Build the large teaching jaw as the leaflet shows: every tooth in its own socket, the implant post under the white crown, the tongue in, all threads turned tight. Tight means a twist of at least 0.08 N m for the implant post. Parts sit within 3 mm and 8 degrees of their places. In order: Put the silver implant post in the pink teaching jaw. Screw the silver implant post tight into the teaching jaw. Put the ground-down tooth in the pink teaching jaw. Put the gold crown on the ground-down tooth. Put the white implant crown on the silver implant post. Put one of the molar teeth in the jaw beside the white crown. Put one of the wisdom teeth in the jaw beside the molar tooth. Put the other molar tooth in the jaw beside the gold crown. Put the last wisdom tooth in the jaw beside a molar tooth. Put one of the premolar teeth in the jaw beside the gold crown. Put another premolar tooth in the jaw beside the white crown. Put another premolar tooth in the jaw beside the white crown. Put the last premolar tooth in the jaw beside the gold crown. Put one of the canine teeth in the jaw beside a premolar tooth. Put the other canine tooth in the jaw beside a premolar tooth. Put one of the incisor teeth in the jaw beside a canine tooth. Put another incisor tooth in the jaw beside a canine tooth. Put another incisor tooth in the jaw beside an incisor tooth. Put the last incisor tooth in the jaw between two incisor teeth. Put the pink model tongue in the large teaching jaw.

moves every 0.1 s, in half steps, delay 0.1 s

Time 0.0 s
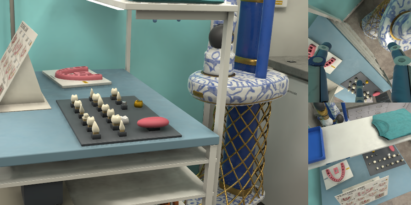C516 R511548751499600500565501424142t500418647i571541647m429541647e589485775

hold
B499502495
B495509484
B490517469
B487524456
B484530446
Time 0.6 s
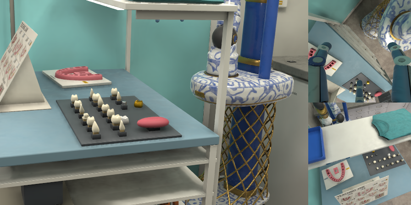C516 R518548756499600500559501419142t500418647i571541647m429541647e598485773

B482533439
B482534437
B483532441
B485528449
B488522460
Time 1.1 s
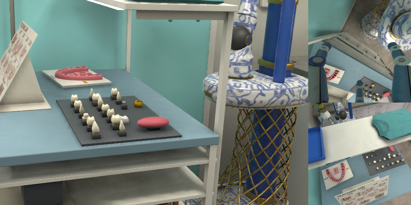C516 R537548764499600501540501408142t500418647i571541647m429541647e619485763

B492514474
hold
hold
R498502498 B500500500
R499510482t500506500i495497500m505497500
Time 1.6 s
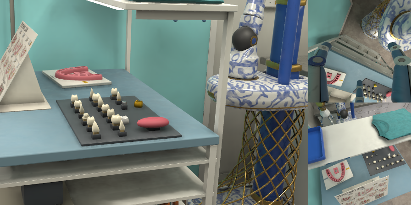C516 R541548765499600501535501406142t500418647i570541647m430541647e623485761

R499522464t500512500i490494500m510494500
R495534448t500511500i490494500m510494500
R494540434t500509499i491495499m509495499
R494544424t500506500i491495500m509495500
R494550418t500505500i490495500m510495500
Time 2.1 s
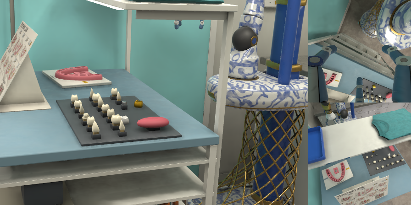C516 R539559748500600501535501406112t500434647i555532647m445532647e620484758

R492554414498500502500t500506500i490494500m510494500
R492554410t500507500i490494500m510494500
R493556408496500504500t500508500i490494500m510494500
R493556408t500508500i490494500m510494500
R493556408496500504500t500508500i490494500m510494500
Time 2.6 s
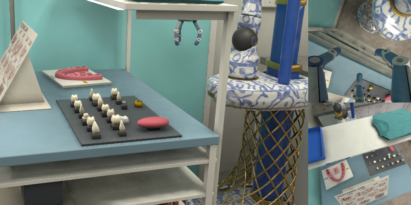C516 R538572726498600500535501406084t500445647i541524647m459524647e611482751

R493556406494500506500t500508500i490494500m510494500
R493554408494500508500t500508500i489494500m511494500
R492554410494500508500t500511500i489494500m511494500
R492552412494500506500t500512500i489494500m511494500
R492550414492500506500t500512500i495497500m505497500
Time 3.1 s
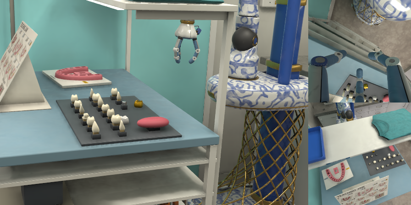C516 R535589698493600497535499406046t500462647i524514647m476514647e599481736

R492546420492500506500t500512500i495497500m505497500
R492544426492500506500t500513500
R492538432t500503499i494496498m506496498
R494532440494500504500t500511495i484491492m516491492
R495526454494500504500t500502500i499499500m501499500
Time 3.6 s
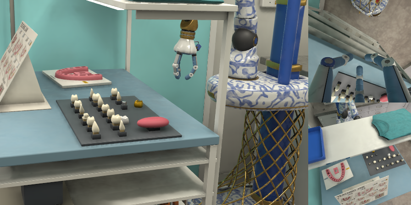C516 R533599681490599492535496407024t500475645i515509644m485509644e590484722

R495518468t500508498i494496497m506496497
R497508482t500496503i508505504m492505504
Rt500499501
R500500500t500498502
hold
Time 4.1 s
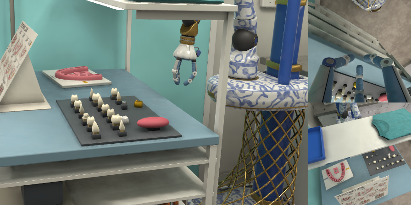C516 R533602676489599491535495407029t500477646i519511647m481511647e588485719

hold
R500500500
Re496490490
Re490482484
Re485476482
Re483476480
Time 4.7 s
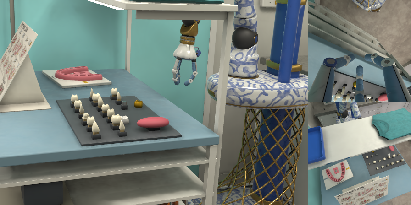C516 R533602676489599491535495407030t500477647i520512647m480512647e587482716

Re483474480
R500500500498500500500e481476481
Re482478484
Re486482486
R500498500
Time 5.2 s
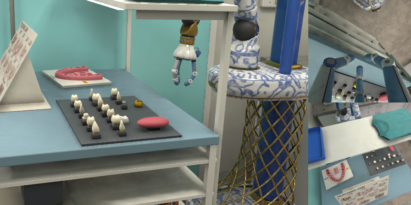C516 R533602677489599490535495407030t500477647i520512647m480512647e582476711

Re496494496
hold
hold
hold
hold
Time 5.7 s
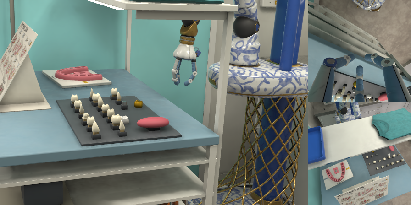C516 R533602677489599490535495407030t500477647i520512647m480512647e581475710

R500500500
R504504502502500498500e492500504
R508508506504500496500e484502510
R508510510504500496500e476502515
R508512510504500496500e469504523
R508510508504500496500e463504529
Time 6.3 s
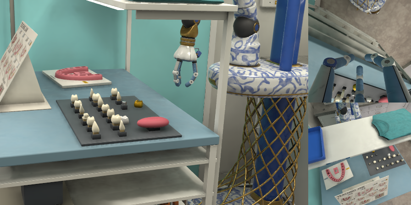C516 R535604678492599493535496407030t500477647i520512647m480512647e576476713

Re463504535
R498498500e467504539
R492492496498500502500e471504541
R488488494496500506500e477502541
R488486494494500506500e483500534
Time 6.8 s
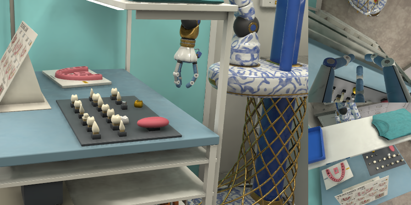C516 R534604678492599493536496407030t500477647i520512647m480512647e568477724

R492490494494500504500e489500524
R494494496e494500512
Re498500504
hold
hold
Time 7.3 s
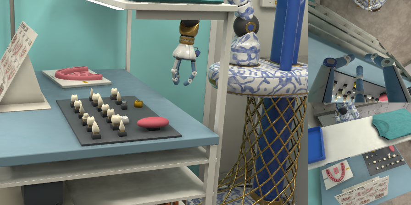C516 R533602676489599490536494407030t500477647i520512647m480512647e567477727

Re494504508
Re479508523
Re467514535
R500500502e461520541
Re457526545
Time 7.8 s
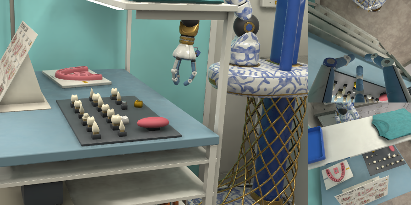C516 R533602677489599490536494407030t500477647i520512647m480512647e561479733

Re451532549
R498500500500500502500e447542553
Re442552556
Re438562558
R500500502e438574556
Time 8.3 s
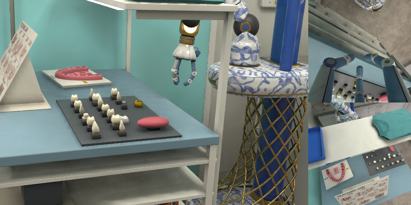C516 R533602676489599490536494407030t500477647i520512647m480512647e546492748

Re438588554
Re439602548
R500502500e443612540
Re449622533
R502502500502500500500e455628521
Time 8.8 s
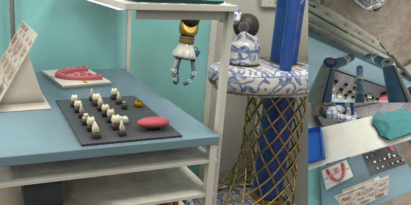C516 R533602676489599489536494407030t500477647i520512647m480512647e530520762

Re464632509
Re472640499
R502504500e484612490
Re492558490
hold
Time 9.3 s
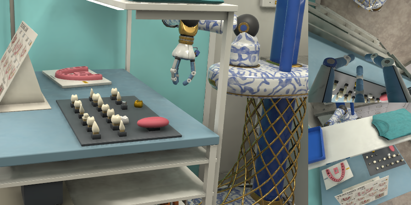C516 R532601676489599490535494407030t500477647i520512647m480512647e524549762

hold
hold
hold
B503500500
B509500500
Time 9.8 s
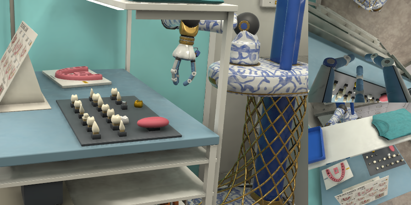C516 R532602676489599490536495407030t500477647i520512647m480512647e524549762

B517500500
B525501500
B531501500
B535501500
B539501500
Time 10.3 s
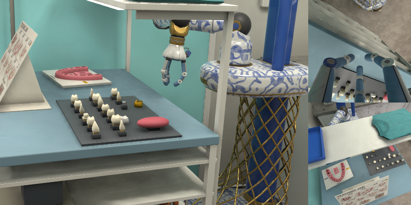C516 R519602671489599490536495407030t500477647i520512647m480512647e511549756

B541501500
B541500500
B540500500
B537501500
B532501499
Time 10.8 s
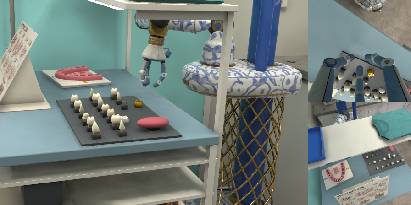C516 R499602663489599490536495407030t500477647i520512647m480512647e491549748

B526501499
B520500500
B512500500
hold
hold
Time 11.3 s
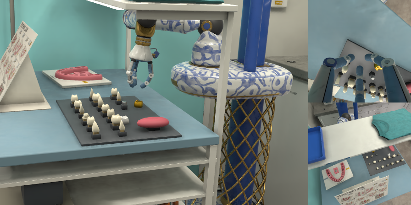C516 R491602660489599490536495407030t500477647i520512647m480512647e483549745

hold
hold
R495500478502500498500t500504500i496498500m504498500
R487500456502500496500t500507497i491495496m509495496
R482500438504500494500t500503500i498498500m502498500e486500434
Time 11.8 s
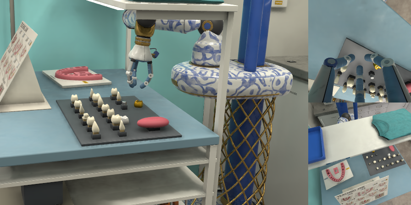C516 R490602655490599491535495407022t500481646i516510646m484510646e481548740

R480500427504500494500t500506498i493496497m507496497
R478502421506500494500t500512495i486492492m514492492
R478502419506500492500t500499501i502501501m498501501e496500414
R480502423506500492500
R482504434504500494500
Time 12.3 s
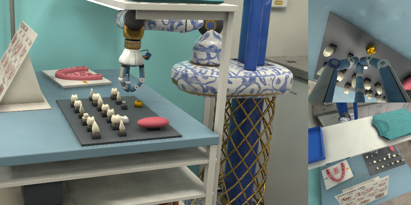C516 R484603635498600498535499406013t500485646i512507645m488507645e480548717

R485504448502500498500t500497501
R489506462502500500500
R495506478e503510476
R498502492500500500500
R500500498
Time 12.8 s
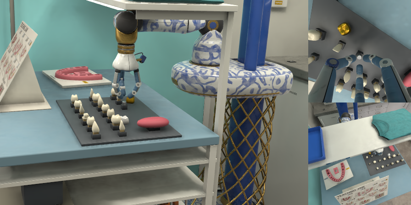C516 R481604626500600501535500406021t500482647i516509646m484509646e481548707

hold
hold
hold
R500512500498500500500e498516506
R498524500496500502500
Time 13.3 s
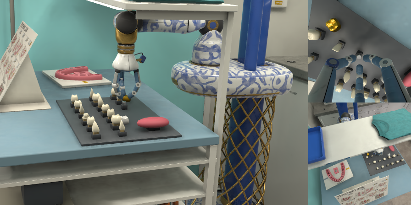C516 R481606626500600499535499406021t500482647i516509646m484509646e481550707

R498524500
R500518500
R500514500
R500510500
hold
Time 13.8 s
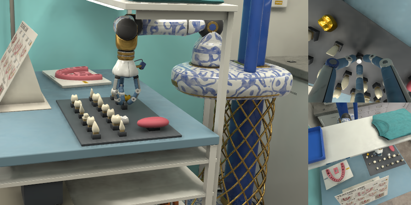C516 R481610626499600499535499406021t500482647i516509646m484509646e481552708

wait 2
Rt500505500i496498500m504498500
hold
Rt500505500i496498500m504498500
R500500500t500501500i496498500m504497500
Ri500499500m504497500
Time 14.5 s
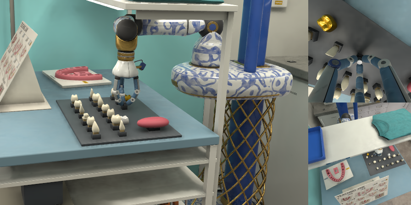C516 R481610626499600499535499406013t500486647i513508647m487507647e481552708

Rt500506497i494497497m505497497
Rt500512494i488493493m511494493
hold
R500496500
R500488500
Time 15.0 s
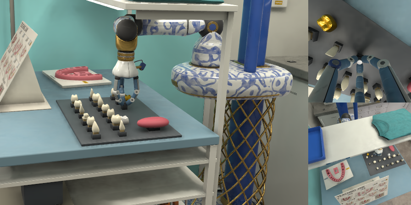C516 R481610626499600499535499406010t500487646i512507646m489507646e481552708

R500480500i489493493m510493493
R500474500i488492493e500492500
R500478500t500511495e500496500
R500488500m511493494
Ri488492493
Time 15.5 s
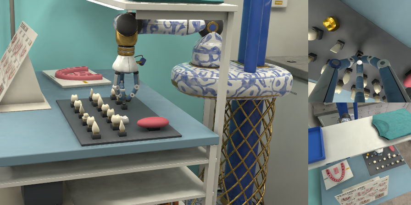C516 R481605626499600498535499406010t500487646i511507646m489507646e481550707

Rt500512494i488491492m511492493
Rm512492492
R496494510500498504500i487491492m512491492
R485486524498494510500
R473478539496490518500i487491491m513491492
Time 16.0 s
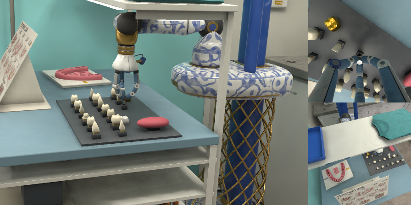C516 R480604627497600498536500407010t500487647i511507646m489506646e481549710

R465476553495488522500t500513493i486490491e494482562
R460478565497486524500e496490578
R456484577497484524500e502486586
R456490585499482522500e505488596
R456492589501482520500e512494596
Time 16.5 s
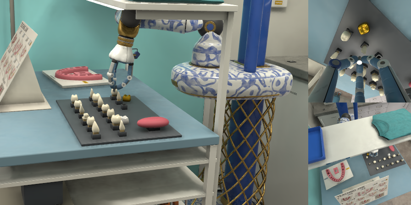C516 R469599644477597493548505412010t500487646i511507646m489506646e480545732

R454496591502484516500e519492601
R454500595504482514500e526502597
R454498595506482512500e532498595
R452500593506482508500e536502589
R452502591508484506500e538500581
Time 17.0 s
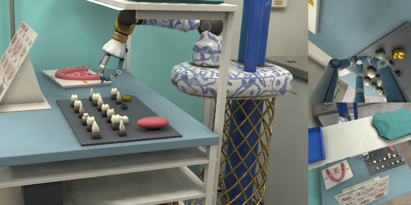C516 R455598672464593489562515423010t500487646i511507646m489506646e488545759

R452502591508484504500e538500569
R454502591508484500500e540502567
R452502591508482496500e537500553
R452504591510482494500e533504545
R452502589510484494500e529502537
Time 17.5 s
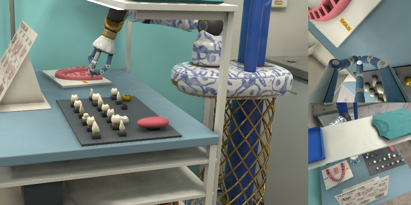C516 R443599694466593490573520435010t500487646i511507646m489506646e498545775

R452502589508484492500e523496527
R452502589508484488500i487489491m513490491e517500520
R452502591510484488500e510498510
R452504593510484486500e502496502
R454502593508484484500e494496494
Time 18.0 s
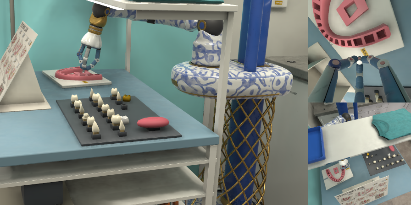C516 R430600719477597494584517448010t500487646i511506646m489506645e502545780

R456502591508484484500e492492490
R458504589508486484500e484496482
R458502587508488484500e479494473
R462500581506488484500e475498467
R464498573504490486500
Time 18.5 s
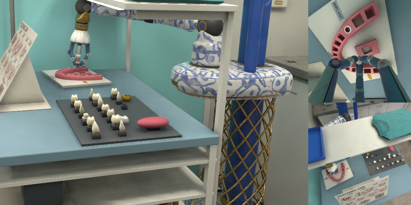C516 R417601747495600498592504462010t500487646i511506646m489506645e498544774

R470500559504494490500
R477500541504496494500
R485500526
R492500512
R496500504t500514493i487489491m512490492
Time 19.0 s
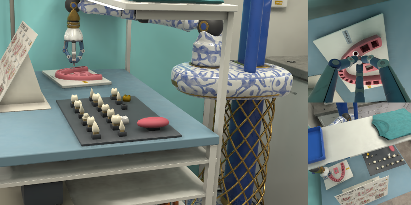C516 R412601757501600499594499466010t500487646i511506646m489506645e493544767

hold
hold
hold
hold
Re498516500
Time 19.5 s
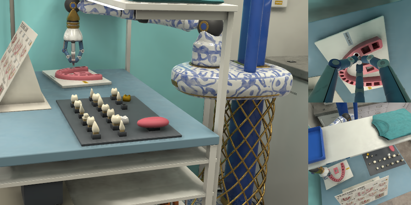C516 R412601758500600500594500465010t500487647i511506646m489506645e493543767

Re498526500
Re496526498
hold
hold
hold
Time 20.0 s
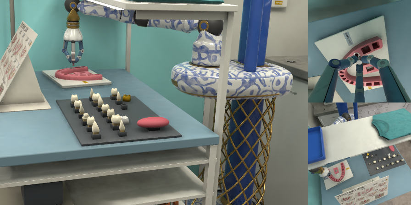C516 R412601758500600500594500465010t500487647i511506646m489506645e492548767

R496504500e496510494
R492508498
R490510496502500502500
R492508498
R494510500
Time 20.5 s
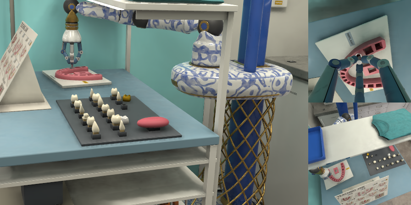C516 R410603757499600501594501465010t500487647i511506646m489506645e491550765

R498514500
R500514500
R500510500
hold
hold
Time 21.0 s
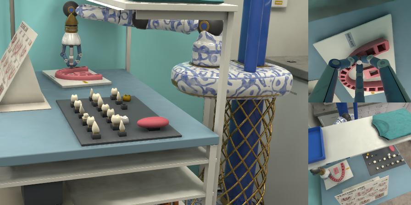C516 R410606757499600501594501465010t500487646i511506646m489506646e491551765

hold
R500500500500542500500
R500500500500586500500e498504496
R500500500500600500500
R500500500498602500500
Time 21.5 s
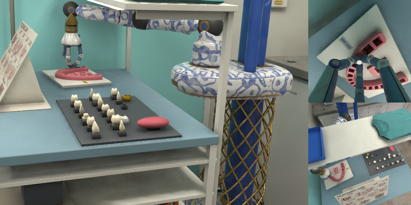C516 R410606757499600501558501419010t500487647i511506646m489506646e491551765

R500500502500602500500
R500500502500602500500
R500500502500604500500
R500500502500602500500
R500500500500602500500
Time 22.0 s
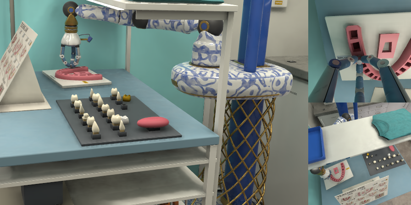C516 R410606757499600501466501406010t500487646i511506646m489506646e491550764

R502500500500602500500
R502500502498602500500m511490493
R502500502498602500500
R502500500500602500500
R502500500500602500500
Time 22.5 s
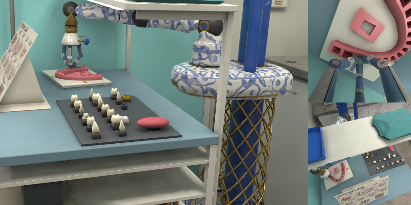C516 R410606757499600500406500465010t500487646i511506646m489506646e491548765

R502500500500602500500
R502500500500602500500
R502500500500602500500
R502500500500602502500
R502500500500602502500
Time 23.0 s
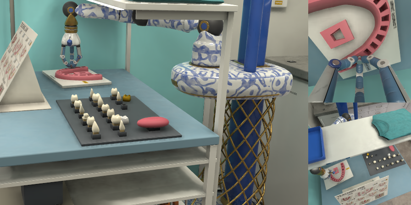C516 R410607757499600501418499557010t500487646i511506646m489506646e491546765

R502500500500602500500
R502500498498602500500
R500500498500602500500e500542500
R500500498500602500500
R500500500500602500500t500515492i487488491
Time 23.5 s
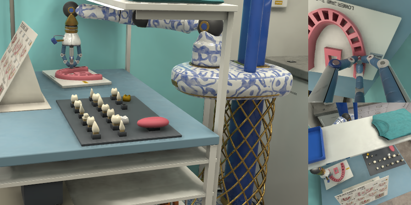C516 R410607757499600500501500600010t500487646i511506646m489506646e491550765

R500500498500602500500
R500500498500602500500
R500500500500602500500
R500500500502594500500
R500500500500560500500
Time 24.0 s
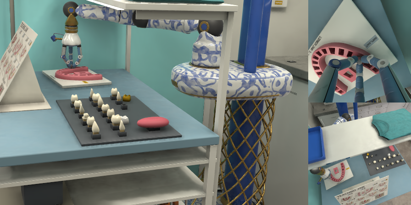C516 R410607757500600500581500559010t500487646i511506646m489506646e491549765

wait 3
Rt500507496i493494496m506495496
Rt500499500i499500500m501500500
Ri501500500m499500500
Rt500499500i501501500m499501500
Rt500499500i502501500m498501500
Rt500498500i502501500m498501500
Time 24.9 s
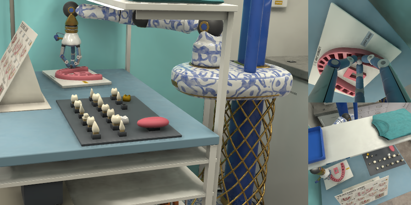C516 R410607757499600500586500551015t500484647i514508646m487508646e491549765

Rt500497500i503501500m497501500
Ri502501500
Rm498501500
Ri501501500
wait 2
R500500500500476500500
R500500500500434500500
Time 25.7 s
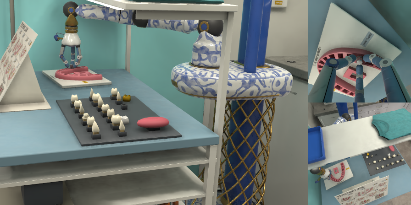C516 R410607757499600500585500553021t500481647i516509646m484509646e491549765

R500500500500406500500
R500498498500396500500e502502500
R500498500500394500500
R500500500500394500500
R500500500500394500500e500504500
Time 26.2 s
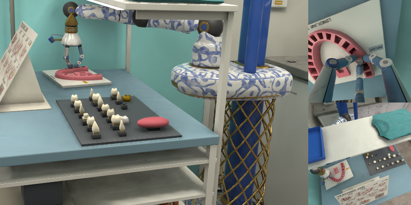C516 R410607757499600500502500600021t500481647i516509646m484509646e491548765

R500498500500394500500
R500500500500394500500
R500500500500394500500
R500500500500394500500e498502500
R500498500500394500500
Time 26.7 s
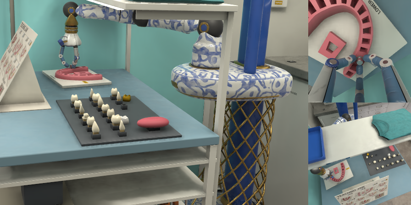C516 R410607757499600501422499563021t500481647i516509646m484509646e491548765

R500500500500396500500
R502500500500396500500e496502500
R500498500500394498500
R500500500500394498500
R500500500500394500500e500504500
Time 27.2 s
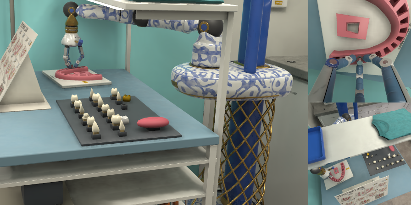C516 R410607757500600500408500460021t500481647i516509646m484509646e491547765

R500500500500394500500
R500500500500394500500
R500498500500394500500e500500500
R500498500500394500500
R500500500500394500500
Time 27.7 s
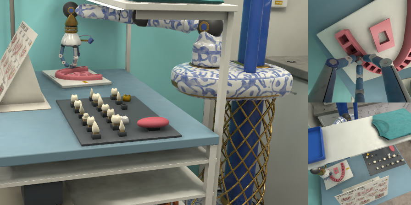C516 R410606757499600500475500403021t500481647i516509646m484509646e491548765

R502500500500394500500e502500502
R500498500500394500500
R500498500500396500500e502504500
R500500500500396500500
R500502500500394500500
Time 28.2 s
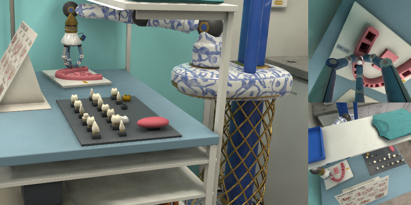C516 R410607757500600500574500433021t500481647i516509646m484509646e491548765

R500498500500394500500e500500500
R500498500500418500500
R500500500500460500500
hold
hold
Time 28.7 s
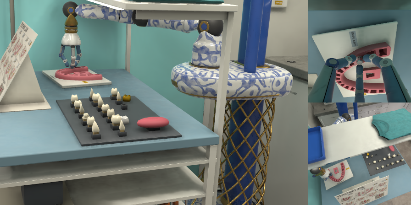C516 R410607757500600500599500485021t500481647i516509646m484509646e491548764

Rt500503500i498499500m502499500
Rt500506500i496498500m504498500
hold
Rt500506500i496498500m504498500
Rt500500499i496498500m504498500
Rt500503498i498498499m503498499
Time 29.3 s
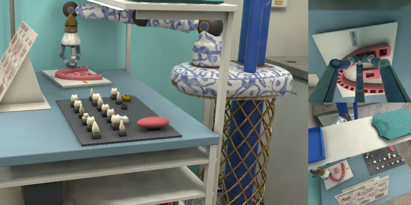C516 R410607757500600501599500485013t500486647i513507647m488507647e491547764

Rt500509496i492495495m508495495
Rt500514494i486492491m514492491
R500500500500506500500t500515493i484491490m515491490
R502500500500544502500
R502498500500584502500i485491491e500502506
R500498500500602500500t500513493m514490491
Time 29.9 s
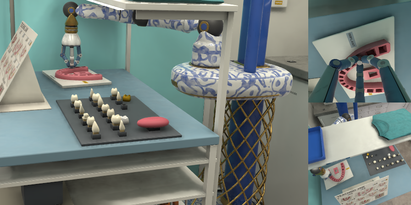C516 R410607757499600500584501446010t500488647i511507646m489507646e491548765

R500500500500606500500
R502498500500606500500e500500500
R500498500500606500500
R500498500500606500500e500504498
R502498500498606500500
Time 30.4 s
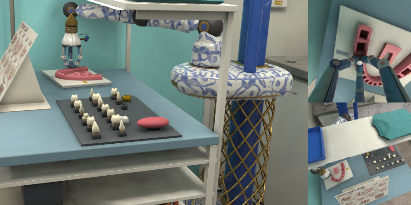C516 R410607757499600501509501400010t500488647i511507646m489507646e491548765

R502498500498606500500
R500498500500606500500e498502498
R500498500500606500500
R500498500500606500500
R500498500500606500500e502502500
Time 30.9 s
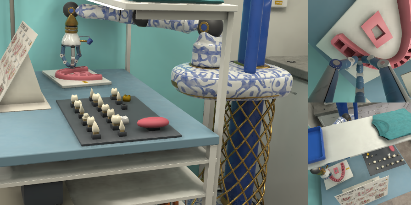C516 R410607757499600501421500438010t500488647i511507646m489507646e491547765

R500498500500606500500
R500498500500606500500
R500498500500606500500e502502500
R500498500500606500500
R500498500500606500500m514489490
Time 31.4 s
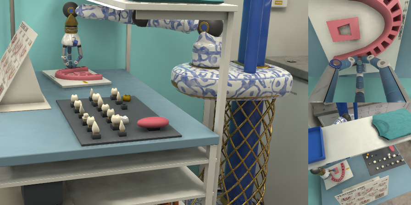C516 R410607757500600500406500533010t500488647i511507646m489507646e491548764

R500498500500606502500e500504504
R502498500500606502500
R500498500500606500500
R500498500500604500500e498502498
R500498500500606500500
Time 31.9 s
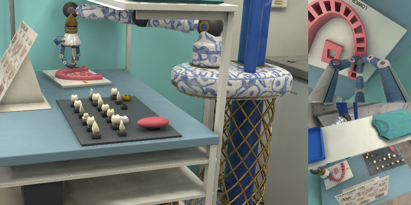C516 R410607757500600500477500597010t500488647i511507646m489507646e491548765

R502498500500606500500
R502498500500606500500i486490491m513489491e500502502
R500496500500606500500
R500496500502606500500
R500498500502598500500e502502500
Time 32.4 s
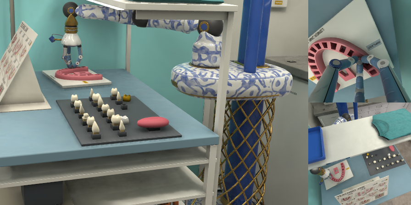C516 R410607757500600500569500572010t500487647i511507646m489507646e491548765

R500496500500560500500
R500496500500522500500
hold
hold
hold
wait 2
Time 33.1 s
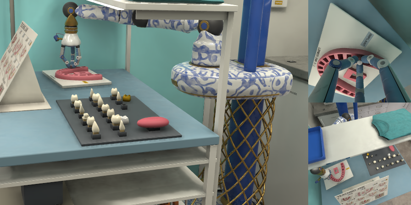C516 R410607757500600501586500551010t500487647i511507646m489507646e491549765

R500494500
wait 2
Rt500507497i493495496m507494496
Rt500499500i500499500m501500500
Ri501500500m499500500
Rt500499500i501501500m499500500
Rt500498499i501501499m499500499
Rt500497499i502501499m498501499
Rt500497500i503502500m497502499
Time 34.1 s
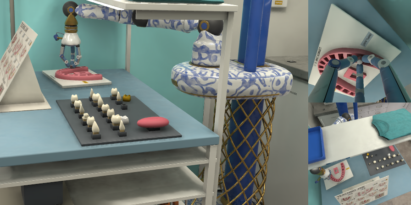C516 R410606757500600501586500551015t500485647i513508646m487508647e491548764

Ri502501500
Rt500498500m498501500
hold
R502498500
Ri501500501m500500501
R500500500500476500500
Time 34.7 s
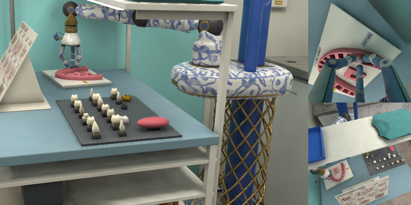C516 R410606757500600501586500550022t500481646i516509646m484510646e491548765

R500500500500434500500
R500500500500404500500e504502502
R500498500498394500500
R500498500498394500500
R500498500500394500500e500502500
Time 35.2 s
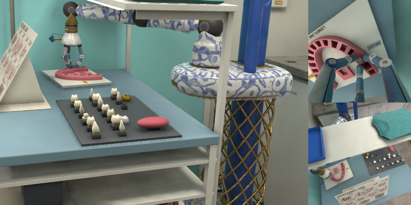C516 R410606757499600500521500598022t500481646i517509647m484510647e491548765

R502500500500394500500
R500500500500394500500
R500500500500394500500e500498500
R500500500500394500500
R500500500500396500500e500502500
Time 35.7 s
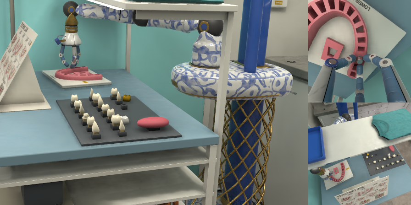C516 R410606757499600500436499577022t500481646i517509647m484510647e491548765

R500498500500396500500
R500498500500394500500
R500498500500394500500e496502498
R500500500500394500500
R500502498500394500500
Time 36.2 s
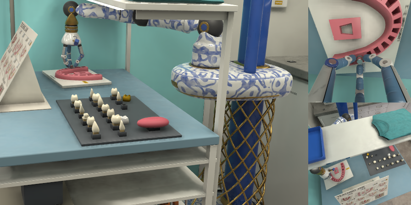C516 R410606757499600500401499489022t500481646i517509647m484510647e491548765

R502500500502394500500e498502500
R500498500500394500500
R500498500500394500500
R500498500500394500500
R500500500500394500500e500504500
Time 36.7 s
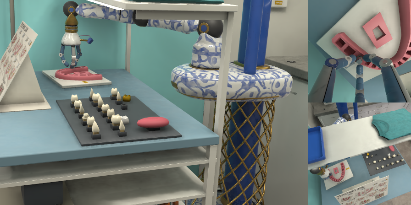C516 R410606757499600500465500406022t500481646i517509647m484510647e491547765

R500500500500394500500
R500502500502394500500
R500500500502394500500e498502498
R500498500500396500500
R500500500500396500500
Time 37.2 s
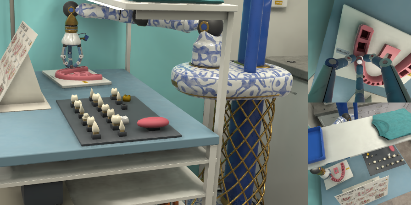C516 R410606757499600500560501420022t500481646i517509647m484510647e491547765

R502498500500394500500e502502502
R500498500500394500500
R500500500500418500500
R500500500500460500500
hold
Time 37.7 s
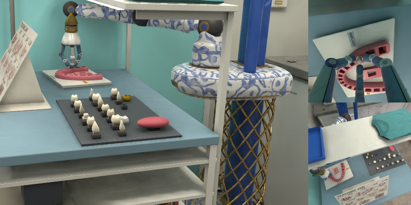C516 R410606757499600500599501484022t500481646i517509647m484510647e491547765

hold
hold
hold
R500502500
hold
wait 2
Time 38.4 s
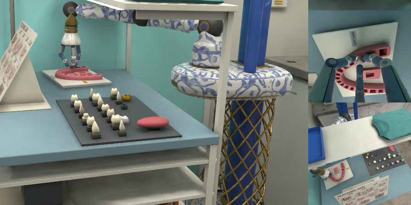C516 R410607757499600500599501485022t500481646i517509647m484510647e491547765

Rt500505500i495497500m505497500
hold
Rt500505500i494497499m505497499
Rt500505500i494497499m505496499
Rt500502499i496498498m503498498
Rt500506497i490495495m509494495
Rt500511493i484491490m515491490
R500500500t500513493i483490489m517490490
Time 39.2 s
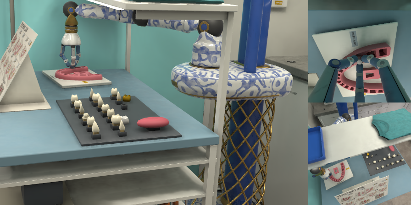C516 R410607757500600500599501485010t500487646i511506647m489507646e491547765

R500500500500524500500t500510495i486492491m514492492
R500498500500566500500t500508496i489493493m511493493e500504500
R500498500500596500500i487493493m511493493
R500500500500604500500t500510495i485492491m513492492
R500500500500606500500t500511494i484492490m514490491e500502500
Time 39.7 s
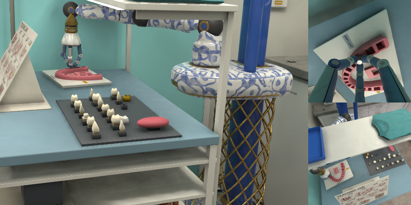C516 R410607757499600500571501430010t500487646i512506647m489507646e491547765

R500498500500606500500t500512494i483491490m515490491
R500498500500606500500e500502500
R500498500500606500500
R502498500500606500500e500502502
R502500500500606500500
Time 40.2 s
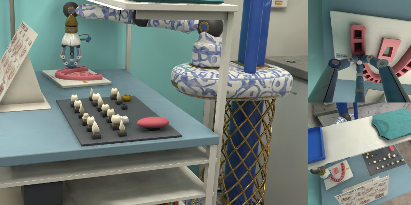C516 R410607757499600500490500401010t500487646i512506647m490507646e491548765

R500500500500606500500
R500498500500606500500e500504498
R502498500500606500500
R502498500500606500500
R502500500500606500500e498502500
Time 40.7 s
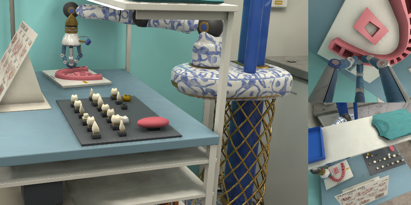C516 R410607757499600501407499464010t500487646i511506647m490507646e491548765

R502500500500606500500
R502498500500606500500
R502498500500606500500e498502500
R502500500498606500500
R502500500500606500500t500511494m515489490
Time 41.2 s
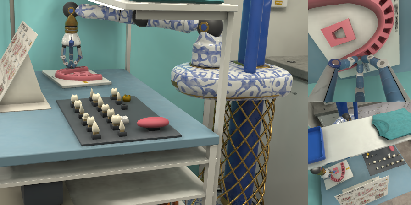C516 R410607757499600500420499560010t500487646i512506647m490507646e491548765

R502498500500606500500e498504500
R502500500500606500500
R502500500500606500500
R502498500500606500500e498502500
R500498500500606500500
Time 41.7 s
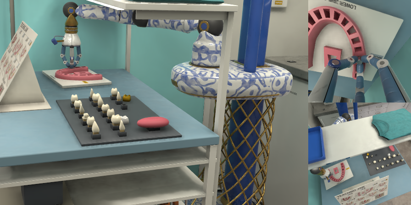C516 R410607757499600500497500600010t500487646i512506647m490507646e491548765

R500500500500604500500m514489491
R500500498500606500500e502502500
R500498500500606500500
R500498500500582500500
R500500500500540500500
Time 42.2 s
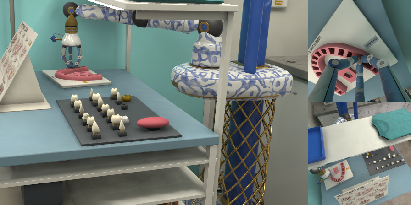C516 R410607757500600500581500559010t500487646i511506647m489507646e491548765

hold
Rt500508496i488495493m509492494
hold
Rt500504498i494497497m505496497
Rt500501500i500499500m501500500
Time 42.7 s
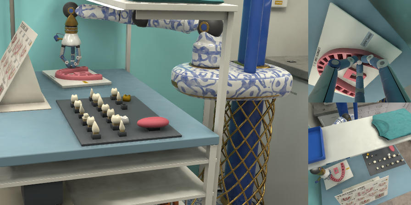C516 R410607757500600500586500551012t500486646i512506647m489507647e491548765

Rt500499500i501500500m500501500
Rt500499500i501501500m499501500
Rt500498499i501501499m498501499
Rt500497500i502501500
Rt500497500i503501500m497501500
Rt500499500i503502500m497501500
Rt500499500
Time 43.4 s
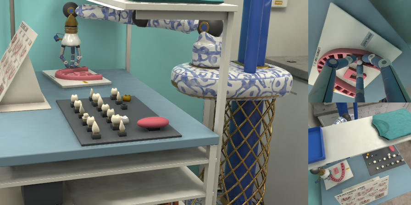C516 R410607757500600500586500551020t500482646i516509647m485509646e491548765

Ri501501500
R500498500502476500500e500508500
R500498500500434500500
R500502500500406500500
R500500500500396502500
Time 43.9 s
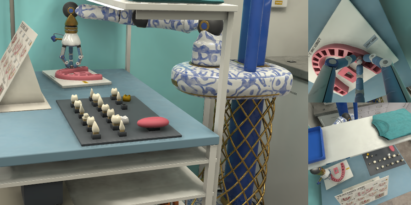C516 R410607757500600500558500582021t500481646i517509647m484509646e491549765

R500498500500394500500e500502500
R500498500500394500500
R500500498500394500500
R502500500500394500500e502500502
R500500500500394500500
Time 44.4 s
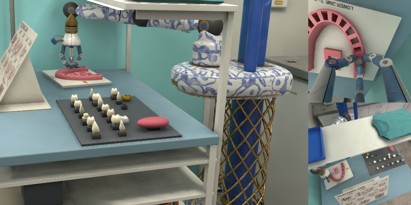C516 R410607757499600501463499593021t500481646i517509647m484509646e491548765

R500500500500394500500
R500498500500394498500e500500496
R500500500500394498500
R500500500500394500500
R500498500500394500500e500500500
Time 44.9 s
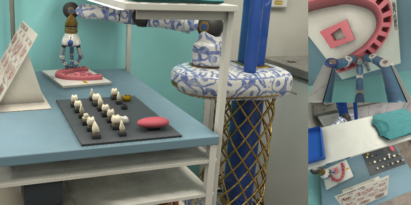C516 R410607757499600501402499519021t500481646i517509647m484509646e491548765

R500498500500394500500
R500500498500394500500e498504500
R500500500500394500500
R500500500500394500500
R500500500500394500500e496500498
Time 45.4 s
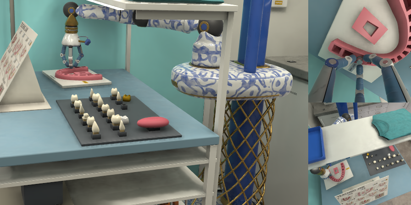C516 R410607757499600500432499427021t500481646i517509647m484509646e491548765

R500498500500394500500
R500500500502394500500
R502500500502396500500e502502502
R500498500500396500500
R500500500500394500500
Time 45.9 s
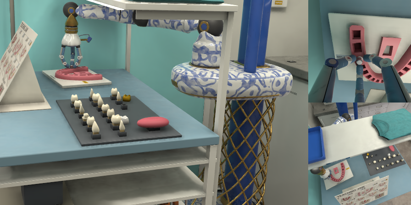C516 R410607757499600500533501406021t500481646i517509647m484509646e491548765

R500498500500394500500e500504500
R500500500500394500500
R500500500500394500500
R500500500500394500500
R500498500500418500500e502500500
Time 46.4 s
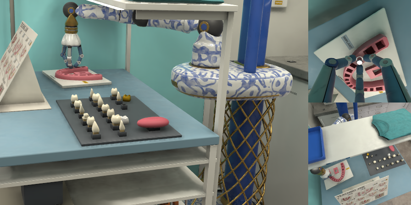C516 R410607757499600500597501475021t500481646i517509647m484509646e491547765

R500500500500460500500
hold
hold
Rt500502500i497499500m501499500
Rt500504500i496498500m503498500
Ri495498500
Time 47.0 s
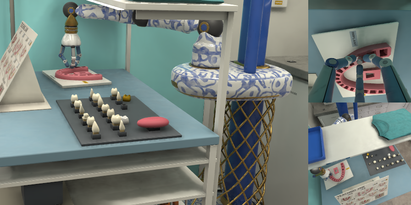C516 R410607757499600500599501485018t500483646i515508647m485509646e491548765

Rt500504500i495497500m503498500
Rt500504501i495497500m504498501
Rt500499500i500500499
R500500500t500502499i496497498m502499499
Rt500508496i489494494m508495494
Rt500511495i486492492m511493492
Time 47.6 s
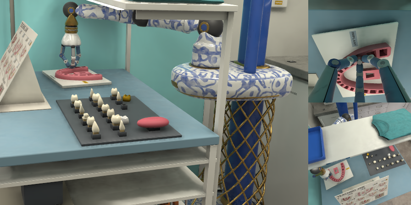C516 R410607757499600500599501485012t500485647i512507647m488507647e491548765

hold
R500498500500508500500t500509496i488493493
R500498500500544500500
R500498500500584500500e500504500
R500498500500602500500i487492493
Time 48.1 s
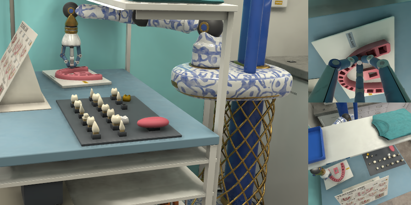C516 R410607757499600500584501445010t500487646i511506647m489507646e491548765

R500498500500604500500t500510494i485491491m513492492
R500498500500606500500t500511494i484491490m514491491e500498500
R500498500500606500500t500512494i483490490m515490491
R500498500500606500500e500504500
R500498500500606500500
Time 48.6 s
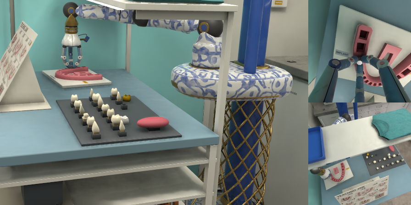C516 R410607757499600500510500400010t500487646i511506647m489507646e491548765

R500498500500606500500
R500498500500606500500e500502500
R500498500500606500500
R500498500500606500500
R500498502500606500500e500502500
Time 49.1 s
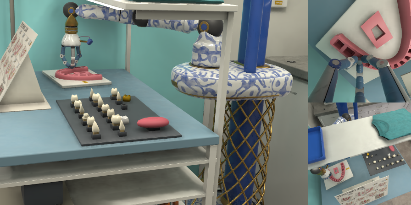C516 R410607757499600500415500447010t500487646i511506647m489507646e491548765

R500498502500606500500
R500498502500606500500
R502498500500606500500e502502502
R502498500500606500500
R502496502500606500500e502502502
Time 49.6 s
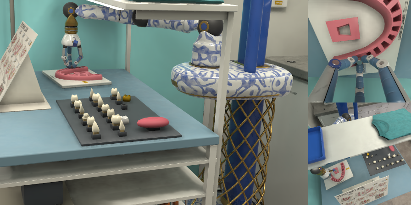C516 R410607757499600500406499533010t500487646i511506647m489507646e491548765

R502496502500606500500i482492489m514490490
R502498500500606500500
R502498500500606500500e498502500
R502496500500604500500
R502496500500604500500e502502502
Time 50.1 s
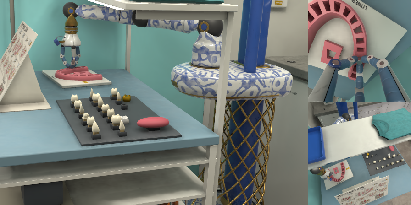C516 R410607757499600500486500599010t500487646i511506647m489507646e491548765

R502496500500606500500
R502496500500606500500e502502502
R502496500500606500500
R502496500500606500500
R502496500500600500500i483492490e498500500
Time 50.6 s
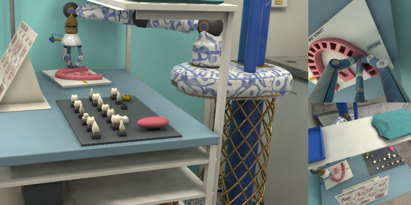C516 R410607757499600500569501572010t500487646i511506647m489506646e491548765

R500496500500562500500
hold
Rt500511494i486493492m513491492
R502496498500500500500t500508496i489494494m510493494
hold
hold
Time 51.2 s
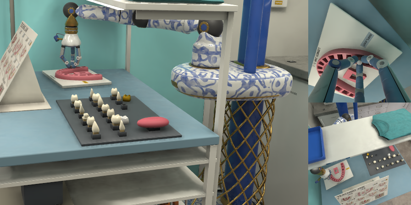C516 R410607757499600500586501551010t500487646i511506647m488506646e491549765

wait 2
Rt500505498i494497497m505496497
Rt500499500i499500500m501500500
Ri501500500m499500500
R500498500t500499500i501501500m499501500
Rt500498499i501501499m498501499
Rt500497499i502501499m497501499
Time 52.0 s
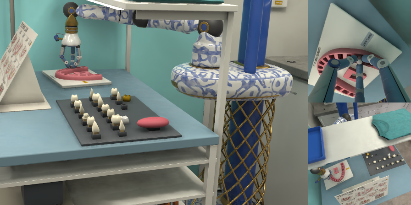C516 R410607757499600500586501551016t500484646i514508647m487508646e491549765

Rt500497500i503502500m497501500
Ri503502500
hold
Rm499501500
R500500498500478500500
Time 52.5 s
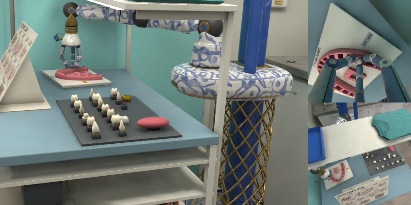C516 R410607757499600500586501551021t500481647i517510647m484509646e491549765

R500498498500436500500
R500498500500406500500e502502500
R502500502500398500500
R502500502500398500500
R500498500500396500500e502500500
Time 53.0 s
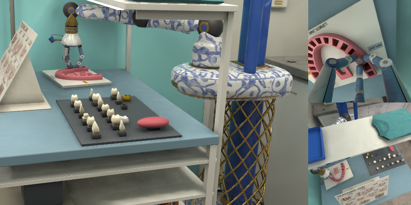C516 R410607757499600500524500597022t500481647i517510647m484509646e491548765

R500498500500396500500
R500500500500396500500
R500500500500396500500e502502500
R500500500500398500500
R500500500500398500500
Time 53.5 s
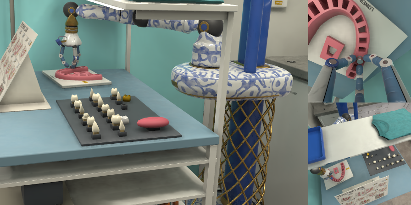C516 R410607757499600500433499574022t500481647i517510647m483509646e491548765

R500500500500396500500e496500498
R500498500500396500500
R500500500500398500500
R500500500500398500500e498504498
R500500500500396500500
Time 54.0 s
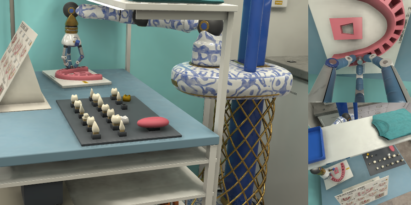C516 R410607757499600500403499476022t500481647i517510647m483509646e491548765

R500500500502396500500
R500498500502398500500e502500500
R500498500500398500500
R500500500500396500500
R500500500500396500500e500500500
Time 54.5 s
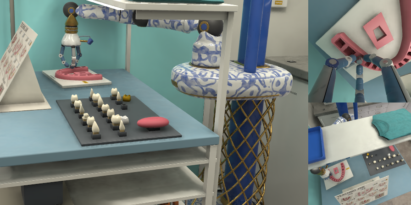C516 R410607757499600500457500410022t500481647i517510647m483509646e491548765

R500498498500398500500
R500500498500398500500e500500500
R500498500500396500500
R500500500500420500500
R500500500500462500500e500504500
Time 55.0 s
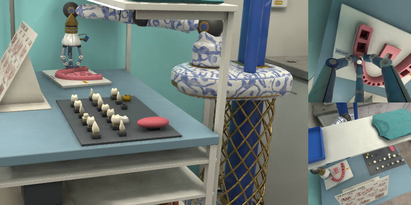C516 R410607757499600500547500412022t500481647i517510647m483509646e491547765

hold
hold
hold
Rt500505500i495497500m503498501
hold
Rt500505500i495497500m504498500
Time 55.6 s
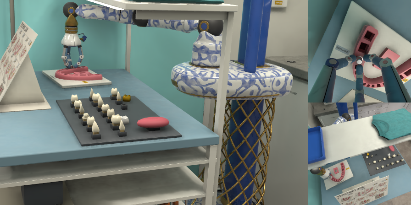C516 R410607757499600500548500412018t500484647i515509647m485509647e491548765

Rt500501500i495497500m505497500
Ri499499500m505497500
Rt500502499i498498498m501499499
Rt500507497i491495495m506497496
Rt500511495i486493492m511494493
R500498500500522500500i486492492m512494493
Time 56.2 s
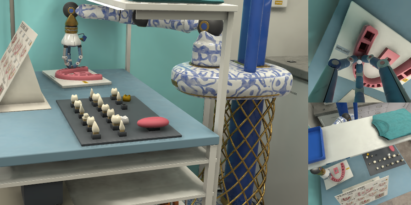C516 R410607757499600500548500412011t500486647i512507647m488507647e491548765

R500498500500566500500i487492493
R500498500500596500500m511493494e500500500
R500498500500604500500t500511495i486492492m512492493
R500498500500604500500t500512494i484491490m514491491e500504500
R500498500500604500500t500513493i482490489m515490490
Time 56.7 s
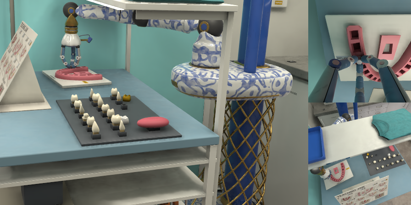C516 R410607757499600500469500405010t500487647i511506647m489507646e491548765

R500498500500606500500
R502498500500606500500e502502502
R502498500500606500500i483490489
R500498500500604500500
R500498500500604500500e498502498
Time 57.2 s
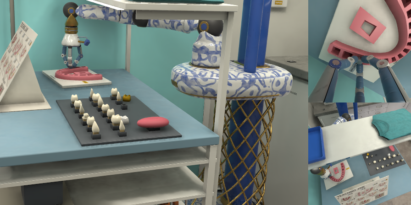C516 R410607757499600500406499465010t500487646i511507647m489507646e491548765

R502498500500606500500
R502498500500606500500
R502498500500606500500e498504500
R502498500500606500500
R502498500500604500500
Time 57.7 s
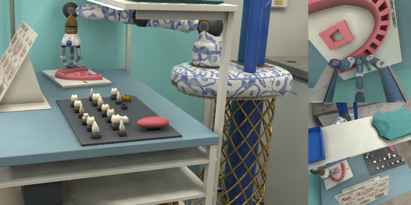C516 R410607757499600500420499560010t500487646i511506647m489507646e491548765

R502498500500580500500
R500498500500540500500m512487491e502504500
Rt500509496i485496493m506489495
R500498498t500510495i483496492m507487494
Rt500512494i481495490m509486492
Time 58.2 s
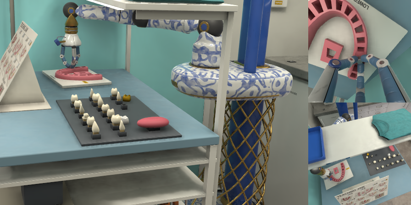C516 R410607757499600500456500590010t500487646i513505647m491509646e491549765

R500498498500514500500t500513494i480494489m511485491
R500498498500542500500
R500498498500546500500t501513493i480494489m511484490
Rt501513493i479495489
R500498500500506500500
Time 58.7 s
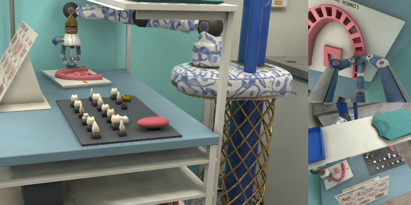C516 R410607757500600500478500598010t500487646i513505647m491509646e491548765

hold
Rt501513493i479496489m510483490
R500498498500516500500
R500498498500542500500e500504500
R500498498500546502500t501512493i478496489m509482490
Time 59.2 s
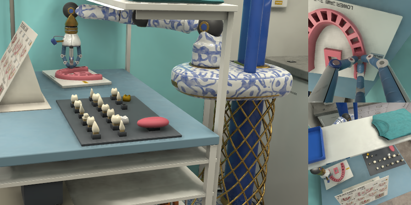C516 R410607757500600500497500600009t500488646i513505647m488504646e491548765

R500498500500526500500t501512494i478497489m512486491
hold
hold
hold
Rt501512494i478498489m514488490
R500498502500506500500
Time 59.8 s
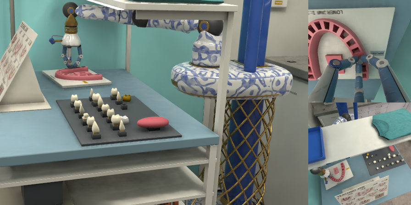C516 R410607757500600500504500600010t500488646i512505647m488505646e491548765

R500500502500528500500
R500500502502548500500
R502500500502538500500
Rt501511494i477501489
hold
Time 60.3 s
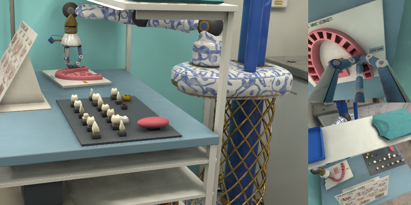C516 R410607757500600501528500596009t500489646i512503647m488507646e491548765

hold
R500500502500528500500e502508500
R500500502500552500500
R502500502500540500500
Rt501510495m515484489
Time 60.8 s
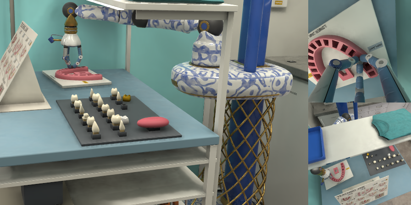C516 R409607757500600500551500586008t500490645i512502647m487503646e491549764

R502498504t501509496m516490490
hold
Rt501508496m517491490
Rt501506497i483498492m513493493
Rt500502499i494500498m505498498
Rt500499500i500501500m499500500
Rt500499500i501502500m499501500
Rt500499500i501502500m498501500
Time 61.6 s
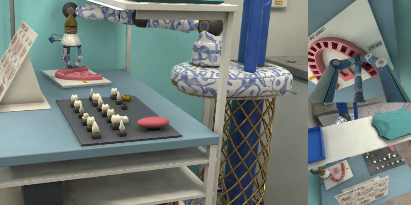C516 R410607757500600500551500586012t500487646i514502647m485503646e491549764

Rt500499500i501503500m498502500
Rt500495499i505505500m496504500
Rt500493499i505507499m496505500
Rt500492500i503505500m498505500
Rt500496501i501504500
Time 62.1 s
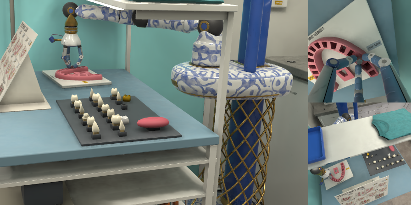C516 R410607757500600500551500586023t500481646i519508646m482507646e491549764

Rm500502500
R500498500t500501500i500501500
Rt500501500
R500494500
R500490500
R502484500
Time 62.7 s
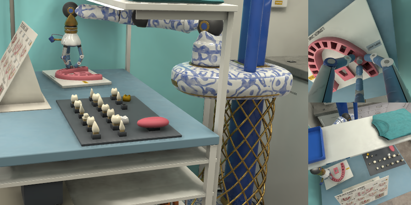C516 R410606757500600501551500586026t500479647i519510647m482510646e491548764

R500480496500500502500
R498480482502496512500
R499484466503492522500
R505488446501490528500e533508551
R514490428501488528500e535512547
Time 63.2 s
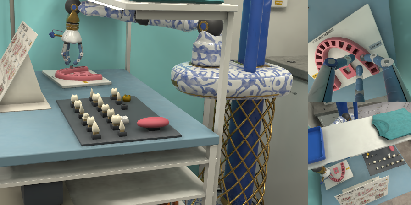C516 R409602752488599502548504588026t500479647i519510647m482510646e496547772

R524492415501486528500e529510539
R528490405499482526500e521502527
R533492399499480522500e508504510
R533492397502480518500e500504500
R533492399502480514500e490500488
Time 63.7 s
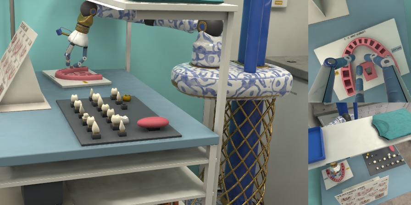C516 R416599724463593499530512595026t500479647i519510647m482510646e500548778

R531494401500480510500e486500484
R528494405500480508500e479500473
R526494413500480506500e477496469
R522498423500482504500e481496473
R520496434500486502500e483498476
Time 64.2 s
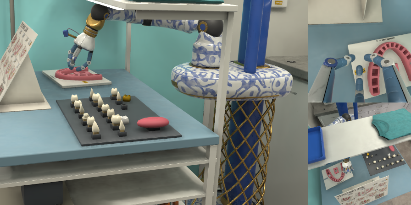C516 R424597699457590493511513599026t500479647i519510647m482510646e495547771

R515498450498490502500
R509498462498494500500
R505498480
R502498490
hold
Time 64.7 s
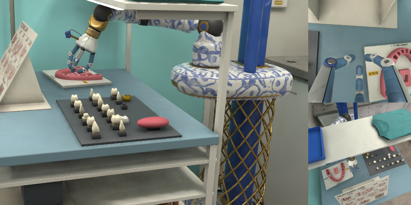C516 R426597690457590490506514599026t500479647i519510647m482510646e492547767

hold
hold
B500503500
B501511500
B501523500
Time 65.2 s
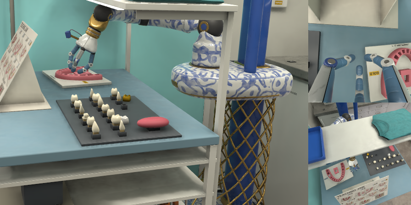C516 R427597687457590490506514599026t500479647i519510647m482510646e493547765

B501534500
R502500498 B501542500
B502547500
B502550500
B502550500
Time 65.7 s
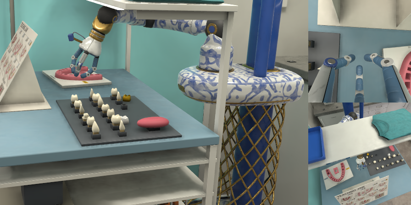C516 R434597666457590490506514599026t500479647i519510647m482510646e500547744

B502546500
B501538500
B501529500
B501518500
hold
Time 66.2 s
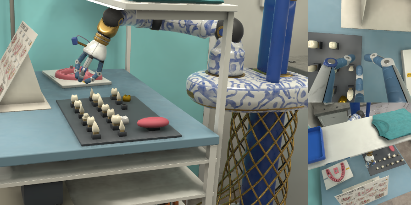C516 R440597649457590490506514599026t500479647i519510647m482510646e506547726

hold
hold
hold
hold
hold
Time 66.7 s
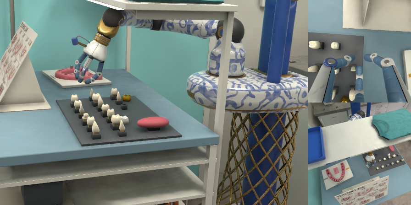C516 R440597649457590490506514599026t500479647i519510647m482510646e506547726

hold
hold
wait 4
Re496532496
Re496560494
Re496566490
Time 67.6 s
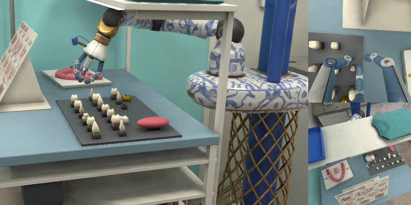C516 R440597649457590490506514599026t500479647i519510647m482510646e506553725

Re498562488
hold
R500502500e498514494
Re500504500
hold
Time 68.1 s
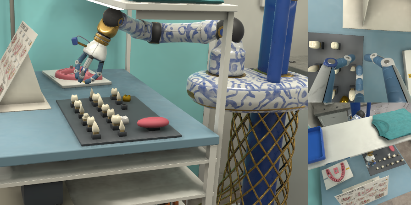C516 R440597649457590490506514599026t500479647i519510647m482510646e506562724

hold
R507504478500498494500
R511508454502496490500e479498461
R516512432502492486500e471496443
R518512420504490484500e468492429
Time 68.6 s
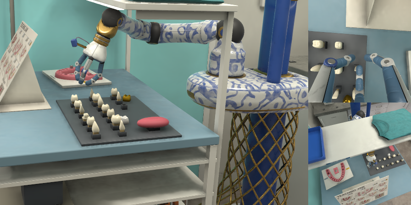C516 R442598642462592490505513599026t500479647i519510647m482510646e502561716

R518512410506486482500e468492417
R521512401506484482500e469488403
R521510397509482480500e475484397
R519506396509478480500e481480391
R517500398508476482500e489480388
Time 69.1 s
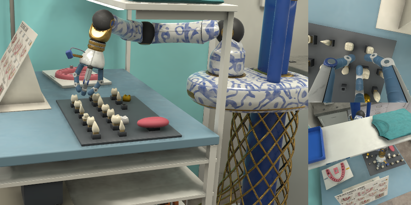C516 R448602614482598493490505599026t500479647i519510647m482510646e494557690

R515494400508476484500e497476382
R510490404508476486500e507472380
R508492410506478488500e517476384
R510502422504482490500e523486397
R512510436504486492500
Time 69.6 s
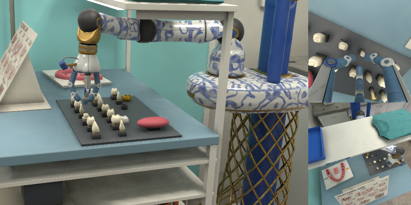C516 R451601589497600499470500595026t500479647i519510647m482510646e497551657

R511514452502492494500
R509514466500496498500
R504508482500498500500
R502504492
hold
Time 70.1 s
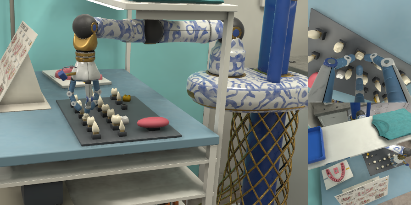C516 R453604581501600500465500594026t500479647i519510647m482510646e501550646

hold
hold
R502508502
R502516504498498502500
R500518504
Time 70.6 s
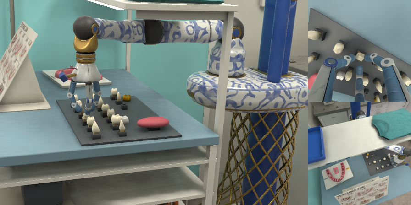C516 R454606581500600500465500594026t500479647i519510647m482510646e500551648

R500516504
R500514500
R500510500
hold
hold
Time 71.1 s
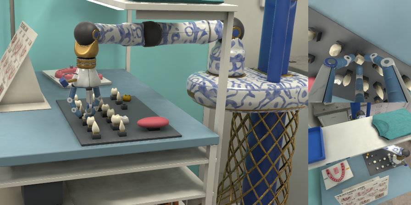C516 R454609582499600499465500594026t500479647i519510647m482510646e500553649

hold
Rt500505500i496498500m504498500
R500500500
Rt500505500i496498500m504498500
Rt500505500i495498500m504498500
Rt500505500i495498500m504498500
Rt500501500i495497500m502499500
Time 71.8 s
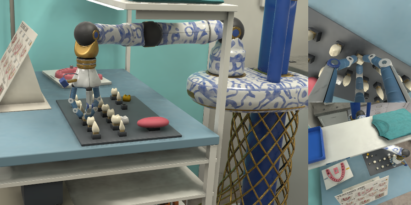C516 R454609581499600499465501594015t500485647i514508647m486508647e500553649

Rt500503498i496498497m504498497
Rt500506497i492495495m509495495
R500496500t500507497i491495495
R500488500
R500480500t500506497
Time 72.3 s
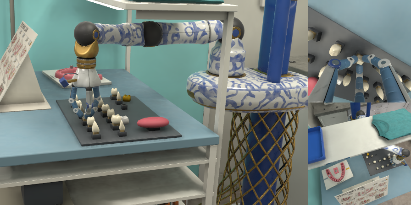C516 R454608581499600499465500594014t500487646i514508647m486508647e500552649

R500474500i491495495
R502476500
hold
hold
hold
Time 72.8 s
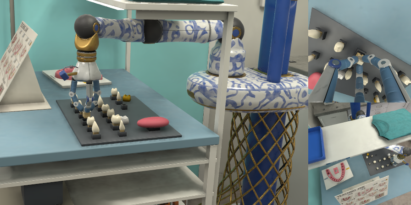C516 R454604581499600499465501594014t500487646i514508647m486508647e500550649

R506494516498496512500
R513488534495492522500
R515486550495488526500
R512486558497486528500
R506486566499484528500
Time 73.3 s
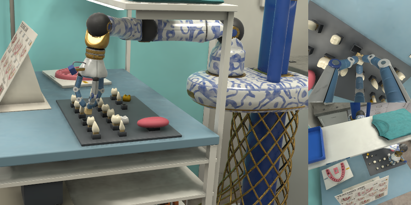C516 R456601591480598495457496590014t500488646i514508647m486508647e494550670

R496486572501482524500
R482488574506480518500
R472490577512478514500
R466494581514478508500e504522560
R462496583516478504500e507528556
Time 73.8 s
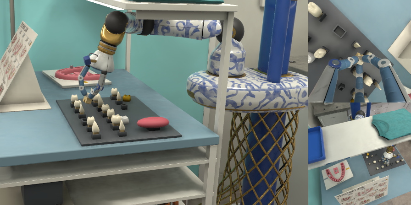C516 R452598609465593495444483581013t500488646i514508647m486507647e494549692

R460498587518476502500e509506554
R462498591518474500500e512492560
R466502595514474496500
R468504595508472494500
R472504595506472494500e522508569
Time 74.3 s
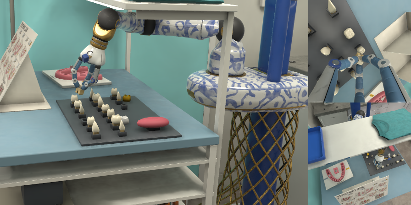C516 R442598634465594499427473562013t500488646i514508647m486507647e498549709

R476502595506472494500e526510567
R480502596504472496500e530506567
R483502596504470498500e534504567
R487502598504470498500e536504563
R489500598504472498500e538504559
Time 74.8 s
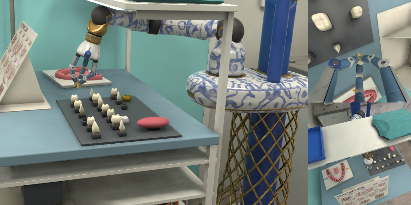C516 R436599660469595494412473538013t500488646i514508647m486507647e507551727

R493500600506474500500e541504557
R495502600508474502500e543506553
R495502600508472502500e543504549
R495502602510474500500e541500543
R493504600512474498500e533496533
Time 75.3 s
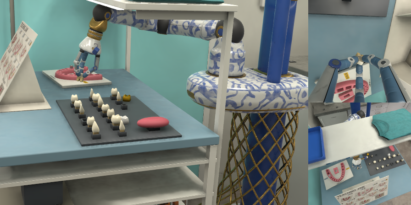C516 R434600687470595492405471513013t500488646i514507647m486507647e518552741

R492502596514476498500e523492523
R492502592514476494500e516492514
R492500588514478492500e508490508
R490500582514482490500
R488500572512486488500
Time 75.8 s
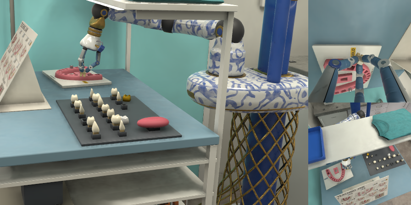C516 R432601715476597498404476486013t500488646i514508647m486507647e522550745

R489500552508492490500
R491500534504496492500
R494500518
R496500506502500498500
hold
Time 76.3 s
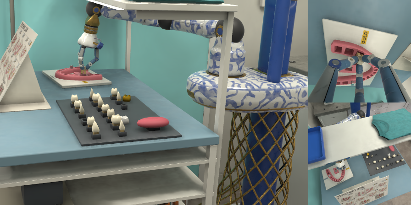C516 R430601724482598501403483481013t500488646i514508647m486507647e519547742

R500498500
hold
hold
hold
R496502500496498492500e482504484
R492504500492496484500
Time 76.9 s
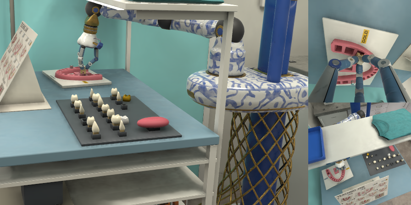C516 R430601724485599500403485481013t500488646i514508647m486507647e518547741

R492510498494498486500
R498514498
R502520498500500500500
R500524500
R500520500
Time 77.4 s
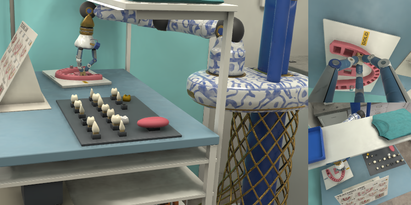C516 R429605724491600497402491480013t500488646i514507647m486508647e515549737

R500512500
hold
hold
hold
Rt500502499i493496496m507496496
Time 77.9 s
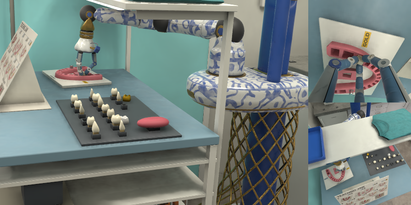C516 R429607724491600498402490480013t500488646i514508647m486508647e515550737

Rt500495500i500501498m500501498
Rt500486501i508505500m492505500
Rt500485501i511507500m489507500
Rt500489501i510506501m490506501
hold
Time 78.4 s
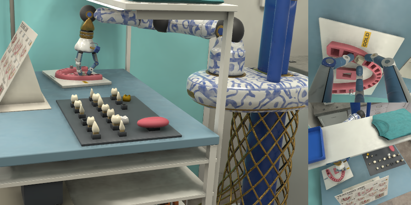C516 R429607724491600498402490480038t500472647i523513646m477513646e515550737

Rm498501500
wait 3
R500496500
R500492500
R500486500e496502498
R500482500e498500498
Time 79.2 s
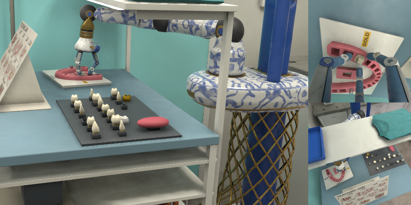C516 R429606724491600498402490480042t500471647i525514647m475514647e515550737

R510480492500504504500
R527480477502510508500
R543484459502516514500
R557488445500522516500
R568492436498526516500e551508543
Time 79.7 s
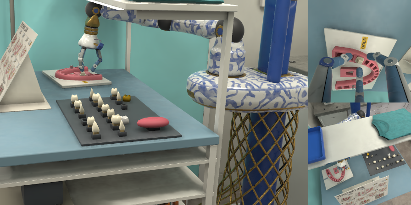C516 R437601716481598500402481491042t500471647i525514647m475514647e524548746

R574496428496528514500e541514533
R574498422494528510500e527512521
R574498420492530506500e514506510
R574500420492532500500e500502500
R574500418490532496500e488500492
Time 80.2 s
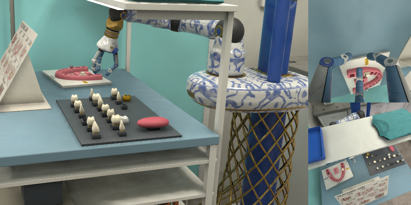C516 R457600695472596502406472519042t500471647i525514647m475514647e530550751

R570502416490532492500e474504483
R570504416490532488500e465504473
R566506414492532486500e457502467
R560508416492532484500e451500459
R552510419492530482500e451500457
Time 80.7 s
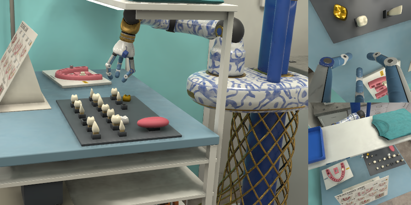C516 R475601672482598502414484549042t500471647i525514647m475514647e521550744

R544510427494530482500
R532512435494528482500e461472455
R520516442496524484500e465478457
R507516456496518486500e471504463
R497516468498510490500
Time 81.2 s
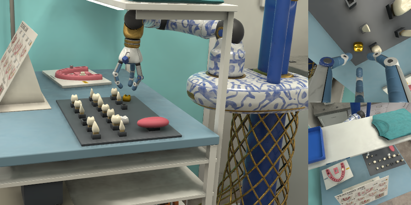C516 R483605656496600501426497567042t500471647i525514647m475514647e510548732

R492514482498506496500
R494508490
hold
hold
R500500500
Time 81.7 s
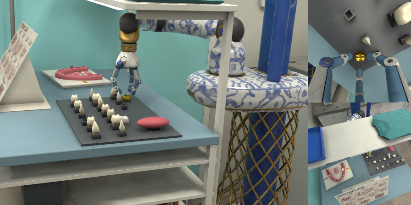C516 R482607652500600500429500570042t500471647i525514647m475514647e508549729

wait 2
R498514504500492498500
R498528504498486498500
R498528504
R500520502
R500514500e500512500
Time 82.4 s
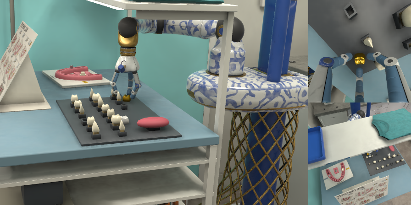C516 R482613653501600499424501566042t500471647i525514647m475514647e509551730

R500510500
R500504500
hold
hold
Rt500504500i497498500m503499500
Rt500506500i495497500m504498500
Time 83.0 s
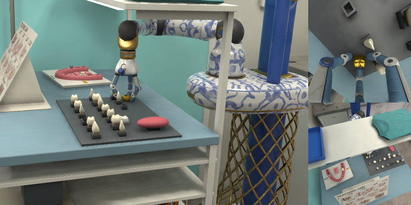C516 R482614653500600499424501566039t500473647i524514647m476514647e509553730

Rt500506500m504498500
Rt500506500i495497500m504498500
Rt500506500i495497500m504498500
Rt500506500i495497500m504498500
Rt500503498i496498498m503498498
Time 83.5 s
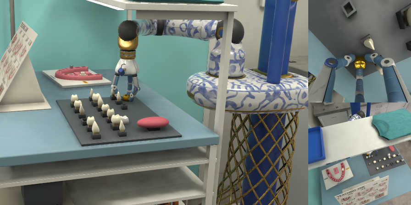C516 R482614653500600499424501566028t500480648i519511648m480512647e509553730

Rt500506496i492495495m507496496
Rt500507496i491494495m509495496
R500496500
R500490500i492495497
R500484500
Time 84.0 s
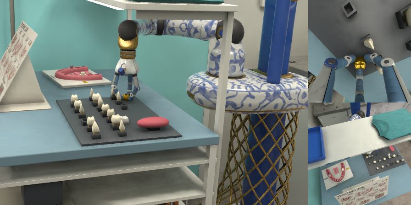C516 R482613653500600499424501566027t500480646i519510646m480511646e509552730

R500482500
R500488500
hold
R500498500
hold
R502498502500498500500t500506498i491496496
R506488508502494506500
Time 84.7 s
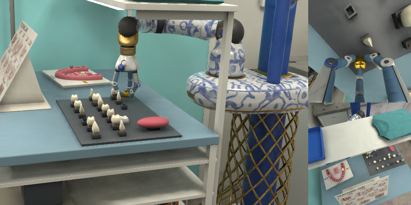C516 R482610653500600499424501565027t500480646i519511647m480512646e509550730

R508476518502492510500e514492518
R503472530502488512500
R493474544502486514500
R479476555504486514500
R464480563504486512500e537490539
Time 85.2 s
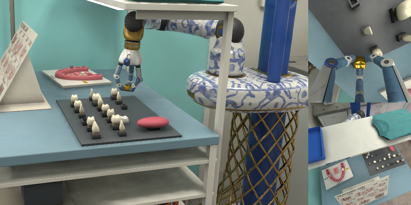C516 R481604661490599500419492557027t500480647i518511647m480511646e516546739

R454486569504486510500e537500537
R446490575506486508500e533498531
R440492578506486506500e531500529
R436496580504486504500e525498521
R434498580504486500500e518500514
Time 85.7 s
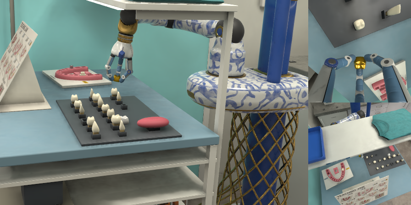C516 R467601681482598502412483545027t500480646i518511647m480511646e525546747

R432500580504486498500e508502506
R432502578504488496500e500500500
R432502576502490494500e490500492
R434502572502492492500e480498483
R436502570502494490500e475498477
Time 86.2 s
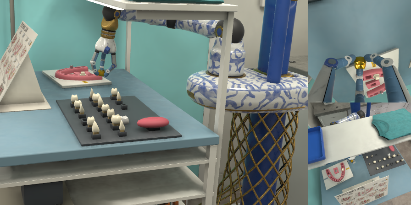C516 R447602705487599502407487534027t500480646i518511647m480511646e524546746

R440502564500496490500e469496471
R445502557500498492500e465500467
R451498549500498492500
R457500539498498492500
R463502527498500494500
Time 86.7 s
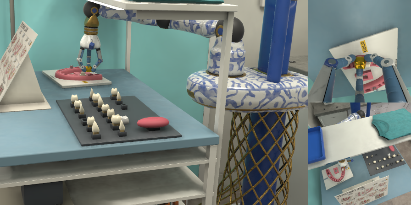C516 R434602720496600501405496531027t500480646i518511647m480511646e514545736

R472502515498500496500
R482502506500500498500
R492502502
hold
hold
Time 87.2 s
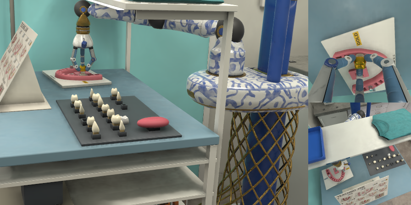C516 R429603723499600499405500531027t500480646i518511647m480511646e510545731

R500500498
hold
hold
hold
R500500500502498500500
R500502498
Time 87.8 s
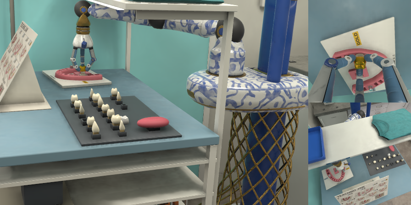C516 R429603723499600500405499530027t500480646i518511647m480511646e510545731

R500508498502498498500
R500514500
R500514500
R500512500
R500510500
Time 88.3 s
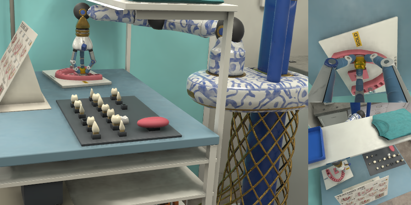C516 R429606723500600501405500530027t500480646i518511646m480511646e509546730

R500506500
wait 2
R500500500
hold
Rt500504498i494496497m507496497
Rt500501499i498499499m502499499
Rt500499500i501500500m499500500
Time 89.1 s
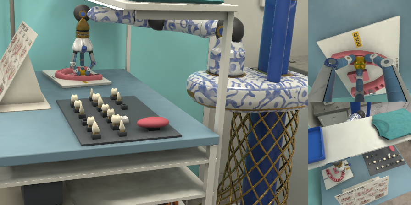C516 R429607723500600501404500530027t500480646i518511646m480511646e509547731

Rt500499500i501501500m499501500
Rt500498500i501501500m499501500
Rt500498500i502501500m498501500
Rt500494500i505503500m495503500
Rt500494500
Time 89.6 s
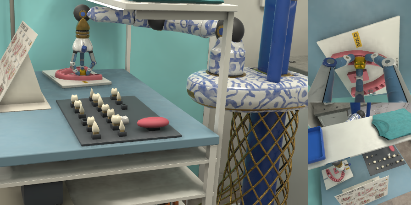C516 R429607723500600501404500530037t500474647i523513647m475514647e509547731

Rm498501500
hold
Rm501500500
hold
R500498500
R500494500
R502488500
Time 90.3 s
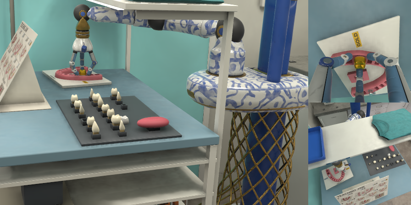C516 R429606723500600501404500530042t500471647i525515647m475514647e509547730

R502482500e500500500
R504480500500500502500
R524484497500500514500
R550486493501500528500
R561490480499502532500
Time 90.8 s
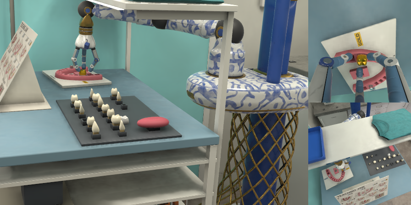C516 R434602722489599502405489530042t500471647i525515647m475515647e519546741

R555494461495502528500e576512566
R545494443493502524500e559518546
R542494433493502520500e537516527
R538492423492502516500e522510515
R534492413492502514500e506510504
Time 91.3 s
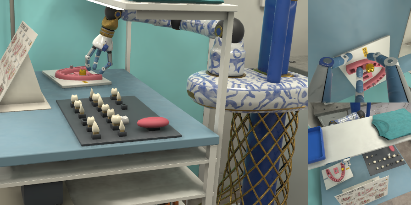C516 R447599704466594498411469533042t500471647i525515647m475515647e533549753

R532492407492504510500e490506494
R532494405492504508500e480504487
R531494403494502506500e472502481
R529494401494502504500e463496473
R527496401494504502500e455494465
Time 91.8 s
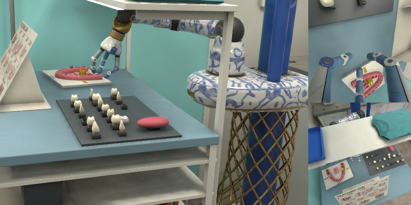C516 R455598677460591494414465538042t500471647i525515647m475515647e527549749

R527496401494504500500e451494459
R527498403e447494451
R527498401498502498500e443496443
R527498401498504498500e444494437
R529500401498504498500e446494431
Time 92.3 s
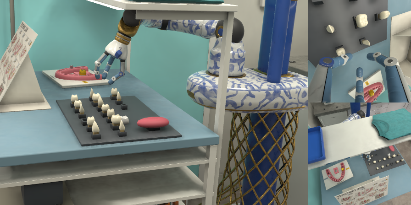C516 R462597650461592493415467542042t500471647i525515647m475515647e512547734

R529502401498506496500e448490425
R529504401498506494500e450492415
R529504401498506494500e454496407
R529504401498506492500e460502407
R531506403498508490500e467504403
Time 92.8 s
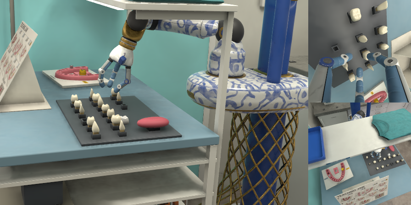C516 R470599623467594495416473547042t500471647i525515647m475515647e499545710

R531508403498510488500e473508401
R530508405498512486500e481504401
R530510407498514484500e487508402
R528508413499514480500e492510408
R526506419499514476500e500510416
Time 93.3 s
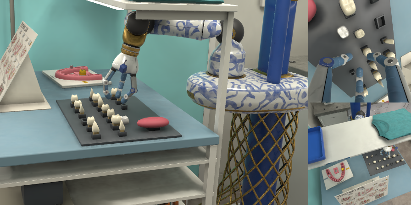C516 R478601600480598498419485557042t500471647i525515647m475515647e494547682

R522510431499512474500e502514424
R515512444501510474500
R509520466503506480500
R504528484500502490500
R502518494
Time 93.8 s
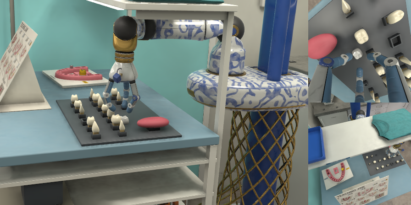C516 R482606587500600500423500563042t500471647i525515647m475515647e495550667

R500508500500500500500
hold
hold
hold
R504516500498494500500e498516504
R508530500498490498500e500526508
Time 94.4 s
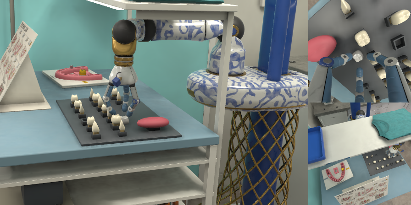C516 R483609587500600500421500562042t500471647i525515647m475515647e495552667

R506528500500492498500
R502520500500496500500
R500516500
R500510500
hold
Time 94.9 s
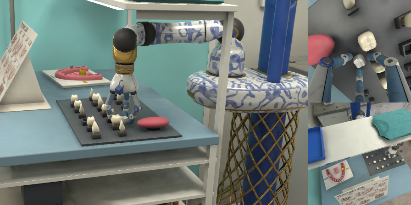C516 R483614587500600500419501559042t500471647i525515647m475515647e495555668

hold
hold
Rt500505500i496497500m504497500
hold
Rt500505500i496497500m504497500
Rt500505500i495497500m505498500
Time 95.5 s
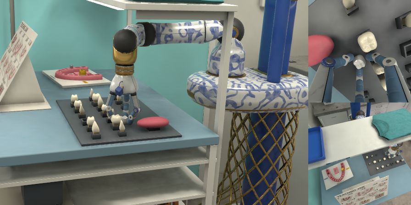C516 R483614587500600499419501559033t500476647i521512647m478512647e495555668

Rt500505500i495498500m505498500
Rt500503500i495497500m502499500
Rt500503499i496498498m504497498
Rt500506497i492495496m509495496
R500498502t500504498i494497497m507496497
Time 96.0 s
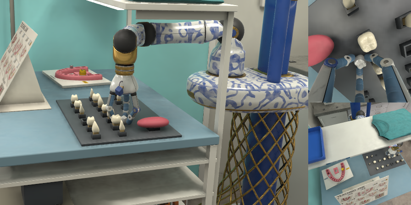C516 R483614587500600499419501559027t500479647i519511647m481511647e495555668

R500492500t500504498
R500486500
R500482500i494497497
R500484500
hold
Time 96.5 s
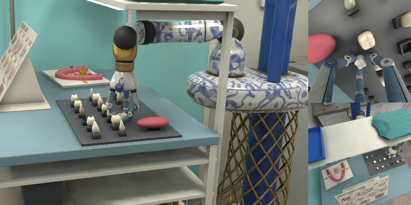C516 R483611587500600499419501559027t500479647i519511647m481511647e495553668

Rt500505498m507496497
hold
Ri493496497
R506492506500502502500
R514480512498504508500
R515472524496508512500
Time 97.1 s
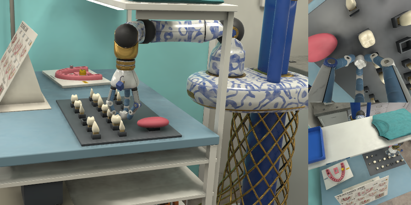C516 R485609588498600499420499560027t500479646i519510647m481511647e494552670

R509470538494512514500e495492552
R499474552492514514500t500506498m508496497e494498564
R486478562492518514500i492496496m508495496e498498574
R478482571492520514500e502496584
R470486579490522512500e508500588
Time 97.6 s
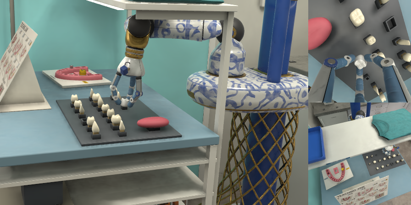C516 R483602603483598492430494571027t500479647i519510646m481511646e494550688

R464488585490524512500e514502594
R460490589490524512500e520502595
R458490589492524510500e526502595
R454492589492524510500e530506587
R454494587492524510500
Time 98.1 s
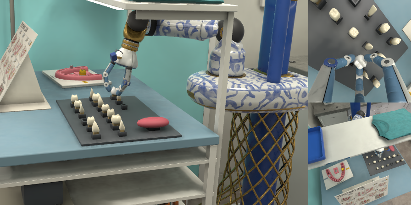C516 R471599626471595487449496586027t500479647i518510646m481510646e500551714

R456494585492522510500
R458492579494520508500
R460494573496518508500
R464496565498516508500
R468496557498514508500e525520533
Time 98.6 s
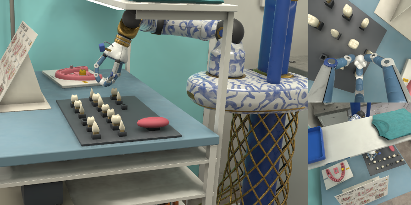C516 R460597647461591488465498594027t500479647i518510646m481510646e510551731

R473498547500512506500e519524525
R479500535502508506500
R487498522
R496498510502502502500
R498500504
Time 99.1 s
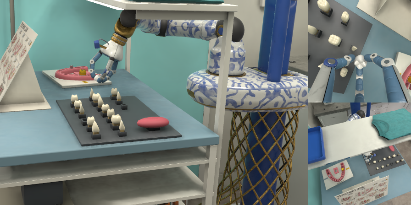C516 R455597656457590491471496596027t500479647i518510646m481510646e513554735

hold
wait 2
B500497500
B500489500
B500477500
B501467500
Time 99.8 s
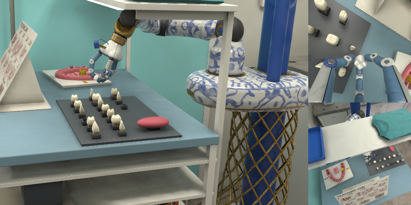C516 R453597660456590491472496596027t500479647i518510646m481510646e511554740

B501459500
B500455500
B500455500
B501458500
Rt500507497i493496497m508496497 B501464500
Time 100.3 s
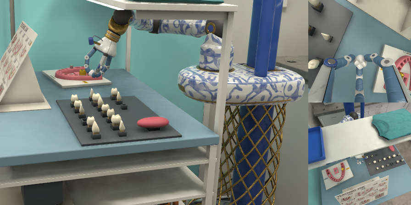C516 R444597682456590491472496596027t500479647i518510646m481510646e503554762

B500474500
R502498498 B500486500
hold
hold
hold
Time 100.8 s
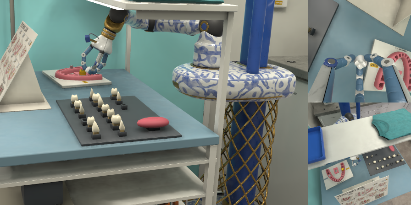C516 R442597689456590491472496596027t500479646i519510646m481511646e500554768

R500500504
R496498518500506500500
R489496536502512500500
R483496556502516498500
R478498569500518498500e523504525
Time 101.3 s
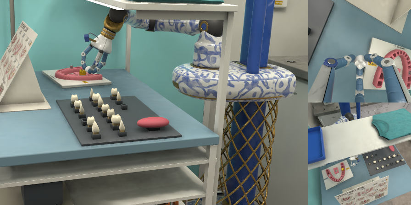C516 R440597694456590494477495597027t500479646i519510646m481511646e503553771

R474500581498522498500e531510533
R470500589496524496500e533506533
R464500595496524494500e527504525
R459504597496526492500e522504519
R455510597494526488500e512500510
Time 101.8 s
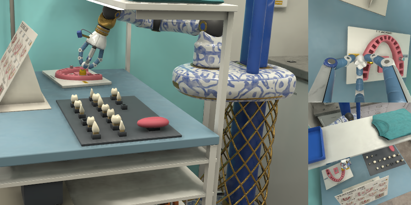C516 R430597721461592501501499600027t500479646i519510646m481511646e510555778

R454512593494526484500e500500500
R450512589494526482500e482494486
R448514585497524478500e467488471
R448512577497522476500e457486459
R450508569497518476500
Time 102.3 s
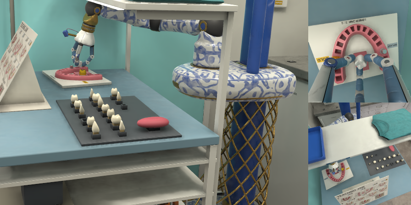C516 R417601745480598502524502597027t500479646i519510646m481511646e504553773

R456506559497516476500
R465502547497514478500
R477500531498508484500
R488500518500504490500
R496500508500502496500
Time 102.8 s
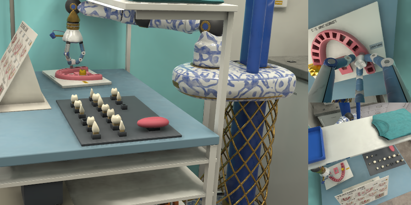C516 R410603757499600500534501594027t500479646i519510646m481511646e492547756

R500500502500500498500
R500500500
R498500498502500500500
hold
hold
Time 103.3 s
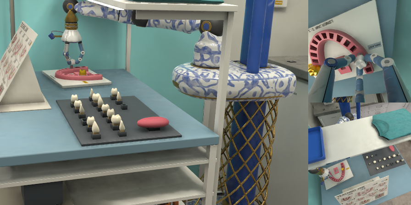C516 R410603757500600500534500594027t500479646i519510646m481511646e491547755

Ri493497497m508494496
hold
hold
R500502498
R500506496498500502500
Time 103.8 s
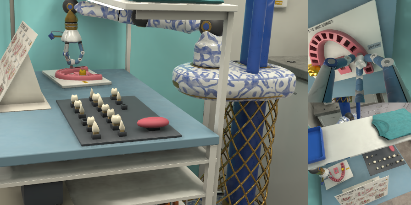C516 R410603757500600500534500594027t500479646i519511646m481511646e491547755

R500510496
R500512500
R500514500
R500516500
R500512500
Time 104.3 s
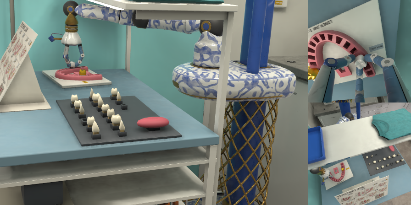C516 R410607757499600499534501594027t500479646i519511646m481511646e492549756

R500506500
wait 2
R500500500
hold
Rt500505498i495497498m506496497
Rt500502499i498499499m502499499
Rt500499500i501500500m499500500
Rt500499500i501501500m499500500
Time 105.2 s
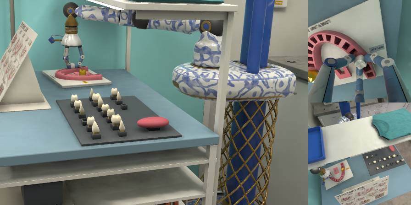C516 R410607757499600499534501594031t500478646i520512646m479512647e491550756

Rt500498500i502501500m499501500
Rt500497500i502501500m498501500
Rt500495500i504502500m496502500
Rm496502500
Rt500497500
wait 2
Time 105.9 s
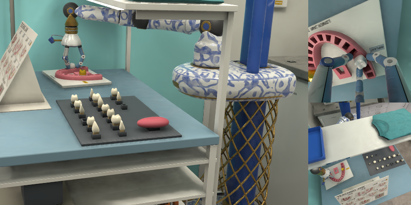C516 R410608757499600499534501594040t500472646i524514646m475514646e491550756

hold
R500498500
R500494500
R500488500
R502482500
R502480500500498502500
R500482498502492512500
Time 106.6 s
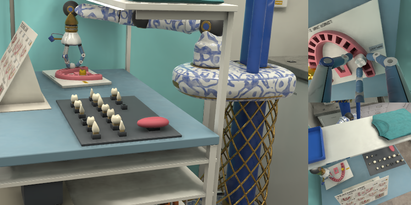C516 R410605757499600499534501594040t500472646i524514646m475514646e492548756

R500484496503484522500e538514561
R504486488503480526500e548522567
R509488476503476526500
R519492462503472524500
R531492451503470520500e543518545
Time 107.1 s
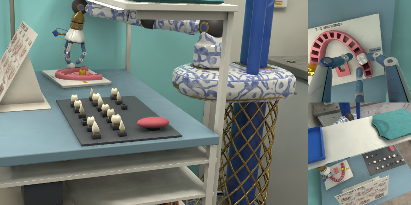C516 R411601751476597501513502599040t500472646i524514646m475514646e504551772

R544492439504468516500e537514537
R550492427506466512500e529512527
R554494421506466508500e522506519
R554496415508466504500e510500508
R554500411508466502500e500500500
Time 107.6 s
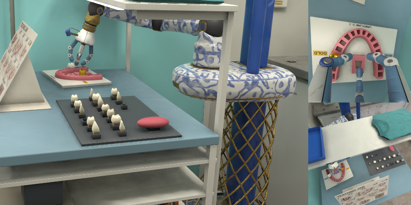C516 R424598731465594498483496598040t500472646i524514646m475514646e511554779

R552502407510466498500e486498488
R549502403510466496500e471490475
R543504401510466494500e465486469
R539504399510466492500e457488459
R537502397510466490500e449484447
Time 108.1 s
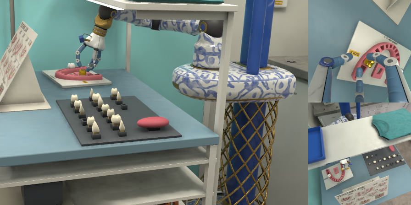C516 R436599708467594496455488589040t500472646i524514646m475514646e504551773

R535506397510466490500e448488439
R533506395510466492500e450492435
R531504395508466492500
R531504395508466490500e454494423
R531504395508466490500
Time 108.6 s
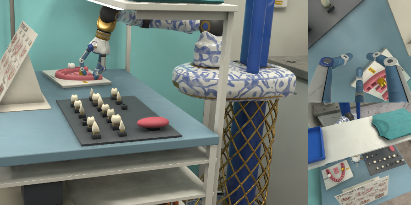C516 R447601676477597497426484566040t500472646i524514646m475514646e490548753

R529504395506466490500e462496413
R529502397506466490500e468494411
R527502399506466490500e474496409
R524502405504466488500e480498411
R520502412504468486500e486504416
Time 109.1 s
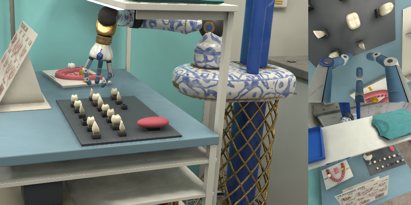C516 R454602651486599498409488541040t500472646i524514646m475514646e482547728

R512502426504470486500e492500422
R506502440502474486500e496504432
R501500460502482488500
R499500478500488492500
R498500490
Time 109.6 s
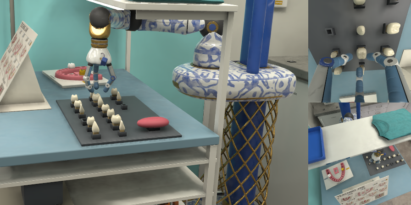C516 R456602635499600500402499519040t500472646i524514646m475514646e481547711

R498498496500498500500
hold
R500500500500500500500
hold
hold
R496514500498500500500
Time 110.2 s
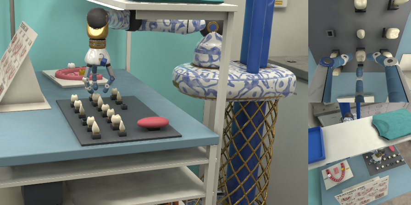C516 R456602634500600500401500517040t500472646i524514646m475514646e481547711

R494528500
R496528500
R500520500
R500514498
R500510500
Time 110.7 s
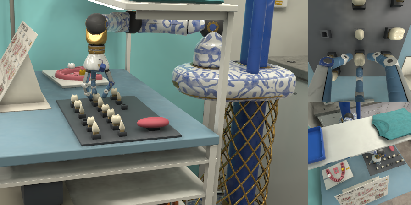C516 R455608633500600499401500517040t500472646i524514646m475514646e481550711

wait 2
R500500500
hold
Rt500502500i498499500m502499500
Rt500508500i493496500m507496500
Rt500501500i498499500m502499500
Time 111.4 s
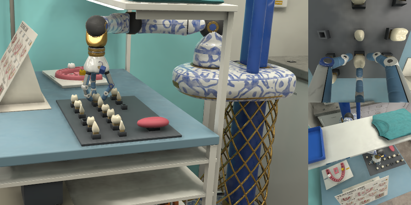C516 R455609633500600499401500517035t500475646i522513646m477513647e481550711

Rt500505499i494496498m507497498
Rt500504500i497498500m503499500
Ri497498500m503498500
Rt500501500i498499500m501499500
Rt500504498i494497497m505497498
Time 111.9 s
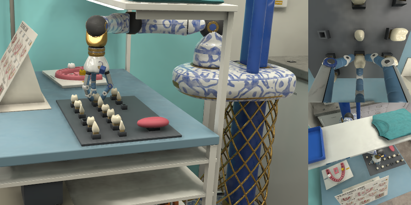C516 R455609633500600499401500517029t500478647i519511647m481511647e481550711

Rt500505497i493496496m506496497
R500492500t500507497i492495497m507496497
R500484500e500498502
R500476500t500506498e500498502
R500474500
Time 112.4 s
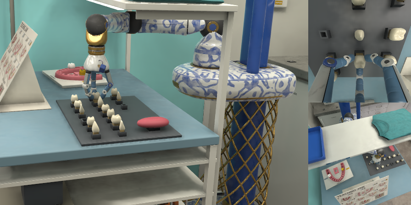C516 R455606634500600499401500517027t500478646i518511646m482511646e481550711

R500482500
hold
hold
hold
R500494510484504500500
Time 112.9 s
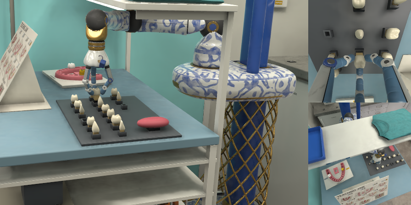C516 R455604633500600498401500517027t500478646i518511647m482511646e481548711

R497488520470508497500
R495482532464508497500
R491480538464510495500e514536596
R483478550464512491500e520546593
R474476561466514489500
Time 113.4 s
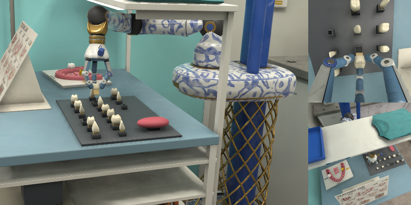C516 R452598643503594466404512525027t500478646i518511647m482511646e483556734

R466480573472518489500
R462484583480522489500e530526573
R462490589490524492500e530520563
R462496593496526494500e530510559
R466498595498530494500e533508557
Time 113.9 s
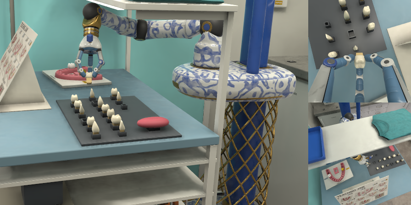C516 R442595666500588453413523544027t500478646i518511647m482511646e492562754

R469500597498532492500e535502557
R475500599500532492500i493494496e537500555
R481498600500532492500e539506551
R487496600498532490500e541506549
R491498600496532490500e543508547
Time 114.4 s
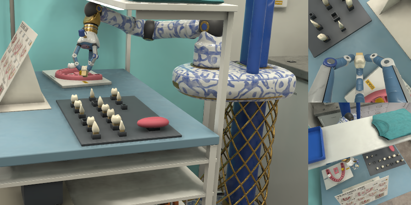C516 R436595691493588452430530565027t500478646i518511646m482511646e502564769

R495500600498532490500e547506547
R499500602500532492500e547500545
R501502600502530492500e545496541
R501506600504530494500e545498537
R499508598510528496500e539494531
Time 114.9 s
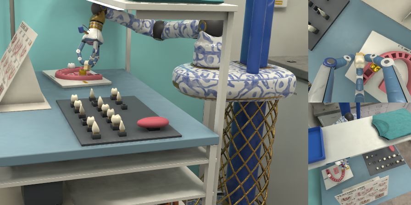C516 R436595719485588455454534582027t500478646i518511646m482511646e515565780

R496512594516526498500e531488525
R490516586522524499500e518480516
R482518580526522499500e504472508
R474516571530520499500e492468500
R470512565534518497500e480464491
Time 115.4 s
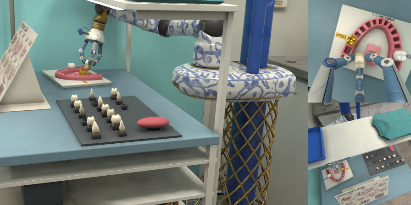C516 R432600743479595477474517595027t500478646i518511646m482511646e519559784

R466508559536516497500e474464485
R463506553536514497500
R459500549532512495500
R457496545526508495500
R461496535514504494500
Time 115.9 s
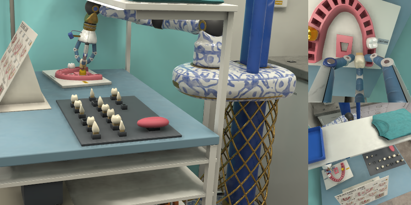C516 R421601760484598509487489598027t500478646i518511646m482511646e510550778

R471498523506502494500e469496471
R482498512e480502481
R490498502500500500500
hold
hold
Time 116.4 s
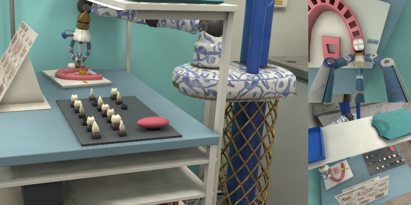C516 R418601762486599510487489599027t500478646i518511646m482511646e505549774

R500500500
hold
R500500500
hold
R500500500500500498500
R496500500496500490500
R490502502495500480500
R488506502495500478500
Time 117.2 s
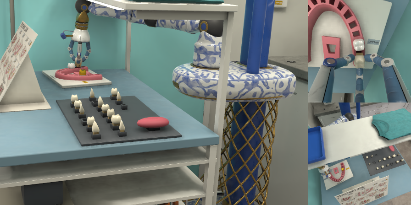C516 R417602763494600507486492599027t500478646i518511646m482511646e501548769

R492512500494500482500
R498520500496500490500
R500524500
R500520500
R500512500
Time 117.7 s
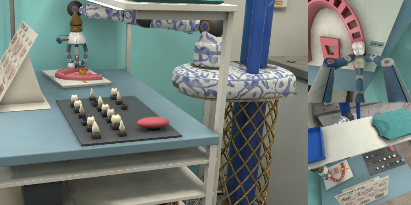C516 R416607763503600505486496599027t500478646i518511646m482511646e495549762

hold
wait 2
Rt500503499i497497499m503498499
Rt500501500i499500500m501500500
Rt500499500i501500500m499500500
Rt500498500i501501500m498501500
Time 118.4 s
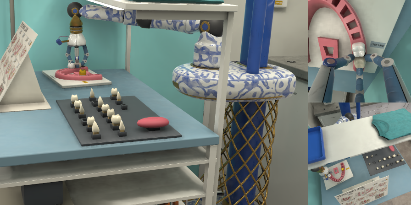C516 R416607763502600505486496599029t500477647i519511647m481511646e496549762

Rt500498500i502501500
Rt500498500m498501500
hold
Ri501500500
Ri501500500m499501500
R500498500
R500496498
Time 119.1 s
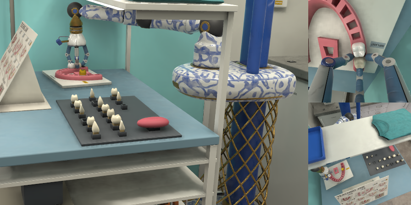C516 R416607763502600505486496599035t500474647i522512647m478513646e496549762

R500490498m499500500
R500484500
R500480500
R506480492504498508500
R515482476509496522500e546504561
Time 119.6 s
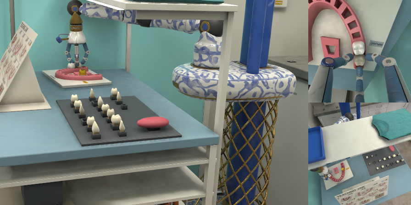C516 R416604762502600505486495599035t500474647i522512647m478513646e497547764

R525486461511496530500e560514572
R533490443505492534500e562518568
R536492425499486530500e555516553
R536490413493482524500
R530490405492480518500
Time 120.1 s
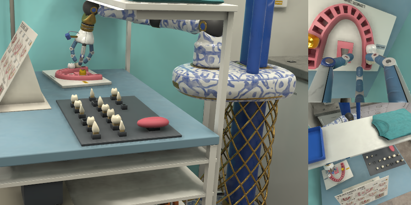C516 R424600744471595508479485597035t500474647i522512647m478513646e511550779

R527492401492478512500i501501500
R525496395494476506500
R523498393498474502500
R521500393500474498500
R517502392502472496500
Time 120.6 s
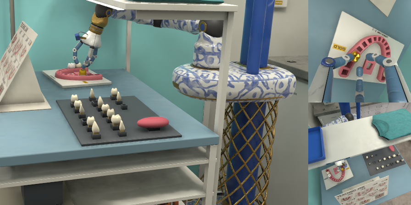C516 R430598719465594499461486591036t500474647i523513647m478513646e507548776

R515506392504470494500
R515508390504470490500
R513506390506470488500e442532426
R511508392506470488500e442536418
R509510392506470488500e448512413
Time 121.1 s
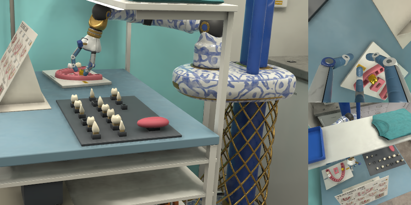C516 R434600689473596495436486576036t500474647i523513647m478513646e493550758

R511508390508468488500e452496407
R511508390506468486500e458494403
R507506390504470486500
R509502392504470488500e473496395
R511498392504470488500
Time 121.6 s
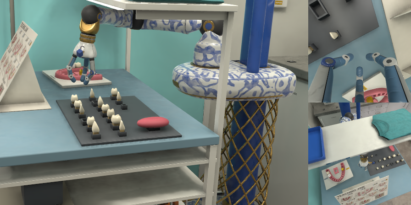C516 R436603659487599496416491553036t500474647i523513647m478513646e482548730

R511494390504472490500e489494388
R513490392504472492500e499492390
R517490396502474494500e505492392
R519492400502476496500e513492394
R516496408502480496500e521494400
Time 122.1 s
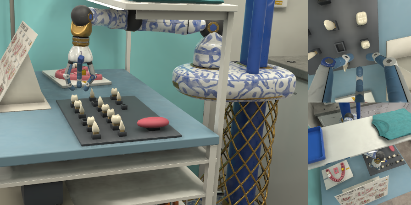C516 R440601630497600498404498529036t500474647i523513647m478513646e482546699

R512502418502482498500e524496405
R506506434500486498500e526498417
R501508452500492500500
R499508472
R498504488
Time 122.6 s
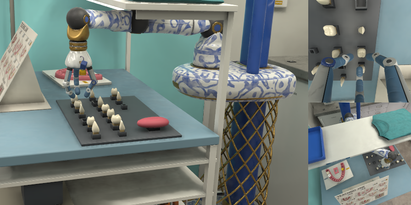C516 R442602612500600500401500517036t500474647i523513647m478513646e488545678

R498502496
R498500498500500500500
hold
hold
R500500502
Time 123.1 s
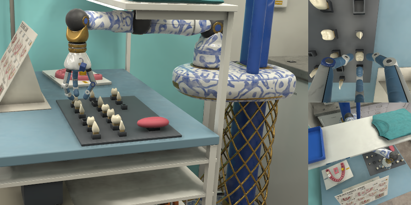C516 R442603611500600500401500517036t500474647i523513647m478513646e489546677

hold
hold
R500514502
R498526504498498502500
R498526504
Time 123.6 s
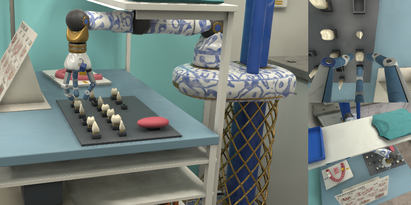C516 R442606612499600500401499516036t500474647i523513647m478513646e488547679

R500520502500500500500
R500516500
R500510500
R500504500
hold
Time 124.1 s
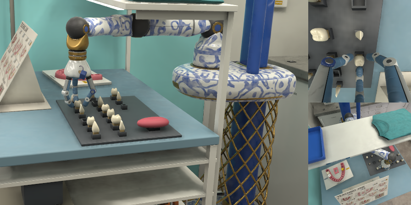C516 R442609612499600500401499516036t500474647i523513647m478513646e488549679

hold
Rt500506500i496497500m504498500
hold
Rt500506500i496497500m504498500
Rt500505500i495498500m504498500
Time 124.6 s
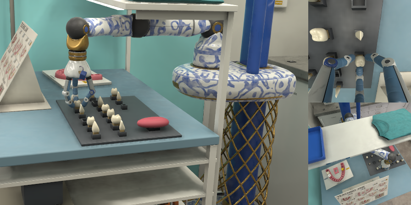C516 R442609612499600500401499516027t500480647i520511647m481511647e488549679

Rt500501500i499500500m504498500
Rt500503498i497498498m502499499
Rt500506497i493495496m505497497
Rm504498498
R500496500t500504499i495496498m503499499
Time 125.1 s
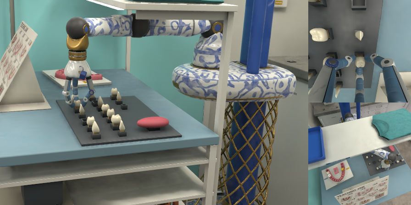C516 R442609612499600500401499516023t500482646i518511646m484510646e488549679

R500488500
R500480502
R500474502t500504498
R500476500
hold
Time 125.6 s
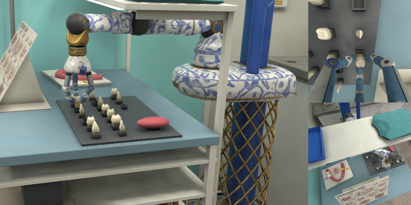C516 R442604612499600500401499516023t500482646i518511647m484510646e488546679

hold
hold
R506496518490504504500i496495498e474514561
R511490536478508507500
R511484556472512509500
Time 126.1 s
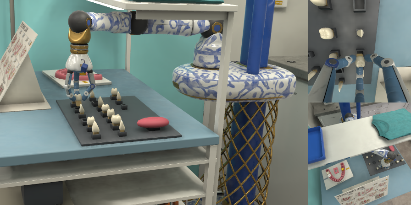C516 R443603615496600492402498519023t500482646i519511647m484510646e484548691

R512484564470514507500i494495497m504498498
R508486572468514505500t500505498i494494497m504497498
R500484580470514501500i493494497e504532638
R490486588474516497500e513538618
R482486590478518495500e521530609
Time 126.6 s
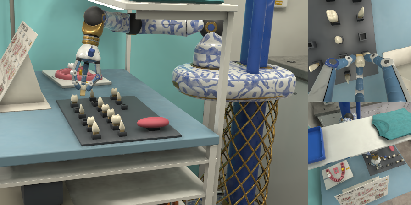C516 R443599637488593465406501535023t500481646i518511647m484509646e482554729

R476488593482518492500e526526595
R472488595484518490500e528520583
R471492597488520490500e532520577
R471494599490520490500i495495497m503499498e530518565
R475494601490522488500t500504499i496495498m503499499e532518561
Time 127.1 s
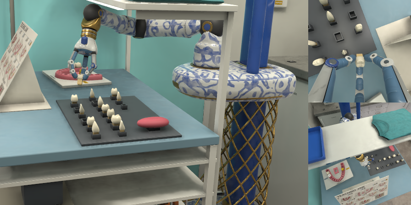C516 R436596663488589455415514550023t500481646i518511647m484510646e490560751

R479494601492524488500m502499499e536512561
R485496602492526488500e538508559
R489496604494526488500e541506557
R495496604494528486500e543510553
R499498602496530486500t500504498i495497498m503498499e543508549
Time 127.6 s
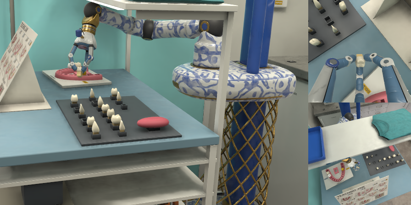C516 R433595688487587452430527567023t500482647i519509647m483510646e501564767

R503500604498530484500t500504498i494497497m504498498e545504547
R507502604498532484500i495498498e545500545
R511504604500532486500i494497497e547500543
R515506602504532486500i495498498m504498499e545498539
R513510600508532488500t500503499e543494535
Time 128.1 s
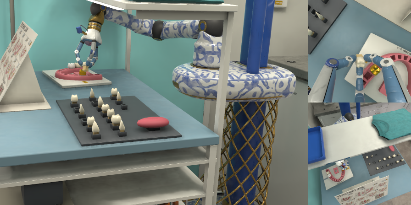C516 R435596720484589456461535585023t500482646i518510646m483510646e514564780

R507514600514530490500i494497497m505497498e535486529
R502516596520528493500t500504498m506497497e527478523
R494518592526526495500i493497497e516476514
R486518584530522495500t500505498e498468504
R480516580532520495500e488462498
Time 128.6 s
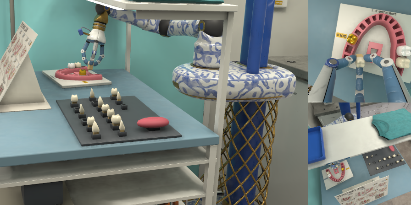C516 R434601746482596480485517597022t500483646i517510646m483509646e520559785

R474510573534518495500e482464492
R472506567536518495500e470462483
R470500559534516493500e467466477
R469494551530512493500
R469494537518506494500
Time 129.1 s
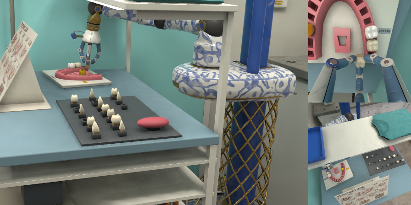C516 R427602762487599508498492600022t500483646i517510646m483510646e513550780

R473496525506502494500
R484498514
R492500506t500503499i495497498m506499498
Ri496498498m505499498
Rt500502499i496498499
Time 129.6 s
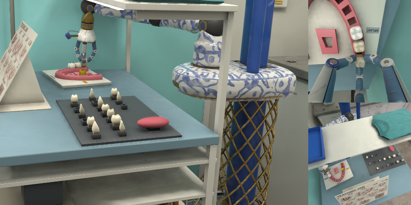C516 R423602766490599511499489599023t500483646i518510646m483510646e509548777

hold
hold
R492498500500496490500
R488500500499492480500
R490506498498494484500t500503499i494498498
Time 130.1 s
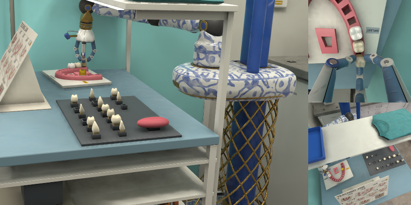C516 R422602766498600510494490599023t500482646i518510647m483510646e504547773

R496512498
R500518500
R500524500
R500522500e502518502
R500512500
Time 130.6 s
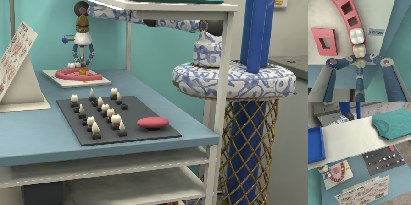C516 R422607766499600510494490599023t500483646i518510646m483511646e503549771

R500506500
hold
Ri493499498m505496498
Rm506495498
Ri494499498m505496498
Rt500501499i498500499m502499499
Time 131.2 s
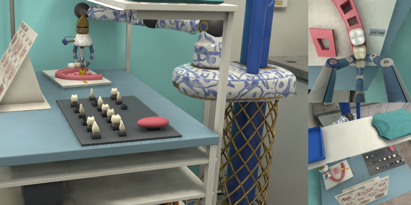C516 R422607766499599510494490599023t500483646i518510646m483511646e503550771

Rt500499500i501500500m500501500
Rt500498500i502501500m499501500
Rt500497500i502501500m498501499
Rt500497500i502501500
R500500500t500491501i505503500m495503500
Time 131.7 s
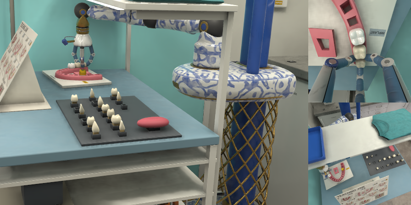C516 R422607766499599510494490599026t500481645i520511646m481512646e503550771

Rt500489501m494502501
Rt500488501m496501501
Rt500495501
Rt500500501
Rt500502500
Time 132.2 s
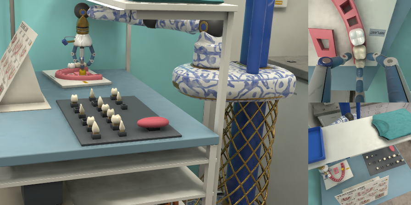C516 R422607766499599510494490599041t500471647i524514646m476514646e503550771

R500498500t500502500
R500494500
R500490500
R500484500
R502480498500500502500
R514480494500500512500
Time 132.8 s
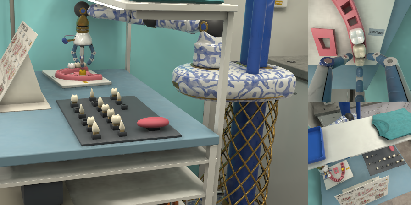C516 R422605766499599510494490599040t500472647i524514646m476514646e503548772

R526482489499500524500
R533484473499498530500e566516560
R533488453497496530500
R532492433497494526500
R530494419495492524500
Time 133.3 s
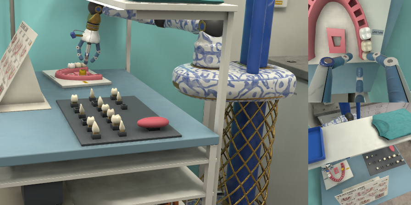C516 R429600756474596509494489599040t500472647i524514646m476514646e519550785

R526494409495492520500e518524510
R525494403496492516500e498524498
R523494395496492512500e484512490
R523494393496492508500e476506485
R521494395496492506500e467502477
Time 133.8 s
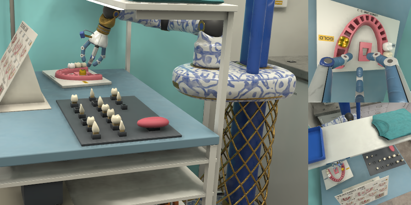C516 R436598729459591504488491599040t500472647i524514646m476514646e517554784

R519498398494492504500e463500473
R517498402494492504500e461504469
R516496410494492502500e463504469
R514496422494494502500e465500467
R512498432494494502500e471504471
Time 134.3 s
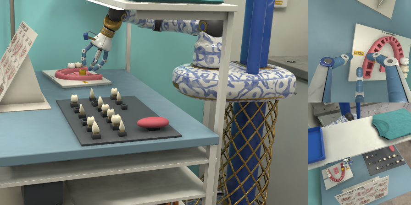C516 R440597703456590497482495598040t500472647i524514646m476514646e507554775

R509498448e479504479
R507500462496498500500e484506484
R505500478
R502500492498498500500
R500500498
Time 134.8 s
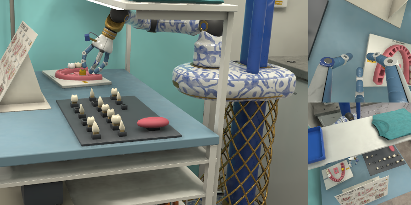C516 R442597694456590493480498598040t500472647i524514646m476514646e503555771

hold
hold
hold
hold
B500506500
B500515500
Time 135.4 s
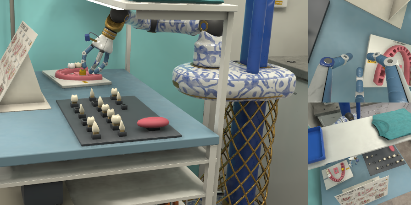C516 R442597694456590492480498598040t500472647i524514646m476514646e503555770

B500526500
B500535500
B500542500
B499547500
B499551499
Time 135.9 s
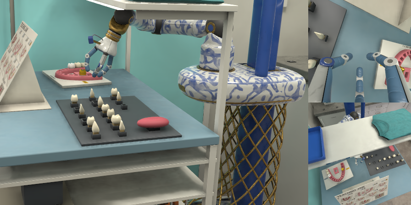C516 R449597675456590493480498598040t500472647i524514646m476514646e511555752

B500552499
B500549500
B500544500
B500538500
B500529500
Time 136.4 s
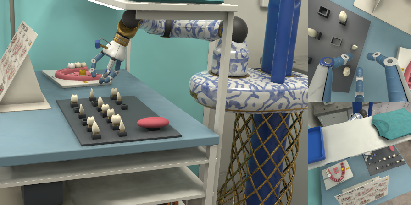C516 R458597652456589493480498598040t500472647i524514646m476514646e520555729

B500519500
hold
hold
hold
hold
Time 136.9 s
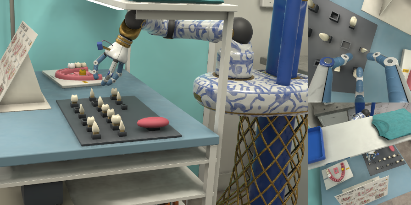C516 R460597647456590493480498598040t500472647i524514646m476514646e521555724

hold
hold
R504500486498498496500
R507502468496496494500
R509504452494496492500
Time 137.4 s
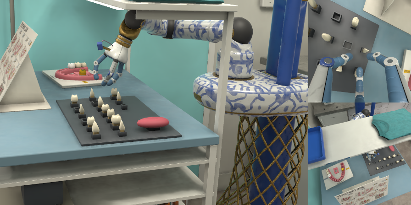C516 R461597644458590491478500598040t500472647i524514646m476514646e520555723

R513504440494494490500e469506459
R518504426496494488500e461504447
R520506416498494488500e458502437
R520506408498494488500
R522506403498494486500
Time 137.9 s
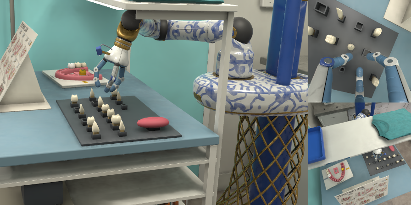C516 R466599621470595486473506596040t500472647i524514646m476514646e509555708

R525506397498492484500e460496415
R525506395500492484500e464504407
R523504393500494484500e469500397
R523504393500494484500e476498399
R522504399502492484500e483494396
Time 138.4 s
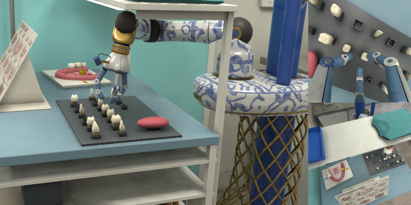C516 R473601592487598486468509594040t500472647i524514646m476514646e500554681

R520504406504494482500e490492398
R518502418510496484500e498490398
R514502434516496488500e504486398
R509502456514496492500e506484424
R507500474510498496500e507486454
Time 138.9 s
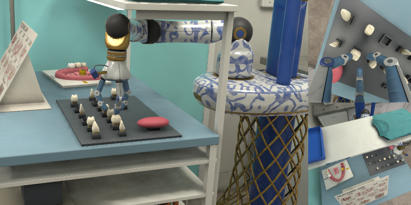C516 R477602575499600497465503594040t500472647i524514646m476514646e500551654

R502496490506498498500e505492474
Re502502492
hold
hold
hold
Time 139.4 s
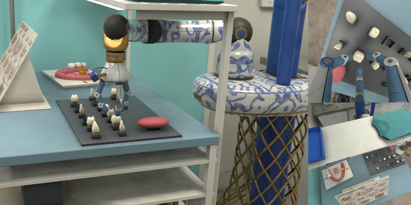C516 R477602574500600500465501594040t500472647i524514646m476514646e500550651

hold
R506516500500502502500
R508530502
R506528502
R502522500
R500514500
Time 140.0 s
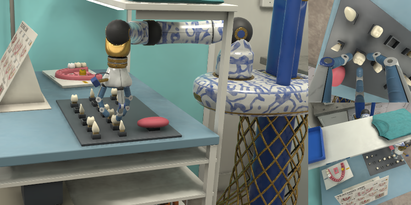C516 R478607574499600500465500594040t500472647i524514646m476514646e500553652

R500510500
hold
hold
hold
Rt500506500i495498500m504498500
Ri491495500
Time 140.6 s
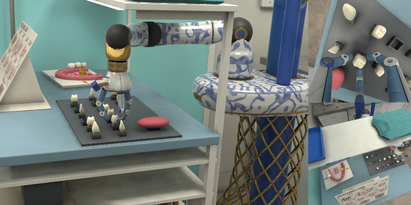C516 R478609574499600500465500594038t500473647i524514646m477514647e500553652

Rt500506500i496498500m504497500
Rt500506500i496497500m504497500
Rt500501500i499500500m504497500
Rt500504498i495497498m504498498
Rt500506497i492495496m507496497
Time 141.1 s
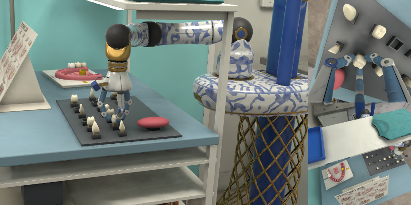C516 R478609574499600499465500594029t500478648i519511647m480512647e500553652

hold
R500496500m506496497
R500488500i493496497
R500480500
R500474500
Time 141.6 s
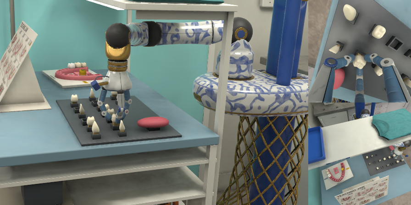C516 R478607574499600499465500594027t500479647i518510646m480511646e500552652

R500476500
hold
hold
hold
R492496508490498502500
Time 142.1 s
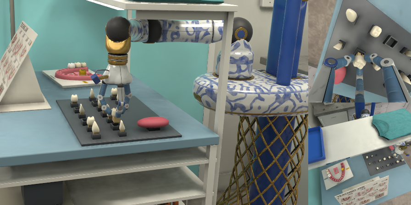C516 R478604574499600500465500594027t500479647i518510646m480511646e500550652

R484490516480496502500e493518552
R473488525472494501500e494528574
R469486531468492501500e496528580
R465484539470490503500e502528584
R465484547472486505500e506528582
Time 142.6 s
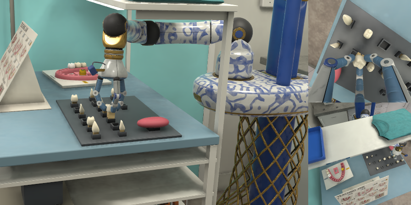C516 R472601579498597478460520590027t500479647i518510646m480511646e499556671

R465484557474484507500e512528586
R466486567478482507500e516526582
R470486575484480510500e520524579
R472488579488478510500e522522571
R474490583490476512500e524518567
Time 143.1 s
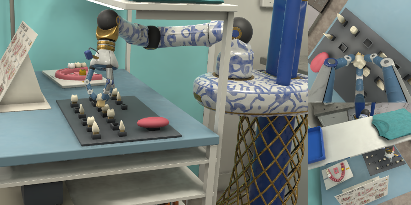C516 R462596598496590457442533574027t500479647i518510646m480511646e504563693

R476492587492476514500
R478494591496476514500e528492569
R480496592500474512500e528484563
R486498592502472512500e529492555
R490502592504472514500e531500551
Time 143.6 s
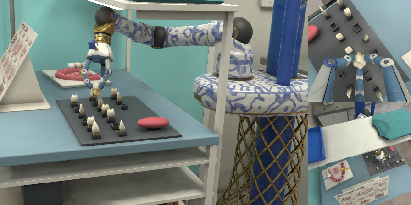C516 R457595620495588452424528559027t500479647i518510646m480511646e512563710

R494504592506474514500m507497497e531506545
R498506592508474512500e529500541
R500508590510472512500e529498539
R502508590512472512500e529496537
R500508588514474512500e527494533
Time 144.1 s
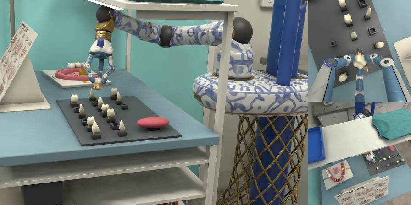C516 R456597648495590457407512536027t500479647i518510646m481512646e521563722

R496510588516476514500e527492531
R492510588520476514500e523486527
R488510586520476512500e518484520
R484510586522478511500e514484516
R482510586522478511500e512482514
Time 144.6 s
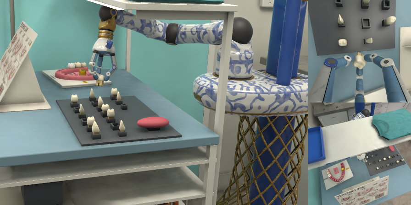C516 R454599670492595470401497517027t500479647i518510646m481512646e527561729

R482508586522476509500e510478512
R480506586522476509500e508478510
R480504584524478509500e506480508
R480502584524478509500e506478508
R480502580524476509500e508480508
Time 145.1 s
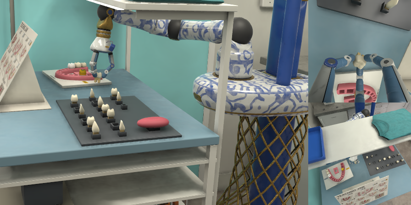C516 R449601694489599488401488493027t500479647i518510646m481512646e530555732

R480500576526476509500e506484506
R480498572526478509500e506480506
R480496570526480507500e504480504
R478494567522482505500e498482500
R476494563514484500500e494486496
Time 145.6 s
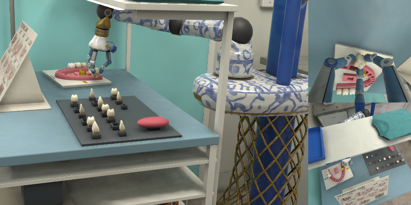C516 R442601717483598508407486467027t500479647i518510646m481512646e531551733

R481496550506490498500e490490494
R485500534502496496500e486496490
R490500518
R494500506i494497498m506497498
R498500502500500500500t500504498i496498498m504498498
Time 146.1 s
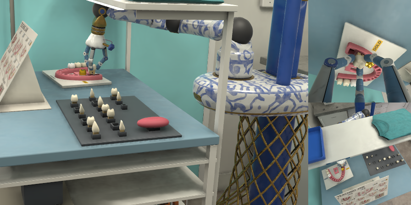C516 R439601726485598510408489462027t500479647i518510646m481512646e528549731

R500500500
Rm505497498
hold
hold
R492500502492502486500
R484502502487502476500
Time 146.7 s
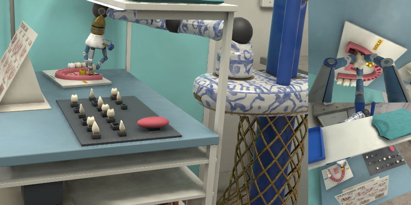C516 R439601726486599509408490462028t500479646i518511646m480512646e525548729

R486508498490502482500
R496512500496500492500i494497498m506497498
R500518502500500498500t500505498m506496497
R498524500
R500520498m507496497
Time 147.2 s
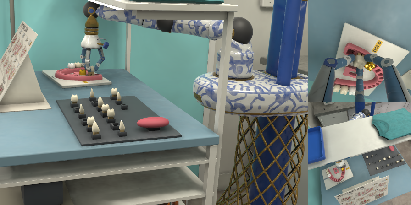C516 R437605726498600503407499464027t500479646i518511646m480512646e519549722

R502512500i493496497
hold
hold
hold
Rt500502499i497498499m504498499
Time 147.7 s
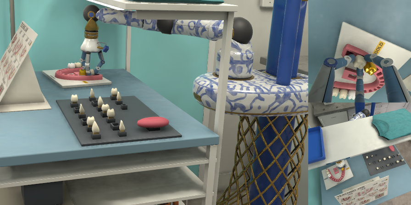C516 R437607726498600503407499464027t500479646i518511646m480512646e519550723

Rt500500499i499500500m501500500
Rt500499500i501501500m499500500
Rt500499500i502501500m499501500
Rt500498500m498501499
Rt500497500i503501500m498501500
Rt500497500i502501500m498501500
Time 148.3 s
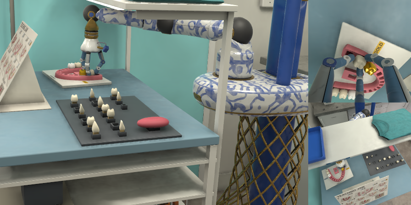C516 R437607726498600503407499464033t500476646i520512647m478513646e519550723

Rt500497500i503502500
hold
R500498500
R500494500
R500490500
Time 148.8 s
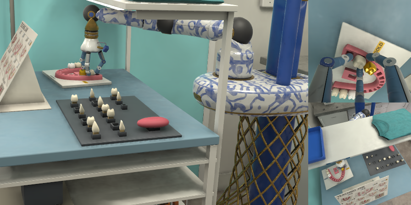C516 R437606726498600503407499464038t500473646i523514647m477514646e519549723

R500486500
R500480500
R504478490502498508500
R511480474503496522500e547512551
R519486456503494528500
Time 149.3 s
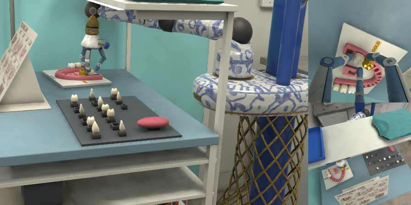C516 R438601722487599505408490462038t500473646i523514647m477514646e524549728

R524490437501492526500
R528494419499490522500
R530496409498488516500
R530496403498486512500
R528496401498484508500
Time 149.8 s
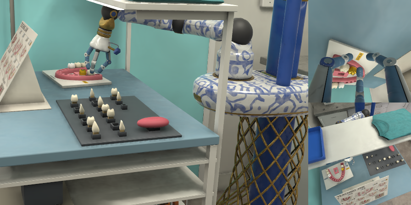C516 R445599699470595503416475452038t500473646i523514647m477514646e534550736

R528496401500484504500
R528496401502484502500
R528498401502482500500
R528498401500482500500
R526498401502482498500
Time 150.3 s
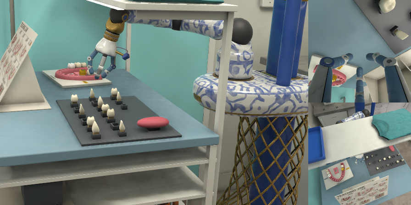C516 R452599674467595500424474440038t500473646i523514647m477514646e529546732

R526500401502482496500
R524502401502482496500
R524502403502484496500
R524502403502484494500
R522504401500486492500
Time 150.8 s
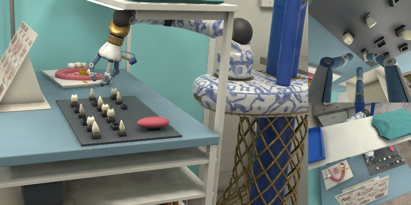C516 R459599647471596499434479428038t500473646i523514647m477514646e517540719

R518504400500488490500
R516504400500490488500e446584421
R514506400498492484500e448588413
R508510402499496478500e458534405
R510506406503498478500e464500403
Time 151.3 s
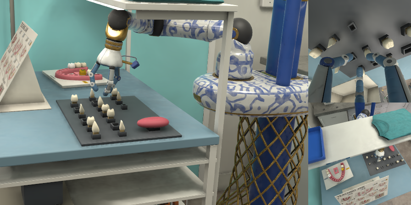C516 R463601620485599497438488423038t500473646i523514647m477514646e504550696

R512504416503500478500e474498409
R512502434502502482500e484500428
R511504454502502488500e491500450
R509504474502500494500e493504472
R504502488
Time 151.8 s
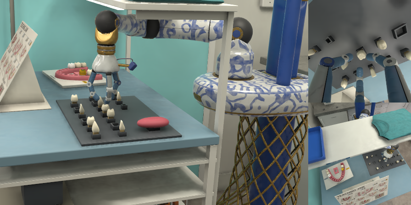C516 R467602604500600500436500423038t500473646i523514647m477514646e499550678

hold
hold
hold
hold
R500514500i498498499m501499500
R500526500t500504499i494496498m505497498
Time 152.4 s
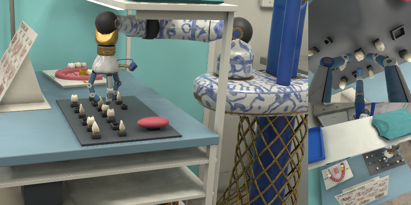C516 R467604604500600500436500423038t500473646i523514647m477514646e499550678

R500526500t500500501i499499500m500499500
R500520500t500503499i496498499m504498499
R500514500t500499501i502501501m499501501
R500510500
Rm498501501
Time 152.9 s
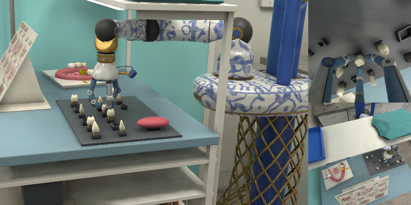C516 R467609603500600500436500423034t500474647i521512646m479513646e499553678

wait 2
Rt500506500i496498500m504498500
hold
Rt500506500i496497500m504497500
Rt500505500i496497500m504497500
Rm504497500
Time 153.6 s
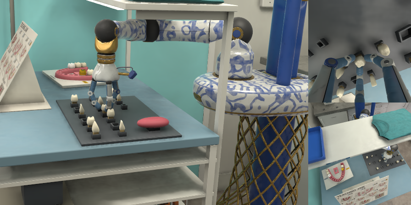C516 R467609604500600500436500423024t500480647i517510647m482511647e499553678

Rt500504498i496498498m504498498
Rt500506496i493496496m507496496
Rm506496496
R500496500t500505498i494497497
R500488500i496498498m505497498
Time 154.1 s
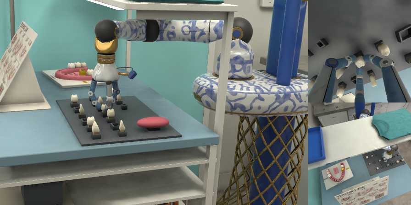C516 R467609603500600500436500423022t500481646i516509646m483510646e499552678

R500480500t500503499i497498499m504498499e500494500
R500474500e500492500
R500476500i497498498e500494498
Rm504497498e500498498
hold
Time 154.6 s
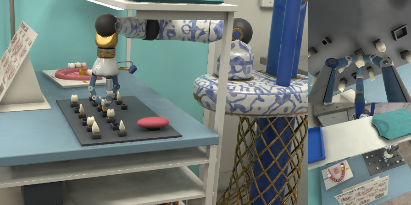C516 R467604604500600500436500423023t500481647i517510646m483511646e499551678

hold
hold
R508496514500488508500e502504518
R513492530502476514500e505498540
R517490544504470516500e509494552
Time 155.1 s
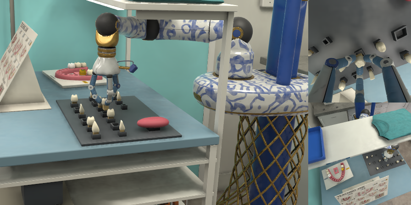C516 R468604605496600500441497419023t500481647i517510646m483510646e500551682

R515490554506468516500t500504498i496497498e513494560
R508492566506466514500m505497497
R502494574506466512500t500505498i495497498
R496496582506468510500m506496497e528494573
R488496586508468508500e534502577
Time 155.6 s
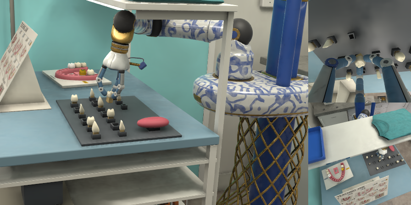C516 R469601625480598500472495404022t500481646i517509646m483510646e506549702

R482496592508466506500e538498573
R478496595508466504500m505496498e542496571
R476496597508466504500e546500569
R476498597508466504500e550500567
R478498599508466502500e551498559
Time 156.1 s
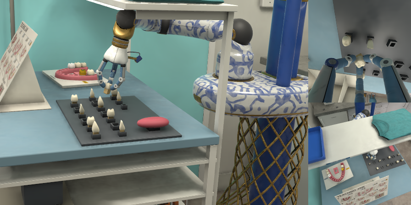C516 R463600651475597500505501400022t500481646i516509646m483510646e518549722

R482498602510466500500e553500557
R484500602510466500500
R486502602510466500500e551498545
R486504600510466498500
R484504600510466496500e539500529
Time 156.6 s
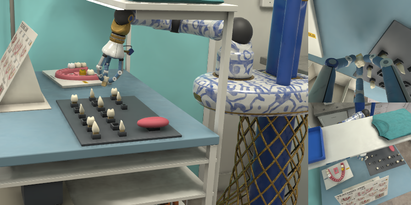C516 R459601676474597499533508406022t500481646i516509646m483510646e532549735

R484504600510466496500e535504525
R482502600510466496500e531502521
R478502599510466496500e524494515
R476504599510466494500e510494506
R474502595510466492500e500496500
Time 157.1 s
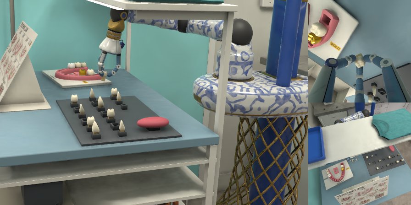C516 R454602704478598500562514423022t500481646i516509646m483510646e539549740

R474500589510466492500e494492496
R472498579510470492500e480488488
R472494567508474490500e472488481
R477494547504482492500
R481496532502492496500
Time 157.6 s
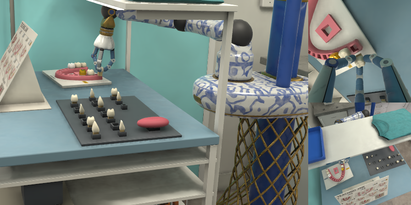C516 R446601727487599502583512445022t500481646i516509646m483510646e534547736

R488500518502498498500
R494500506
R498500500502500500500
hold
R500500500
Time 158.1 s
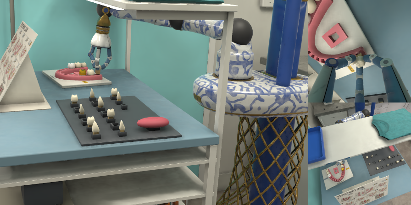C516 R445601729489599503583511446022t500481646i516509646m483510646e532546735

hold
hold
hold
R494500502496498488500
R488502502491498478500
R490508498492498482500
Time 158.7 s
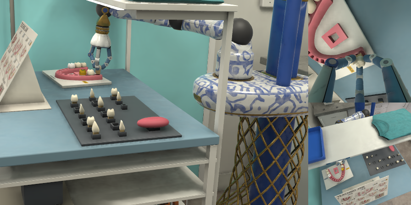C516 R444602730494600501584505446022t500481646i516509646m483510646e527546730

R498512498
R502518500i496496498m506497497
R500524500
R498520500
R500512500m504497498
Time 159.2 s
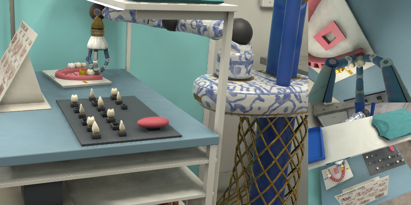C516 R443607729500600499585499447022t500481646i517509646m483510646e525547728

Rt500504499i497498499m503497499
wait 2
Rt500504498m504497498
Rt500503499m503498499
Rt500501500i499499500m501499500
Rt500499500i501500500m499500500
Rt500499500i501501500m499501500
Rt500498500i502501500m498501500
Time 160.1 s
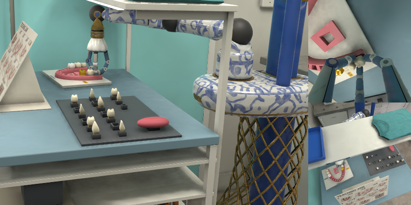C516 R443607729500600499585499447026t500480647i518510646m482511646e525548728

Rt500497500i502501500m498501500
Rt500496500i503501500m498501500
Ri501501500m499500500
Rt500497500
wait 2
R500498500i501500500
Ri501501500m499500500
R500494500
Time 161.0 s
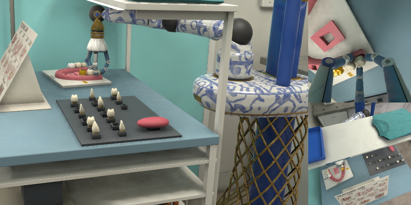C516 R443607729500600499585499447032t500475647i521511646m480512646e525548728

R500490500m499501500
R500484500e498498498
R502480498500500502500e504498504
R508478492502502516500e537500535
R518480482501506528500
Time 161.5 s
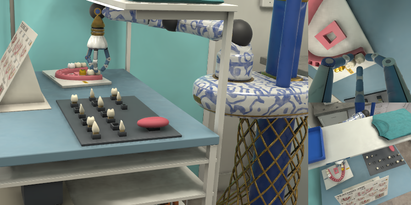C516 R444603729495600500584504446033t500475647i521512646m479512646e528547731

R527484465499508532500t500501500
R525488445495508532500
R520492426493508526500e551520531
R518492416494508520500e530518517
R512494406494508516500e508512506
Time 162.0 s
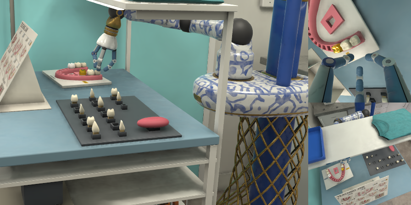C516 R449599712469595499576524440033t500476646i521512646m479513646e544550742

R508494400492508512500e492508498
R504496398492508508500e476502487
R503496396492508506500e464502481
R501496394494508502500e455500473
R499498394494510500500e445496463
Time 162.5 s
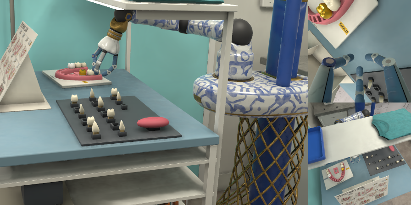C516 R450598684462592496569526432033t500476646i521512646m479513646e537550738

R497500394494510500500e443496459
R497500396494508498500e443494453
R497500396494510498500e441496447
R494500398496510496500e441494441
R494500400496510496500e440494431
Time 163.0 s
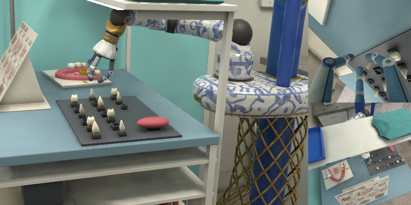C516 R449598653464593496562520424033t500476646i521512646m479513646e520548724

R496500398494510496500e444496427
R496502398494510494500e450496427
R498502398496510494500e450498417
R500504398498510494500e456498415
R504506398496510492500e462498413
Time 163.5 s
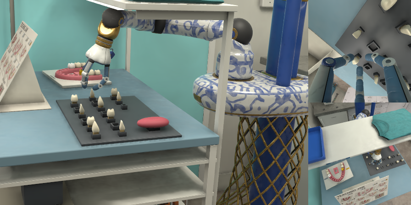C516 R448599628469595496555515418033t500476646i521512646m479512646e506547702

R509504396496510490500e466500407
R513504396498510488500e472500403
R517506396498510488500e478500401
R521506396498510486500e484500398
R520504400500508484500e493500396
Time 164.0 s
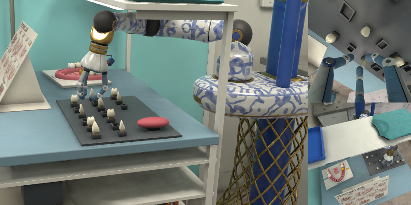C516 R452601600480598497548507413033t500476646i521512646m479513646e499547675

R520504402500508484500e499502392
R518500408500508484500e507502394
R516500414500508484500e515498394
R514500422500506488500e520496402
R512496432500506490500e524492409
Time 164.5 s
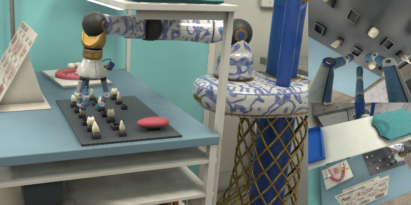C516 R457602575496600499542501409033t500476646i521512646m479513646e502547645

R509496450500504494500e522498429
R507500464500502496500
R504502480
R502498490
hold
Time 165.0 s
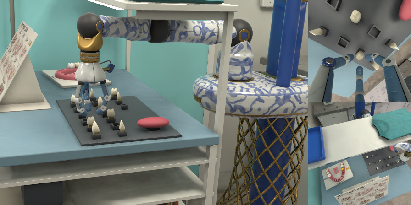C516 R459601567500600500541500409033t500476646i521512646m479513646e506546632

hold
hold
R500518500
R500534498500500502500
R500532498
R500522500
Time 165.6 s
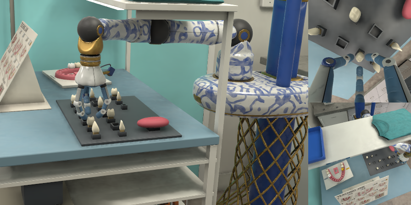C516 R459607566499600500541500409033t500476646i521512646m479513646e506549633

R500516502
R500510500
R500504500
hold
hold
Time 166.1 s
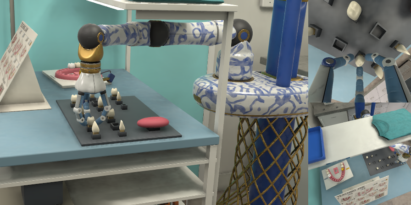C516 R459609566499600500541500409033t500476646i521512646m479513646e506550633

Rt500503500i498499500m502499500
Rt500505500i496498500m506496500
Rt500505500m508495500
Rt500505500i496498500m504498500
Rt500505500i496498500m504498500
Rt500501500i499500500m501500500
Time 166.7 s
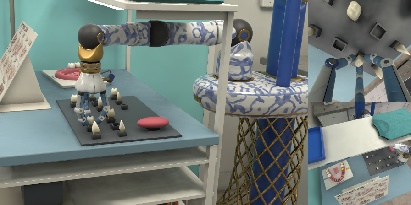C516 R459609566499600500541500409021t500482647i517510647m485509647e506550633

Rt500502499i496497498m505497498
Rt500504497i493495496m508495496
R500498500t500505497m507495496
R500492500t500506498i493496497m507496497
R500484500
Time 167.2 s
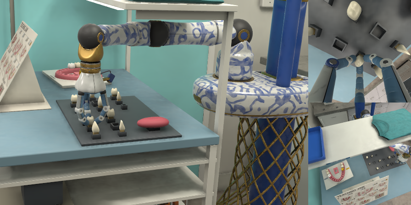C516 R459608566499600500541500409019t500482646i516509646m486508646e506550633

R502476500t500504499i495498498m505497498
R502474500
R500482502i496497498
hold
hold
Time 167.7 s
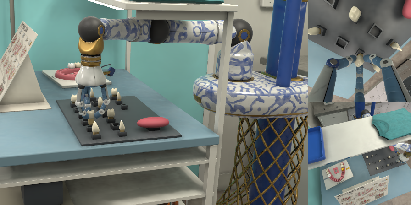C516 R459604566499600500541500409019t500483647i516510646m486508647e506547633

hold
R498498514492496500500
R495494532482492502500e468516585
R493490548476486503500
R495488556472482505500t500505498i494496498m506496497
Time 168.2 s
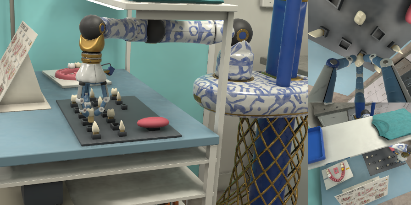C516 R458602573497599486548489413019t500483647i516510646m486508647e501549648

R494488564472478507500t500506498m507496497
R494488570476476511500i493496497e495528624
R496488570480474518500t500506497e503532612
R496488570485472522500m507495496
R496488570493474526500
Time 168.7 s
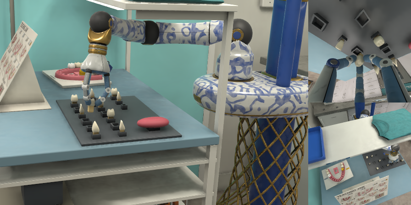C516 R457599591487593467569484429019t500483646i516510646m486508647e500556681

R496490570501476528500
R498488566507480528500t500504499i496497498m505497498e518500566
R498488562511482530500
R499488558513486532500
R501486552515488532500
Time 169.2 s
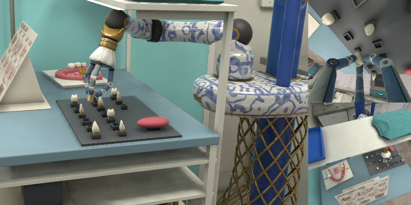C516 R456595608465589470581512442019t500483647i516510646m486508647e505554700

R503486542519492530500
R505486534517494530500e511480524
R503488524513496522500e508490514
R502492514508498514500
R500496504504498508500
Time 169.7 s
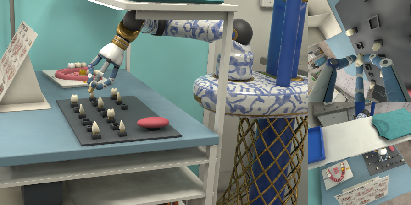C516 R456592615449583478578535449019t500483647i516510646m486508647e509550707

hold
R500500502502500500500
hold
hold
hold
B500496500
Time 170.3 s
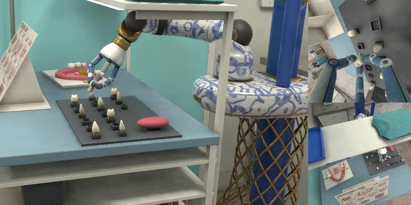C516 R456592616448583479578537450019t500483647i516510646m486508647e509549707

B500487500
B500477500
B500469500
B500462500
B500456500
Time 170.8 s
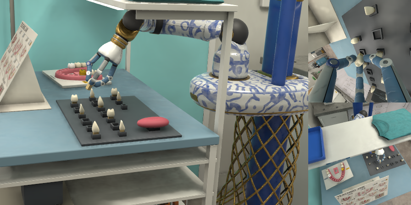C516 R452592626448583479578537450019t500483647i516510646m486508647e504549720

B500451500
B500448499
B499446499
B499446500
B500448500
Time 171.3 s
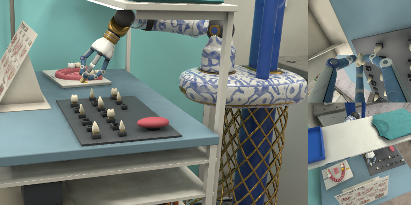C516 R442592655448583479578537450019t500483647i516510646m486508647e494549746

B500453500
B500458500
B500465500
B500472500
B500481500
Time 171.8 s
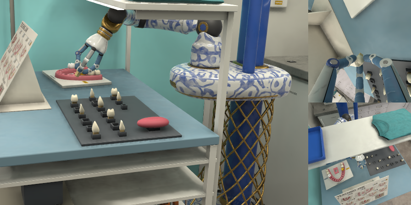C516 R434592674448583479578537450019t500483647i516510646m486508647e487549766

B500491500
hold
hold
hold
R496502514508496500500
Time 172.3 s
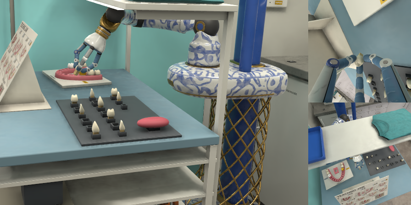C516 R433592677448583479578537450019t500483647i516510646m486508647e486549768

R489504526514490498500
R483506540520486496500
R481508552522480494500e510484514
R477510563522476491500e515490524
R472512575522472489500t500505497i496496498m506496497e519494530
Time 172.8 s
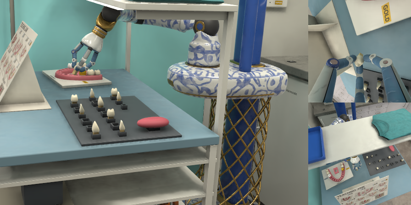C516 R429594687453587486585541467019t500483647i516510646m486508647e488545772

R470514583520470486500t500506497i495496498e521498532
R472516585518470484500m507495496e519498528
R474516585516470482500i494496497e515502522
R476514583514470482500e512500516
R482510574514470480500e506494506
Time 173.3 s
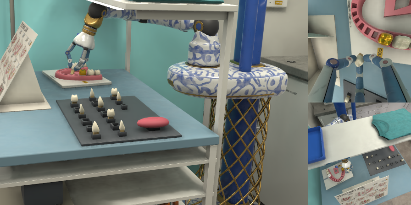C516 R422599710468594491595532498019t500483646i517509647m486508646e493545779

R491506564514472480500e500492498
R501502544510480486500e500496500
R509502526506490492500
R510502512t500505498i495496498m506496497
R504502504502500498500i496497498m504497497
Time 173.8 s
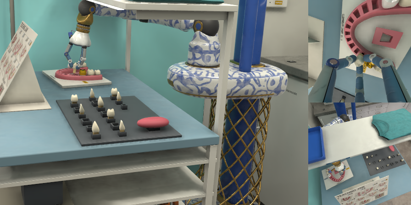C516 R422600723482598495597519518019t500483646i516509646m486508646e494544780

hold
hold
Rm505496498
hold
hold
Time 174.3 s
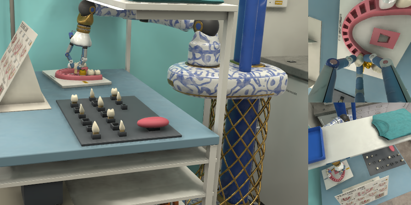C516 R422601723483598495597518518019t500483646i517509646m486508646e494544780

R502500496502500492500
R500502492504500486500
R498508492502500484500
R496514498502498486500
R498520500
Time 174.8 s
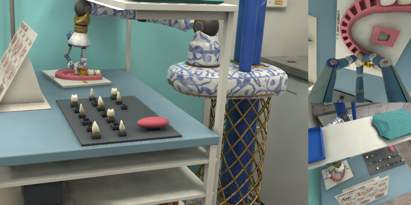C516 R422603722493600497598507519019t500483646i517509646m486508646e490544774

R498524498500500498500
R500520500
R500512500
hold
hold
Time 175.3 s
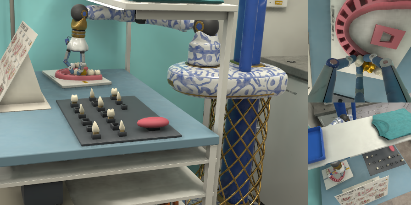C516 R422607722494600497598506519019t500483647i517509646m486508646e489546774

hold
Re498522500
Re498540500
R500502500
Ri495497498m506496497
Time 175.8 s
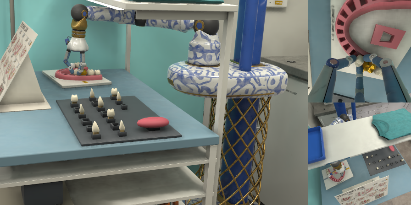C516 R422607722494600497598506519019t500483647i517509646m486508646e489551774

Ri496497498m505497497
hold
Rm505497498
hold
hold
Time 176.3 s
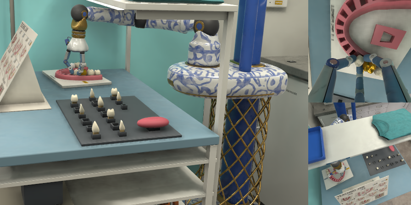C516 R422607722494600497598506519019t500483646i517509646m486508646e489551774

Rt500503499i497498499m503497499
Rt500501500i499499500m501499500
Rt500499500i501500500m499500500
R502496500t500499500i501501500m499501500
R502492500t500498499i502501499m498501499
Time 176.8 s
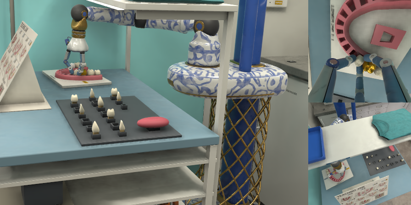C516 R422607722494600497598506519022t500481647i518510647m485509647e489550774

R500488500t500498499i502501499m498501499
R500482500t500494500i505503500m493504500
R500476500500500502500t500494500i505503500m493504500
R500480496504500512500t500495500
R500488486509498522500i501501500
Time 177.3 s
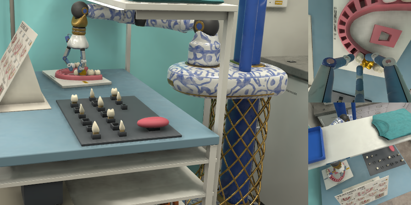C516 R422602722490600498598510519036t500474646i523513646m478513646e490547775

R505488468507498526500
R511488452503500526500
R515492440500502520500
R515494434496502514500
R516496430492502510500
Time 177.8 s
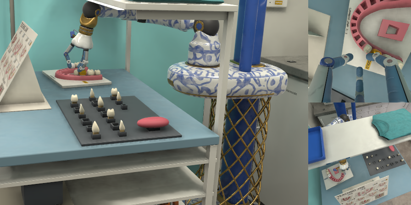C516 R424599708470596501594529519037t500473646i523513646m477513646e490543774

R518498426490504506500
R520498424490506502500
R520500422492506498500
R520500422492506496500
R520502422492508494500
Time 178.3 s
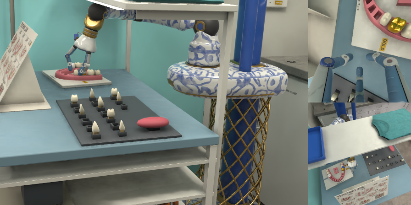C516 R429599690469595496594531513037t500473646i523513646m477513646e484542763

R520504422494510492500
R518504422494510492500
R516504422496510490500
R516504422498510488500
R516506420498510488500
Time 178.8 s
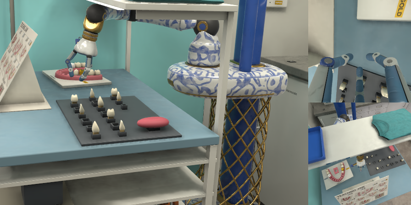C516 R434600668477597494597524502037t500473646i523513646m477513646e478540745

R514504420498510488500
R514504422500512488500
R512502420500512488500
R510500420500510488500e496592404
R508498422500510488500e502590398
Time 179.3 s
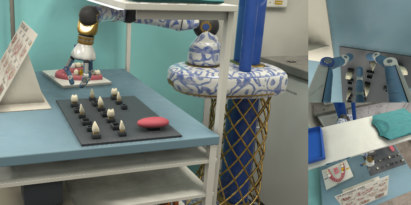C516 R438601644489599496599511492037t500473646i523513646m477513646e476547721

R506502430502512486500e514530402
R506494432504508490500
R501496440502506492500
R497500448502506496500
R497500462502504498500
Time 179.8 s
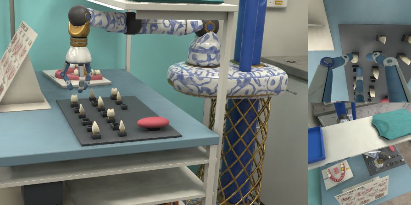C516 R439601627500600499599500484037t500473646i523513646m477513646e482549695

R497500472
R496500484
hold
R498498498
hold
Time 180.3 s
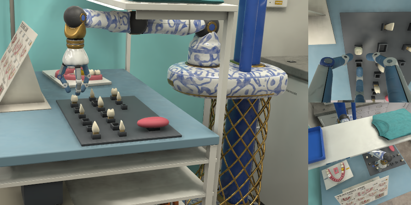C516 R438601623500600500599500483037t500473646i523513646m477513646e486547688

hold
hold
hold
R498518504
R494536506498500502500
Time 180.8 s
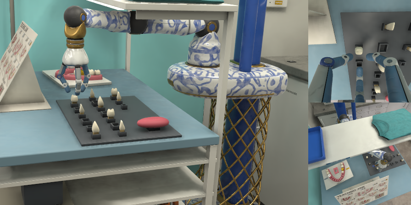C516 R438603623500600500599500483037t500473646i523513646m477513646e486548688

R494534504
R498522502
R502514500
R500510500
hold
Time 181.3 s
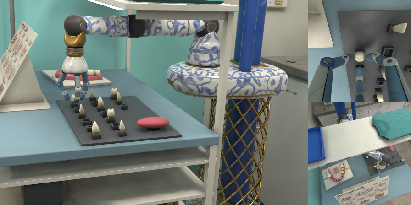C516 R437609623499600499599501483037t500473646i523513646m477513646e485551690

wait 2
Rt500502500i498499500m502499500
Rt500504500i496498500m504498500
Rt500504500
Rt500504500i496498500m504498500
Rt500504500i496498500m504498500
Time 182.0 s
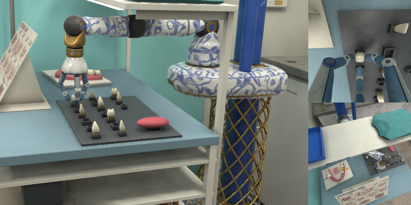C516 R437609623499600499599501483029t500478646i519511646m481511646e485551690

Rt500504500i496498500m504498500
Rt500501499i498498499m502499499
Rt500504498i495496497m505497497
Ri495495497
R500492502t500505498i495495497m504497498
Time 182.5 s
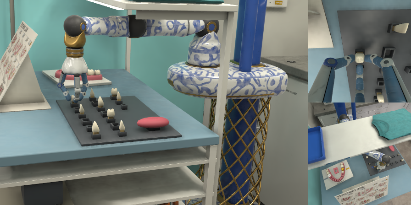C516 R437609623499600499599501483021t500480646i516511646m487508644e485551690

R502484502i495495498
R502476500e500494496
R500474500i496495498e502494494
R500482500
hold
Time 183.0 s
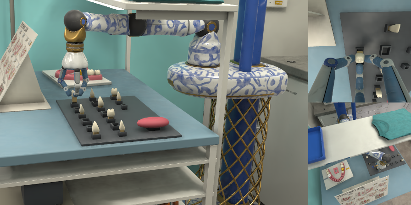C516 R437604624499600499599501483019t500480646i516511646m489506643e485549690

hold
hold
R495494522498502510500
R493490546494506522500
R490488568489510528500
R490486580489512530500e469512633
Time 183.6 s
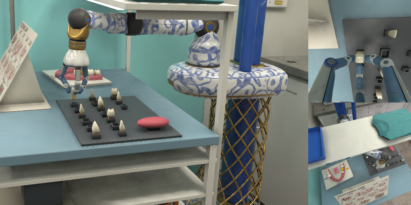C516 R436602632485599495597514479018t500480646i516511646m489506643e478550708

R486486590487514530500i497494497
R482486598487516528500
R480486604487520524500
R478488604486520518500
R474488605486522514500
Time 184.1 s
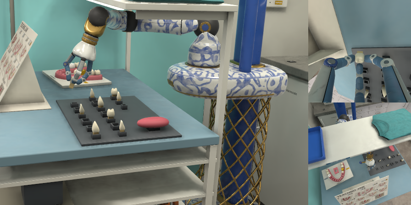C516 R431598655461591488587532463019t500480646i516511645m489506643e477551743

R472490605486524510500
R472494603486524504500
R474496603486524500500
R474498603486526498500e534570567
R474500603486526496500e535578557
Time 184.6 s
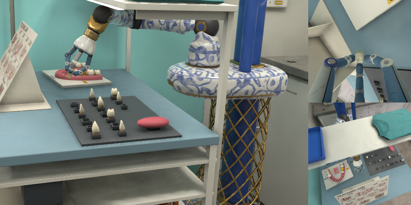C516 R423596686453587485573529438019t500480646i516510645m489506643e486556767

R472506605488526492500e535538553
R474504605488526490500e535514551
R476506603490526488500e533510545
R476508603492526488500e527506535
R476508603496526486500i497493498e521502526
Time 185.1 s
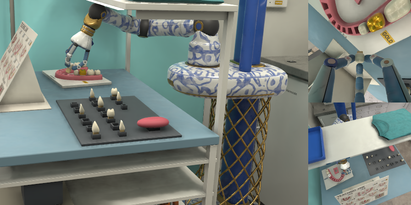C516 R416597712457589486559516421019t500480646i516510645m489506643e495563781

R476508603498524484500e516492520
R476508597502520484500e506486510
R476508591506518482500e498484500
R476508581508514482500e490478492
R476506569508510482500e484478484
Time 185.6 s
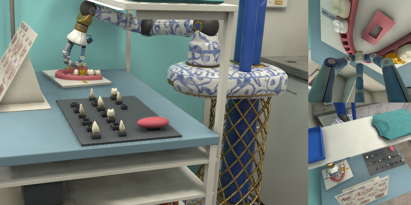C516 R409600741471596495544509411019t500480646i518510646m489506643e496559783

R481502550506506486500
R485500530504504490500
R492500514i495495498
R496500506
R500500502502500500500
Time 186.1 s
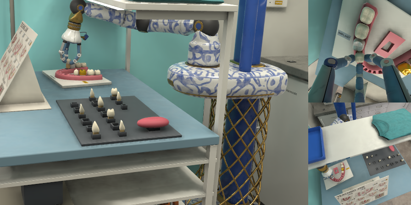C516 R406601749479598499542508409019t500480646i518510646m489506643e493556779

R500500500
hold
hold
hold
R494498500498500492500
R486500500494500484500
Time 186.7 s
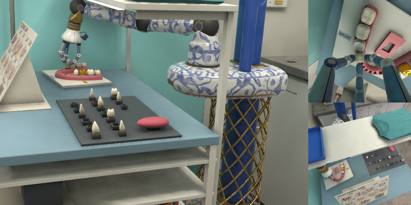C516 R406601750481598499542507409019t500480646i517510646m489506643e492555778

R484506498495500476500
R486512500495500472500
R492518498498500482500
R498522498500500494500
R500518502
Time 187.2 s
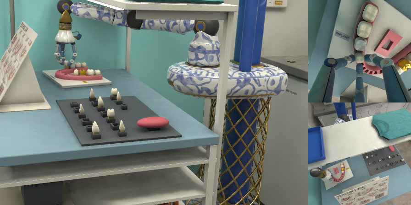C516 R403604749499600495542496409019t500480646i517510646m489506643e484552764

R500512500
R500506498
hold
hold
Rt500502499i497497498
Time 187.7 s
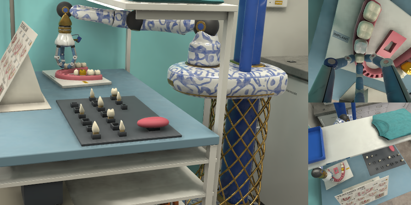C516 R403607749499600495542496409019t500480646i517510646m489506643e484553764

Rt500501500i499500500
Rt500499500i501500500m499501500
Rt500498500i502501500m498501500
Rt500498500i502501500m497502500
Rt500498500i502501500
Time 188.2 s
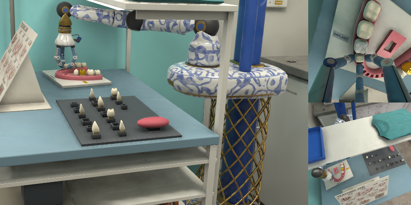C516 R403607749499600495542496409023t500478646i519511647m487507643e484553764

Ri502501500m496502501
Rm494503502
Rt500499500m494503502
Ri501500500m495503502
R500496500
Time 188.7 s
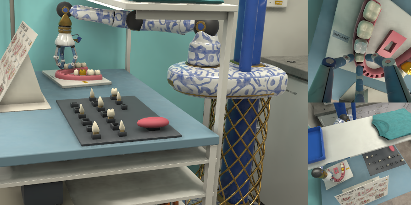C516 R403607749499600495542496409032t500476646i521512647m480511646e484553764

R500490500
R502484500m499501501
R502478500
R498478494500498506500
R492488480500494514500
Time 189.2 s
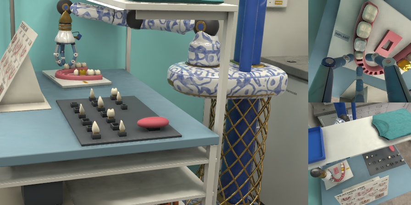C516 R403602749497600495543497410033t500476646i521512647m479512647e484551765

R499496466499490522500
R513496454499488528500e531536555
R531490447499486530500e541540561
R543486441499486528500e541530555
R555486435499484524500e537526545
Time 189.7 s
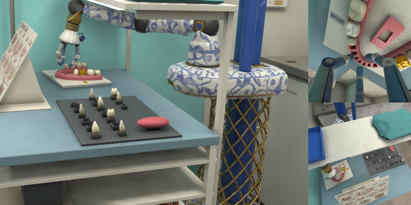C516 R409599734471595494553511416033t500476646i521512647m479512647e493558779

R562488431502484520500e529522533
R568490428504482516500e520514520
R572492424504482510500e508506508
R572496422504480504500e496498496
R572502420506478500500e488496488
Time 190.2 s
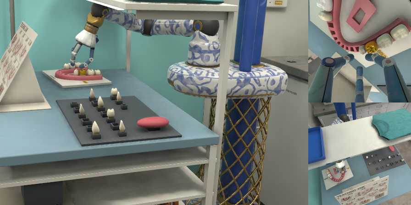C516 R428597713461591491565521427033t500476646i521512647m479512647e497561784

R572504418508478496500e479494476
R572506418510478492500e469494461
R570508416510476490500e465490455
R568508416508474488500e463490447
R566508415506474488500e465492447
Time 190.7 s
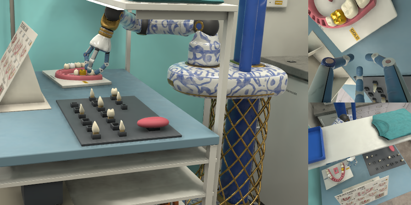C516 R445599693467594491579522442033t500476646i521512647m479512647e489559773

R562508417504474488500e467494443
R558506417504474488500e467496437
R554506419504476488500e469498435
R550506425502476490500e475498439
R546504431502478490500e479478446
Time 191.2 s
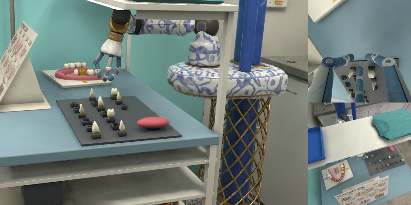C516 R461601670479597489592516463033t500476646i521512647m479512647e481557756

R539502437502482490500e481464444
R531502443504484488500e483476444
R523500457506488488500e487490448
R517500468506492490500e491496458
R510500482504496494500e495498474
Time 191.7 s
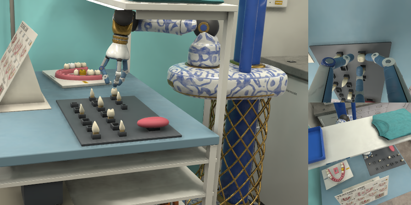C516 R470601657490599492597508476033t500476646i521512647m479512647e477551742

R504500492e498500488
R500500498
hold
hold
hold
R498516498506500488500
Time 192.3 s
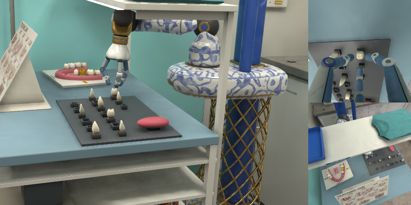C516 R470601656491599493597507477033t500476646i521512647m479512647e477551740

R496532496510500480500
R496532496508500486500
R498520500
R502514500
R500510500e500510498
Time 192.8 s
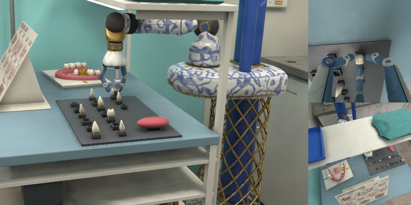C516 R470609655501600499597499477033t500476646i521512647m479512647e476554737

Re500508498
R500500500
hold
hold
Rt500502501i498499500m503498500
Rt500507501i496497500m505497500
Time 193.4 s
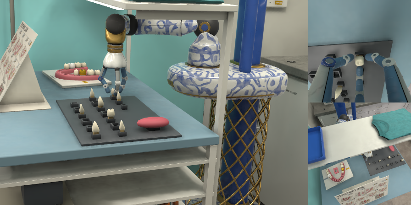C516 R470609655500600498597499477031t500477647i520512647m480512647e476555737

Rt500505500
Rt500506500i496497500m505497500
Ri495498500m505497500
Rt500502499i497499499m502499499
Rt500505497i494496496m505497497
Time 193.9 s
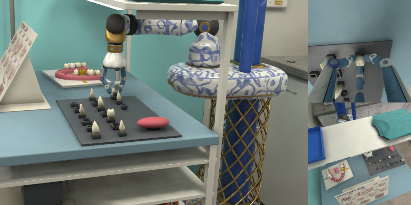C516 R470609655500600498597499477020t500482647i517510647m485508647e476555737

hold
Rt500506498i494495497m505497498
R500492500t500505499i495495499m503498499
R500484500
R500476500i495495497e498474502
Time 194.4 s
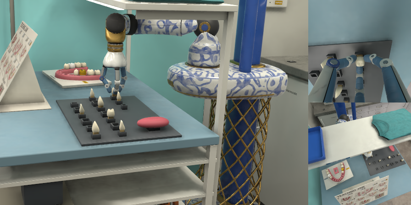C516 R470607655500600498597499477019t500483647i516510647m486508646e476554737

R500474500t500505498i495495497
R500482500e500472500
Re502482502
hold
hold
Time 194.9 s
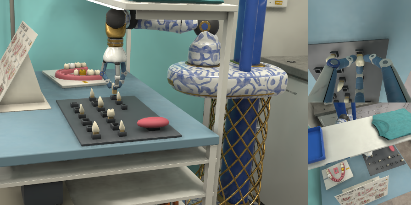C516 R470604655500600498597499477019t500483647i516510647m486508646e476549737

R496492512498502508500
R489492526496506518500
R481488540495508524500
R477486547493510528500e513484560
R471484555491512530500e516492566
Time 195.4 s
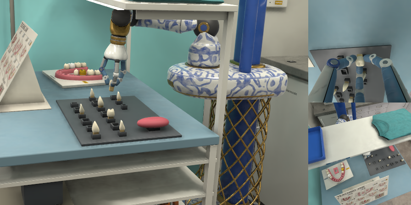C516 R466601663483598495595515471019t500483647i516510647m486508646e478545747

R465482563491514528500i495494497m504499498e522492575
R458482569491516526500e526494575
R456482573491516524500e532496579
R452484579492518522500e538498581
R450484583490518518500m502499499e544506579
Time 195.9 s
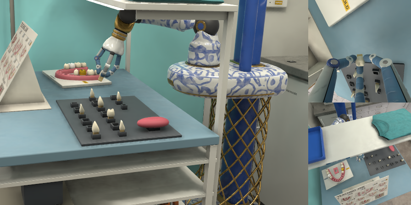C516 R452596684458590491582534454019t500483647i517509647m487508646e486544768

R448484583490520514500e546512577
R446486587490520512500e548514569
R442490587490522508500e549518565
R440492589488522506500e549518557
R440496589488522502500e545518549
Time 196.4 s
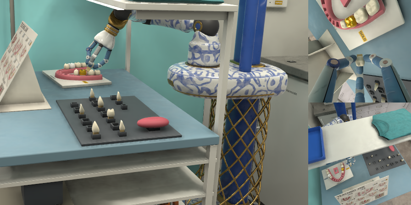C516 R438593706450586490570534437019t500483647i517509647m486509646e499548787

R440500589488524498500e533518537
R438508585488524492500e521516522
R436514581490522488500t500506497i494494497m503498499e510512510
R436516577492522482500i495494497m502498499e494506496
R436518571495520476500i494494497e478502482
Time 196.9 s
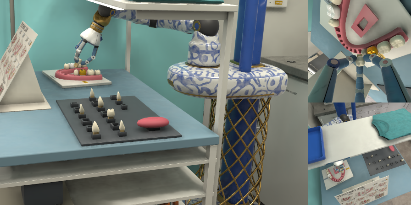C516 R421595729456590491558520421019t500483647i517509647m486508646e504552791

R437520563497518474500t500507497m503498499e465496467
R439520557499518472500i493493496m504497498e455494455
R445516547501514472500
R451510537501510472500
R465504525502508480500
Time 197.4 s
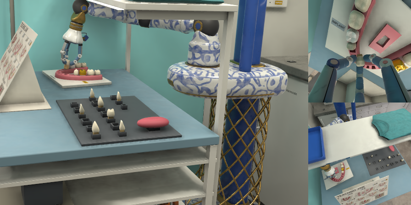C516 R406601744481598494549504413018t500483647i516509647m486508646e492550778

R478500515504504488500
R490498510t500506497m503498499
R496500504502500498500i495495497m502499499
hold
Rt500505498
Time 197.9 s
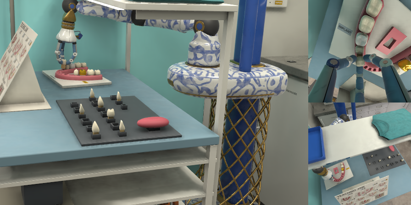C516 R403601747487599495548502412019t500483646i517510647m486509646e488548772

Ri494494497m502498499
R500498500
hold
hold
R498500502498500496500
R496502502496500490500
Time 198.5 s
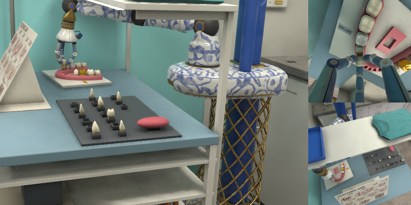C516 R403601747488599495548501412019t500483647i517510647m486508646e488548771

R492506500496500484500
R492512500496500482500
R496520498498500488500
R500524498
R500520502
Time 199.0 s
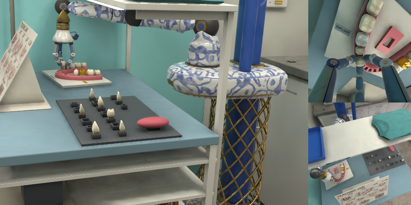C516 R402605747500600492547493412019t500483647i516510647m486508646e482548761

R500512500
R500506500
hold
hold
hold
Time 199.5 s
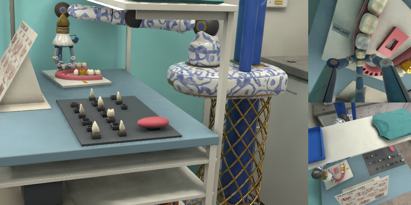C516 R402607747500600493547494412019t500483647i517510647m486508646e483549761

Rt500503499i497497499m501499500
R500498500t500501500i499500500m501500500
Rt500499500i501500500m499500500
Rt500498500i502500500m498501500
Rt500498500i502501500
Rt500497500i502501500m497502500
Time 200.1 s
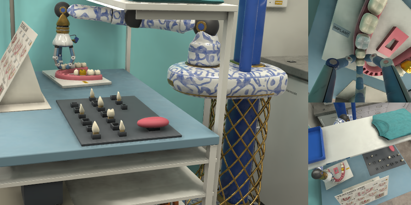C516 R402607747500600493547494412023t500481647i519511647m484509647e482549761

Rt500495500i503502500m495503500
hold
hold
Rm498501500
hold
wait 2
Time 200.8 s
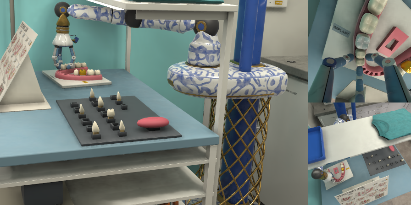C516 R402607747499600493547494412033t500476647i521512647m479512647e482549761

hold
R500496500
R500490500
R500482500
R500478500
R494478486500504508500e508498514
R483484462499508522500e515506534
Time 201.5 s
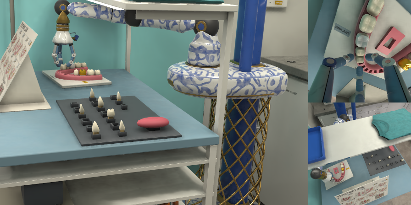C516 R401603747499600493547494412033t500476647i521512647m479512647e483547762

R483490450499514530500e521512546
R497492448499520530500
R513494450497526526500
R527494449494530522500
R535492447492532518500
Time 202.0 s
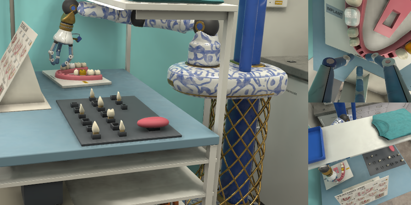C516 R401600732471596495527503404033t500476647i521512647m479512647e490549774

R543492443490534514500e515510524
R547494437488534510500e508514512
R550494433486534506500e502508504
R552494429484534504500e494506494
R554494427484534502500e490504488
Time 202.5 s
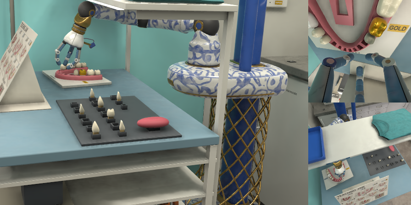C516 R412598716461592496499495400033t500476647i521512647m479512647e492551777

R552496425482534500500e484502480
R548496423480534498500e483506476
R546498425480532498500
R542500429480530498500
R537500435480528496500e485518474
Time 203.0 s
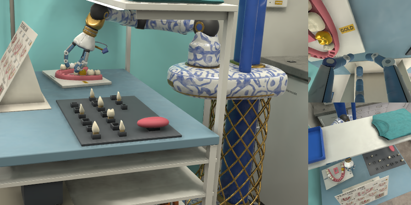C516 R426597695459591492468478408033t500476647i521512647m479512647e487552771

R531500443480524496500e487530474
R525500455482518498500
R519502466488512498500
R510502478494506498500
R504500488
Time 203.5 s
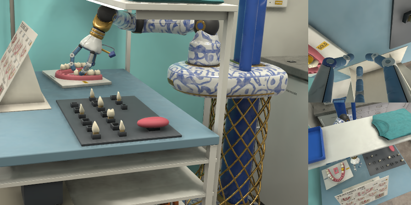C516 R433597683460591486452466419033t500476647i521512647m479512647e485556766

R502498496498500500500
hold
hold
hold
B500503500
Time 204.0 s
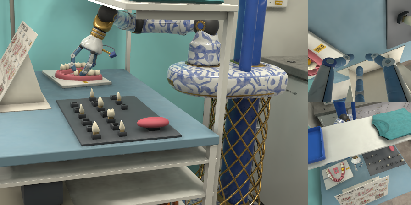C516 R433597681460590485451465420033t500476647i521512647m479512647e485556766

B500512500
B500525500
B499536500
B499542500
B500543500
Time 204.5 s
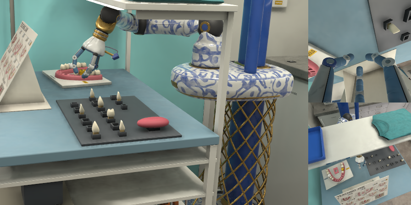C516 R439597668460590485451465420033t500476647i521512647m479512647e490556752

B500540499
B499532499
B499521500
hold
hold
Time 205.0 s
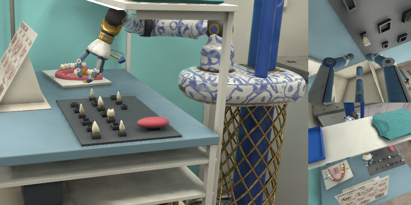C516 R444597655460590486451466420033t500476647i521512647m479512647e495556739

hold
hold
hold
hold
hold
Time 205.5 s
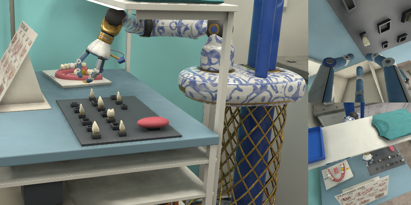C516 R444597655460590485451465420033t500476647i521512647m479512647e495556739

R500500500
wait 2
R508502484496508494500
R515504466490516488500
R521504448488522482500e483510460
R525504439488526480500e479514446
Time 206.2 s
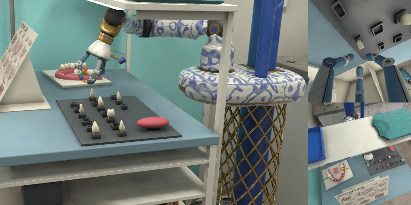C516 R447598649466593484440466428033t500476647i521512647m479512647e493557734

R532508425490530480500e477510433
R536508417492532482500e478504423
R538506409492534484500e480500416
R540506407494534484500e484502408
R540504403496534486500e488496400
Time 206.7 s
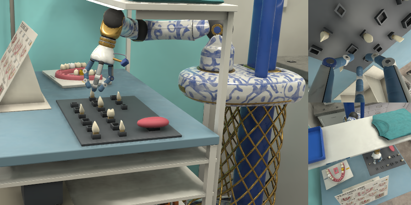C516 R456600626478597486416474452033t500476647i521512647m479512647e487558712

R538504403498534488500e496498402
R538504407496536488500e502500404
R538506411498536488500e506482408
R536504419498534488500e510474422
R534500429496536490500
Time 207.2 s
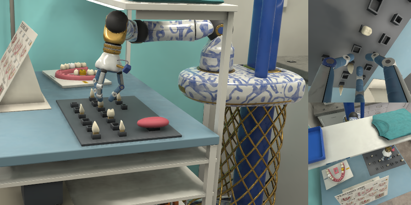C516 R467602601487599491403485483033t500476647i521512647m479512647e488555685

R529500441496536490500
R523500452498534490500
R517498466498524492500
R510498480498514496500
R506498490
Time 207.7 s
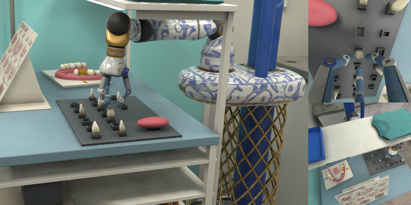C516 R473602589493599492401493510033t500476647i521512647m479512647e491553673

R502498496498502500500
hold
R500500500
R502500500500500500500
hold
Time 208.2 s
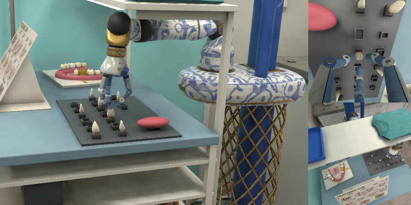C516 R473601589493599492401493511033t500476647i521512647m479512647e491553673

hold
hold
R496518500508500492500e509510474
R494532500516500484500
R496532498512500488500
R498522500
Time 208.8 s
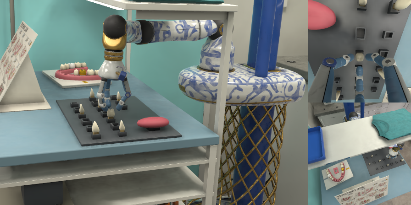C516 R472607589500600499401500511033t500476647i521512647m479512647e494554667

R500514502
R500510500
hold
hold
hold
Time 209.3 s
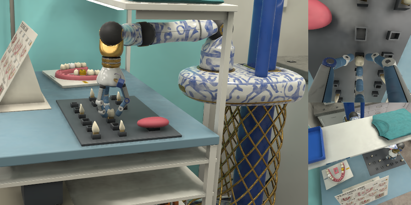C516 R472609589500600499401500511033t500476647i521512647m479512647e494555667

Rt500506499i495497499m504498500
hold
Rt500506500i495497500m504497500
Rt500504500i496497500m504497500
Rt500501500i496497500m504497500
Rt500502499i497498498m502499499
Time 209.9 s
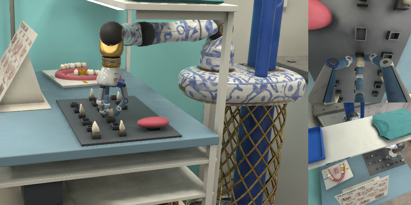C516 R472609589500600499401500511021t500482647i516509647m484509647e494555667

Rt500504498i495497497m504498498
hold
R500496502
R500488502
R500480500
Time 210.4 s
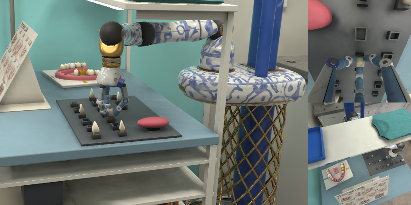C516 R472608589500600499401500511020t500483646i516509646m484508646e494555667

R500474500
R500476500
hold
hold
hold
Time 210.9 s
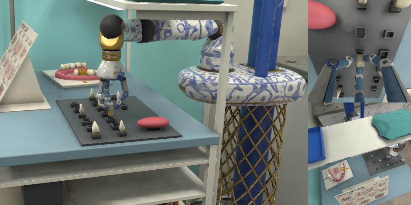C516 R472604589500600499401500511020t500483646i516509646m484508646e494552667

R502496516498498510500e489510530
R501492534494496522500
R497486552489494530500
R495484562489490532500
R492482570491488532500i495496498m504498498e480500596
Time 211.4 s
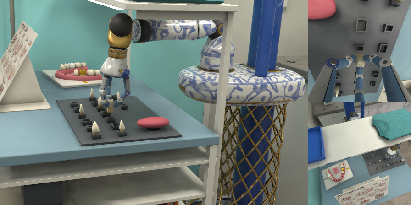C516 R471601599480598492402480506020t500483646i516509646m484508646e488553684

R490480576493488532500t500505498i495496497m505498497
R486476582495488532500i494495497m505497497
R480476588497486528500
R472480589502482522500e506494602
R466482591506482518500i494496497m505498498e512502598
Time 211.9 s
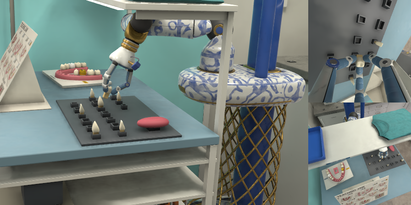C516 R467596618457589483411456497019t500483646i516509646m485508646e487551712

R462486591508482516500e518498596
R458490589510480512500e524494595
R456496589512478508500i495496497m504498498e530494591
R454498589514478506500i494496497e532494585
R452500589516480506500
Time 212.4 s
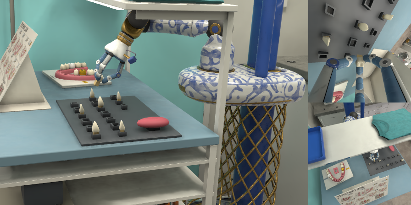C516 R455593645449584481420446473019t500483646i516509646m485508646e494550738

R450502589514478504500e540494573
R450504589514478502500
R450506589514478500500e541500559
R450508587514476498500
R448508587514476498500
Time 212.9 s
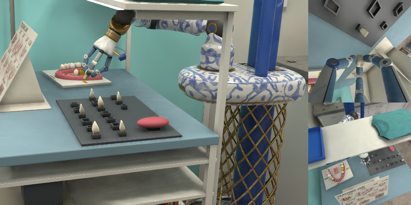C516 R441594669451585481430449450019t500483646i516509646m485508646e505549755

R448510589514476498500
R446510587514474496500
R444510587514474492500e512510512
R444512587516476490500e504516504
R446512587516476490500
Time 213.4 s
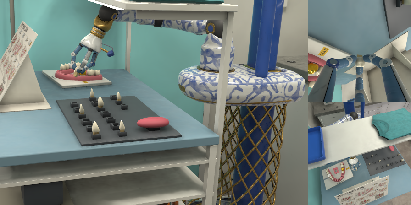C516 R428597691459590482441459431019t500483646i516509646m485508646e510549760

R448510585516478488500e484490484
R454508581516480486500e480490478
R462508577516482484500e479492474
R476504570516484484500e477490471
R489502560514488486500
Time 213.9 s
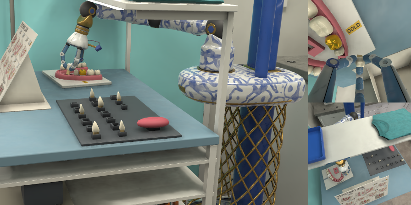C516 R416600714474596488452477416019t500483646i516509646m485508646e505547754

R501502544510494490500
R509502528506498492500
R508502514t500504498i496497498m502499499
R504500506
hold
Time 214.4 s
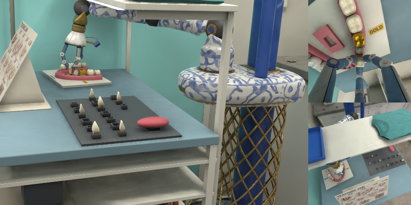C516 R417601723482598493454485412019t500483646i516509646m484509646e505545754

Rt500503499m503498499
hold
hold
R498502498498496486500
R494504496495494474500
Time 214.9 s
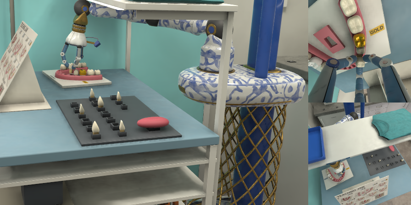C516 R417601724483598493454486412019t500484646i516509646m484509646e503545751

R494508494496496482500
R500514498500500494500
R502520502
R500524500
R500520498
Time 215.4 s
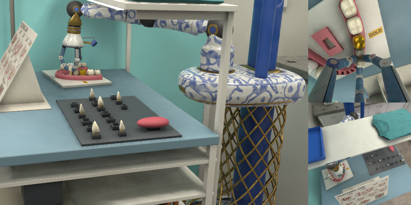C516 R416606723495599491455490412019t500484646i516509646m484509646e499547746

R500512500
hold
hold
Ri495497498m505497498
Rt500504498m506497497
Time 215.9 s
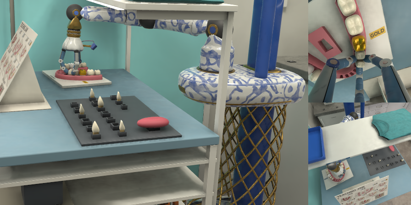C516 R416607723495599491455490412019t500484646i515509646m484509646e499547746

Rt500503499i496497498m504498498e498510500
Re498520500
Re500522502
hold
Rm505497498
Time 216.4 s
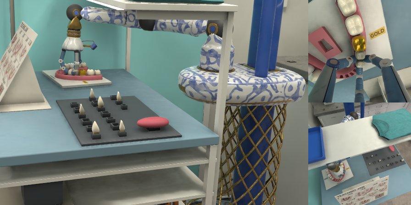C516 R416607723494599491455489412019t500484646i515509646m484509646e499551746

Rt500504499i495496498m506497498
Rt500502499i497497499m504498499
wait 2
Rt500501499i498498499m502499499
Rt500501500i499500500m500500499
Rt500499500i501501500m499501500
R502498500t500498500i502501500m499501500
R500494500t500497500i503501500m498501500
R500488500t500497500i503501500m497501500
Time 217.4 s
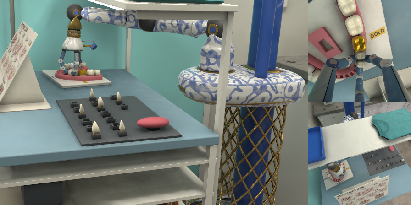C516 R416607723495599491455490412023t500482646i516511646m482510646e499551746

R500480500t500497500m499501500e498500498
R500476500500500502500t500497500m499501500
R500480498502500516500i501500500
R502482494503502530500
R507482476503506536500
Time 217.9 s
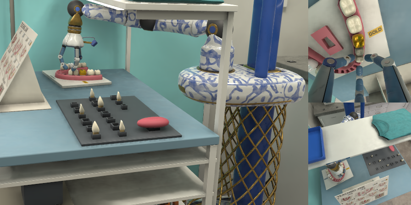C516 R416602723486599492455487412029t500478646i519512646m480511646e503550752

R505484456501508532500
R507488440500512522500
R509492432496516512500
R514494428494518508500
R518496428492520506500
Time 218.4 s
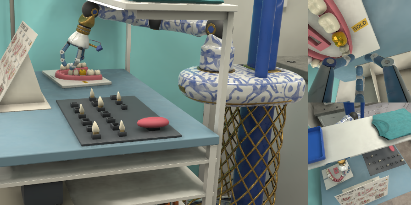C516 R418598706464593495448476418029t500477646i519511646m480511646e506549756

R522494426492522506500
R526494425490522506500
R526496427488522506500
R526496427486522504500
R526496431486522502500
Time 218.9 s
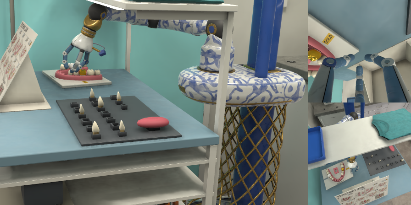C516 R425597686458591495434465434029t500477646i519511646m480511646e503547751

R523498434484520500500
R521500438486518500500
R519500444488516500500
R515500452488512498500
R513502460490508498500
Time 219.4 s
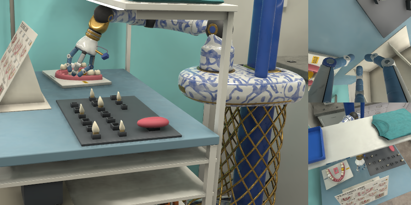C516 R430596671457590491424459449029t500477646i519511646m480511646e499547745

R509502470494506500500
R506500478496504500500
R504500486
Re496578490
R502500498
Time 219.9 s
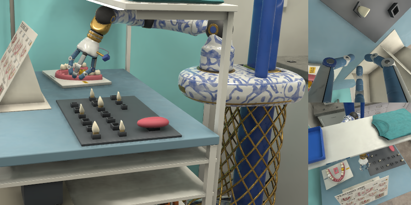C516 R432597664457590489422457454029t500477646i519511646m480511646e497547743

hold
hold
hold
B500503500
B500509500
B500519500
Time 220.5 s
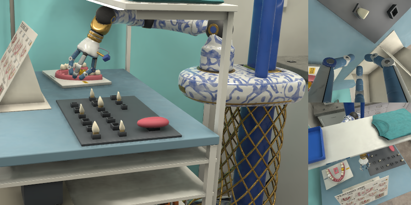C516 R432597663457590488422457454029t500477646i519511646m480511646e498547741

B499529500
B499537500
B499543500
B499548500
B499551500
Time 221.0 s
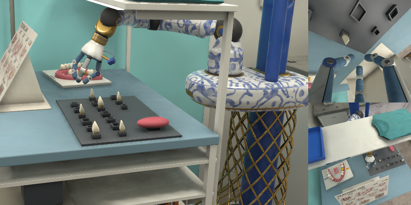C516 R440597644457590488422457454029t500477646i519511646m480511646e506547722

B499553500
B498552500
B498548500
B499542500
B500535500
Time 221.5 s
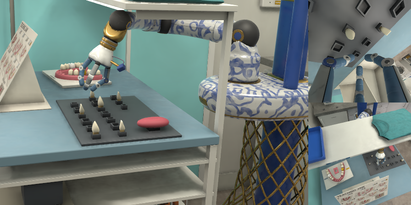C516 R451597617457590489422457454029t500477646i519511646m480511646e516547697

B500527500
B499518500
hold
hold
hold
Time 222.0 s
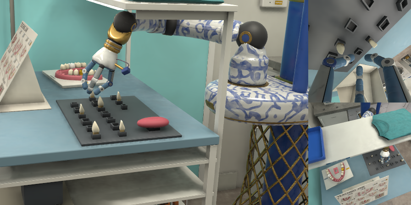C516 R453597612457590489422457454029t500477646i519511646m480511646e519547690

hold
hold
hold
R502502480498504496500
R507504456496508490500
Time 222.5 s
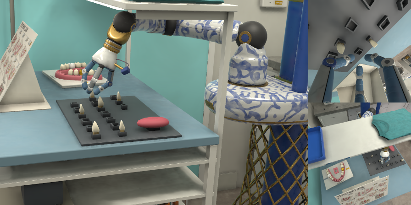C516 R454597610458590488421458455029t500477646i519511646m480511646e518547689

R509506436496510488500e473500443
R512508422496514486500e470504427
R514510410494520484500e468504411
R518510400494524482500e472502403
R520508394494526482500e476506393
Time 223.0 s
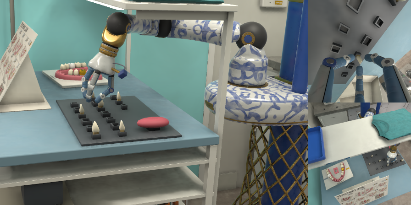C516 R458600585472596491408471473029t500477646i519511646m480511646e510547668

R520506394494528482500e482506388
R520504398494532482500e492504392
R522502402494532482500e500500396
R520496412494530484500e506500404
R518494428496528488500
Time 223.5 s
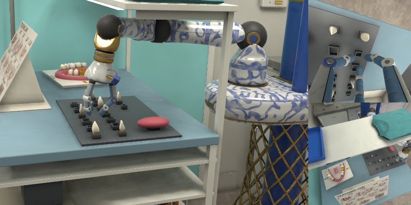C516 R463601561486599492401486499029t500477646i519511646m480511646e508548638

R513494448496520492500
R509492466498510496500
R506496482
hold
R500500498
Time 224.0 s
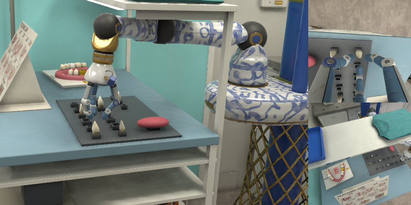C516 R465600553489599492401490509029t500477646i519511646m480511646e510546629

hold
hold
hold
R498510498504500494500
R496522496508500488500
R496530494508502486500
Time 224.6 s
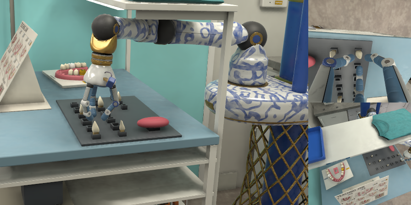C516 R465602552494600495401494509029t500477646i519511646m480511646e512547624

R496528494508502488500
R498522498506500492500
R500518500
R500514500
R500510500
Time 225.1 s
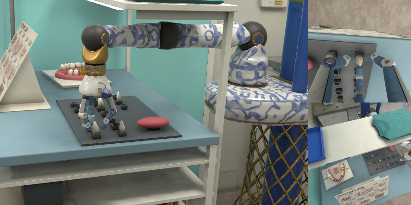C516 R465608552500600500400500509029t500477646i519511646m480511646e514549616

hold
hold
hold
R500500500t500505500i496497500m505498500
Rt500509500m508496500
Rt500504500i496497500m504498500
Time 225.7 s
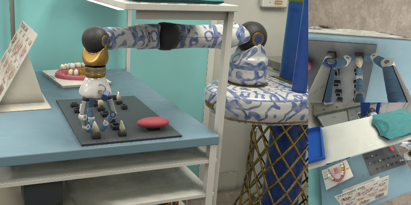C516 R465609552500600500400500509022t500482646i517510647m484510647e514550616

Rt500504500i496498500m504497500
Rt500499500i498499500m501500500
Rt500503499i496498498m505497498
Rt500506497i493496496m507496496
hold
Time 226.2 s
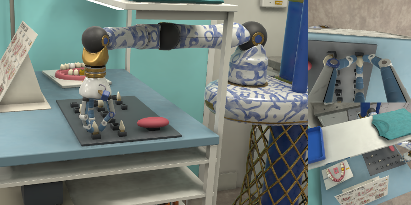C516 R465609552500600500400500509015t500484646i514508646m487507646e514550616

R500494500m507497497
R500488500t500505498m506497497
R500480500
R500474500
R500476500
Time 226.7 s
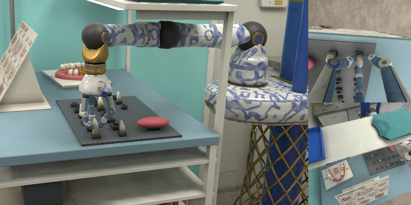C516 R465605552500600500400500509015t500485646i514508646m487507646e514547616

hold
hold
hold
R498496516492496502500e483514546
R495492534482492504500e468520593
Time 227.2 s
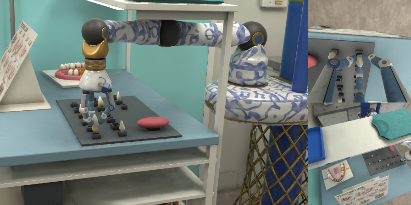C516 R465604552499600497400500508015t500485646i514508646m487507646e513548620

R491488550474488505500
R493488558472484507500
R495488566474480511500
R492486570476478515500
R492486572482478522500e507522616
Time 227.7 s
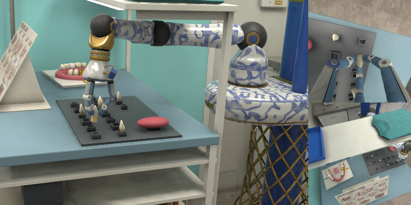C516 R463600567492596474401489493015t500485646i514508646m487507646e508552654

R494486572489480526500e516520606
R497488568495482530500e520512594
R495488566503484532500e522502583
R495486560509486532500e521494564
R497484554513490532500
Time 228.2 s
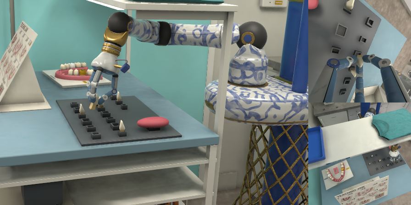C516 R460595587467589469412459476015t500485646i514508646m487507646e513555678

R497486544517494532500
R499488536517496532500
R499492524513498524500i495496497
R500494516508500514500
R500496508504502506500
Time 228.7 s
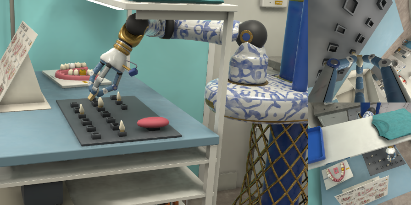C516 R460593594449583478423444468015t500485646i515508646m487507646e516549685

hold
hold
hold
B500499500
B500494500
B500486500
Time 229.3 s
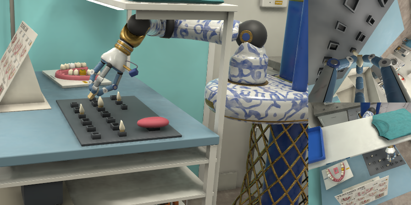C516 R460593595448583479424444469015t500485646i515508646m487507646e516549686

B500478499
B501472499
B501466500
B500459499
B500454499
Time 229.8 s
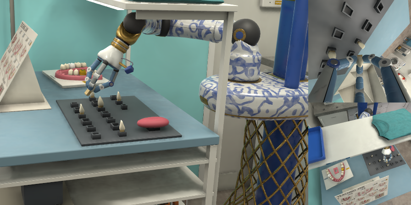C516 R453593611448583479423444469015t500485646i515508646m487507646e510549702

B501450499
B501447499
B501444499
B501442499
B501442499
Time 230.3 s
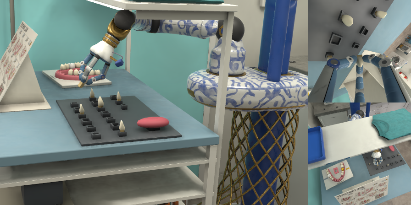C516 R444593636448583479423444469015t500485646i515508646m487507646e499549730

B501443498
B501445498
B500447499
R500500500 B500450499
B501454499
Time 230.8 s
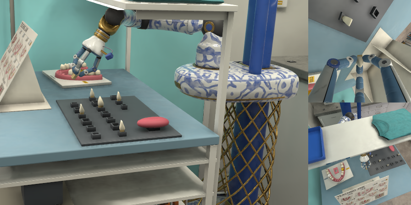C516 R431593668448583479423444470015t500485646i515508646m487507646e489549758

B501460499
B500466500
B500472500
Rt500506497m505497498 B501478499
B501486499
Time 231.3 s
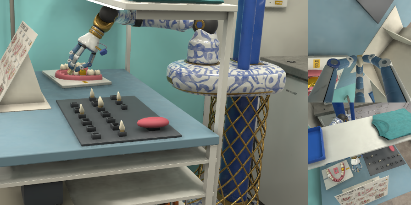C516 R425593684448583479423444470015t500485646i515508646m487507646e483549774

B500494500
hold
hold
hold
hold
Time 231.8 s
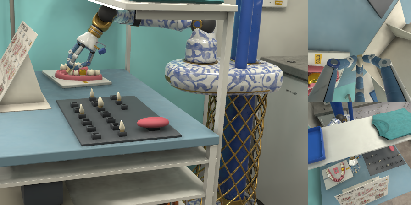C516 R424593686448583479423444470015t500485646i515508646m487507646e482549776

hold
hold
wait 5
Re498552492
Re498564490
hold
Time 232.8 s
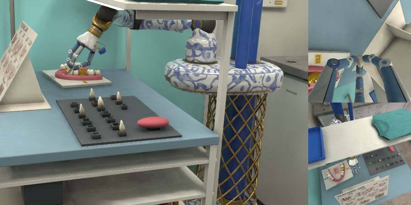C516 R424593686448583479423444470015t500485646i515508646m487507646e482557775

hold
R500502502502500498500
R492510508512496490500
R482516516524492482500
R476522526526488476500
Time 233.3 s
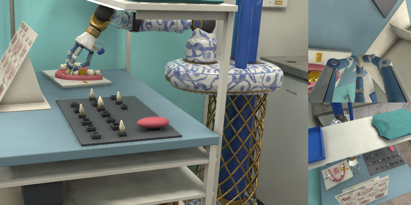C516 R422596689456589487420455460015t500485646i515508646m487507646e480554772

R472522534526488474500e488482472
R468520542524484474500e488488470
R466518546520482474500e490488474
R466514554518480474500e492488478
R466510558514478474500e492490478
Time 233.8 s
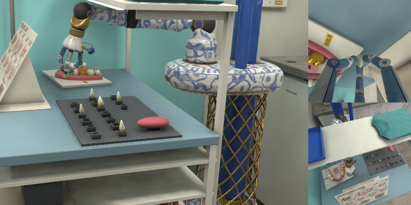C516 R414601702481598501421485441015t500485646i515508646m487507646e477550764

R466502562510476474500e492490478
R468498564506474474500
R476494566500474476500
R486492566496476478500
R500494556498486486500
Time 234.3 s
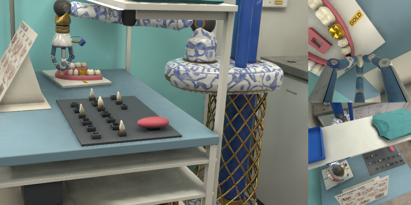C516 R408601718502600500434501425015t500485646i515508646m487507646e476547759

R508498538500494494500e506504518
R508498522e506508518
R504498508
R502500502
hold
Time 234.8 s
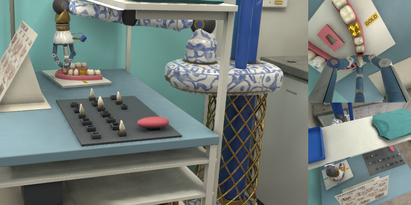C516 R409601724504600500436503423015t500485646i515508646m487507646e477548763

hold
hold
R502502500502500500500
R504508498t501505498i493496497
R504512498502500502500
R502514500
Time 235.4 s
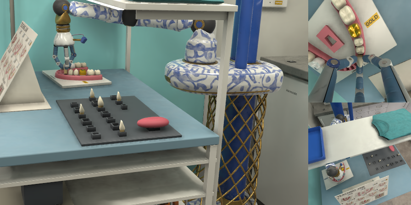C516 R410603724504600502436504423015t500485646i514508646m487507646e477548763

R500520500
R500524498
R500520500
R500512500
Ri495496497m506498497
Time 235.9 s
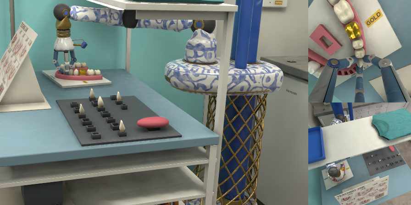C516 R410607723504600502436504423015t500485646i514508646m487507646e477550764

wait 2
Rt500502499i497498499m503499499
Rt500499500i499500500m500499500
Ri501500500m499500500
Rt500498500i501501500m498501500
Rt500498500i502501500m498501500
Rt500497500i503501500m498502500
Rt500495500i504502500m496502500
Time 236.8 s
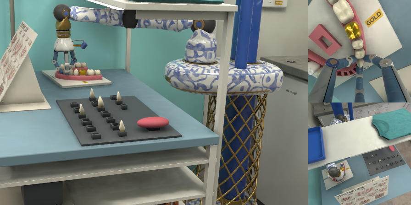C516 R410607723504600502436504423021t500482646i517510646m485509646e477551764

Ri503501500m496502500
hold
hold
Rt500499501
R500498500
R500494500
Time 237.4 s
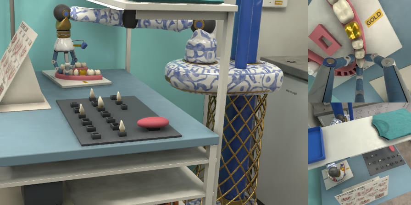C516 R410607723504600502436504423029t500477647i520511646m481511646e477550764

R500490500
R500484500
R500478500
R500478500506500506500
R498484496516498516500e502494506
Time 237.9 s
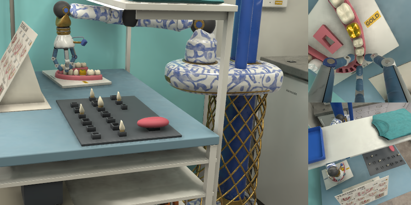C516 R410603723502600503436504423029t500477647i520511646m481511646e477548764

R502490484522496524500
R508488468524494528500
R516488452516496524500
R526494436504496518500e498498494
R533500430494498512500e496508492
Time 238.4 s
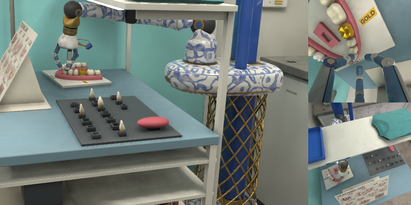C516 R413600711479596517439500421029t500477647i520511646m481511646e477545764

R539502430486498508500e498510498
R543502428482498506500e500516502
R545500428480498504500e500514500
R543502426480498502500e496516490
R541500424482498500500e494516484
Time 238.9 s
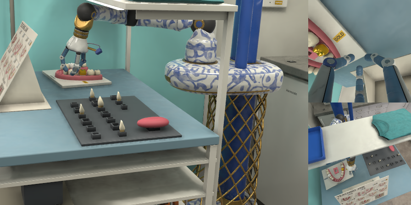C516 R423601693474597503440486421029t500477647i520511646m481511646e477549763

R539500422484500498500e492514472
R539500422486500496500e490510464
R541500420490498496500e490506458
R541500422492498498500e490508452
R543500422492500498500e492504454
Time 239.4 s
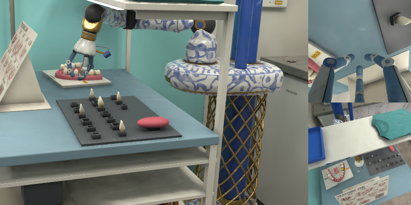C516 R435601669476597491440478423029t500477647i520511646m481511646e474551752

R545500424e494502452
R547498424496500500500e494502444
R549498426494502500500e496502446
R551500428494502498500e498502446
R549498428494502498500e500500442
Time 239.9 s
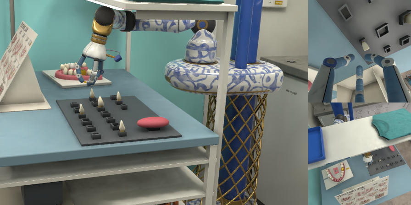C516 R449601648477597487438476425029t500477647i520511646m481511646e473551738

R547500428494502498500e502502444
R545500428492504496500e504502442
R539500432492504496500e506502446
R534498436492504496500e508508448
R530498442494504494500
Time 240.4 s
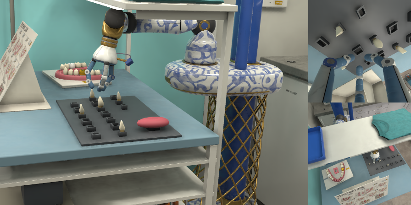C516 R460600630480597483435474429029t500477647i520511646m481511646e475552722

R524498450494504494500
R514498458496502494500
R508498466498502494500
R504500476
R500500488
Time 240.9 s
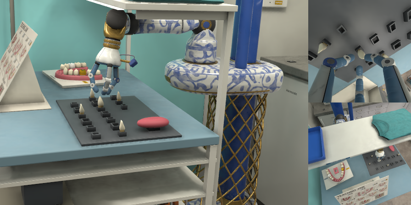C516 R463600620485597481432476431029t500477647i520511646m481511646e477551712

R498498496
hold
hold
hold
R496510496510498490500
R492520490520498482500e522506444
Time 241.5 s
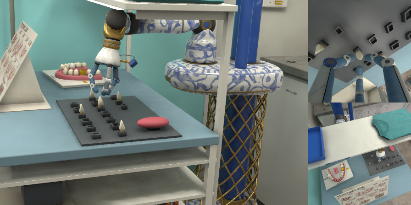C516 R462602620489598486431482429029t500477647i520511646m481511646e478551710

R492524486524500480500
R494526490522500480500
R496522494514498488500
R498518498
R500514500
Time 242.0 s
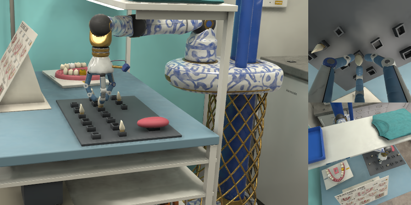C516 R461608618501600499431500428029t500477647i520511646m481511646e485552696

R500510502
hold
R500500500
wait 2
Rt500505500i496498501m503498501
hold
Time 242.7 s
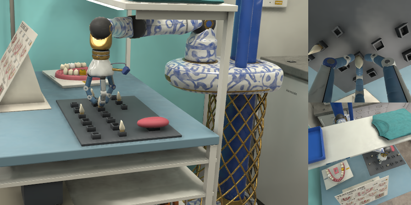C516 R461609618500600499431500428029t500478647i520511646m481511646e484552696

Rt500506500i495498500m504498500
Rt500505500i494497500m505497500
Rt500502499i497498499m503499499
Rt500504498i494497497m506496497
Rt500505497i494497496m507495496
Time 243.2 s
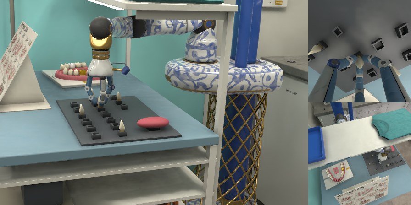C516 R461609618500600499431500428017t500484647i514508647m485509647e484552696

Rt500504498i496498498m506496497
R500496500i498499499m504497498
R500488500t500503499
R502478500
R502474500
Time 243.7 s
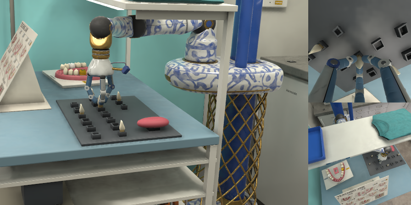C516 R461606618500600499431500428016t500484647i513507646m485508647e484551696

R500478502
hold
R500496500
hold
hold
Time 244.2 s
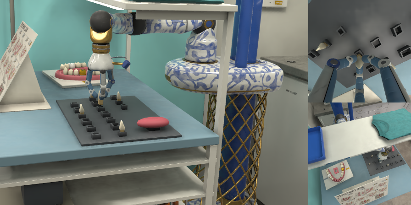C516 R461604618500600499431500428016t500484647i513507646m485508647e485549696

R484496526490504500500e476514548
R470492554480508500500e455524598
R457488578472512500500e449526628
R453484588470514500500t500504498i497499499m505496497e461532644
R451484596470516500500t500505497i496498498m506495496e475538646
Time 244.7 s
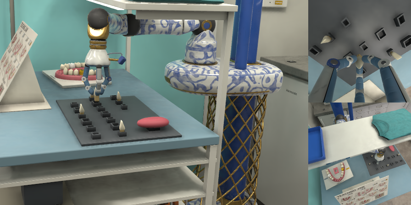C516 R453601632499598481426486435016t500484646i513507646m485508646e475555721

R449482600470518498500e489534640
R451486602474516496500t500505498e501534626
R455486602478516496500e511532614
R459488602482518496500e519532604
R461488602486518494500t500504498m505495497
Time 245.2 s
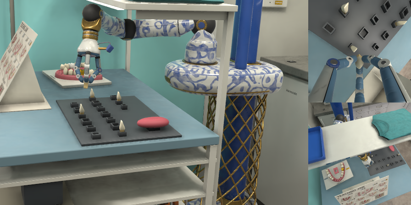C516 R441597656496591460417474451015t500484646i513507646m486508646e476564755

R463488600486516492500t500505498e525498590
R465490600488514492500t500504498i497499499m505496498e527496582
R465490602490516490500i499500499m504497498e529506570
R465490602490516488500e530508560
R465490602492514486500m504496498e526504548
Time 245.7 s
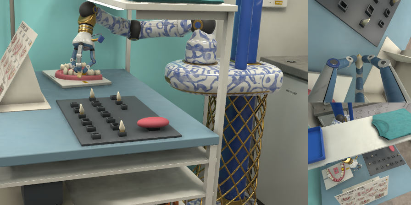C516 R431594686495586449408477469016t500484646i513508646m485508646e484566776

R465492602494512486500t500503499e522502538
R463496602496512484500e516498528
R461498602498512484500t500504498i497498499m505495497e508490518
R459500600502510484500t500505498m506495497e502478510
R457506598508508484500i496498499e492470496
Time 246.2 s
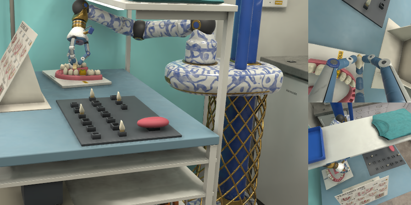C516 R421593712501584446403488480016t500484646i513507646m485508646e488564784

R455514586518508486500e482464480
R455520572526506488500e476458466
R458528556534504492500
R460530542540502498500
R464522530542502502500
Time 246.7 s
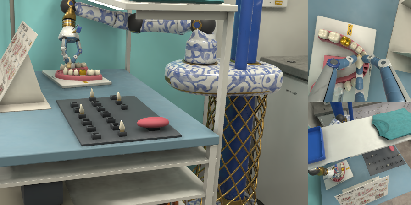C516 R409599734508594466401503485015t500484646i513507646m485508646e482554774

R466510524542502506500
R468502520540500508500
R472500518538500510500
R478500512530500508500
R484500508520500504500
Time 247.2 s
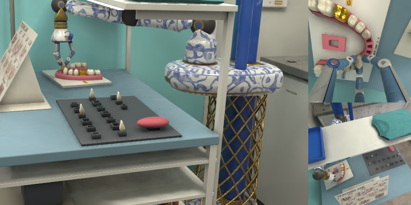C516 R401601741503600498401502486015t500484646i513507646m485508646e477547764

R490500504510500502500i498499499m505495497
Rt500504498i499499499m504496498
R500500500502500502500
hold
hold
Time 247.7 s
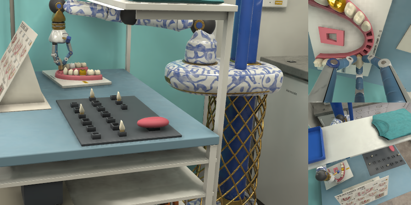C516 R400601741502600503401502486016t500484646i513507646m485508646e477546762

R498500500500498498500
R496502500
R496506498
R500512498
R500520500
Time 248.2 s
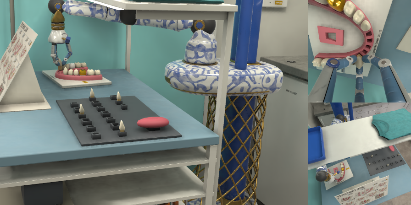C516 R399603741502600503401503485016t500484646i513507646m485508646e476547760

R500524502e500518504
R500520500e500516502
R500512500e498512500
R500504500e498506498
hold
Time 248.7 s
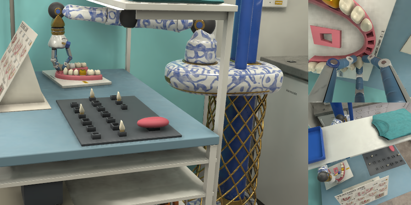C516 R399607741502600503401503485016t500484646i513507646m485508646e476550760

R500500500
hold
Rt500503499i499500500m503497499
Rt500501500m501499500
Rt500499500i501500500m499500500
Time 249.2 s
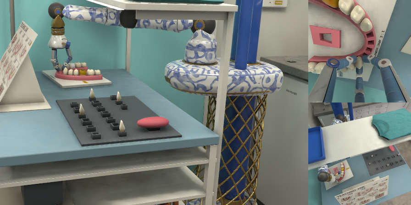C516 R399607741502600503401503485017t500484646i513507646m485508647e476550760

Rt500499500i501501500m499501500
Rt500498500i502501500m498501500
Rt500498500i502501500
Ri502501500
Rt500499500i502501500
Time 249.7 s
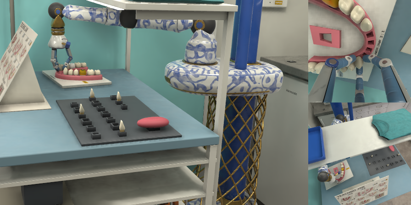C516 R399607741502600503401503485023t500480647i516509646m483509647e476550760

Rt500499500i502502500m499501500
R500498500t500499500
R500496500t500499500
R500492500
R500488500
R500480500
R502474500
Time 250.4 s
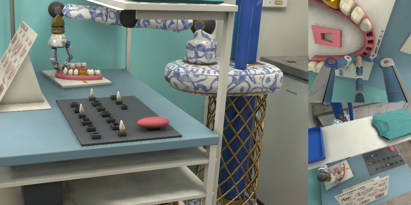C516 R399605741502600503401503485025t500479647i517510646m482510647e476548760

R516478500512498510500
R532484498524498520500
R546490488522496524500
R550496470516494522500e524502556
R552494456510494520500e520504540
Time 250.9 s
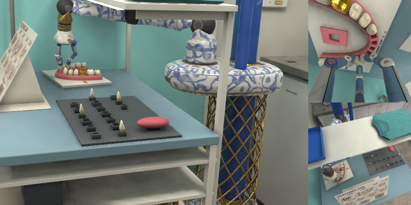C516 R408600738485597518402488482025t500479647i517510646m482510647e482547775

R550488448508492520500e514496526
R550486442506490518500e508492514
R548490434504488514500e500492500
R547496428502486506500e492500486
R547498426500484502500e488502478
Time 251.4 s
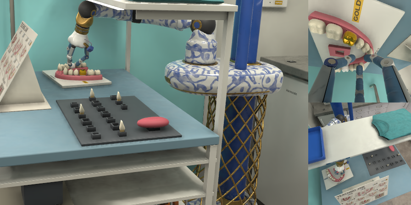C516 R421598722469593520408475471025t500479647i517510646m482510647e483545778

R545502426498484498500e486500472
R543506426496486496500e486498470
R543508426496484494500e486482466
R543510428498484492500e486480464
R543508428496484490500e484492458
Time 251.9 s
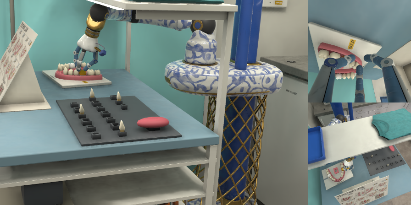C516 R433599701469594514412477458025t500479647i517510646m482510647e480543769

R541508428496484490500e486502462
R543506430496484490500e486508460
R544504432496484490500e486510456
R547504432496486490500e488508458
R548502432496486492500e488508452
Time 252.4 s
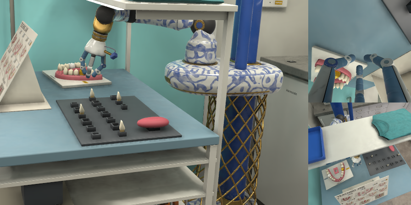C516 R445601682476597507417484446025t500479647i517510646m482510647e476544757

R551500432496486492500e490506452
R551502432494488492500e492506454
R548500432492488492500e494506458
R549500432490490494500e494512456
R549500432490492494500e496510456
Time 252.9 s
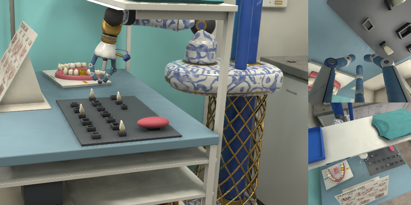C516 R459601663482598499423485438025t500479647i517510646m482510647e474546744

R546500434488492494500e498508460
R542498438486492494500e498514466
R540494442486494496500e500512468
R536498450488496496500e500510472
R534496456492498496500e502508472
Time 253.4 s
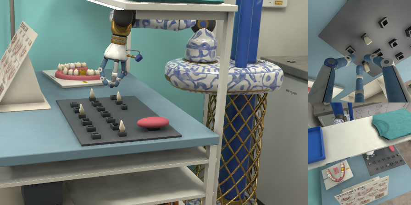C516 R470601646487598488426482435025t500479647i517510646m482510647e473549734

R530494470
R528498482498498498500
R518498492
R508500500500500500500
hold
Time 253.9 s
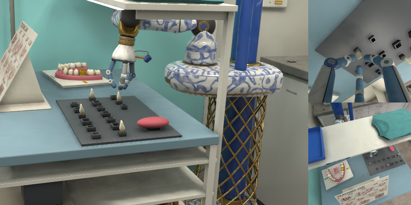C516 R476600642489598486426482435025t500479647i517510646m482510647e474548730

hold
hold
R498512498508500492500
R494524496514500486500
R494528494516500484500
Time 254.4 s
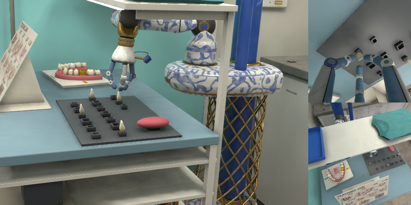C516 R476604641495600493425492434025t500479647i517510646m482510647e474549727

R494526496516502486500
R498522496510502492500
R500520498504500498500
R500514500
R500508500
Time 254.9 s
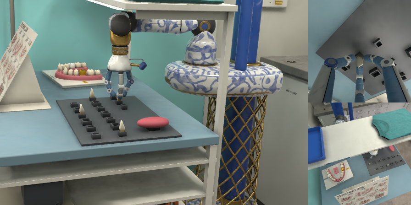C516 R475609641500600500425500434025t500479647i517510646m482510647e475551722

R500504500
hold
hold
Rt500503500i499499501m503499500
Rt500508500i494496501m508496500
Rt500505500i492495500m505497500
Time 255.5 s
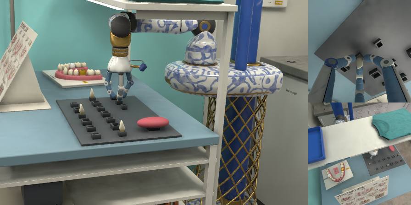C516 R475610641500600500425500434017t500484647i515509647m486508647e475551722

Rt500505500i495497500m505497500
Rt500502500i498499499m503498499
Rt500505498i495497497m507496497
Rt500505497i493496495m508496495
R500492500i493496496m507496496
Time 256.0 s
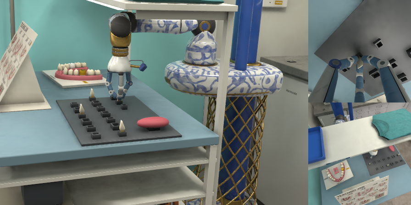C516 R475609641500600500425500434010t500487646i511506646m489506646e475551722

R500484500e500502500
R500476500i494497497m506497497
R500474500
R500482502
R500494500
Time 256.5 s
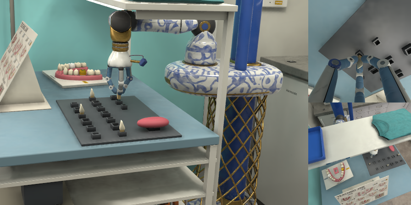C516 R475604641500600500425500434010t500487646i512506646m489506646e475549722

hold
hold
R482496516494504494500
R460492532488510488500e490516554
R444488548482514486500e491522574
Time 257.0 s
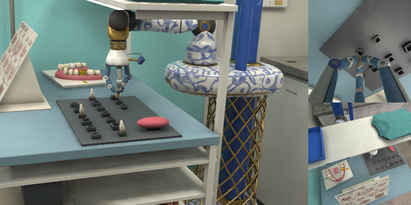C516 R470603645506600493422500438010t500487646i512506646m489506646e474551728

R436488556480516486500e495524584
R432488567478516488500e501528596
R427486575476516490500e507530598
R425488579478516492500e511526588
R425490581482516494500e515522578
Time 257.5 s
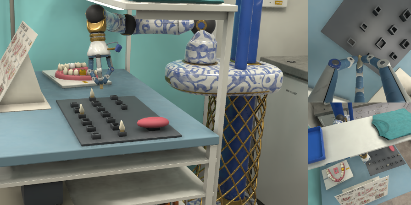C516 R450600664512595471413497451010t500487646i512506646m489507646e475558752

R425490581484516496500e517516570
R427492579486514498500e516510556
R427494579490512498500e514508542
R425496579494512498500i494498497e510500530
R425498579498510498500e506488520
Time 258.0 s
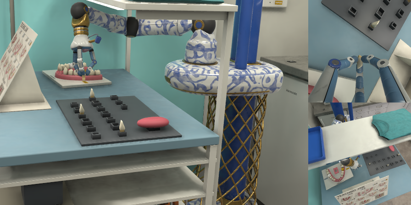C516 R430598686511591460407495463010t500487646i512506646m489507646e479560766

R425498577502510498500e502486506
R425500577506510500500e496482494
R427502577510508500500e490472482
R429502577516506500500e490466470
R433504578518506502500e486466462
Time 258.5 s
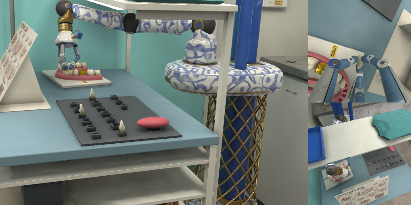C516 R412598706510593465405498469010t500487646i511506646m489507646e477554763

R441506576522508502500e486468458
R451506574526508504500
R463506570530506506500
R476506566532504506500
R484504558532504506500
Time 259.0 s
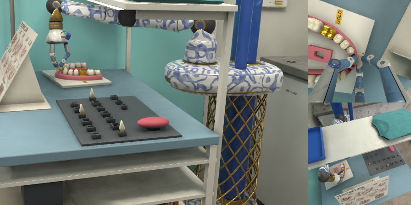C516 R400601727506599486403502474010t500487646i511506646m489507646e475547754

R490504550532504506500
R496502536524502504500
R500502524514500502500
R500504514508500500500
R500502506
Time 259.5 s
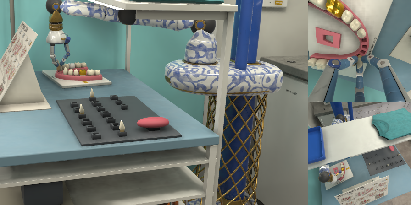C516 R399602737503600504403504476010t500487646i511506646m489507646e475545755

hold
hold
Rt501505498i494499498
R500500500
hold
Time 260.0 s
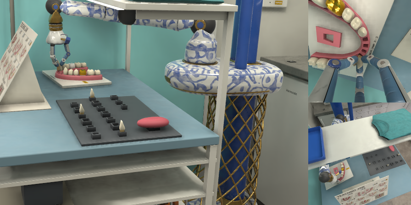C516 R399602737503600504403504476010t500487646i512507646m489507646e475545754

hold
R502500500500498502500
R502502500500496502500
R502508500
R500514500
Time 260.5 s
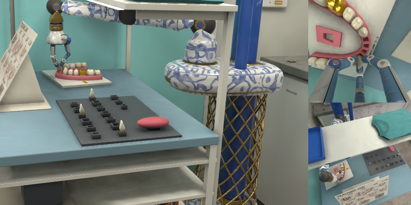C516 R399603737502600505403504475010t500487646i512507646m489507646e475546756

R500520500
R500524500e500520502
R500518500500500502500
R500512500
R500504502
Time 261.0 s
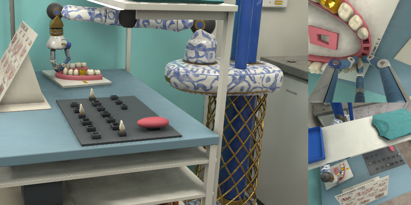C516 R399608736502600504403503474010t500488646i511507646m489507646e475549757

hold
hold
Rt500502499i497499499m503498498
Rt500501500i499500500m501500500
Rt500499500i501501500m499500500
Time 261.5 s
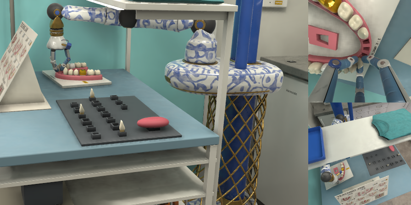C516 R399608737502600504403503474011t500487646i512507646m488508647e476549757

Rt500498500i502501500m499501500
Rt500498500i502502500m498501500
Rt500497500i503502500m497502500
Rt500497500i505503501m495502500
Ri505503501m495502500
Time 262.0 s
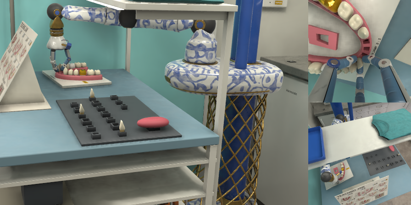C516 R399608737502600504403503475017t500483646i514508646m485509646e476549757

Ri505503501m497501500
Rt500499500m500501500
Rm501500500
Ri503502501
R500494500
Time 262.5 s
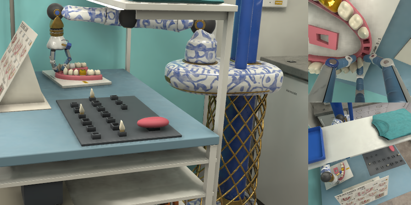C516 R399608737502600504403503475022t500482646i517510646m483511646e476549757

R500488500i503502502
R500480500i500500501
R500472500t500499500i498499500
R500474494500496504500m499500500
R500484486498492514500
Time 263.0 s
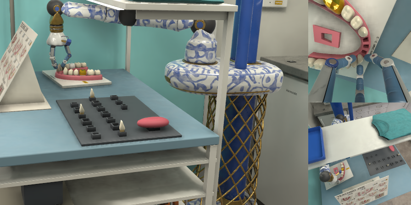C516 R398602736499600504404500473023t500481646i517511647m483510646e476546758

R500492478496486522500
R502498470496480528500t500499500
R504498458496476528500e520514554
R508494452496474526500e514518540
R510492448498470524500
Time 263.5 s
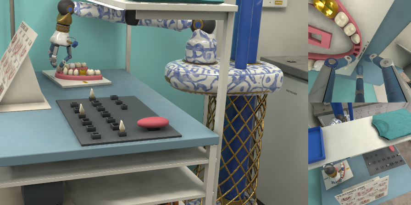C516 R399601726476597500413479456024t500480646i517510647m483510646e480549772

R514490442502468520500
R520490438504466516500
R524490436504466514500e502500502
R530492436506464512500e498502496
R534494434508464510500e496500492
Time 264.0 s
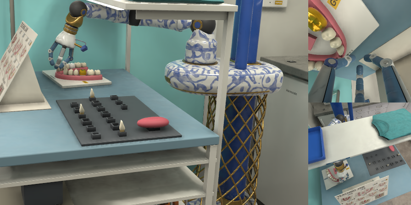C516 R405598707462592493438469428024t500480646i517510647m483510646e481549774

R536494436508464508500e494492488
R536498440508466506500e496496490
R534500444506470504500e494498486
R530500450504474504500e496498490
R526500460502480504500e496504492
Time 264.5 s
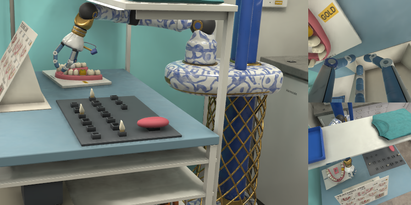C516 R414597692459590487463471412024t500480646i517510647m483510646e480547771

R520500470502486502500
R512500480500492500500
R506502490
hold
R500500500500500500500
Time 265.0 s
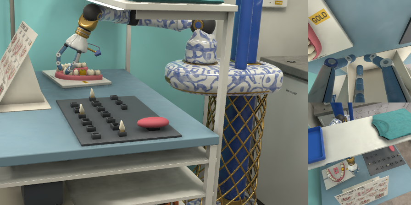C516 R417597688459590486467471410024t500480646i517510647m483510646e479548769

hold
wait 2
B500506500
B500516500
B500527500
B500536500
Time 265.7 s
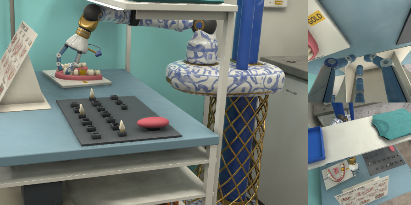C516 R419597682459590485467471410024t500480646i517510647m483510646e482548763

B499543500
B499547501
B499550501
B500549500
B500545500
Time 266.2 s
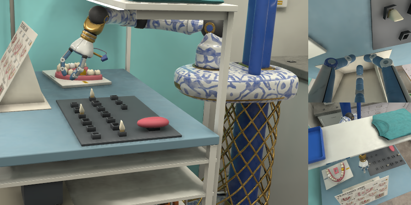C516 R429597656459590486467471410024t500480646i517510647m483510646e490548740

B500539501
B499530500
B499520500
hold
R500500502
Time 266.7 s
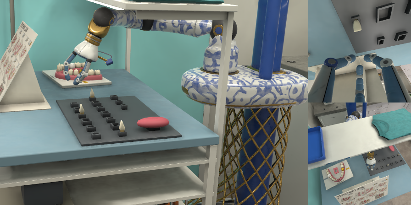C516 R433597645459590486468471410024t500480646i517510647m483510646e495548727

hold
hold
hold
hold
hold
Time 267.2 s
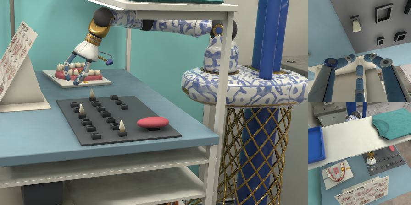C516 R433598645459590485468471410024t500480646i517510647m483510646e495548727

Re498526498
hold
hold
hold
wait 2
R504502488502494496500
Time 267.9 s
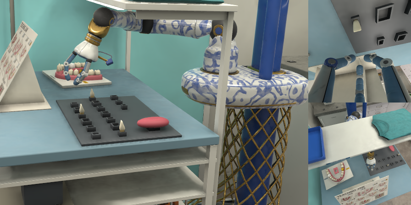C516 R433598645459590485468471410024t500480646i517510647m483510646e495551726

R508504476504488494500
R510504466506484492500
R512504458508480492500
R515506448510476490500e483498450
R515506442512474490500e483500442
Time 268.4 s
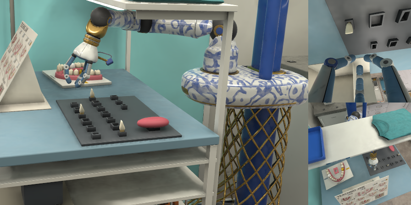C516 R436599635468594486481479404024t500480646i517510647m483510646e492549717

R517506438512470490500e487496434
R519506436512468490500e489492428
R521506432512468488500e493492424
R521504430512466488500e495492414
R519502432512466490500e499492412
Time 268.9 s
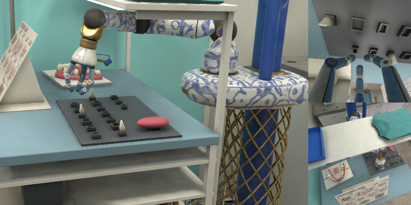C516 R442601618483598490509491401024t500480646i517510647m483510646e489547696

R519500434512466490500e505496410
R519498438510466488500
R517498442510466488500
R513498448510468490500
R512498456508472490500
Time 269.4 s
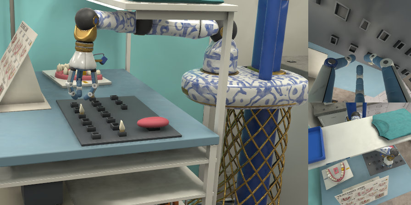C516 R446601602496600497540499408024t500480646i517510647m483510646e493546671

R510498468504480492500
R506498478502488496500
R504498488
R502498494
hold
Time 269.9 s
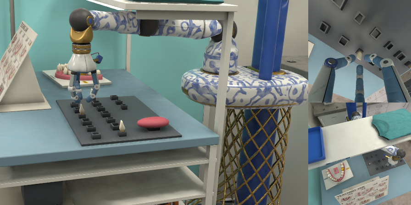C516 R448601596500600500549500413024t500480646i517510647m483510646e497545661

R500500500500500500500
hold
hold
R498522500
R496544500502498500500
R496540500
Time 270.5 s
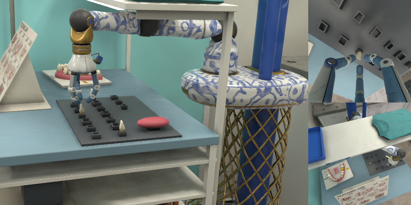C516 R448606596500600500550500413024t500480646i517510647m483510646e497547660

R498524500
R500514502
R500510500
hold
hold
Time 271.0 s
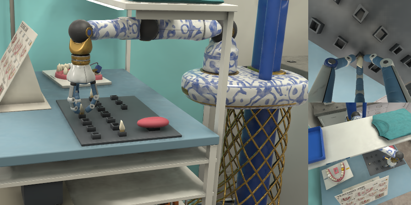C516 R447610596500600501550500413024t500480646i517510647m483510646e497549660

hold
Rt500505500i496497500m504497500
Rt500509500m508495500
Rt500504500i495497500m504497500
Rt500504500i495497500m504497500
Rt500501499i497498498m502499499
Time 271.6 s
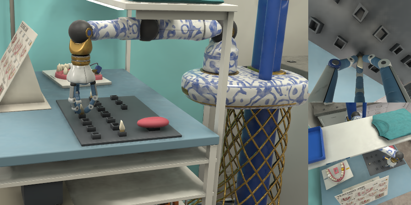C516 R447610596500600500550500413012t500486647i513508648m488506647e497549660

Rt500504498i495497496m505498497
R500496500
R500488500i496497498m504498498
R500480500m503498499
R500474502e500494502
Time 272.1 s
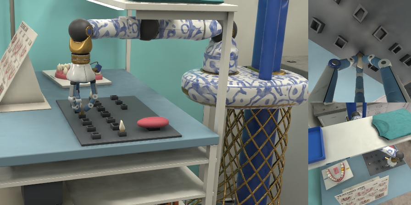C516 R447607596500600500550500413012t500487646i513508647m489506646e497548660

R502478502i495497498
R500490500
R500498500
hold
hold
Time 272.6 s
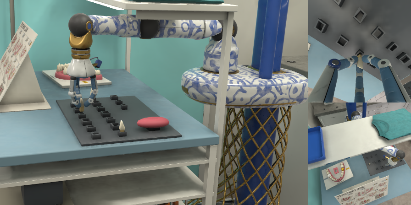C516 R447605596500600500550500413011t500487646i513508647m489506646e497547660

R496494520496496510500
R492490542492492518500
R489486566488490522500
R489484574488488526500i495496497m505498498e473498634
R487482584490486528500t500504498i494495496m505497497e487498636
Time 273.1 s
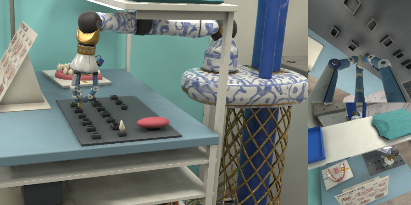C516 R445601610481598491557504418011t500487646i513507647m489506646e490546686

R485480590492486528500i495496497m504498498e499498632
R483482594494486528500i494496497m505497497e509496626
R481482592496484528500m504498498e517496616
R483484586498486526500t500503499i496497498m503499499e523494602
R483484580500488522500e525496586
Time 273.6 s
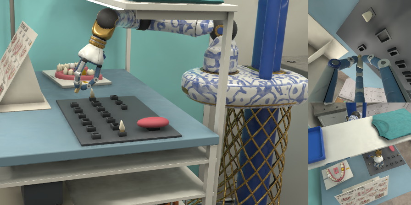C516 R440596634457589483565517426011t500487646i513507646m489506646e493545719

R483488572502490520500e525500572
R485490562504492516500m503498498e523500558
R490490546504494512500
R492492532
R494496518502500504500
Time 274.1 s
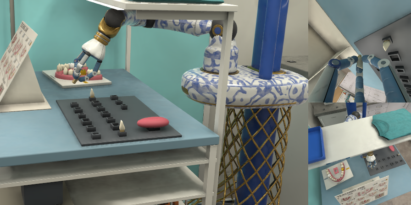C516 R436594647449584482567525430011t500487646i513507646m489506646e499545734

R498498508502500502500
hold
R500500502
hold
R500500500
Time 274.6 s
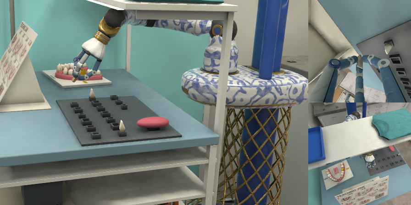C516 R436593648448584482566527430011t500487646i513507646m489506646e499544734

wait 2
B500497500
B501487500
B501474500
B502464500
B502457500
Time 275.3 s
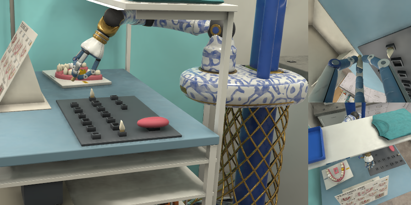C516 R433594655448584482566527430011t500487646i513507646m489506646e495544744

B502455501
B502458501
B502466500
B501477500
hold
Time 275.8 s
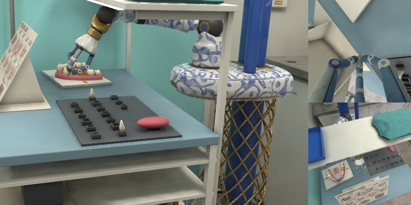C516 R425594674448584482567526430011t500487646i513507646m489506646e487544761

hold
hold
hold
hold
Rm502498499
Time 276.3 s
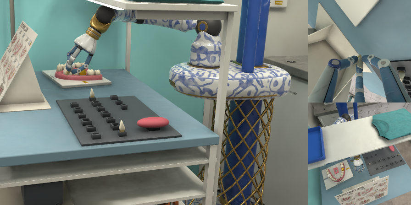C516 R424594676448584482567527430011t500487646i513507646m489506646e487544762

hold
hold
hold
Re496536496
hold
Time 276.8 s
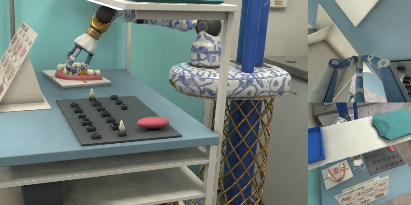C516 R424593675448584482567527430011t500487646i513507646m489506646e487547762

hold
hold
hold
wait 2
R486506518498496490500
R470512536496490480500
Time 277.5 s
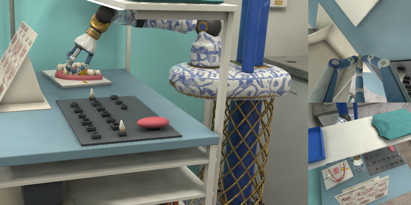C516 R423594677451585482568525431011t500487646i513507646m488506646e487549762

R455514551496488474500e504514510
R449516561498486472500e498516498
R445518569502484474500e494508490
R443518575504484476500t500505498i495496497m504498498e490502480
R443512577506484480500i494496497e482496468
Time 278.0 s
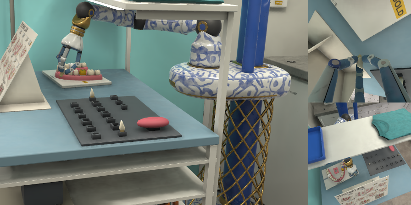C516 R412599692473593477579508440011t500487646i513507646m488506646e486551761

R447508579510482482500m505497498
R455502579512482482500
R463498578514484484500i494495497
R477498572516486488500
R489502564516488490500
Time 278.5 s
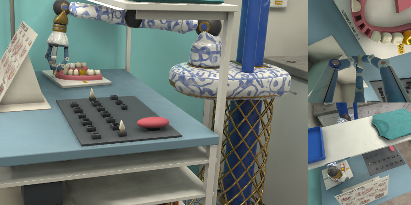C516 R400601715495599484589497455011t500487646i513507647m489506646e481546747

R503502554514490490500
R516502540512494490500
R522502526510496492500i495496497m503498498
R520502514506498492500t500504498
R512502506i496497498m502499499
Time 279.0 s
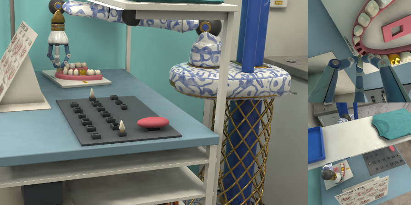C516 R403601725503600492591494459011t500487646i513507647m489506646e481545745

R506502500502500498500
Rt500503499
R500498500500500498500
hold
hold
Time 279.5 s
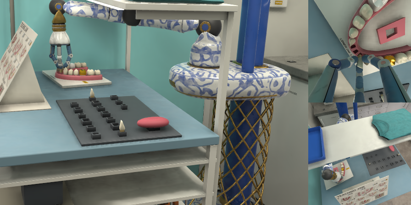C516 R404602725506600493591492459011t500487646i513507647m488506646e480545744

hold
R504500500500496500500e504508508
R506502500500494500500
R504508500500496500500
R502514500
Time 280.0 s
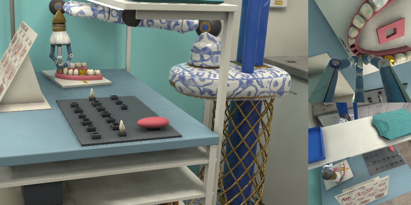C516 R405602726506600493592492462011t500487646i513507647m488506646e481546745

R500520500
R500520500
R500516500
R500510500
hold
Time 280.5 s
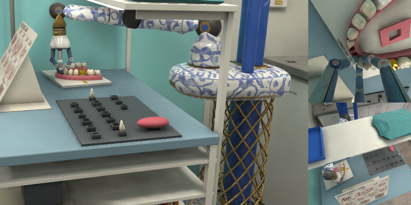C516 R405607725506600493592492462011t500487646i513507647m488506646e481549746

R500502500
hold
hold
Ri497498499
Rt500501500i499499500m501500500
Rt500499500i501500500m499500500
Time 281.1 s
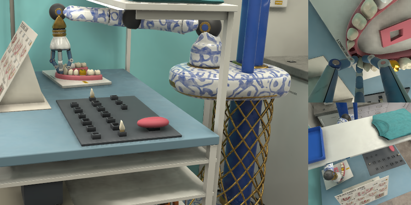C516 R405607725506600493592492462012t500487646i513508647m488506647e481549746

Rt500498500i501500500m499501500
Rt500498500i502501500m498501500
Rt500497500i502501500m498501500
Rt500496500i503502500m496502500
Rm497502500
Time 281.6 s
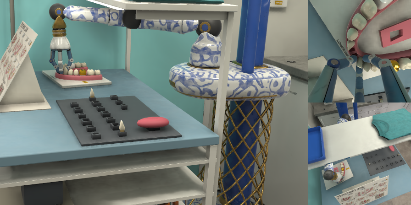C516 R405607726506600493592492462020t500482646i516509647m484508647e481549746

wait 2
Rt500499500
R500498500
R500496500
R500490500
R500484500m500501500
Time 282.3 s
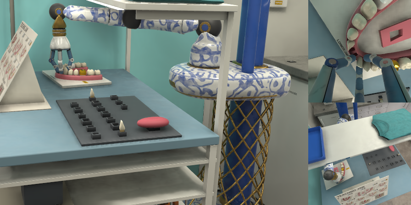C516 R405607725506600493592492462023t500481646i517510647m483509647e481548746

R500476500
R502472500
R502482506492504508500
R504494510484510518500e529518588
R508496514478514524500
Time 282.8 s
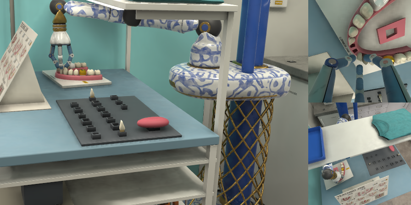C516 R405602726499599488591496459023t500481646i517510647m483510647e484547754

R512490508476518526500
R520486498478520524500
R526480484478520522500
R532482464482524518500e545524559
R537488444488526512500e532518536
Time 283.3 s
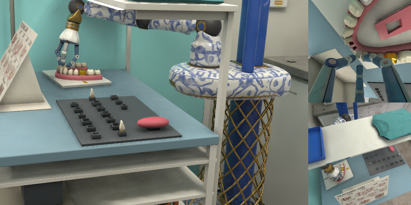C516 R409598724477593473583505445023t500481646i517510647m483510647e497553777

R539494426494528508500e510506512
R541498416496530502500e496494496
R543498410496532500500e484490482
R543500407498532498500e474492468
R543502404496534496500e468490460
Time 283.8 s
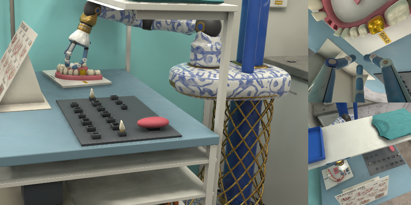C516 R420596703464591477564506423023t500481646i517510647m483510647e495553775

R541500406494534496500e467490456
R541500410492532496500e467494450
R539502412490532496500e469498450
R537502418488530496500e469502448
R535500426488528496500e475502450
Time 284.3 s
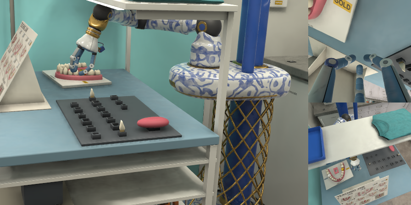C516 R431597678461591482538498407023t500481646i517510647m483510647e487551761

R529500436490524496500e477502456
R525502446490520496500e484504464
R518500458492512498500e490506474
R512500472494508498500
R508500484
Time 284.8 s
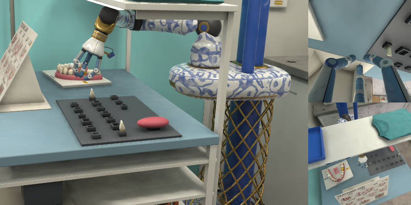C516 R438597662461590481519488403023t500481646i517510647m483510647e483552752

R504500492
hold
hold
hold
B500502500
B500510500
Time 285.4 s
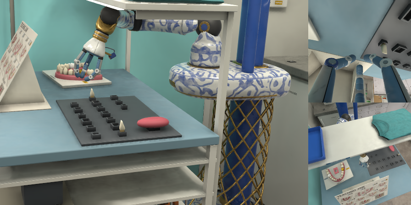C516 R439597661461590481519487403023t500481646i517510647m483510647e483552751

B499522500
B498532500
B498540500
B499545500
B499546500
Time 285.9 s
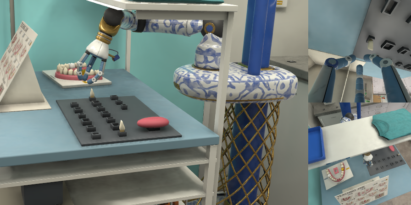C516 R445597647461590481519487403023t500481646i517510647m483510647e489552734

B498545500
B498541500
B498534500
B499525500
B500513500
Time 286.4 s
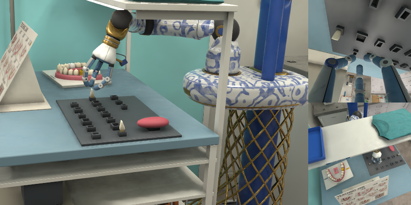C516 R453597627461590481519488403023t500481646i517510647m483510647e497552716

hold
hold
hold
hold
hold
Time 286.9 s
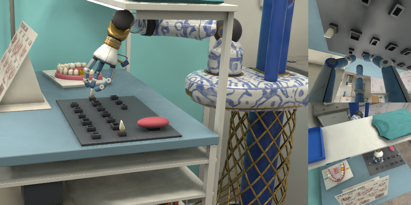C516 R453597625461590481519488403023t500481646i517510647m483510647e497552715

R500500498
R506500488496504496500
R512502474494510490500
R518504460492518486500
R521504448490522484500e487512450
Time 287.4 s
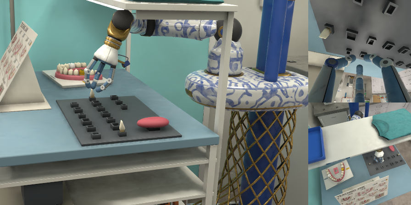C516 R455597621465592480513484402023t500481646i517510647m483510647e496552710

R527504436488526482500e487516442
R531506426490530480500e487508430
R535506416492532482500e489504420
R537506410494534484500e493504412
R537506406494534486500e497498402
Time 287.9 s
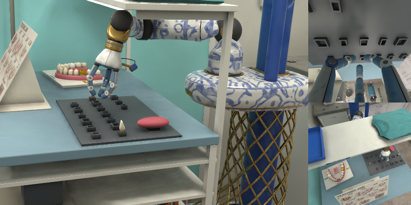C516 R465599599477595481479476405023t500481646i517510647m483510647e493554690

R539506404496534486500e505500402
R541504404496534488500e509500400
R541504404496534488500e517496404
R539504410496536488500e523502406
R537500416496536488500e527494412
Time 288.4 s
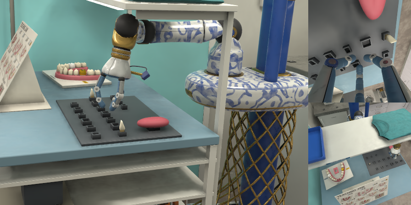C516 R474601576483597485450478416023t500481646i517510647m483510647e496553662

R537500428496534486500e529498424
R535498442498532486500
R528500464500522490500
R520500480500512496500
R512498492500506498500
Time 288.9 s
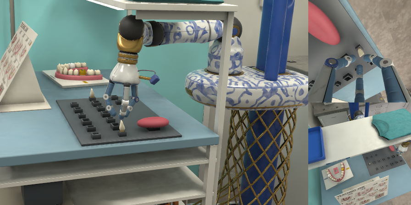C516 R483601560491599488427485434023t500481646i517510647m483510647e503552647

R506500498
hold
hold
hold
R498510498506500494500
R496520494512500490500
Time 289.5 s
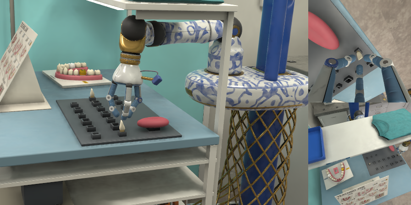C516 R484602560493599490425488435023t500481646i517510647m483510647e504552645

R496526490516500488500
R498524494514500488500
R500520496508500494500
R500518500
R500514500
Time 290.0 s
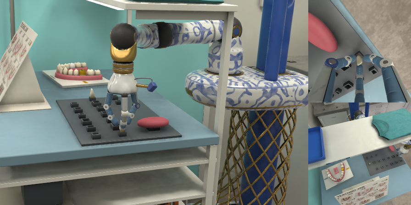C516 R484608558501600500425500434023t500481646i517510647m483510647e510552635

R500510500
R500504500
hold
hold
R500500500
Rt500502501i497498500m503498500
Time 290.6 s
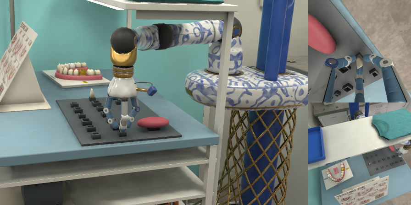C516 R484610558500600499425500434023t500481646i517510647m483510647e510553636

Rt500505501i495497500m505497500
Rt500505500i495497500
Rt500507499i495497499m505497499
Rt500504498i496498498m504498498
Rt500506497i492495496m507496496
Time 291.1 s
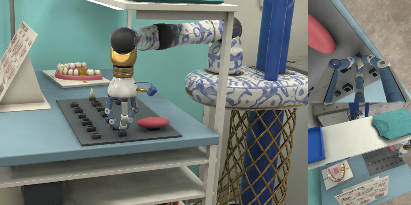C516 R484610558500600499425500434012t500487647i512507647m488507647e510553636

R500498500m507496496
R500492500i493496496
R500484500e502500496
R500476500
R500474502
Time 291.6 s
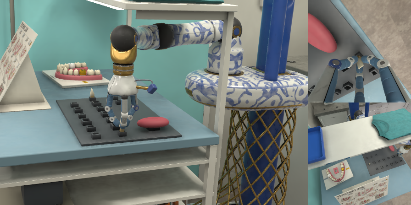C516 R484607558500600499425500434010t500487646i511507646m488507646e510552635

R500482502
hold
hold
R492494522494500508500
R481488550488500516500
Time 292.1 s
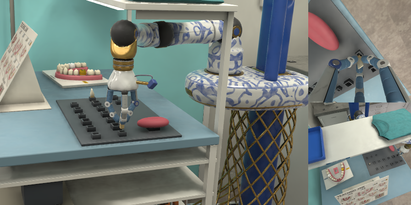C516 R483604561496600496425494434010t500487646i511507646m488507646e507551639

R471486574482502520500
R467486586480502524500e442522633
R463484596480502526500e454520637
R461482602482504526500e468514638
R459482604484504524500e482514632
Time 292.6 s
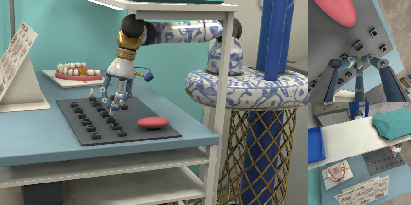C516 R474600582475595480428468439010t500487646i511507646m488506646e494556675

R457482601486504522500e495512626
R455486599490502520500e503506612
R457488596494502518500e511510606
R461486586496504516500e515510590
R465486574498504512500e515502570
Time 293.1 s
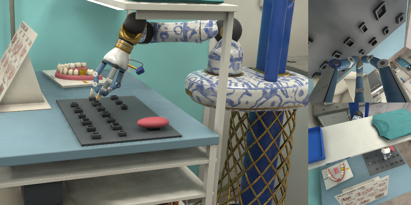C516 R461595610456585472435448445010t500487646i511507646m488506646e495559705

R473492554500502508500
R482494536
R490498520502502502500
R496498508
hold
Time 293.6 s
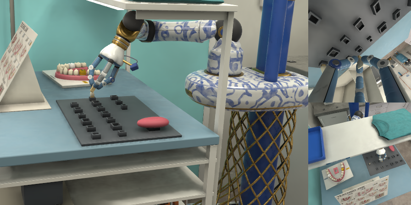C516 R457593617453584473436446446010t500487646i511507646m488506646e497558713

hold
hold
B500498500
B500491500
R500500502 B500482500
B501472500
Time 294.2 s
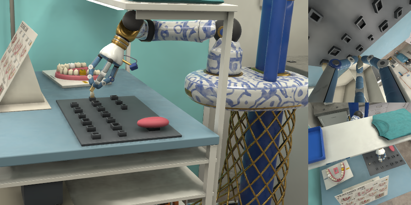C516 R455593622453584473436446446010t500487646i511507646m488506646e496558717

B501463500
B501456501
B501451501
B501447500
B501445500
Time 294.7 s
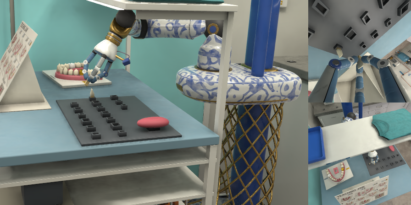C516 R446594646453584473436446446010t500487646i511507646m488506646e487558739

B501444500
Rm507497497 B501446500
B501449500
B501455500
Ri494497497 B501462500
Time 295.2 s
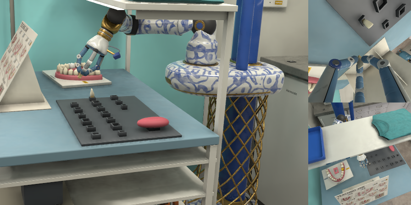C516 R436593672453584472436446446010t500487646i511507646m488507646e476558766

B501470500
B501479501
B500489500
hold
hold
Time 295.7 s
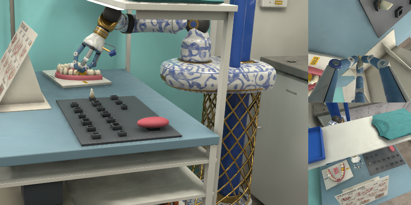C516 R433593679453584473436446446010t500487646i511507646m489507646e473558775

hold
hold
hold
R498500502
R484502512504502498500
R470506522508502494500
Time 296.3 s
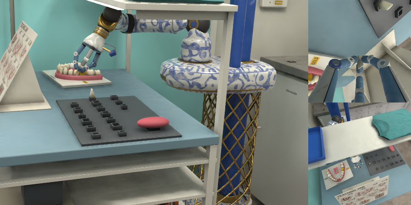C516 R433594679453584473435447445010t500487646i511507646m489507646e473557775

R456510531510502492500
R447512541510504490500e502498506
R441512551510504488500e502498506
R437514555510504488500e500494502
R435512561510504486500e498490498
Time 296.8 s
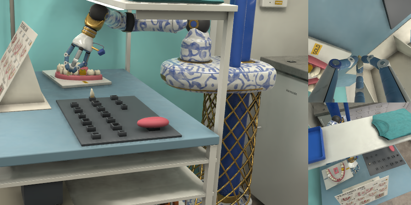C516 R419597690461590482429458443010t500487646i511507646m489507646e473556775

R435512565510504484500e498488496
R437510567510502482500e496492488
R441508569510502480500e494486482
R447506571510502478500
R455502571508502478500
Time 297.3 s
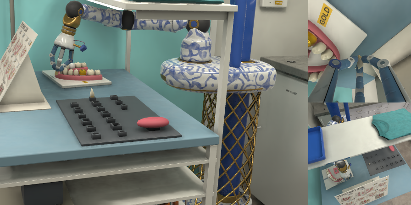C516 R401601711479598493422479441010t500487646i511507646m489507646e472552771

R465500568508502478500e492490470
R477500564506502480500
R493500556506500482500
R507500548506500488500
R515500538504500492500
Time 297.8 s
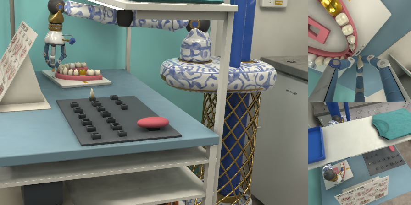C516 R397601727496600498419495441010t500487646i511507646m489507646e471549767

R518502532
R512502520
R504502510
R500500502500500498500
R500500500
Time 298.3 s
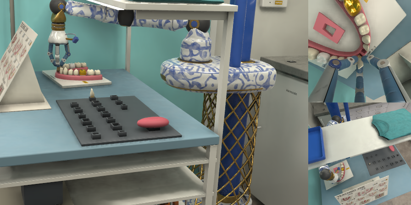C516 R400601733498600499419498441010t500487646i511507646m489507646e472549771

hold
hold
R500502498500502502500
R500506496502504502500i494498497m507496496
R500510498
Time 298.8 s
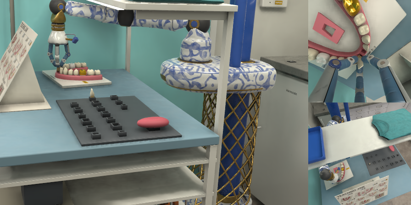C516 R400602732498600499418498442010t500487646i511507646m489507646e472550771

R500514498
R500520500
R500522500
R500518500
R500512500
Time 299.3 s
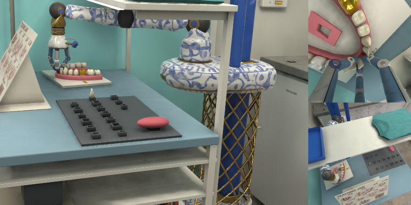C516 R400607732498600500418498443010t500487646i512507646m489507646e472552771

Re502512504
hold
hold
Rt500504498i495498498m505497497
Rt500501499i498499499m502499499
R500500500t500499500i501500500m499500500
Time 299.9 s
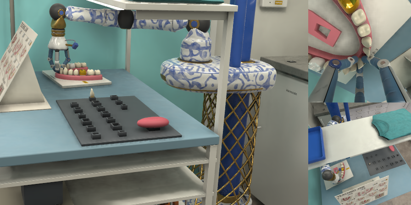C516 R400608732498600500418498443011t500487646i512507646m488507646e472553771

Rt500499500i501501500m499501500
Rt500498500i502501500m499501500
Rt500497500i502502500m498501500
Rt500496500i504502500m497502500
Rm496502500
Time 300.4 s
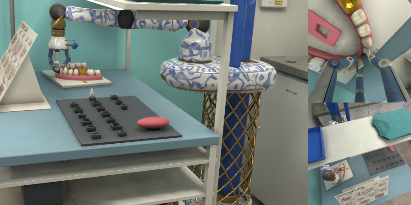C516 R400608732498600500418498443017t500483646i514509646m486508646e472553771

Rt500499500i502501500m498501500
hold
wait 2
R500498500
R500490500
R502482500t500499500
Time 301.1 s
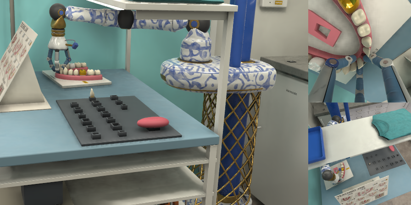C516 R400607732498600500418498443021t500482646i516510646m484509646e472552771

R502474500
R500470498502500502500m499500500e502490500
R502476488510500510500e502496504
R506486478520500520500e502490506
R514490470524502526500e500486508
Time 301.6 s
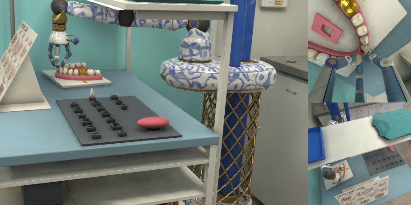C516 R400601730490599507418496442022t500481646i516510646m483509646e472549772

R524492468524502526500e504490510
R538488469518500524500e506486516
R548490467512500522500e504494514
R553488455504502518500e504480508
R555498439498504510500e500478494
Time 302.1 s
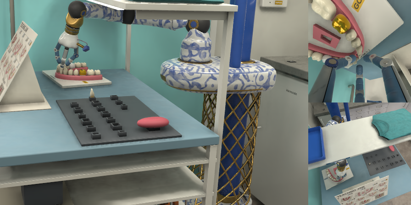C516 R410598720468593521420485442022t500481646i516510646m483509646e473545775

R555506425492504504500
R553510417488506500500
R551510411488506496500e487510452
R551508405488508494500e487514444
R549508403488508492500e489498438
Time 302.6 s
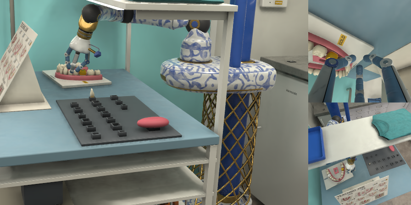C516 R426601694470594513416480450022t500481646i516510646m483509646e470546765

R549508405488508490500e491486432
R547504407488508490500e493496430
R545502407488508490500e497506434
R543502411488508490500e499510436
R541498415488508492500e501514438
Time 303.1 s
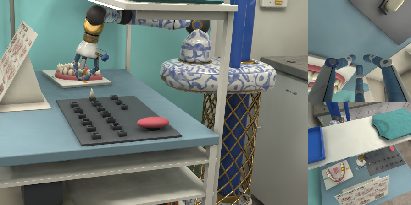C516 R439601668480598506410484459022t500481646i516510646m483509646e469545746

R539498425486506492500
R537498432486506492500
R533498442486506496500
R529498450488504498500e504508476
R525498462490502498500e502510482
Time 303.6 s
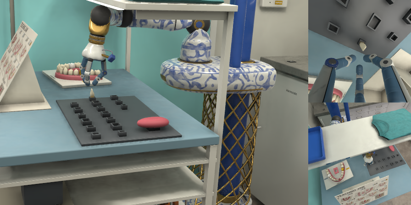C516 R447601652484599496408484465022t500481646i516510646m483509646e470547735

R518496474492502498500e500510490
R512498486494500500500e500502498
R506504496
hold
R500496500
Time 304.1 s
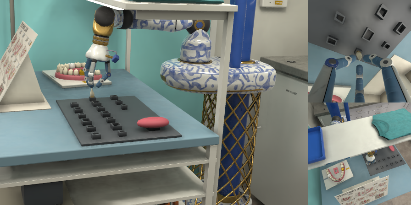C516 R450601649485599493408483466022t500481646i516510646m483509646e470548734

hold
hold
R498520498502500494500
R494538498504500488500
R494536498
R496524500
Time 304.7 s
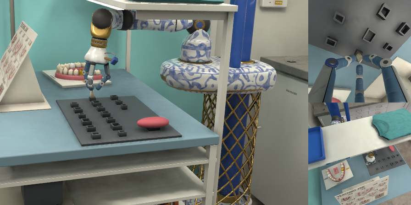C516 R450607648490599494407489466022t500481646i516510646m483509646e470551732

R500514500
R500508500
R500504500
hold
hold
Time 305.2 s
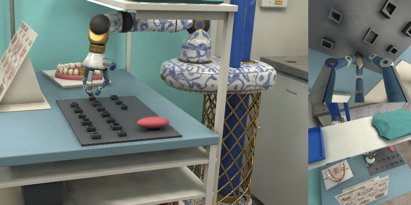C516 R449609648490599494407489466022t500481646i516510646m483509646e470552732

Rt500502500i499499500m502499500
Rt500504500i497498500m503498500
Rm503498500
Rt500504500i497498500m504498500
Rt500504500i497498500m504498500
Rt500504500i497498500
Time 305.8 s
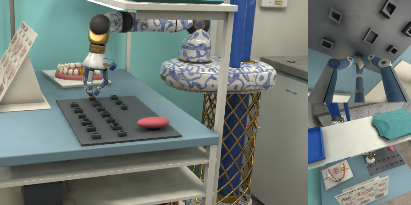C516 R449609648490599494407489466013t500487647i513507647m487507647e470552732

Rt500501499i499499499m501500499
Rt500503498i495497497m505497497
Rt500504497i493496496m507496496
R500492500t500505498
R500484500i494497497
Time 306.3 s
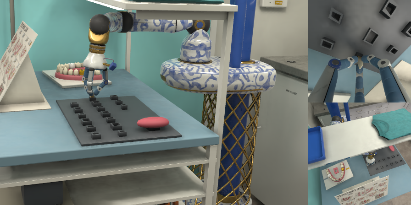C516 R450608648490599494407489466011t500487646i512506646m488506646e470551732

R498476500e500496496
R498472500
R500482500
hold
hold
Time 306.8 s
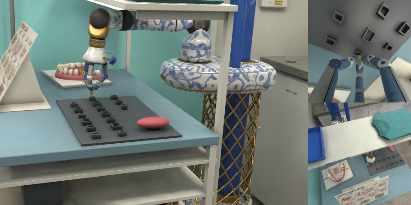C516 R449604648490599494407489466010t500488646i512507646m488506646e470550731

hold
Re500512498
Re502530492
hold
hold
R500500502502500500500
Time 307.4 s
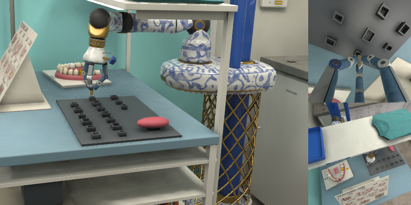C516 R449604648490599494407489466010t500488646i512507646m488506646e470552731

hold
hold
R488498518498498502500
R476498536498496504500
R467496552498496504500
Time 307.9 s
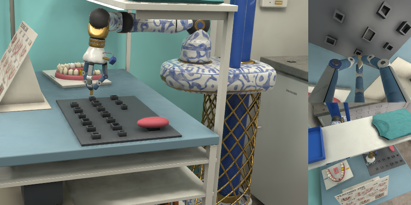C516 R447604651489599494407488465010t500488646i512507646m488506646e470552735

R461496559498496506500
R453496569498494506500i494498497
R447496575498492506500
R443496579500492506500
R441496581502492504500
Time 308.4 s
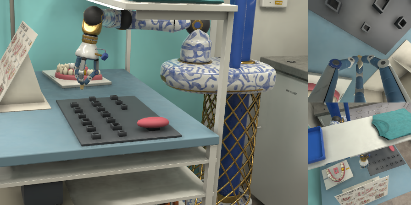C516 R435603669484598491410482460010t500488646i512507646m488506646e469550753

R441496579502492502500
R439496579504490502500
R437494581506490500500
R437494581506490496500
R437494579508488492500
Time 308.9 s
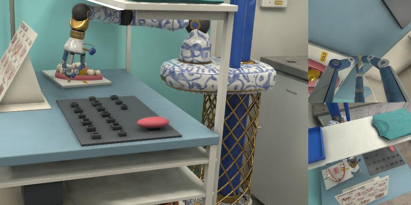C516 R418602691484598493415482451010t500488646i512507646m488506646e470546765

R437494577510488490500
R439494575510488488500i494498498m507498497e492542476
R443496573510488486500e493540462
R451502571512490482500e495498452
R461496565512490484500e493480442
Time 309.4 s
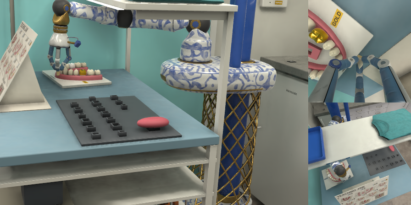C516 R402601712496600500420497441010t500488646i512507646m488507646e469549758

R479496558510492486500
R493498552508494488500
R505502540506496490500
R514506524504498494500
R512506512502500498500
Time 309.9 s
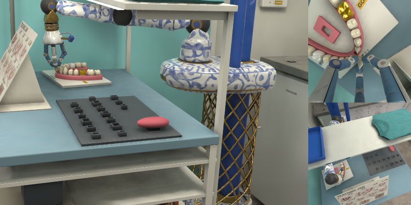C516 R399601726509599506424511436010t500488646i512507646m488507646e469547754

R508504506
hold
hold
hold
R500502500500500498500
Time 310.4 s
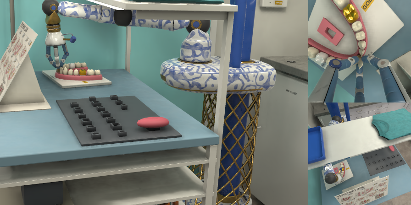C516 R401602728509599507424511436010t500488646i512507646m488507646e469548756

R502504500
R502510500
R500514502
R500516502496500502500
R502516502494500506500i493497496m507498497
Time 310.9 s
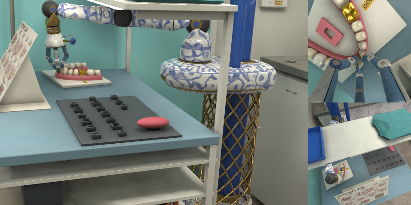C516 R401605728509599505424510436010t500488646i512507646m488507646e469549757

R504512504494500508500
R504512502494500508500t500503499i493498497
R502510502494500506500
R502506502m506497497
hold
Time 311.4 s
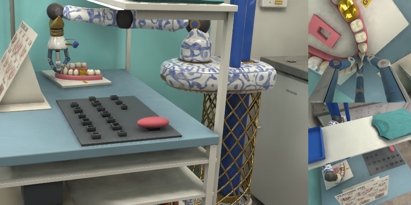C516 R401607728503600501424503435010t500489646i512508646m489508646e470552766

hold
hold
Rt500501500i497498499m503498499
Rt500499500i500499500m500499500
R500502500i501500500m499500500
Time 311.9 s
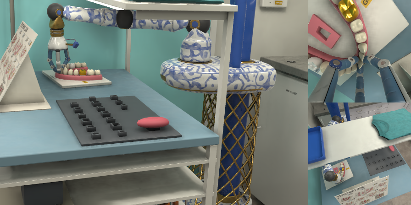C516 R401607728503600501424503435011t500488646i512508646m488508646e470552766

Rt500498500i502501500m498501500
Rt500498500i502501500m498501500
Rt500497500i503501500m497501500
Rt500491500i510504500m491504500
Rt500486500i517508500m484507500
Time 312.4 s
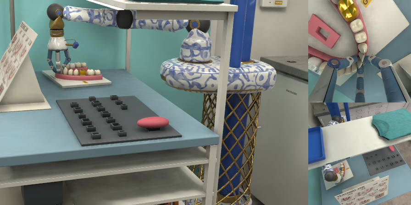C516 R401607728503600501424503435025t500480646i517511646m483511646e470552766

Rt500482500i523511500m480509500
Rt500482500i519510500m483509500
Rt500482500i514508500m485508500
Rt500487500m491505500
Rt500493500i503502500
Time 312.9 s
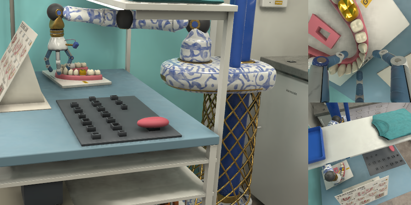C516 R401607728503600501424503435075t500455646i540523646m461522646e470552766

hold
hold
R498498498
hold
R496498496
R496494496
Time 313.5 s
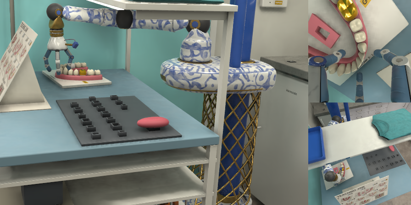C516 R401607728503600501424503435078t500453646i541523646m459523646e470551765

R498488498
R500480500e500496498
R500472500e502496498
R504474494506496506500e504490508
R514486486516492516500e506494524
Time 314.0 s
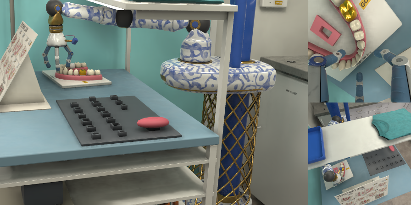C516 R401602727501600503424503435078t500453646i541523646m459523646e470550765

R528492478522488524500e509492538
R546492469522486528500e513478546
R563492457518482528500e513470540
R573490441510478526500e510476526
R575490427500476520500e506494516
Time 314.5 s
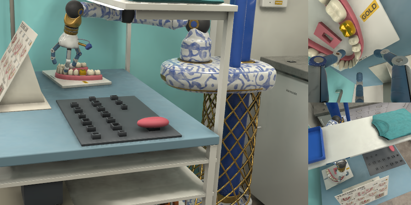C516 R416599714472594516437495422078t500453646i541523646m459523646e473544775

R571494419490474514500e502504508
R565498415484470510500e500510502
R561498411480470506500e498514496
R559496409480470502500e494520486
R559496409482470500500e492516478
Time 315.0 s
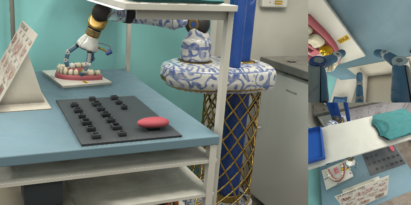C516 R433598690463593493461478411078t500453646i541523646m459523646e473547774

R557498411484472500500e492512476
R555498415486476500500e490516468
R549496425486480500500e490516468
R545498435488484498500e490514472
R537500448492488498500
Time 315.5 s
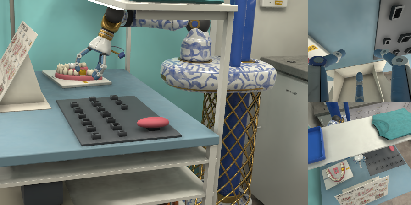C516 R447597669466591476478468408078t500453646i541523646m459523646e470550766

R527500462494492498500
R516498476
R510498488
R504500496498500500500
hold
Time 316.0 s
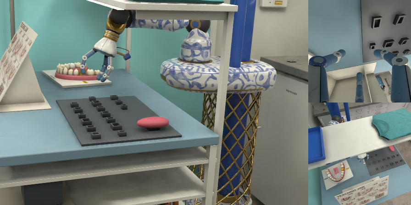C516 R450597665467590473480465408078t500453646i541523646m459523646e470550762

hold
hold
hold
B500506500
B500518500
B500530500
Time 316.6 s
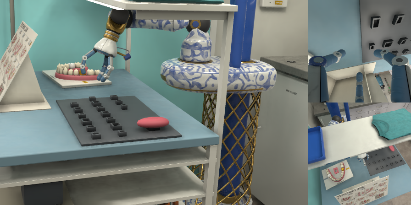C516 R452597660467590473480465408078t500453646i541523646m459523646e471551759

B500538500
B499541500
B499541500
B500537500
B500528499
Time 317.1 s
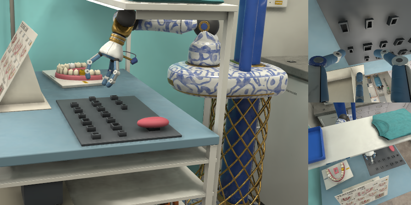C516 R460597640467590473480465408078t500453646i541523646m459523646e478550739

B500516500
hold
hold
hold
hold
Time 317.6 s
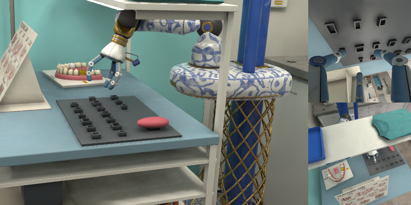C516 R460597638467590473480465408078t500453646i541523646m459523646e480550736

R510502484502496496500
R520504466506490490500
R529506448508486488500e493500442
R537506438510484488500
R545508429512482486500
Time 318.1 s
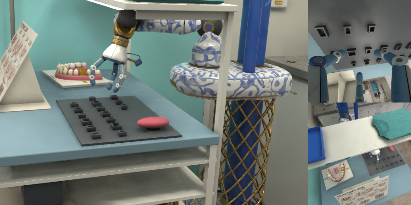C516 R468599626479595477488474404078t500453646i541523646m459523646e479550724

R549508423512480486500e503500406
R555508417512476488500
R559508413512474488500
R563506411514474490500e529498390
R563504413514476492500e540502387
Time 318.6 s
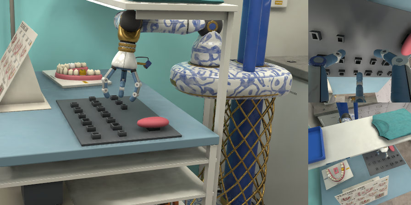C516 R484602603494599487508488401078t500453646i541523646m459523646e483548695

R563502415512476492500e547498391
R563500417510476494500e555494395
R561500423510476496500e561494407
R559502429508478498500e565494411
R553502437506484500500e565492425
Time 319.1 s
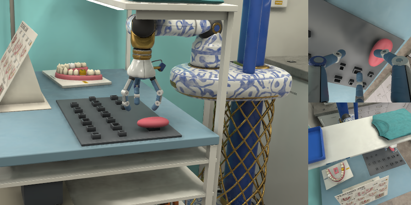C516 R499602584500600497527497404078t500453646i541523646m459523646e499547667

R545502447504486500500e561496439
R535502460502490502500e549500453
R524504472502494502500
R512504484
R506502492
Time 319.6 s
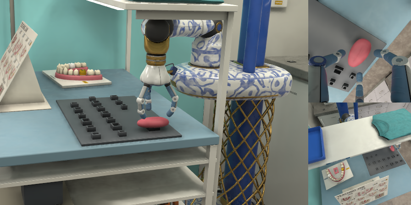C516 R508603574500600500535500406078t500453646i541523646m459523646e512546655

hold
R500500500
hold
hold
R502518506
R506534508498500502500
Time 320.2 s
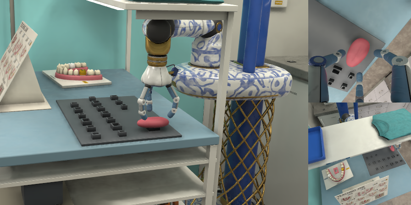C516 R508605574500600500535500406078t500453646i541523646m459523646e511547655

R504532506
R502522502
R500516500
R500510500
hold
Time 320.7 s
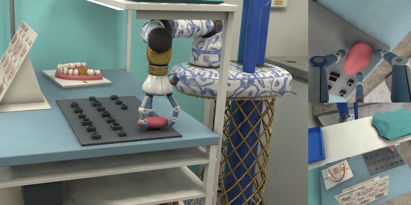C516 R509611575499600499535500406078t500453646i541523646m459523646e509550656

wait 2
R500500500t500505500i496498500m504498500
hold
Rt500505500i496498500m504498500
Rt500505500i496498500m504498500
Rt500500501m504498500
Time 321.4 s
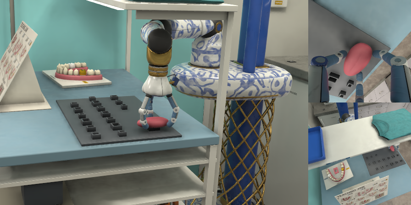C516 R509611575499600499535499406069t500458647i537522646m463521646e509550657

Rt500499500i501500500m504498500
Rm504498501
Rt500501499i500500501m500500501
Rt500505499i495497500m504497499
Rt500509498i490494498m508495497
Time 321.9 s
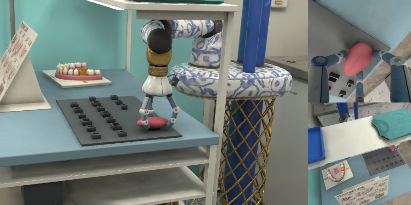C516 R509611575499600499535499406066t500458646i536521647m466520647e509550657

Rt500510498i488493497m511493496
Rt500510498m509494497
R500496500i491493498m507494498
R498490500i492492498
R500482500
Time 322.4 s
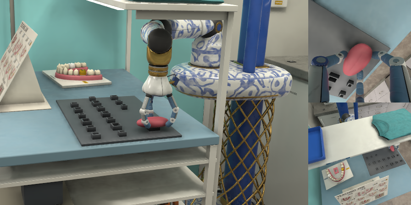C516 R509610575499600499535499406062t500459646i534521646m470519645e509550656

R500476502
R500480502
hold
hold
R500498500
Ri493491498m505494499
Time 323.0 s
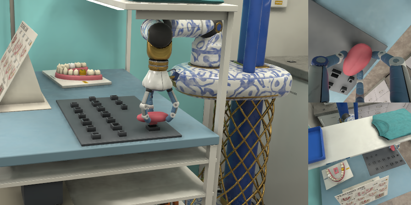C516 R509607575499600499535499406062t500459646i534521646m470519645e509548657

R492496510498498500500
R480492530492496498500e451508543
R465488552486494496500e423512581
R455486569482492496500e413514603
R449486581480490496500e416512615
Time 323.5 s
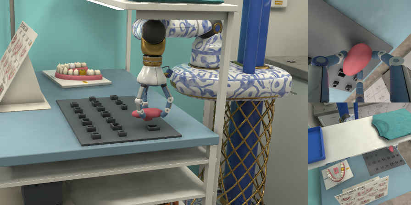C516 R502605584501599490539490408062t500459646i534521646m469519646e495550672

R443486587482490494500e426514623
R439486591484490492500
R439486593486490492500e456522619
R437488593488490492500e468522614
R437490591492490492500i493491498m504493499e481522604
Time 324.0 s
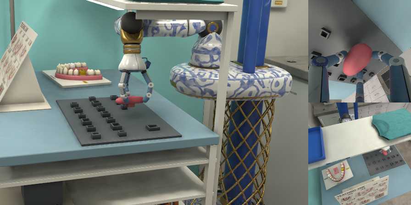C516 R484601611509596473547473416062t500459646i534520646m469519646e480554705

R437490593494492494500e489520594
R439492593496494494500e493512586
R441494593498494492500e499514582
R443492593498494492500e503508576
R445494595498494494500e507504574
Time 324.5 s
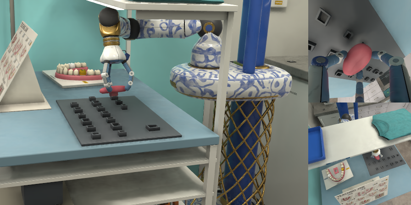C516 R470599633515594470550467420062t500458646i534520646m469518646e479558729

R449496597498496496500i494490498e511508574
R451496599498496498500e515512572
R455494601496496498500e519512572
R459494601494496500500e523512572
R463494604492496500500
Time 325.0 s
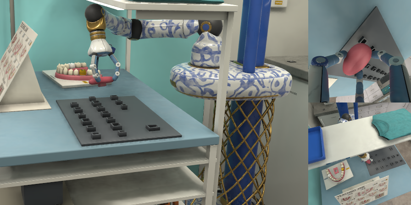C516 R457598661518592466552462423062t500458646i534519646m469518646e484562750

R467492604492496500500e533488580
R471492606490498502500
R473492606490500506500
R477492608490500506500e545516567
R481490608490500508500e549504567
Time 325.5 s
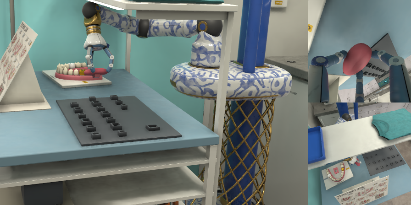C516 R449596689516589458555456428062t500458646i534519646m469518646e495562770

R483492608490502510500e553488569
R485494608494504510500e553492561
R483496608496504510500i494491498m503494499e549504549
R479502606500504510500e540502537
R477506602506506508500e532494528
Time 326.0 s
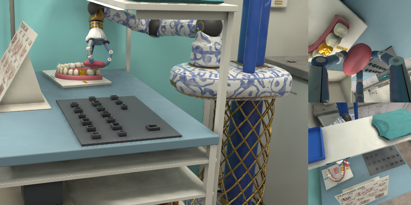C516 R443595722505588452557458429062t500458646i534519646m469518646e509562786

R473512590516506508500e516484516
R467520578526506506500e500474504
R463524562534506504500e484468492
R461524545538506503500
R464522530540504501500
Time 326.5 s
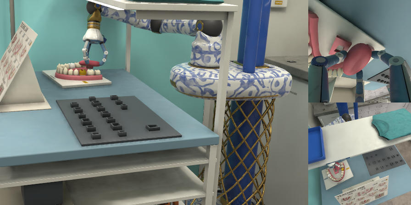C516 R434600739500596473554478419062t500458646i534519646m469518646e508556786

R468520518540504501500
R474516510534504500500
R482510504524502500500
R488504500514500500500
R494502498508500500500
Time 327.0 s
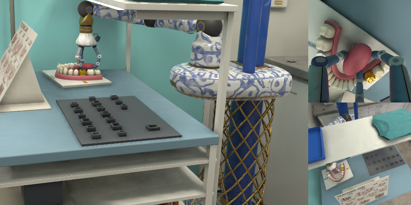C516 R428605743500600499553499415062t500458646i534519646m469518646e501549779

hold
hold
hold
hold
R496502494498502504500
R494506490498502506500e500514502
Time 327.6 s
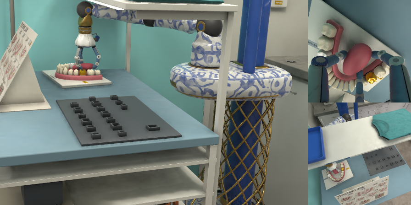C516 R428605743499600499552500415062t500458646i534519646m469518646e501549779

R496510494
R498512498500500502500
R500514500
R500512500
R498510500
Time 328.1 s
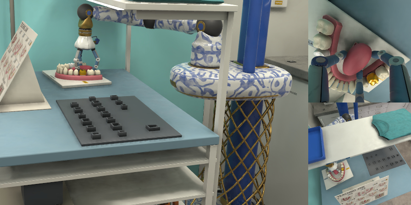C516 R427608742497600499552501414062t500458646i534519646m469518646e501552779

R498506500
hold
hold
Rt500509499i496494499m502495499
Rt500503500i499498500m501498500
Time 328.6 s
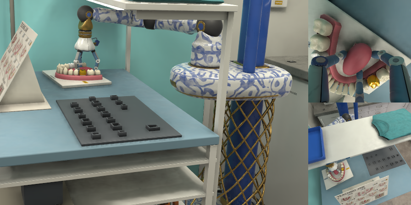C516 R427609742497600499552501414063t500457647i535520646m469518646e501552779

Rt500499500i501500500m499500500
Rt500499500i501500500m499501500
Rt500499500i501501500m498501500
Rt500498500i502501500m497501500
Rt500495500i505503500m493504500
Rt500493500i506504500m490506500
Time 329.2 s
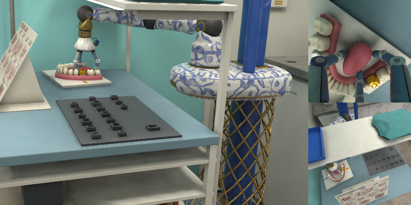C516 R427609742497600499552501414071t500454647i538522646m466520647e501552779

Rt500497500i505503500
hold
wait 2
R502498500
R502492500
R500488500
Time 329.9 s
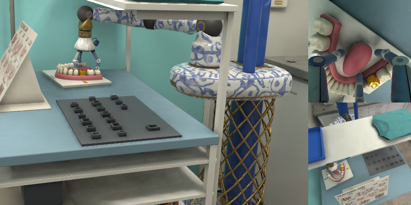C516 R427609742497600499552501414083t500450647i543525646m458525647e501552779

R500482500
R502478500500502502500
R514476498502508510500
R528478496504512520500e539498539
R542478495504516528500e555506551
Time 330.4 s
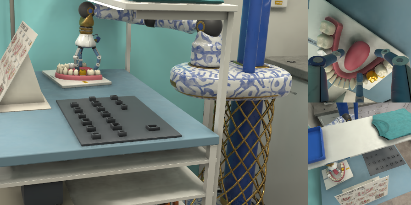C516 R429604742491600500548504412083t500450647i543525646m458525647e505549784

R550480493502520532500e563504553
R556482493500520532500e561504547
R560484491500520530500e559508541
R560482491498522528500e558506537
R560484493496520526500
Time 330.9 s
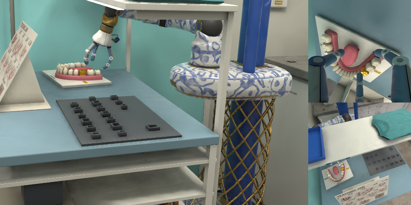C516 R443598739463593506528517406083t500450647i543525646m458525647e522551796

R556486493494518524500
R550488493494516520500
R540490495496512512500e526512510
R528492496498506506500e516512506
R516496496498502502500
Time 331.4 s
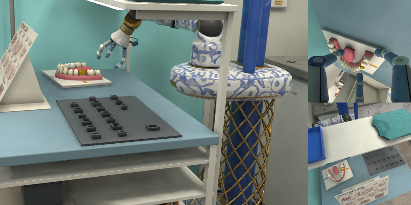C516 R456594738447584508511516402083t500450647i543525646m458525647e532553800

R508498498500502500500
hold
R500500500500500500500
hold
hold
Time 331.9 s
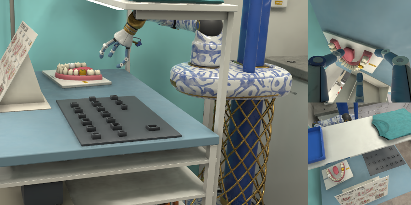C516 R457594737446584508509516402083t500450647i543525646m458525647e533553801

hold
hold
hold
hold
hold
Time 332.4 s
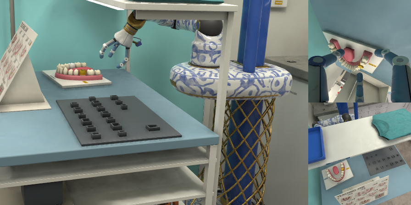C516 R457594737447584508510516402083t500450647i543525646m458525647e533553801

hold
hold
hold
hold
hold
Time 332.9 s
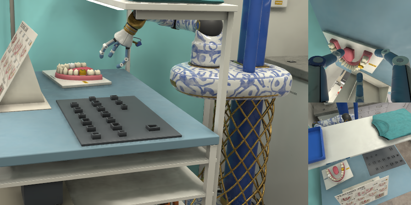C516 R457594737447584508510516402083t500450647i543525646m458525647e533553801

done
